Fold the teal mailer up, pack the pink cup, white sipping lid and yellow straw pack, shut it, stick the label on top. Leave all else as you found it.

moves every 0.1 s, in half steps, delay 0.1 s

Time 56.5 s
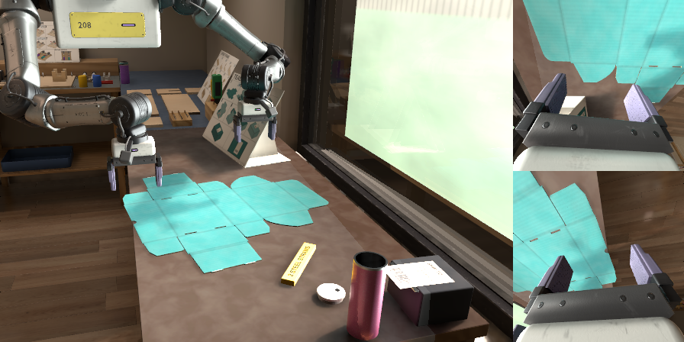C521 R429609509500600500404500471094e354568541 L499603588500600500404500472094e512556668

hold
R500496500 L500496500
R500484500e500484500 L500484500e500484500
R500468500e500466500 L500468500e500468500
R499454498e500454500 L502454499e500456500
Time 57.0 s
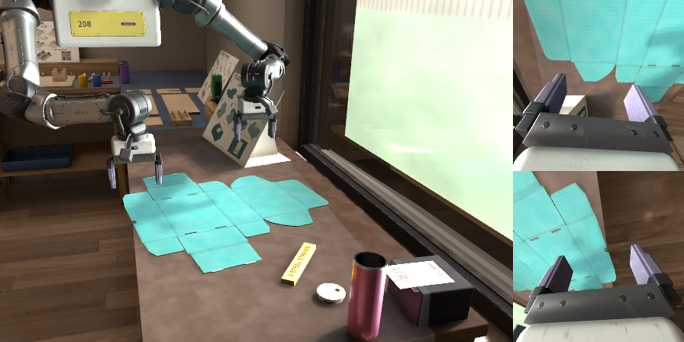C521 R429607509500600500404500471094e354567541 L499600588500600500404500471094e512555668

R500446500e499454498 L500446500e502452499
R500446500e499454498 L500446500e504452498
R500454500e500456500 L500454500e502456499
R500458500e500456500 L500458500e500456500
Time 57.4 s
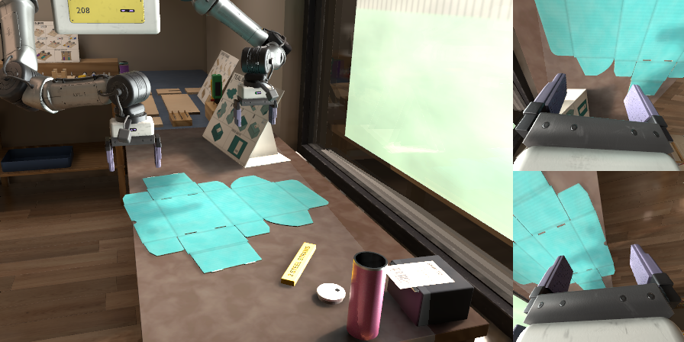C521 R429596509500600500404500471094e354557541 L499590588500600500404500471094e513545668

R500456500e500456500 L500458500e500456500
R502456499e500456500 L500458500e500456500
R500458500e500458500 L500458500e500458500
R500462500e500458500 L500460500e500460500
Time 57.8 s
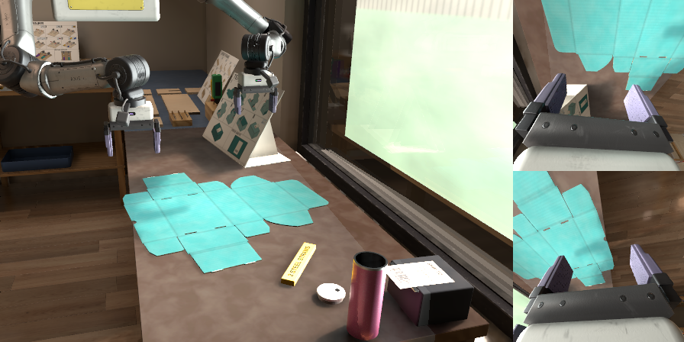C521 R429587509500600500404500471094e354548541 L499581588500600500404500471094e513536668

R500470500e501460502 L500468500e496462500
R500484500e502474504 L500484500e496476500
hold
hold
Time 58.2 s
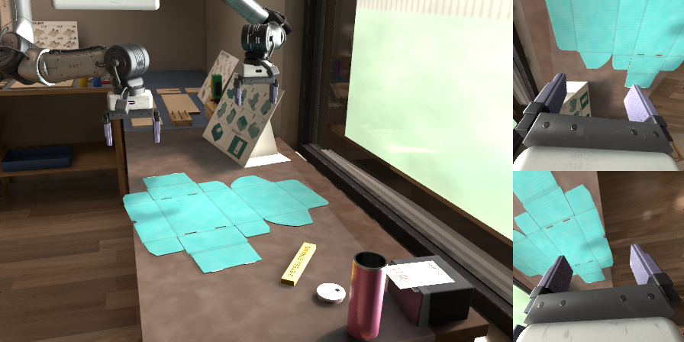C521 R429582509500600500404500471094e354540541 L499576588500600500404500471094e512529668

hold
hold
hold
B501500502
B503500507
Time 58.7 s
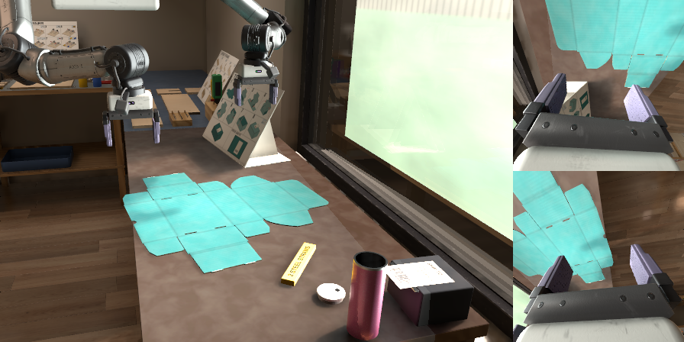C521 R429582509500600500404500471094e354541542 L499576588500600500404500471094e512529668

B505500513
B507500520
B509500526
B512499532
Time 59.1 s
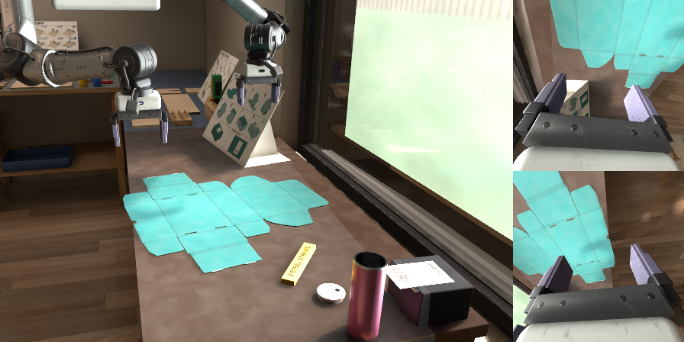C521 R435582509500600500405500467094e358541539 L501576591500600500405500467094e511529671

B515499538
B518499543
B521498549
B524496554
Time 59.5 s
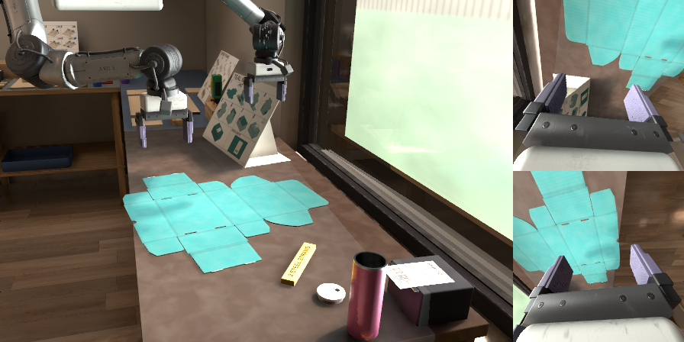C521 R450582509500600500410500457094e369541531 L507576598500600500410500457094e508529679

B527495559
B529494563
B531492568
B534489572
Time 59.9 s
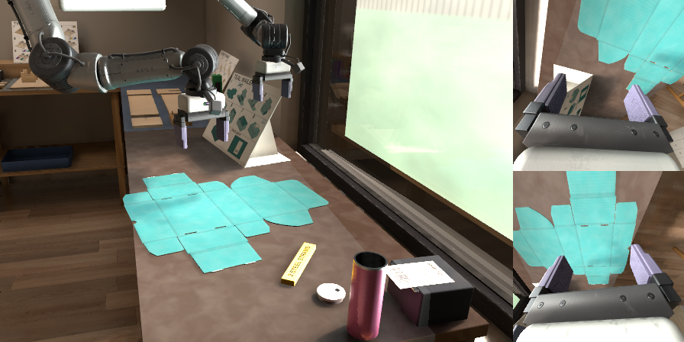C521 R472582511500600500419500442094e388541519 L512576608500600500419500442094e500529687

B537486575
B538483578
B539480581
B540477584
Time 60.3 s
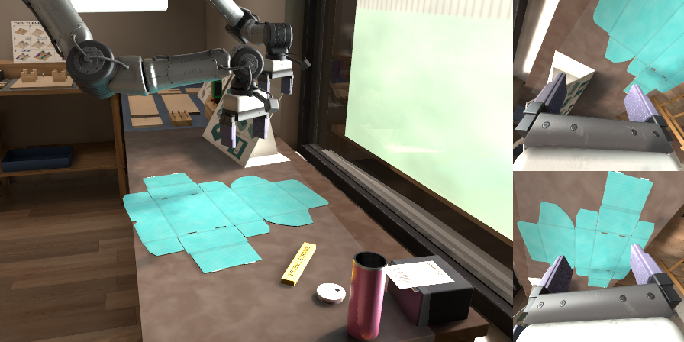C521 R496582515500600500433500425094e412541506 L514576619500600500433500425094e486529694

B541473586
B540469588
B539466589
B537464589
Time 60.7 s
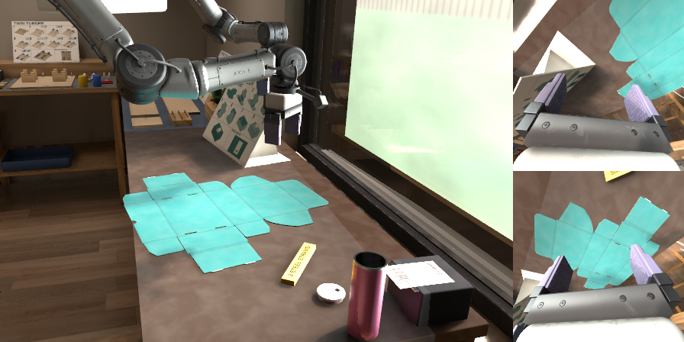C521 R518582523500600500454500411094e440541494 L510576629500600500454500411094e464529695

B535461589
B532459590
B529458589
B526457588
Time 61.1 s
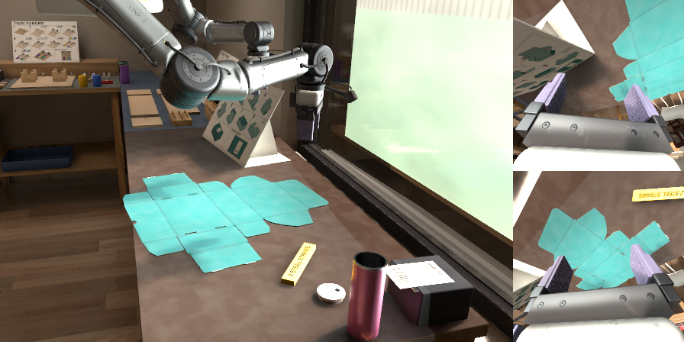C521 R534582535500600500479500402094e466541486 L498576634500600500479500402094e438529687

B522457586
B518457585
B515458582
B512460580
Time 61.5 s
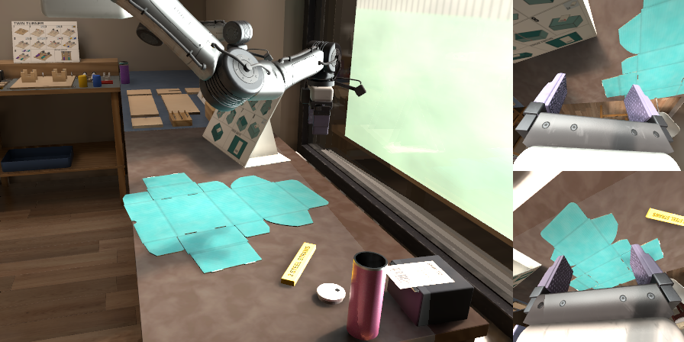C521 R540582548500600500503500400094e487541484 L481576636500600500503500400094e410529671

B509462577
B506465573
B503467569
B501470565
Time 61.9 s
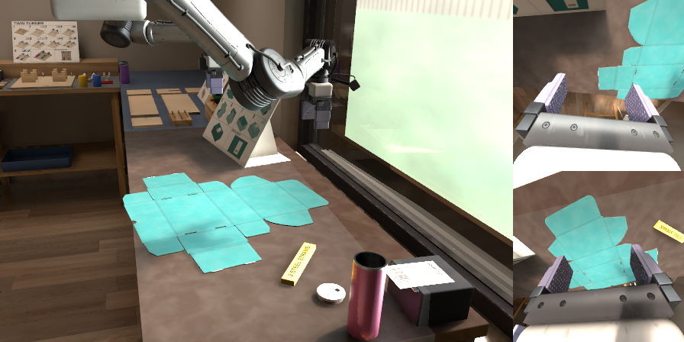C521 R539582561500600500525500403094e502541487 L462576633500600500525500403094e385529652

B500473560
B500477555
B499480550
B498482545
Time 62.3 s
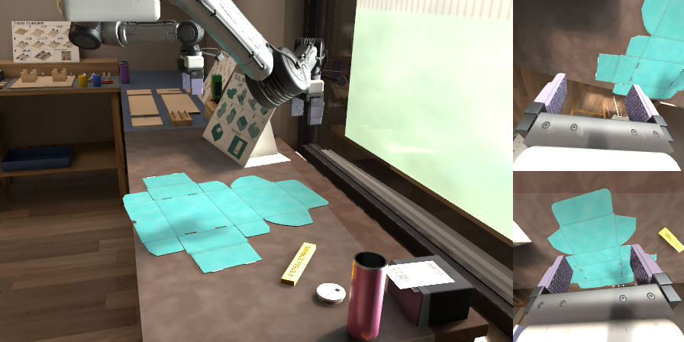C521 R533582570500600500541500409094e510541491 L445576629500600500541500409094e365529634

B497485540
B497488534
B498490528
B499492521
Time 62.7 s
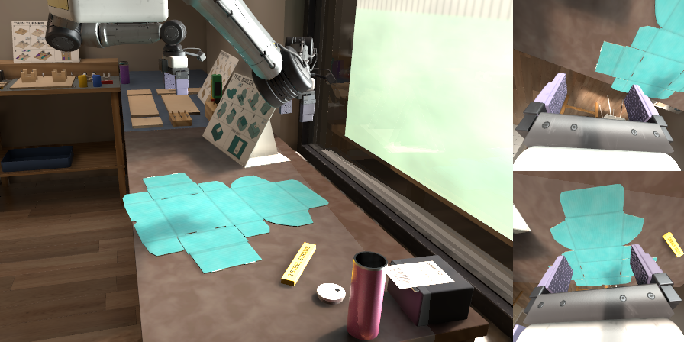C521 R527582577500600500551500414094e513541496 L433576625500600500551500414094e353529620

B499495515
B499497509
hold
hold
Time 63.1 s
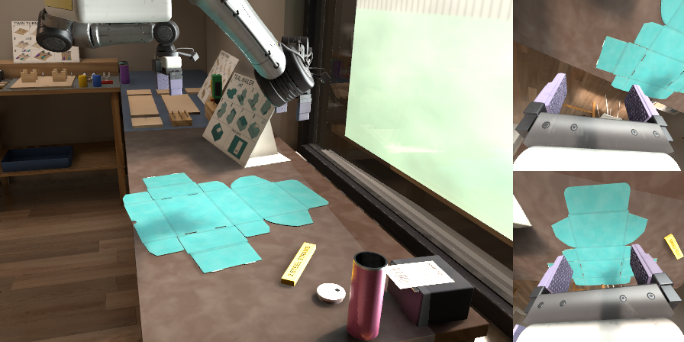C521 R525582579500600500554500416094e514541498 L429576624500600500554500416094e348529614

hold
hold
hold
E496500
E478499
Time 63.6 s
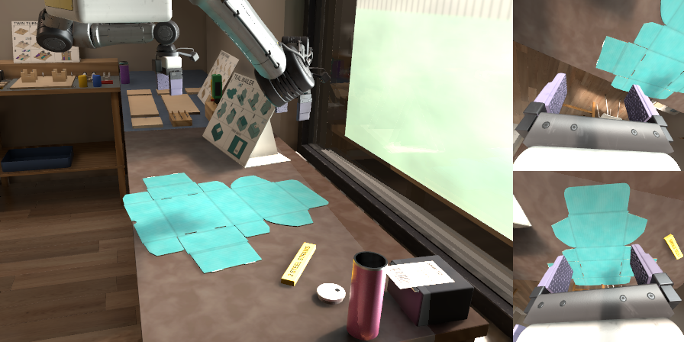C521 R525582579500600500554500416094e514541498 L429576624500600500554500416094e348529614

E447497
E412495
E384494
E370493
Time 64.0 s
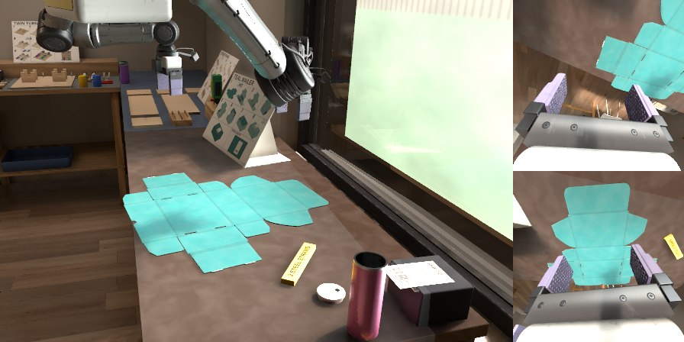C521 R525582579500600500554500416094e514541498 L429576624500600500554500416094e348529614

E372493
E389494
E421496
hold
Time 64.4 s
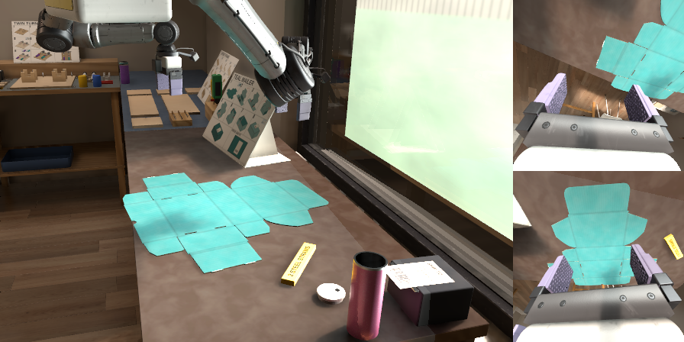C521 R525582579500600500554500416094e514541498 L429576624500600500554500416094e348529614

hold
hold
hold
hold
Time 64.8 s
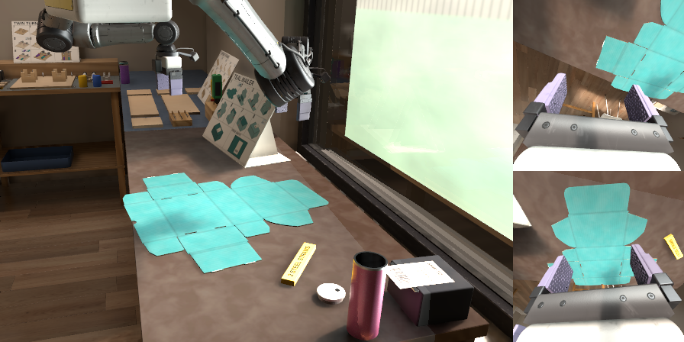C521 R525582579500600500554500416094e514541498 L429576624500600500554500416094e348529614

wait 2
R488514466500502500460 L497516498500502500460
R477530428500502500460 L495532497500502500460
R466546397500504500460 L492550490500504500460
R463548391500504500500 L492558490500504500500
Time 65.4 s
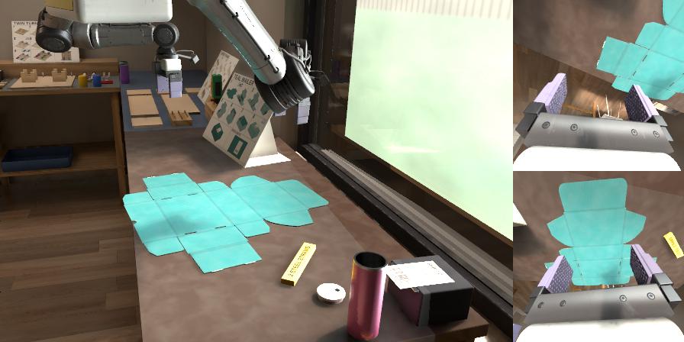C521 R523585572500600500554500416094e514545491 L429579624500600500554500416094e348530613

R462548390499504502460 L489564491500504500460
R463548388499504502460 L489568491500504500460
R463548388500504500460 L491570492500504500460
R463548388498504499460e482516388 L491568492500506500460
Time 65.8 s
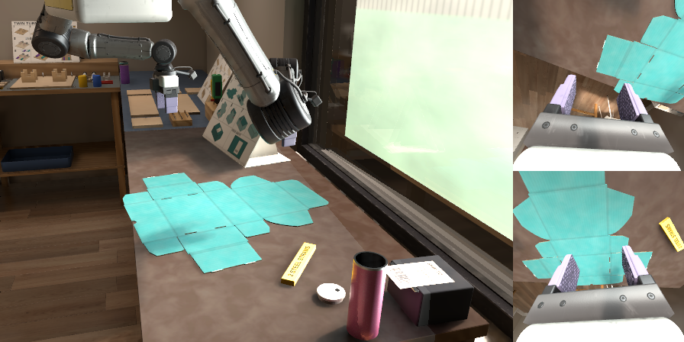C521 R515594550500600501551501414065e510554468 L427592622500600500551500414063e347533609

R462548390497504501460 L489568491500506500460
R464548389499504502460 L491568492500504500460
R463548388500504500461 L489568491500504500464
R463548388 L491568492501504498500
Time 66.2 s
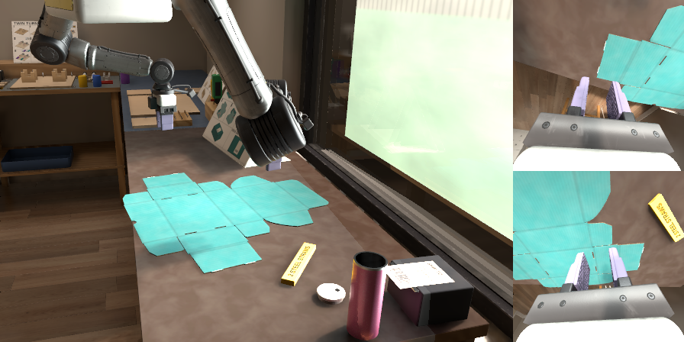C521 R507604527500600500549500413029e506556445 L425606620500600499548500412027e348537605

R463548391500504500500 L491568492501506498500
R464548389 L490566494
R463548388499504502500 L492566495500504500500
R463548388500504500500 L491566499
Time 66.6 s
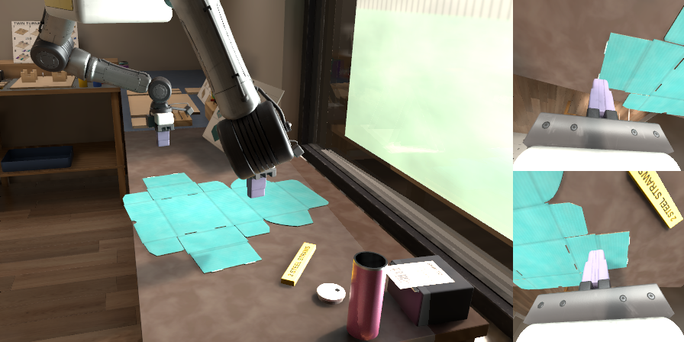C521 R500614503500600500546500411000e499553423 L423621618500600500545500411000e350542601

R463550391500504500500e478460419 L493564503502502501500
R467556396500504500500e481462433 L494556506
R480572420e482482462 L498548506
R490584449 L497538508
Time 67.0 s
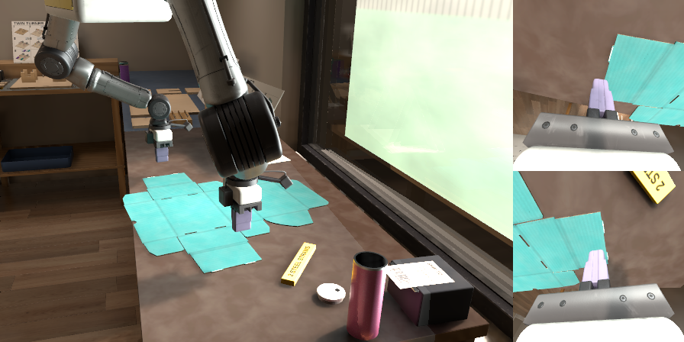C521 R492625481500600500544500410000e494546406 L421634618500600500543500410000e354546597

R499574476 L498528506
R502554489 L498520503
R503528495 L499512502
hold
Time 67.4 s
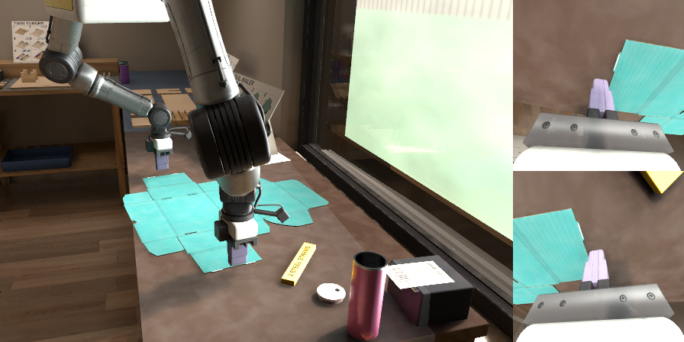C521 R491640473500600500543500410000e491547406 L421641619500600500543500410000e357549596

R500500500 L500500500
hold
hold
Re478506498
Re453512496
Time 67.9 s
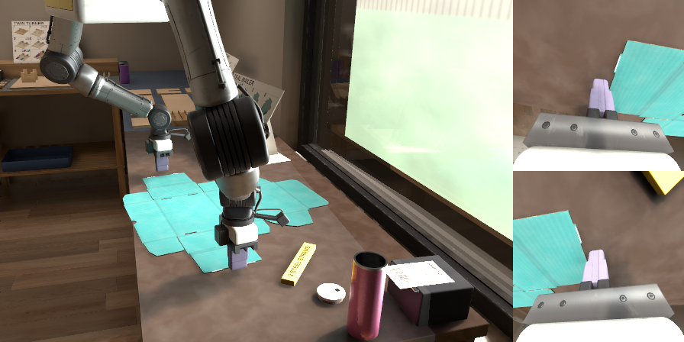C521 R491641473500600500543500410000e490548406 L421641620500600500543500410000e357549596

Re438516496
R500500500e437516498
Re437518502
Re434516507
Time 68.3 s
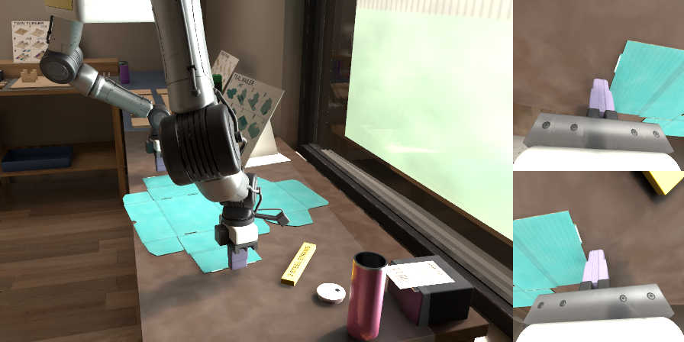C521 R491641473500600500543500410000e479550405 L421641620500600500543500410000e358549596

Re431516511
Re440514512
hold
hold
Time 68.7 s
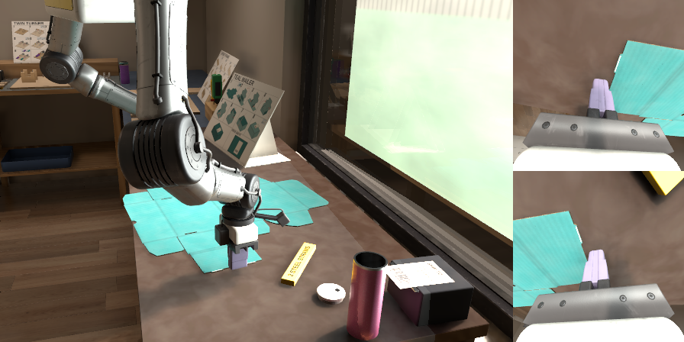C521 R491641473500600500543500410000e466553407 L421641620500600500543500410000e357549596

hold
hold
R497512501 L501510498
R499522502 L501520498
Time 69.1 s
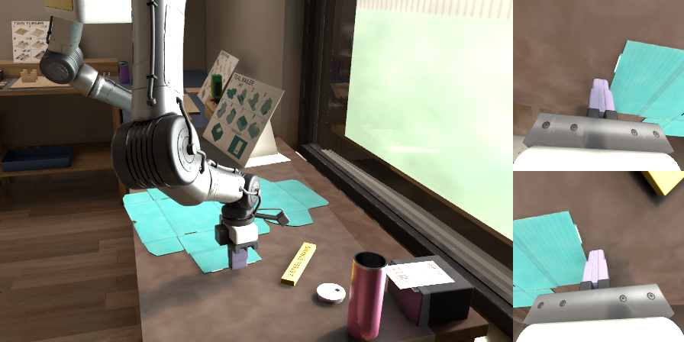C521 R491641473500600500543500410000e465554407 L421641620500600500543500410000e357549596

R499522502 L499522497
R500516500 L500516500
L500510500
hold
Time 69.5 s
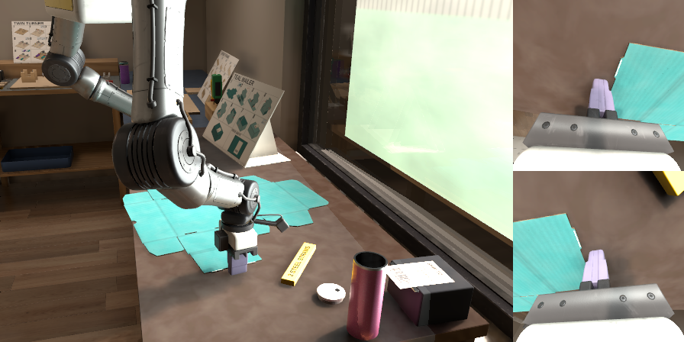C521 R491645473500600500543500410000e465555409 L421645619500600500543500410000e359551595

hold
R498502506 L504502493
R494500513 L506500487
R493500519 L509500482
R494500513 L505500484
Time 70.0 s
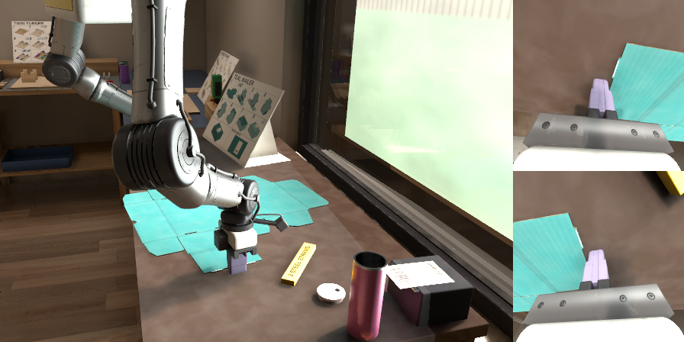C521 R491645474500600500543500410000e465555410 L421645619500600500543500410000e359551595

R497502508 L504502491
R498504503
R497494505 L503492495498500499500
R496480507 L503480492
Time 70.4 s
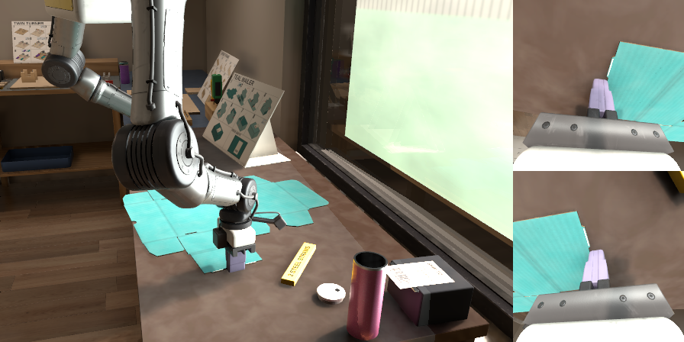C521 R490645476500600499543499410000e464556411 L422645617499600501544501410000e360552594

R496468509 L504470491
R495466511 L505468489
R494466513 L508466488
R492468516 L507468485
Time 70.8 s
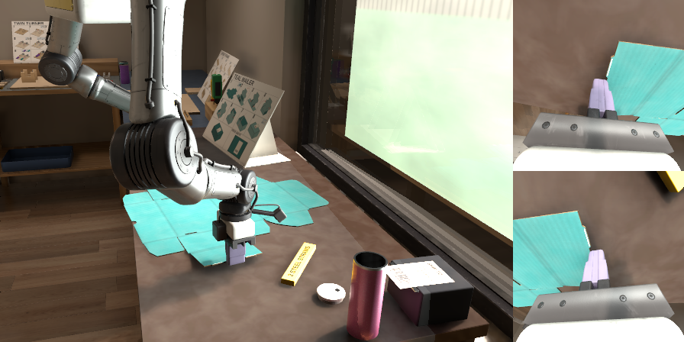C521 R490640476501600499543499410000e464555409 L422640616500600501543501410000e357550595

R491468518 L509470482
R490470520 L509472479
R488472523 L510472478
R490474520 L509474479
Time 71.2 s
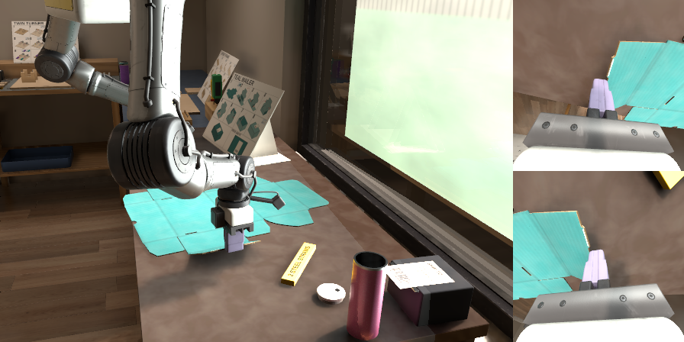C521 R489634478501600499543499410000e463554408 L424634614499600501543501410000e354548595

R502476497 L500476504
R521476475 L494478532
R545478500 L529478536
R561484546 L575482517
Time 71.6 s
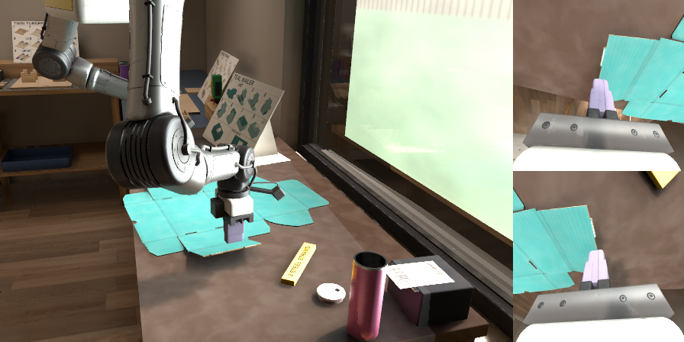C521 R489628478500600500543500410000e464553406 L424628615500600500544500410000e353546597

R558490587 L603490492
R540498600 L602498471
R528510604 L598510458
R527524598 L595522459
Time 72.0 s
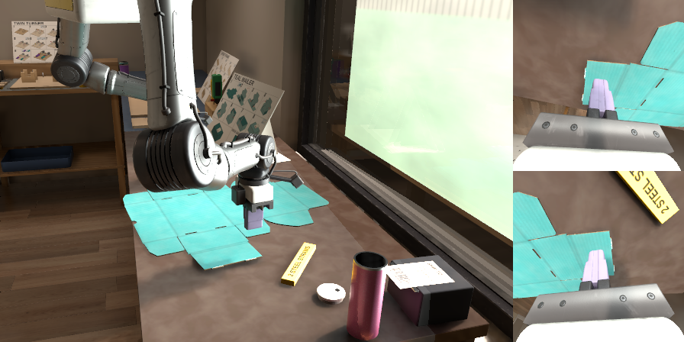C521 R500626492500600500543500410000e471559419 L441626614500600500544500410000e366552598

R516550575 L570550464
R503572547 L539574473
R492572523 L513574480
R494554513 L506554487
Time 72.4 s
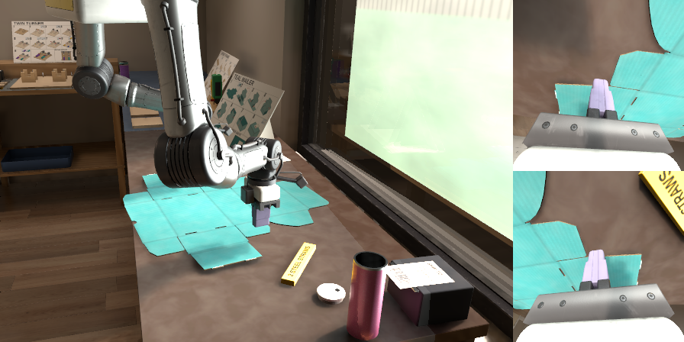C521 R504635508500600500543500410000e473565436 L456635607500600500544500410000e381560592

R497528505 L503528495
R499510502
hold
hold
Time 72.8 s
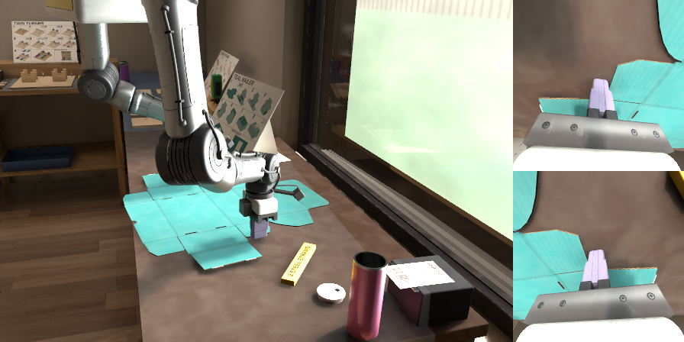C521 R503642510500600500543500410000e473566440 L457643605500600500543500410000e385561589

R500508500 L499508497
R497514501 L502514494
R497512505 L504512491
R495504508 L505504492
R495502511 L505502492
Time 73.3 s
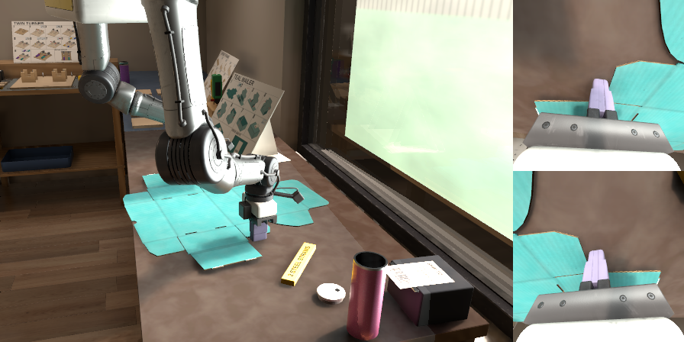C521 R502644511500600500543500410000e473566441 L457645604500600500543500410000e386562589

R495502508 L504502491
R498504506 L503504492
hold
R500492504 L502492497
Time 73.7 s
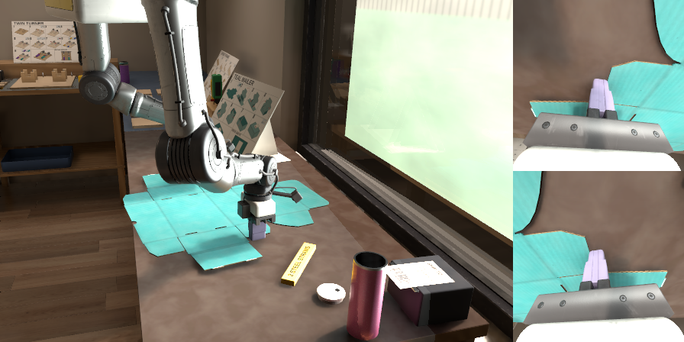C521 R502645512500600500543500410000e472567443 L458645603500600500544500410000e387562588

R498478506 L503478495
R496466509 L503466492
R492464512 L505464489
R492466516 L507466485
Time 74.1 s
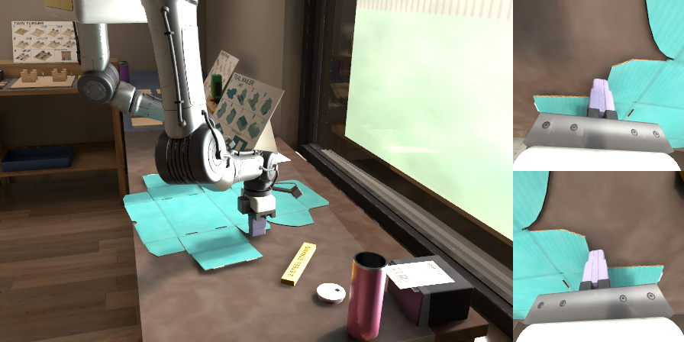C521 R502642512500600499543499410000e472567442 L458642602500600500544501410000e385562588

R491468518 L510468480
R489470524e503500507 L512470477
R487472527 L512474474
R486476529 L514478471
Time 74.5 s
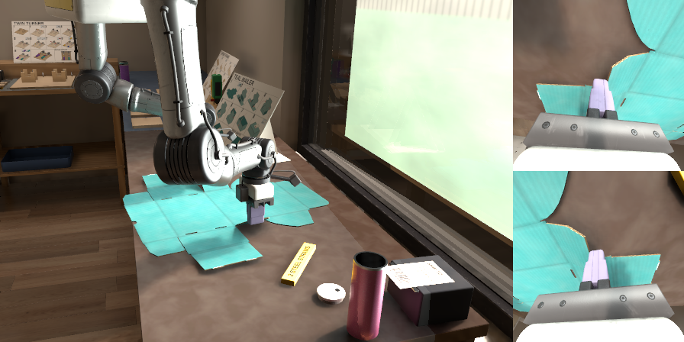C521 R500634515501600499543499410000e472566442 L460634600499600501544501410000e383561588

R487480525 L512482474
R503486492 L496488507
R519494460 L483492534
R521504452 L495492511
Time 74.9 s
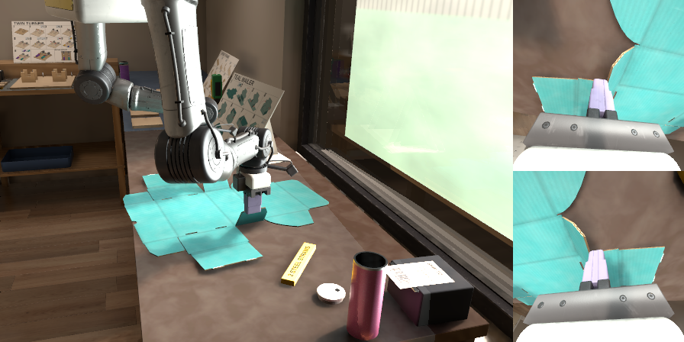C521 R499630518500600500543500410000e472567443 L461630597500600500544500410000e383562588

R516510472 L522492459
R510516485 L537500424
R505520489 L539510418
R502520494 L539522418
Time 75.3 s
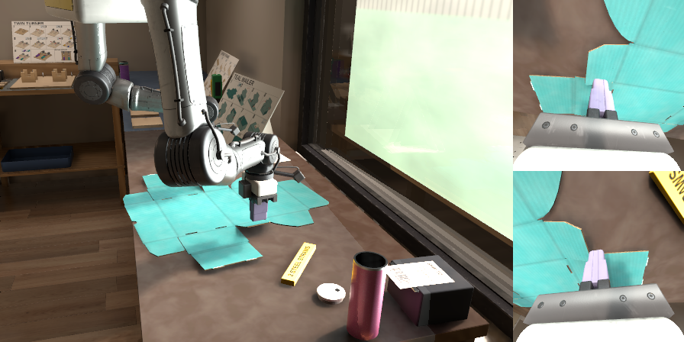C521 R503631511500600500543500410000e473565437 L463629592500600500544500410000e384563586

R499522497 L539530421
R500520500 L531544437
R499522502 L522556455
R499522502 L513554473
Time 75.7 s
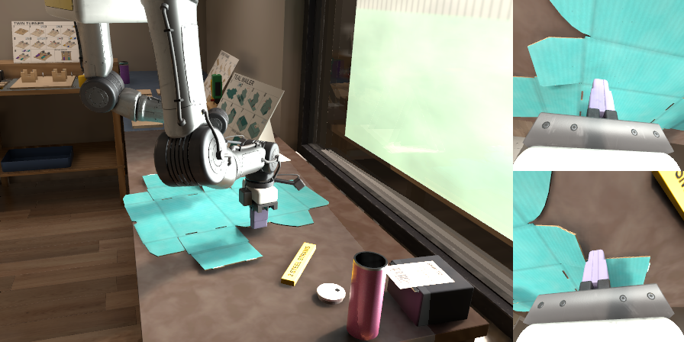C521 R503636510500600500543500410000e473566438 L471635576500600500544500410000e392566576

R499520502 L509540482
R499512502 L503528492
L501518498
L500512500
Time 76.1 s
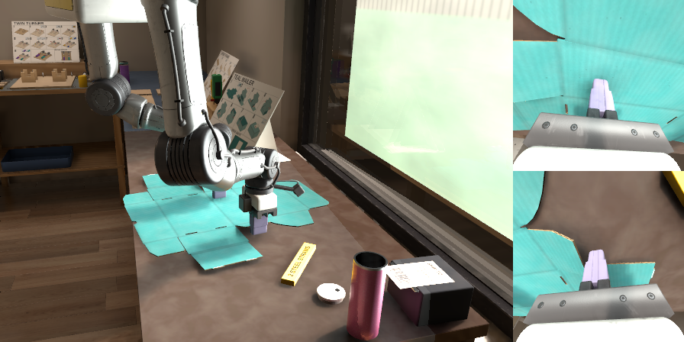C521 R502640510500600500543500410000e473566439 L473644572500600500544500410000e397567572

hold
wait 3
R503498499
hold
hold
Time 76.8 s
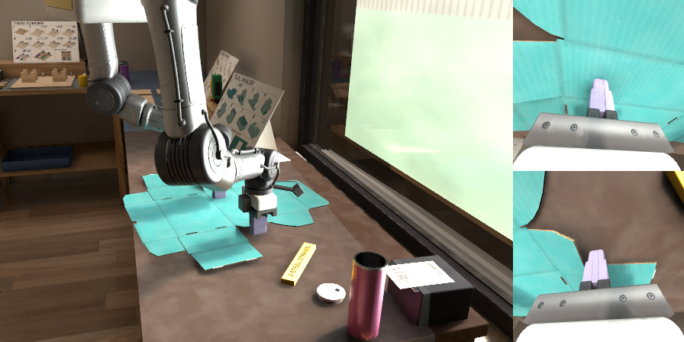C521 R502640511500600500543500410000e473566439 L473644572500600500544500410000e397567572

hold
R502504501
R500508507
R494498517
R487482527
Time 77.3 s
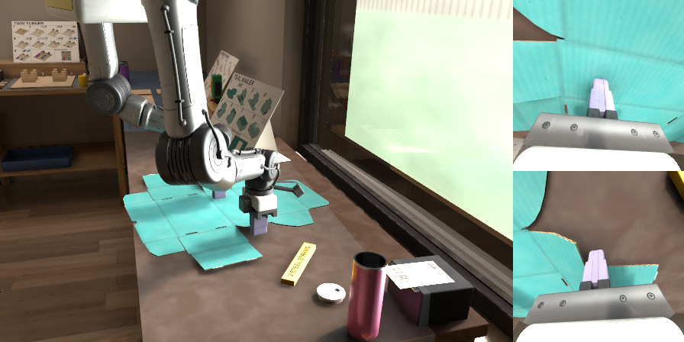C521 R502641512500600500543500410000e473566440 L473644572500600500544500410000e397567572

R485464531
R484456535
R480460546
R476470551
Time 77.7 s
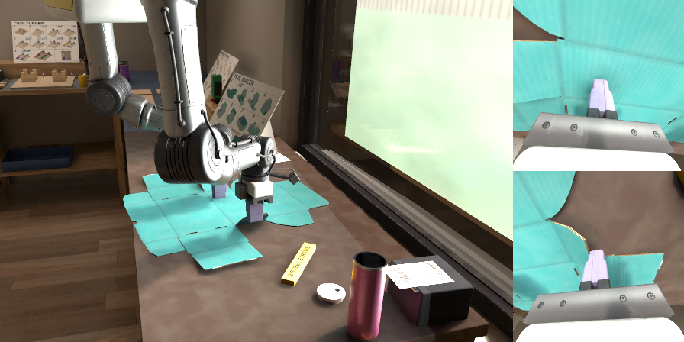C521 R500633517500600499544499410000e472567443 L473644572500600500544500410000e397567572

R472484558
R473494556
R474504555
R476516551
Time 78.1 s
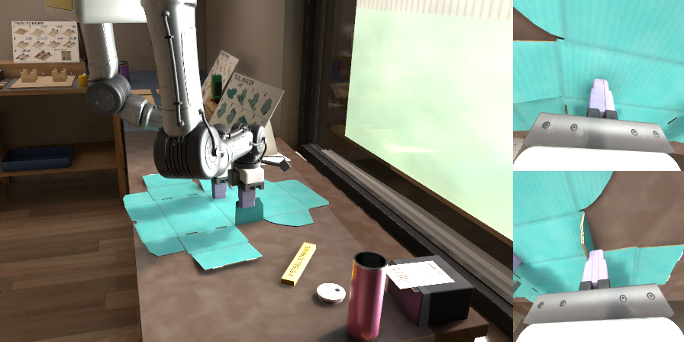C521 R494630529500600500543500410000e470568451 L473644572500600500544500410000e397567572

R477528547
R480536542
R484546532e503498540
R488550523 L499506502
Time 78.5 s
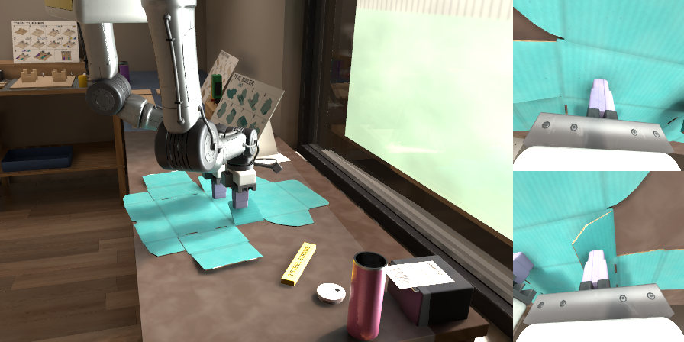C521 R490636539500600500543500410000e468568462 L473644572500600500544500410000e397567572

R495538511 L500472504
R497522505 L496436514
R499510502 L484426535
R499510502 L471444560
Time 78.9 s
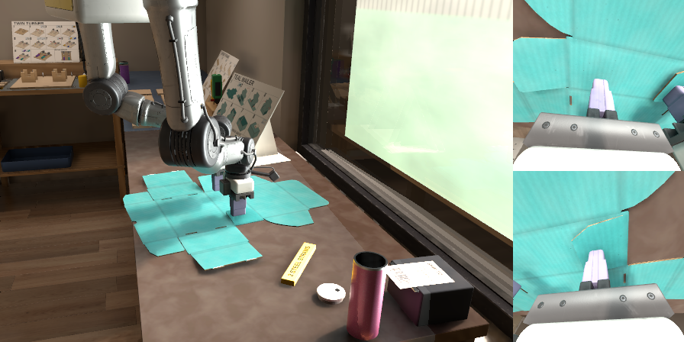C521 R488642541500600500543500410000e468568467 L473636574500600500543500410000e395567573

L461468579
L457486589
L455494592
L457500589
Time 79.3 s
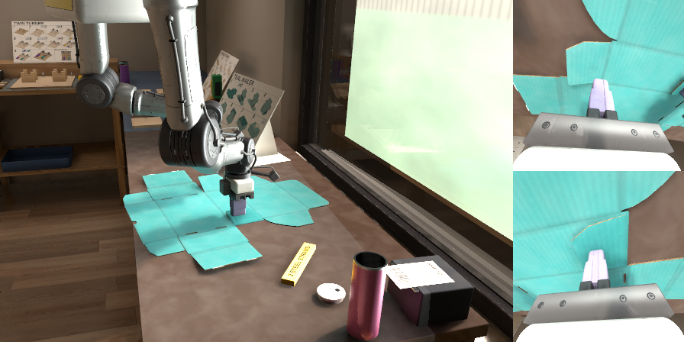C521 R488642541500600500543500410000e468568467 L466630587500600500544500410000e387564582

L464520574
L472542555
L486552529
L497548505
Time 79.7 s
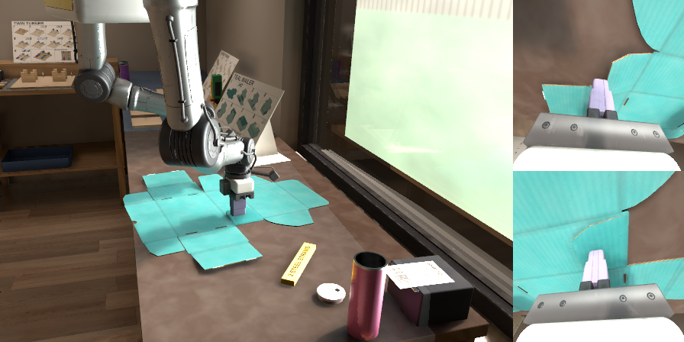C521 R488642541500600500543500410000e468568467 L458636604500600500544500410000e383561589

L508522484
L512490474
L515466469
L518458461
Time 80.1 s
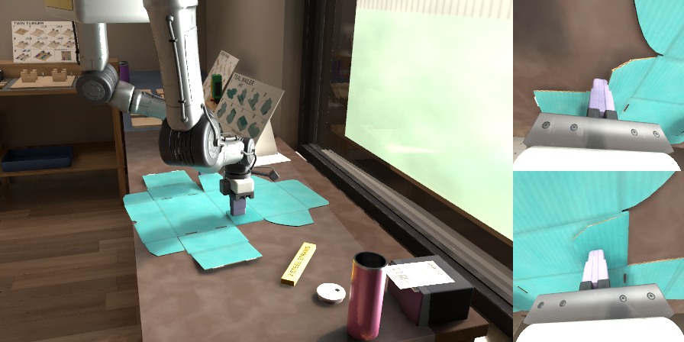C521 R488642541500600500543500410000e468568467 L459639601500600500544500410000e385562587

L523462453
L525472447
L527484444
L525494442
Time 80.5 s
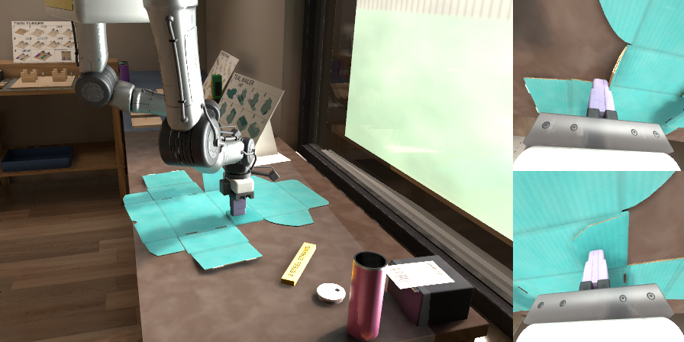C521 R488642541500600500543500410000e468568467 L464630592500600500543500410000e385563585

L526506445
L525516447
L521528452
L520538458
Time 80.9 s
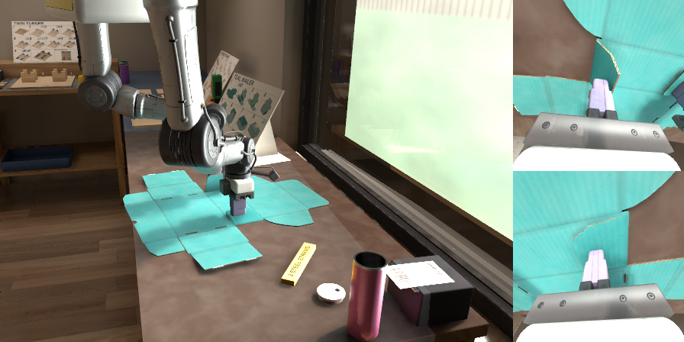C521 R488642541500600500543500410000e468568467 L469632581500600500544500410000e389565579

L516546468
L512548477
L506534487
R499504497 L500512496
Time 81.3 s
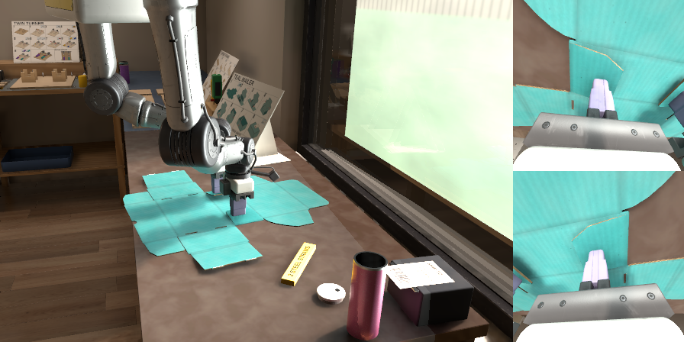C521 R488642541500600500543500410000e468568467 L473642574500600500544500410000e395567573

R504478491 L494476510
R506448483 L488448519
R505426484 L489430514
R494426491500496500540 L496430500500504500540
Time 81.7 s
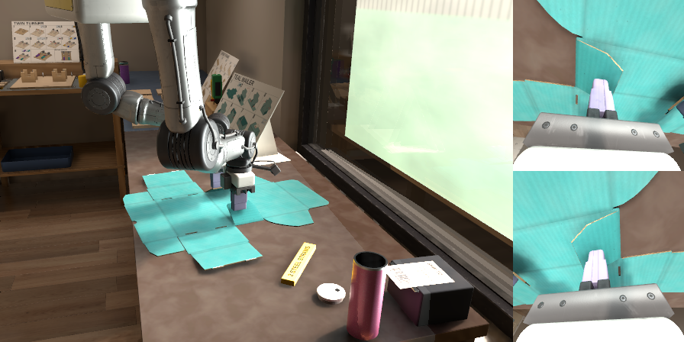C521 R489635539500600500543500410000e468568464 L471635576500600500544500410000e393567574

R463452481500474500540 L495454482500526500540
R430484465500450500540 L492484469500550500540
R410502452497438501540 L485502460499564502540
R410506452499434502540 L488504459499566502540
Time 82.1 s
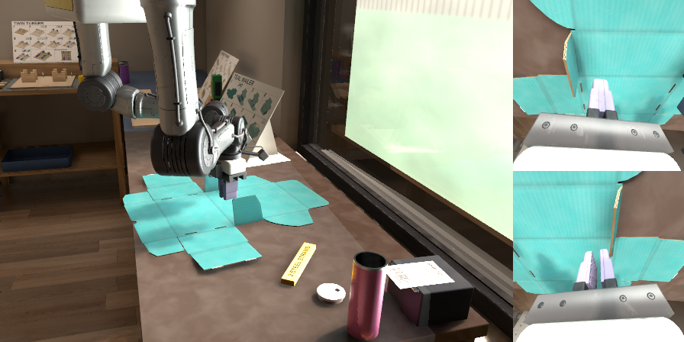C521 R480627534500600500563500422014e466568456 L470628572500600500521500402000e390566577

R413504454500434500540e506494449 L493504462500566500540
R414506452500436500540e510494454 L495506459500564500540
R422510455498436499540 L498510451500564500540
R432512461499436497534 L502512444500564500540
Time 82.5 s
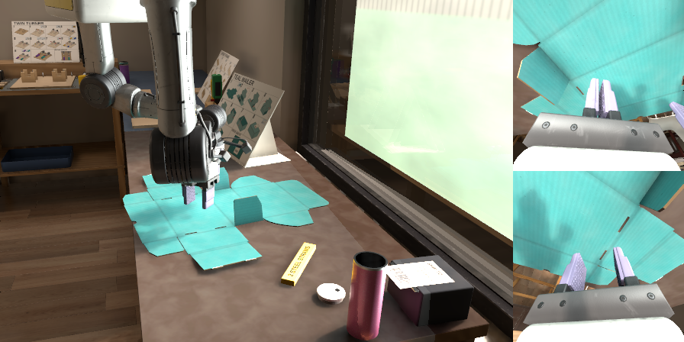C521 R462628524501600500591499459050e467567445 L468629563500600500474500403009e391564582

R438514463499436497500 L507516441500566500540
R438514460499436497500 L510518440498566499540
R439516461499436497500 L510518440498564499538
R440518464501438498500 L511520443500562500500
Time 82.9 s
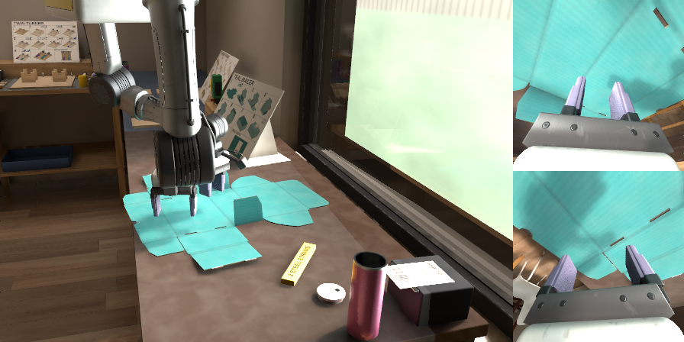C521 R448631516504600501600496505080e469566440 L470632551500600500433500426045e397564583

R446526465499442497500 L509528449500556500500
R456534469499452497500 L507540459499544502500
R472540484500472500500 L503546476499526502500
R489540495500490500500 L503546492
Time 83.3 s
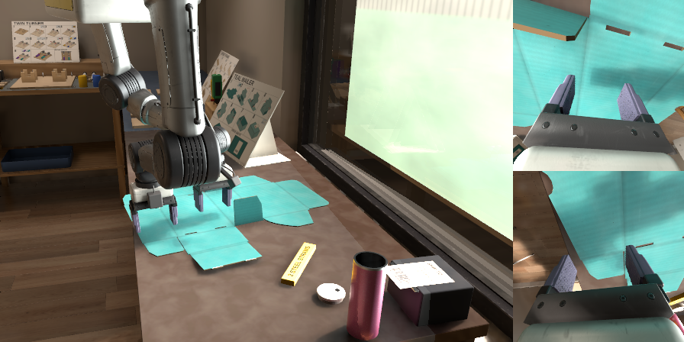C521 R438637509505600502591494542080e471566439 L471639541499600500411500455070e405565581

R500526500 L502538501
R500510500 L499528502
L498518499
hold
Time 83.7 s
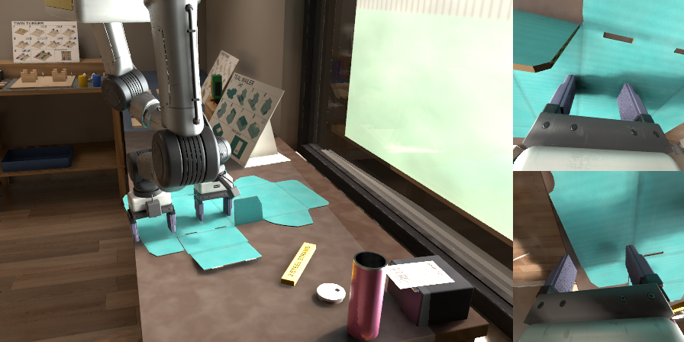C521 R437642509505600502590494543080e470566440 L472644541500600500410500457069e407565578

hold
R501508498
R503516499
R503516499
R504508500
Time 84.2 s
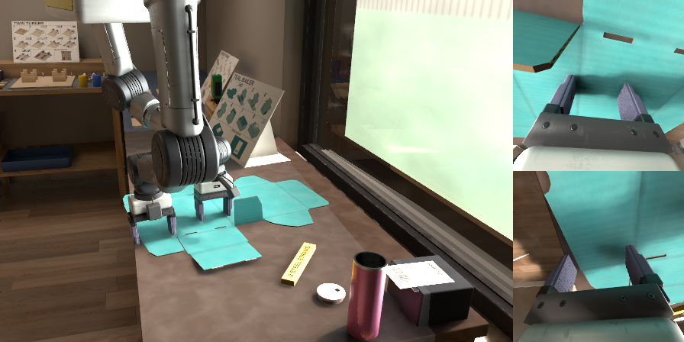C521 R438644510505600502590494543080e469566441 L472644541500600500410500457069e407565578

R511506502
R517504506
R522504510
R523500508
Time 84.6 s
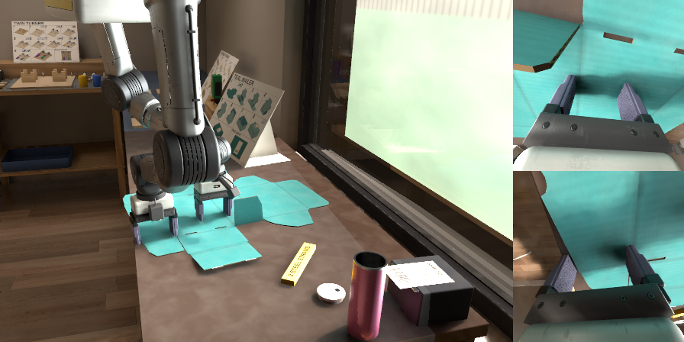C521 R439644510503600502590496544081e470566441 L472644541500600500410500457069e407565579

R520490506
R519478507e516498498
R518464509
R520456510 L496518500500500500500
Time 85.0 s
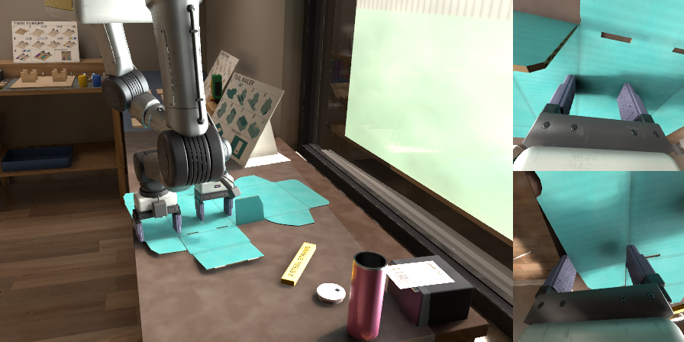C521 R440642511504600501590496544082e472566441 L472644541500600500410500456069e407565579

R523454512
R529456514
R534458517
R531464515
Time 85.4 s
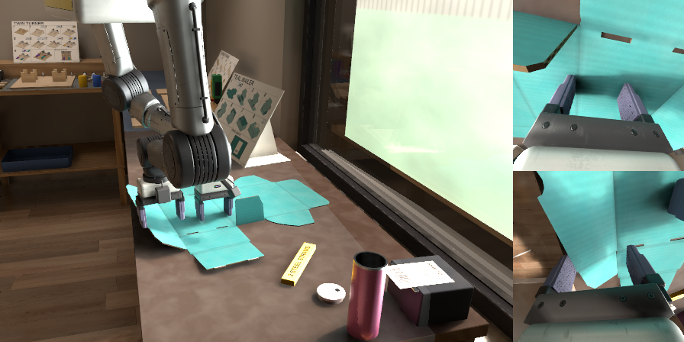C521 R443632512504600501590496544082e475566440 L472644541500600500410500456069e407565579

R500482500
R465502484
R455532478
R469554482
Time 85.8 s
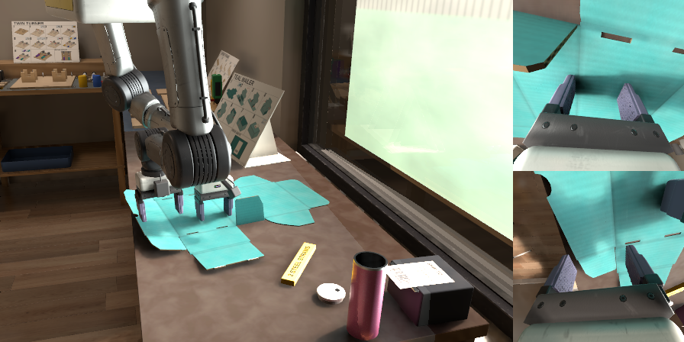C521 R440630511505600502590495543080e474566439 L472644541500600500410500456069e407565578

R488558492
R495548497
R499528497
hold
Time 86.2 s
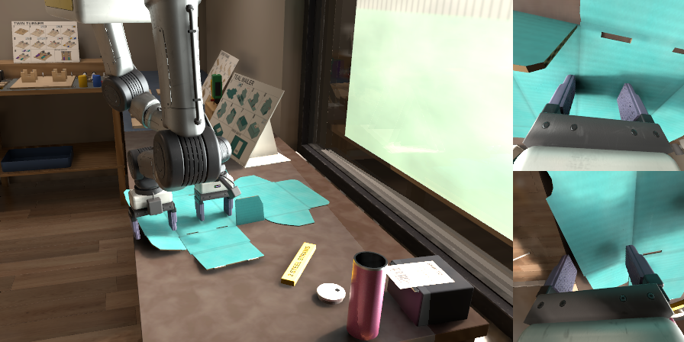C521 R438641510505600502590494543080e470566440 L472644541500600500410500456069e407565578

hold
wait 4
R498502499
hold
R498500499
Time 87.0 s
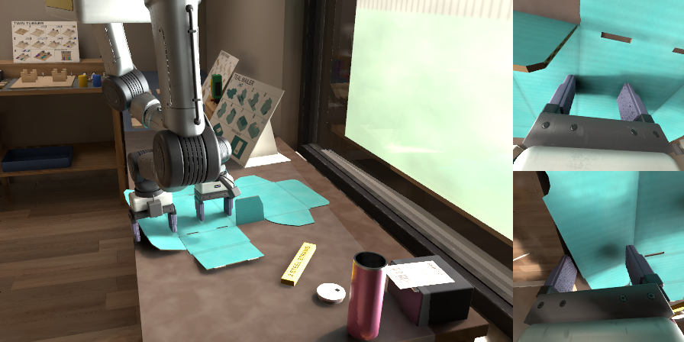C521 R438642510505600502590494543080e470566440 L472644541500600500410500456069e407565578

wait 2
R507506500
R515510503500498500500
R520510506
R517502506
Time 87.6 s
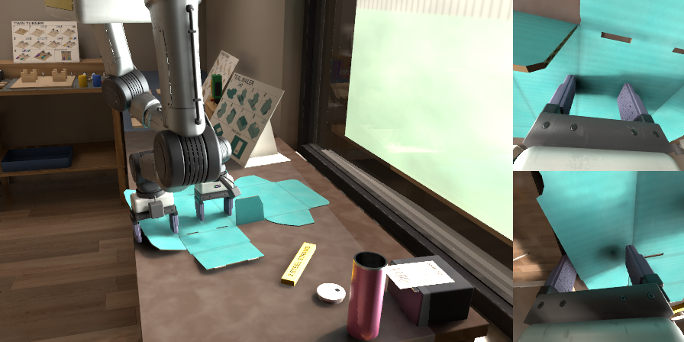C521 R439643510505600502590494544080e471566441 L472644541500600500410500456069e407565578

R516486505
R517470506e523496498
R522464510
R525466509
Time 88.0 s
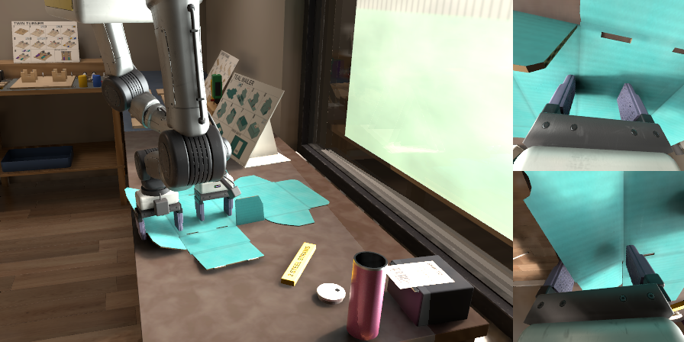C521 R442640511504600502590495544081e473566441 L472644541500600500410500456069e407565578

R528468511
R530470512
R534472514
R534478514
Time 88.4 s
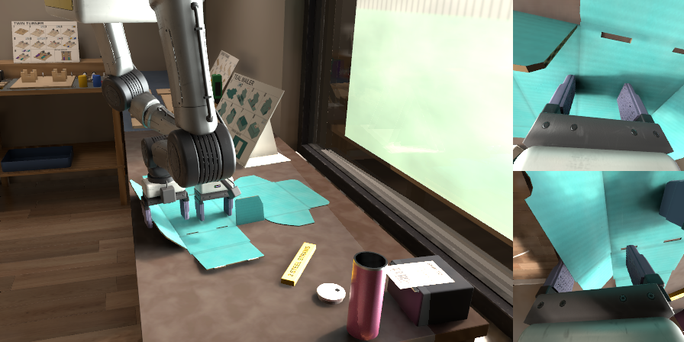C521 R446633513504600502590495544081e477565441 L472644541500600500410500456069e407565578

hold
hold
R506504502
R506504502501500498460
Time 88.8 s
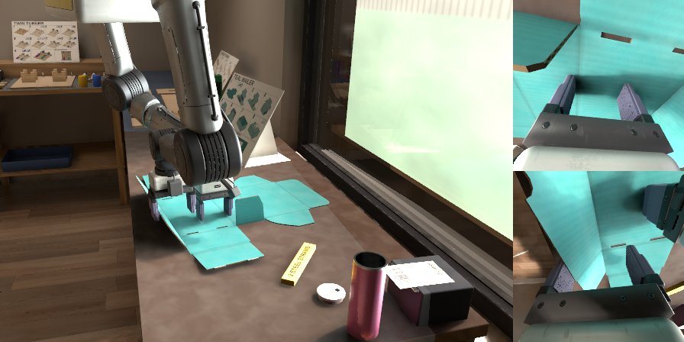C521 R449630515504600502590495544081e479565441 L472644541500600500410500456069e407565578

R506502502501500498460
R506502502501500498460
hold
R506502502501500498460
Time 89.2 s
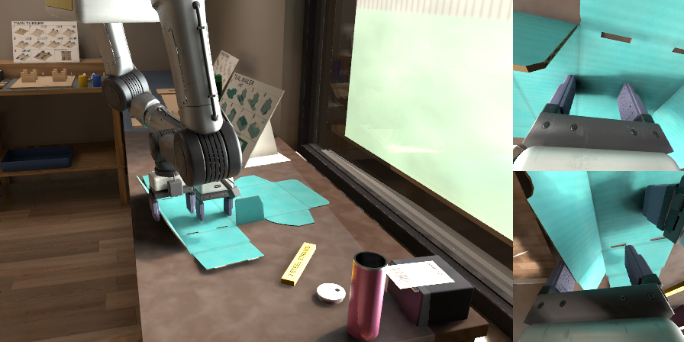C521 R449631515504600502590496544074e479565441 L472644541500600500410500456069e407565578

R507502500501500498460
R507502500501500498460
R504502500501500498460
R504502500501500498460
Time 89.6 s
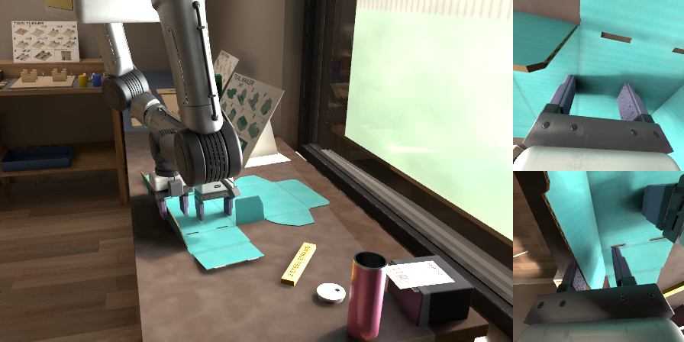C521 R450631515504600503590495544037e479565441 L472644541500600500410500456069e407565578

R504502500500500500467
hold
hold
hold
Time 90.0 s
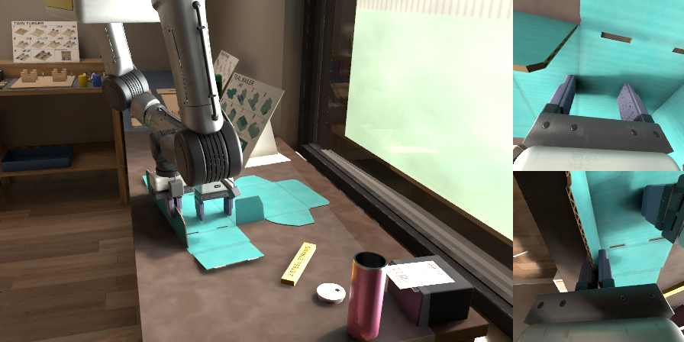C521 R450631515504600503590495544003e479565441 L472644541500600500410500456069e407565578

hold
R501502498
R501506498
R501508498
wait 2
L490480505
L480444513
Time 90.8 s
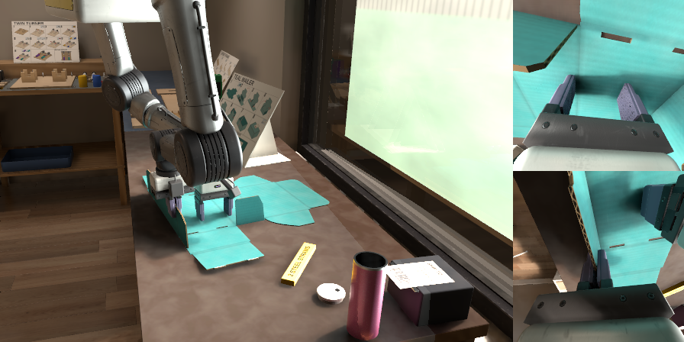C521 R450631515504600503590495544003e479565441 L472644541500600500410500456069e407565578

L461420532
L439422546e433476571
L418434557
L411444561
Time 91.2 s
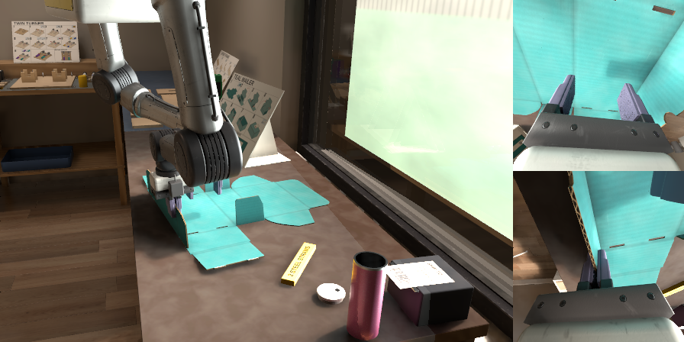C521 R450631515505600503590495544003e479565441 L462629548500600500410500457070e398563588

L407450564
R501508498500500500500 L403454561
L396470554501500498500
L388488545
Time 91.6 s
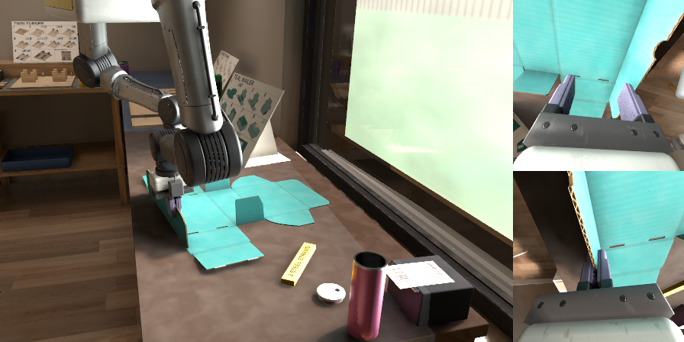C521 R450631515505600503590494544003e479565441 L443619561500600500410500457070e380554603

L383506534502498497500
L383516530502498497500
L384526525502498497500
L397534524500500496500
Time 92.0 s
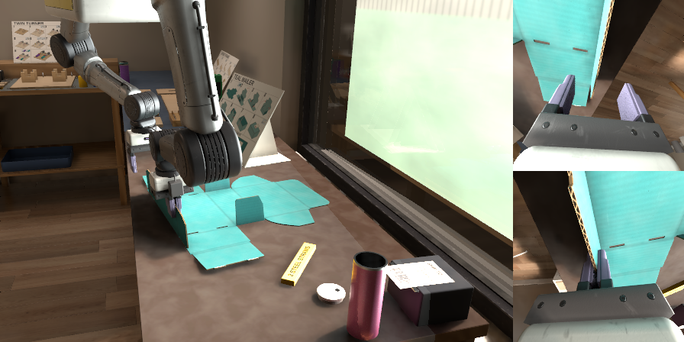C521 R450631515505600503590494544003e479565441 L419621568503600502410503456070e361541611

L434550514500500496500
L475562510501500498500
L515548510
L537520519
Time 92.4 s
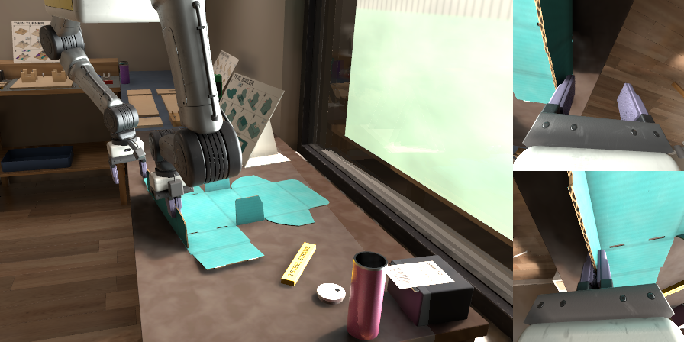C521 R450631515505600503590494544003e479565441 L408631571505600502410505456070e353536611

L550504522
L551502521
L552500519
L551500514
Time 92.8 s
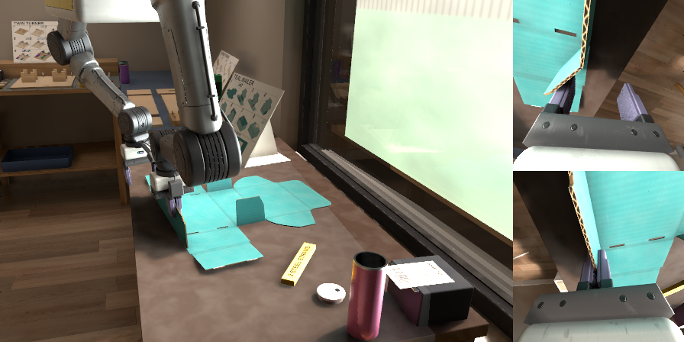C521 R450631515505600503590494543003e479565441 L417633575505600502410505456069e359539611

L547500497
L542500479
L534500465
L527500458500500500460
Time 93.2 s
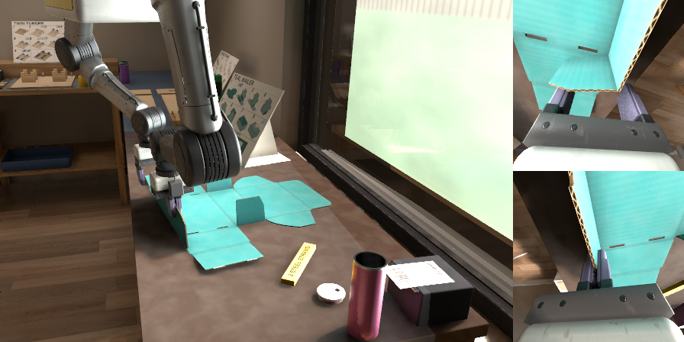C521 R450631515505600503590494543003e479565441 L426633573505600502410505456069e364543610

L518500457500500500460
L513500461500500500460
L508500462500500500460
L508500462500500500462
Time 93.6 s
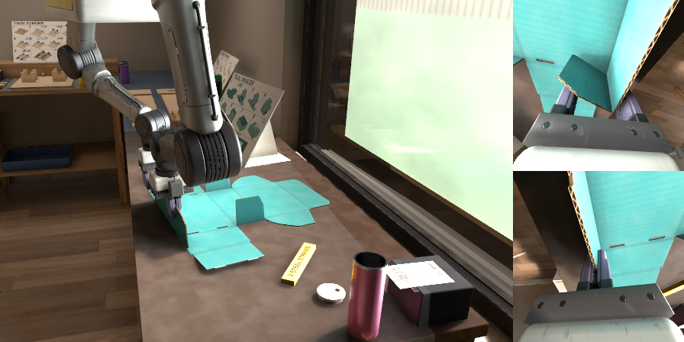C521 R450631515505600503590494544003e479565441 L430632565505600502411505456053e368548605

L508500462
L511500464
L511500464
L514500464
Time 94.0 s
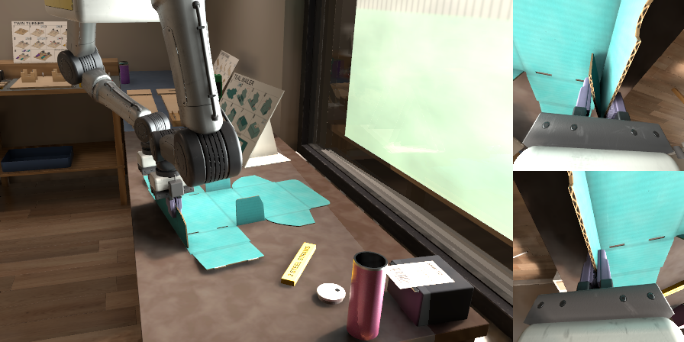C521 R450631515505600503590494543003e479565441 L432633558505600502411505456020e369552601

L513500465
L513500465
L517500459
L517500451500500500480
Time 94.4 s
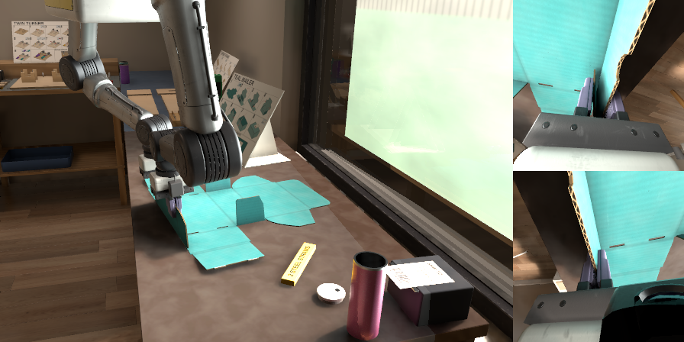C521 R450631515505600503590494544003e479565441 L435632550505600502411505455020e372555596

L519500445
L516500449
L512500467
hold
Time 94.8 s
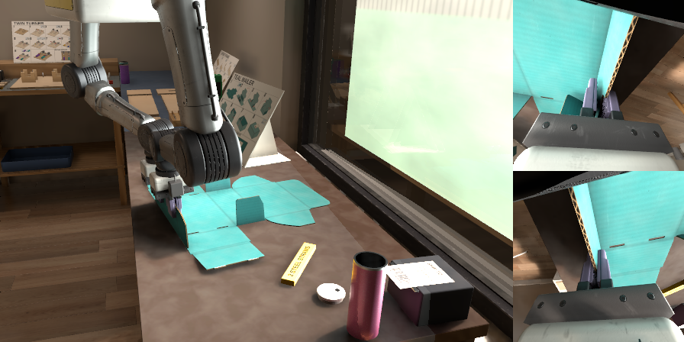C521 R450631515505600503590494544003e479565441 L438633540505600502411505456005e375560588

hold
hold
hold
hold
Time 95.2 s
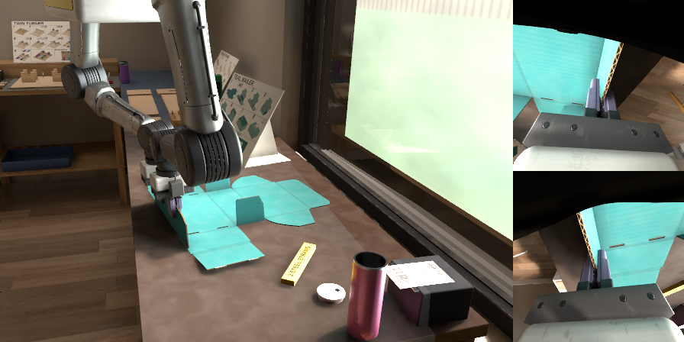C521 R450631515505600502590494544003e479565441 L438633539505600503410505456003e376560587

hold
hold
R500500500500500500500
hold
hold
hold
R500500500 L500500500
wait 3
R500500500500500500510
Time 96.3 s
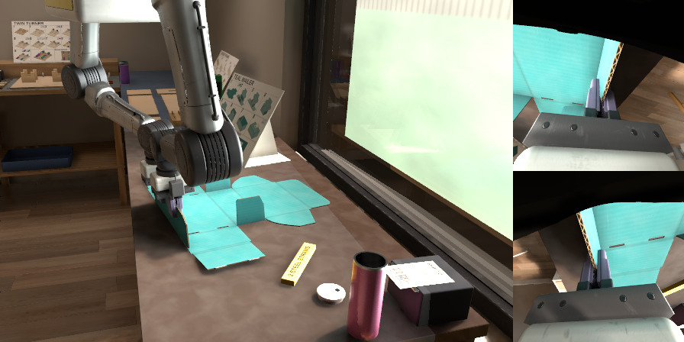C521 R450631515505600503590494544003e480565441 L438632539505600503410506456003e376560587

hold
hold
hold
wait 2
R500498500500500500540
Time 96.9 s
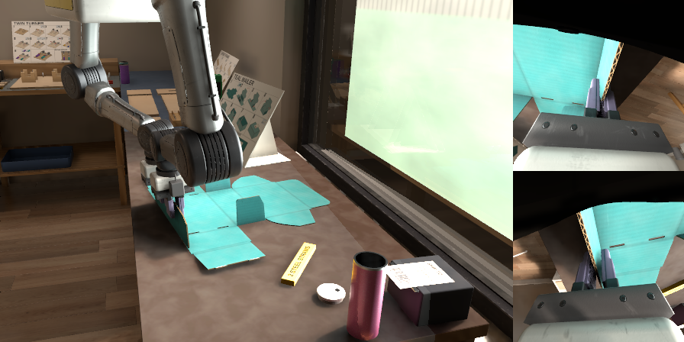C521 R450631515505600503590494544013e480565441 L438632539505600503411506456003e376560587

R499476497500500500540
R499448490500500500540
R494448458500500500540
R485470419
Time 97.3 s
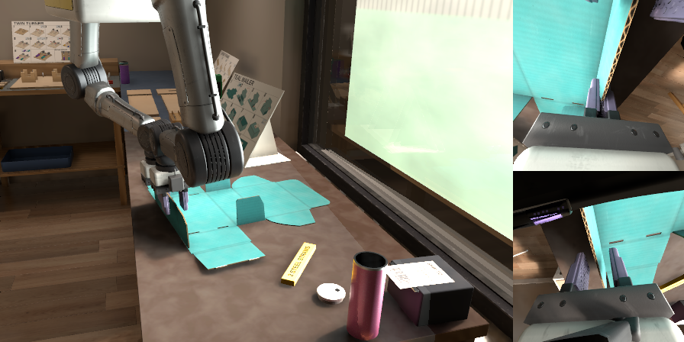C521 R450625514505600503590494544039e480564439 L438632539505600503411506456003e376560587

R477500395
R479520396
R486544429
R496560466
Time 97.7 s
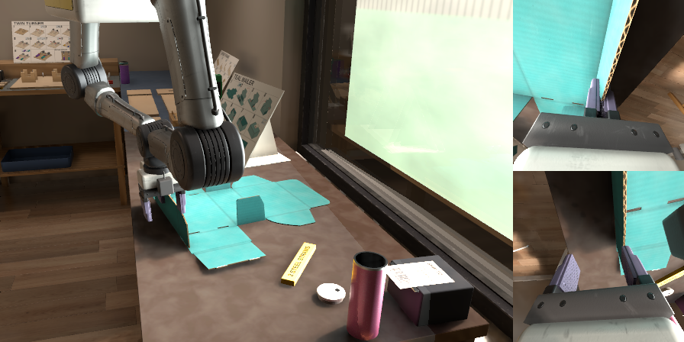C521 R447623496505600503590494544070e481560423 L438632539505600503411506455003e376560587

R515548503
R532522516
R547504523
R548502526
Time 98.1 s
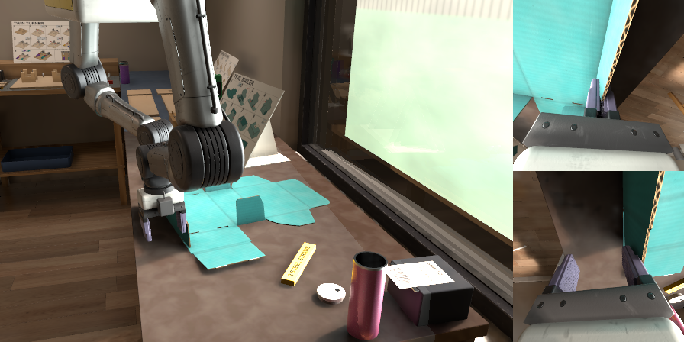C521 R449632493505600503590494544070e481559423 L438632539505600503411506455003e376560587

R546502528e531500522
R543500533
R530500538
R512500544
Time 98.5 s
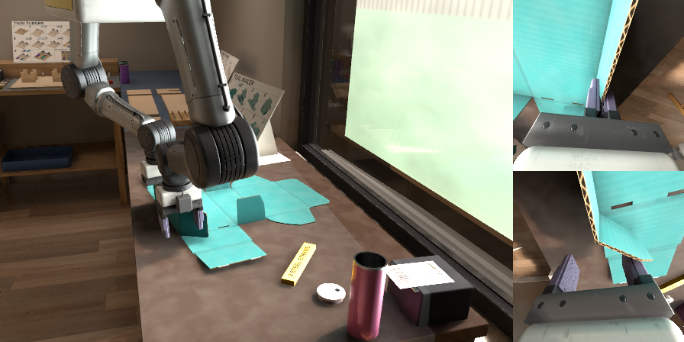C521 R458633499505600503590494544070e487559427 L439632540505600503411506455003e376560587

R495500549
R484500547500500500460
R479500536500500500460 L501500498499502502500
R480500523500500500460
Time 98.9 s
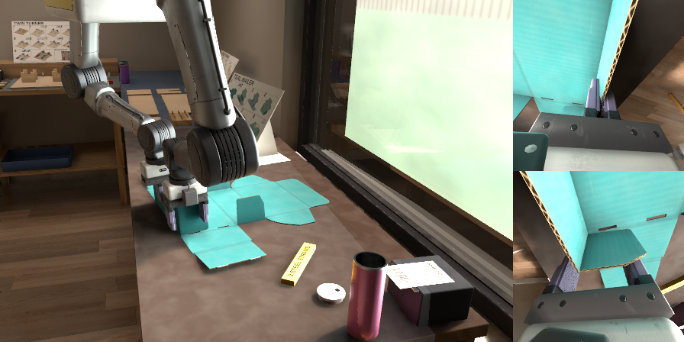C521 R459633508505600503590494544070e486562435 L438632540505600503411506455003e376560587

R483498515500500500460
R483498515500500500460
R483500515500500500466
R483502515
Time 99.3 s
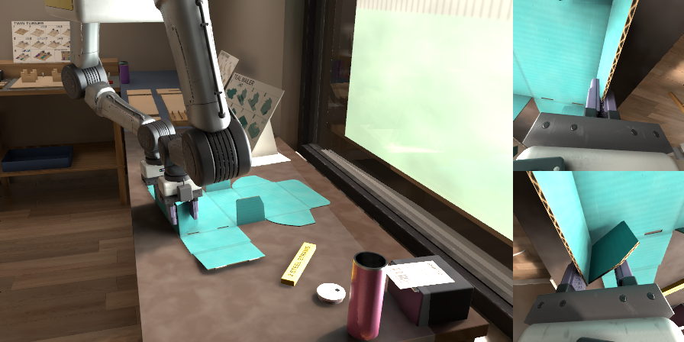C521 R455632513505600503590494544038e483564439 L438632539505600503410506456003e376560587

R482500512
R482500510
R487498509
R493500503499500502522 L498502499
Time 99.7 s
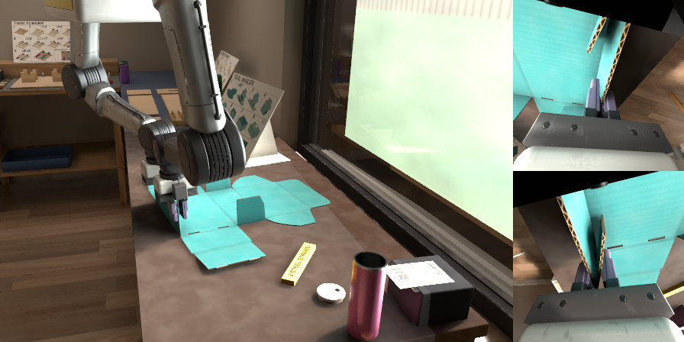C521 R452633515505600503590494544014e480565441 L439632540505600503410506456003e376560587

hold
hold
hold
hold
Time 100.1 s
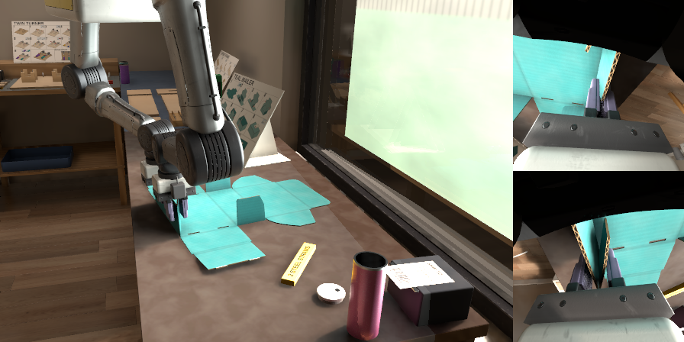C521 R451632516505600502590495544028e480565442 L438633539505600503410506456003e376560587

hold
R500498500500500500540
R504472498500500500540
R509440497500500500540
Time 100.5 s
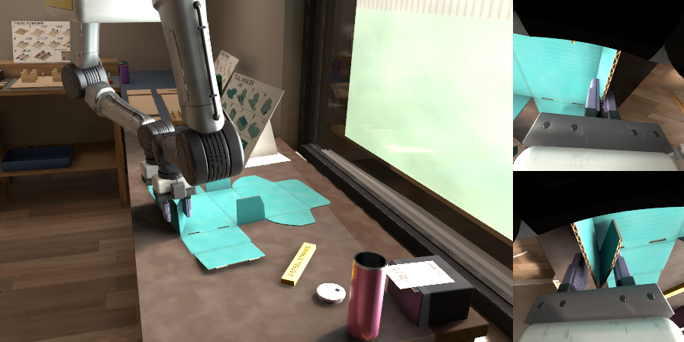C521 R451632516505600502590495544044e480565442 L438633539505600503410506456003e376560587

R534432506500500500534
R564444519499500502500
R589468531
R600490536499500502500
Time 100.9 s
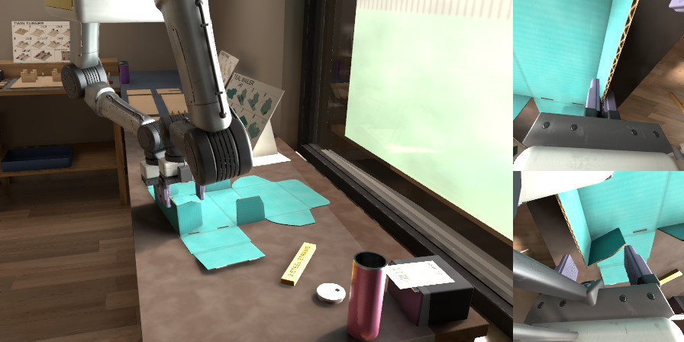C521 R458621517504600502590495544080e485563440 L438633539505600503411506456003e376560587

R603502540498500503500e560484529 L500500500
R604504541498500503500
R600504541
R592504535500500504500
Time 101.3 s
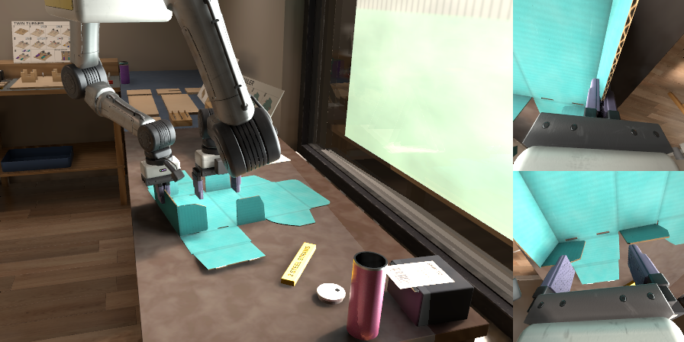C521 R479620525502600501590498544087e497560446 L438633539505600503410506456003e376560587

R579502529
R560502522
R532502513
R513500506
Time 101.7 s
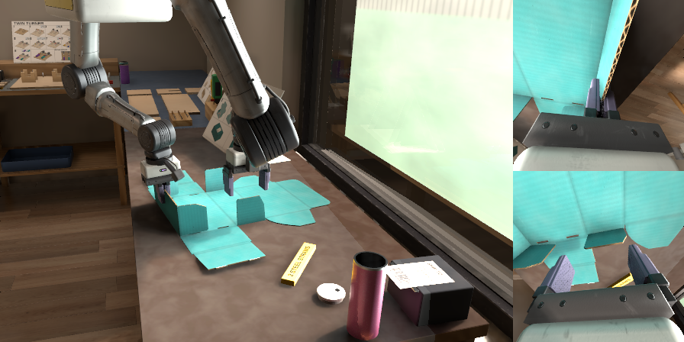C521 R495620531500600500590500544087e504558451 L438632539505600503411506456003e376560587

hold
hold
R500522500
R500542500
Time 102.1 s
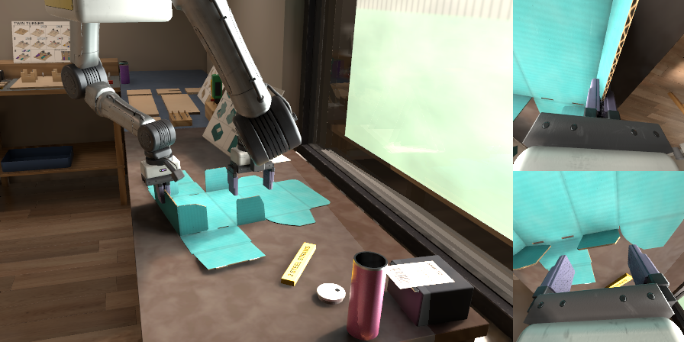C521 R497620532500600500590500544087e505557452 L438633539505600503410506456003e376560587

R500552500
R502548501500498500500
R503542499
R500530500
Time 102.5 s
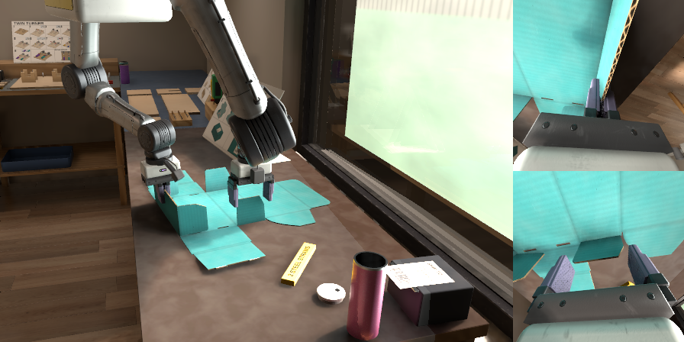C521 R497630532500600500590500544087e502559454 L438633539505600503410506456003e376560587

R496516500
R491504496
R482490491
R475478487
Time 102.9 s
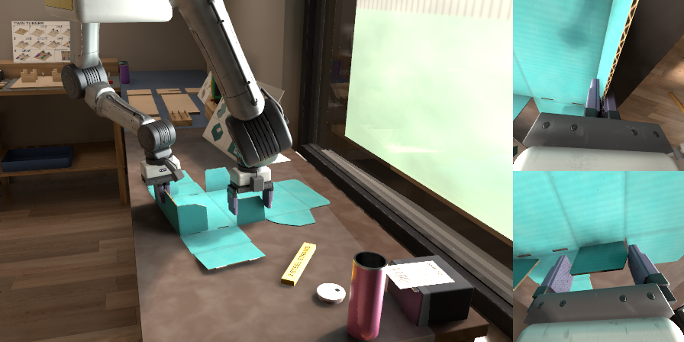C521 R497634532500600500589500545088e501559455 L438633539505600503410506456003e376560587

R470472483
R469472485
R468474484
R463476483
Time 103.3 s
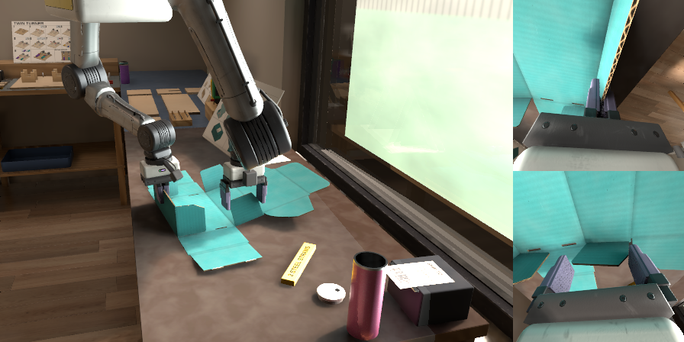C521 R493629530501600501590499544089e500559451 L438633539504600502410504457003e376560587

R460480481
R458482480
R458486480
R457492477
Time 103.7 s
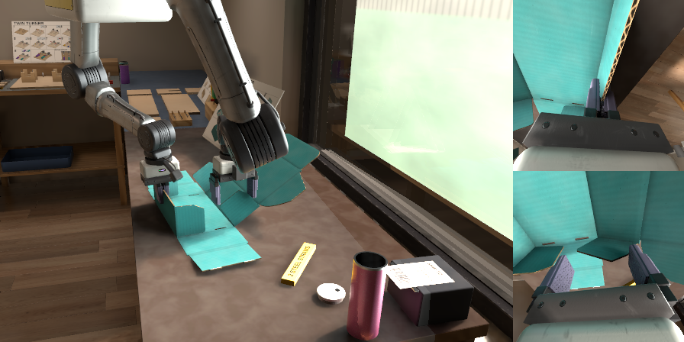C521 R485624526501600501590498544089e499560447 L438633539504600502410504458003e376560587

R457498477
R456504476
R455510478
R456516476
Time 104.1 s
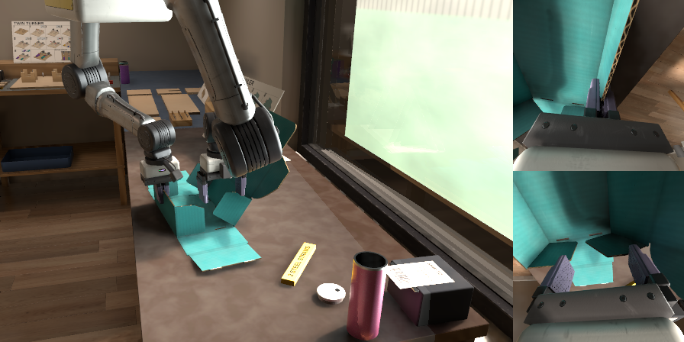C521 R478621523502600502590497544089e496561443 L438633539504600502410504458003e376560587

R456522476
R460526477 L505500503501496498513
R476524482
hold
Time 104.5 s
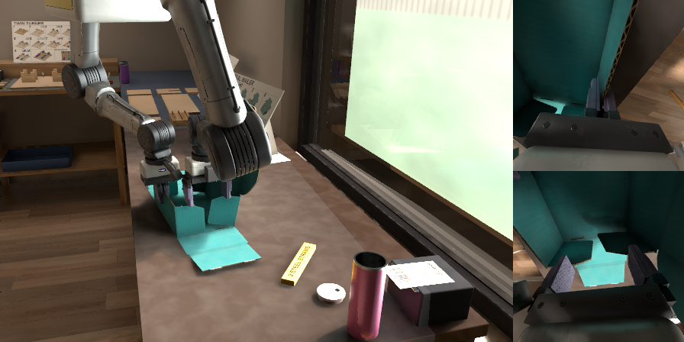C521 R469623519502600502590497544087e491562441 L438633539504600502409504458003e376560587

hold
R497518493496500502483 L498492499
L500448504
L499408516500494500500
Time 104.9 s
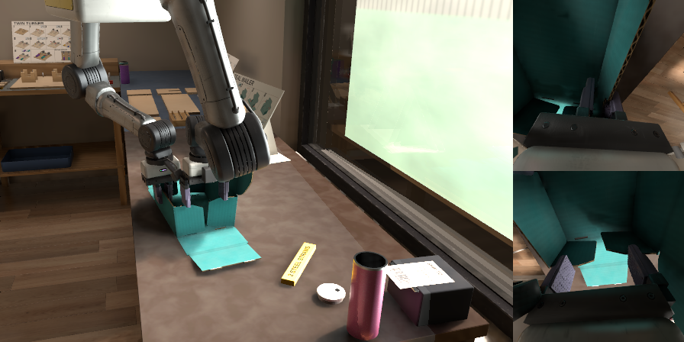C521 R469623519501600502590499545087e491562441 L438632539504600502410505456016e376560587

L490410548499476502500
L480438580498454503500
R500512496 L471466605496436502500
L468484617496430502484
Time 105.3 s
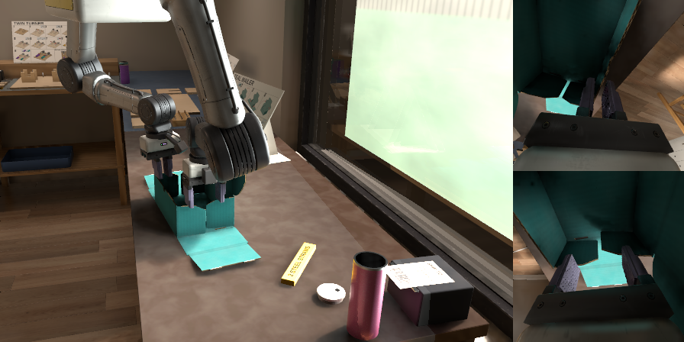C521 R469624518500600501589499545069e491562441 L437616548503600502419504442016e370555594

L467498621497428505500
L471508622497428505500
L475522620499430502500
L475534620500432500500
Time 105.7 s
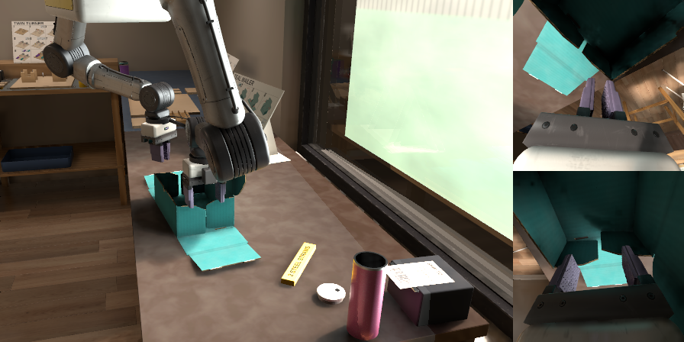C521 R469624518500600501590499545069e491562441 L430615573500600500458500409011e358545603

L477542616500432500500
L477546616500434500500
L479548615500434500500
L479550610500436500500
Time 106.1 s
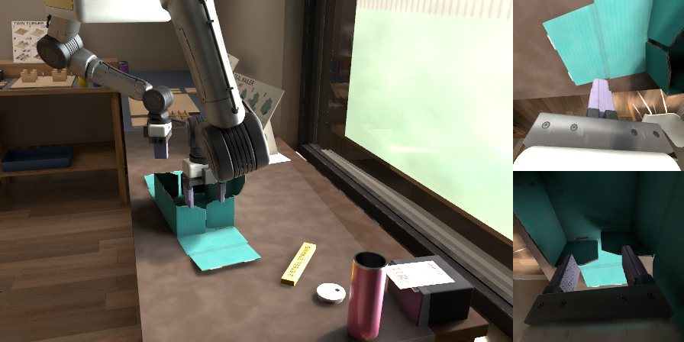C521 R469624518500600501590499545069e491562441 L426623598500600500506500400000e353540606

L485560590501448498500
L488572566503464499500
L493570533502482501500
L498554511
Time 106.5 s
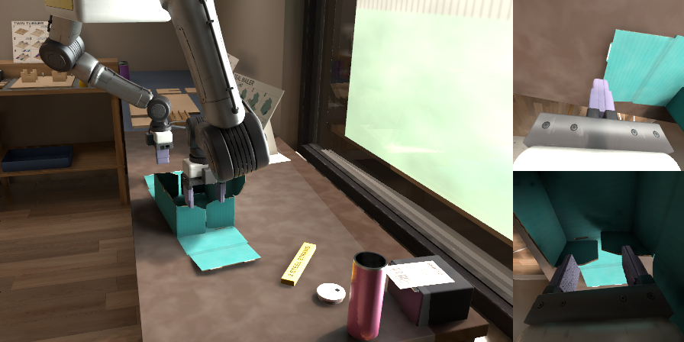C521 R469624518500600501590499545069e491562441 L422635617500600500542500409000e356543605

L498530499500500500500
hold
hold
hold
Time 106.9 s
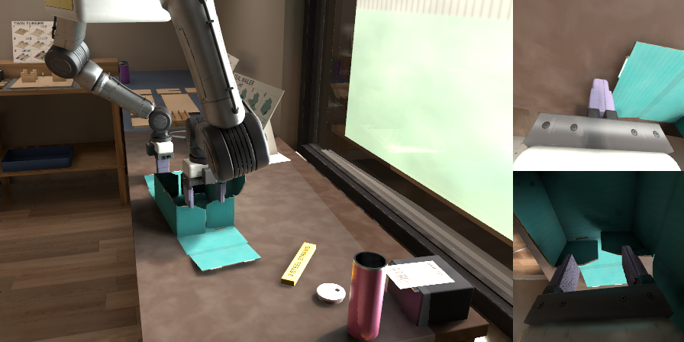C521 R469624518500600501590499545069e491562441 L422643619500600500545500411000e359546602

L506508494500504500500
L509514489500506500500
L511510483
L506502483
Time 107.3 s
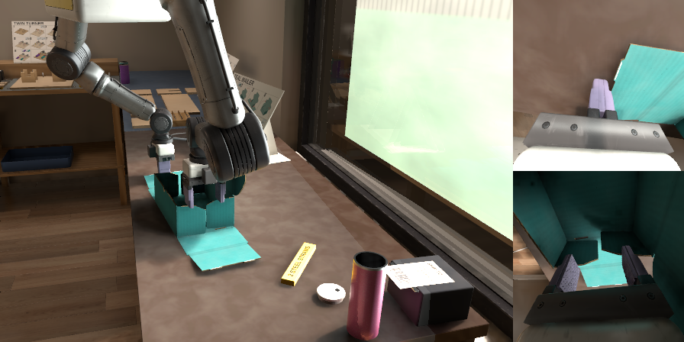C521 R469624518500600501590499545069e491562441 L423644617500600500543500410000e361547602

L506494487491502496500
L504486491482500491500
L506478487473500487500
L506470483466500486500
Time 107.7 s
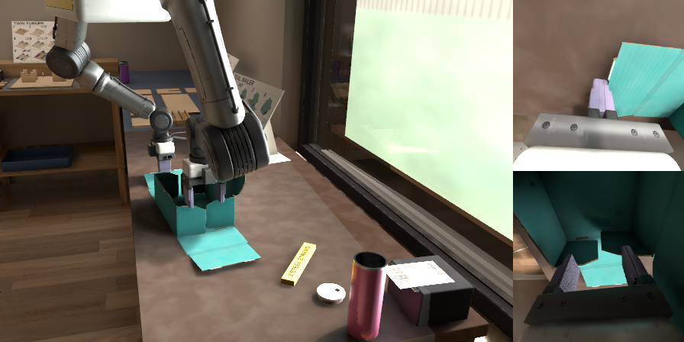C521 R469624518500600501590499545069e491562441 L424643615504600492542491410000e360547603

L510466478465500484500
L510466473465500484500
L513468468463500483500
L516470465463500483500
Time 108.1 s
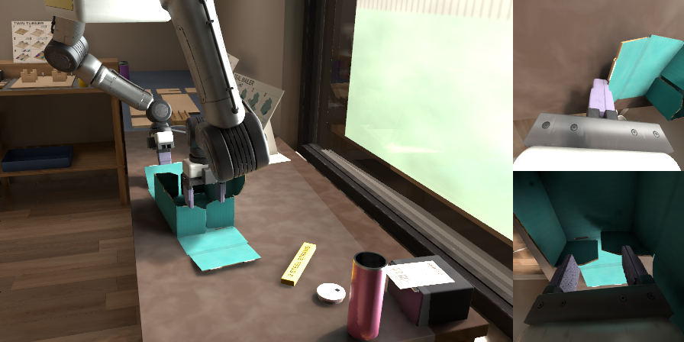C521 R469624518500600501590499545069e491562441 L426635612514594468539465415000e358542607

L518478461466498483500
L518486461469498485500
L516494460480500490500
L515496462492500497514
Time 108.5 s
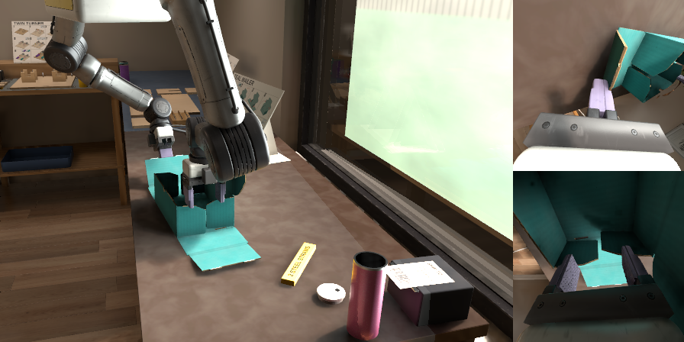C521 R469624518500600501590499545069e491562441 L429631605524582448535442426000e357543606

L513480461503500502500
L512460460513500506528
L512448455524500511500
L519446445531500515540
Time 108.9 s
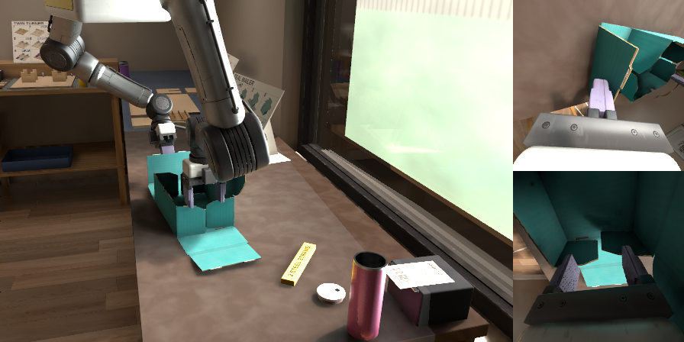C521 R468624518500600501589500545070e491562441 L432625598522585452536447423000e355542606

L526454438532500516540
L529462436534500517540
L532474432535500516540
L532486432537500517540
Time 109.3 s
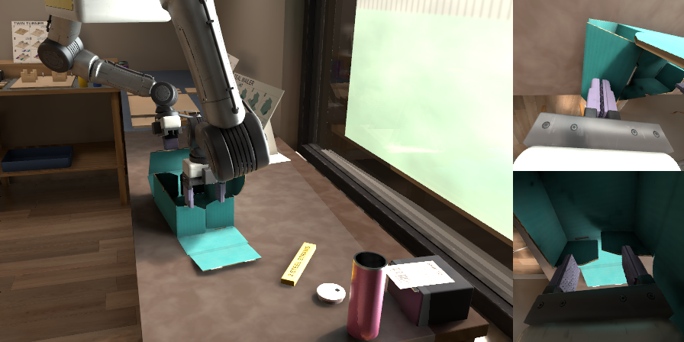C521 R468624518500600501589500545069e491562441 L437616585512596474541472413007e355542604

L532500432537500517540
R500512496498500499509 L528512437534500517540
L520528458521500511540
L510542478509500504537
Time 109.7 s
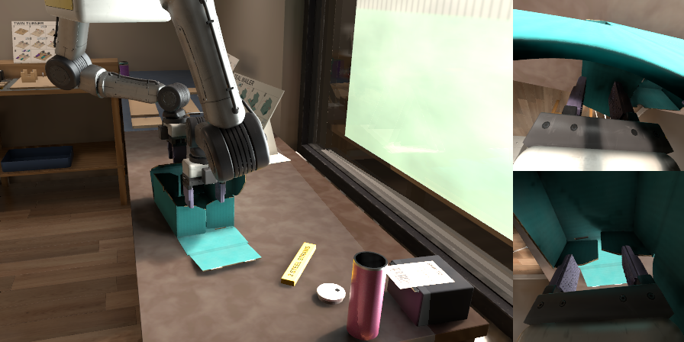C521 R469624518500600501589499545069e491562441 L443616572501600498543498410043e363553593

L503542492
L503534492500502500507
L504522491
L506514487500500500481
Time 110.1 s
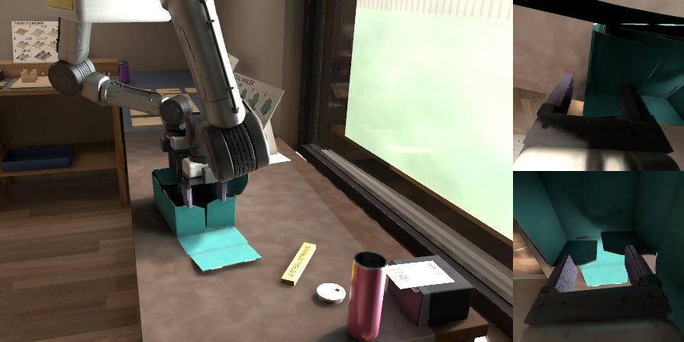C521 R469623518500600501589499545077e491562441 L444624570500600500542500409076e367557588

L504510486
L504510491500500500486
L499518497
L498528503500500500491
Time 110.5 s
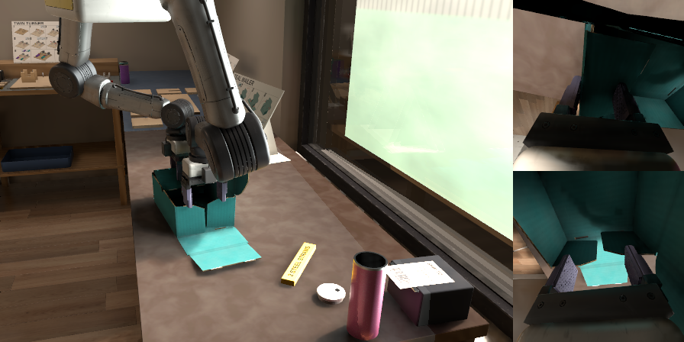C521 R469623518501600501589499545077e491562441 L445626567500600500542500409051e368558586

L495534508
L496532507500500500485
L494526510
L492520512500500500490
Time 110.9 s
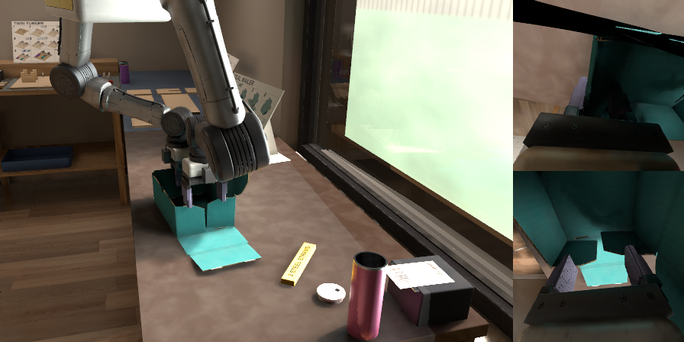C521 R469623518501600501589499545077e491562441 L445632569500600500542500409032e369559586

L491512513500500500490
L492506516502500501481
L492504516
hold
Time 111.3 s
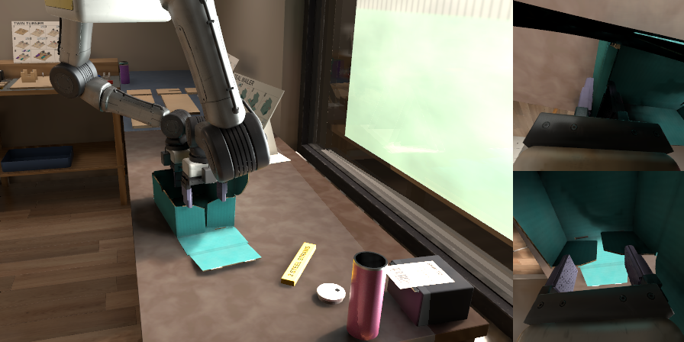C521 R469623518500600501589499545077e491562441 L444634571500600500542500409016e369558586

L496500507
hold
hold
hold
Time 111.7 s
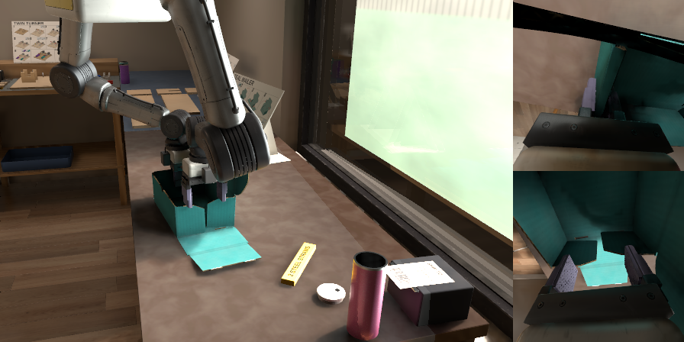C521 R469623518500600501589499545077e491562441 L444634572500600500542500409012e369558587

hold
hold
hold
hold
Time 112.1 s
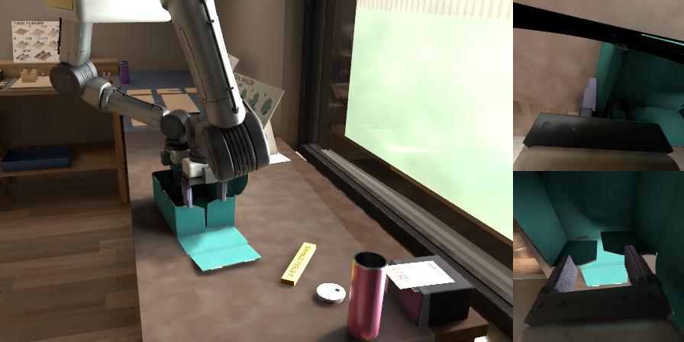C521 R469623518500600501589499545077e491562441 L443634572500600500542500409011e368558587

hold
hold
L495508504
L495516504499500502497
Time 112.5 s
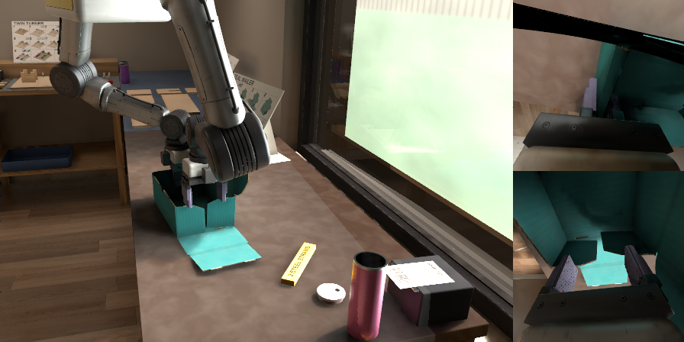C521 R469623518500600501589499545077e491562441 L443634572500600500542500409010e368558587

L494522501499500502497
L494530501
L493534500
L493536500
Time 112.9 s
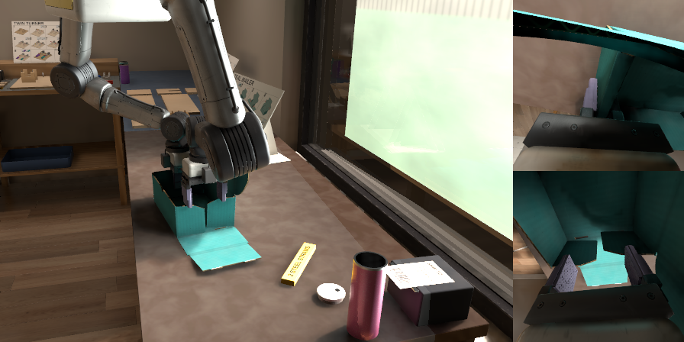C521 R469623518500600501589499545078e491562441 L443636572500600500542500409009e369558586

L491532499
L491538499
hold
L491534499
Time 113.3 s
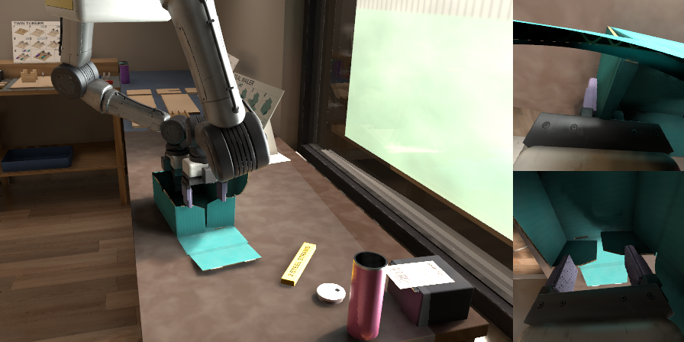C521 R469623518501600501589499545077e491562441 L443638572500600500542500409009e370559586

hold
hold
R509488475499516502500 L494520498500500500495
R519464453499534502460 L497510501
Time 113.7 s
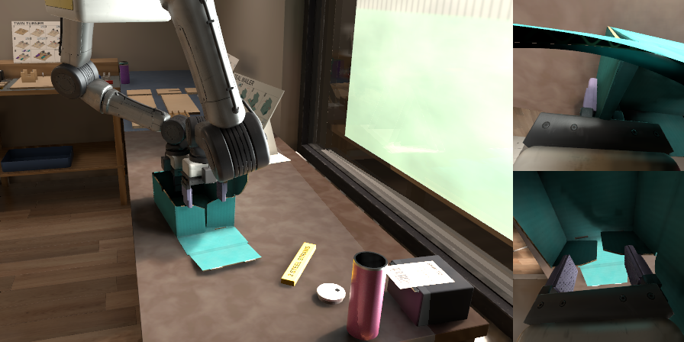C521 R469623518500600500590499544077e491562441 L443638572500600500542500409009e370559586

R529466429500554500460 L497508501
R535486416500568500460e489472410 L497508501
R538504408500574500460
R540512412500574500460
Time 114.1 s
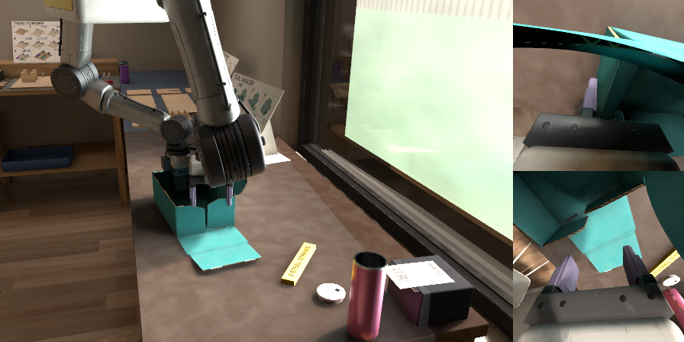C521 R475618503500600500600500505068e490558426 L443638572500600500542500409009e370559586

R534518422500574500460
R532524432498574499460
R530528438498574499460
R531532441500574500463
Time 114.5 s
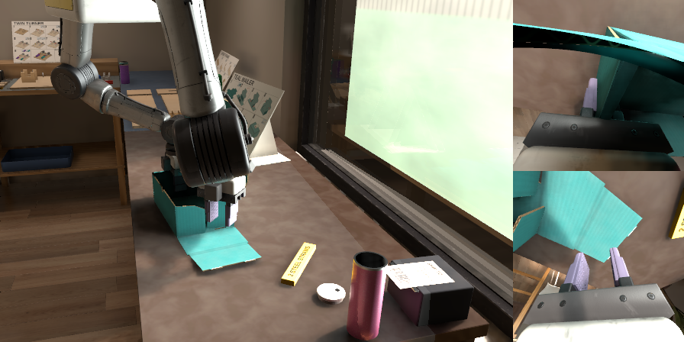C521 R482622487500600500588500453032e484552410 L443638572500600500542500409009e370559586

R531534441501574498500
R530538443501570498500
R523552453500556500500
R517564466500538500500
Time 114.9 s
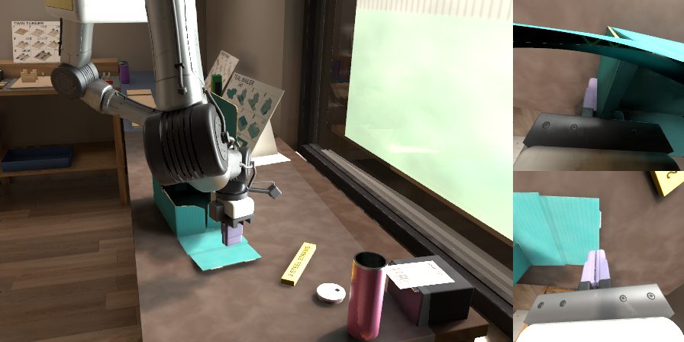C521 R489630475500600500553500415000e477549403 L443638572500600500542500409009e370559586

R509564482500520500500
R503552492
R501532498
hold
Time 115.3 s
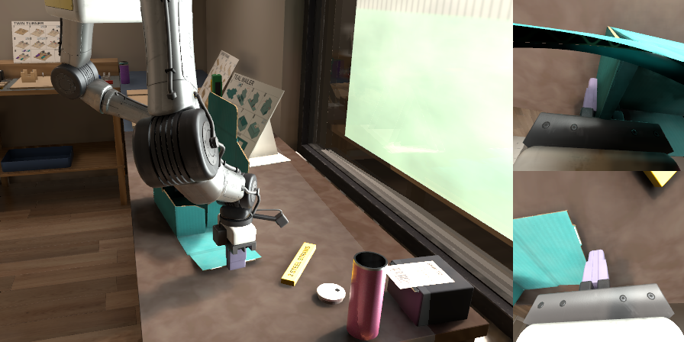C521 R490642472500600500542500409000e473551405 L443638572500600500542500409009e370559586

hold
hold
R498510503
R496518509
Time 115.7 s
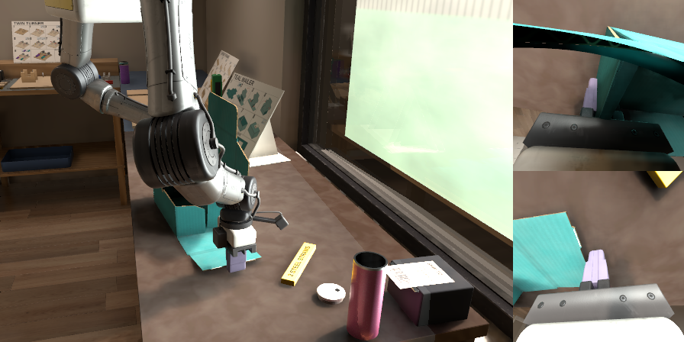C521 R490642472500600500542500409000e473552405 L443638572500600500542500409009e370559586

R495514516
R493504515
R495494511508500503500e508496495
R497486508518500509500
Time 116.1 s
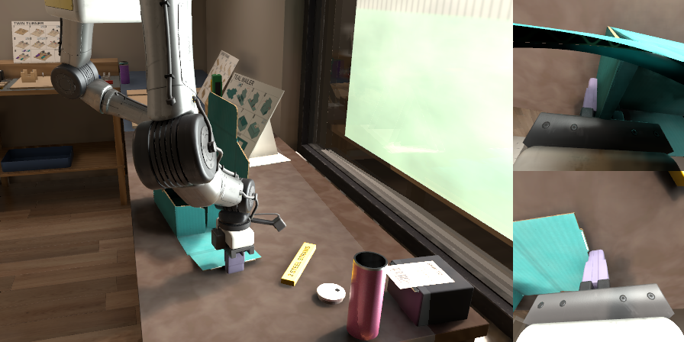C521 R489644474500600500542501409000e472553408 L443638572500600500542500409009e370559586

R495476511527500513500
R493468515532500516500
R490466520535500516500
R488464523537500517500
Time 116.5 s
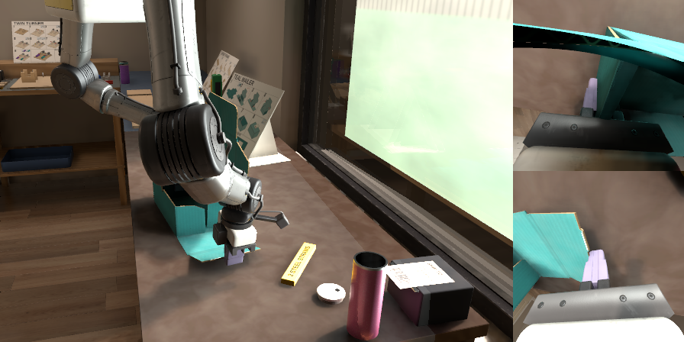C521 R488639477490597520541522412000e475549402 L443638572500600500542500409009e370559586

R484466528537500517500
R485470531534500517500
R482478536532500516500
R482486539531500515500
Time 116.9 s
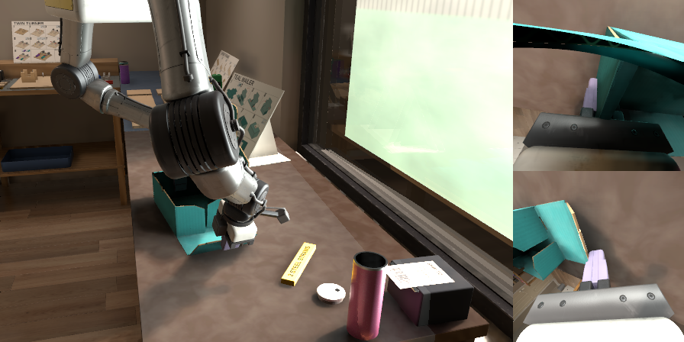C521 R486632482480588543537548420000e480544397 L443638572500600500542500409009e370559586

R483494534521500509500
R484496532506500502514
R477478535494498498500
R475458536487498494528
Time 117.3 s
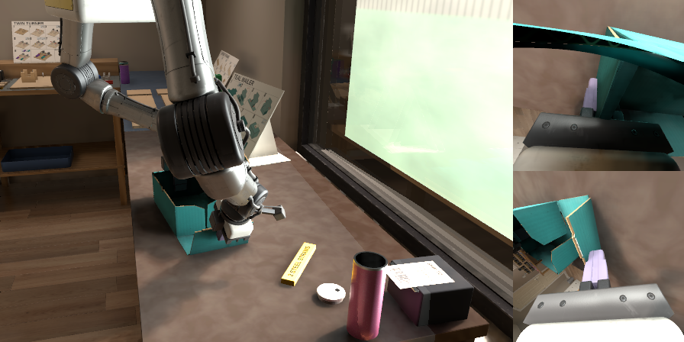C521 R483630489476581553535558426000e482545399 L443638572500600500542500409009e370559586

R474448540478500490500
R472448546469500485540
R471454555464500482537
R471462560461500482540
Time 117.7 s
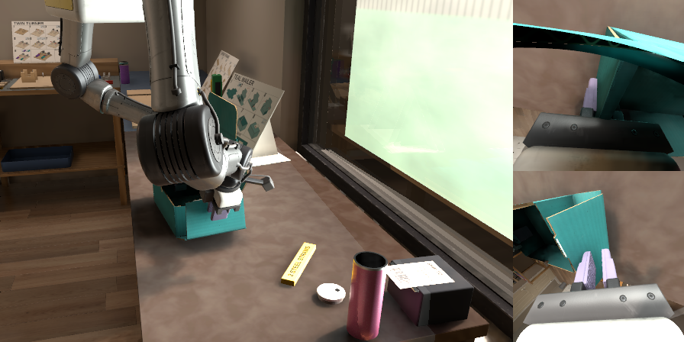C521 R477619498482591538539542418019e475549403 L443638573500600500542500409009e370559586

R469474566461502482533
R470486569463502481538
R469498566463502481500
R474508559465500484532
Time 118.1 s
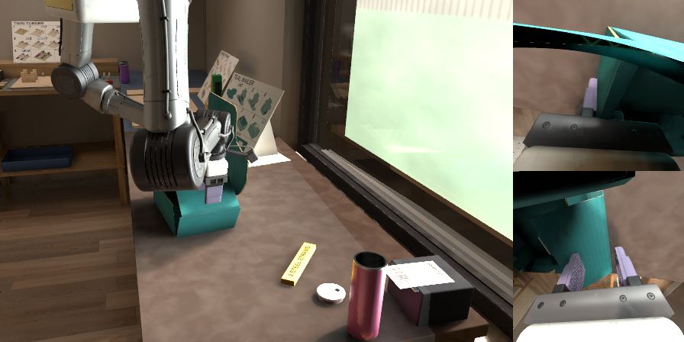C521 R471615511494599514542515411055e466561421 L443638573500600500542500409009e370559586

R481526540476500489500
R491540521490500494507
R497542505
R497534505500500500481
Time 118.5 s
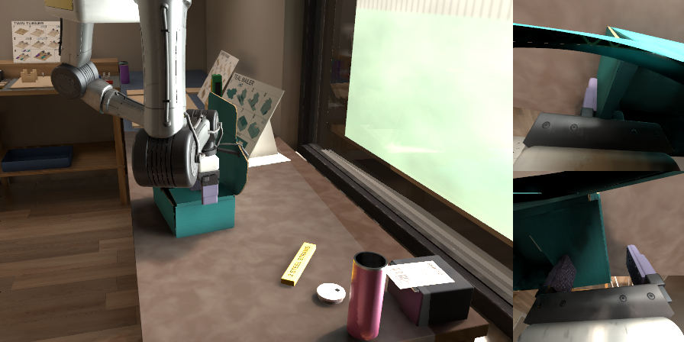C521 R468619519500600500543500410082e462566437 L443638573500600500542500409009e370559586

R495522508
R495514511500500500475
R495508511e505504515
R496510509498500499488
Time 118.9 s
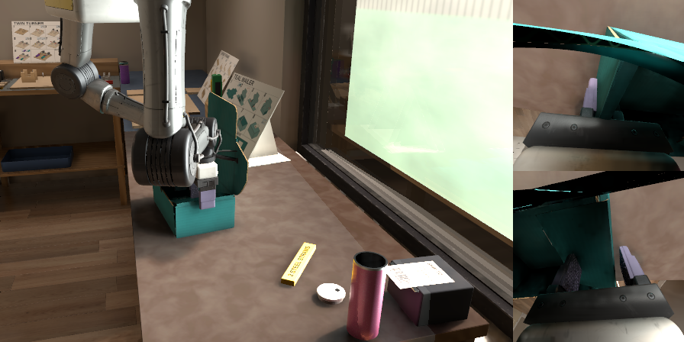C521 R467625521500600500543500410058e461567440 L443638573500600500542500409009e370559586

R498518503
R500528496500500500491
R504532491
R505534489500500500485
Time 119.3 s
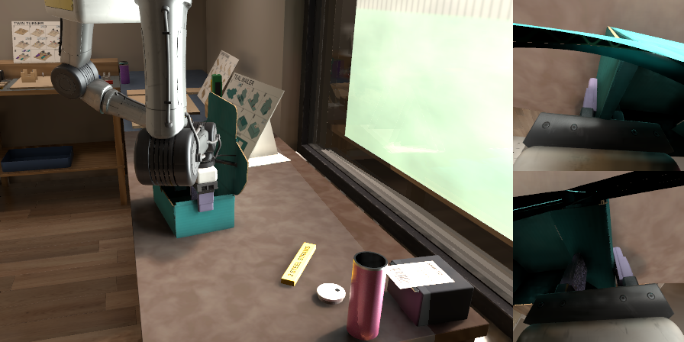C521 R466629521500600500543500410042e462567441 L443638573500600500542500409009e370559586

R506528487
R507518485500500500473
R506512483
R509506479
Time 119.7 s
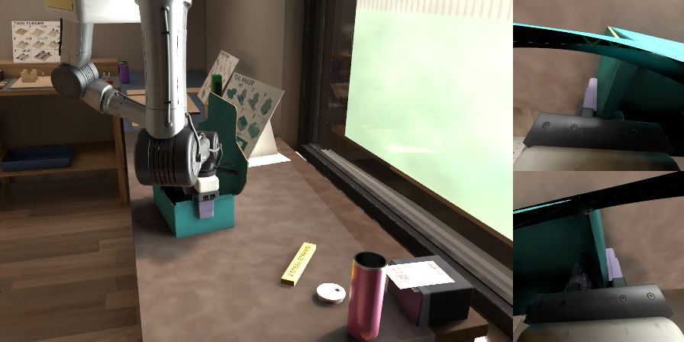C521 R468633519500600500542500409022e462567440 L443638573500600500542500409009e370559586

hold
hold
hold
R501502491
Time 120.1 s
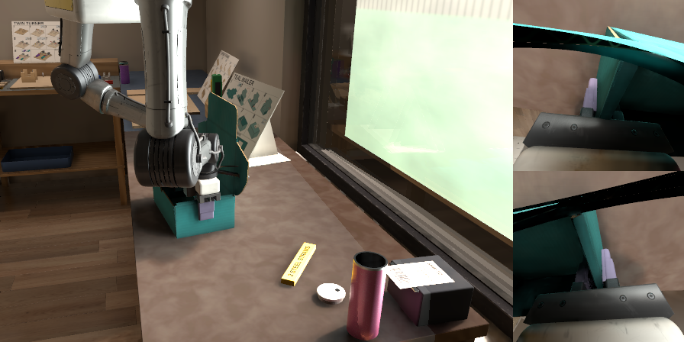C521 R468634518500600501542501409013e463567439 L443638572500600500542500409009e370559586

hold
hold
hold
R500508493 L496510502
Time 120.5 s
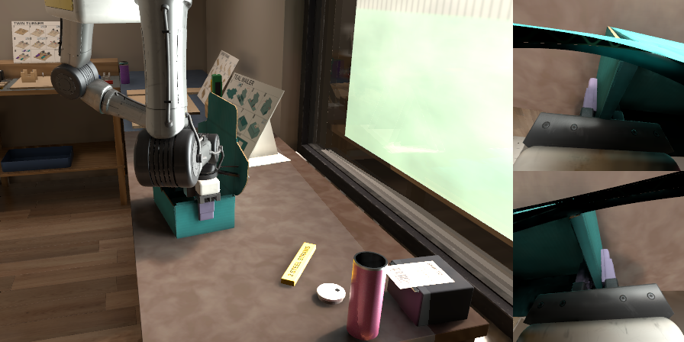C521 R468634518500600501542501409012e463566438 L443638572500600500542500409009e370559586

R498516492497500501492 L494512501
R498524492 L494516501
R497532493497498501497 L494518501
R495532492 L493520500
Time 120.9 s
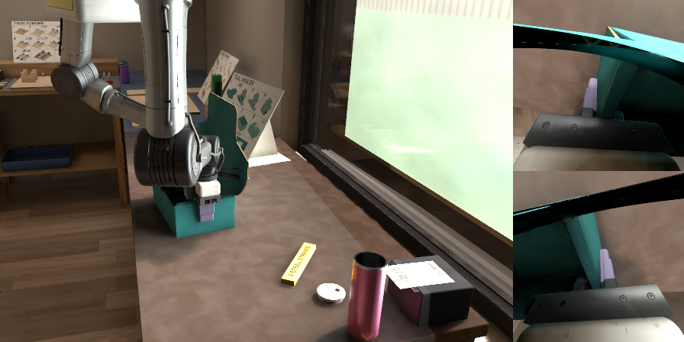C521 R468635518500600500542500409009e463566439 L443638572500600500542500409009e370559586

R495536492 L493522500
R494542491 L491526499
R493542493
R493538493500498500500 L491528499
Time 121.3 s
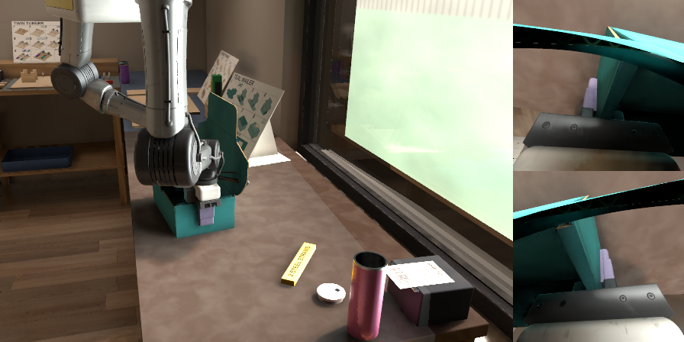C521 R468638518500600500542500409009e462566440 L443638572500600500542500409009e370559586

hold
R494534491
hold
hold
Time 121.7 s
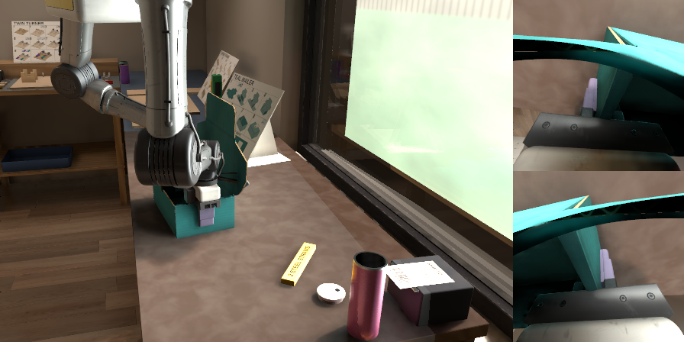C521 R468638518500600500542500409009e462567440 L443638572500600500542500409009e369559586

R497500498500500500500 L497500498
hold
hold
hold
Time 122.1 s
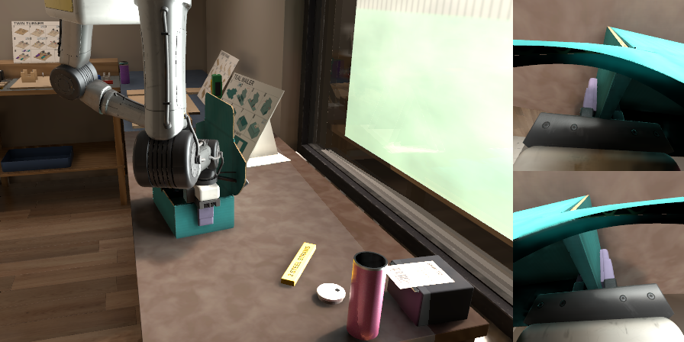C521 R468637518500600500542500409009e462567440 L443638572500600500542500409009e369559586

R500500500 L500500500
hold
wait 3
R498510499500500500521 L498508499500500500521
R498530496 L496522500
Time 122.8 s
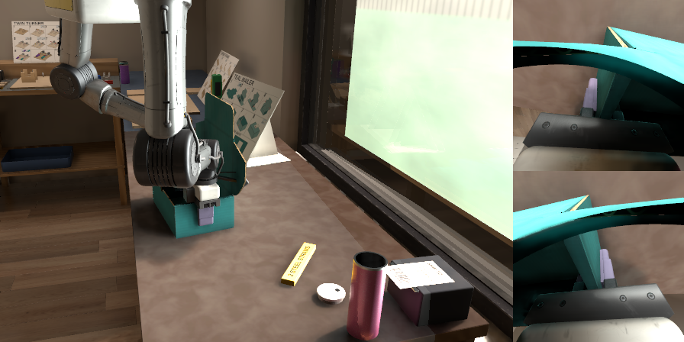C521 R468637517500600500542500409009e462567440 L443638572500600500542500409009e369559586

R497538493 L494526498
L494528498
hold
R497534491
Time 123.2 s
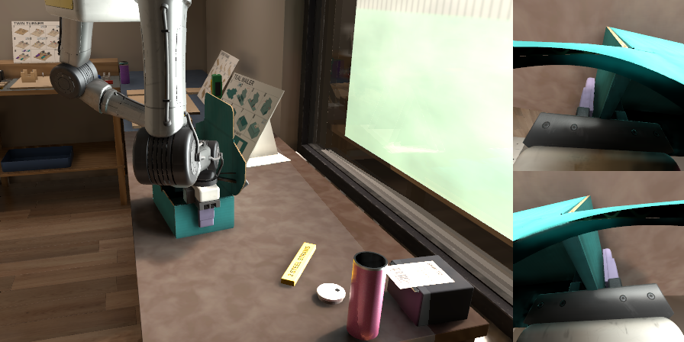C521 R468638518500600501542501409022e462566440 L443638572501600500542499409020e369558585

hold
hold
hold
hold
L492528502
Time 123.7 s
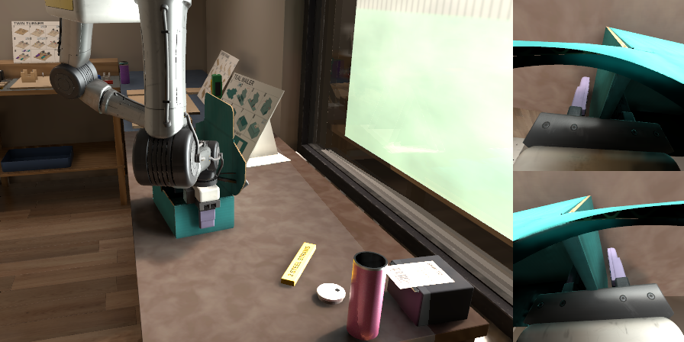C521 R468638518500600502542501409030e462567439 L443638572501600500542499409030e369559585

hold
R499514490 L494506501
R503476492 L496470500
R504432491 L493428503
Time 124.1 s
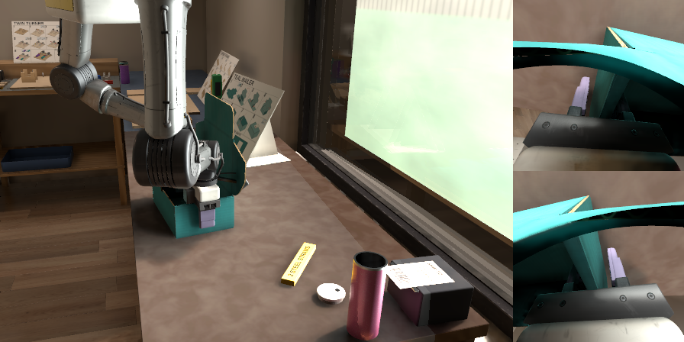C521 R468638517500600500542501409030e462567439 L443637572500600500542500409030e369559586

R508392488e509492468 L495396508
R519396463501496498500 L489408517500512500500
R534428425502490497500 L484440518500534500500
R547460394502486497500 L481466519500550500500
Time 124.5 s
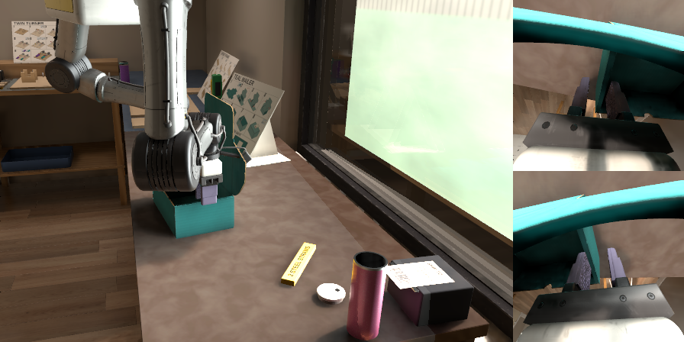C521 R471618512501600501544501410030e464566432 L441619574500600500537500407030e364555591

R553480384503486495500 L480480523502556501500
R562494385503484495540 L478484526502556501500
R572504392503482495540e566426397 L475486527500556500500
R586512403504478493540 L474488529499556502500
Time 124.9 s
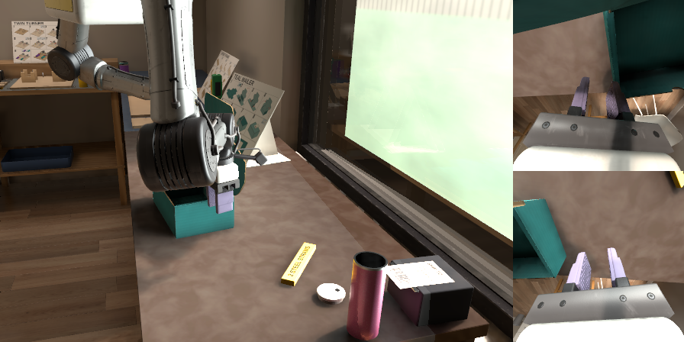C521 R482614488504600504554501416030e472555409 L436614579500600500498500400030e362548603

R594522413507476493540 L475488531499556502500
R599528421507474493540 L473488530500556500500
R601530425507474493540 L473488530500556500500
R604530427508474491500 L473488530500556500500
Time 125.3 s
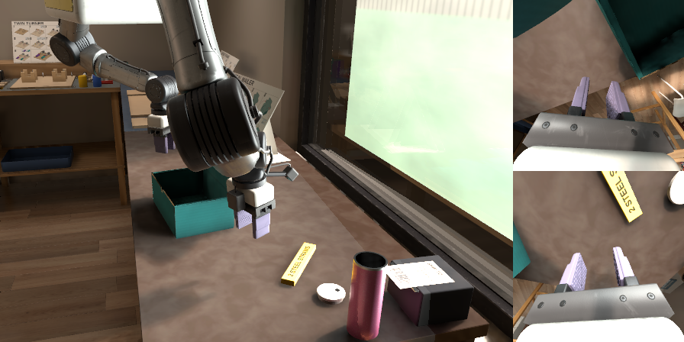C521 R502619471508599509568501426050e487539394 L431612585500600500458500409030e360539614

R604530427506474490500 L475486531500556500500
R601532427505476492500 L480490523500544500500
R597536431506480494500 L490496512500522500500
R583536437503488495500
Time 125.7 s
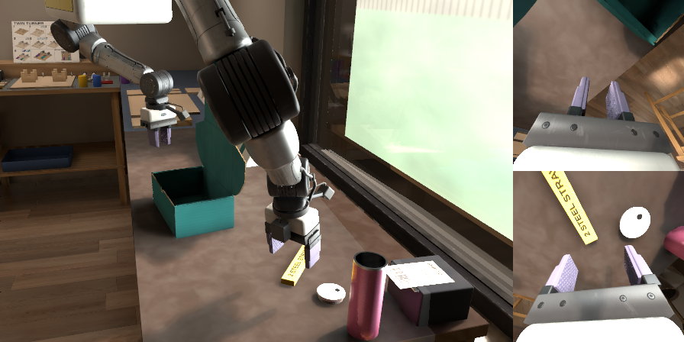C521 R523625456511598516580500440076e498528389 L427609591500600500430500429030e359530621

R565536451501494498500
R540528471
R520514487
hold
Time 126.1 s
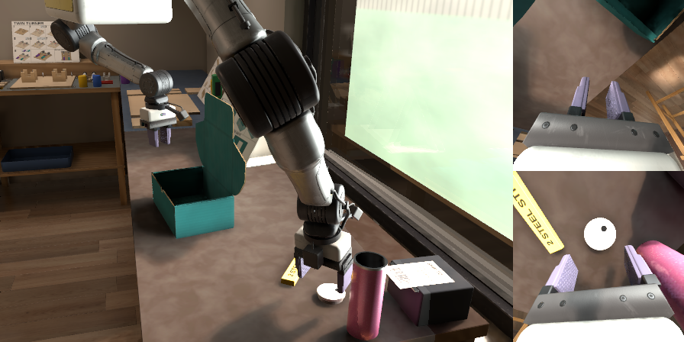C521 R535631447512598517582500443076e503526391 L426609591500600500430500429030e359529622

hold
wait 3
R496502502
hold
hold
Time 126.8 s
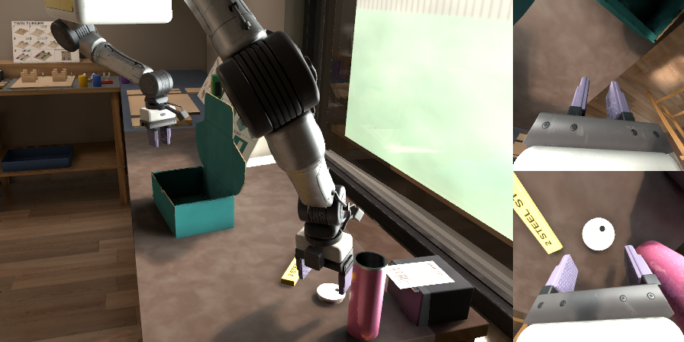C521 R535632447512598517582500443076e503526391 L426609591500600500430500429030e359529622

hold
R517526518
R529550533
R524548532
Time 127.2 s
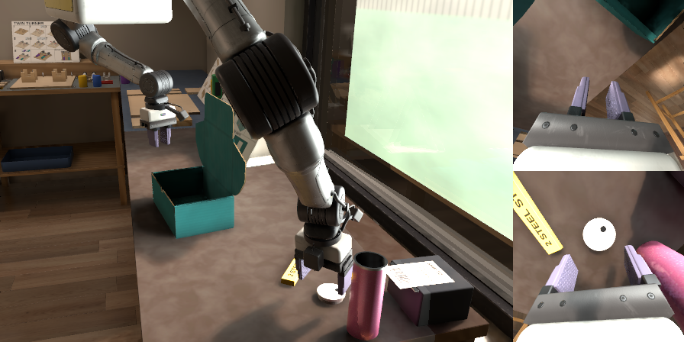C521 R536634448512598517582500443076e503528392 L426609590500600500430500429030e359529622

R511532512
R503524499
R502520501
R500512504
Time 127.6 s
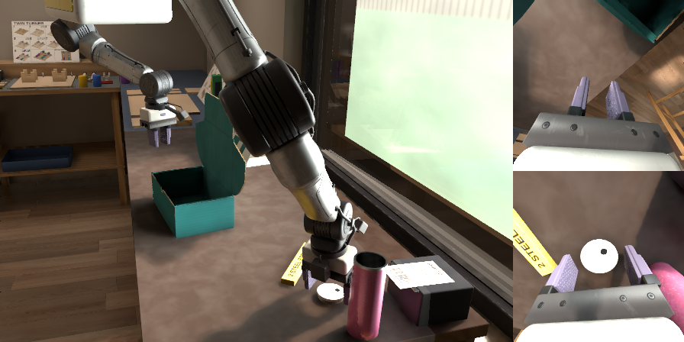C521 R539642452512598517582500443076e503535399 L426609590500600500430500429030e359529622

R502504501
hold
hold
hold
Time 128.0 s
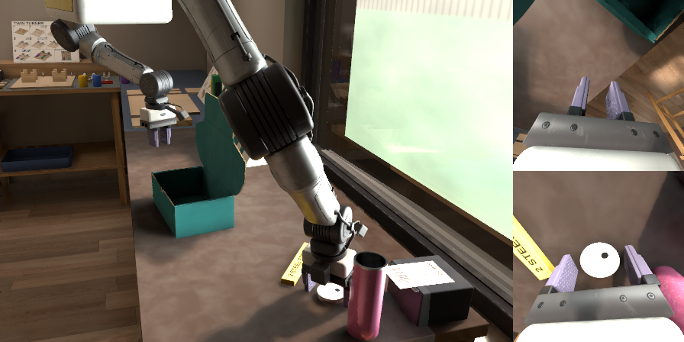C521 R540643452512598517582500443076e503536400 L426609591500600500430500429030e359529622

hold
hold
R501500498
hold
hold
hold
R500500500500500500464
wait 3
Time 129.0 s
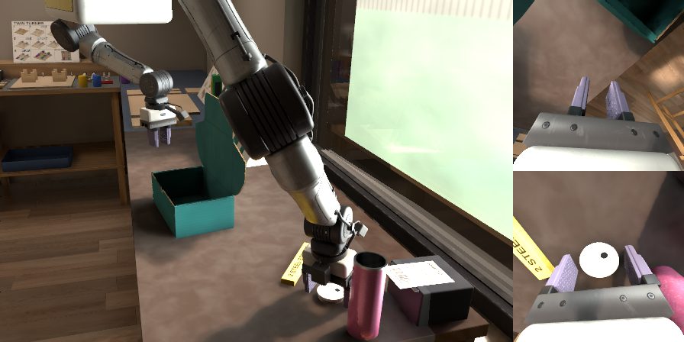C521 R540643452512598517582500443075e503536400 L426609591500600500430500429030e359529622

hold
hold
hold
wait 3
R499464502
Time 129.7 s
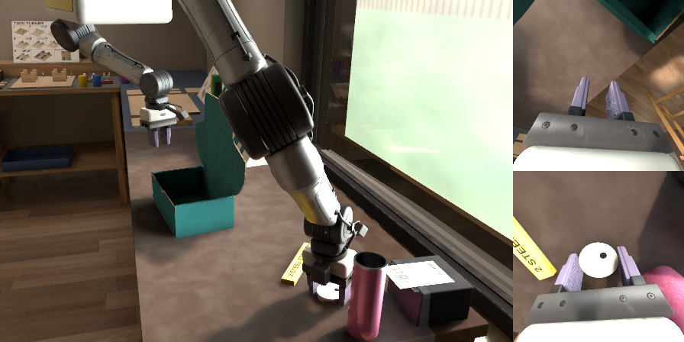C521 R540643452512598517582500443056e503536400 L426609591500600500430500429030e359529622

R496426502
R487394506500492500500
R466388519500482500500
R437406538500466500500
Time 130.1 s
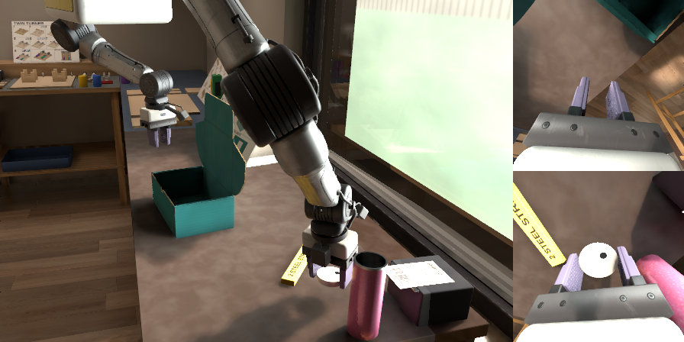C521 R539630453512598517583500445056e505528393 L426609590500600500430500429030e359529622

R410436554500452500500
R390466564501444503500
R382484569501440503500
R381494571500438500500
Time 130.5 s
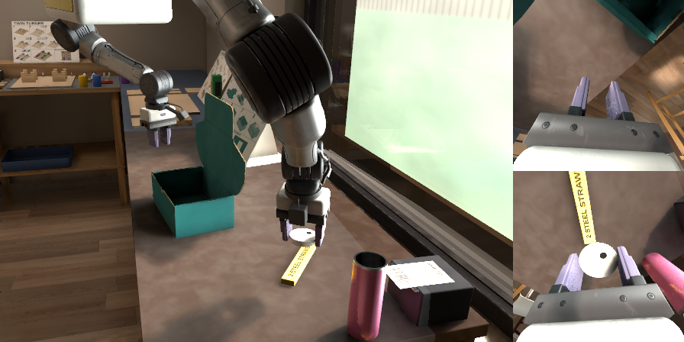C521 R522615462506598520596500472056e506521389 L426609591500600500430500429030e359529622

R384496570500438500500
R384496570500440500500
R387494572502442501500
R393496581499450502500e485568560
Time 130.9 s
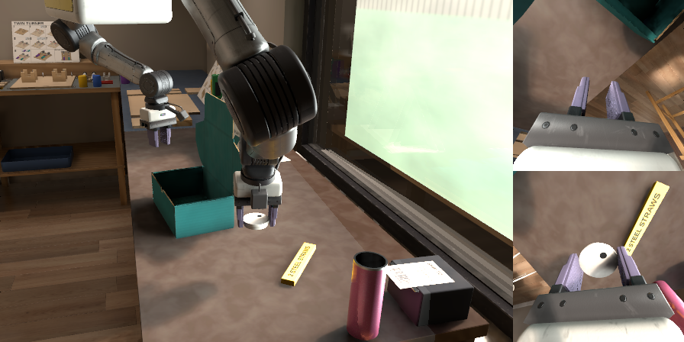C521 R498614477497598520599499516056e503531395 L426609591500600500430500429030e359529622

R404498593499462502500e482578576
R420500606500480500500
R430502612
R437502616
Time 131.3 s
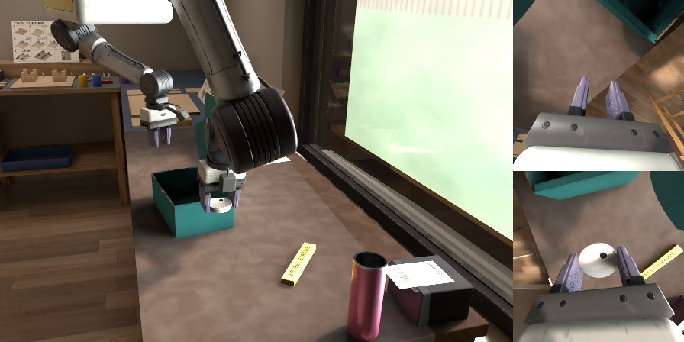C521 R478614496491598519590500543056e498547410 L426609591500600500430500429030e359530622

R440502619
R440502619
R440502619
R440502619
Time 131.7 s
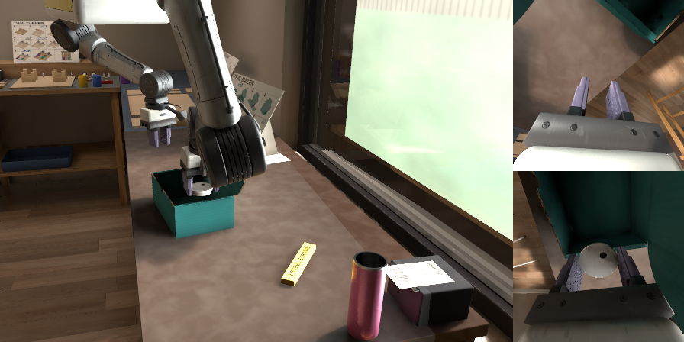C521 R465614520491598519590500543056e489561433 L426609591500600500430500429030e359530622

R440502619
R444504614
R446506606
R458508587
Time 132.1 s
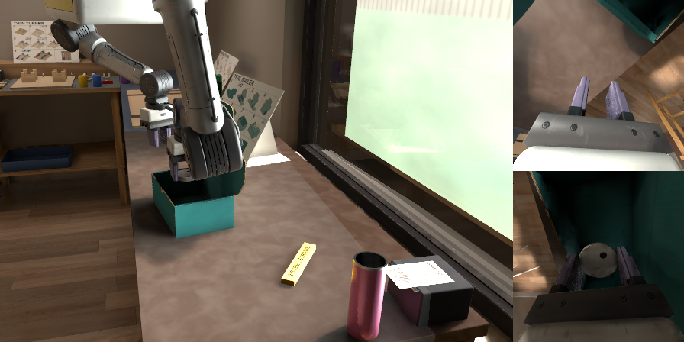C521 R452615545491598519590500543056e478567457 L426609591500600500430500429030e359530622

R468510565
R484506535
R495502511
hold
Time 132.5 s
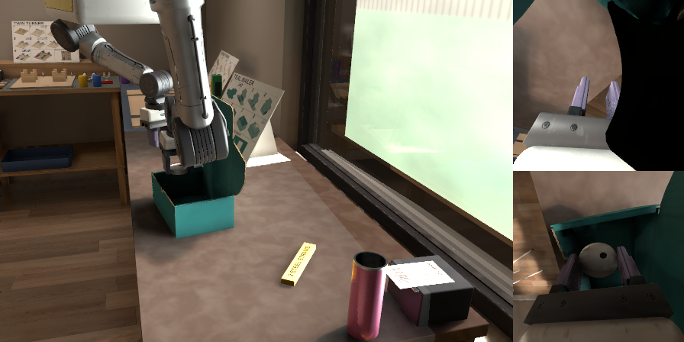C521 R446617559491598519591500543056e472567472 L426609591500600500430500429030e359529622

hold
R494530501
R491560503
R488574504
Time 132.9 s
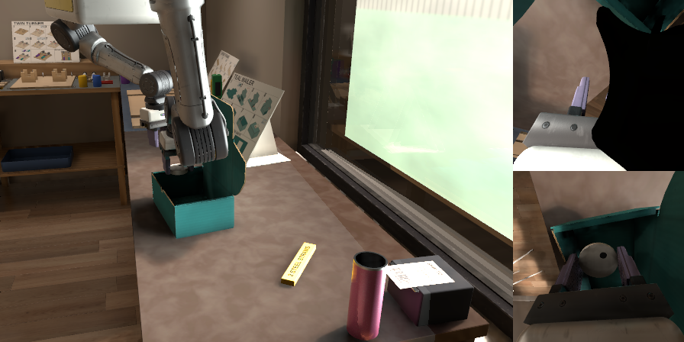C521 R445619559491598519591500542056e472567472 L426609591500600500430500429030e359529622

R491572503
R493570503
R494566501
R496550500
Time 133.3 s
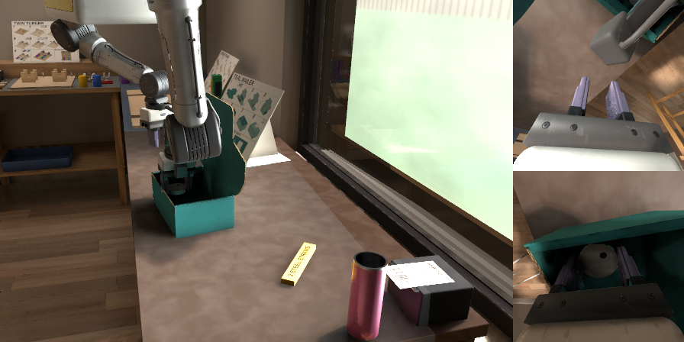C521 R443634560491598519590500543056e468567475 L426609591500600500430500429030e359529622

R498534499500500500510
R498516499
R500506500
hold
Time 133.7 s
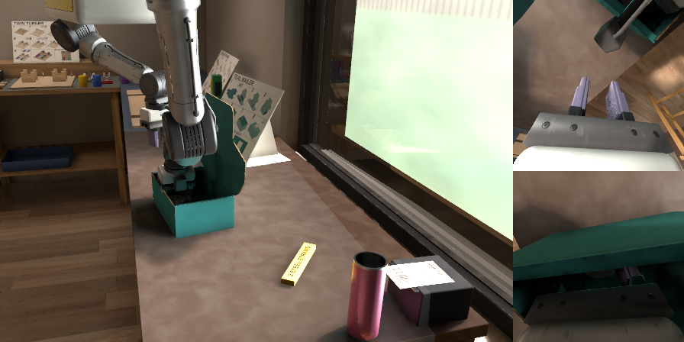C521 R443642560491598519590500543057e466567478 L426609591500600500430500429030e359529622

hold
hold
R500460500
R503420499e523504475
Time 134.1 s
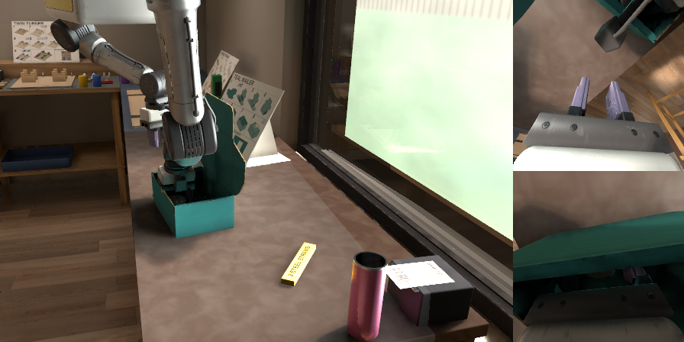C521 R443643560491598519590500543066e466567478 L426609591500600500430500429030e359529622

R510390492e531504467
R520386480e534502462
R534408448500504500500
R550444415497508501500
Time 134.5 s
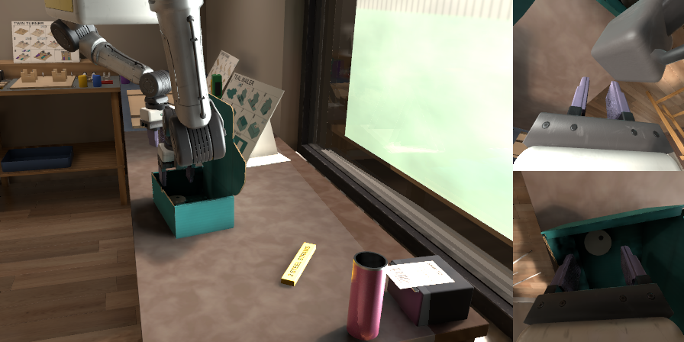C521 R444623558491598519590500543066e472567471 L426609591500600500430500429030e359529622

R557474389496508500500
R557490385497508501484
R559498383497510501500
R560498381496510500500
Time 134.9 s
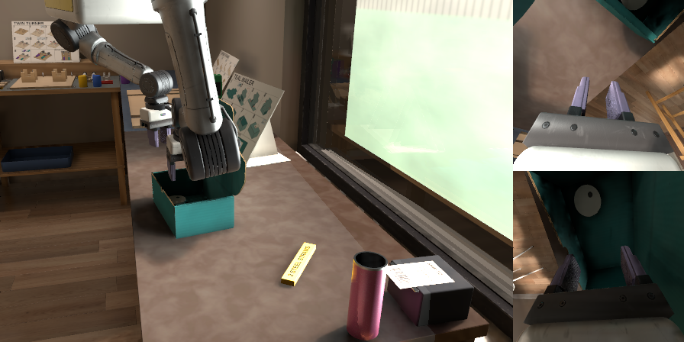C521 R455614538492598518593500538066e480567451 L426609591500600500430500429030e359529622

R560496381496510500500
R559498383497510501500
R559498383498510499500
R560498384498508499500
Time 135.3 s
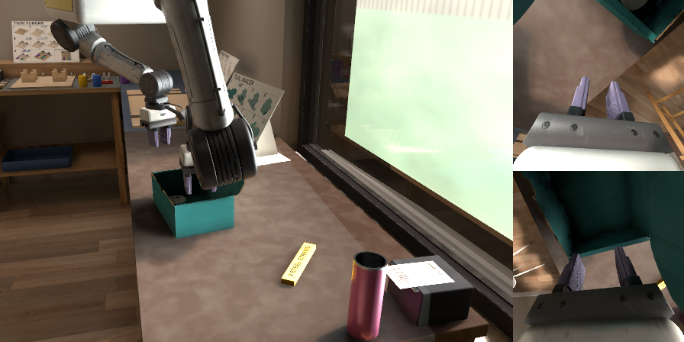C521 R467614514493598517595501531050e487560426 L426609591500600500430500429030e359529622

R566502390497508501500
R580510402496514500500
R595522423491534499500
R607532445486554500500
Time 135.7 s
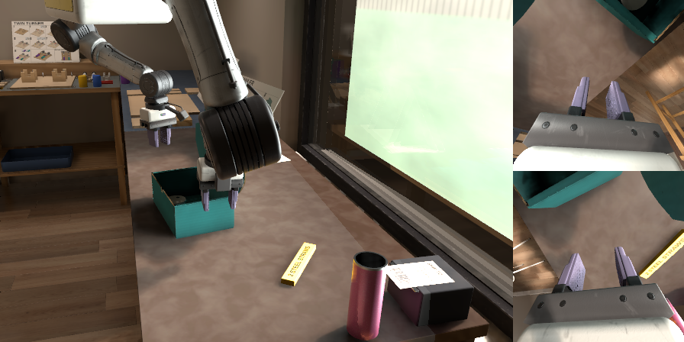C521 R482614491495599515597502523050e495546406 L426609591500600500430500429030e359529622

R616540468483564501500
R620546480482564498500
R616548486485554497500
R607546488488542500500
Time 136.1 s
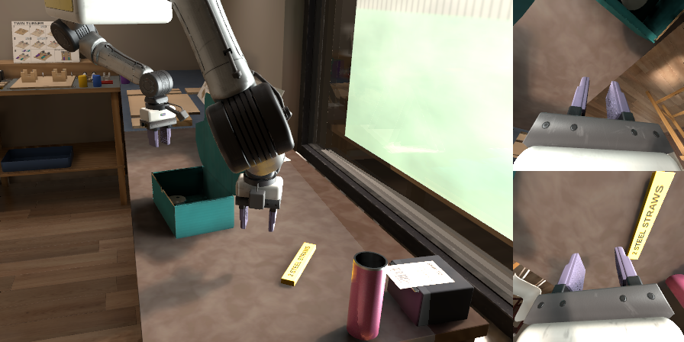C521 R505622482499600505598502482050e498544405 L426609591500600500430500429030e359529622

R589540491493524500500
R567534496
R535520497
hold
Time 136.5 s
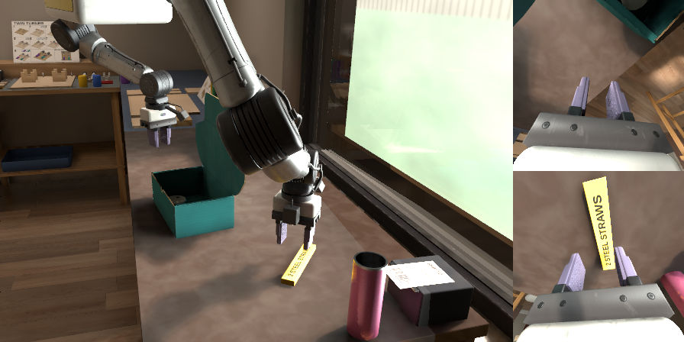C521 R524631481499600500593500462050e502546412 L426609591500600500430500429030e359529622

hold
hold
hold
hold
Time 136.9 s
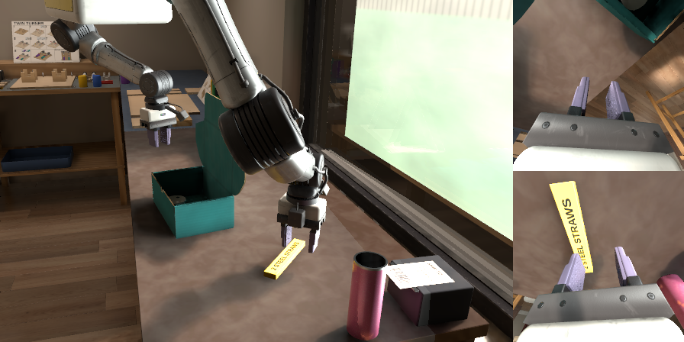C521 R526632480500600500593500463050e502546412 L426609591500600500430500429030e359529622

hold
R497502505
R479506525500504500500
R457512548500506500500
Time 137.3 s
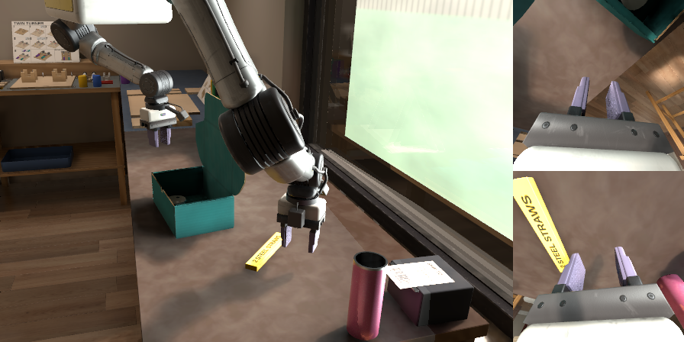C521 R525632480500600500593500463050e502547413 L426609591500600500430500429030e359529622

R444514561500508500500
R449516557500508500500
R468524539500506500500
R483534520
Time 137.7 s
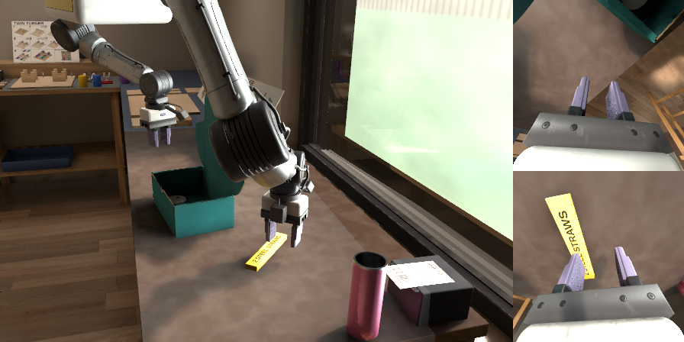C521 R516635491500600500591500458050e497553420 L426609591500600500430500429030e359529622

R495532508
R499526502
R500522500e502502508
R499522497
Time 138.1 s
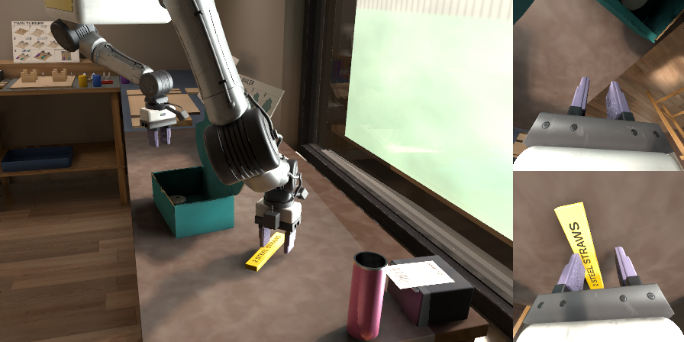C521 R514641494500600500590500457050e495556425 L426609591500600500430500429030e359529622

hold
R498518499
hold
hold
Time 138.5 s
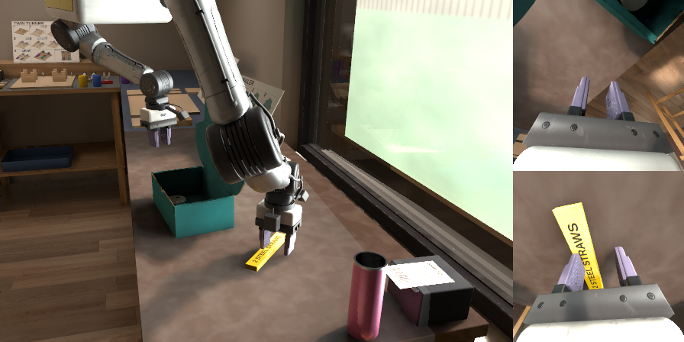C521 R514642494498600501590502457050e496556425 L427609590500600500430500429030e359529622

R492484505
R485458509
R481472514
R482508512499502497500
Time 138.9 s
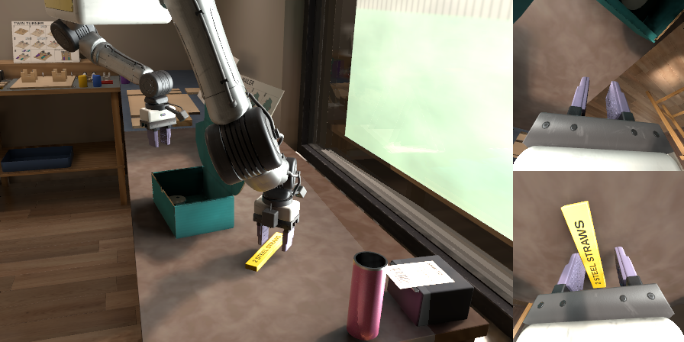C521 R512638495499600500590501457050e496556423 L426609591500600500430500429030e359530622

R484528511
R492526505
R502522501
R503520499
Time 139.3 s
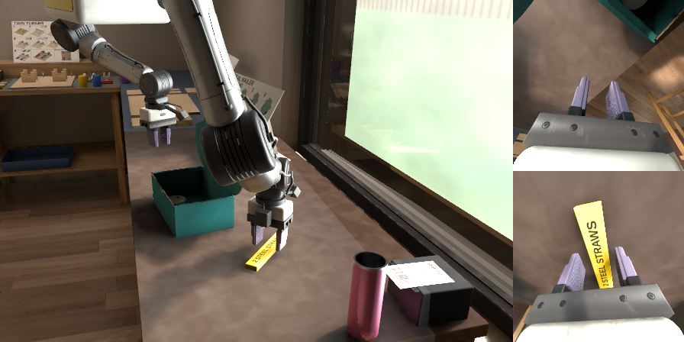C521 R509641497500600500590500456050e493557426 L426609591500600500430500429030e359529622

R500514500
hold
R500500500
hold
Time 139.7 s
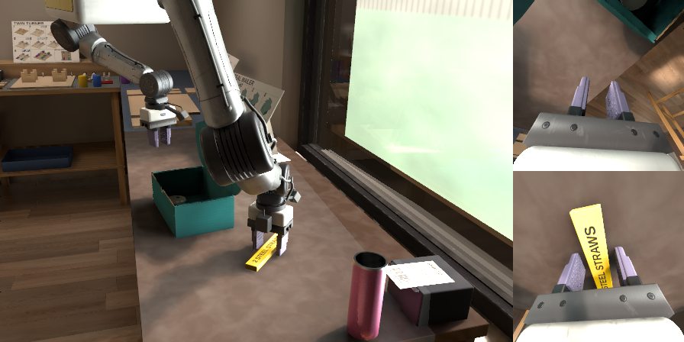C521 R509644497500600500590500456050e493558427 L426609591500600500430500429030e359529622

R501500498500500500465
hold
hold
hold
hold
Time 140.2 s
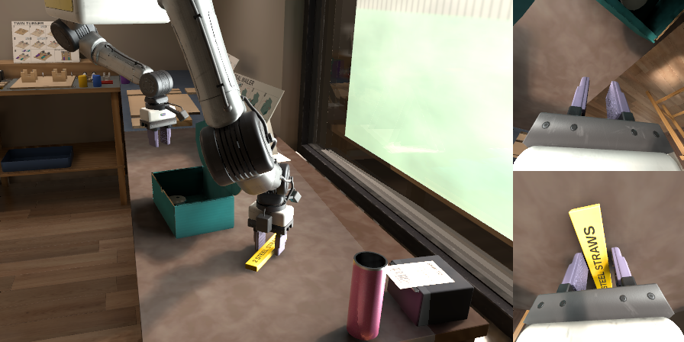C521 R509644497500600500590500456036e493558427 L426609591500600500430500429030e359529622

hold
hold
hold
R498464499
R499424497500498500500
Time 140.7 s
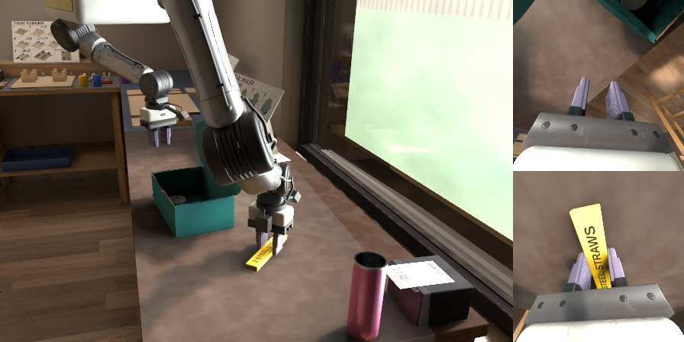C521 R509644497500600500590500456028e493558427 L426609591500600500430500429030e359529622

R502394482500492500500
R504386467498484499500
R504404460499468497500
R504432460500452496500
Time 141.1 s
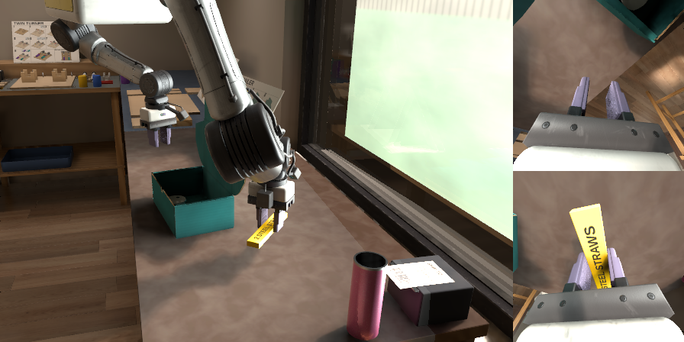C521 R509625494501600500592499461028e497552417 L426609591500600500430500429030e359529622

R503460466499438494500
R491480473500432493500
R445492481500436493500
R397496491500442496500
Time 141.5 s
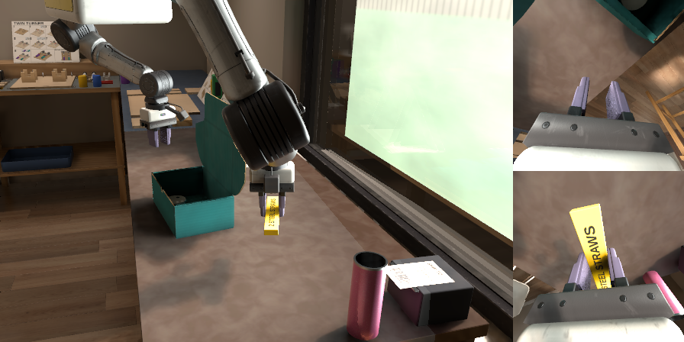C521 R510615487505600501600495501028e504543408 L427609591500600500430500429030e359529622

R372498510499448497500
R379500536500456496500
R400502571499472497500
R421504601
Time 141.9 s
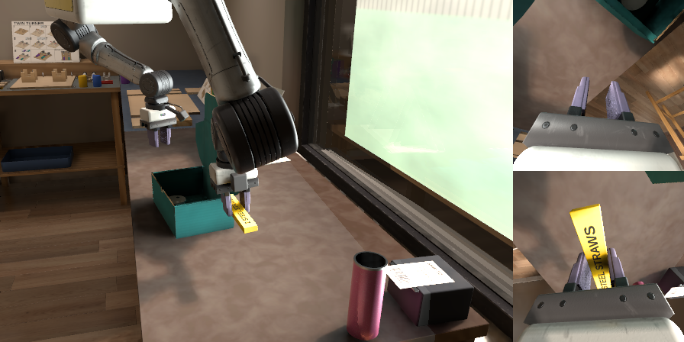C521 R487614488508600503592492538028e498546409 L427609590500600500430500429030e359529622

R443504622e465568613
R450504625
R455502626
R455502626
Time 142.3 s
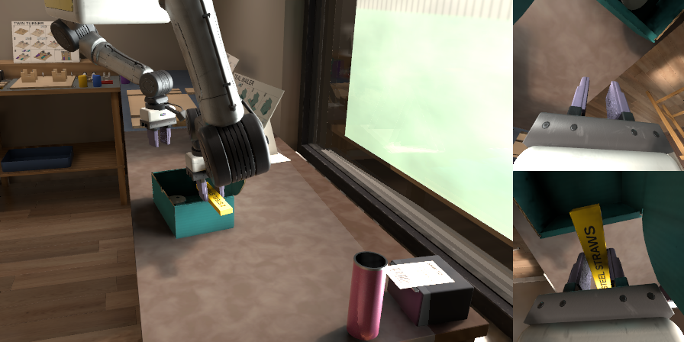C521 R473615511508600503590491542028e490560431 L426609591500600500430500429030e359529622

R454506623
R455508614
R460508591
R471508567
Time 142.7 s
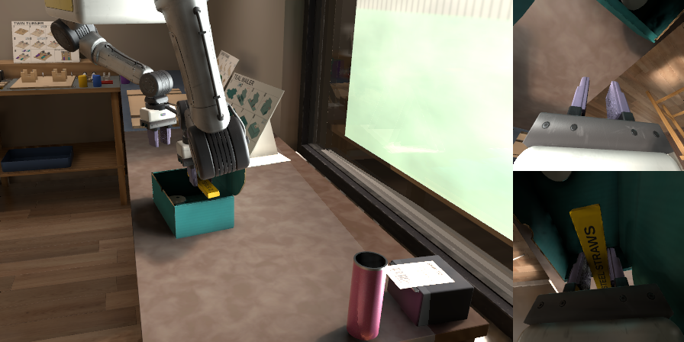C521 R463616536508600503590492542028e482567456 L426609591500600500430500429030e359529622

R484506535
hold
hold
R501500498
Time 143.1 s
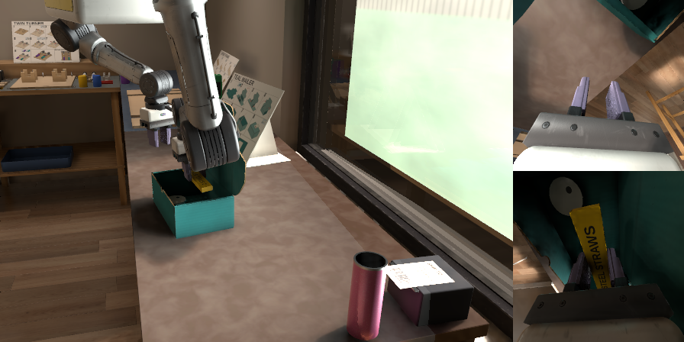C521 R459617546508600503590492542028e478567465 L426609591500600500430500429030e359529622

R500506500
R503530502
R506558502
R508572503
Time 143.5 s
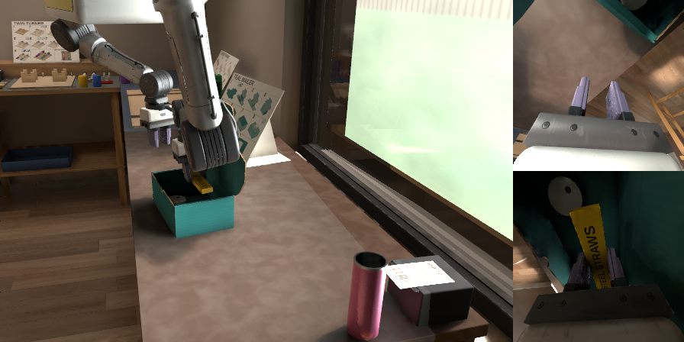C521 R460620546508600503590492542028e478567466 L426609591500600500430500429030e359529622

R507572504
R508570505
R508564503
R506550502
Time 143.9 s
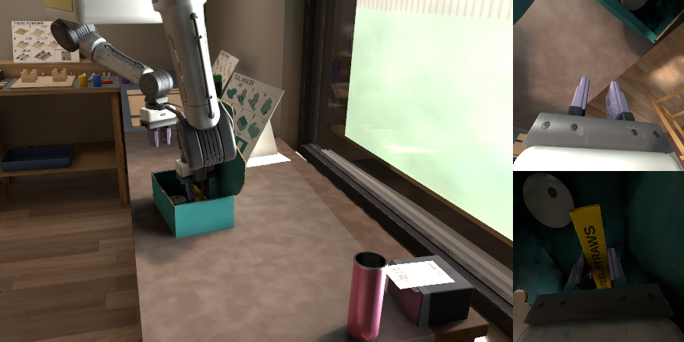C521 R461635547508600503590492542028e476567468 L426609591500600500430500429030e359529622

R503534502501500498513
R503516502
hold
R501502498
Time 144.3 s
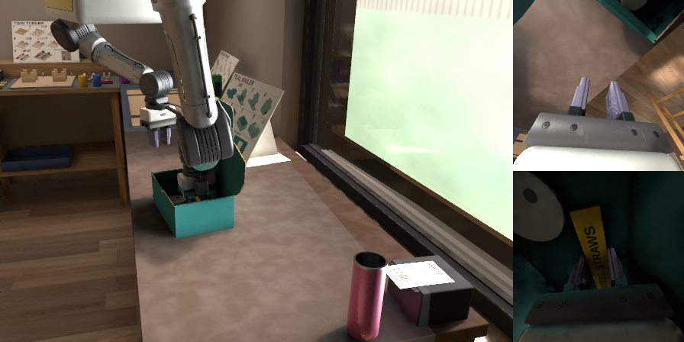C521 R462643547508600504590491542028e475567471 L426609591500600500430500429030e359529622

hold
hold
hold
hold
R497458501
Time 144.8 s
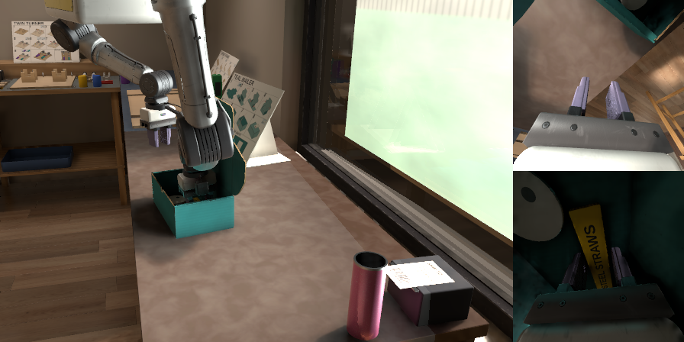C521 R462643547508600504590491542041e475567471 L426609591500600500430500429030e359529622

R497414498e521500475
R493382488e525500464
R494380472498498499500
R510408433494492491500
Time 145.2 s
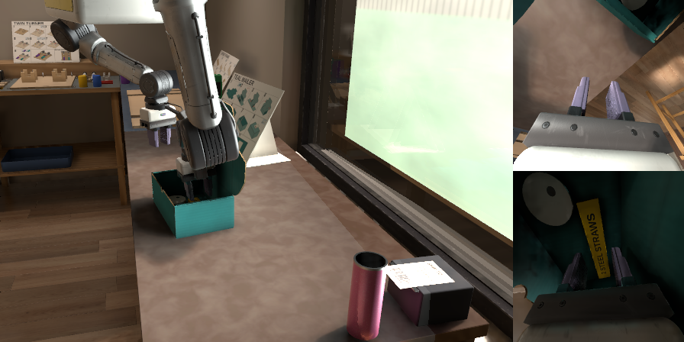C521 R462628546509600504590491542041e478567466 L426609591500600500430500429030e359529622

R534448396490488482500
R550478370486484477500
R553488365486484477540
R555492367486484477540
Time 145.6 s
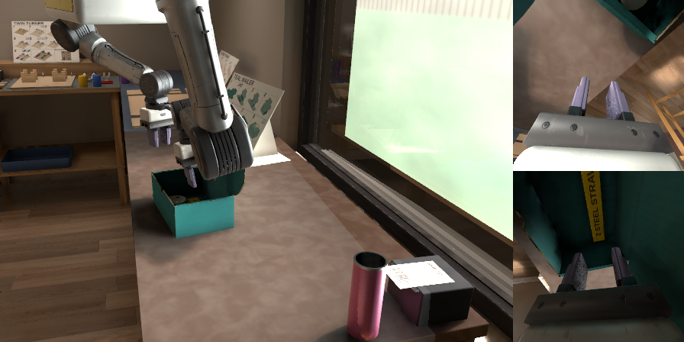C521 R467615528518598500585484550041e485566451 L426609590500600500430500429030e359529622

R555494367486484477540
R556496369489484476540
R557496370487484475540e547446404
R561496375483480468500
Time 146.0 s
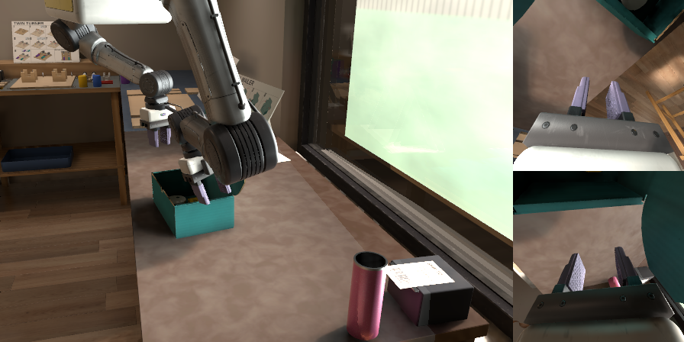C521 R478613500535594495576475561055e495558429 L426609591500600500430500429030e359529622

R569498382478474460500
R573502390474468452500
R580502394471462446500
R581502400470460443500
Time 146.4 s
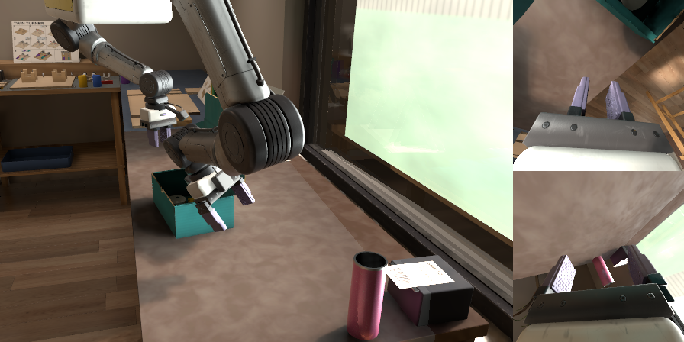C521 R492613475560579491555467577086e502547413 L426609591500600500430500429030e359529622

R578500401471460441500e521464468
R577500402471460441500e519468474
R576500404469460442500e514474478
R576500404469462442500e506480483
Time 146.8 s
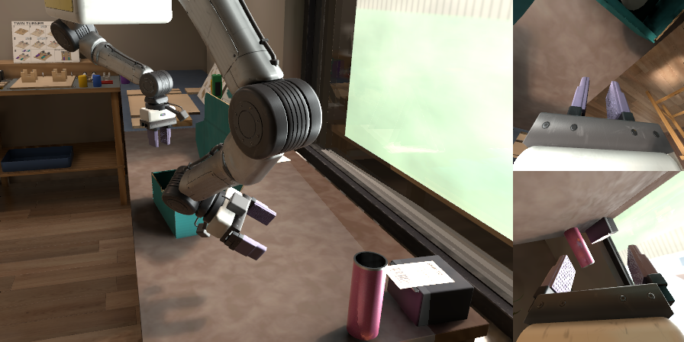C521 R509613455589546500516471594086e507539406 L426609591500600500430500429030e359529622

R573502404470462443500e501488487
R571508408474466448500e496498495
R566516412479472458500
R555524426487484475500
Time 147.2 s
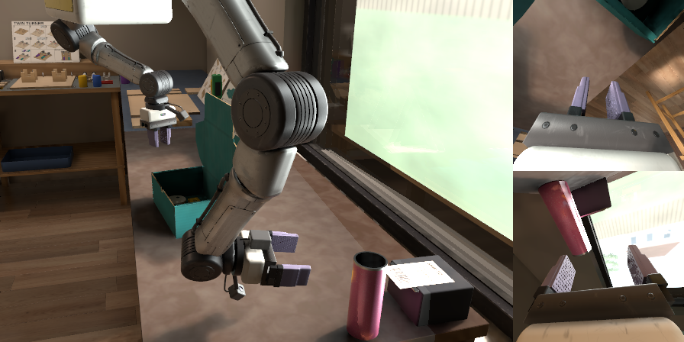C521 R524614435598509519481492598086e507536403 L426609590500600500430500429030e359530622

R541530441
R522522469
R508510488501502503500
hold
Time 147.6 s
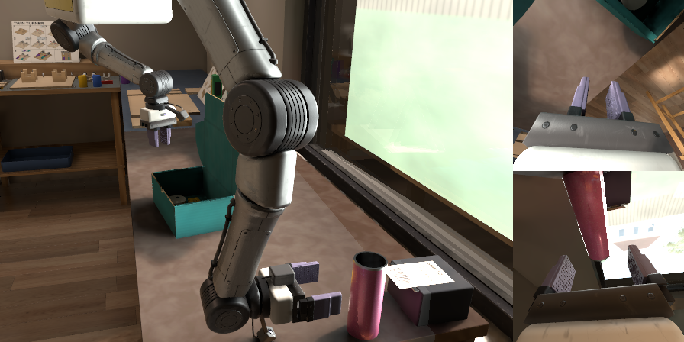C521 R533619422596499527473500596086e505539404 L426609591500600500430500429030e359529622

hold
R526516505
R553530510
R572524518
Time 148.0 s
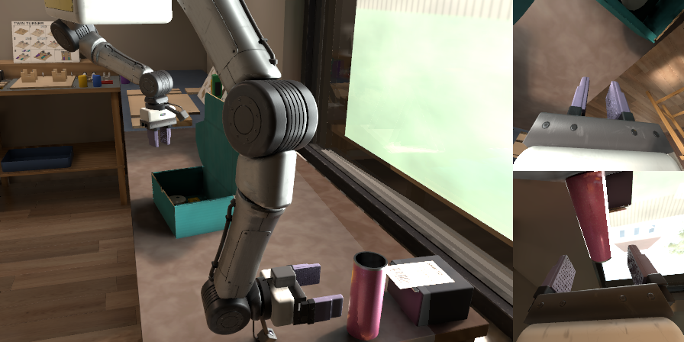C521 R533619422596500527473500596086e505540405 L426609591500600500430500429030e359529622

R569512518
R560502515
R546502513
R534500510
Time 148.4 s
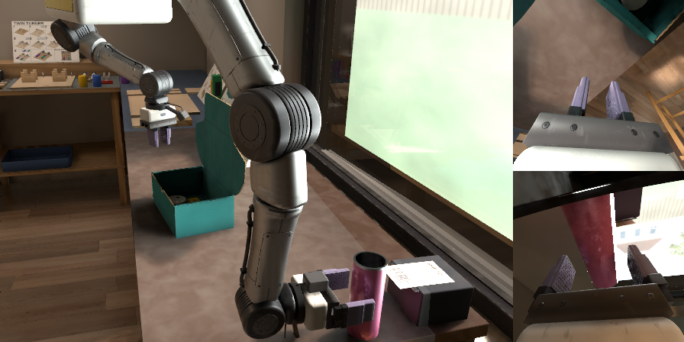C521 R549623426596500526474500596086e507542410 L427609591500600500430500429030e359529622

R526500507
R515500503
hold
hold
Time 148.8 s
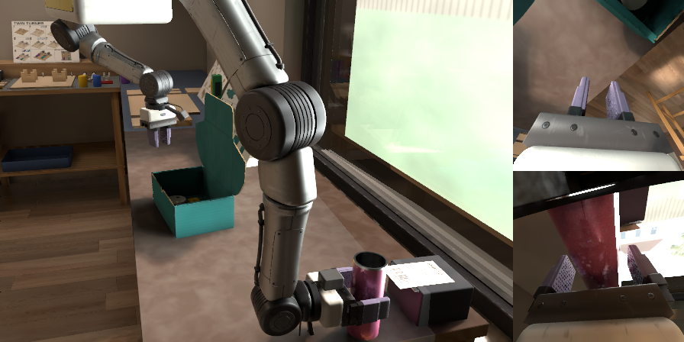C521 R554624427596500526474500596086e509542411 L426609591500600500430500429030e359529622

R500498500500500500460
R500498500500500500460
R500500500500500500460
hold
R500500500500500500467
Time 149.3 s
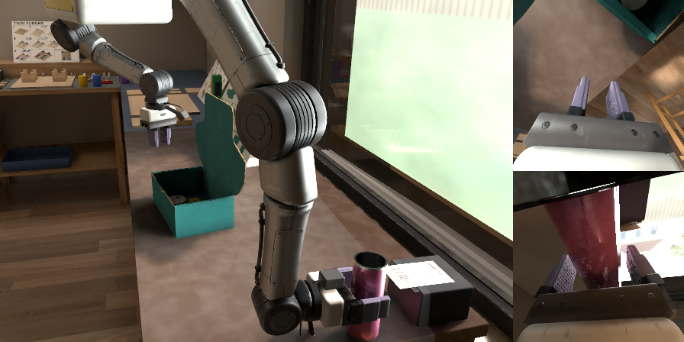C521 R555623427596500526474500596078e509542411 L426609591500600500430500429030e359529622

R500500500
hold
hold
hold
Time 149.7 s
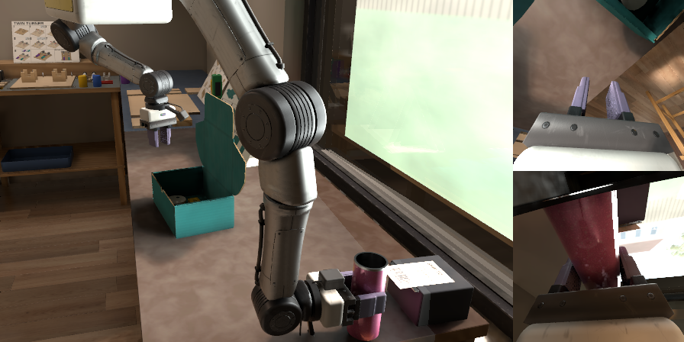C521 R555623427596500526474500596057e509542411 L426609591500600500430500429030e359529622

hold
R490470508501502503500e525466480
R478438519503506509500
R457428537508514517500
R434440555513518525500
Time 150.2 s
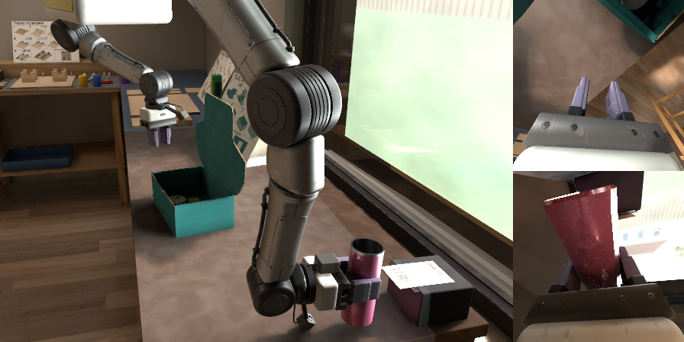C521 R552616430597505523477497597057e513535407 L427609591500600500430500429030e359529622

R418462568518526538500
R419480567525534550500
R418496564528540556500e504496500
R415504566527542558500
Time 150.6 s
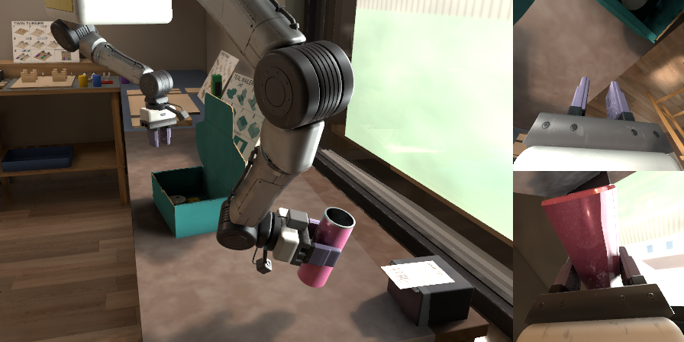C521 R535609443595531505501480598057e515527401 L426609591500600500430500429030e359529622

R412506570527542558500
R410506570527542558500
R410506570527540558500
R409506572527540558500
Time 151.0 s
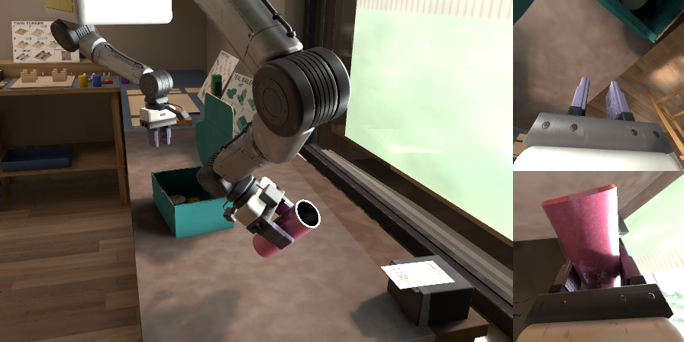C521 R517610457573568489540471587057e515530403 L426609591500600500430500429030e359530622

R409504572527542558500e497524524
R407502574529542559500e495524526
R409500575529542559500e492524523
R408502576527540558500
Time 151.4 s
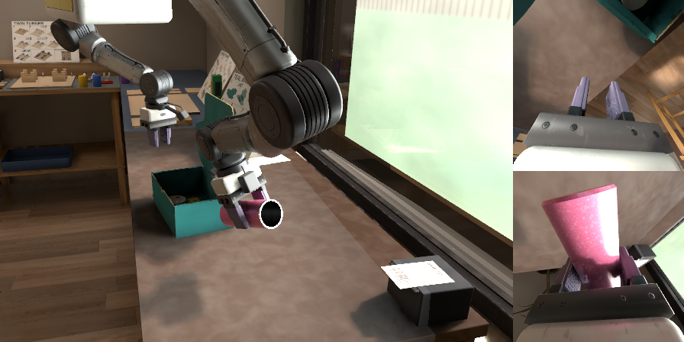C521 R498611472535593489574480564057e513535408 L426609591500600500430500429030e359529622

R413502584522534550500
R416500593517526540500
R422502607511516524500
R428504615
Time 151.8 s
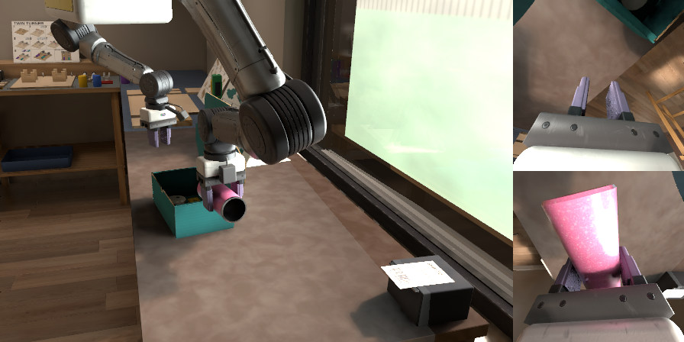C521 R480611490502600499590499544057e509543415 L426609591500600500430500429030e359529622

R432504620
R437502621502500501500e460560622
R439504617e458548621
R444508614e454538616
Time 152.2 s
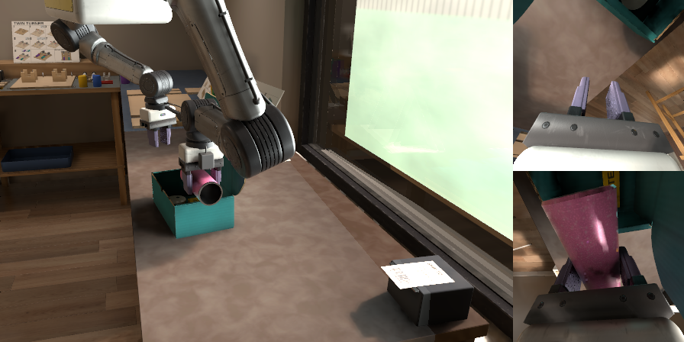C521 R466612514500600500590500543057e501558437 L426609591500600500430500429030e359529622

R451510595e457526596
R464510574
R480506542
hold
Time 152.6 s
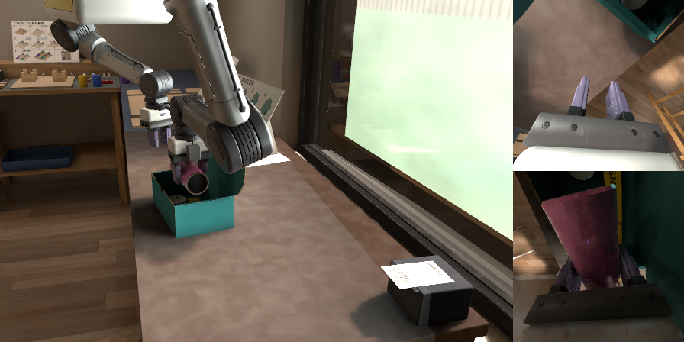C521 R457614533500600500590500543057e492564458 L426609591500600500430500429030e359529622

R500498500
hold
R502502501
R500524500
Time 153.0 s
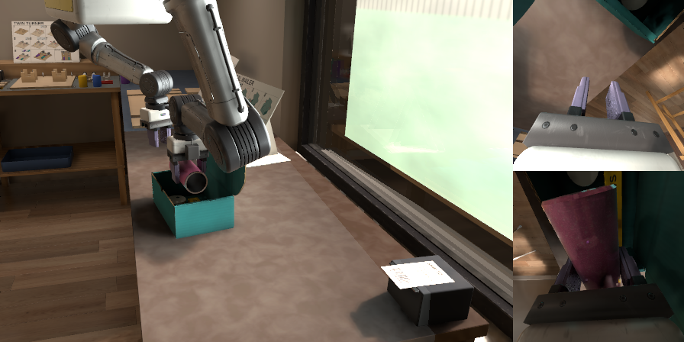C521 R457614534500600500590500543057e491564459 L426609591500600500430500429030e359529622

R498552499
R497570498
R498572499
R500570500
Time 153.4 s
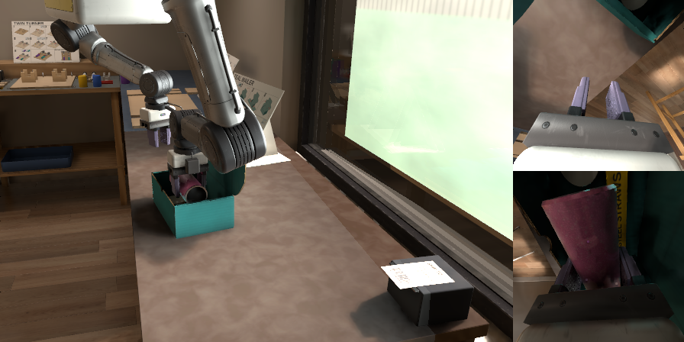C521 R456625534500600500590500543057e489565460 L426609591500600500430500429030e359529622

R498566499
R498552499
R500538500500500500510
R500520500
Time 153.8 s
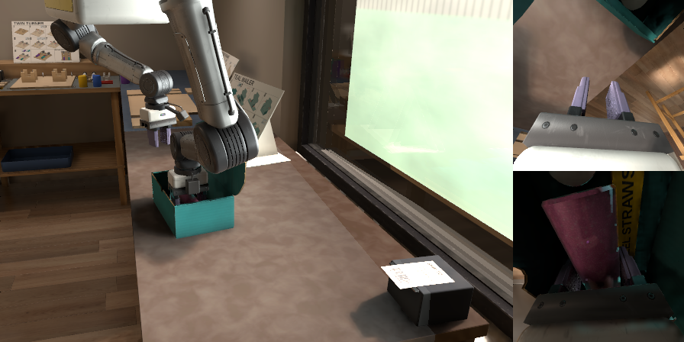C521 R456638533500600500590500543057e486566461 L426609591500600500430500429030e359529622

hold
hold
hold
hold
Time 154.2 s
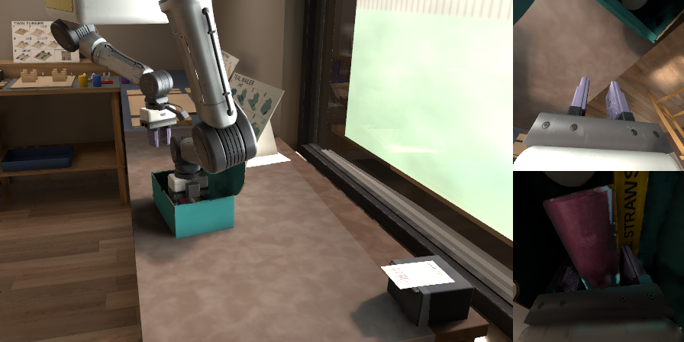C521 R456640533500600500590500543067e485566462 L426609591500600500430500429030e359529622

hold
hold
R502460501
R502418501
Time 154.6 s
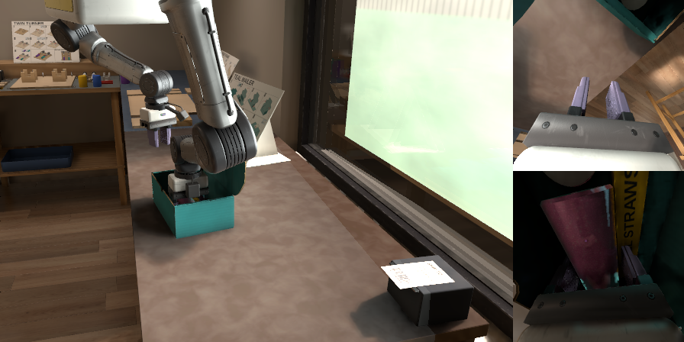C521 R456639533500600500590500543067e485566462 L426609591500600500430500429030e359529622

R506388499e532490483
R512382489e537488483 L501496498500502500504
R525386469e542486468 L510474495500512500500
R537396446e547482449 L523448491500524500500
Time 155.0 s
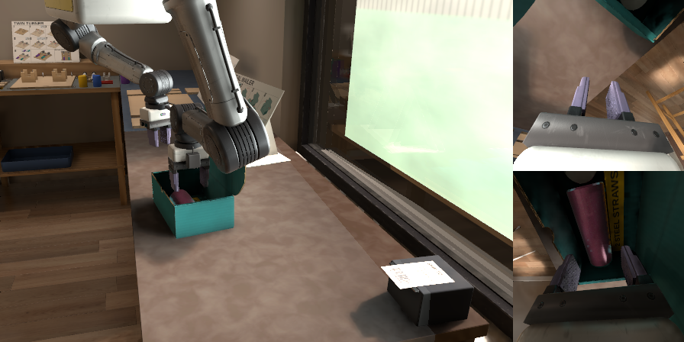C521 R458616532500600500590500543067e491564458 L427608590500600500429500430030e359529622

R546402432 L534428488500532500500
R551406428498500499467 L539422487500534500500
R559412434 L548426493500534500500
R572418444 L559436497499530502500
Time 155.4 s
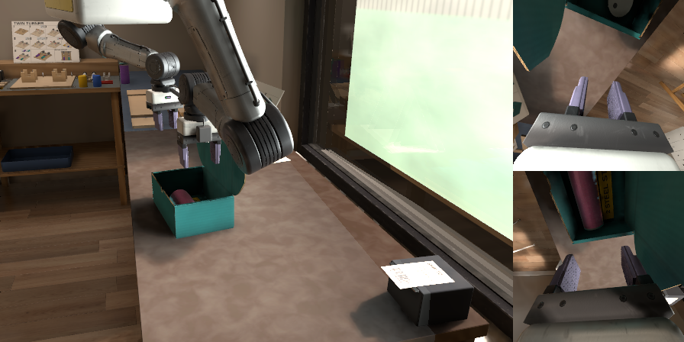C521 R467596518500600500590500543067e501560446 L433594588500600500415500448034e363528626

R590438470 L578450508499518502500
R600458496499500502500 L589466517
R589476510 L582478520
R566486512 L561486516499500502500
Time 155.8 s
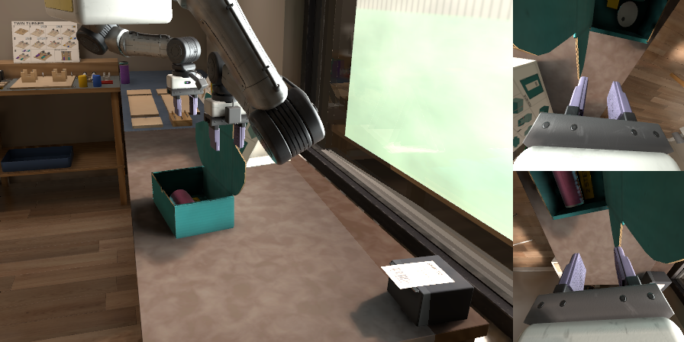C521 R485584514499600500590501543043e512551438 L450584590499600500410499457034e375532628

R534494506 L532494506
hold
R500500500 L500500500
hold
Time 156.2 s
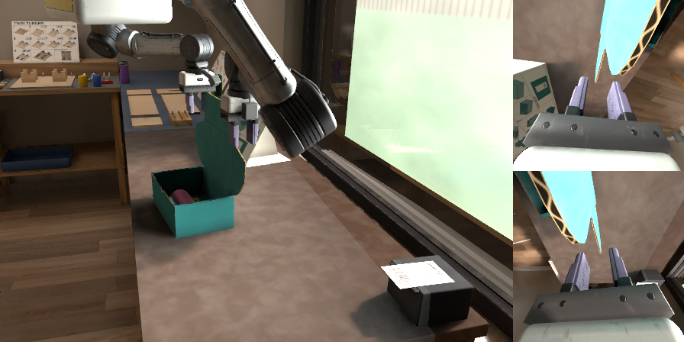C521 R492583515499600500590501543034e517548438 L456583591499600499410498457034e383534627

R500504500 L502504501
R501524498499502502500 L504524500
R500546496 L506546499499502502500
R500558496499502502500 L504558498
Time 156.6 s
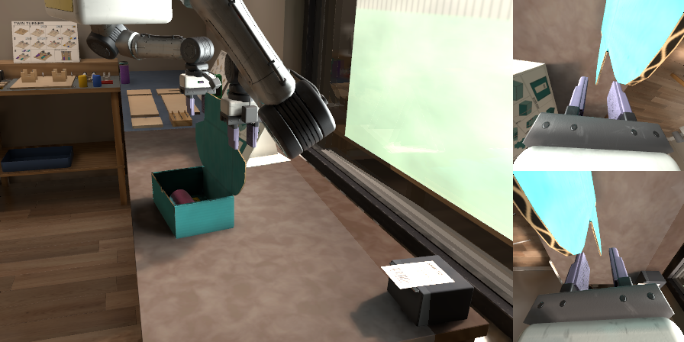C521 R492586515498600499591502542034e517548437 L456586592499600499410498457034e383535627

R499558497 L500558500
R498548499 L500548500
R498534499 L498534499
R500518500 L500518500
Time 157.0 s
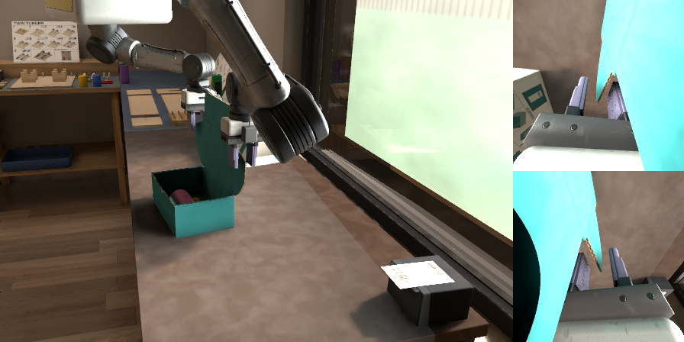C521 R492597514498600499591502542034e514550436 L456597591498600499409497458034e383538624

hold
hold
R500498500500500500466 L500498500500500500466
hold
L500500500
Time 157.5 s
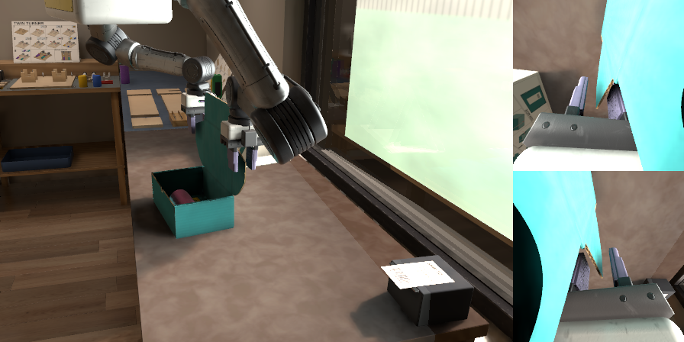C521 R492599514498600499591502542034e513550435 L456599591498600499409498458034e383539623

hold
hold
hold
hold
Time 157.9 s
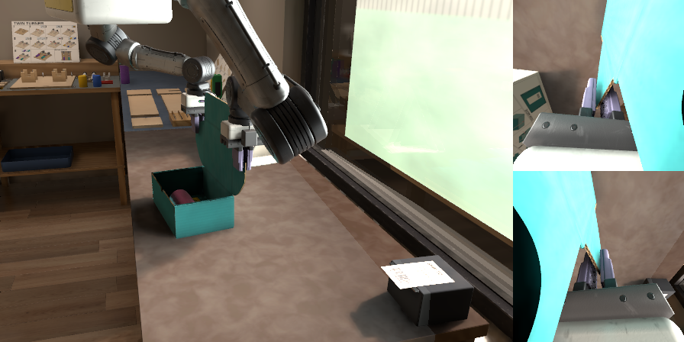C521 R492599514498600499591502542005e513550435 L456599591498600499409498458007e383539623

hold
hold
hold
R488500497501520498500 L489500495501480498500
R478500493502540497500 L479500489502460497500
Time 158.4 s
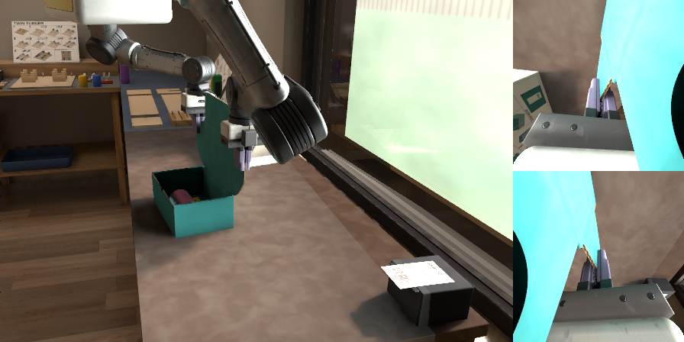C521 R492599514498600499591502541002e513550435 L456599591498600499410498457002e383539623

R467502493502558497500 L471500482502442497500
R466500494501566498500 L475500477501434498500
R462500500500574500500 L478500472500426500500
R462500504500578500500 L478500467499422502500
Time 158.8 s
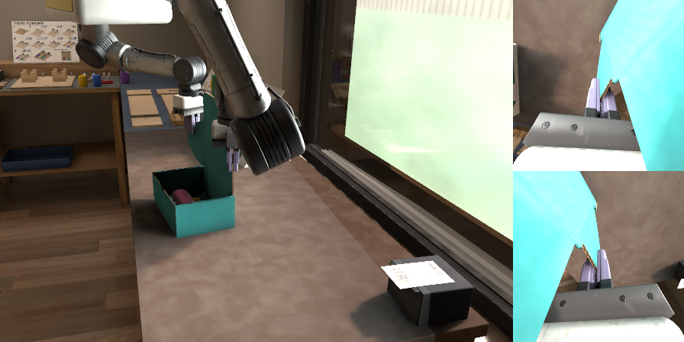C521 R485598513500600500600500500002e505555433 L451599588501600500435500424002e377541620

R462502511500578500500 L482500465499422502500
R464502515500576500500 L488500464500424500500
R465504518502576497500 L492502461500424496500
R465506518504574493500e426522512 L493506460503426492500
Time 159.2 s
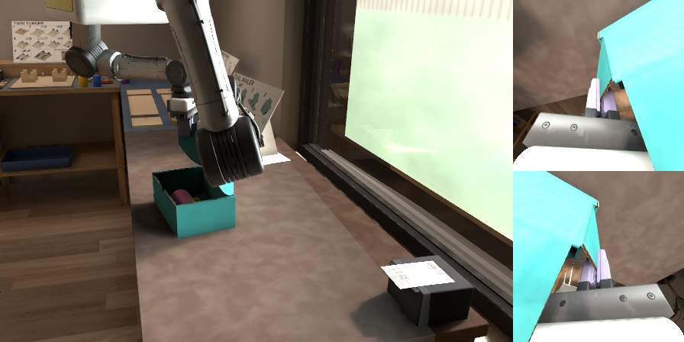C521 R478599515501600501585500447002e489561434 L448599580501600500486500401002e372547611

R466506519506570490500 L493508460502430489500
R470508521509566489500 L498508463500434488500
R475508520510560492500 L499508468499440487500
R479508518511550490500 L500508474500450486500
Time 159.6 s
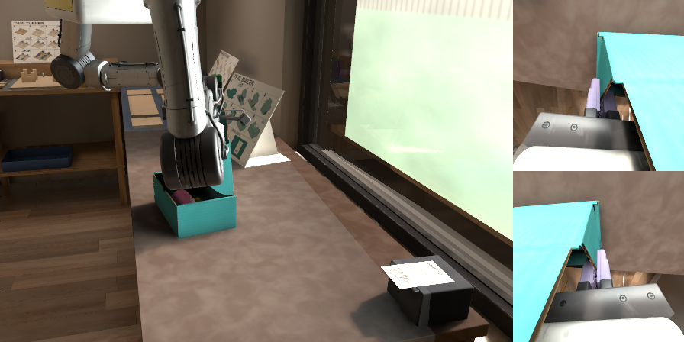C521 R471600519508600504548499413002e473566437 L447600572508600504535501406002e366553597

R480516506516534479500 L491516477505466477500
R474526495519518467500 L480526483511482464500
R472532489519508460500 L471532486516494460500
R474532488519502460500e481492466 L472534489516498460500
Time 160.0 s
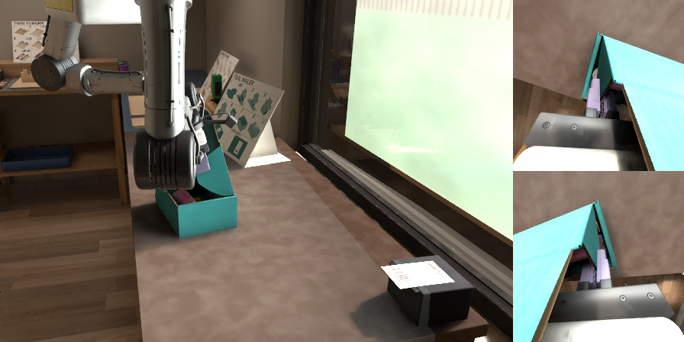C521 R466604520526596512530504405002e462566435 L445604568527596512553496415002e356553586

R479534489519500460500e485492471 L478536490516498460500
R481536488519500460500e485494479 L479538491516498460500
R483538489519500460500e483494486 L481540493518500461500
R485538490518500461500e484498495 L482540495518500461500
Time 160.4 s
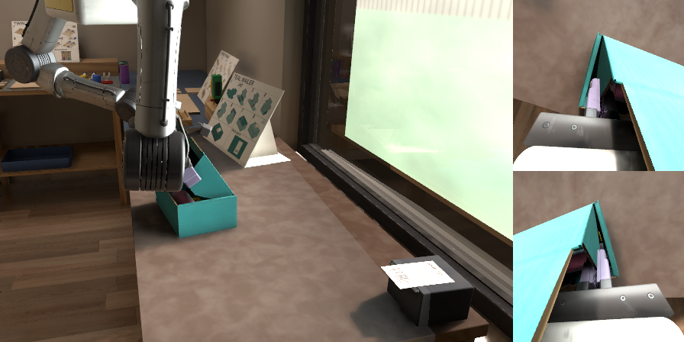C521 R462611519552582524531508405002e458564429 L440611566553581524552492415002e343548579

R490534494517500466500 L488536497514500466500
R492528495513500473518 L491532496510500473518
R497514498508500484500 L494520498505500484500
hold
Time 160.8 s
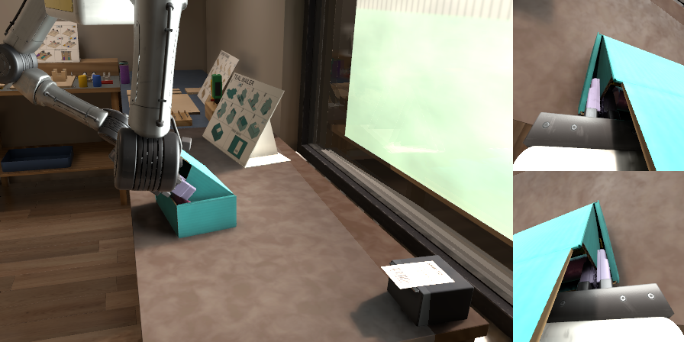C521 R460617518568566531533510406002e455564429 L438617565568566531549490414002e337546564

R500500500 L500502500
hold
hold
hold
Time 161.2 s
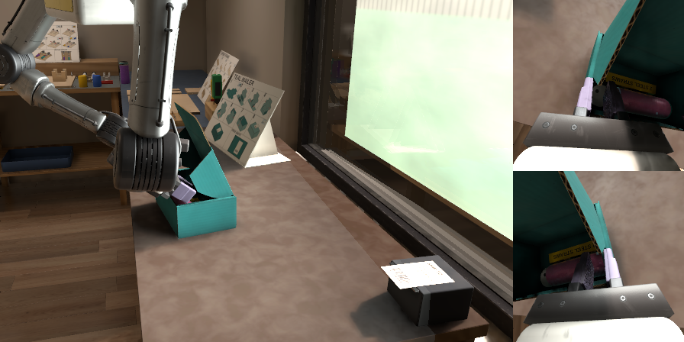C521 R460618517570564532534510406020e455564429 L438618565570564532549489414020e337546562

hold
R478474483 L474474493502500501500
R458450469494496501500 L450454489502504504500
R462448456477478502500 L447458501510520518500
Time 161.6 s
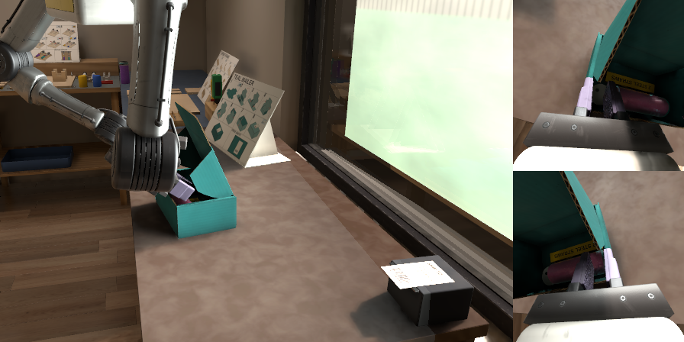C521 R457614515570564532534510406020e454564428 L435614564570564532549490413020e335545561

R491460459461460501500e535484456 L469474525517538532500e498468629
R515468458454450501500e558484459 L486484541522546540500e524474656
R516470456452448505500e560484462 L481488545521548545480e535472646
R516468456450448504500e557486470 L482490543521550545500e542472627
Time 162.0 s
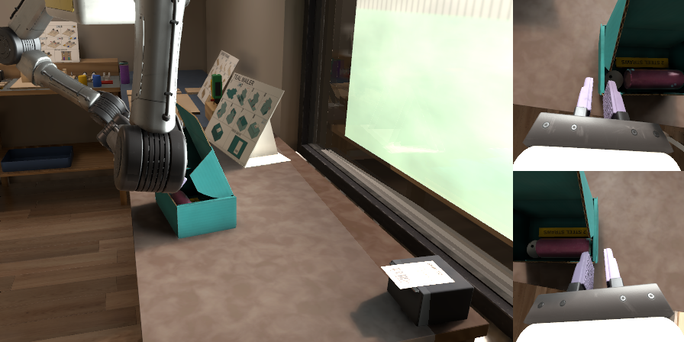C521 R455606506559574532559487420020e459560419 L428609569560576523525509404020e332537582

R521466464451448502500e557488482 L491492544521550542500
R526460471452448500500e559490493 L500496545521550542500
R534452481455448500540e561494506 L508498543518552542500
R551434509461448498540e566502526 L526500541511554538500
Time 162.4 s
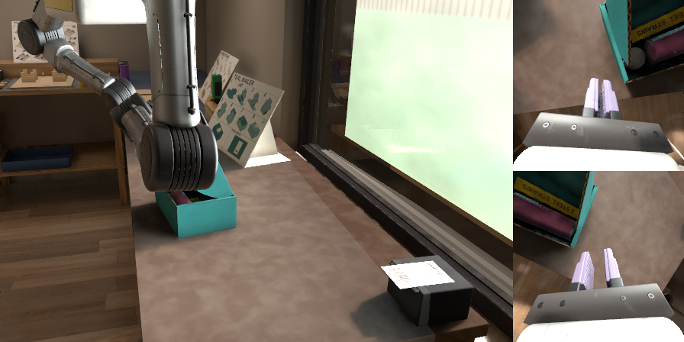C521 R459598499547585524583466456020e471558414 L426608578542589517485525404002e341532605

R568418534467446496540e576508549 L543506540504558534500
R578410553471448493540e580510571 L559512538501560532500
R576414556473450494540e580508582 L564514534499558531500
R558430547479460496533e567504574 L555512526498548525500
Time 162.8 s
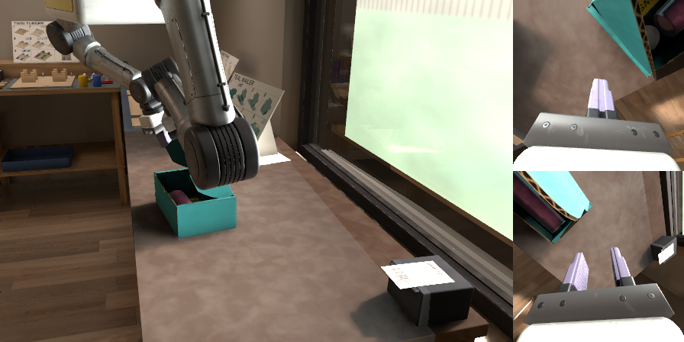C521 R473581506542589520591458498043e487558423 L435609586524597507442520421000e357532619

R542450534486470496500 L542508520500536519500
R532460528488478497500e519504541 L532508513499530516500
R533460531488478497500e440528523 L532508513500528514500
R533456533489476498500e353550522 L540508519501534517500
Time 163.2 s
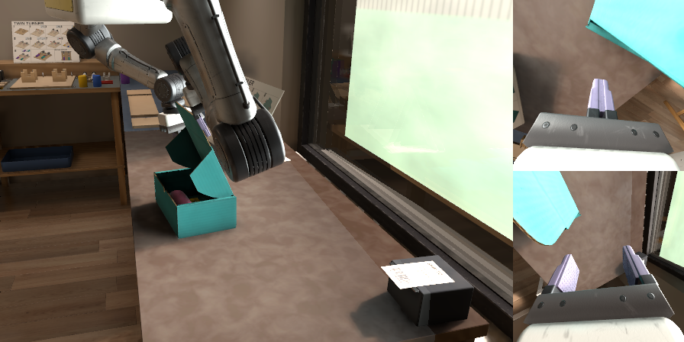C521 R482570513540590519587457523072e497559435 L444611590512599501421510439000e370534623

R532460528488476497500e311550538 L541510522500540522500
R528472516491484496500e363528540 L536506518499530516500
Re437508521
hold
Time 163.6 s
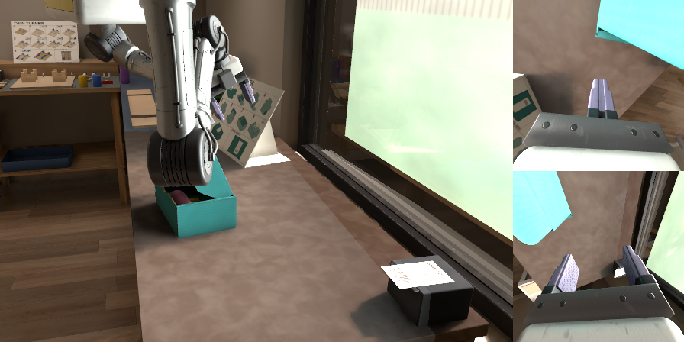C521 R488563518537591518583458538072e468567442 L452613594500600500409500458000e382537625

hold
R467504536e456506538
R436508573500502500500e394506577
R425508602500502500500e355494604 L496500502
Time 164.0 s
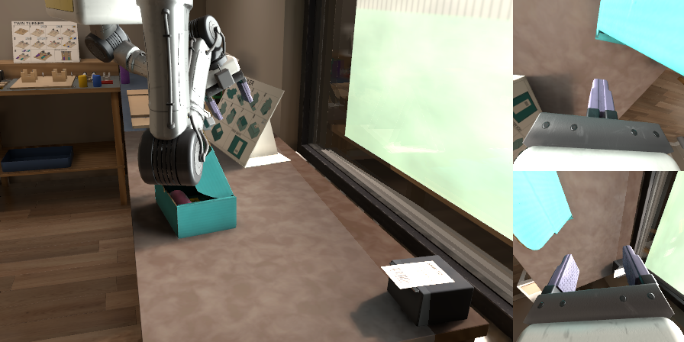C521 R484564522538591518582458538072e463568445 L452613593500600500409500458000e382537625

R437504605e359478604
R435508589e403478578
R424516563e457486537
R414536516502500497500e455486478
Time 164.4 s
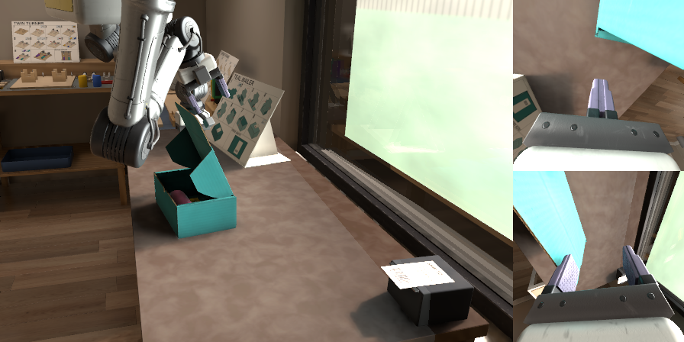C521 R470566542538591517583458537072e437565464 L451613594500600500409500458000e382537625

R407554478502500497500e445484431 L506500494
R404572460503500495500 L523504465498500506500
R418582461505500492500 L548506436496502509500
R433594467504500491500 L566508416495502511500
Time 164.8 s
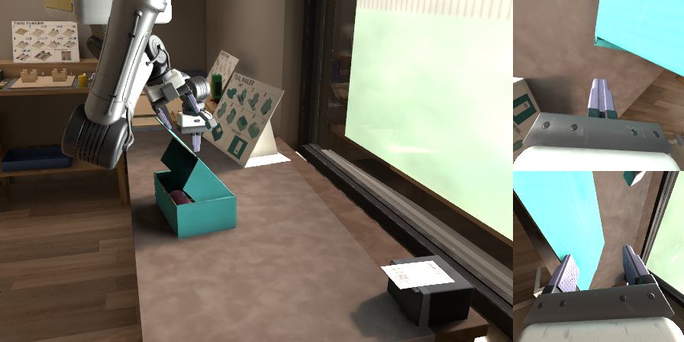C521 R451577539542589519581454536072e428562455 L455613589497600499409497458000e385539624

R440604471504500491500 L561508416494500513500
R453612477504498491500 L563506417495500511500
R465614480505498492500 L564508420495500511500
R478604486503500495500 L556518420495500511500
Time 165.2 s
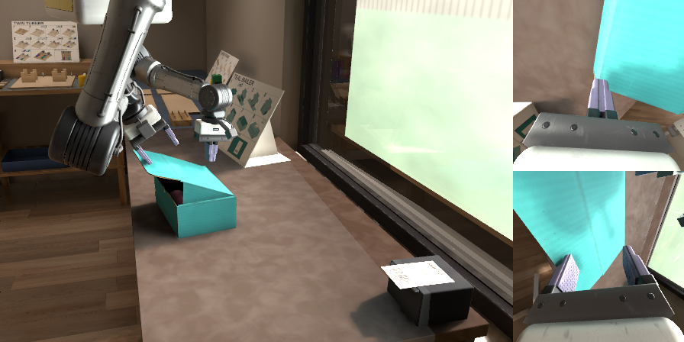C521 R440599533548585522577447535072e427561443 L468615572489599496410488459000e401549614

R487592491502500497500 L548528429495500508500
R495576497504500491500 L532538447
R500564500506500483500 L516542468
R507548504510500478500 L497536479
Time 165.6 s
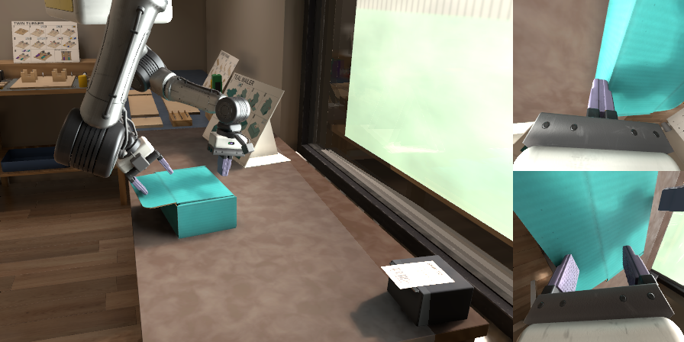C521 R437617532553581524574441533071e429562442 L477621559484598493410482459000e414555602

R515534507511500476500 L486524489
R519522507511500479500 L487510494
R522514510508500484500
R526504512503500492500
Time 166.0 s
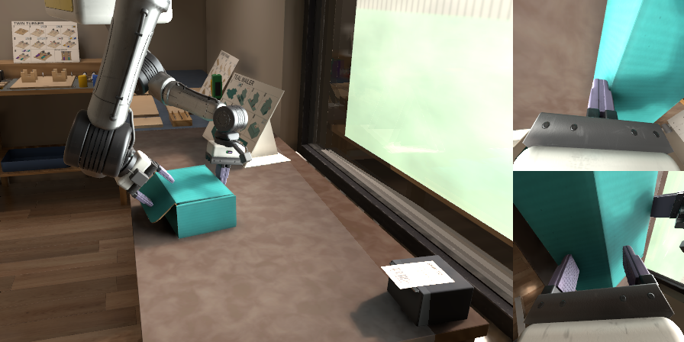C521 R439623533565570530564429528072e431563445 L475626557485599493410483459000e414557599

R530492512498500499500e520508506 L497502501
R532478513499500502500
R530464512499500502500
R526454512500502500500
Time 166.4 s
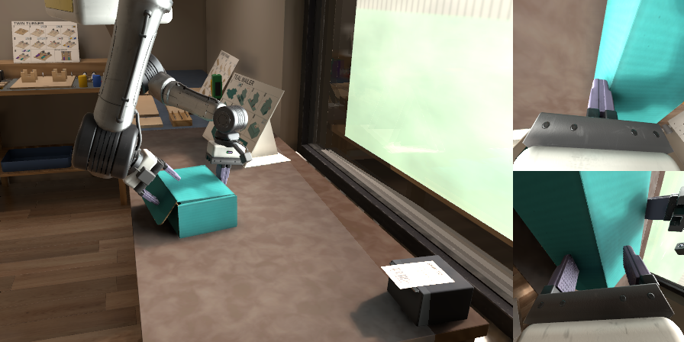C521 R443621534564571530564429530073e434564446 L475626557485599493410484459000e414557599

R526448512
R532448513
R535450516502502497471
R532450513
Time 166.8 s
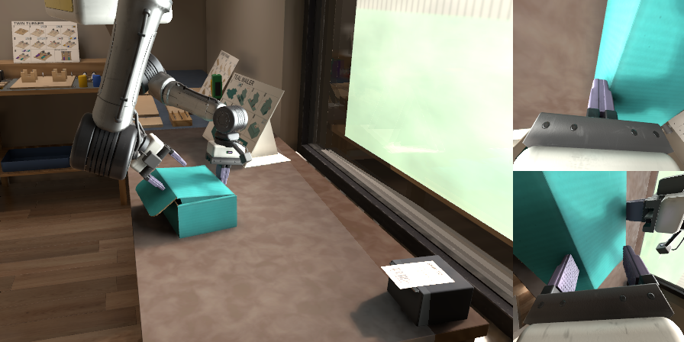C521 R447611536563572529565430530072e434564444 L475626557485599493410484459000e414557599

R524452511
R517458506
R516470505
R514490504
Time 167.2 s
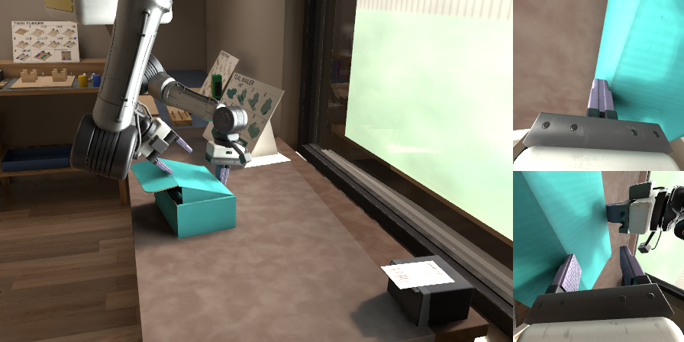C521 R451602538563571530565430530059e434564444 L475626557485599493410483459000e414557599

R512510503 L497498498
R508530503
R497542498
R492548497
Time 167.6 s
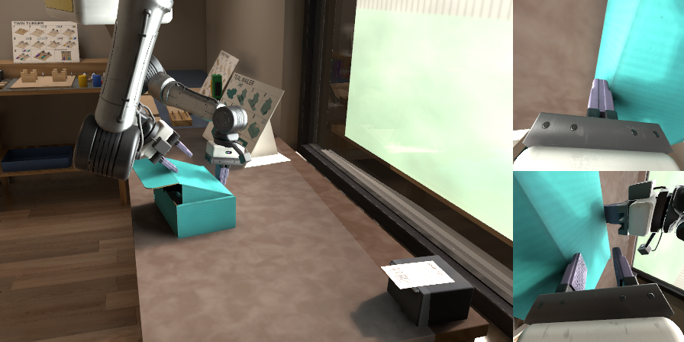C521 R452605539564571529564429529044e435564445 L475626557485599493410483459000e414557599

R489546495
R485538493
R484528492
R487516494
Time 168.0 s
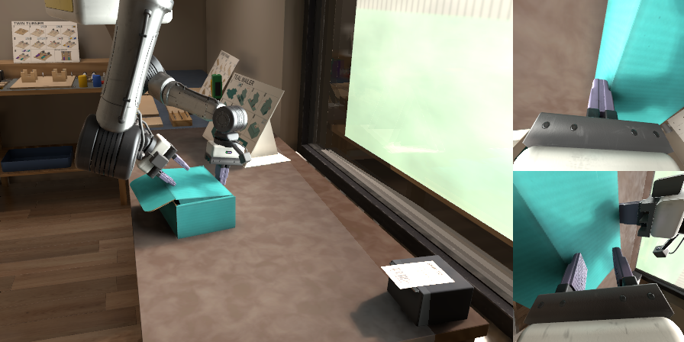C521 R450614538565570529564429529043e435564445 L475626557484599493410483459000e414557599

hold
hold
hold
R481498488499498502528
R465496480500496500500
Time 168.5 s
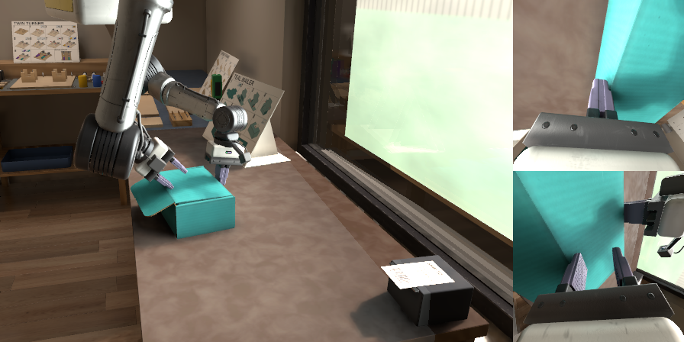C521 R449615537565570529564429529043e435564445 L475626557484598493410483459000e414557599

R452488474500496500500e486492477
R451478476e484490478
R451470476
R453468477
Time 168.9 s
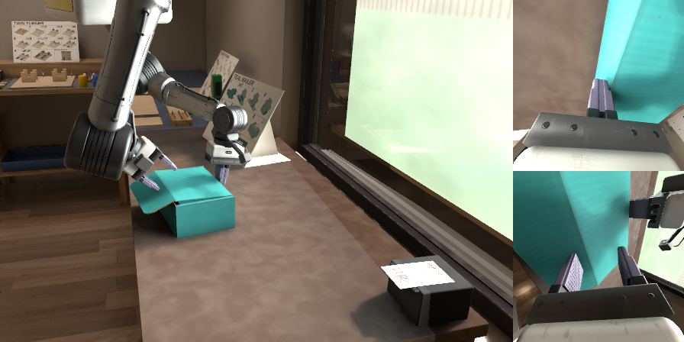C521 R440613533564571531564429530062e432563441 L475626557484599493410483459000e414557599

R458476480
R468488484
R480496490
hold
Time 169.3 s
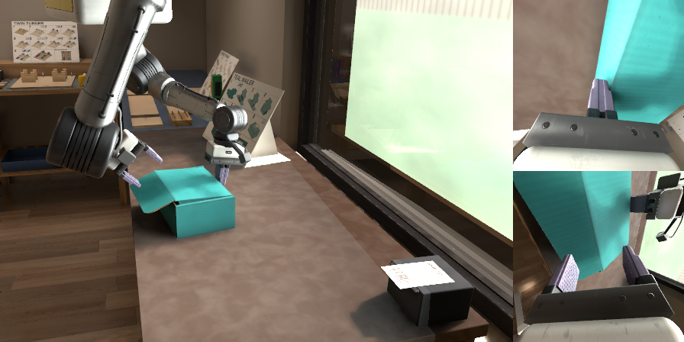C521 R432608528564571531564429530071e427560438 L475626557484598493410483459000e414557599

hold
hold
R470518488496500509522
R439538473490500520500
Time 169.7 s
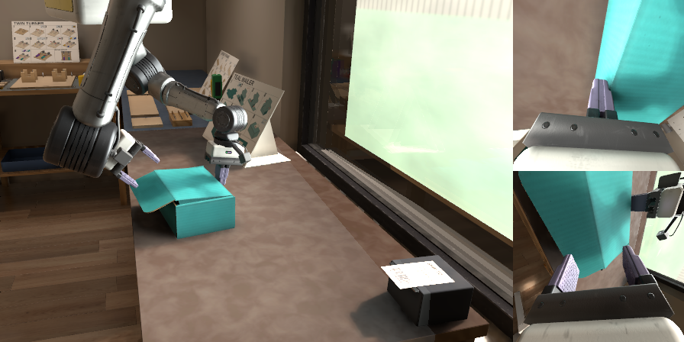C521 R431608528564571531564429530071e427560437 L475626557484598493410483459000e414557599

R420546462487500525500 L497500498
R423546465488500526500 L498500499502498501500
R426550467488500526500
R434556469488500526500 L500500500
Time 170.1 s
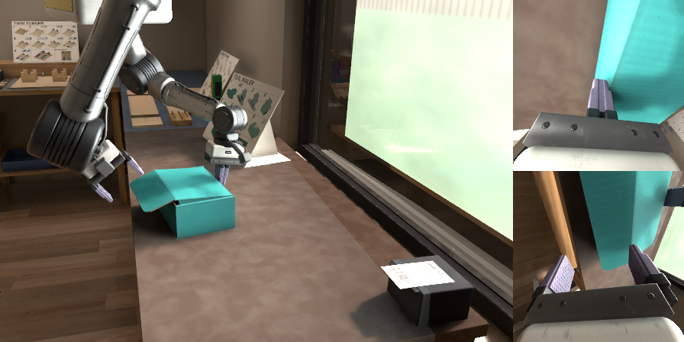C521 R417616521552582525574442535093e421557436 L474626557484598493411483459000e414557599

R461568482486500529500
R492578495484500532500e517514525 L498500499500498500500
R522560510489500524500
R534530517495500511500 L500500500
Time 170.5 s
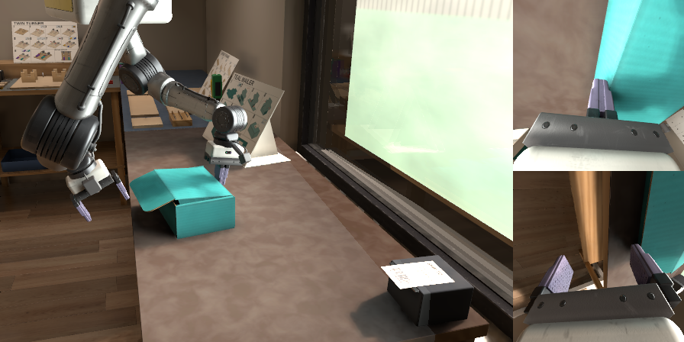C521 R408630517534593516584462540093e419557439 L474626556484598493411483458000e414557599

R532502516
R526486512
R522480510
R524478511 L498500499
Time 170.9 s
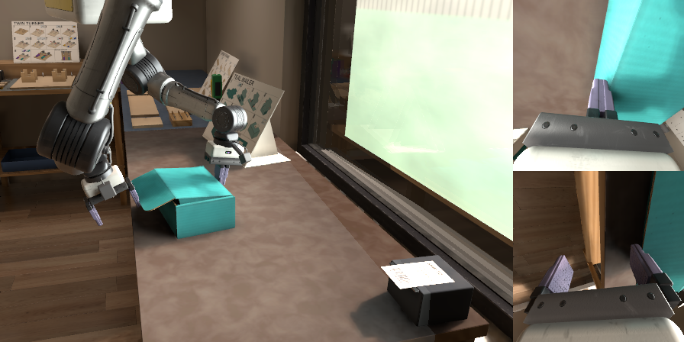C521 R414632520530594514585467541093e423559441 L474626557484599493411483458000e414557599

R527478513
R527480513
R529482514
R527482513
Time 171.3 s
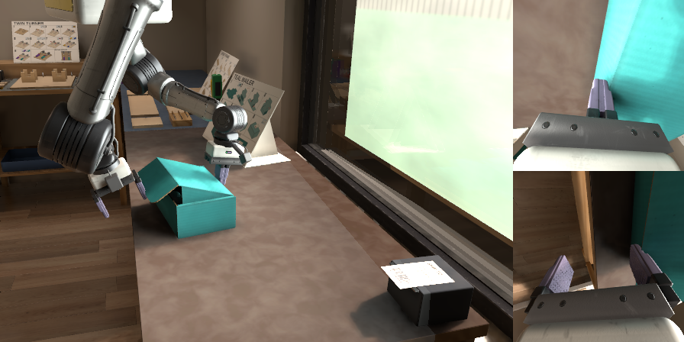C521 R418628522529595514585467541092e424559440 L475626557484599493411483458000e414557599

R521490509
hold
hold
hold
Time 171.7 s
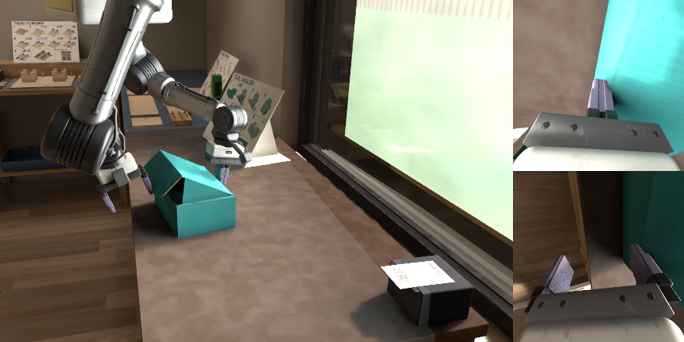C521 R421626524529595514585467541092e425560440 L475626557485599493411483458000e414557599

R521494509499500502500
R535488516
R545486522499500502500
R545486522499500502500
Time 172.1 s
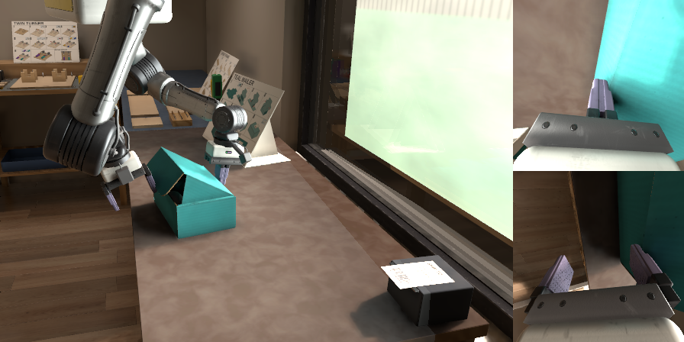C521 R424624525529595514586468541093e426560441 L475626557485599493411483458000e414557599

R545484522497500505500
R544482521496500507500
R544480521496500509500
R544480521496500509500
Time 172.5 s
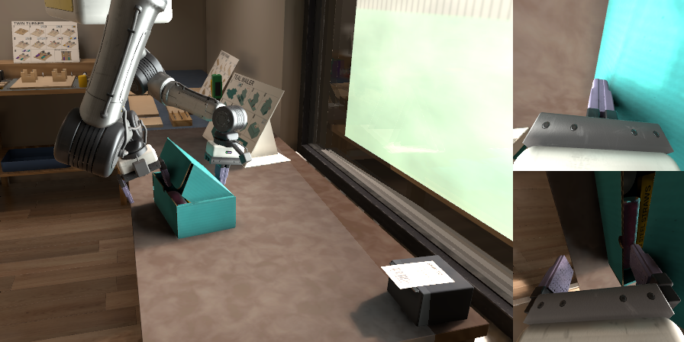C521 R433621529525596512587472541093e429562444 L475626557484599493411483458000e414557599

R540482519496500507500
R534484514496500507500
R522490510
R508496503
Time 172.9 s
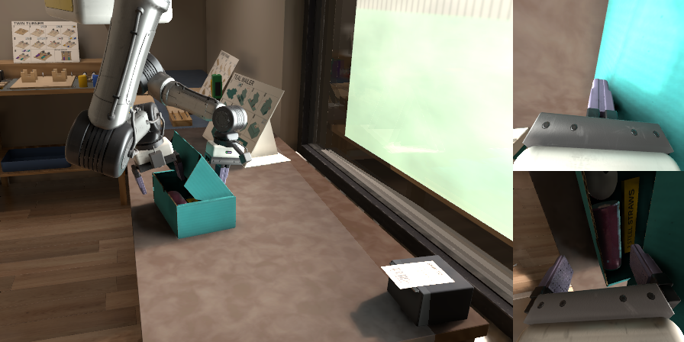C521 R440617533519598509588478542093e432564447 L475626557484599493411483458000e414557599

R484494492498500503500
R464486482497500505500
R452476479
R450468478499500502500
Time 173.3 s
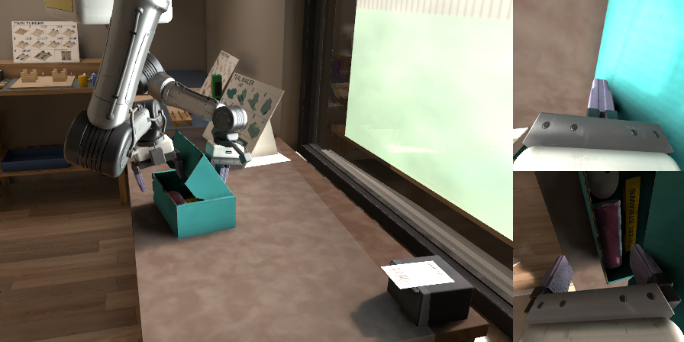C521 R438616531517598508589481543093e431563446 L475626557484599493411483458000e414557599

R455458478
R460452481
R468450484502500497500
R469454485505500489500
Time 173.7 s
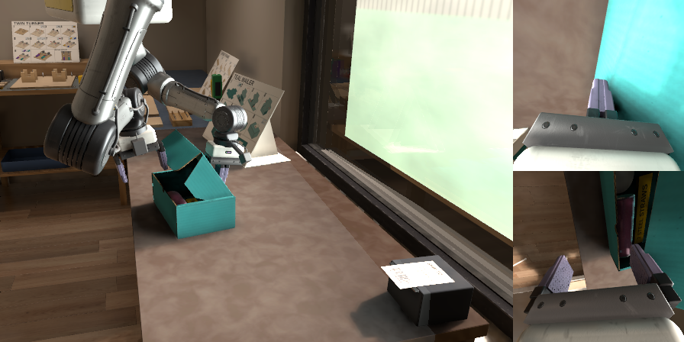C521 R429607527516598508589482543093e425560442 L474626557484598493411483458000e414557599

R472464484509500479500e489492476
R473474487512500474500
R484486492509500482500
hold
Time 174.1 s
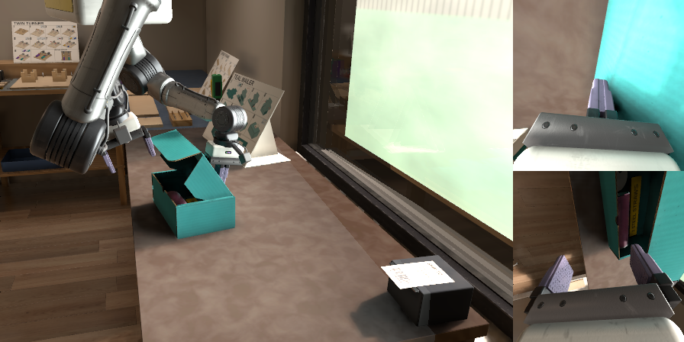C521 R423599524528595513586469541093e422558437 L474626556484598493411483458000e414557599

hold
R500500500
R503496502501500498478
R524472511505500489500
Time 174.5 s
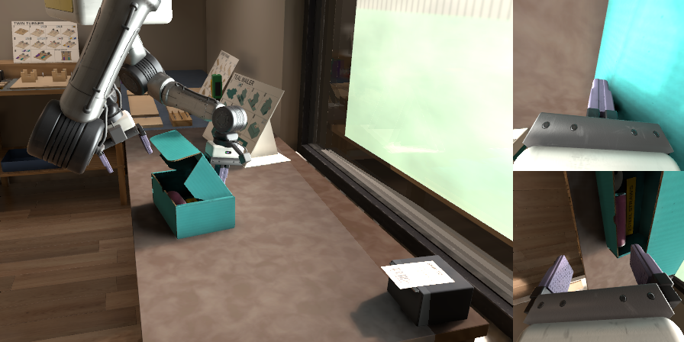C521 R422599524531594515585465541093e421557436 L474626556484598493411483458000e414557599

R547444523510500478500
R562430530514500471500
R566432531515500469500
R571450534515498469500
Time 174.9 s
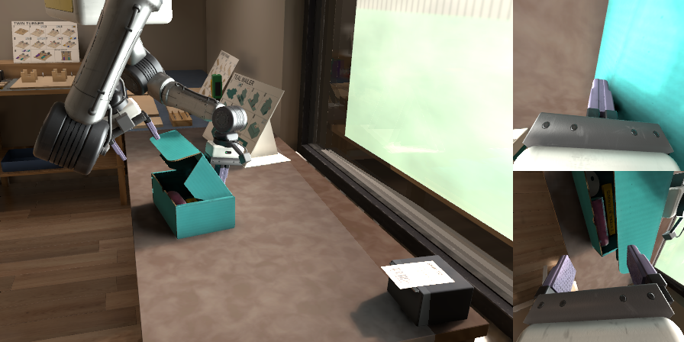C521 R430589528543588521579452538079e424559438 L474626556484598493411483458000e414557599

R574472536515500469500
R569502533513500473500
R556524527509500479500e549518513
R537534517505500489500
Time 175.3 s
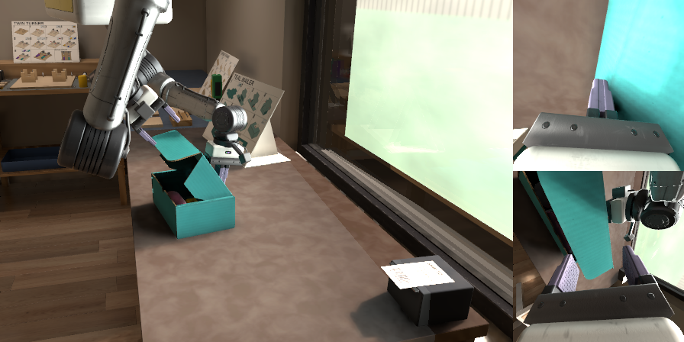C521 R445583535560574529567433532071e431563442 L474626557484598493411483458000e414557599

R518532509
R509528504
R513526506500500500472
R516526508
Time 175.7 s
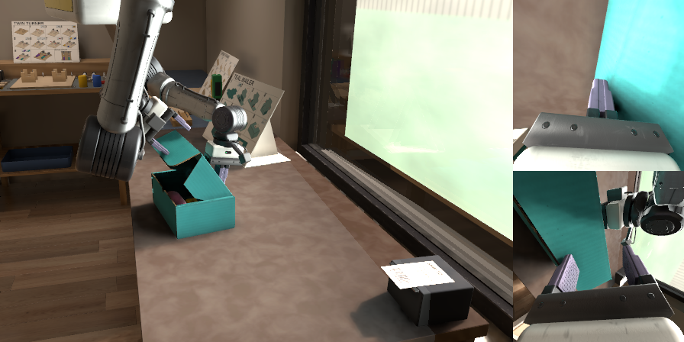C521 R450589537564571531564429531071e437564443 L474626556484598493411483458000e414557599

R515528507
R505542503
R495554497
R493546496
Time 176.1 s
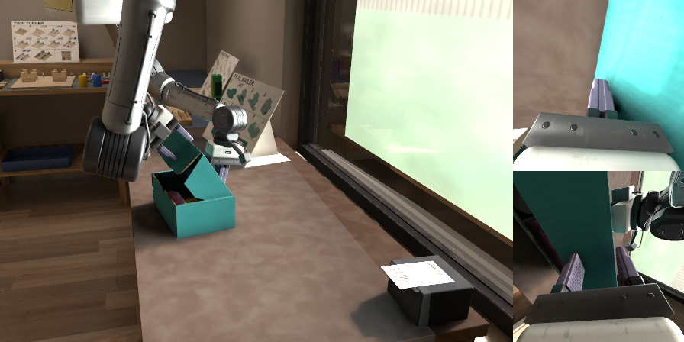C521 R452596538564571531564429531049e439565444 L474626557484599493411483458000e414557599

R504538500
hold
R516520505
hold
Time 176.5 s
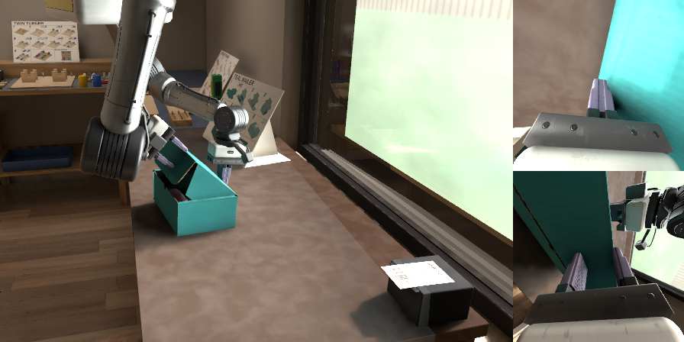C521 R450600537565570531563428530044e438565443 L476626557486599494411485457000e414557599

hold
hold
hold
hold
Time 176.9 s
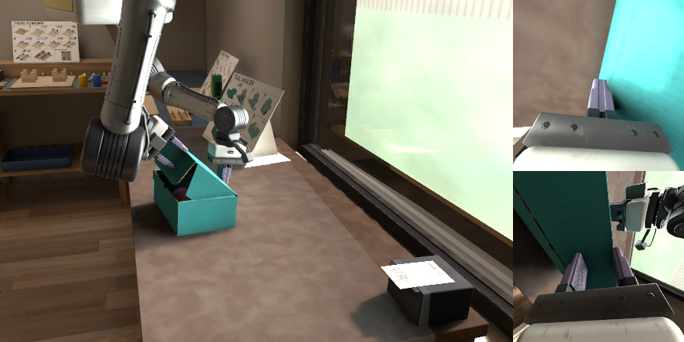C521 R450600537565569531563428530044e438565443 L476626558486599494411485457000e414557599

hold
hold
hold
hold
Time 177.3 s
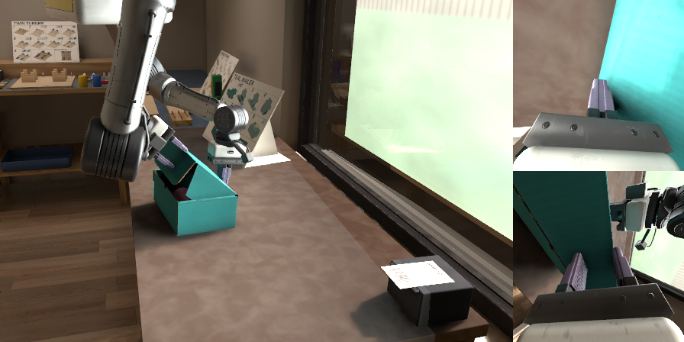C521 R450600537565569531563428530043e438565443 L476626558486599494411485457000e414557599

L484500492497502505500
R512512503
R503504499
R493496496498500503522
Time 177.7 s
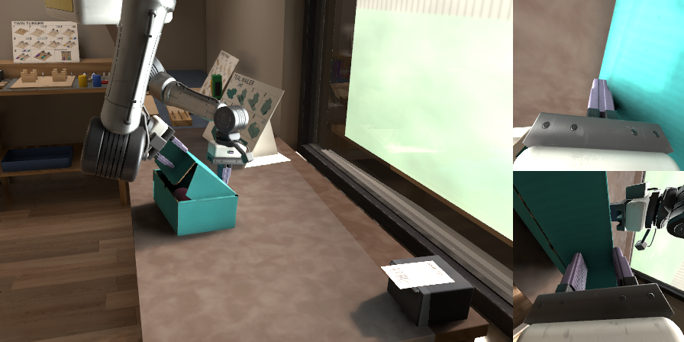C521 R450600537565569531563428530043e438565443 L476626558486599494411485458000e414557599

R495498497
R501500498
hold
hold
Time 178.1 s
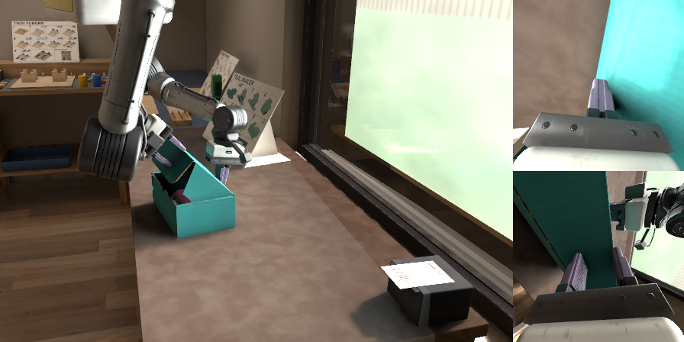C521 R448599537564570531563429530044e437564442 L475626557485599493411483458000e414557599

L497500498
hold
hold
R502502501
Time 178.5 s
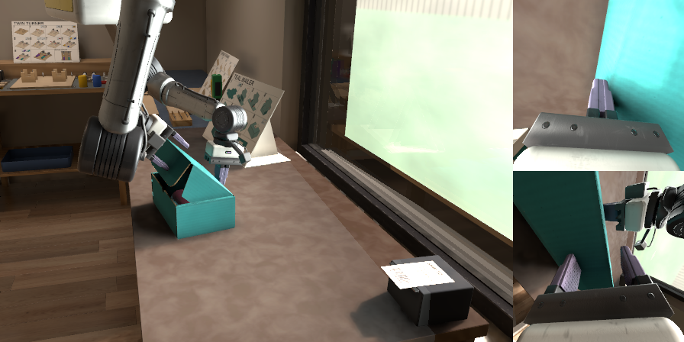C521 R449600537564571531564429531065e437564442 L474626557484599493411483458000e414557599

R509504504
R515508507
R518508509
R516510508
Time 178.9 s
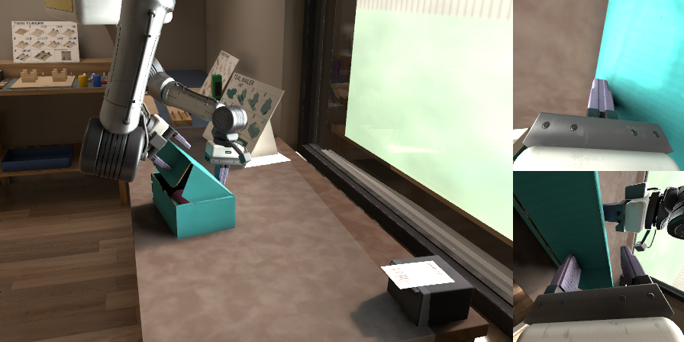C521 R450600537563571531564429531066e438565443 L474626557484598493411483458000e414557599

R515508507
R511508505
hold
hold
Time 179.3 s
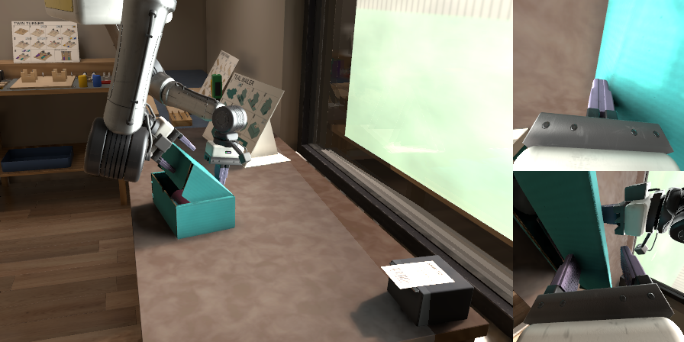C521 R453602538563571531564429531066e439565444 L474626557484598493411483458000e414557599

hold
R497506498500500500478
R492510497
R491516496
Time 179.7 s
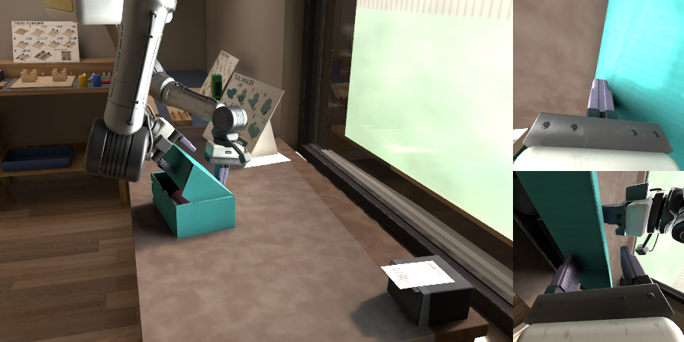C521 R452603538563571531564430531066e439565444 L474626557484598493411483458000e414557599

R493518496e507502500
R497522498
R500522500
R500524500
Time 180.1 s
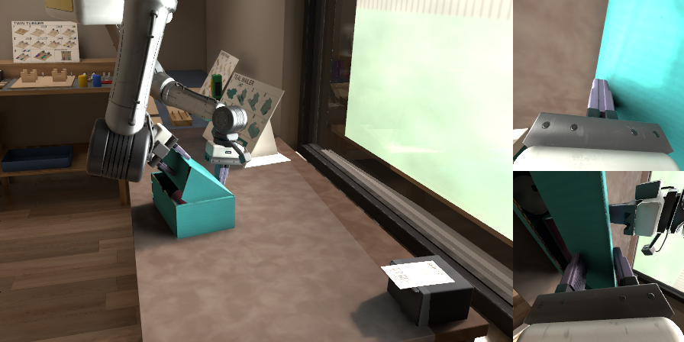C521 R451607538563571531564430531044e440565444 L474626557484598493411483458000e414557599

R498524499
R497524498
R495524497
R492524495
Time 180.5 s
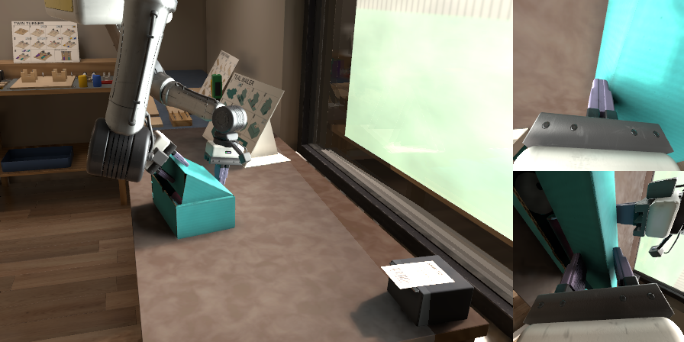C521 R450611537564571531564429531045e440566444 L474626557484598493411483458000e414557599

R488524492
R492516495500500500500
hold
hold
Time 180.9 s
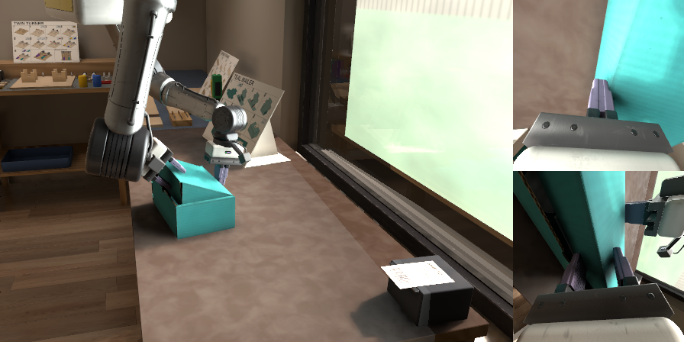C521 R448615536564571531563429531045e439565445 L474626556484598493411483458000e414557599

R490494494
R477486488 L502496501
R468474479 L502480501500498500500
R471466472500500500490 L503460502501498498500
R485464445501500498480 L498452499507498485500
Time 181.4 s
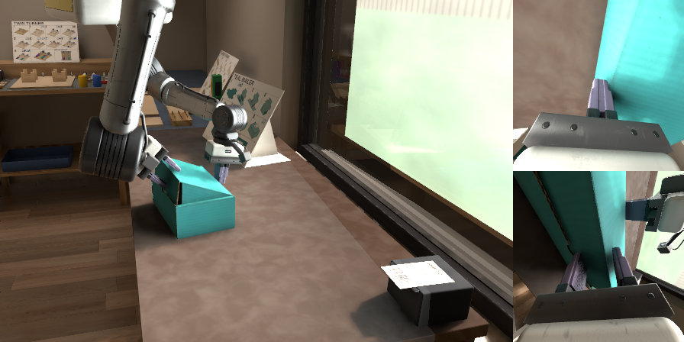C521 R444612534564571531564429531044e437564442 L474624556484598493411482458000e414557600

R505468418 L485454493511498476500
R532484395502502489500e538480403 L463460481510500478500
R555500385507506478500e556478403 L446464473507500485500
R570510381510508473500 L432468466504500493500
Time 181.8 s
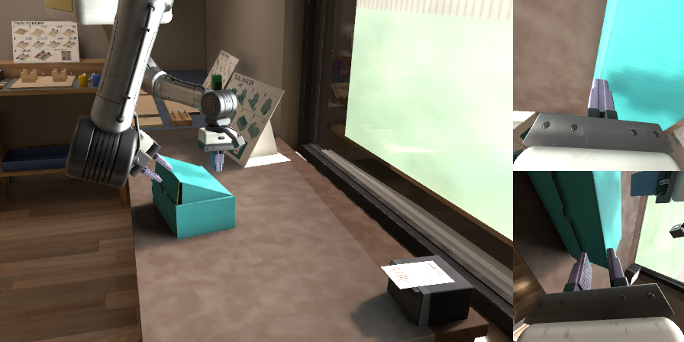C521 R445606519565569531562428530024e439561427 L471614555497600498410496456000e407556603

R571512382509508475500 L421472461
R572512385509508475500 L414486459
R575512387509508475500 L420502462
R584514392507508474500e562464440 L444522473
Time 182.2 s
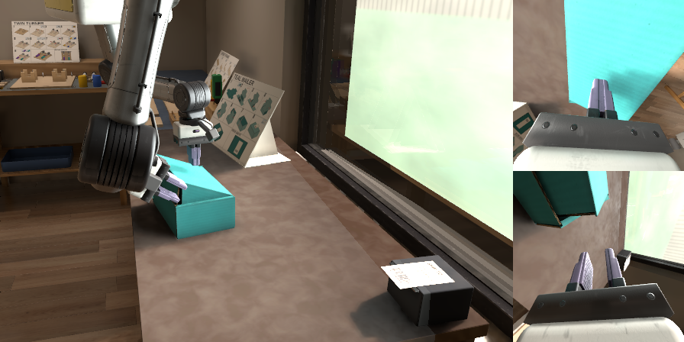C521 R459608494578554532549416522024e451554408 L456609548500600500410500456000e396556603

R594514401507506474500e565468454 L474534485
R606516416509506475500e563472465 L492540495
R611518424507508478500e558476473 L493538496
R615520432507508478500 L494532498
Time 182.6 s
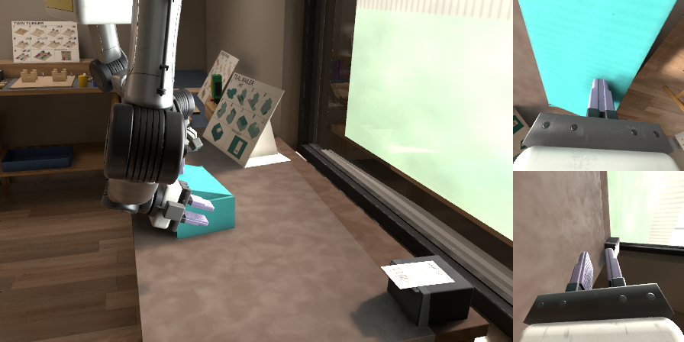C521 R478611474588536531534407514024e464547398 L448615544500600500410500456000e391557601

R620520435507506478500 L496526500
R619518436507506481500 L497522501
R618518438507506481500 L500520500
R618518438507506478500 L500518500
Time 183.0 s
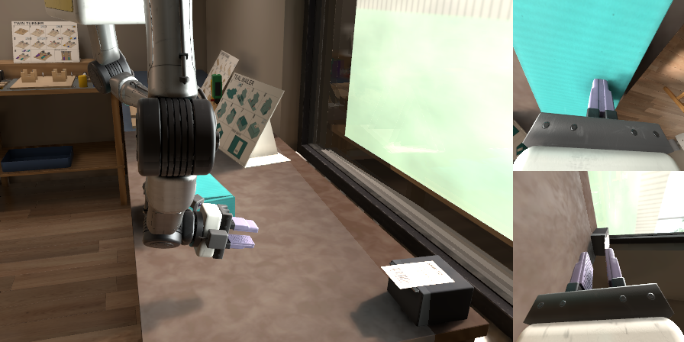C521 R503615460594521528520402508024e475544395 L447620543500600500410500456000e390558600

R619520436507506478500 L500516500
R619520441507508481500
R619520448506508483500 L501496503
R619522463 L499462516
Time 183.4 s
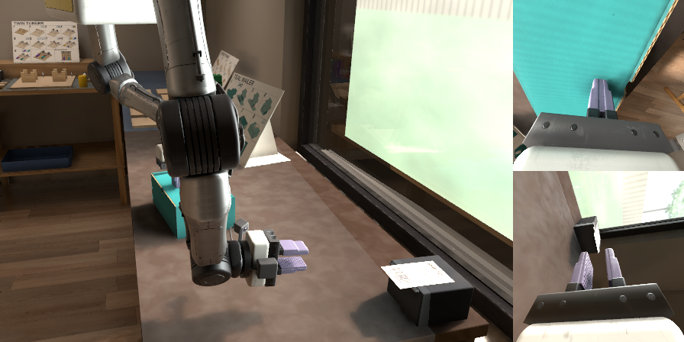C521 R525619448596507525506400502024e482544398 L447623543500600500410500456000e391558599

R615524476 L499430535
R595522490500500500500 L496438569
R567516496 L492466597500500500540
R532510499 L489482614500500500540
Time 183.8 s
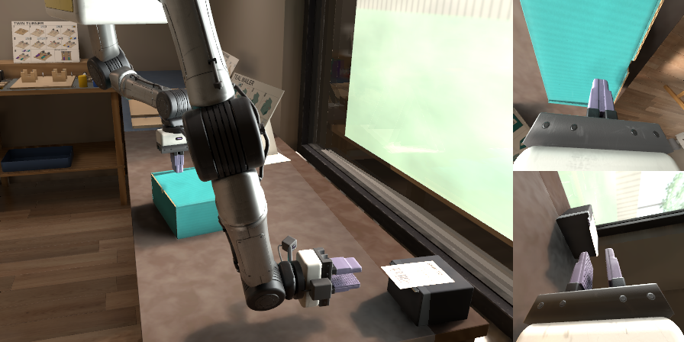C521 R551623441597499523499400500024e490548405 L447613550500600500410500456000e388554606

R510504499 L490486612500500500540
L492490594500500500540
L494492572500500500538
R500500500 L497496538
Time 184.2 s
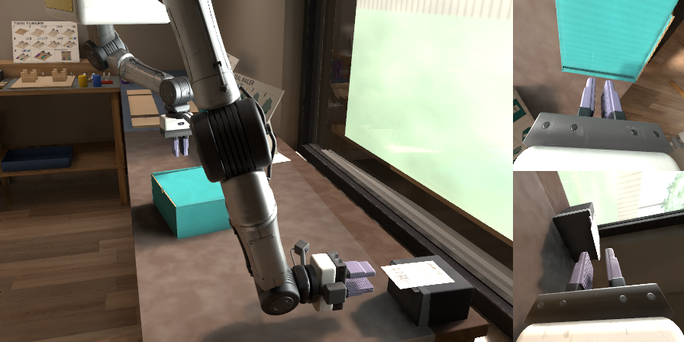C521 R556625440597500523500400500024e491548407 L445610572500600500410500456018e382542620

L500498514
hold
hold
R521504504
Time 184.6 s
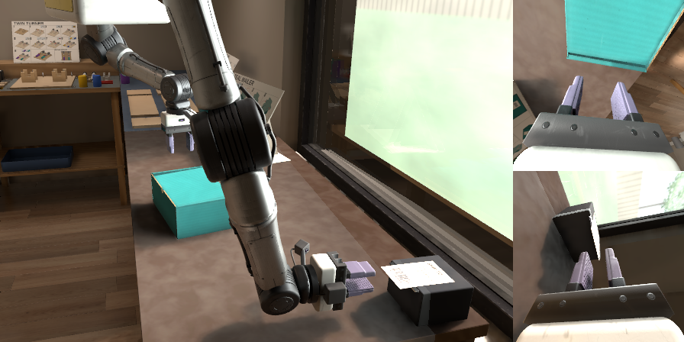C521 R556625440597500523500400500024e491548407 L444609578500600500410500456047e380539622

R543508507
R556506510
R550502511
R541500510
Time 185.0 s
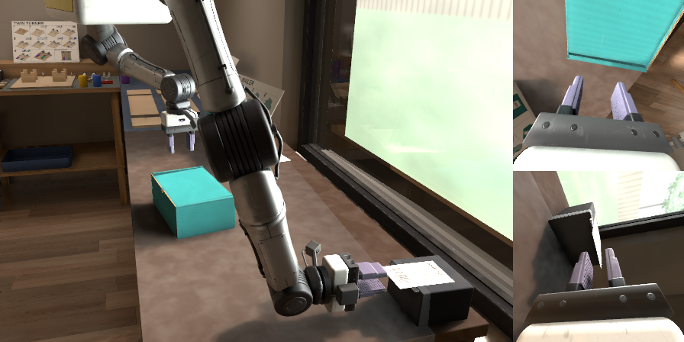C521 R563626442597499523499400500024e494550411 L444609578500600500410500456047e380539622

R532500509
R517500504
hold
hold
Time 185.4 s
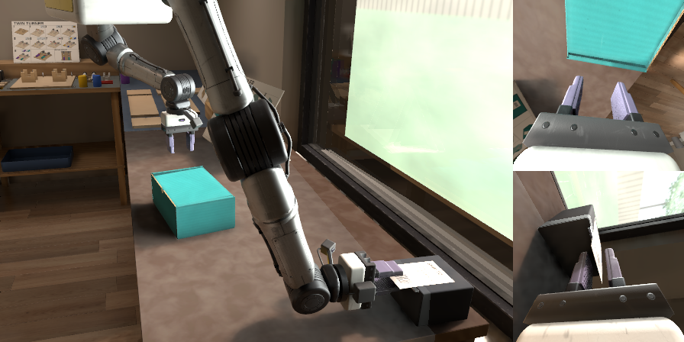C521 R570626443597500523500400500024e497551415 L444609578500600500410500456047e380539622

R501500498500500500476
hold
R500500500
hold
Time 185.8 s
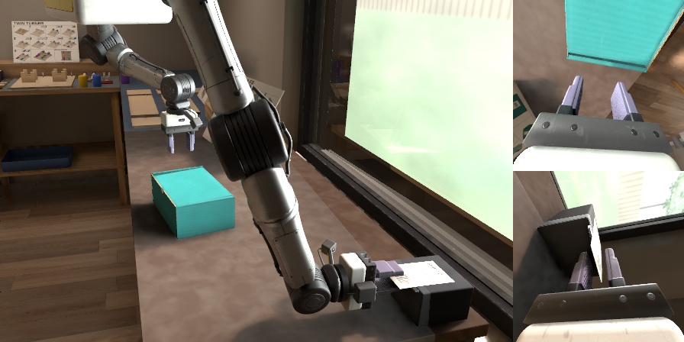C521 R570626443597500523500400500024e497551415 L444609577500600500410500456047e380539622

hold
hold
hold
hold
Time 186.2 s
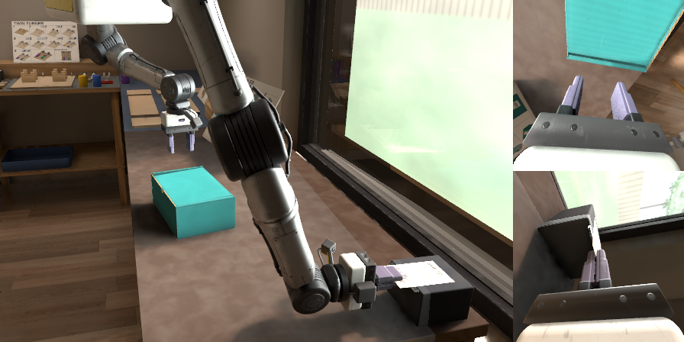C521 R570626443597500523500400500001e497551415 L444609577500600500410500456047e380539622

hold
hold
R489488498
R476476497e499476461
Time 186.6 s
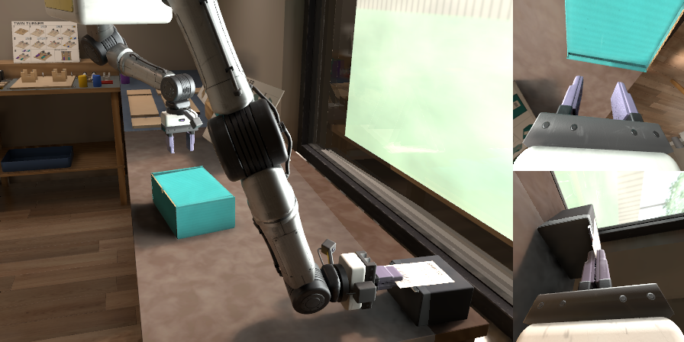C521 R570626443597500523500400500000e497551415 L444609577500600500410500456047e380539622

R450468501
R430462512
R409458527
R394460539
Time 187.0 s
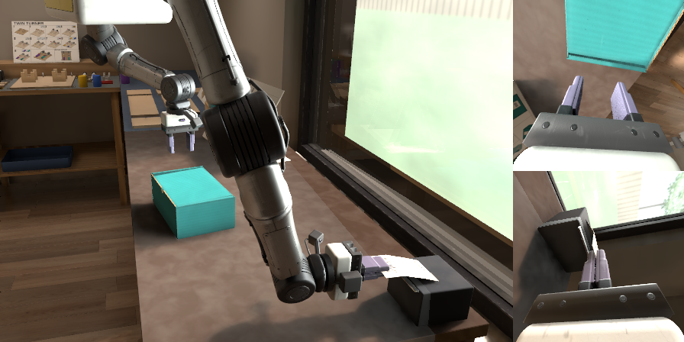C521 R561619444597500523500400500000e495545405 L444609577500600500410500456047e380539622

R387468553499496502500
R387478565498492503500
R388484571500490504500
R389490573500492504500e464518508
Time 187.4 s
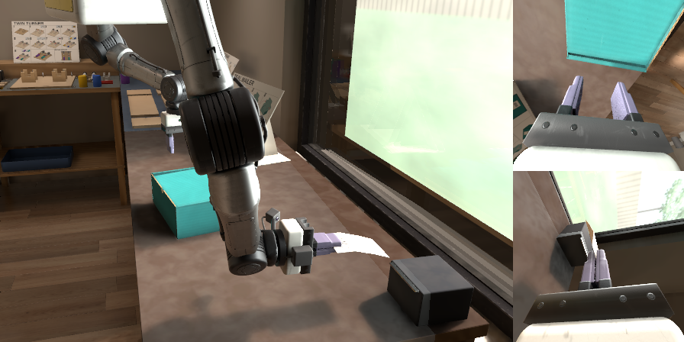C521 R538613454597502525502400501000e488543398 L444609577500600500410500456047e380539622

R389492573500492504500e463524514
R390492574498490503500e460526517
R390490572498490503500
R391490573500490504500
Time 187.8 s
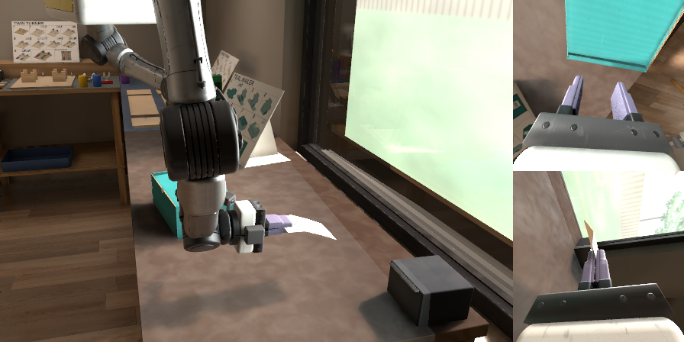C521 R515611469595506531505400502000e480547400 L444609577500600500410500456047e380539622

R391490573500492504500
R390492572500492504500
R389492573500490504500
R390492574497490505500e447528542
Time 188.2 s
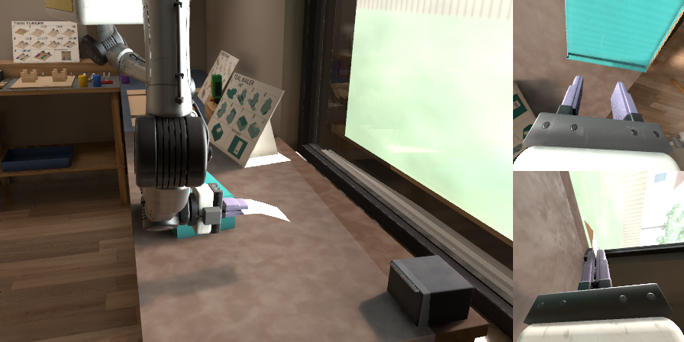C521 R492609484593509536509400504000e468553406 L444609577500600500410500456047e380539622

R394492577497490505500
R399494583500492504500
R410498592501494503500
R422504602
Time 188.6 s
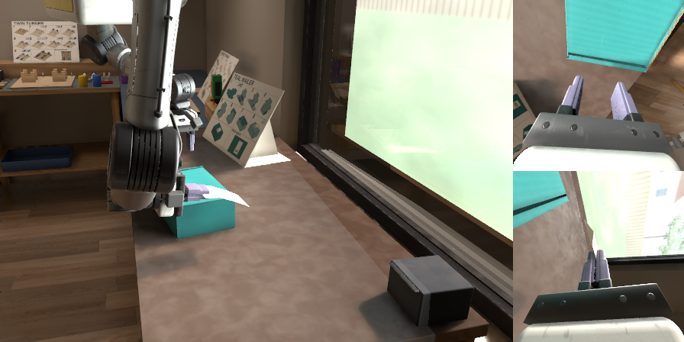C521 R470607500590513542512401506000e456559416 L444609577500600500410500456047e380539622

R437506605
R448508602
R457508589
R466506575
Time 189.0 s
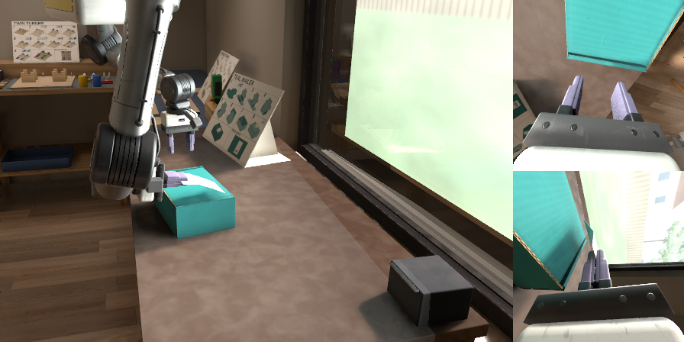C521 R456608521589513543512401506000e444564435 L444609578500600500410500456047e380539622

R472504558
R479504544
R488502523
R496502507
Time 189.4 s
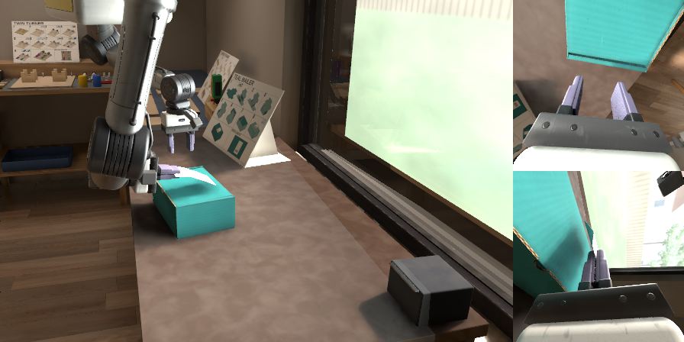C521 R450609534589513543512401506000e438566448 L444609578500600500410500456047e380539622

hold
R500500500
R500502500499500502500 L503500495
R501514498497500505500 L518500464
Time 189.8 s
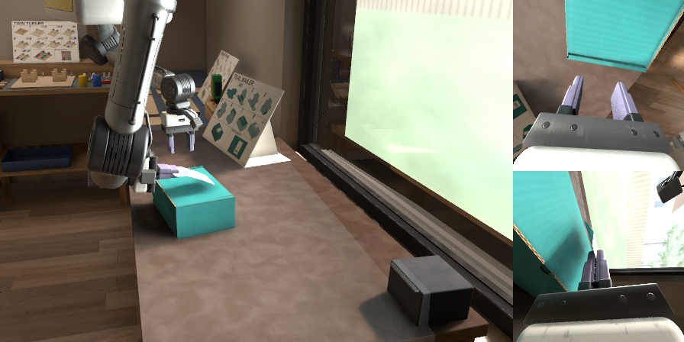C521 R449609535589513543512401506000e438566449 L444609577500600500410500456047e380539622

R501526498495500508500 L537502431501500498500
R504532498496500509500 L547502412
R503534499497500508500 L548500410502500497500
R500532500 L547500412
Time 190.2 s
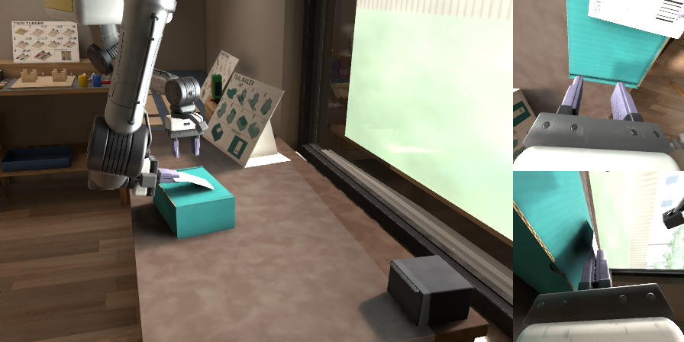C521 R449614535588519543517402508000e438566450 L450610566501600500410501456047e387547615

R500528500499500502510 L547502412
R500516500500500500508 L541510417501500498500
L533518426500500496500
L514532452
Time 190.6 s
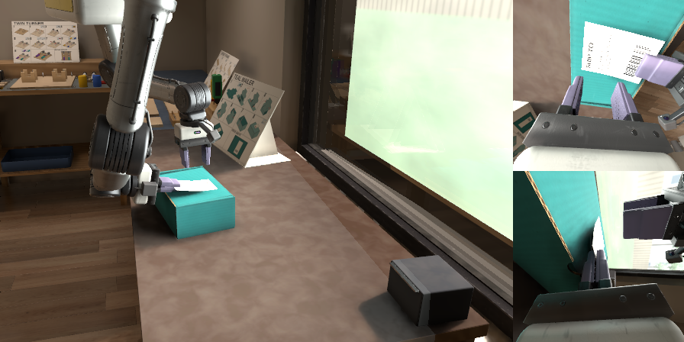C521 R449619535588520543518402509000e438566453 L460610548502600502410503456047e399557602

L500538478
L495526497
L497510501500500500500
hold
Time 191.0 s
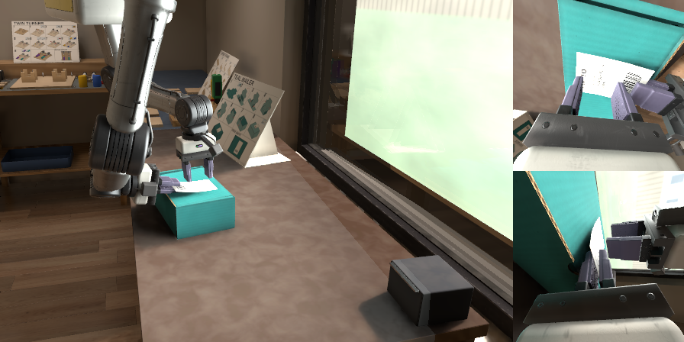C521 R449619535588520543518402509007e438566453 L462617541504600502410504456047e401560596

hold
hold
hold
R480496490 L500510500
R461488475 L498522499
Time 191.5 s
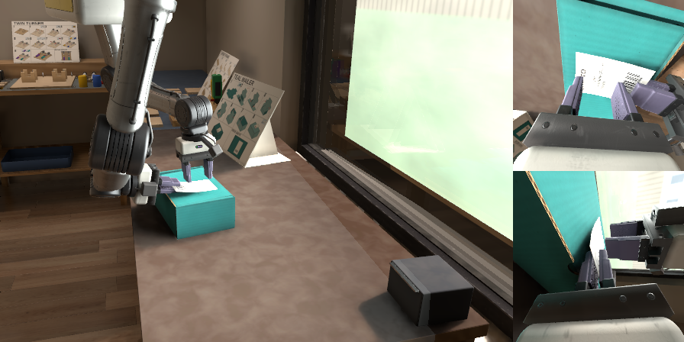C521 R449619535588520543518402509007e438566453 L462617541504600502410504456047e401560596

R451478447e487492454 L497526498
R459468424 L498522499
R478462405 L503516499
R499460397500500500540 L500512500
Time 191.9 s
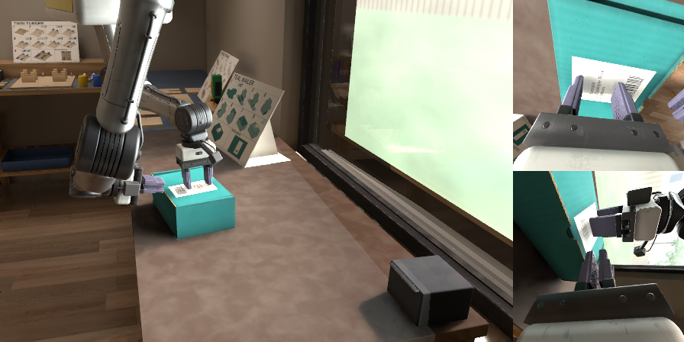C521 R440614523588521543519402509007e435564444 L461622541504600502410504456047e401560595

R522462395500500500540 L500510500
R539464399501500498540 L501508498
R541468407501500498540 L501510498
R540472416501500498540 L501508498
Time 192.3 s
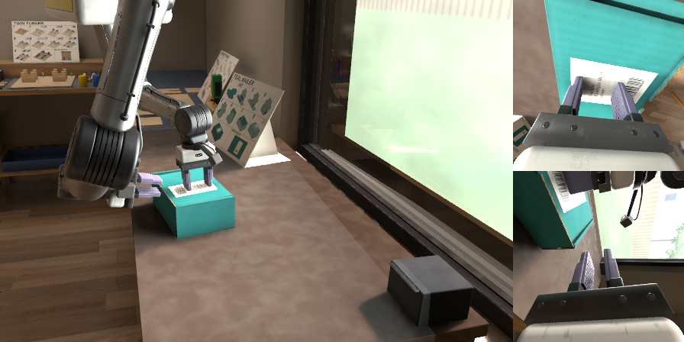C521 R445606502588521543519402509024e440559422 L461623541504600502410504456047e401560595

R532478432 L500498500
R525482450 L498490499
R513488473 L487486494
R504496491 L476490489e491496503
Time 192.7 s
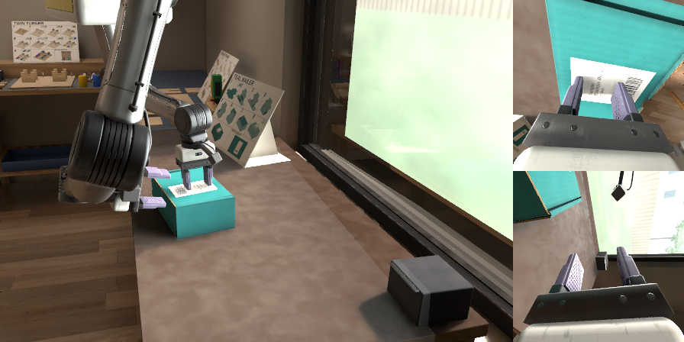C521 R451602489588521543519402509059e447554408 L461621541504600502410504456047e401561595

L471500486
L474508488
L482512491
L492512495
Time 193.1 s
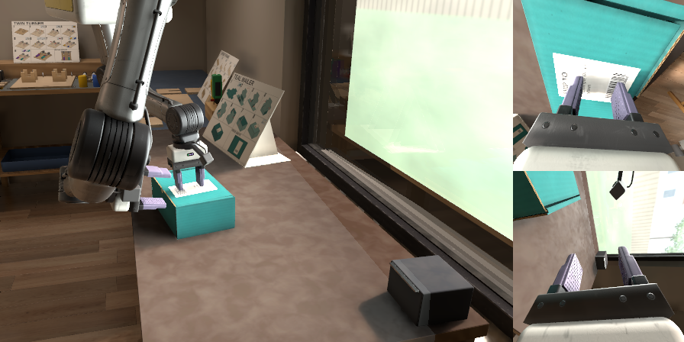C521 R451602489588520543518402509060e448553408 L456622539504600502410504456047e398560595

L498512499
L500510500
hold
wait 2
L497474505500500500513
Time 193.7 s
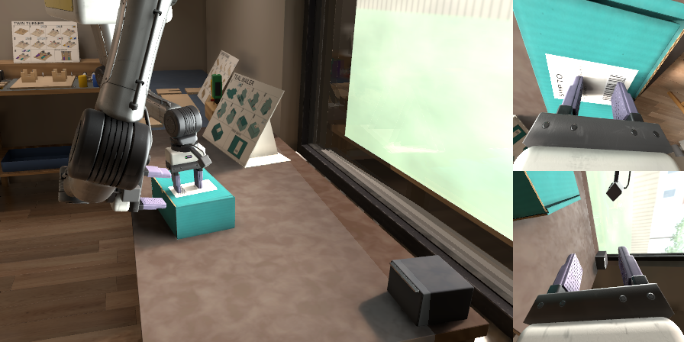C521 R451602489588520543518402509060e448553408 L455623538504600502410504456047e397560595

L492442516
L477436547499500502500
L459456578
L449470598
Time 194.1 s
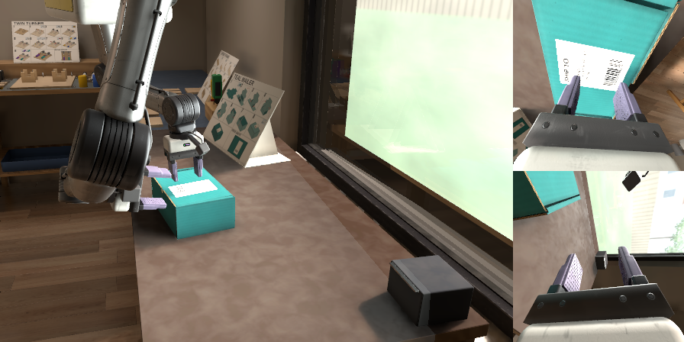C521 R451602489588520543518402509060e448553408 L453614542503600502410504456059e395558600

L448474600499500502500
L449476601498500503500
L449476601
L449476598501500503500
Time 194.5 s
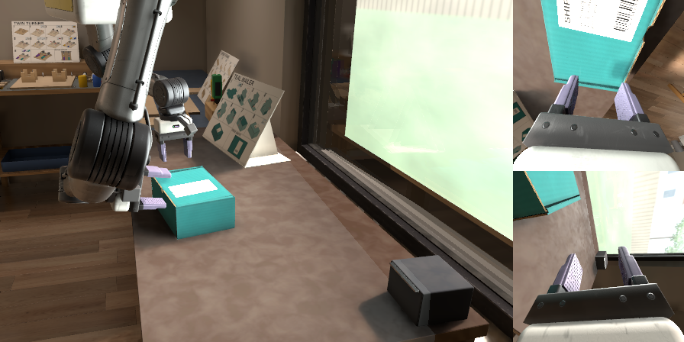C521 R451602489588520543519402509060e448553408 L442608562502600501410502456060e382546616

L452478590501500503500
L461484575499500502500
L473488556
L486492529
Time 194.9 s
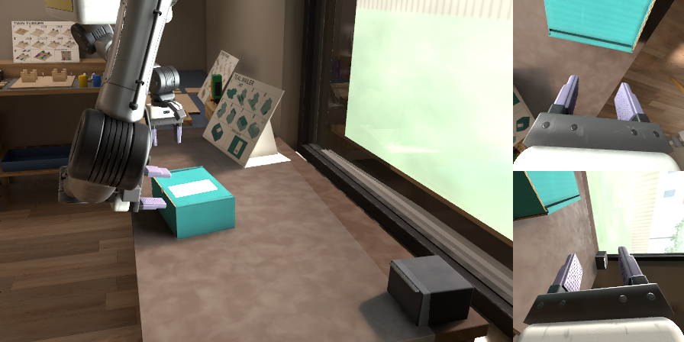C521 R451602489588520543519402509060e448553408 L433604581500600500410500456060e371530627

hold
hold
L500502500
hold
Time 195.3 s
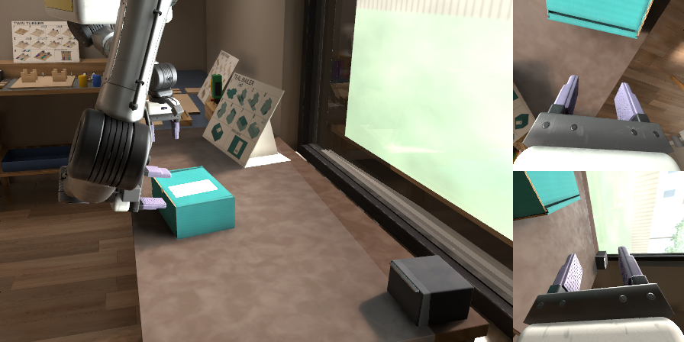C521 R451602489588520543518402509060e448553408 L431603585500600500410500456060e369526629

hold
hold
hold
hold
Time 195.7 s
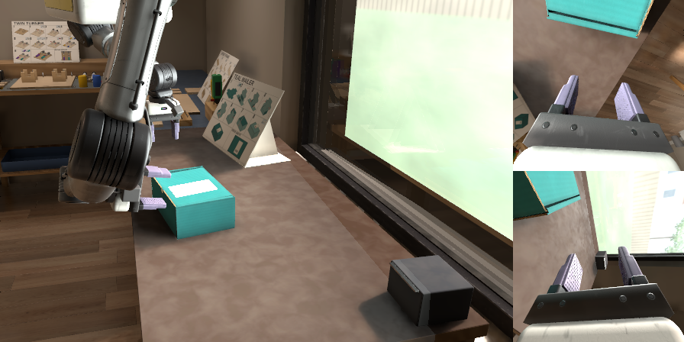C521 R451602489588520543518402509060e448553408 L431603585500600500410500456060e369526629

hold
hold
hold
hold
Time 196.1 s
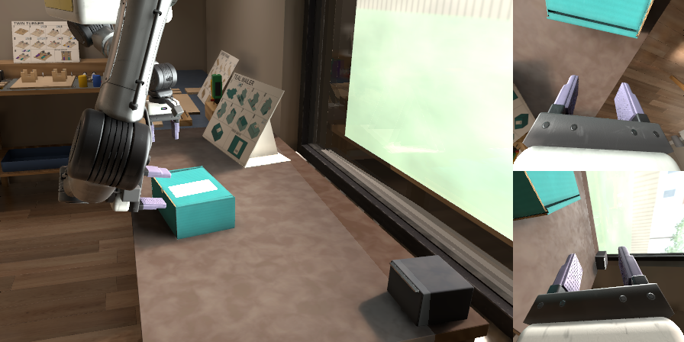C521 R451602489588520543518402509060e448553408 L431603585500600500410500456060e369526629

done
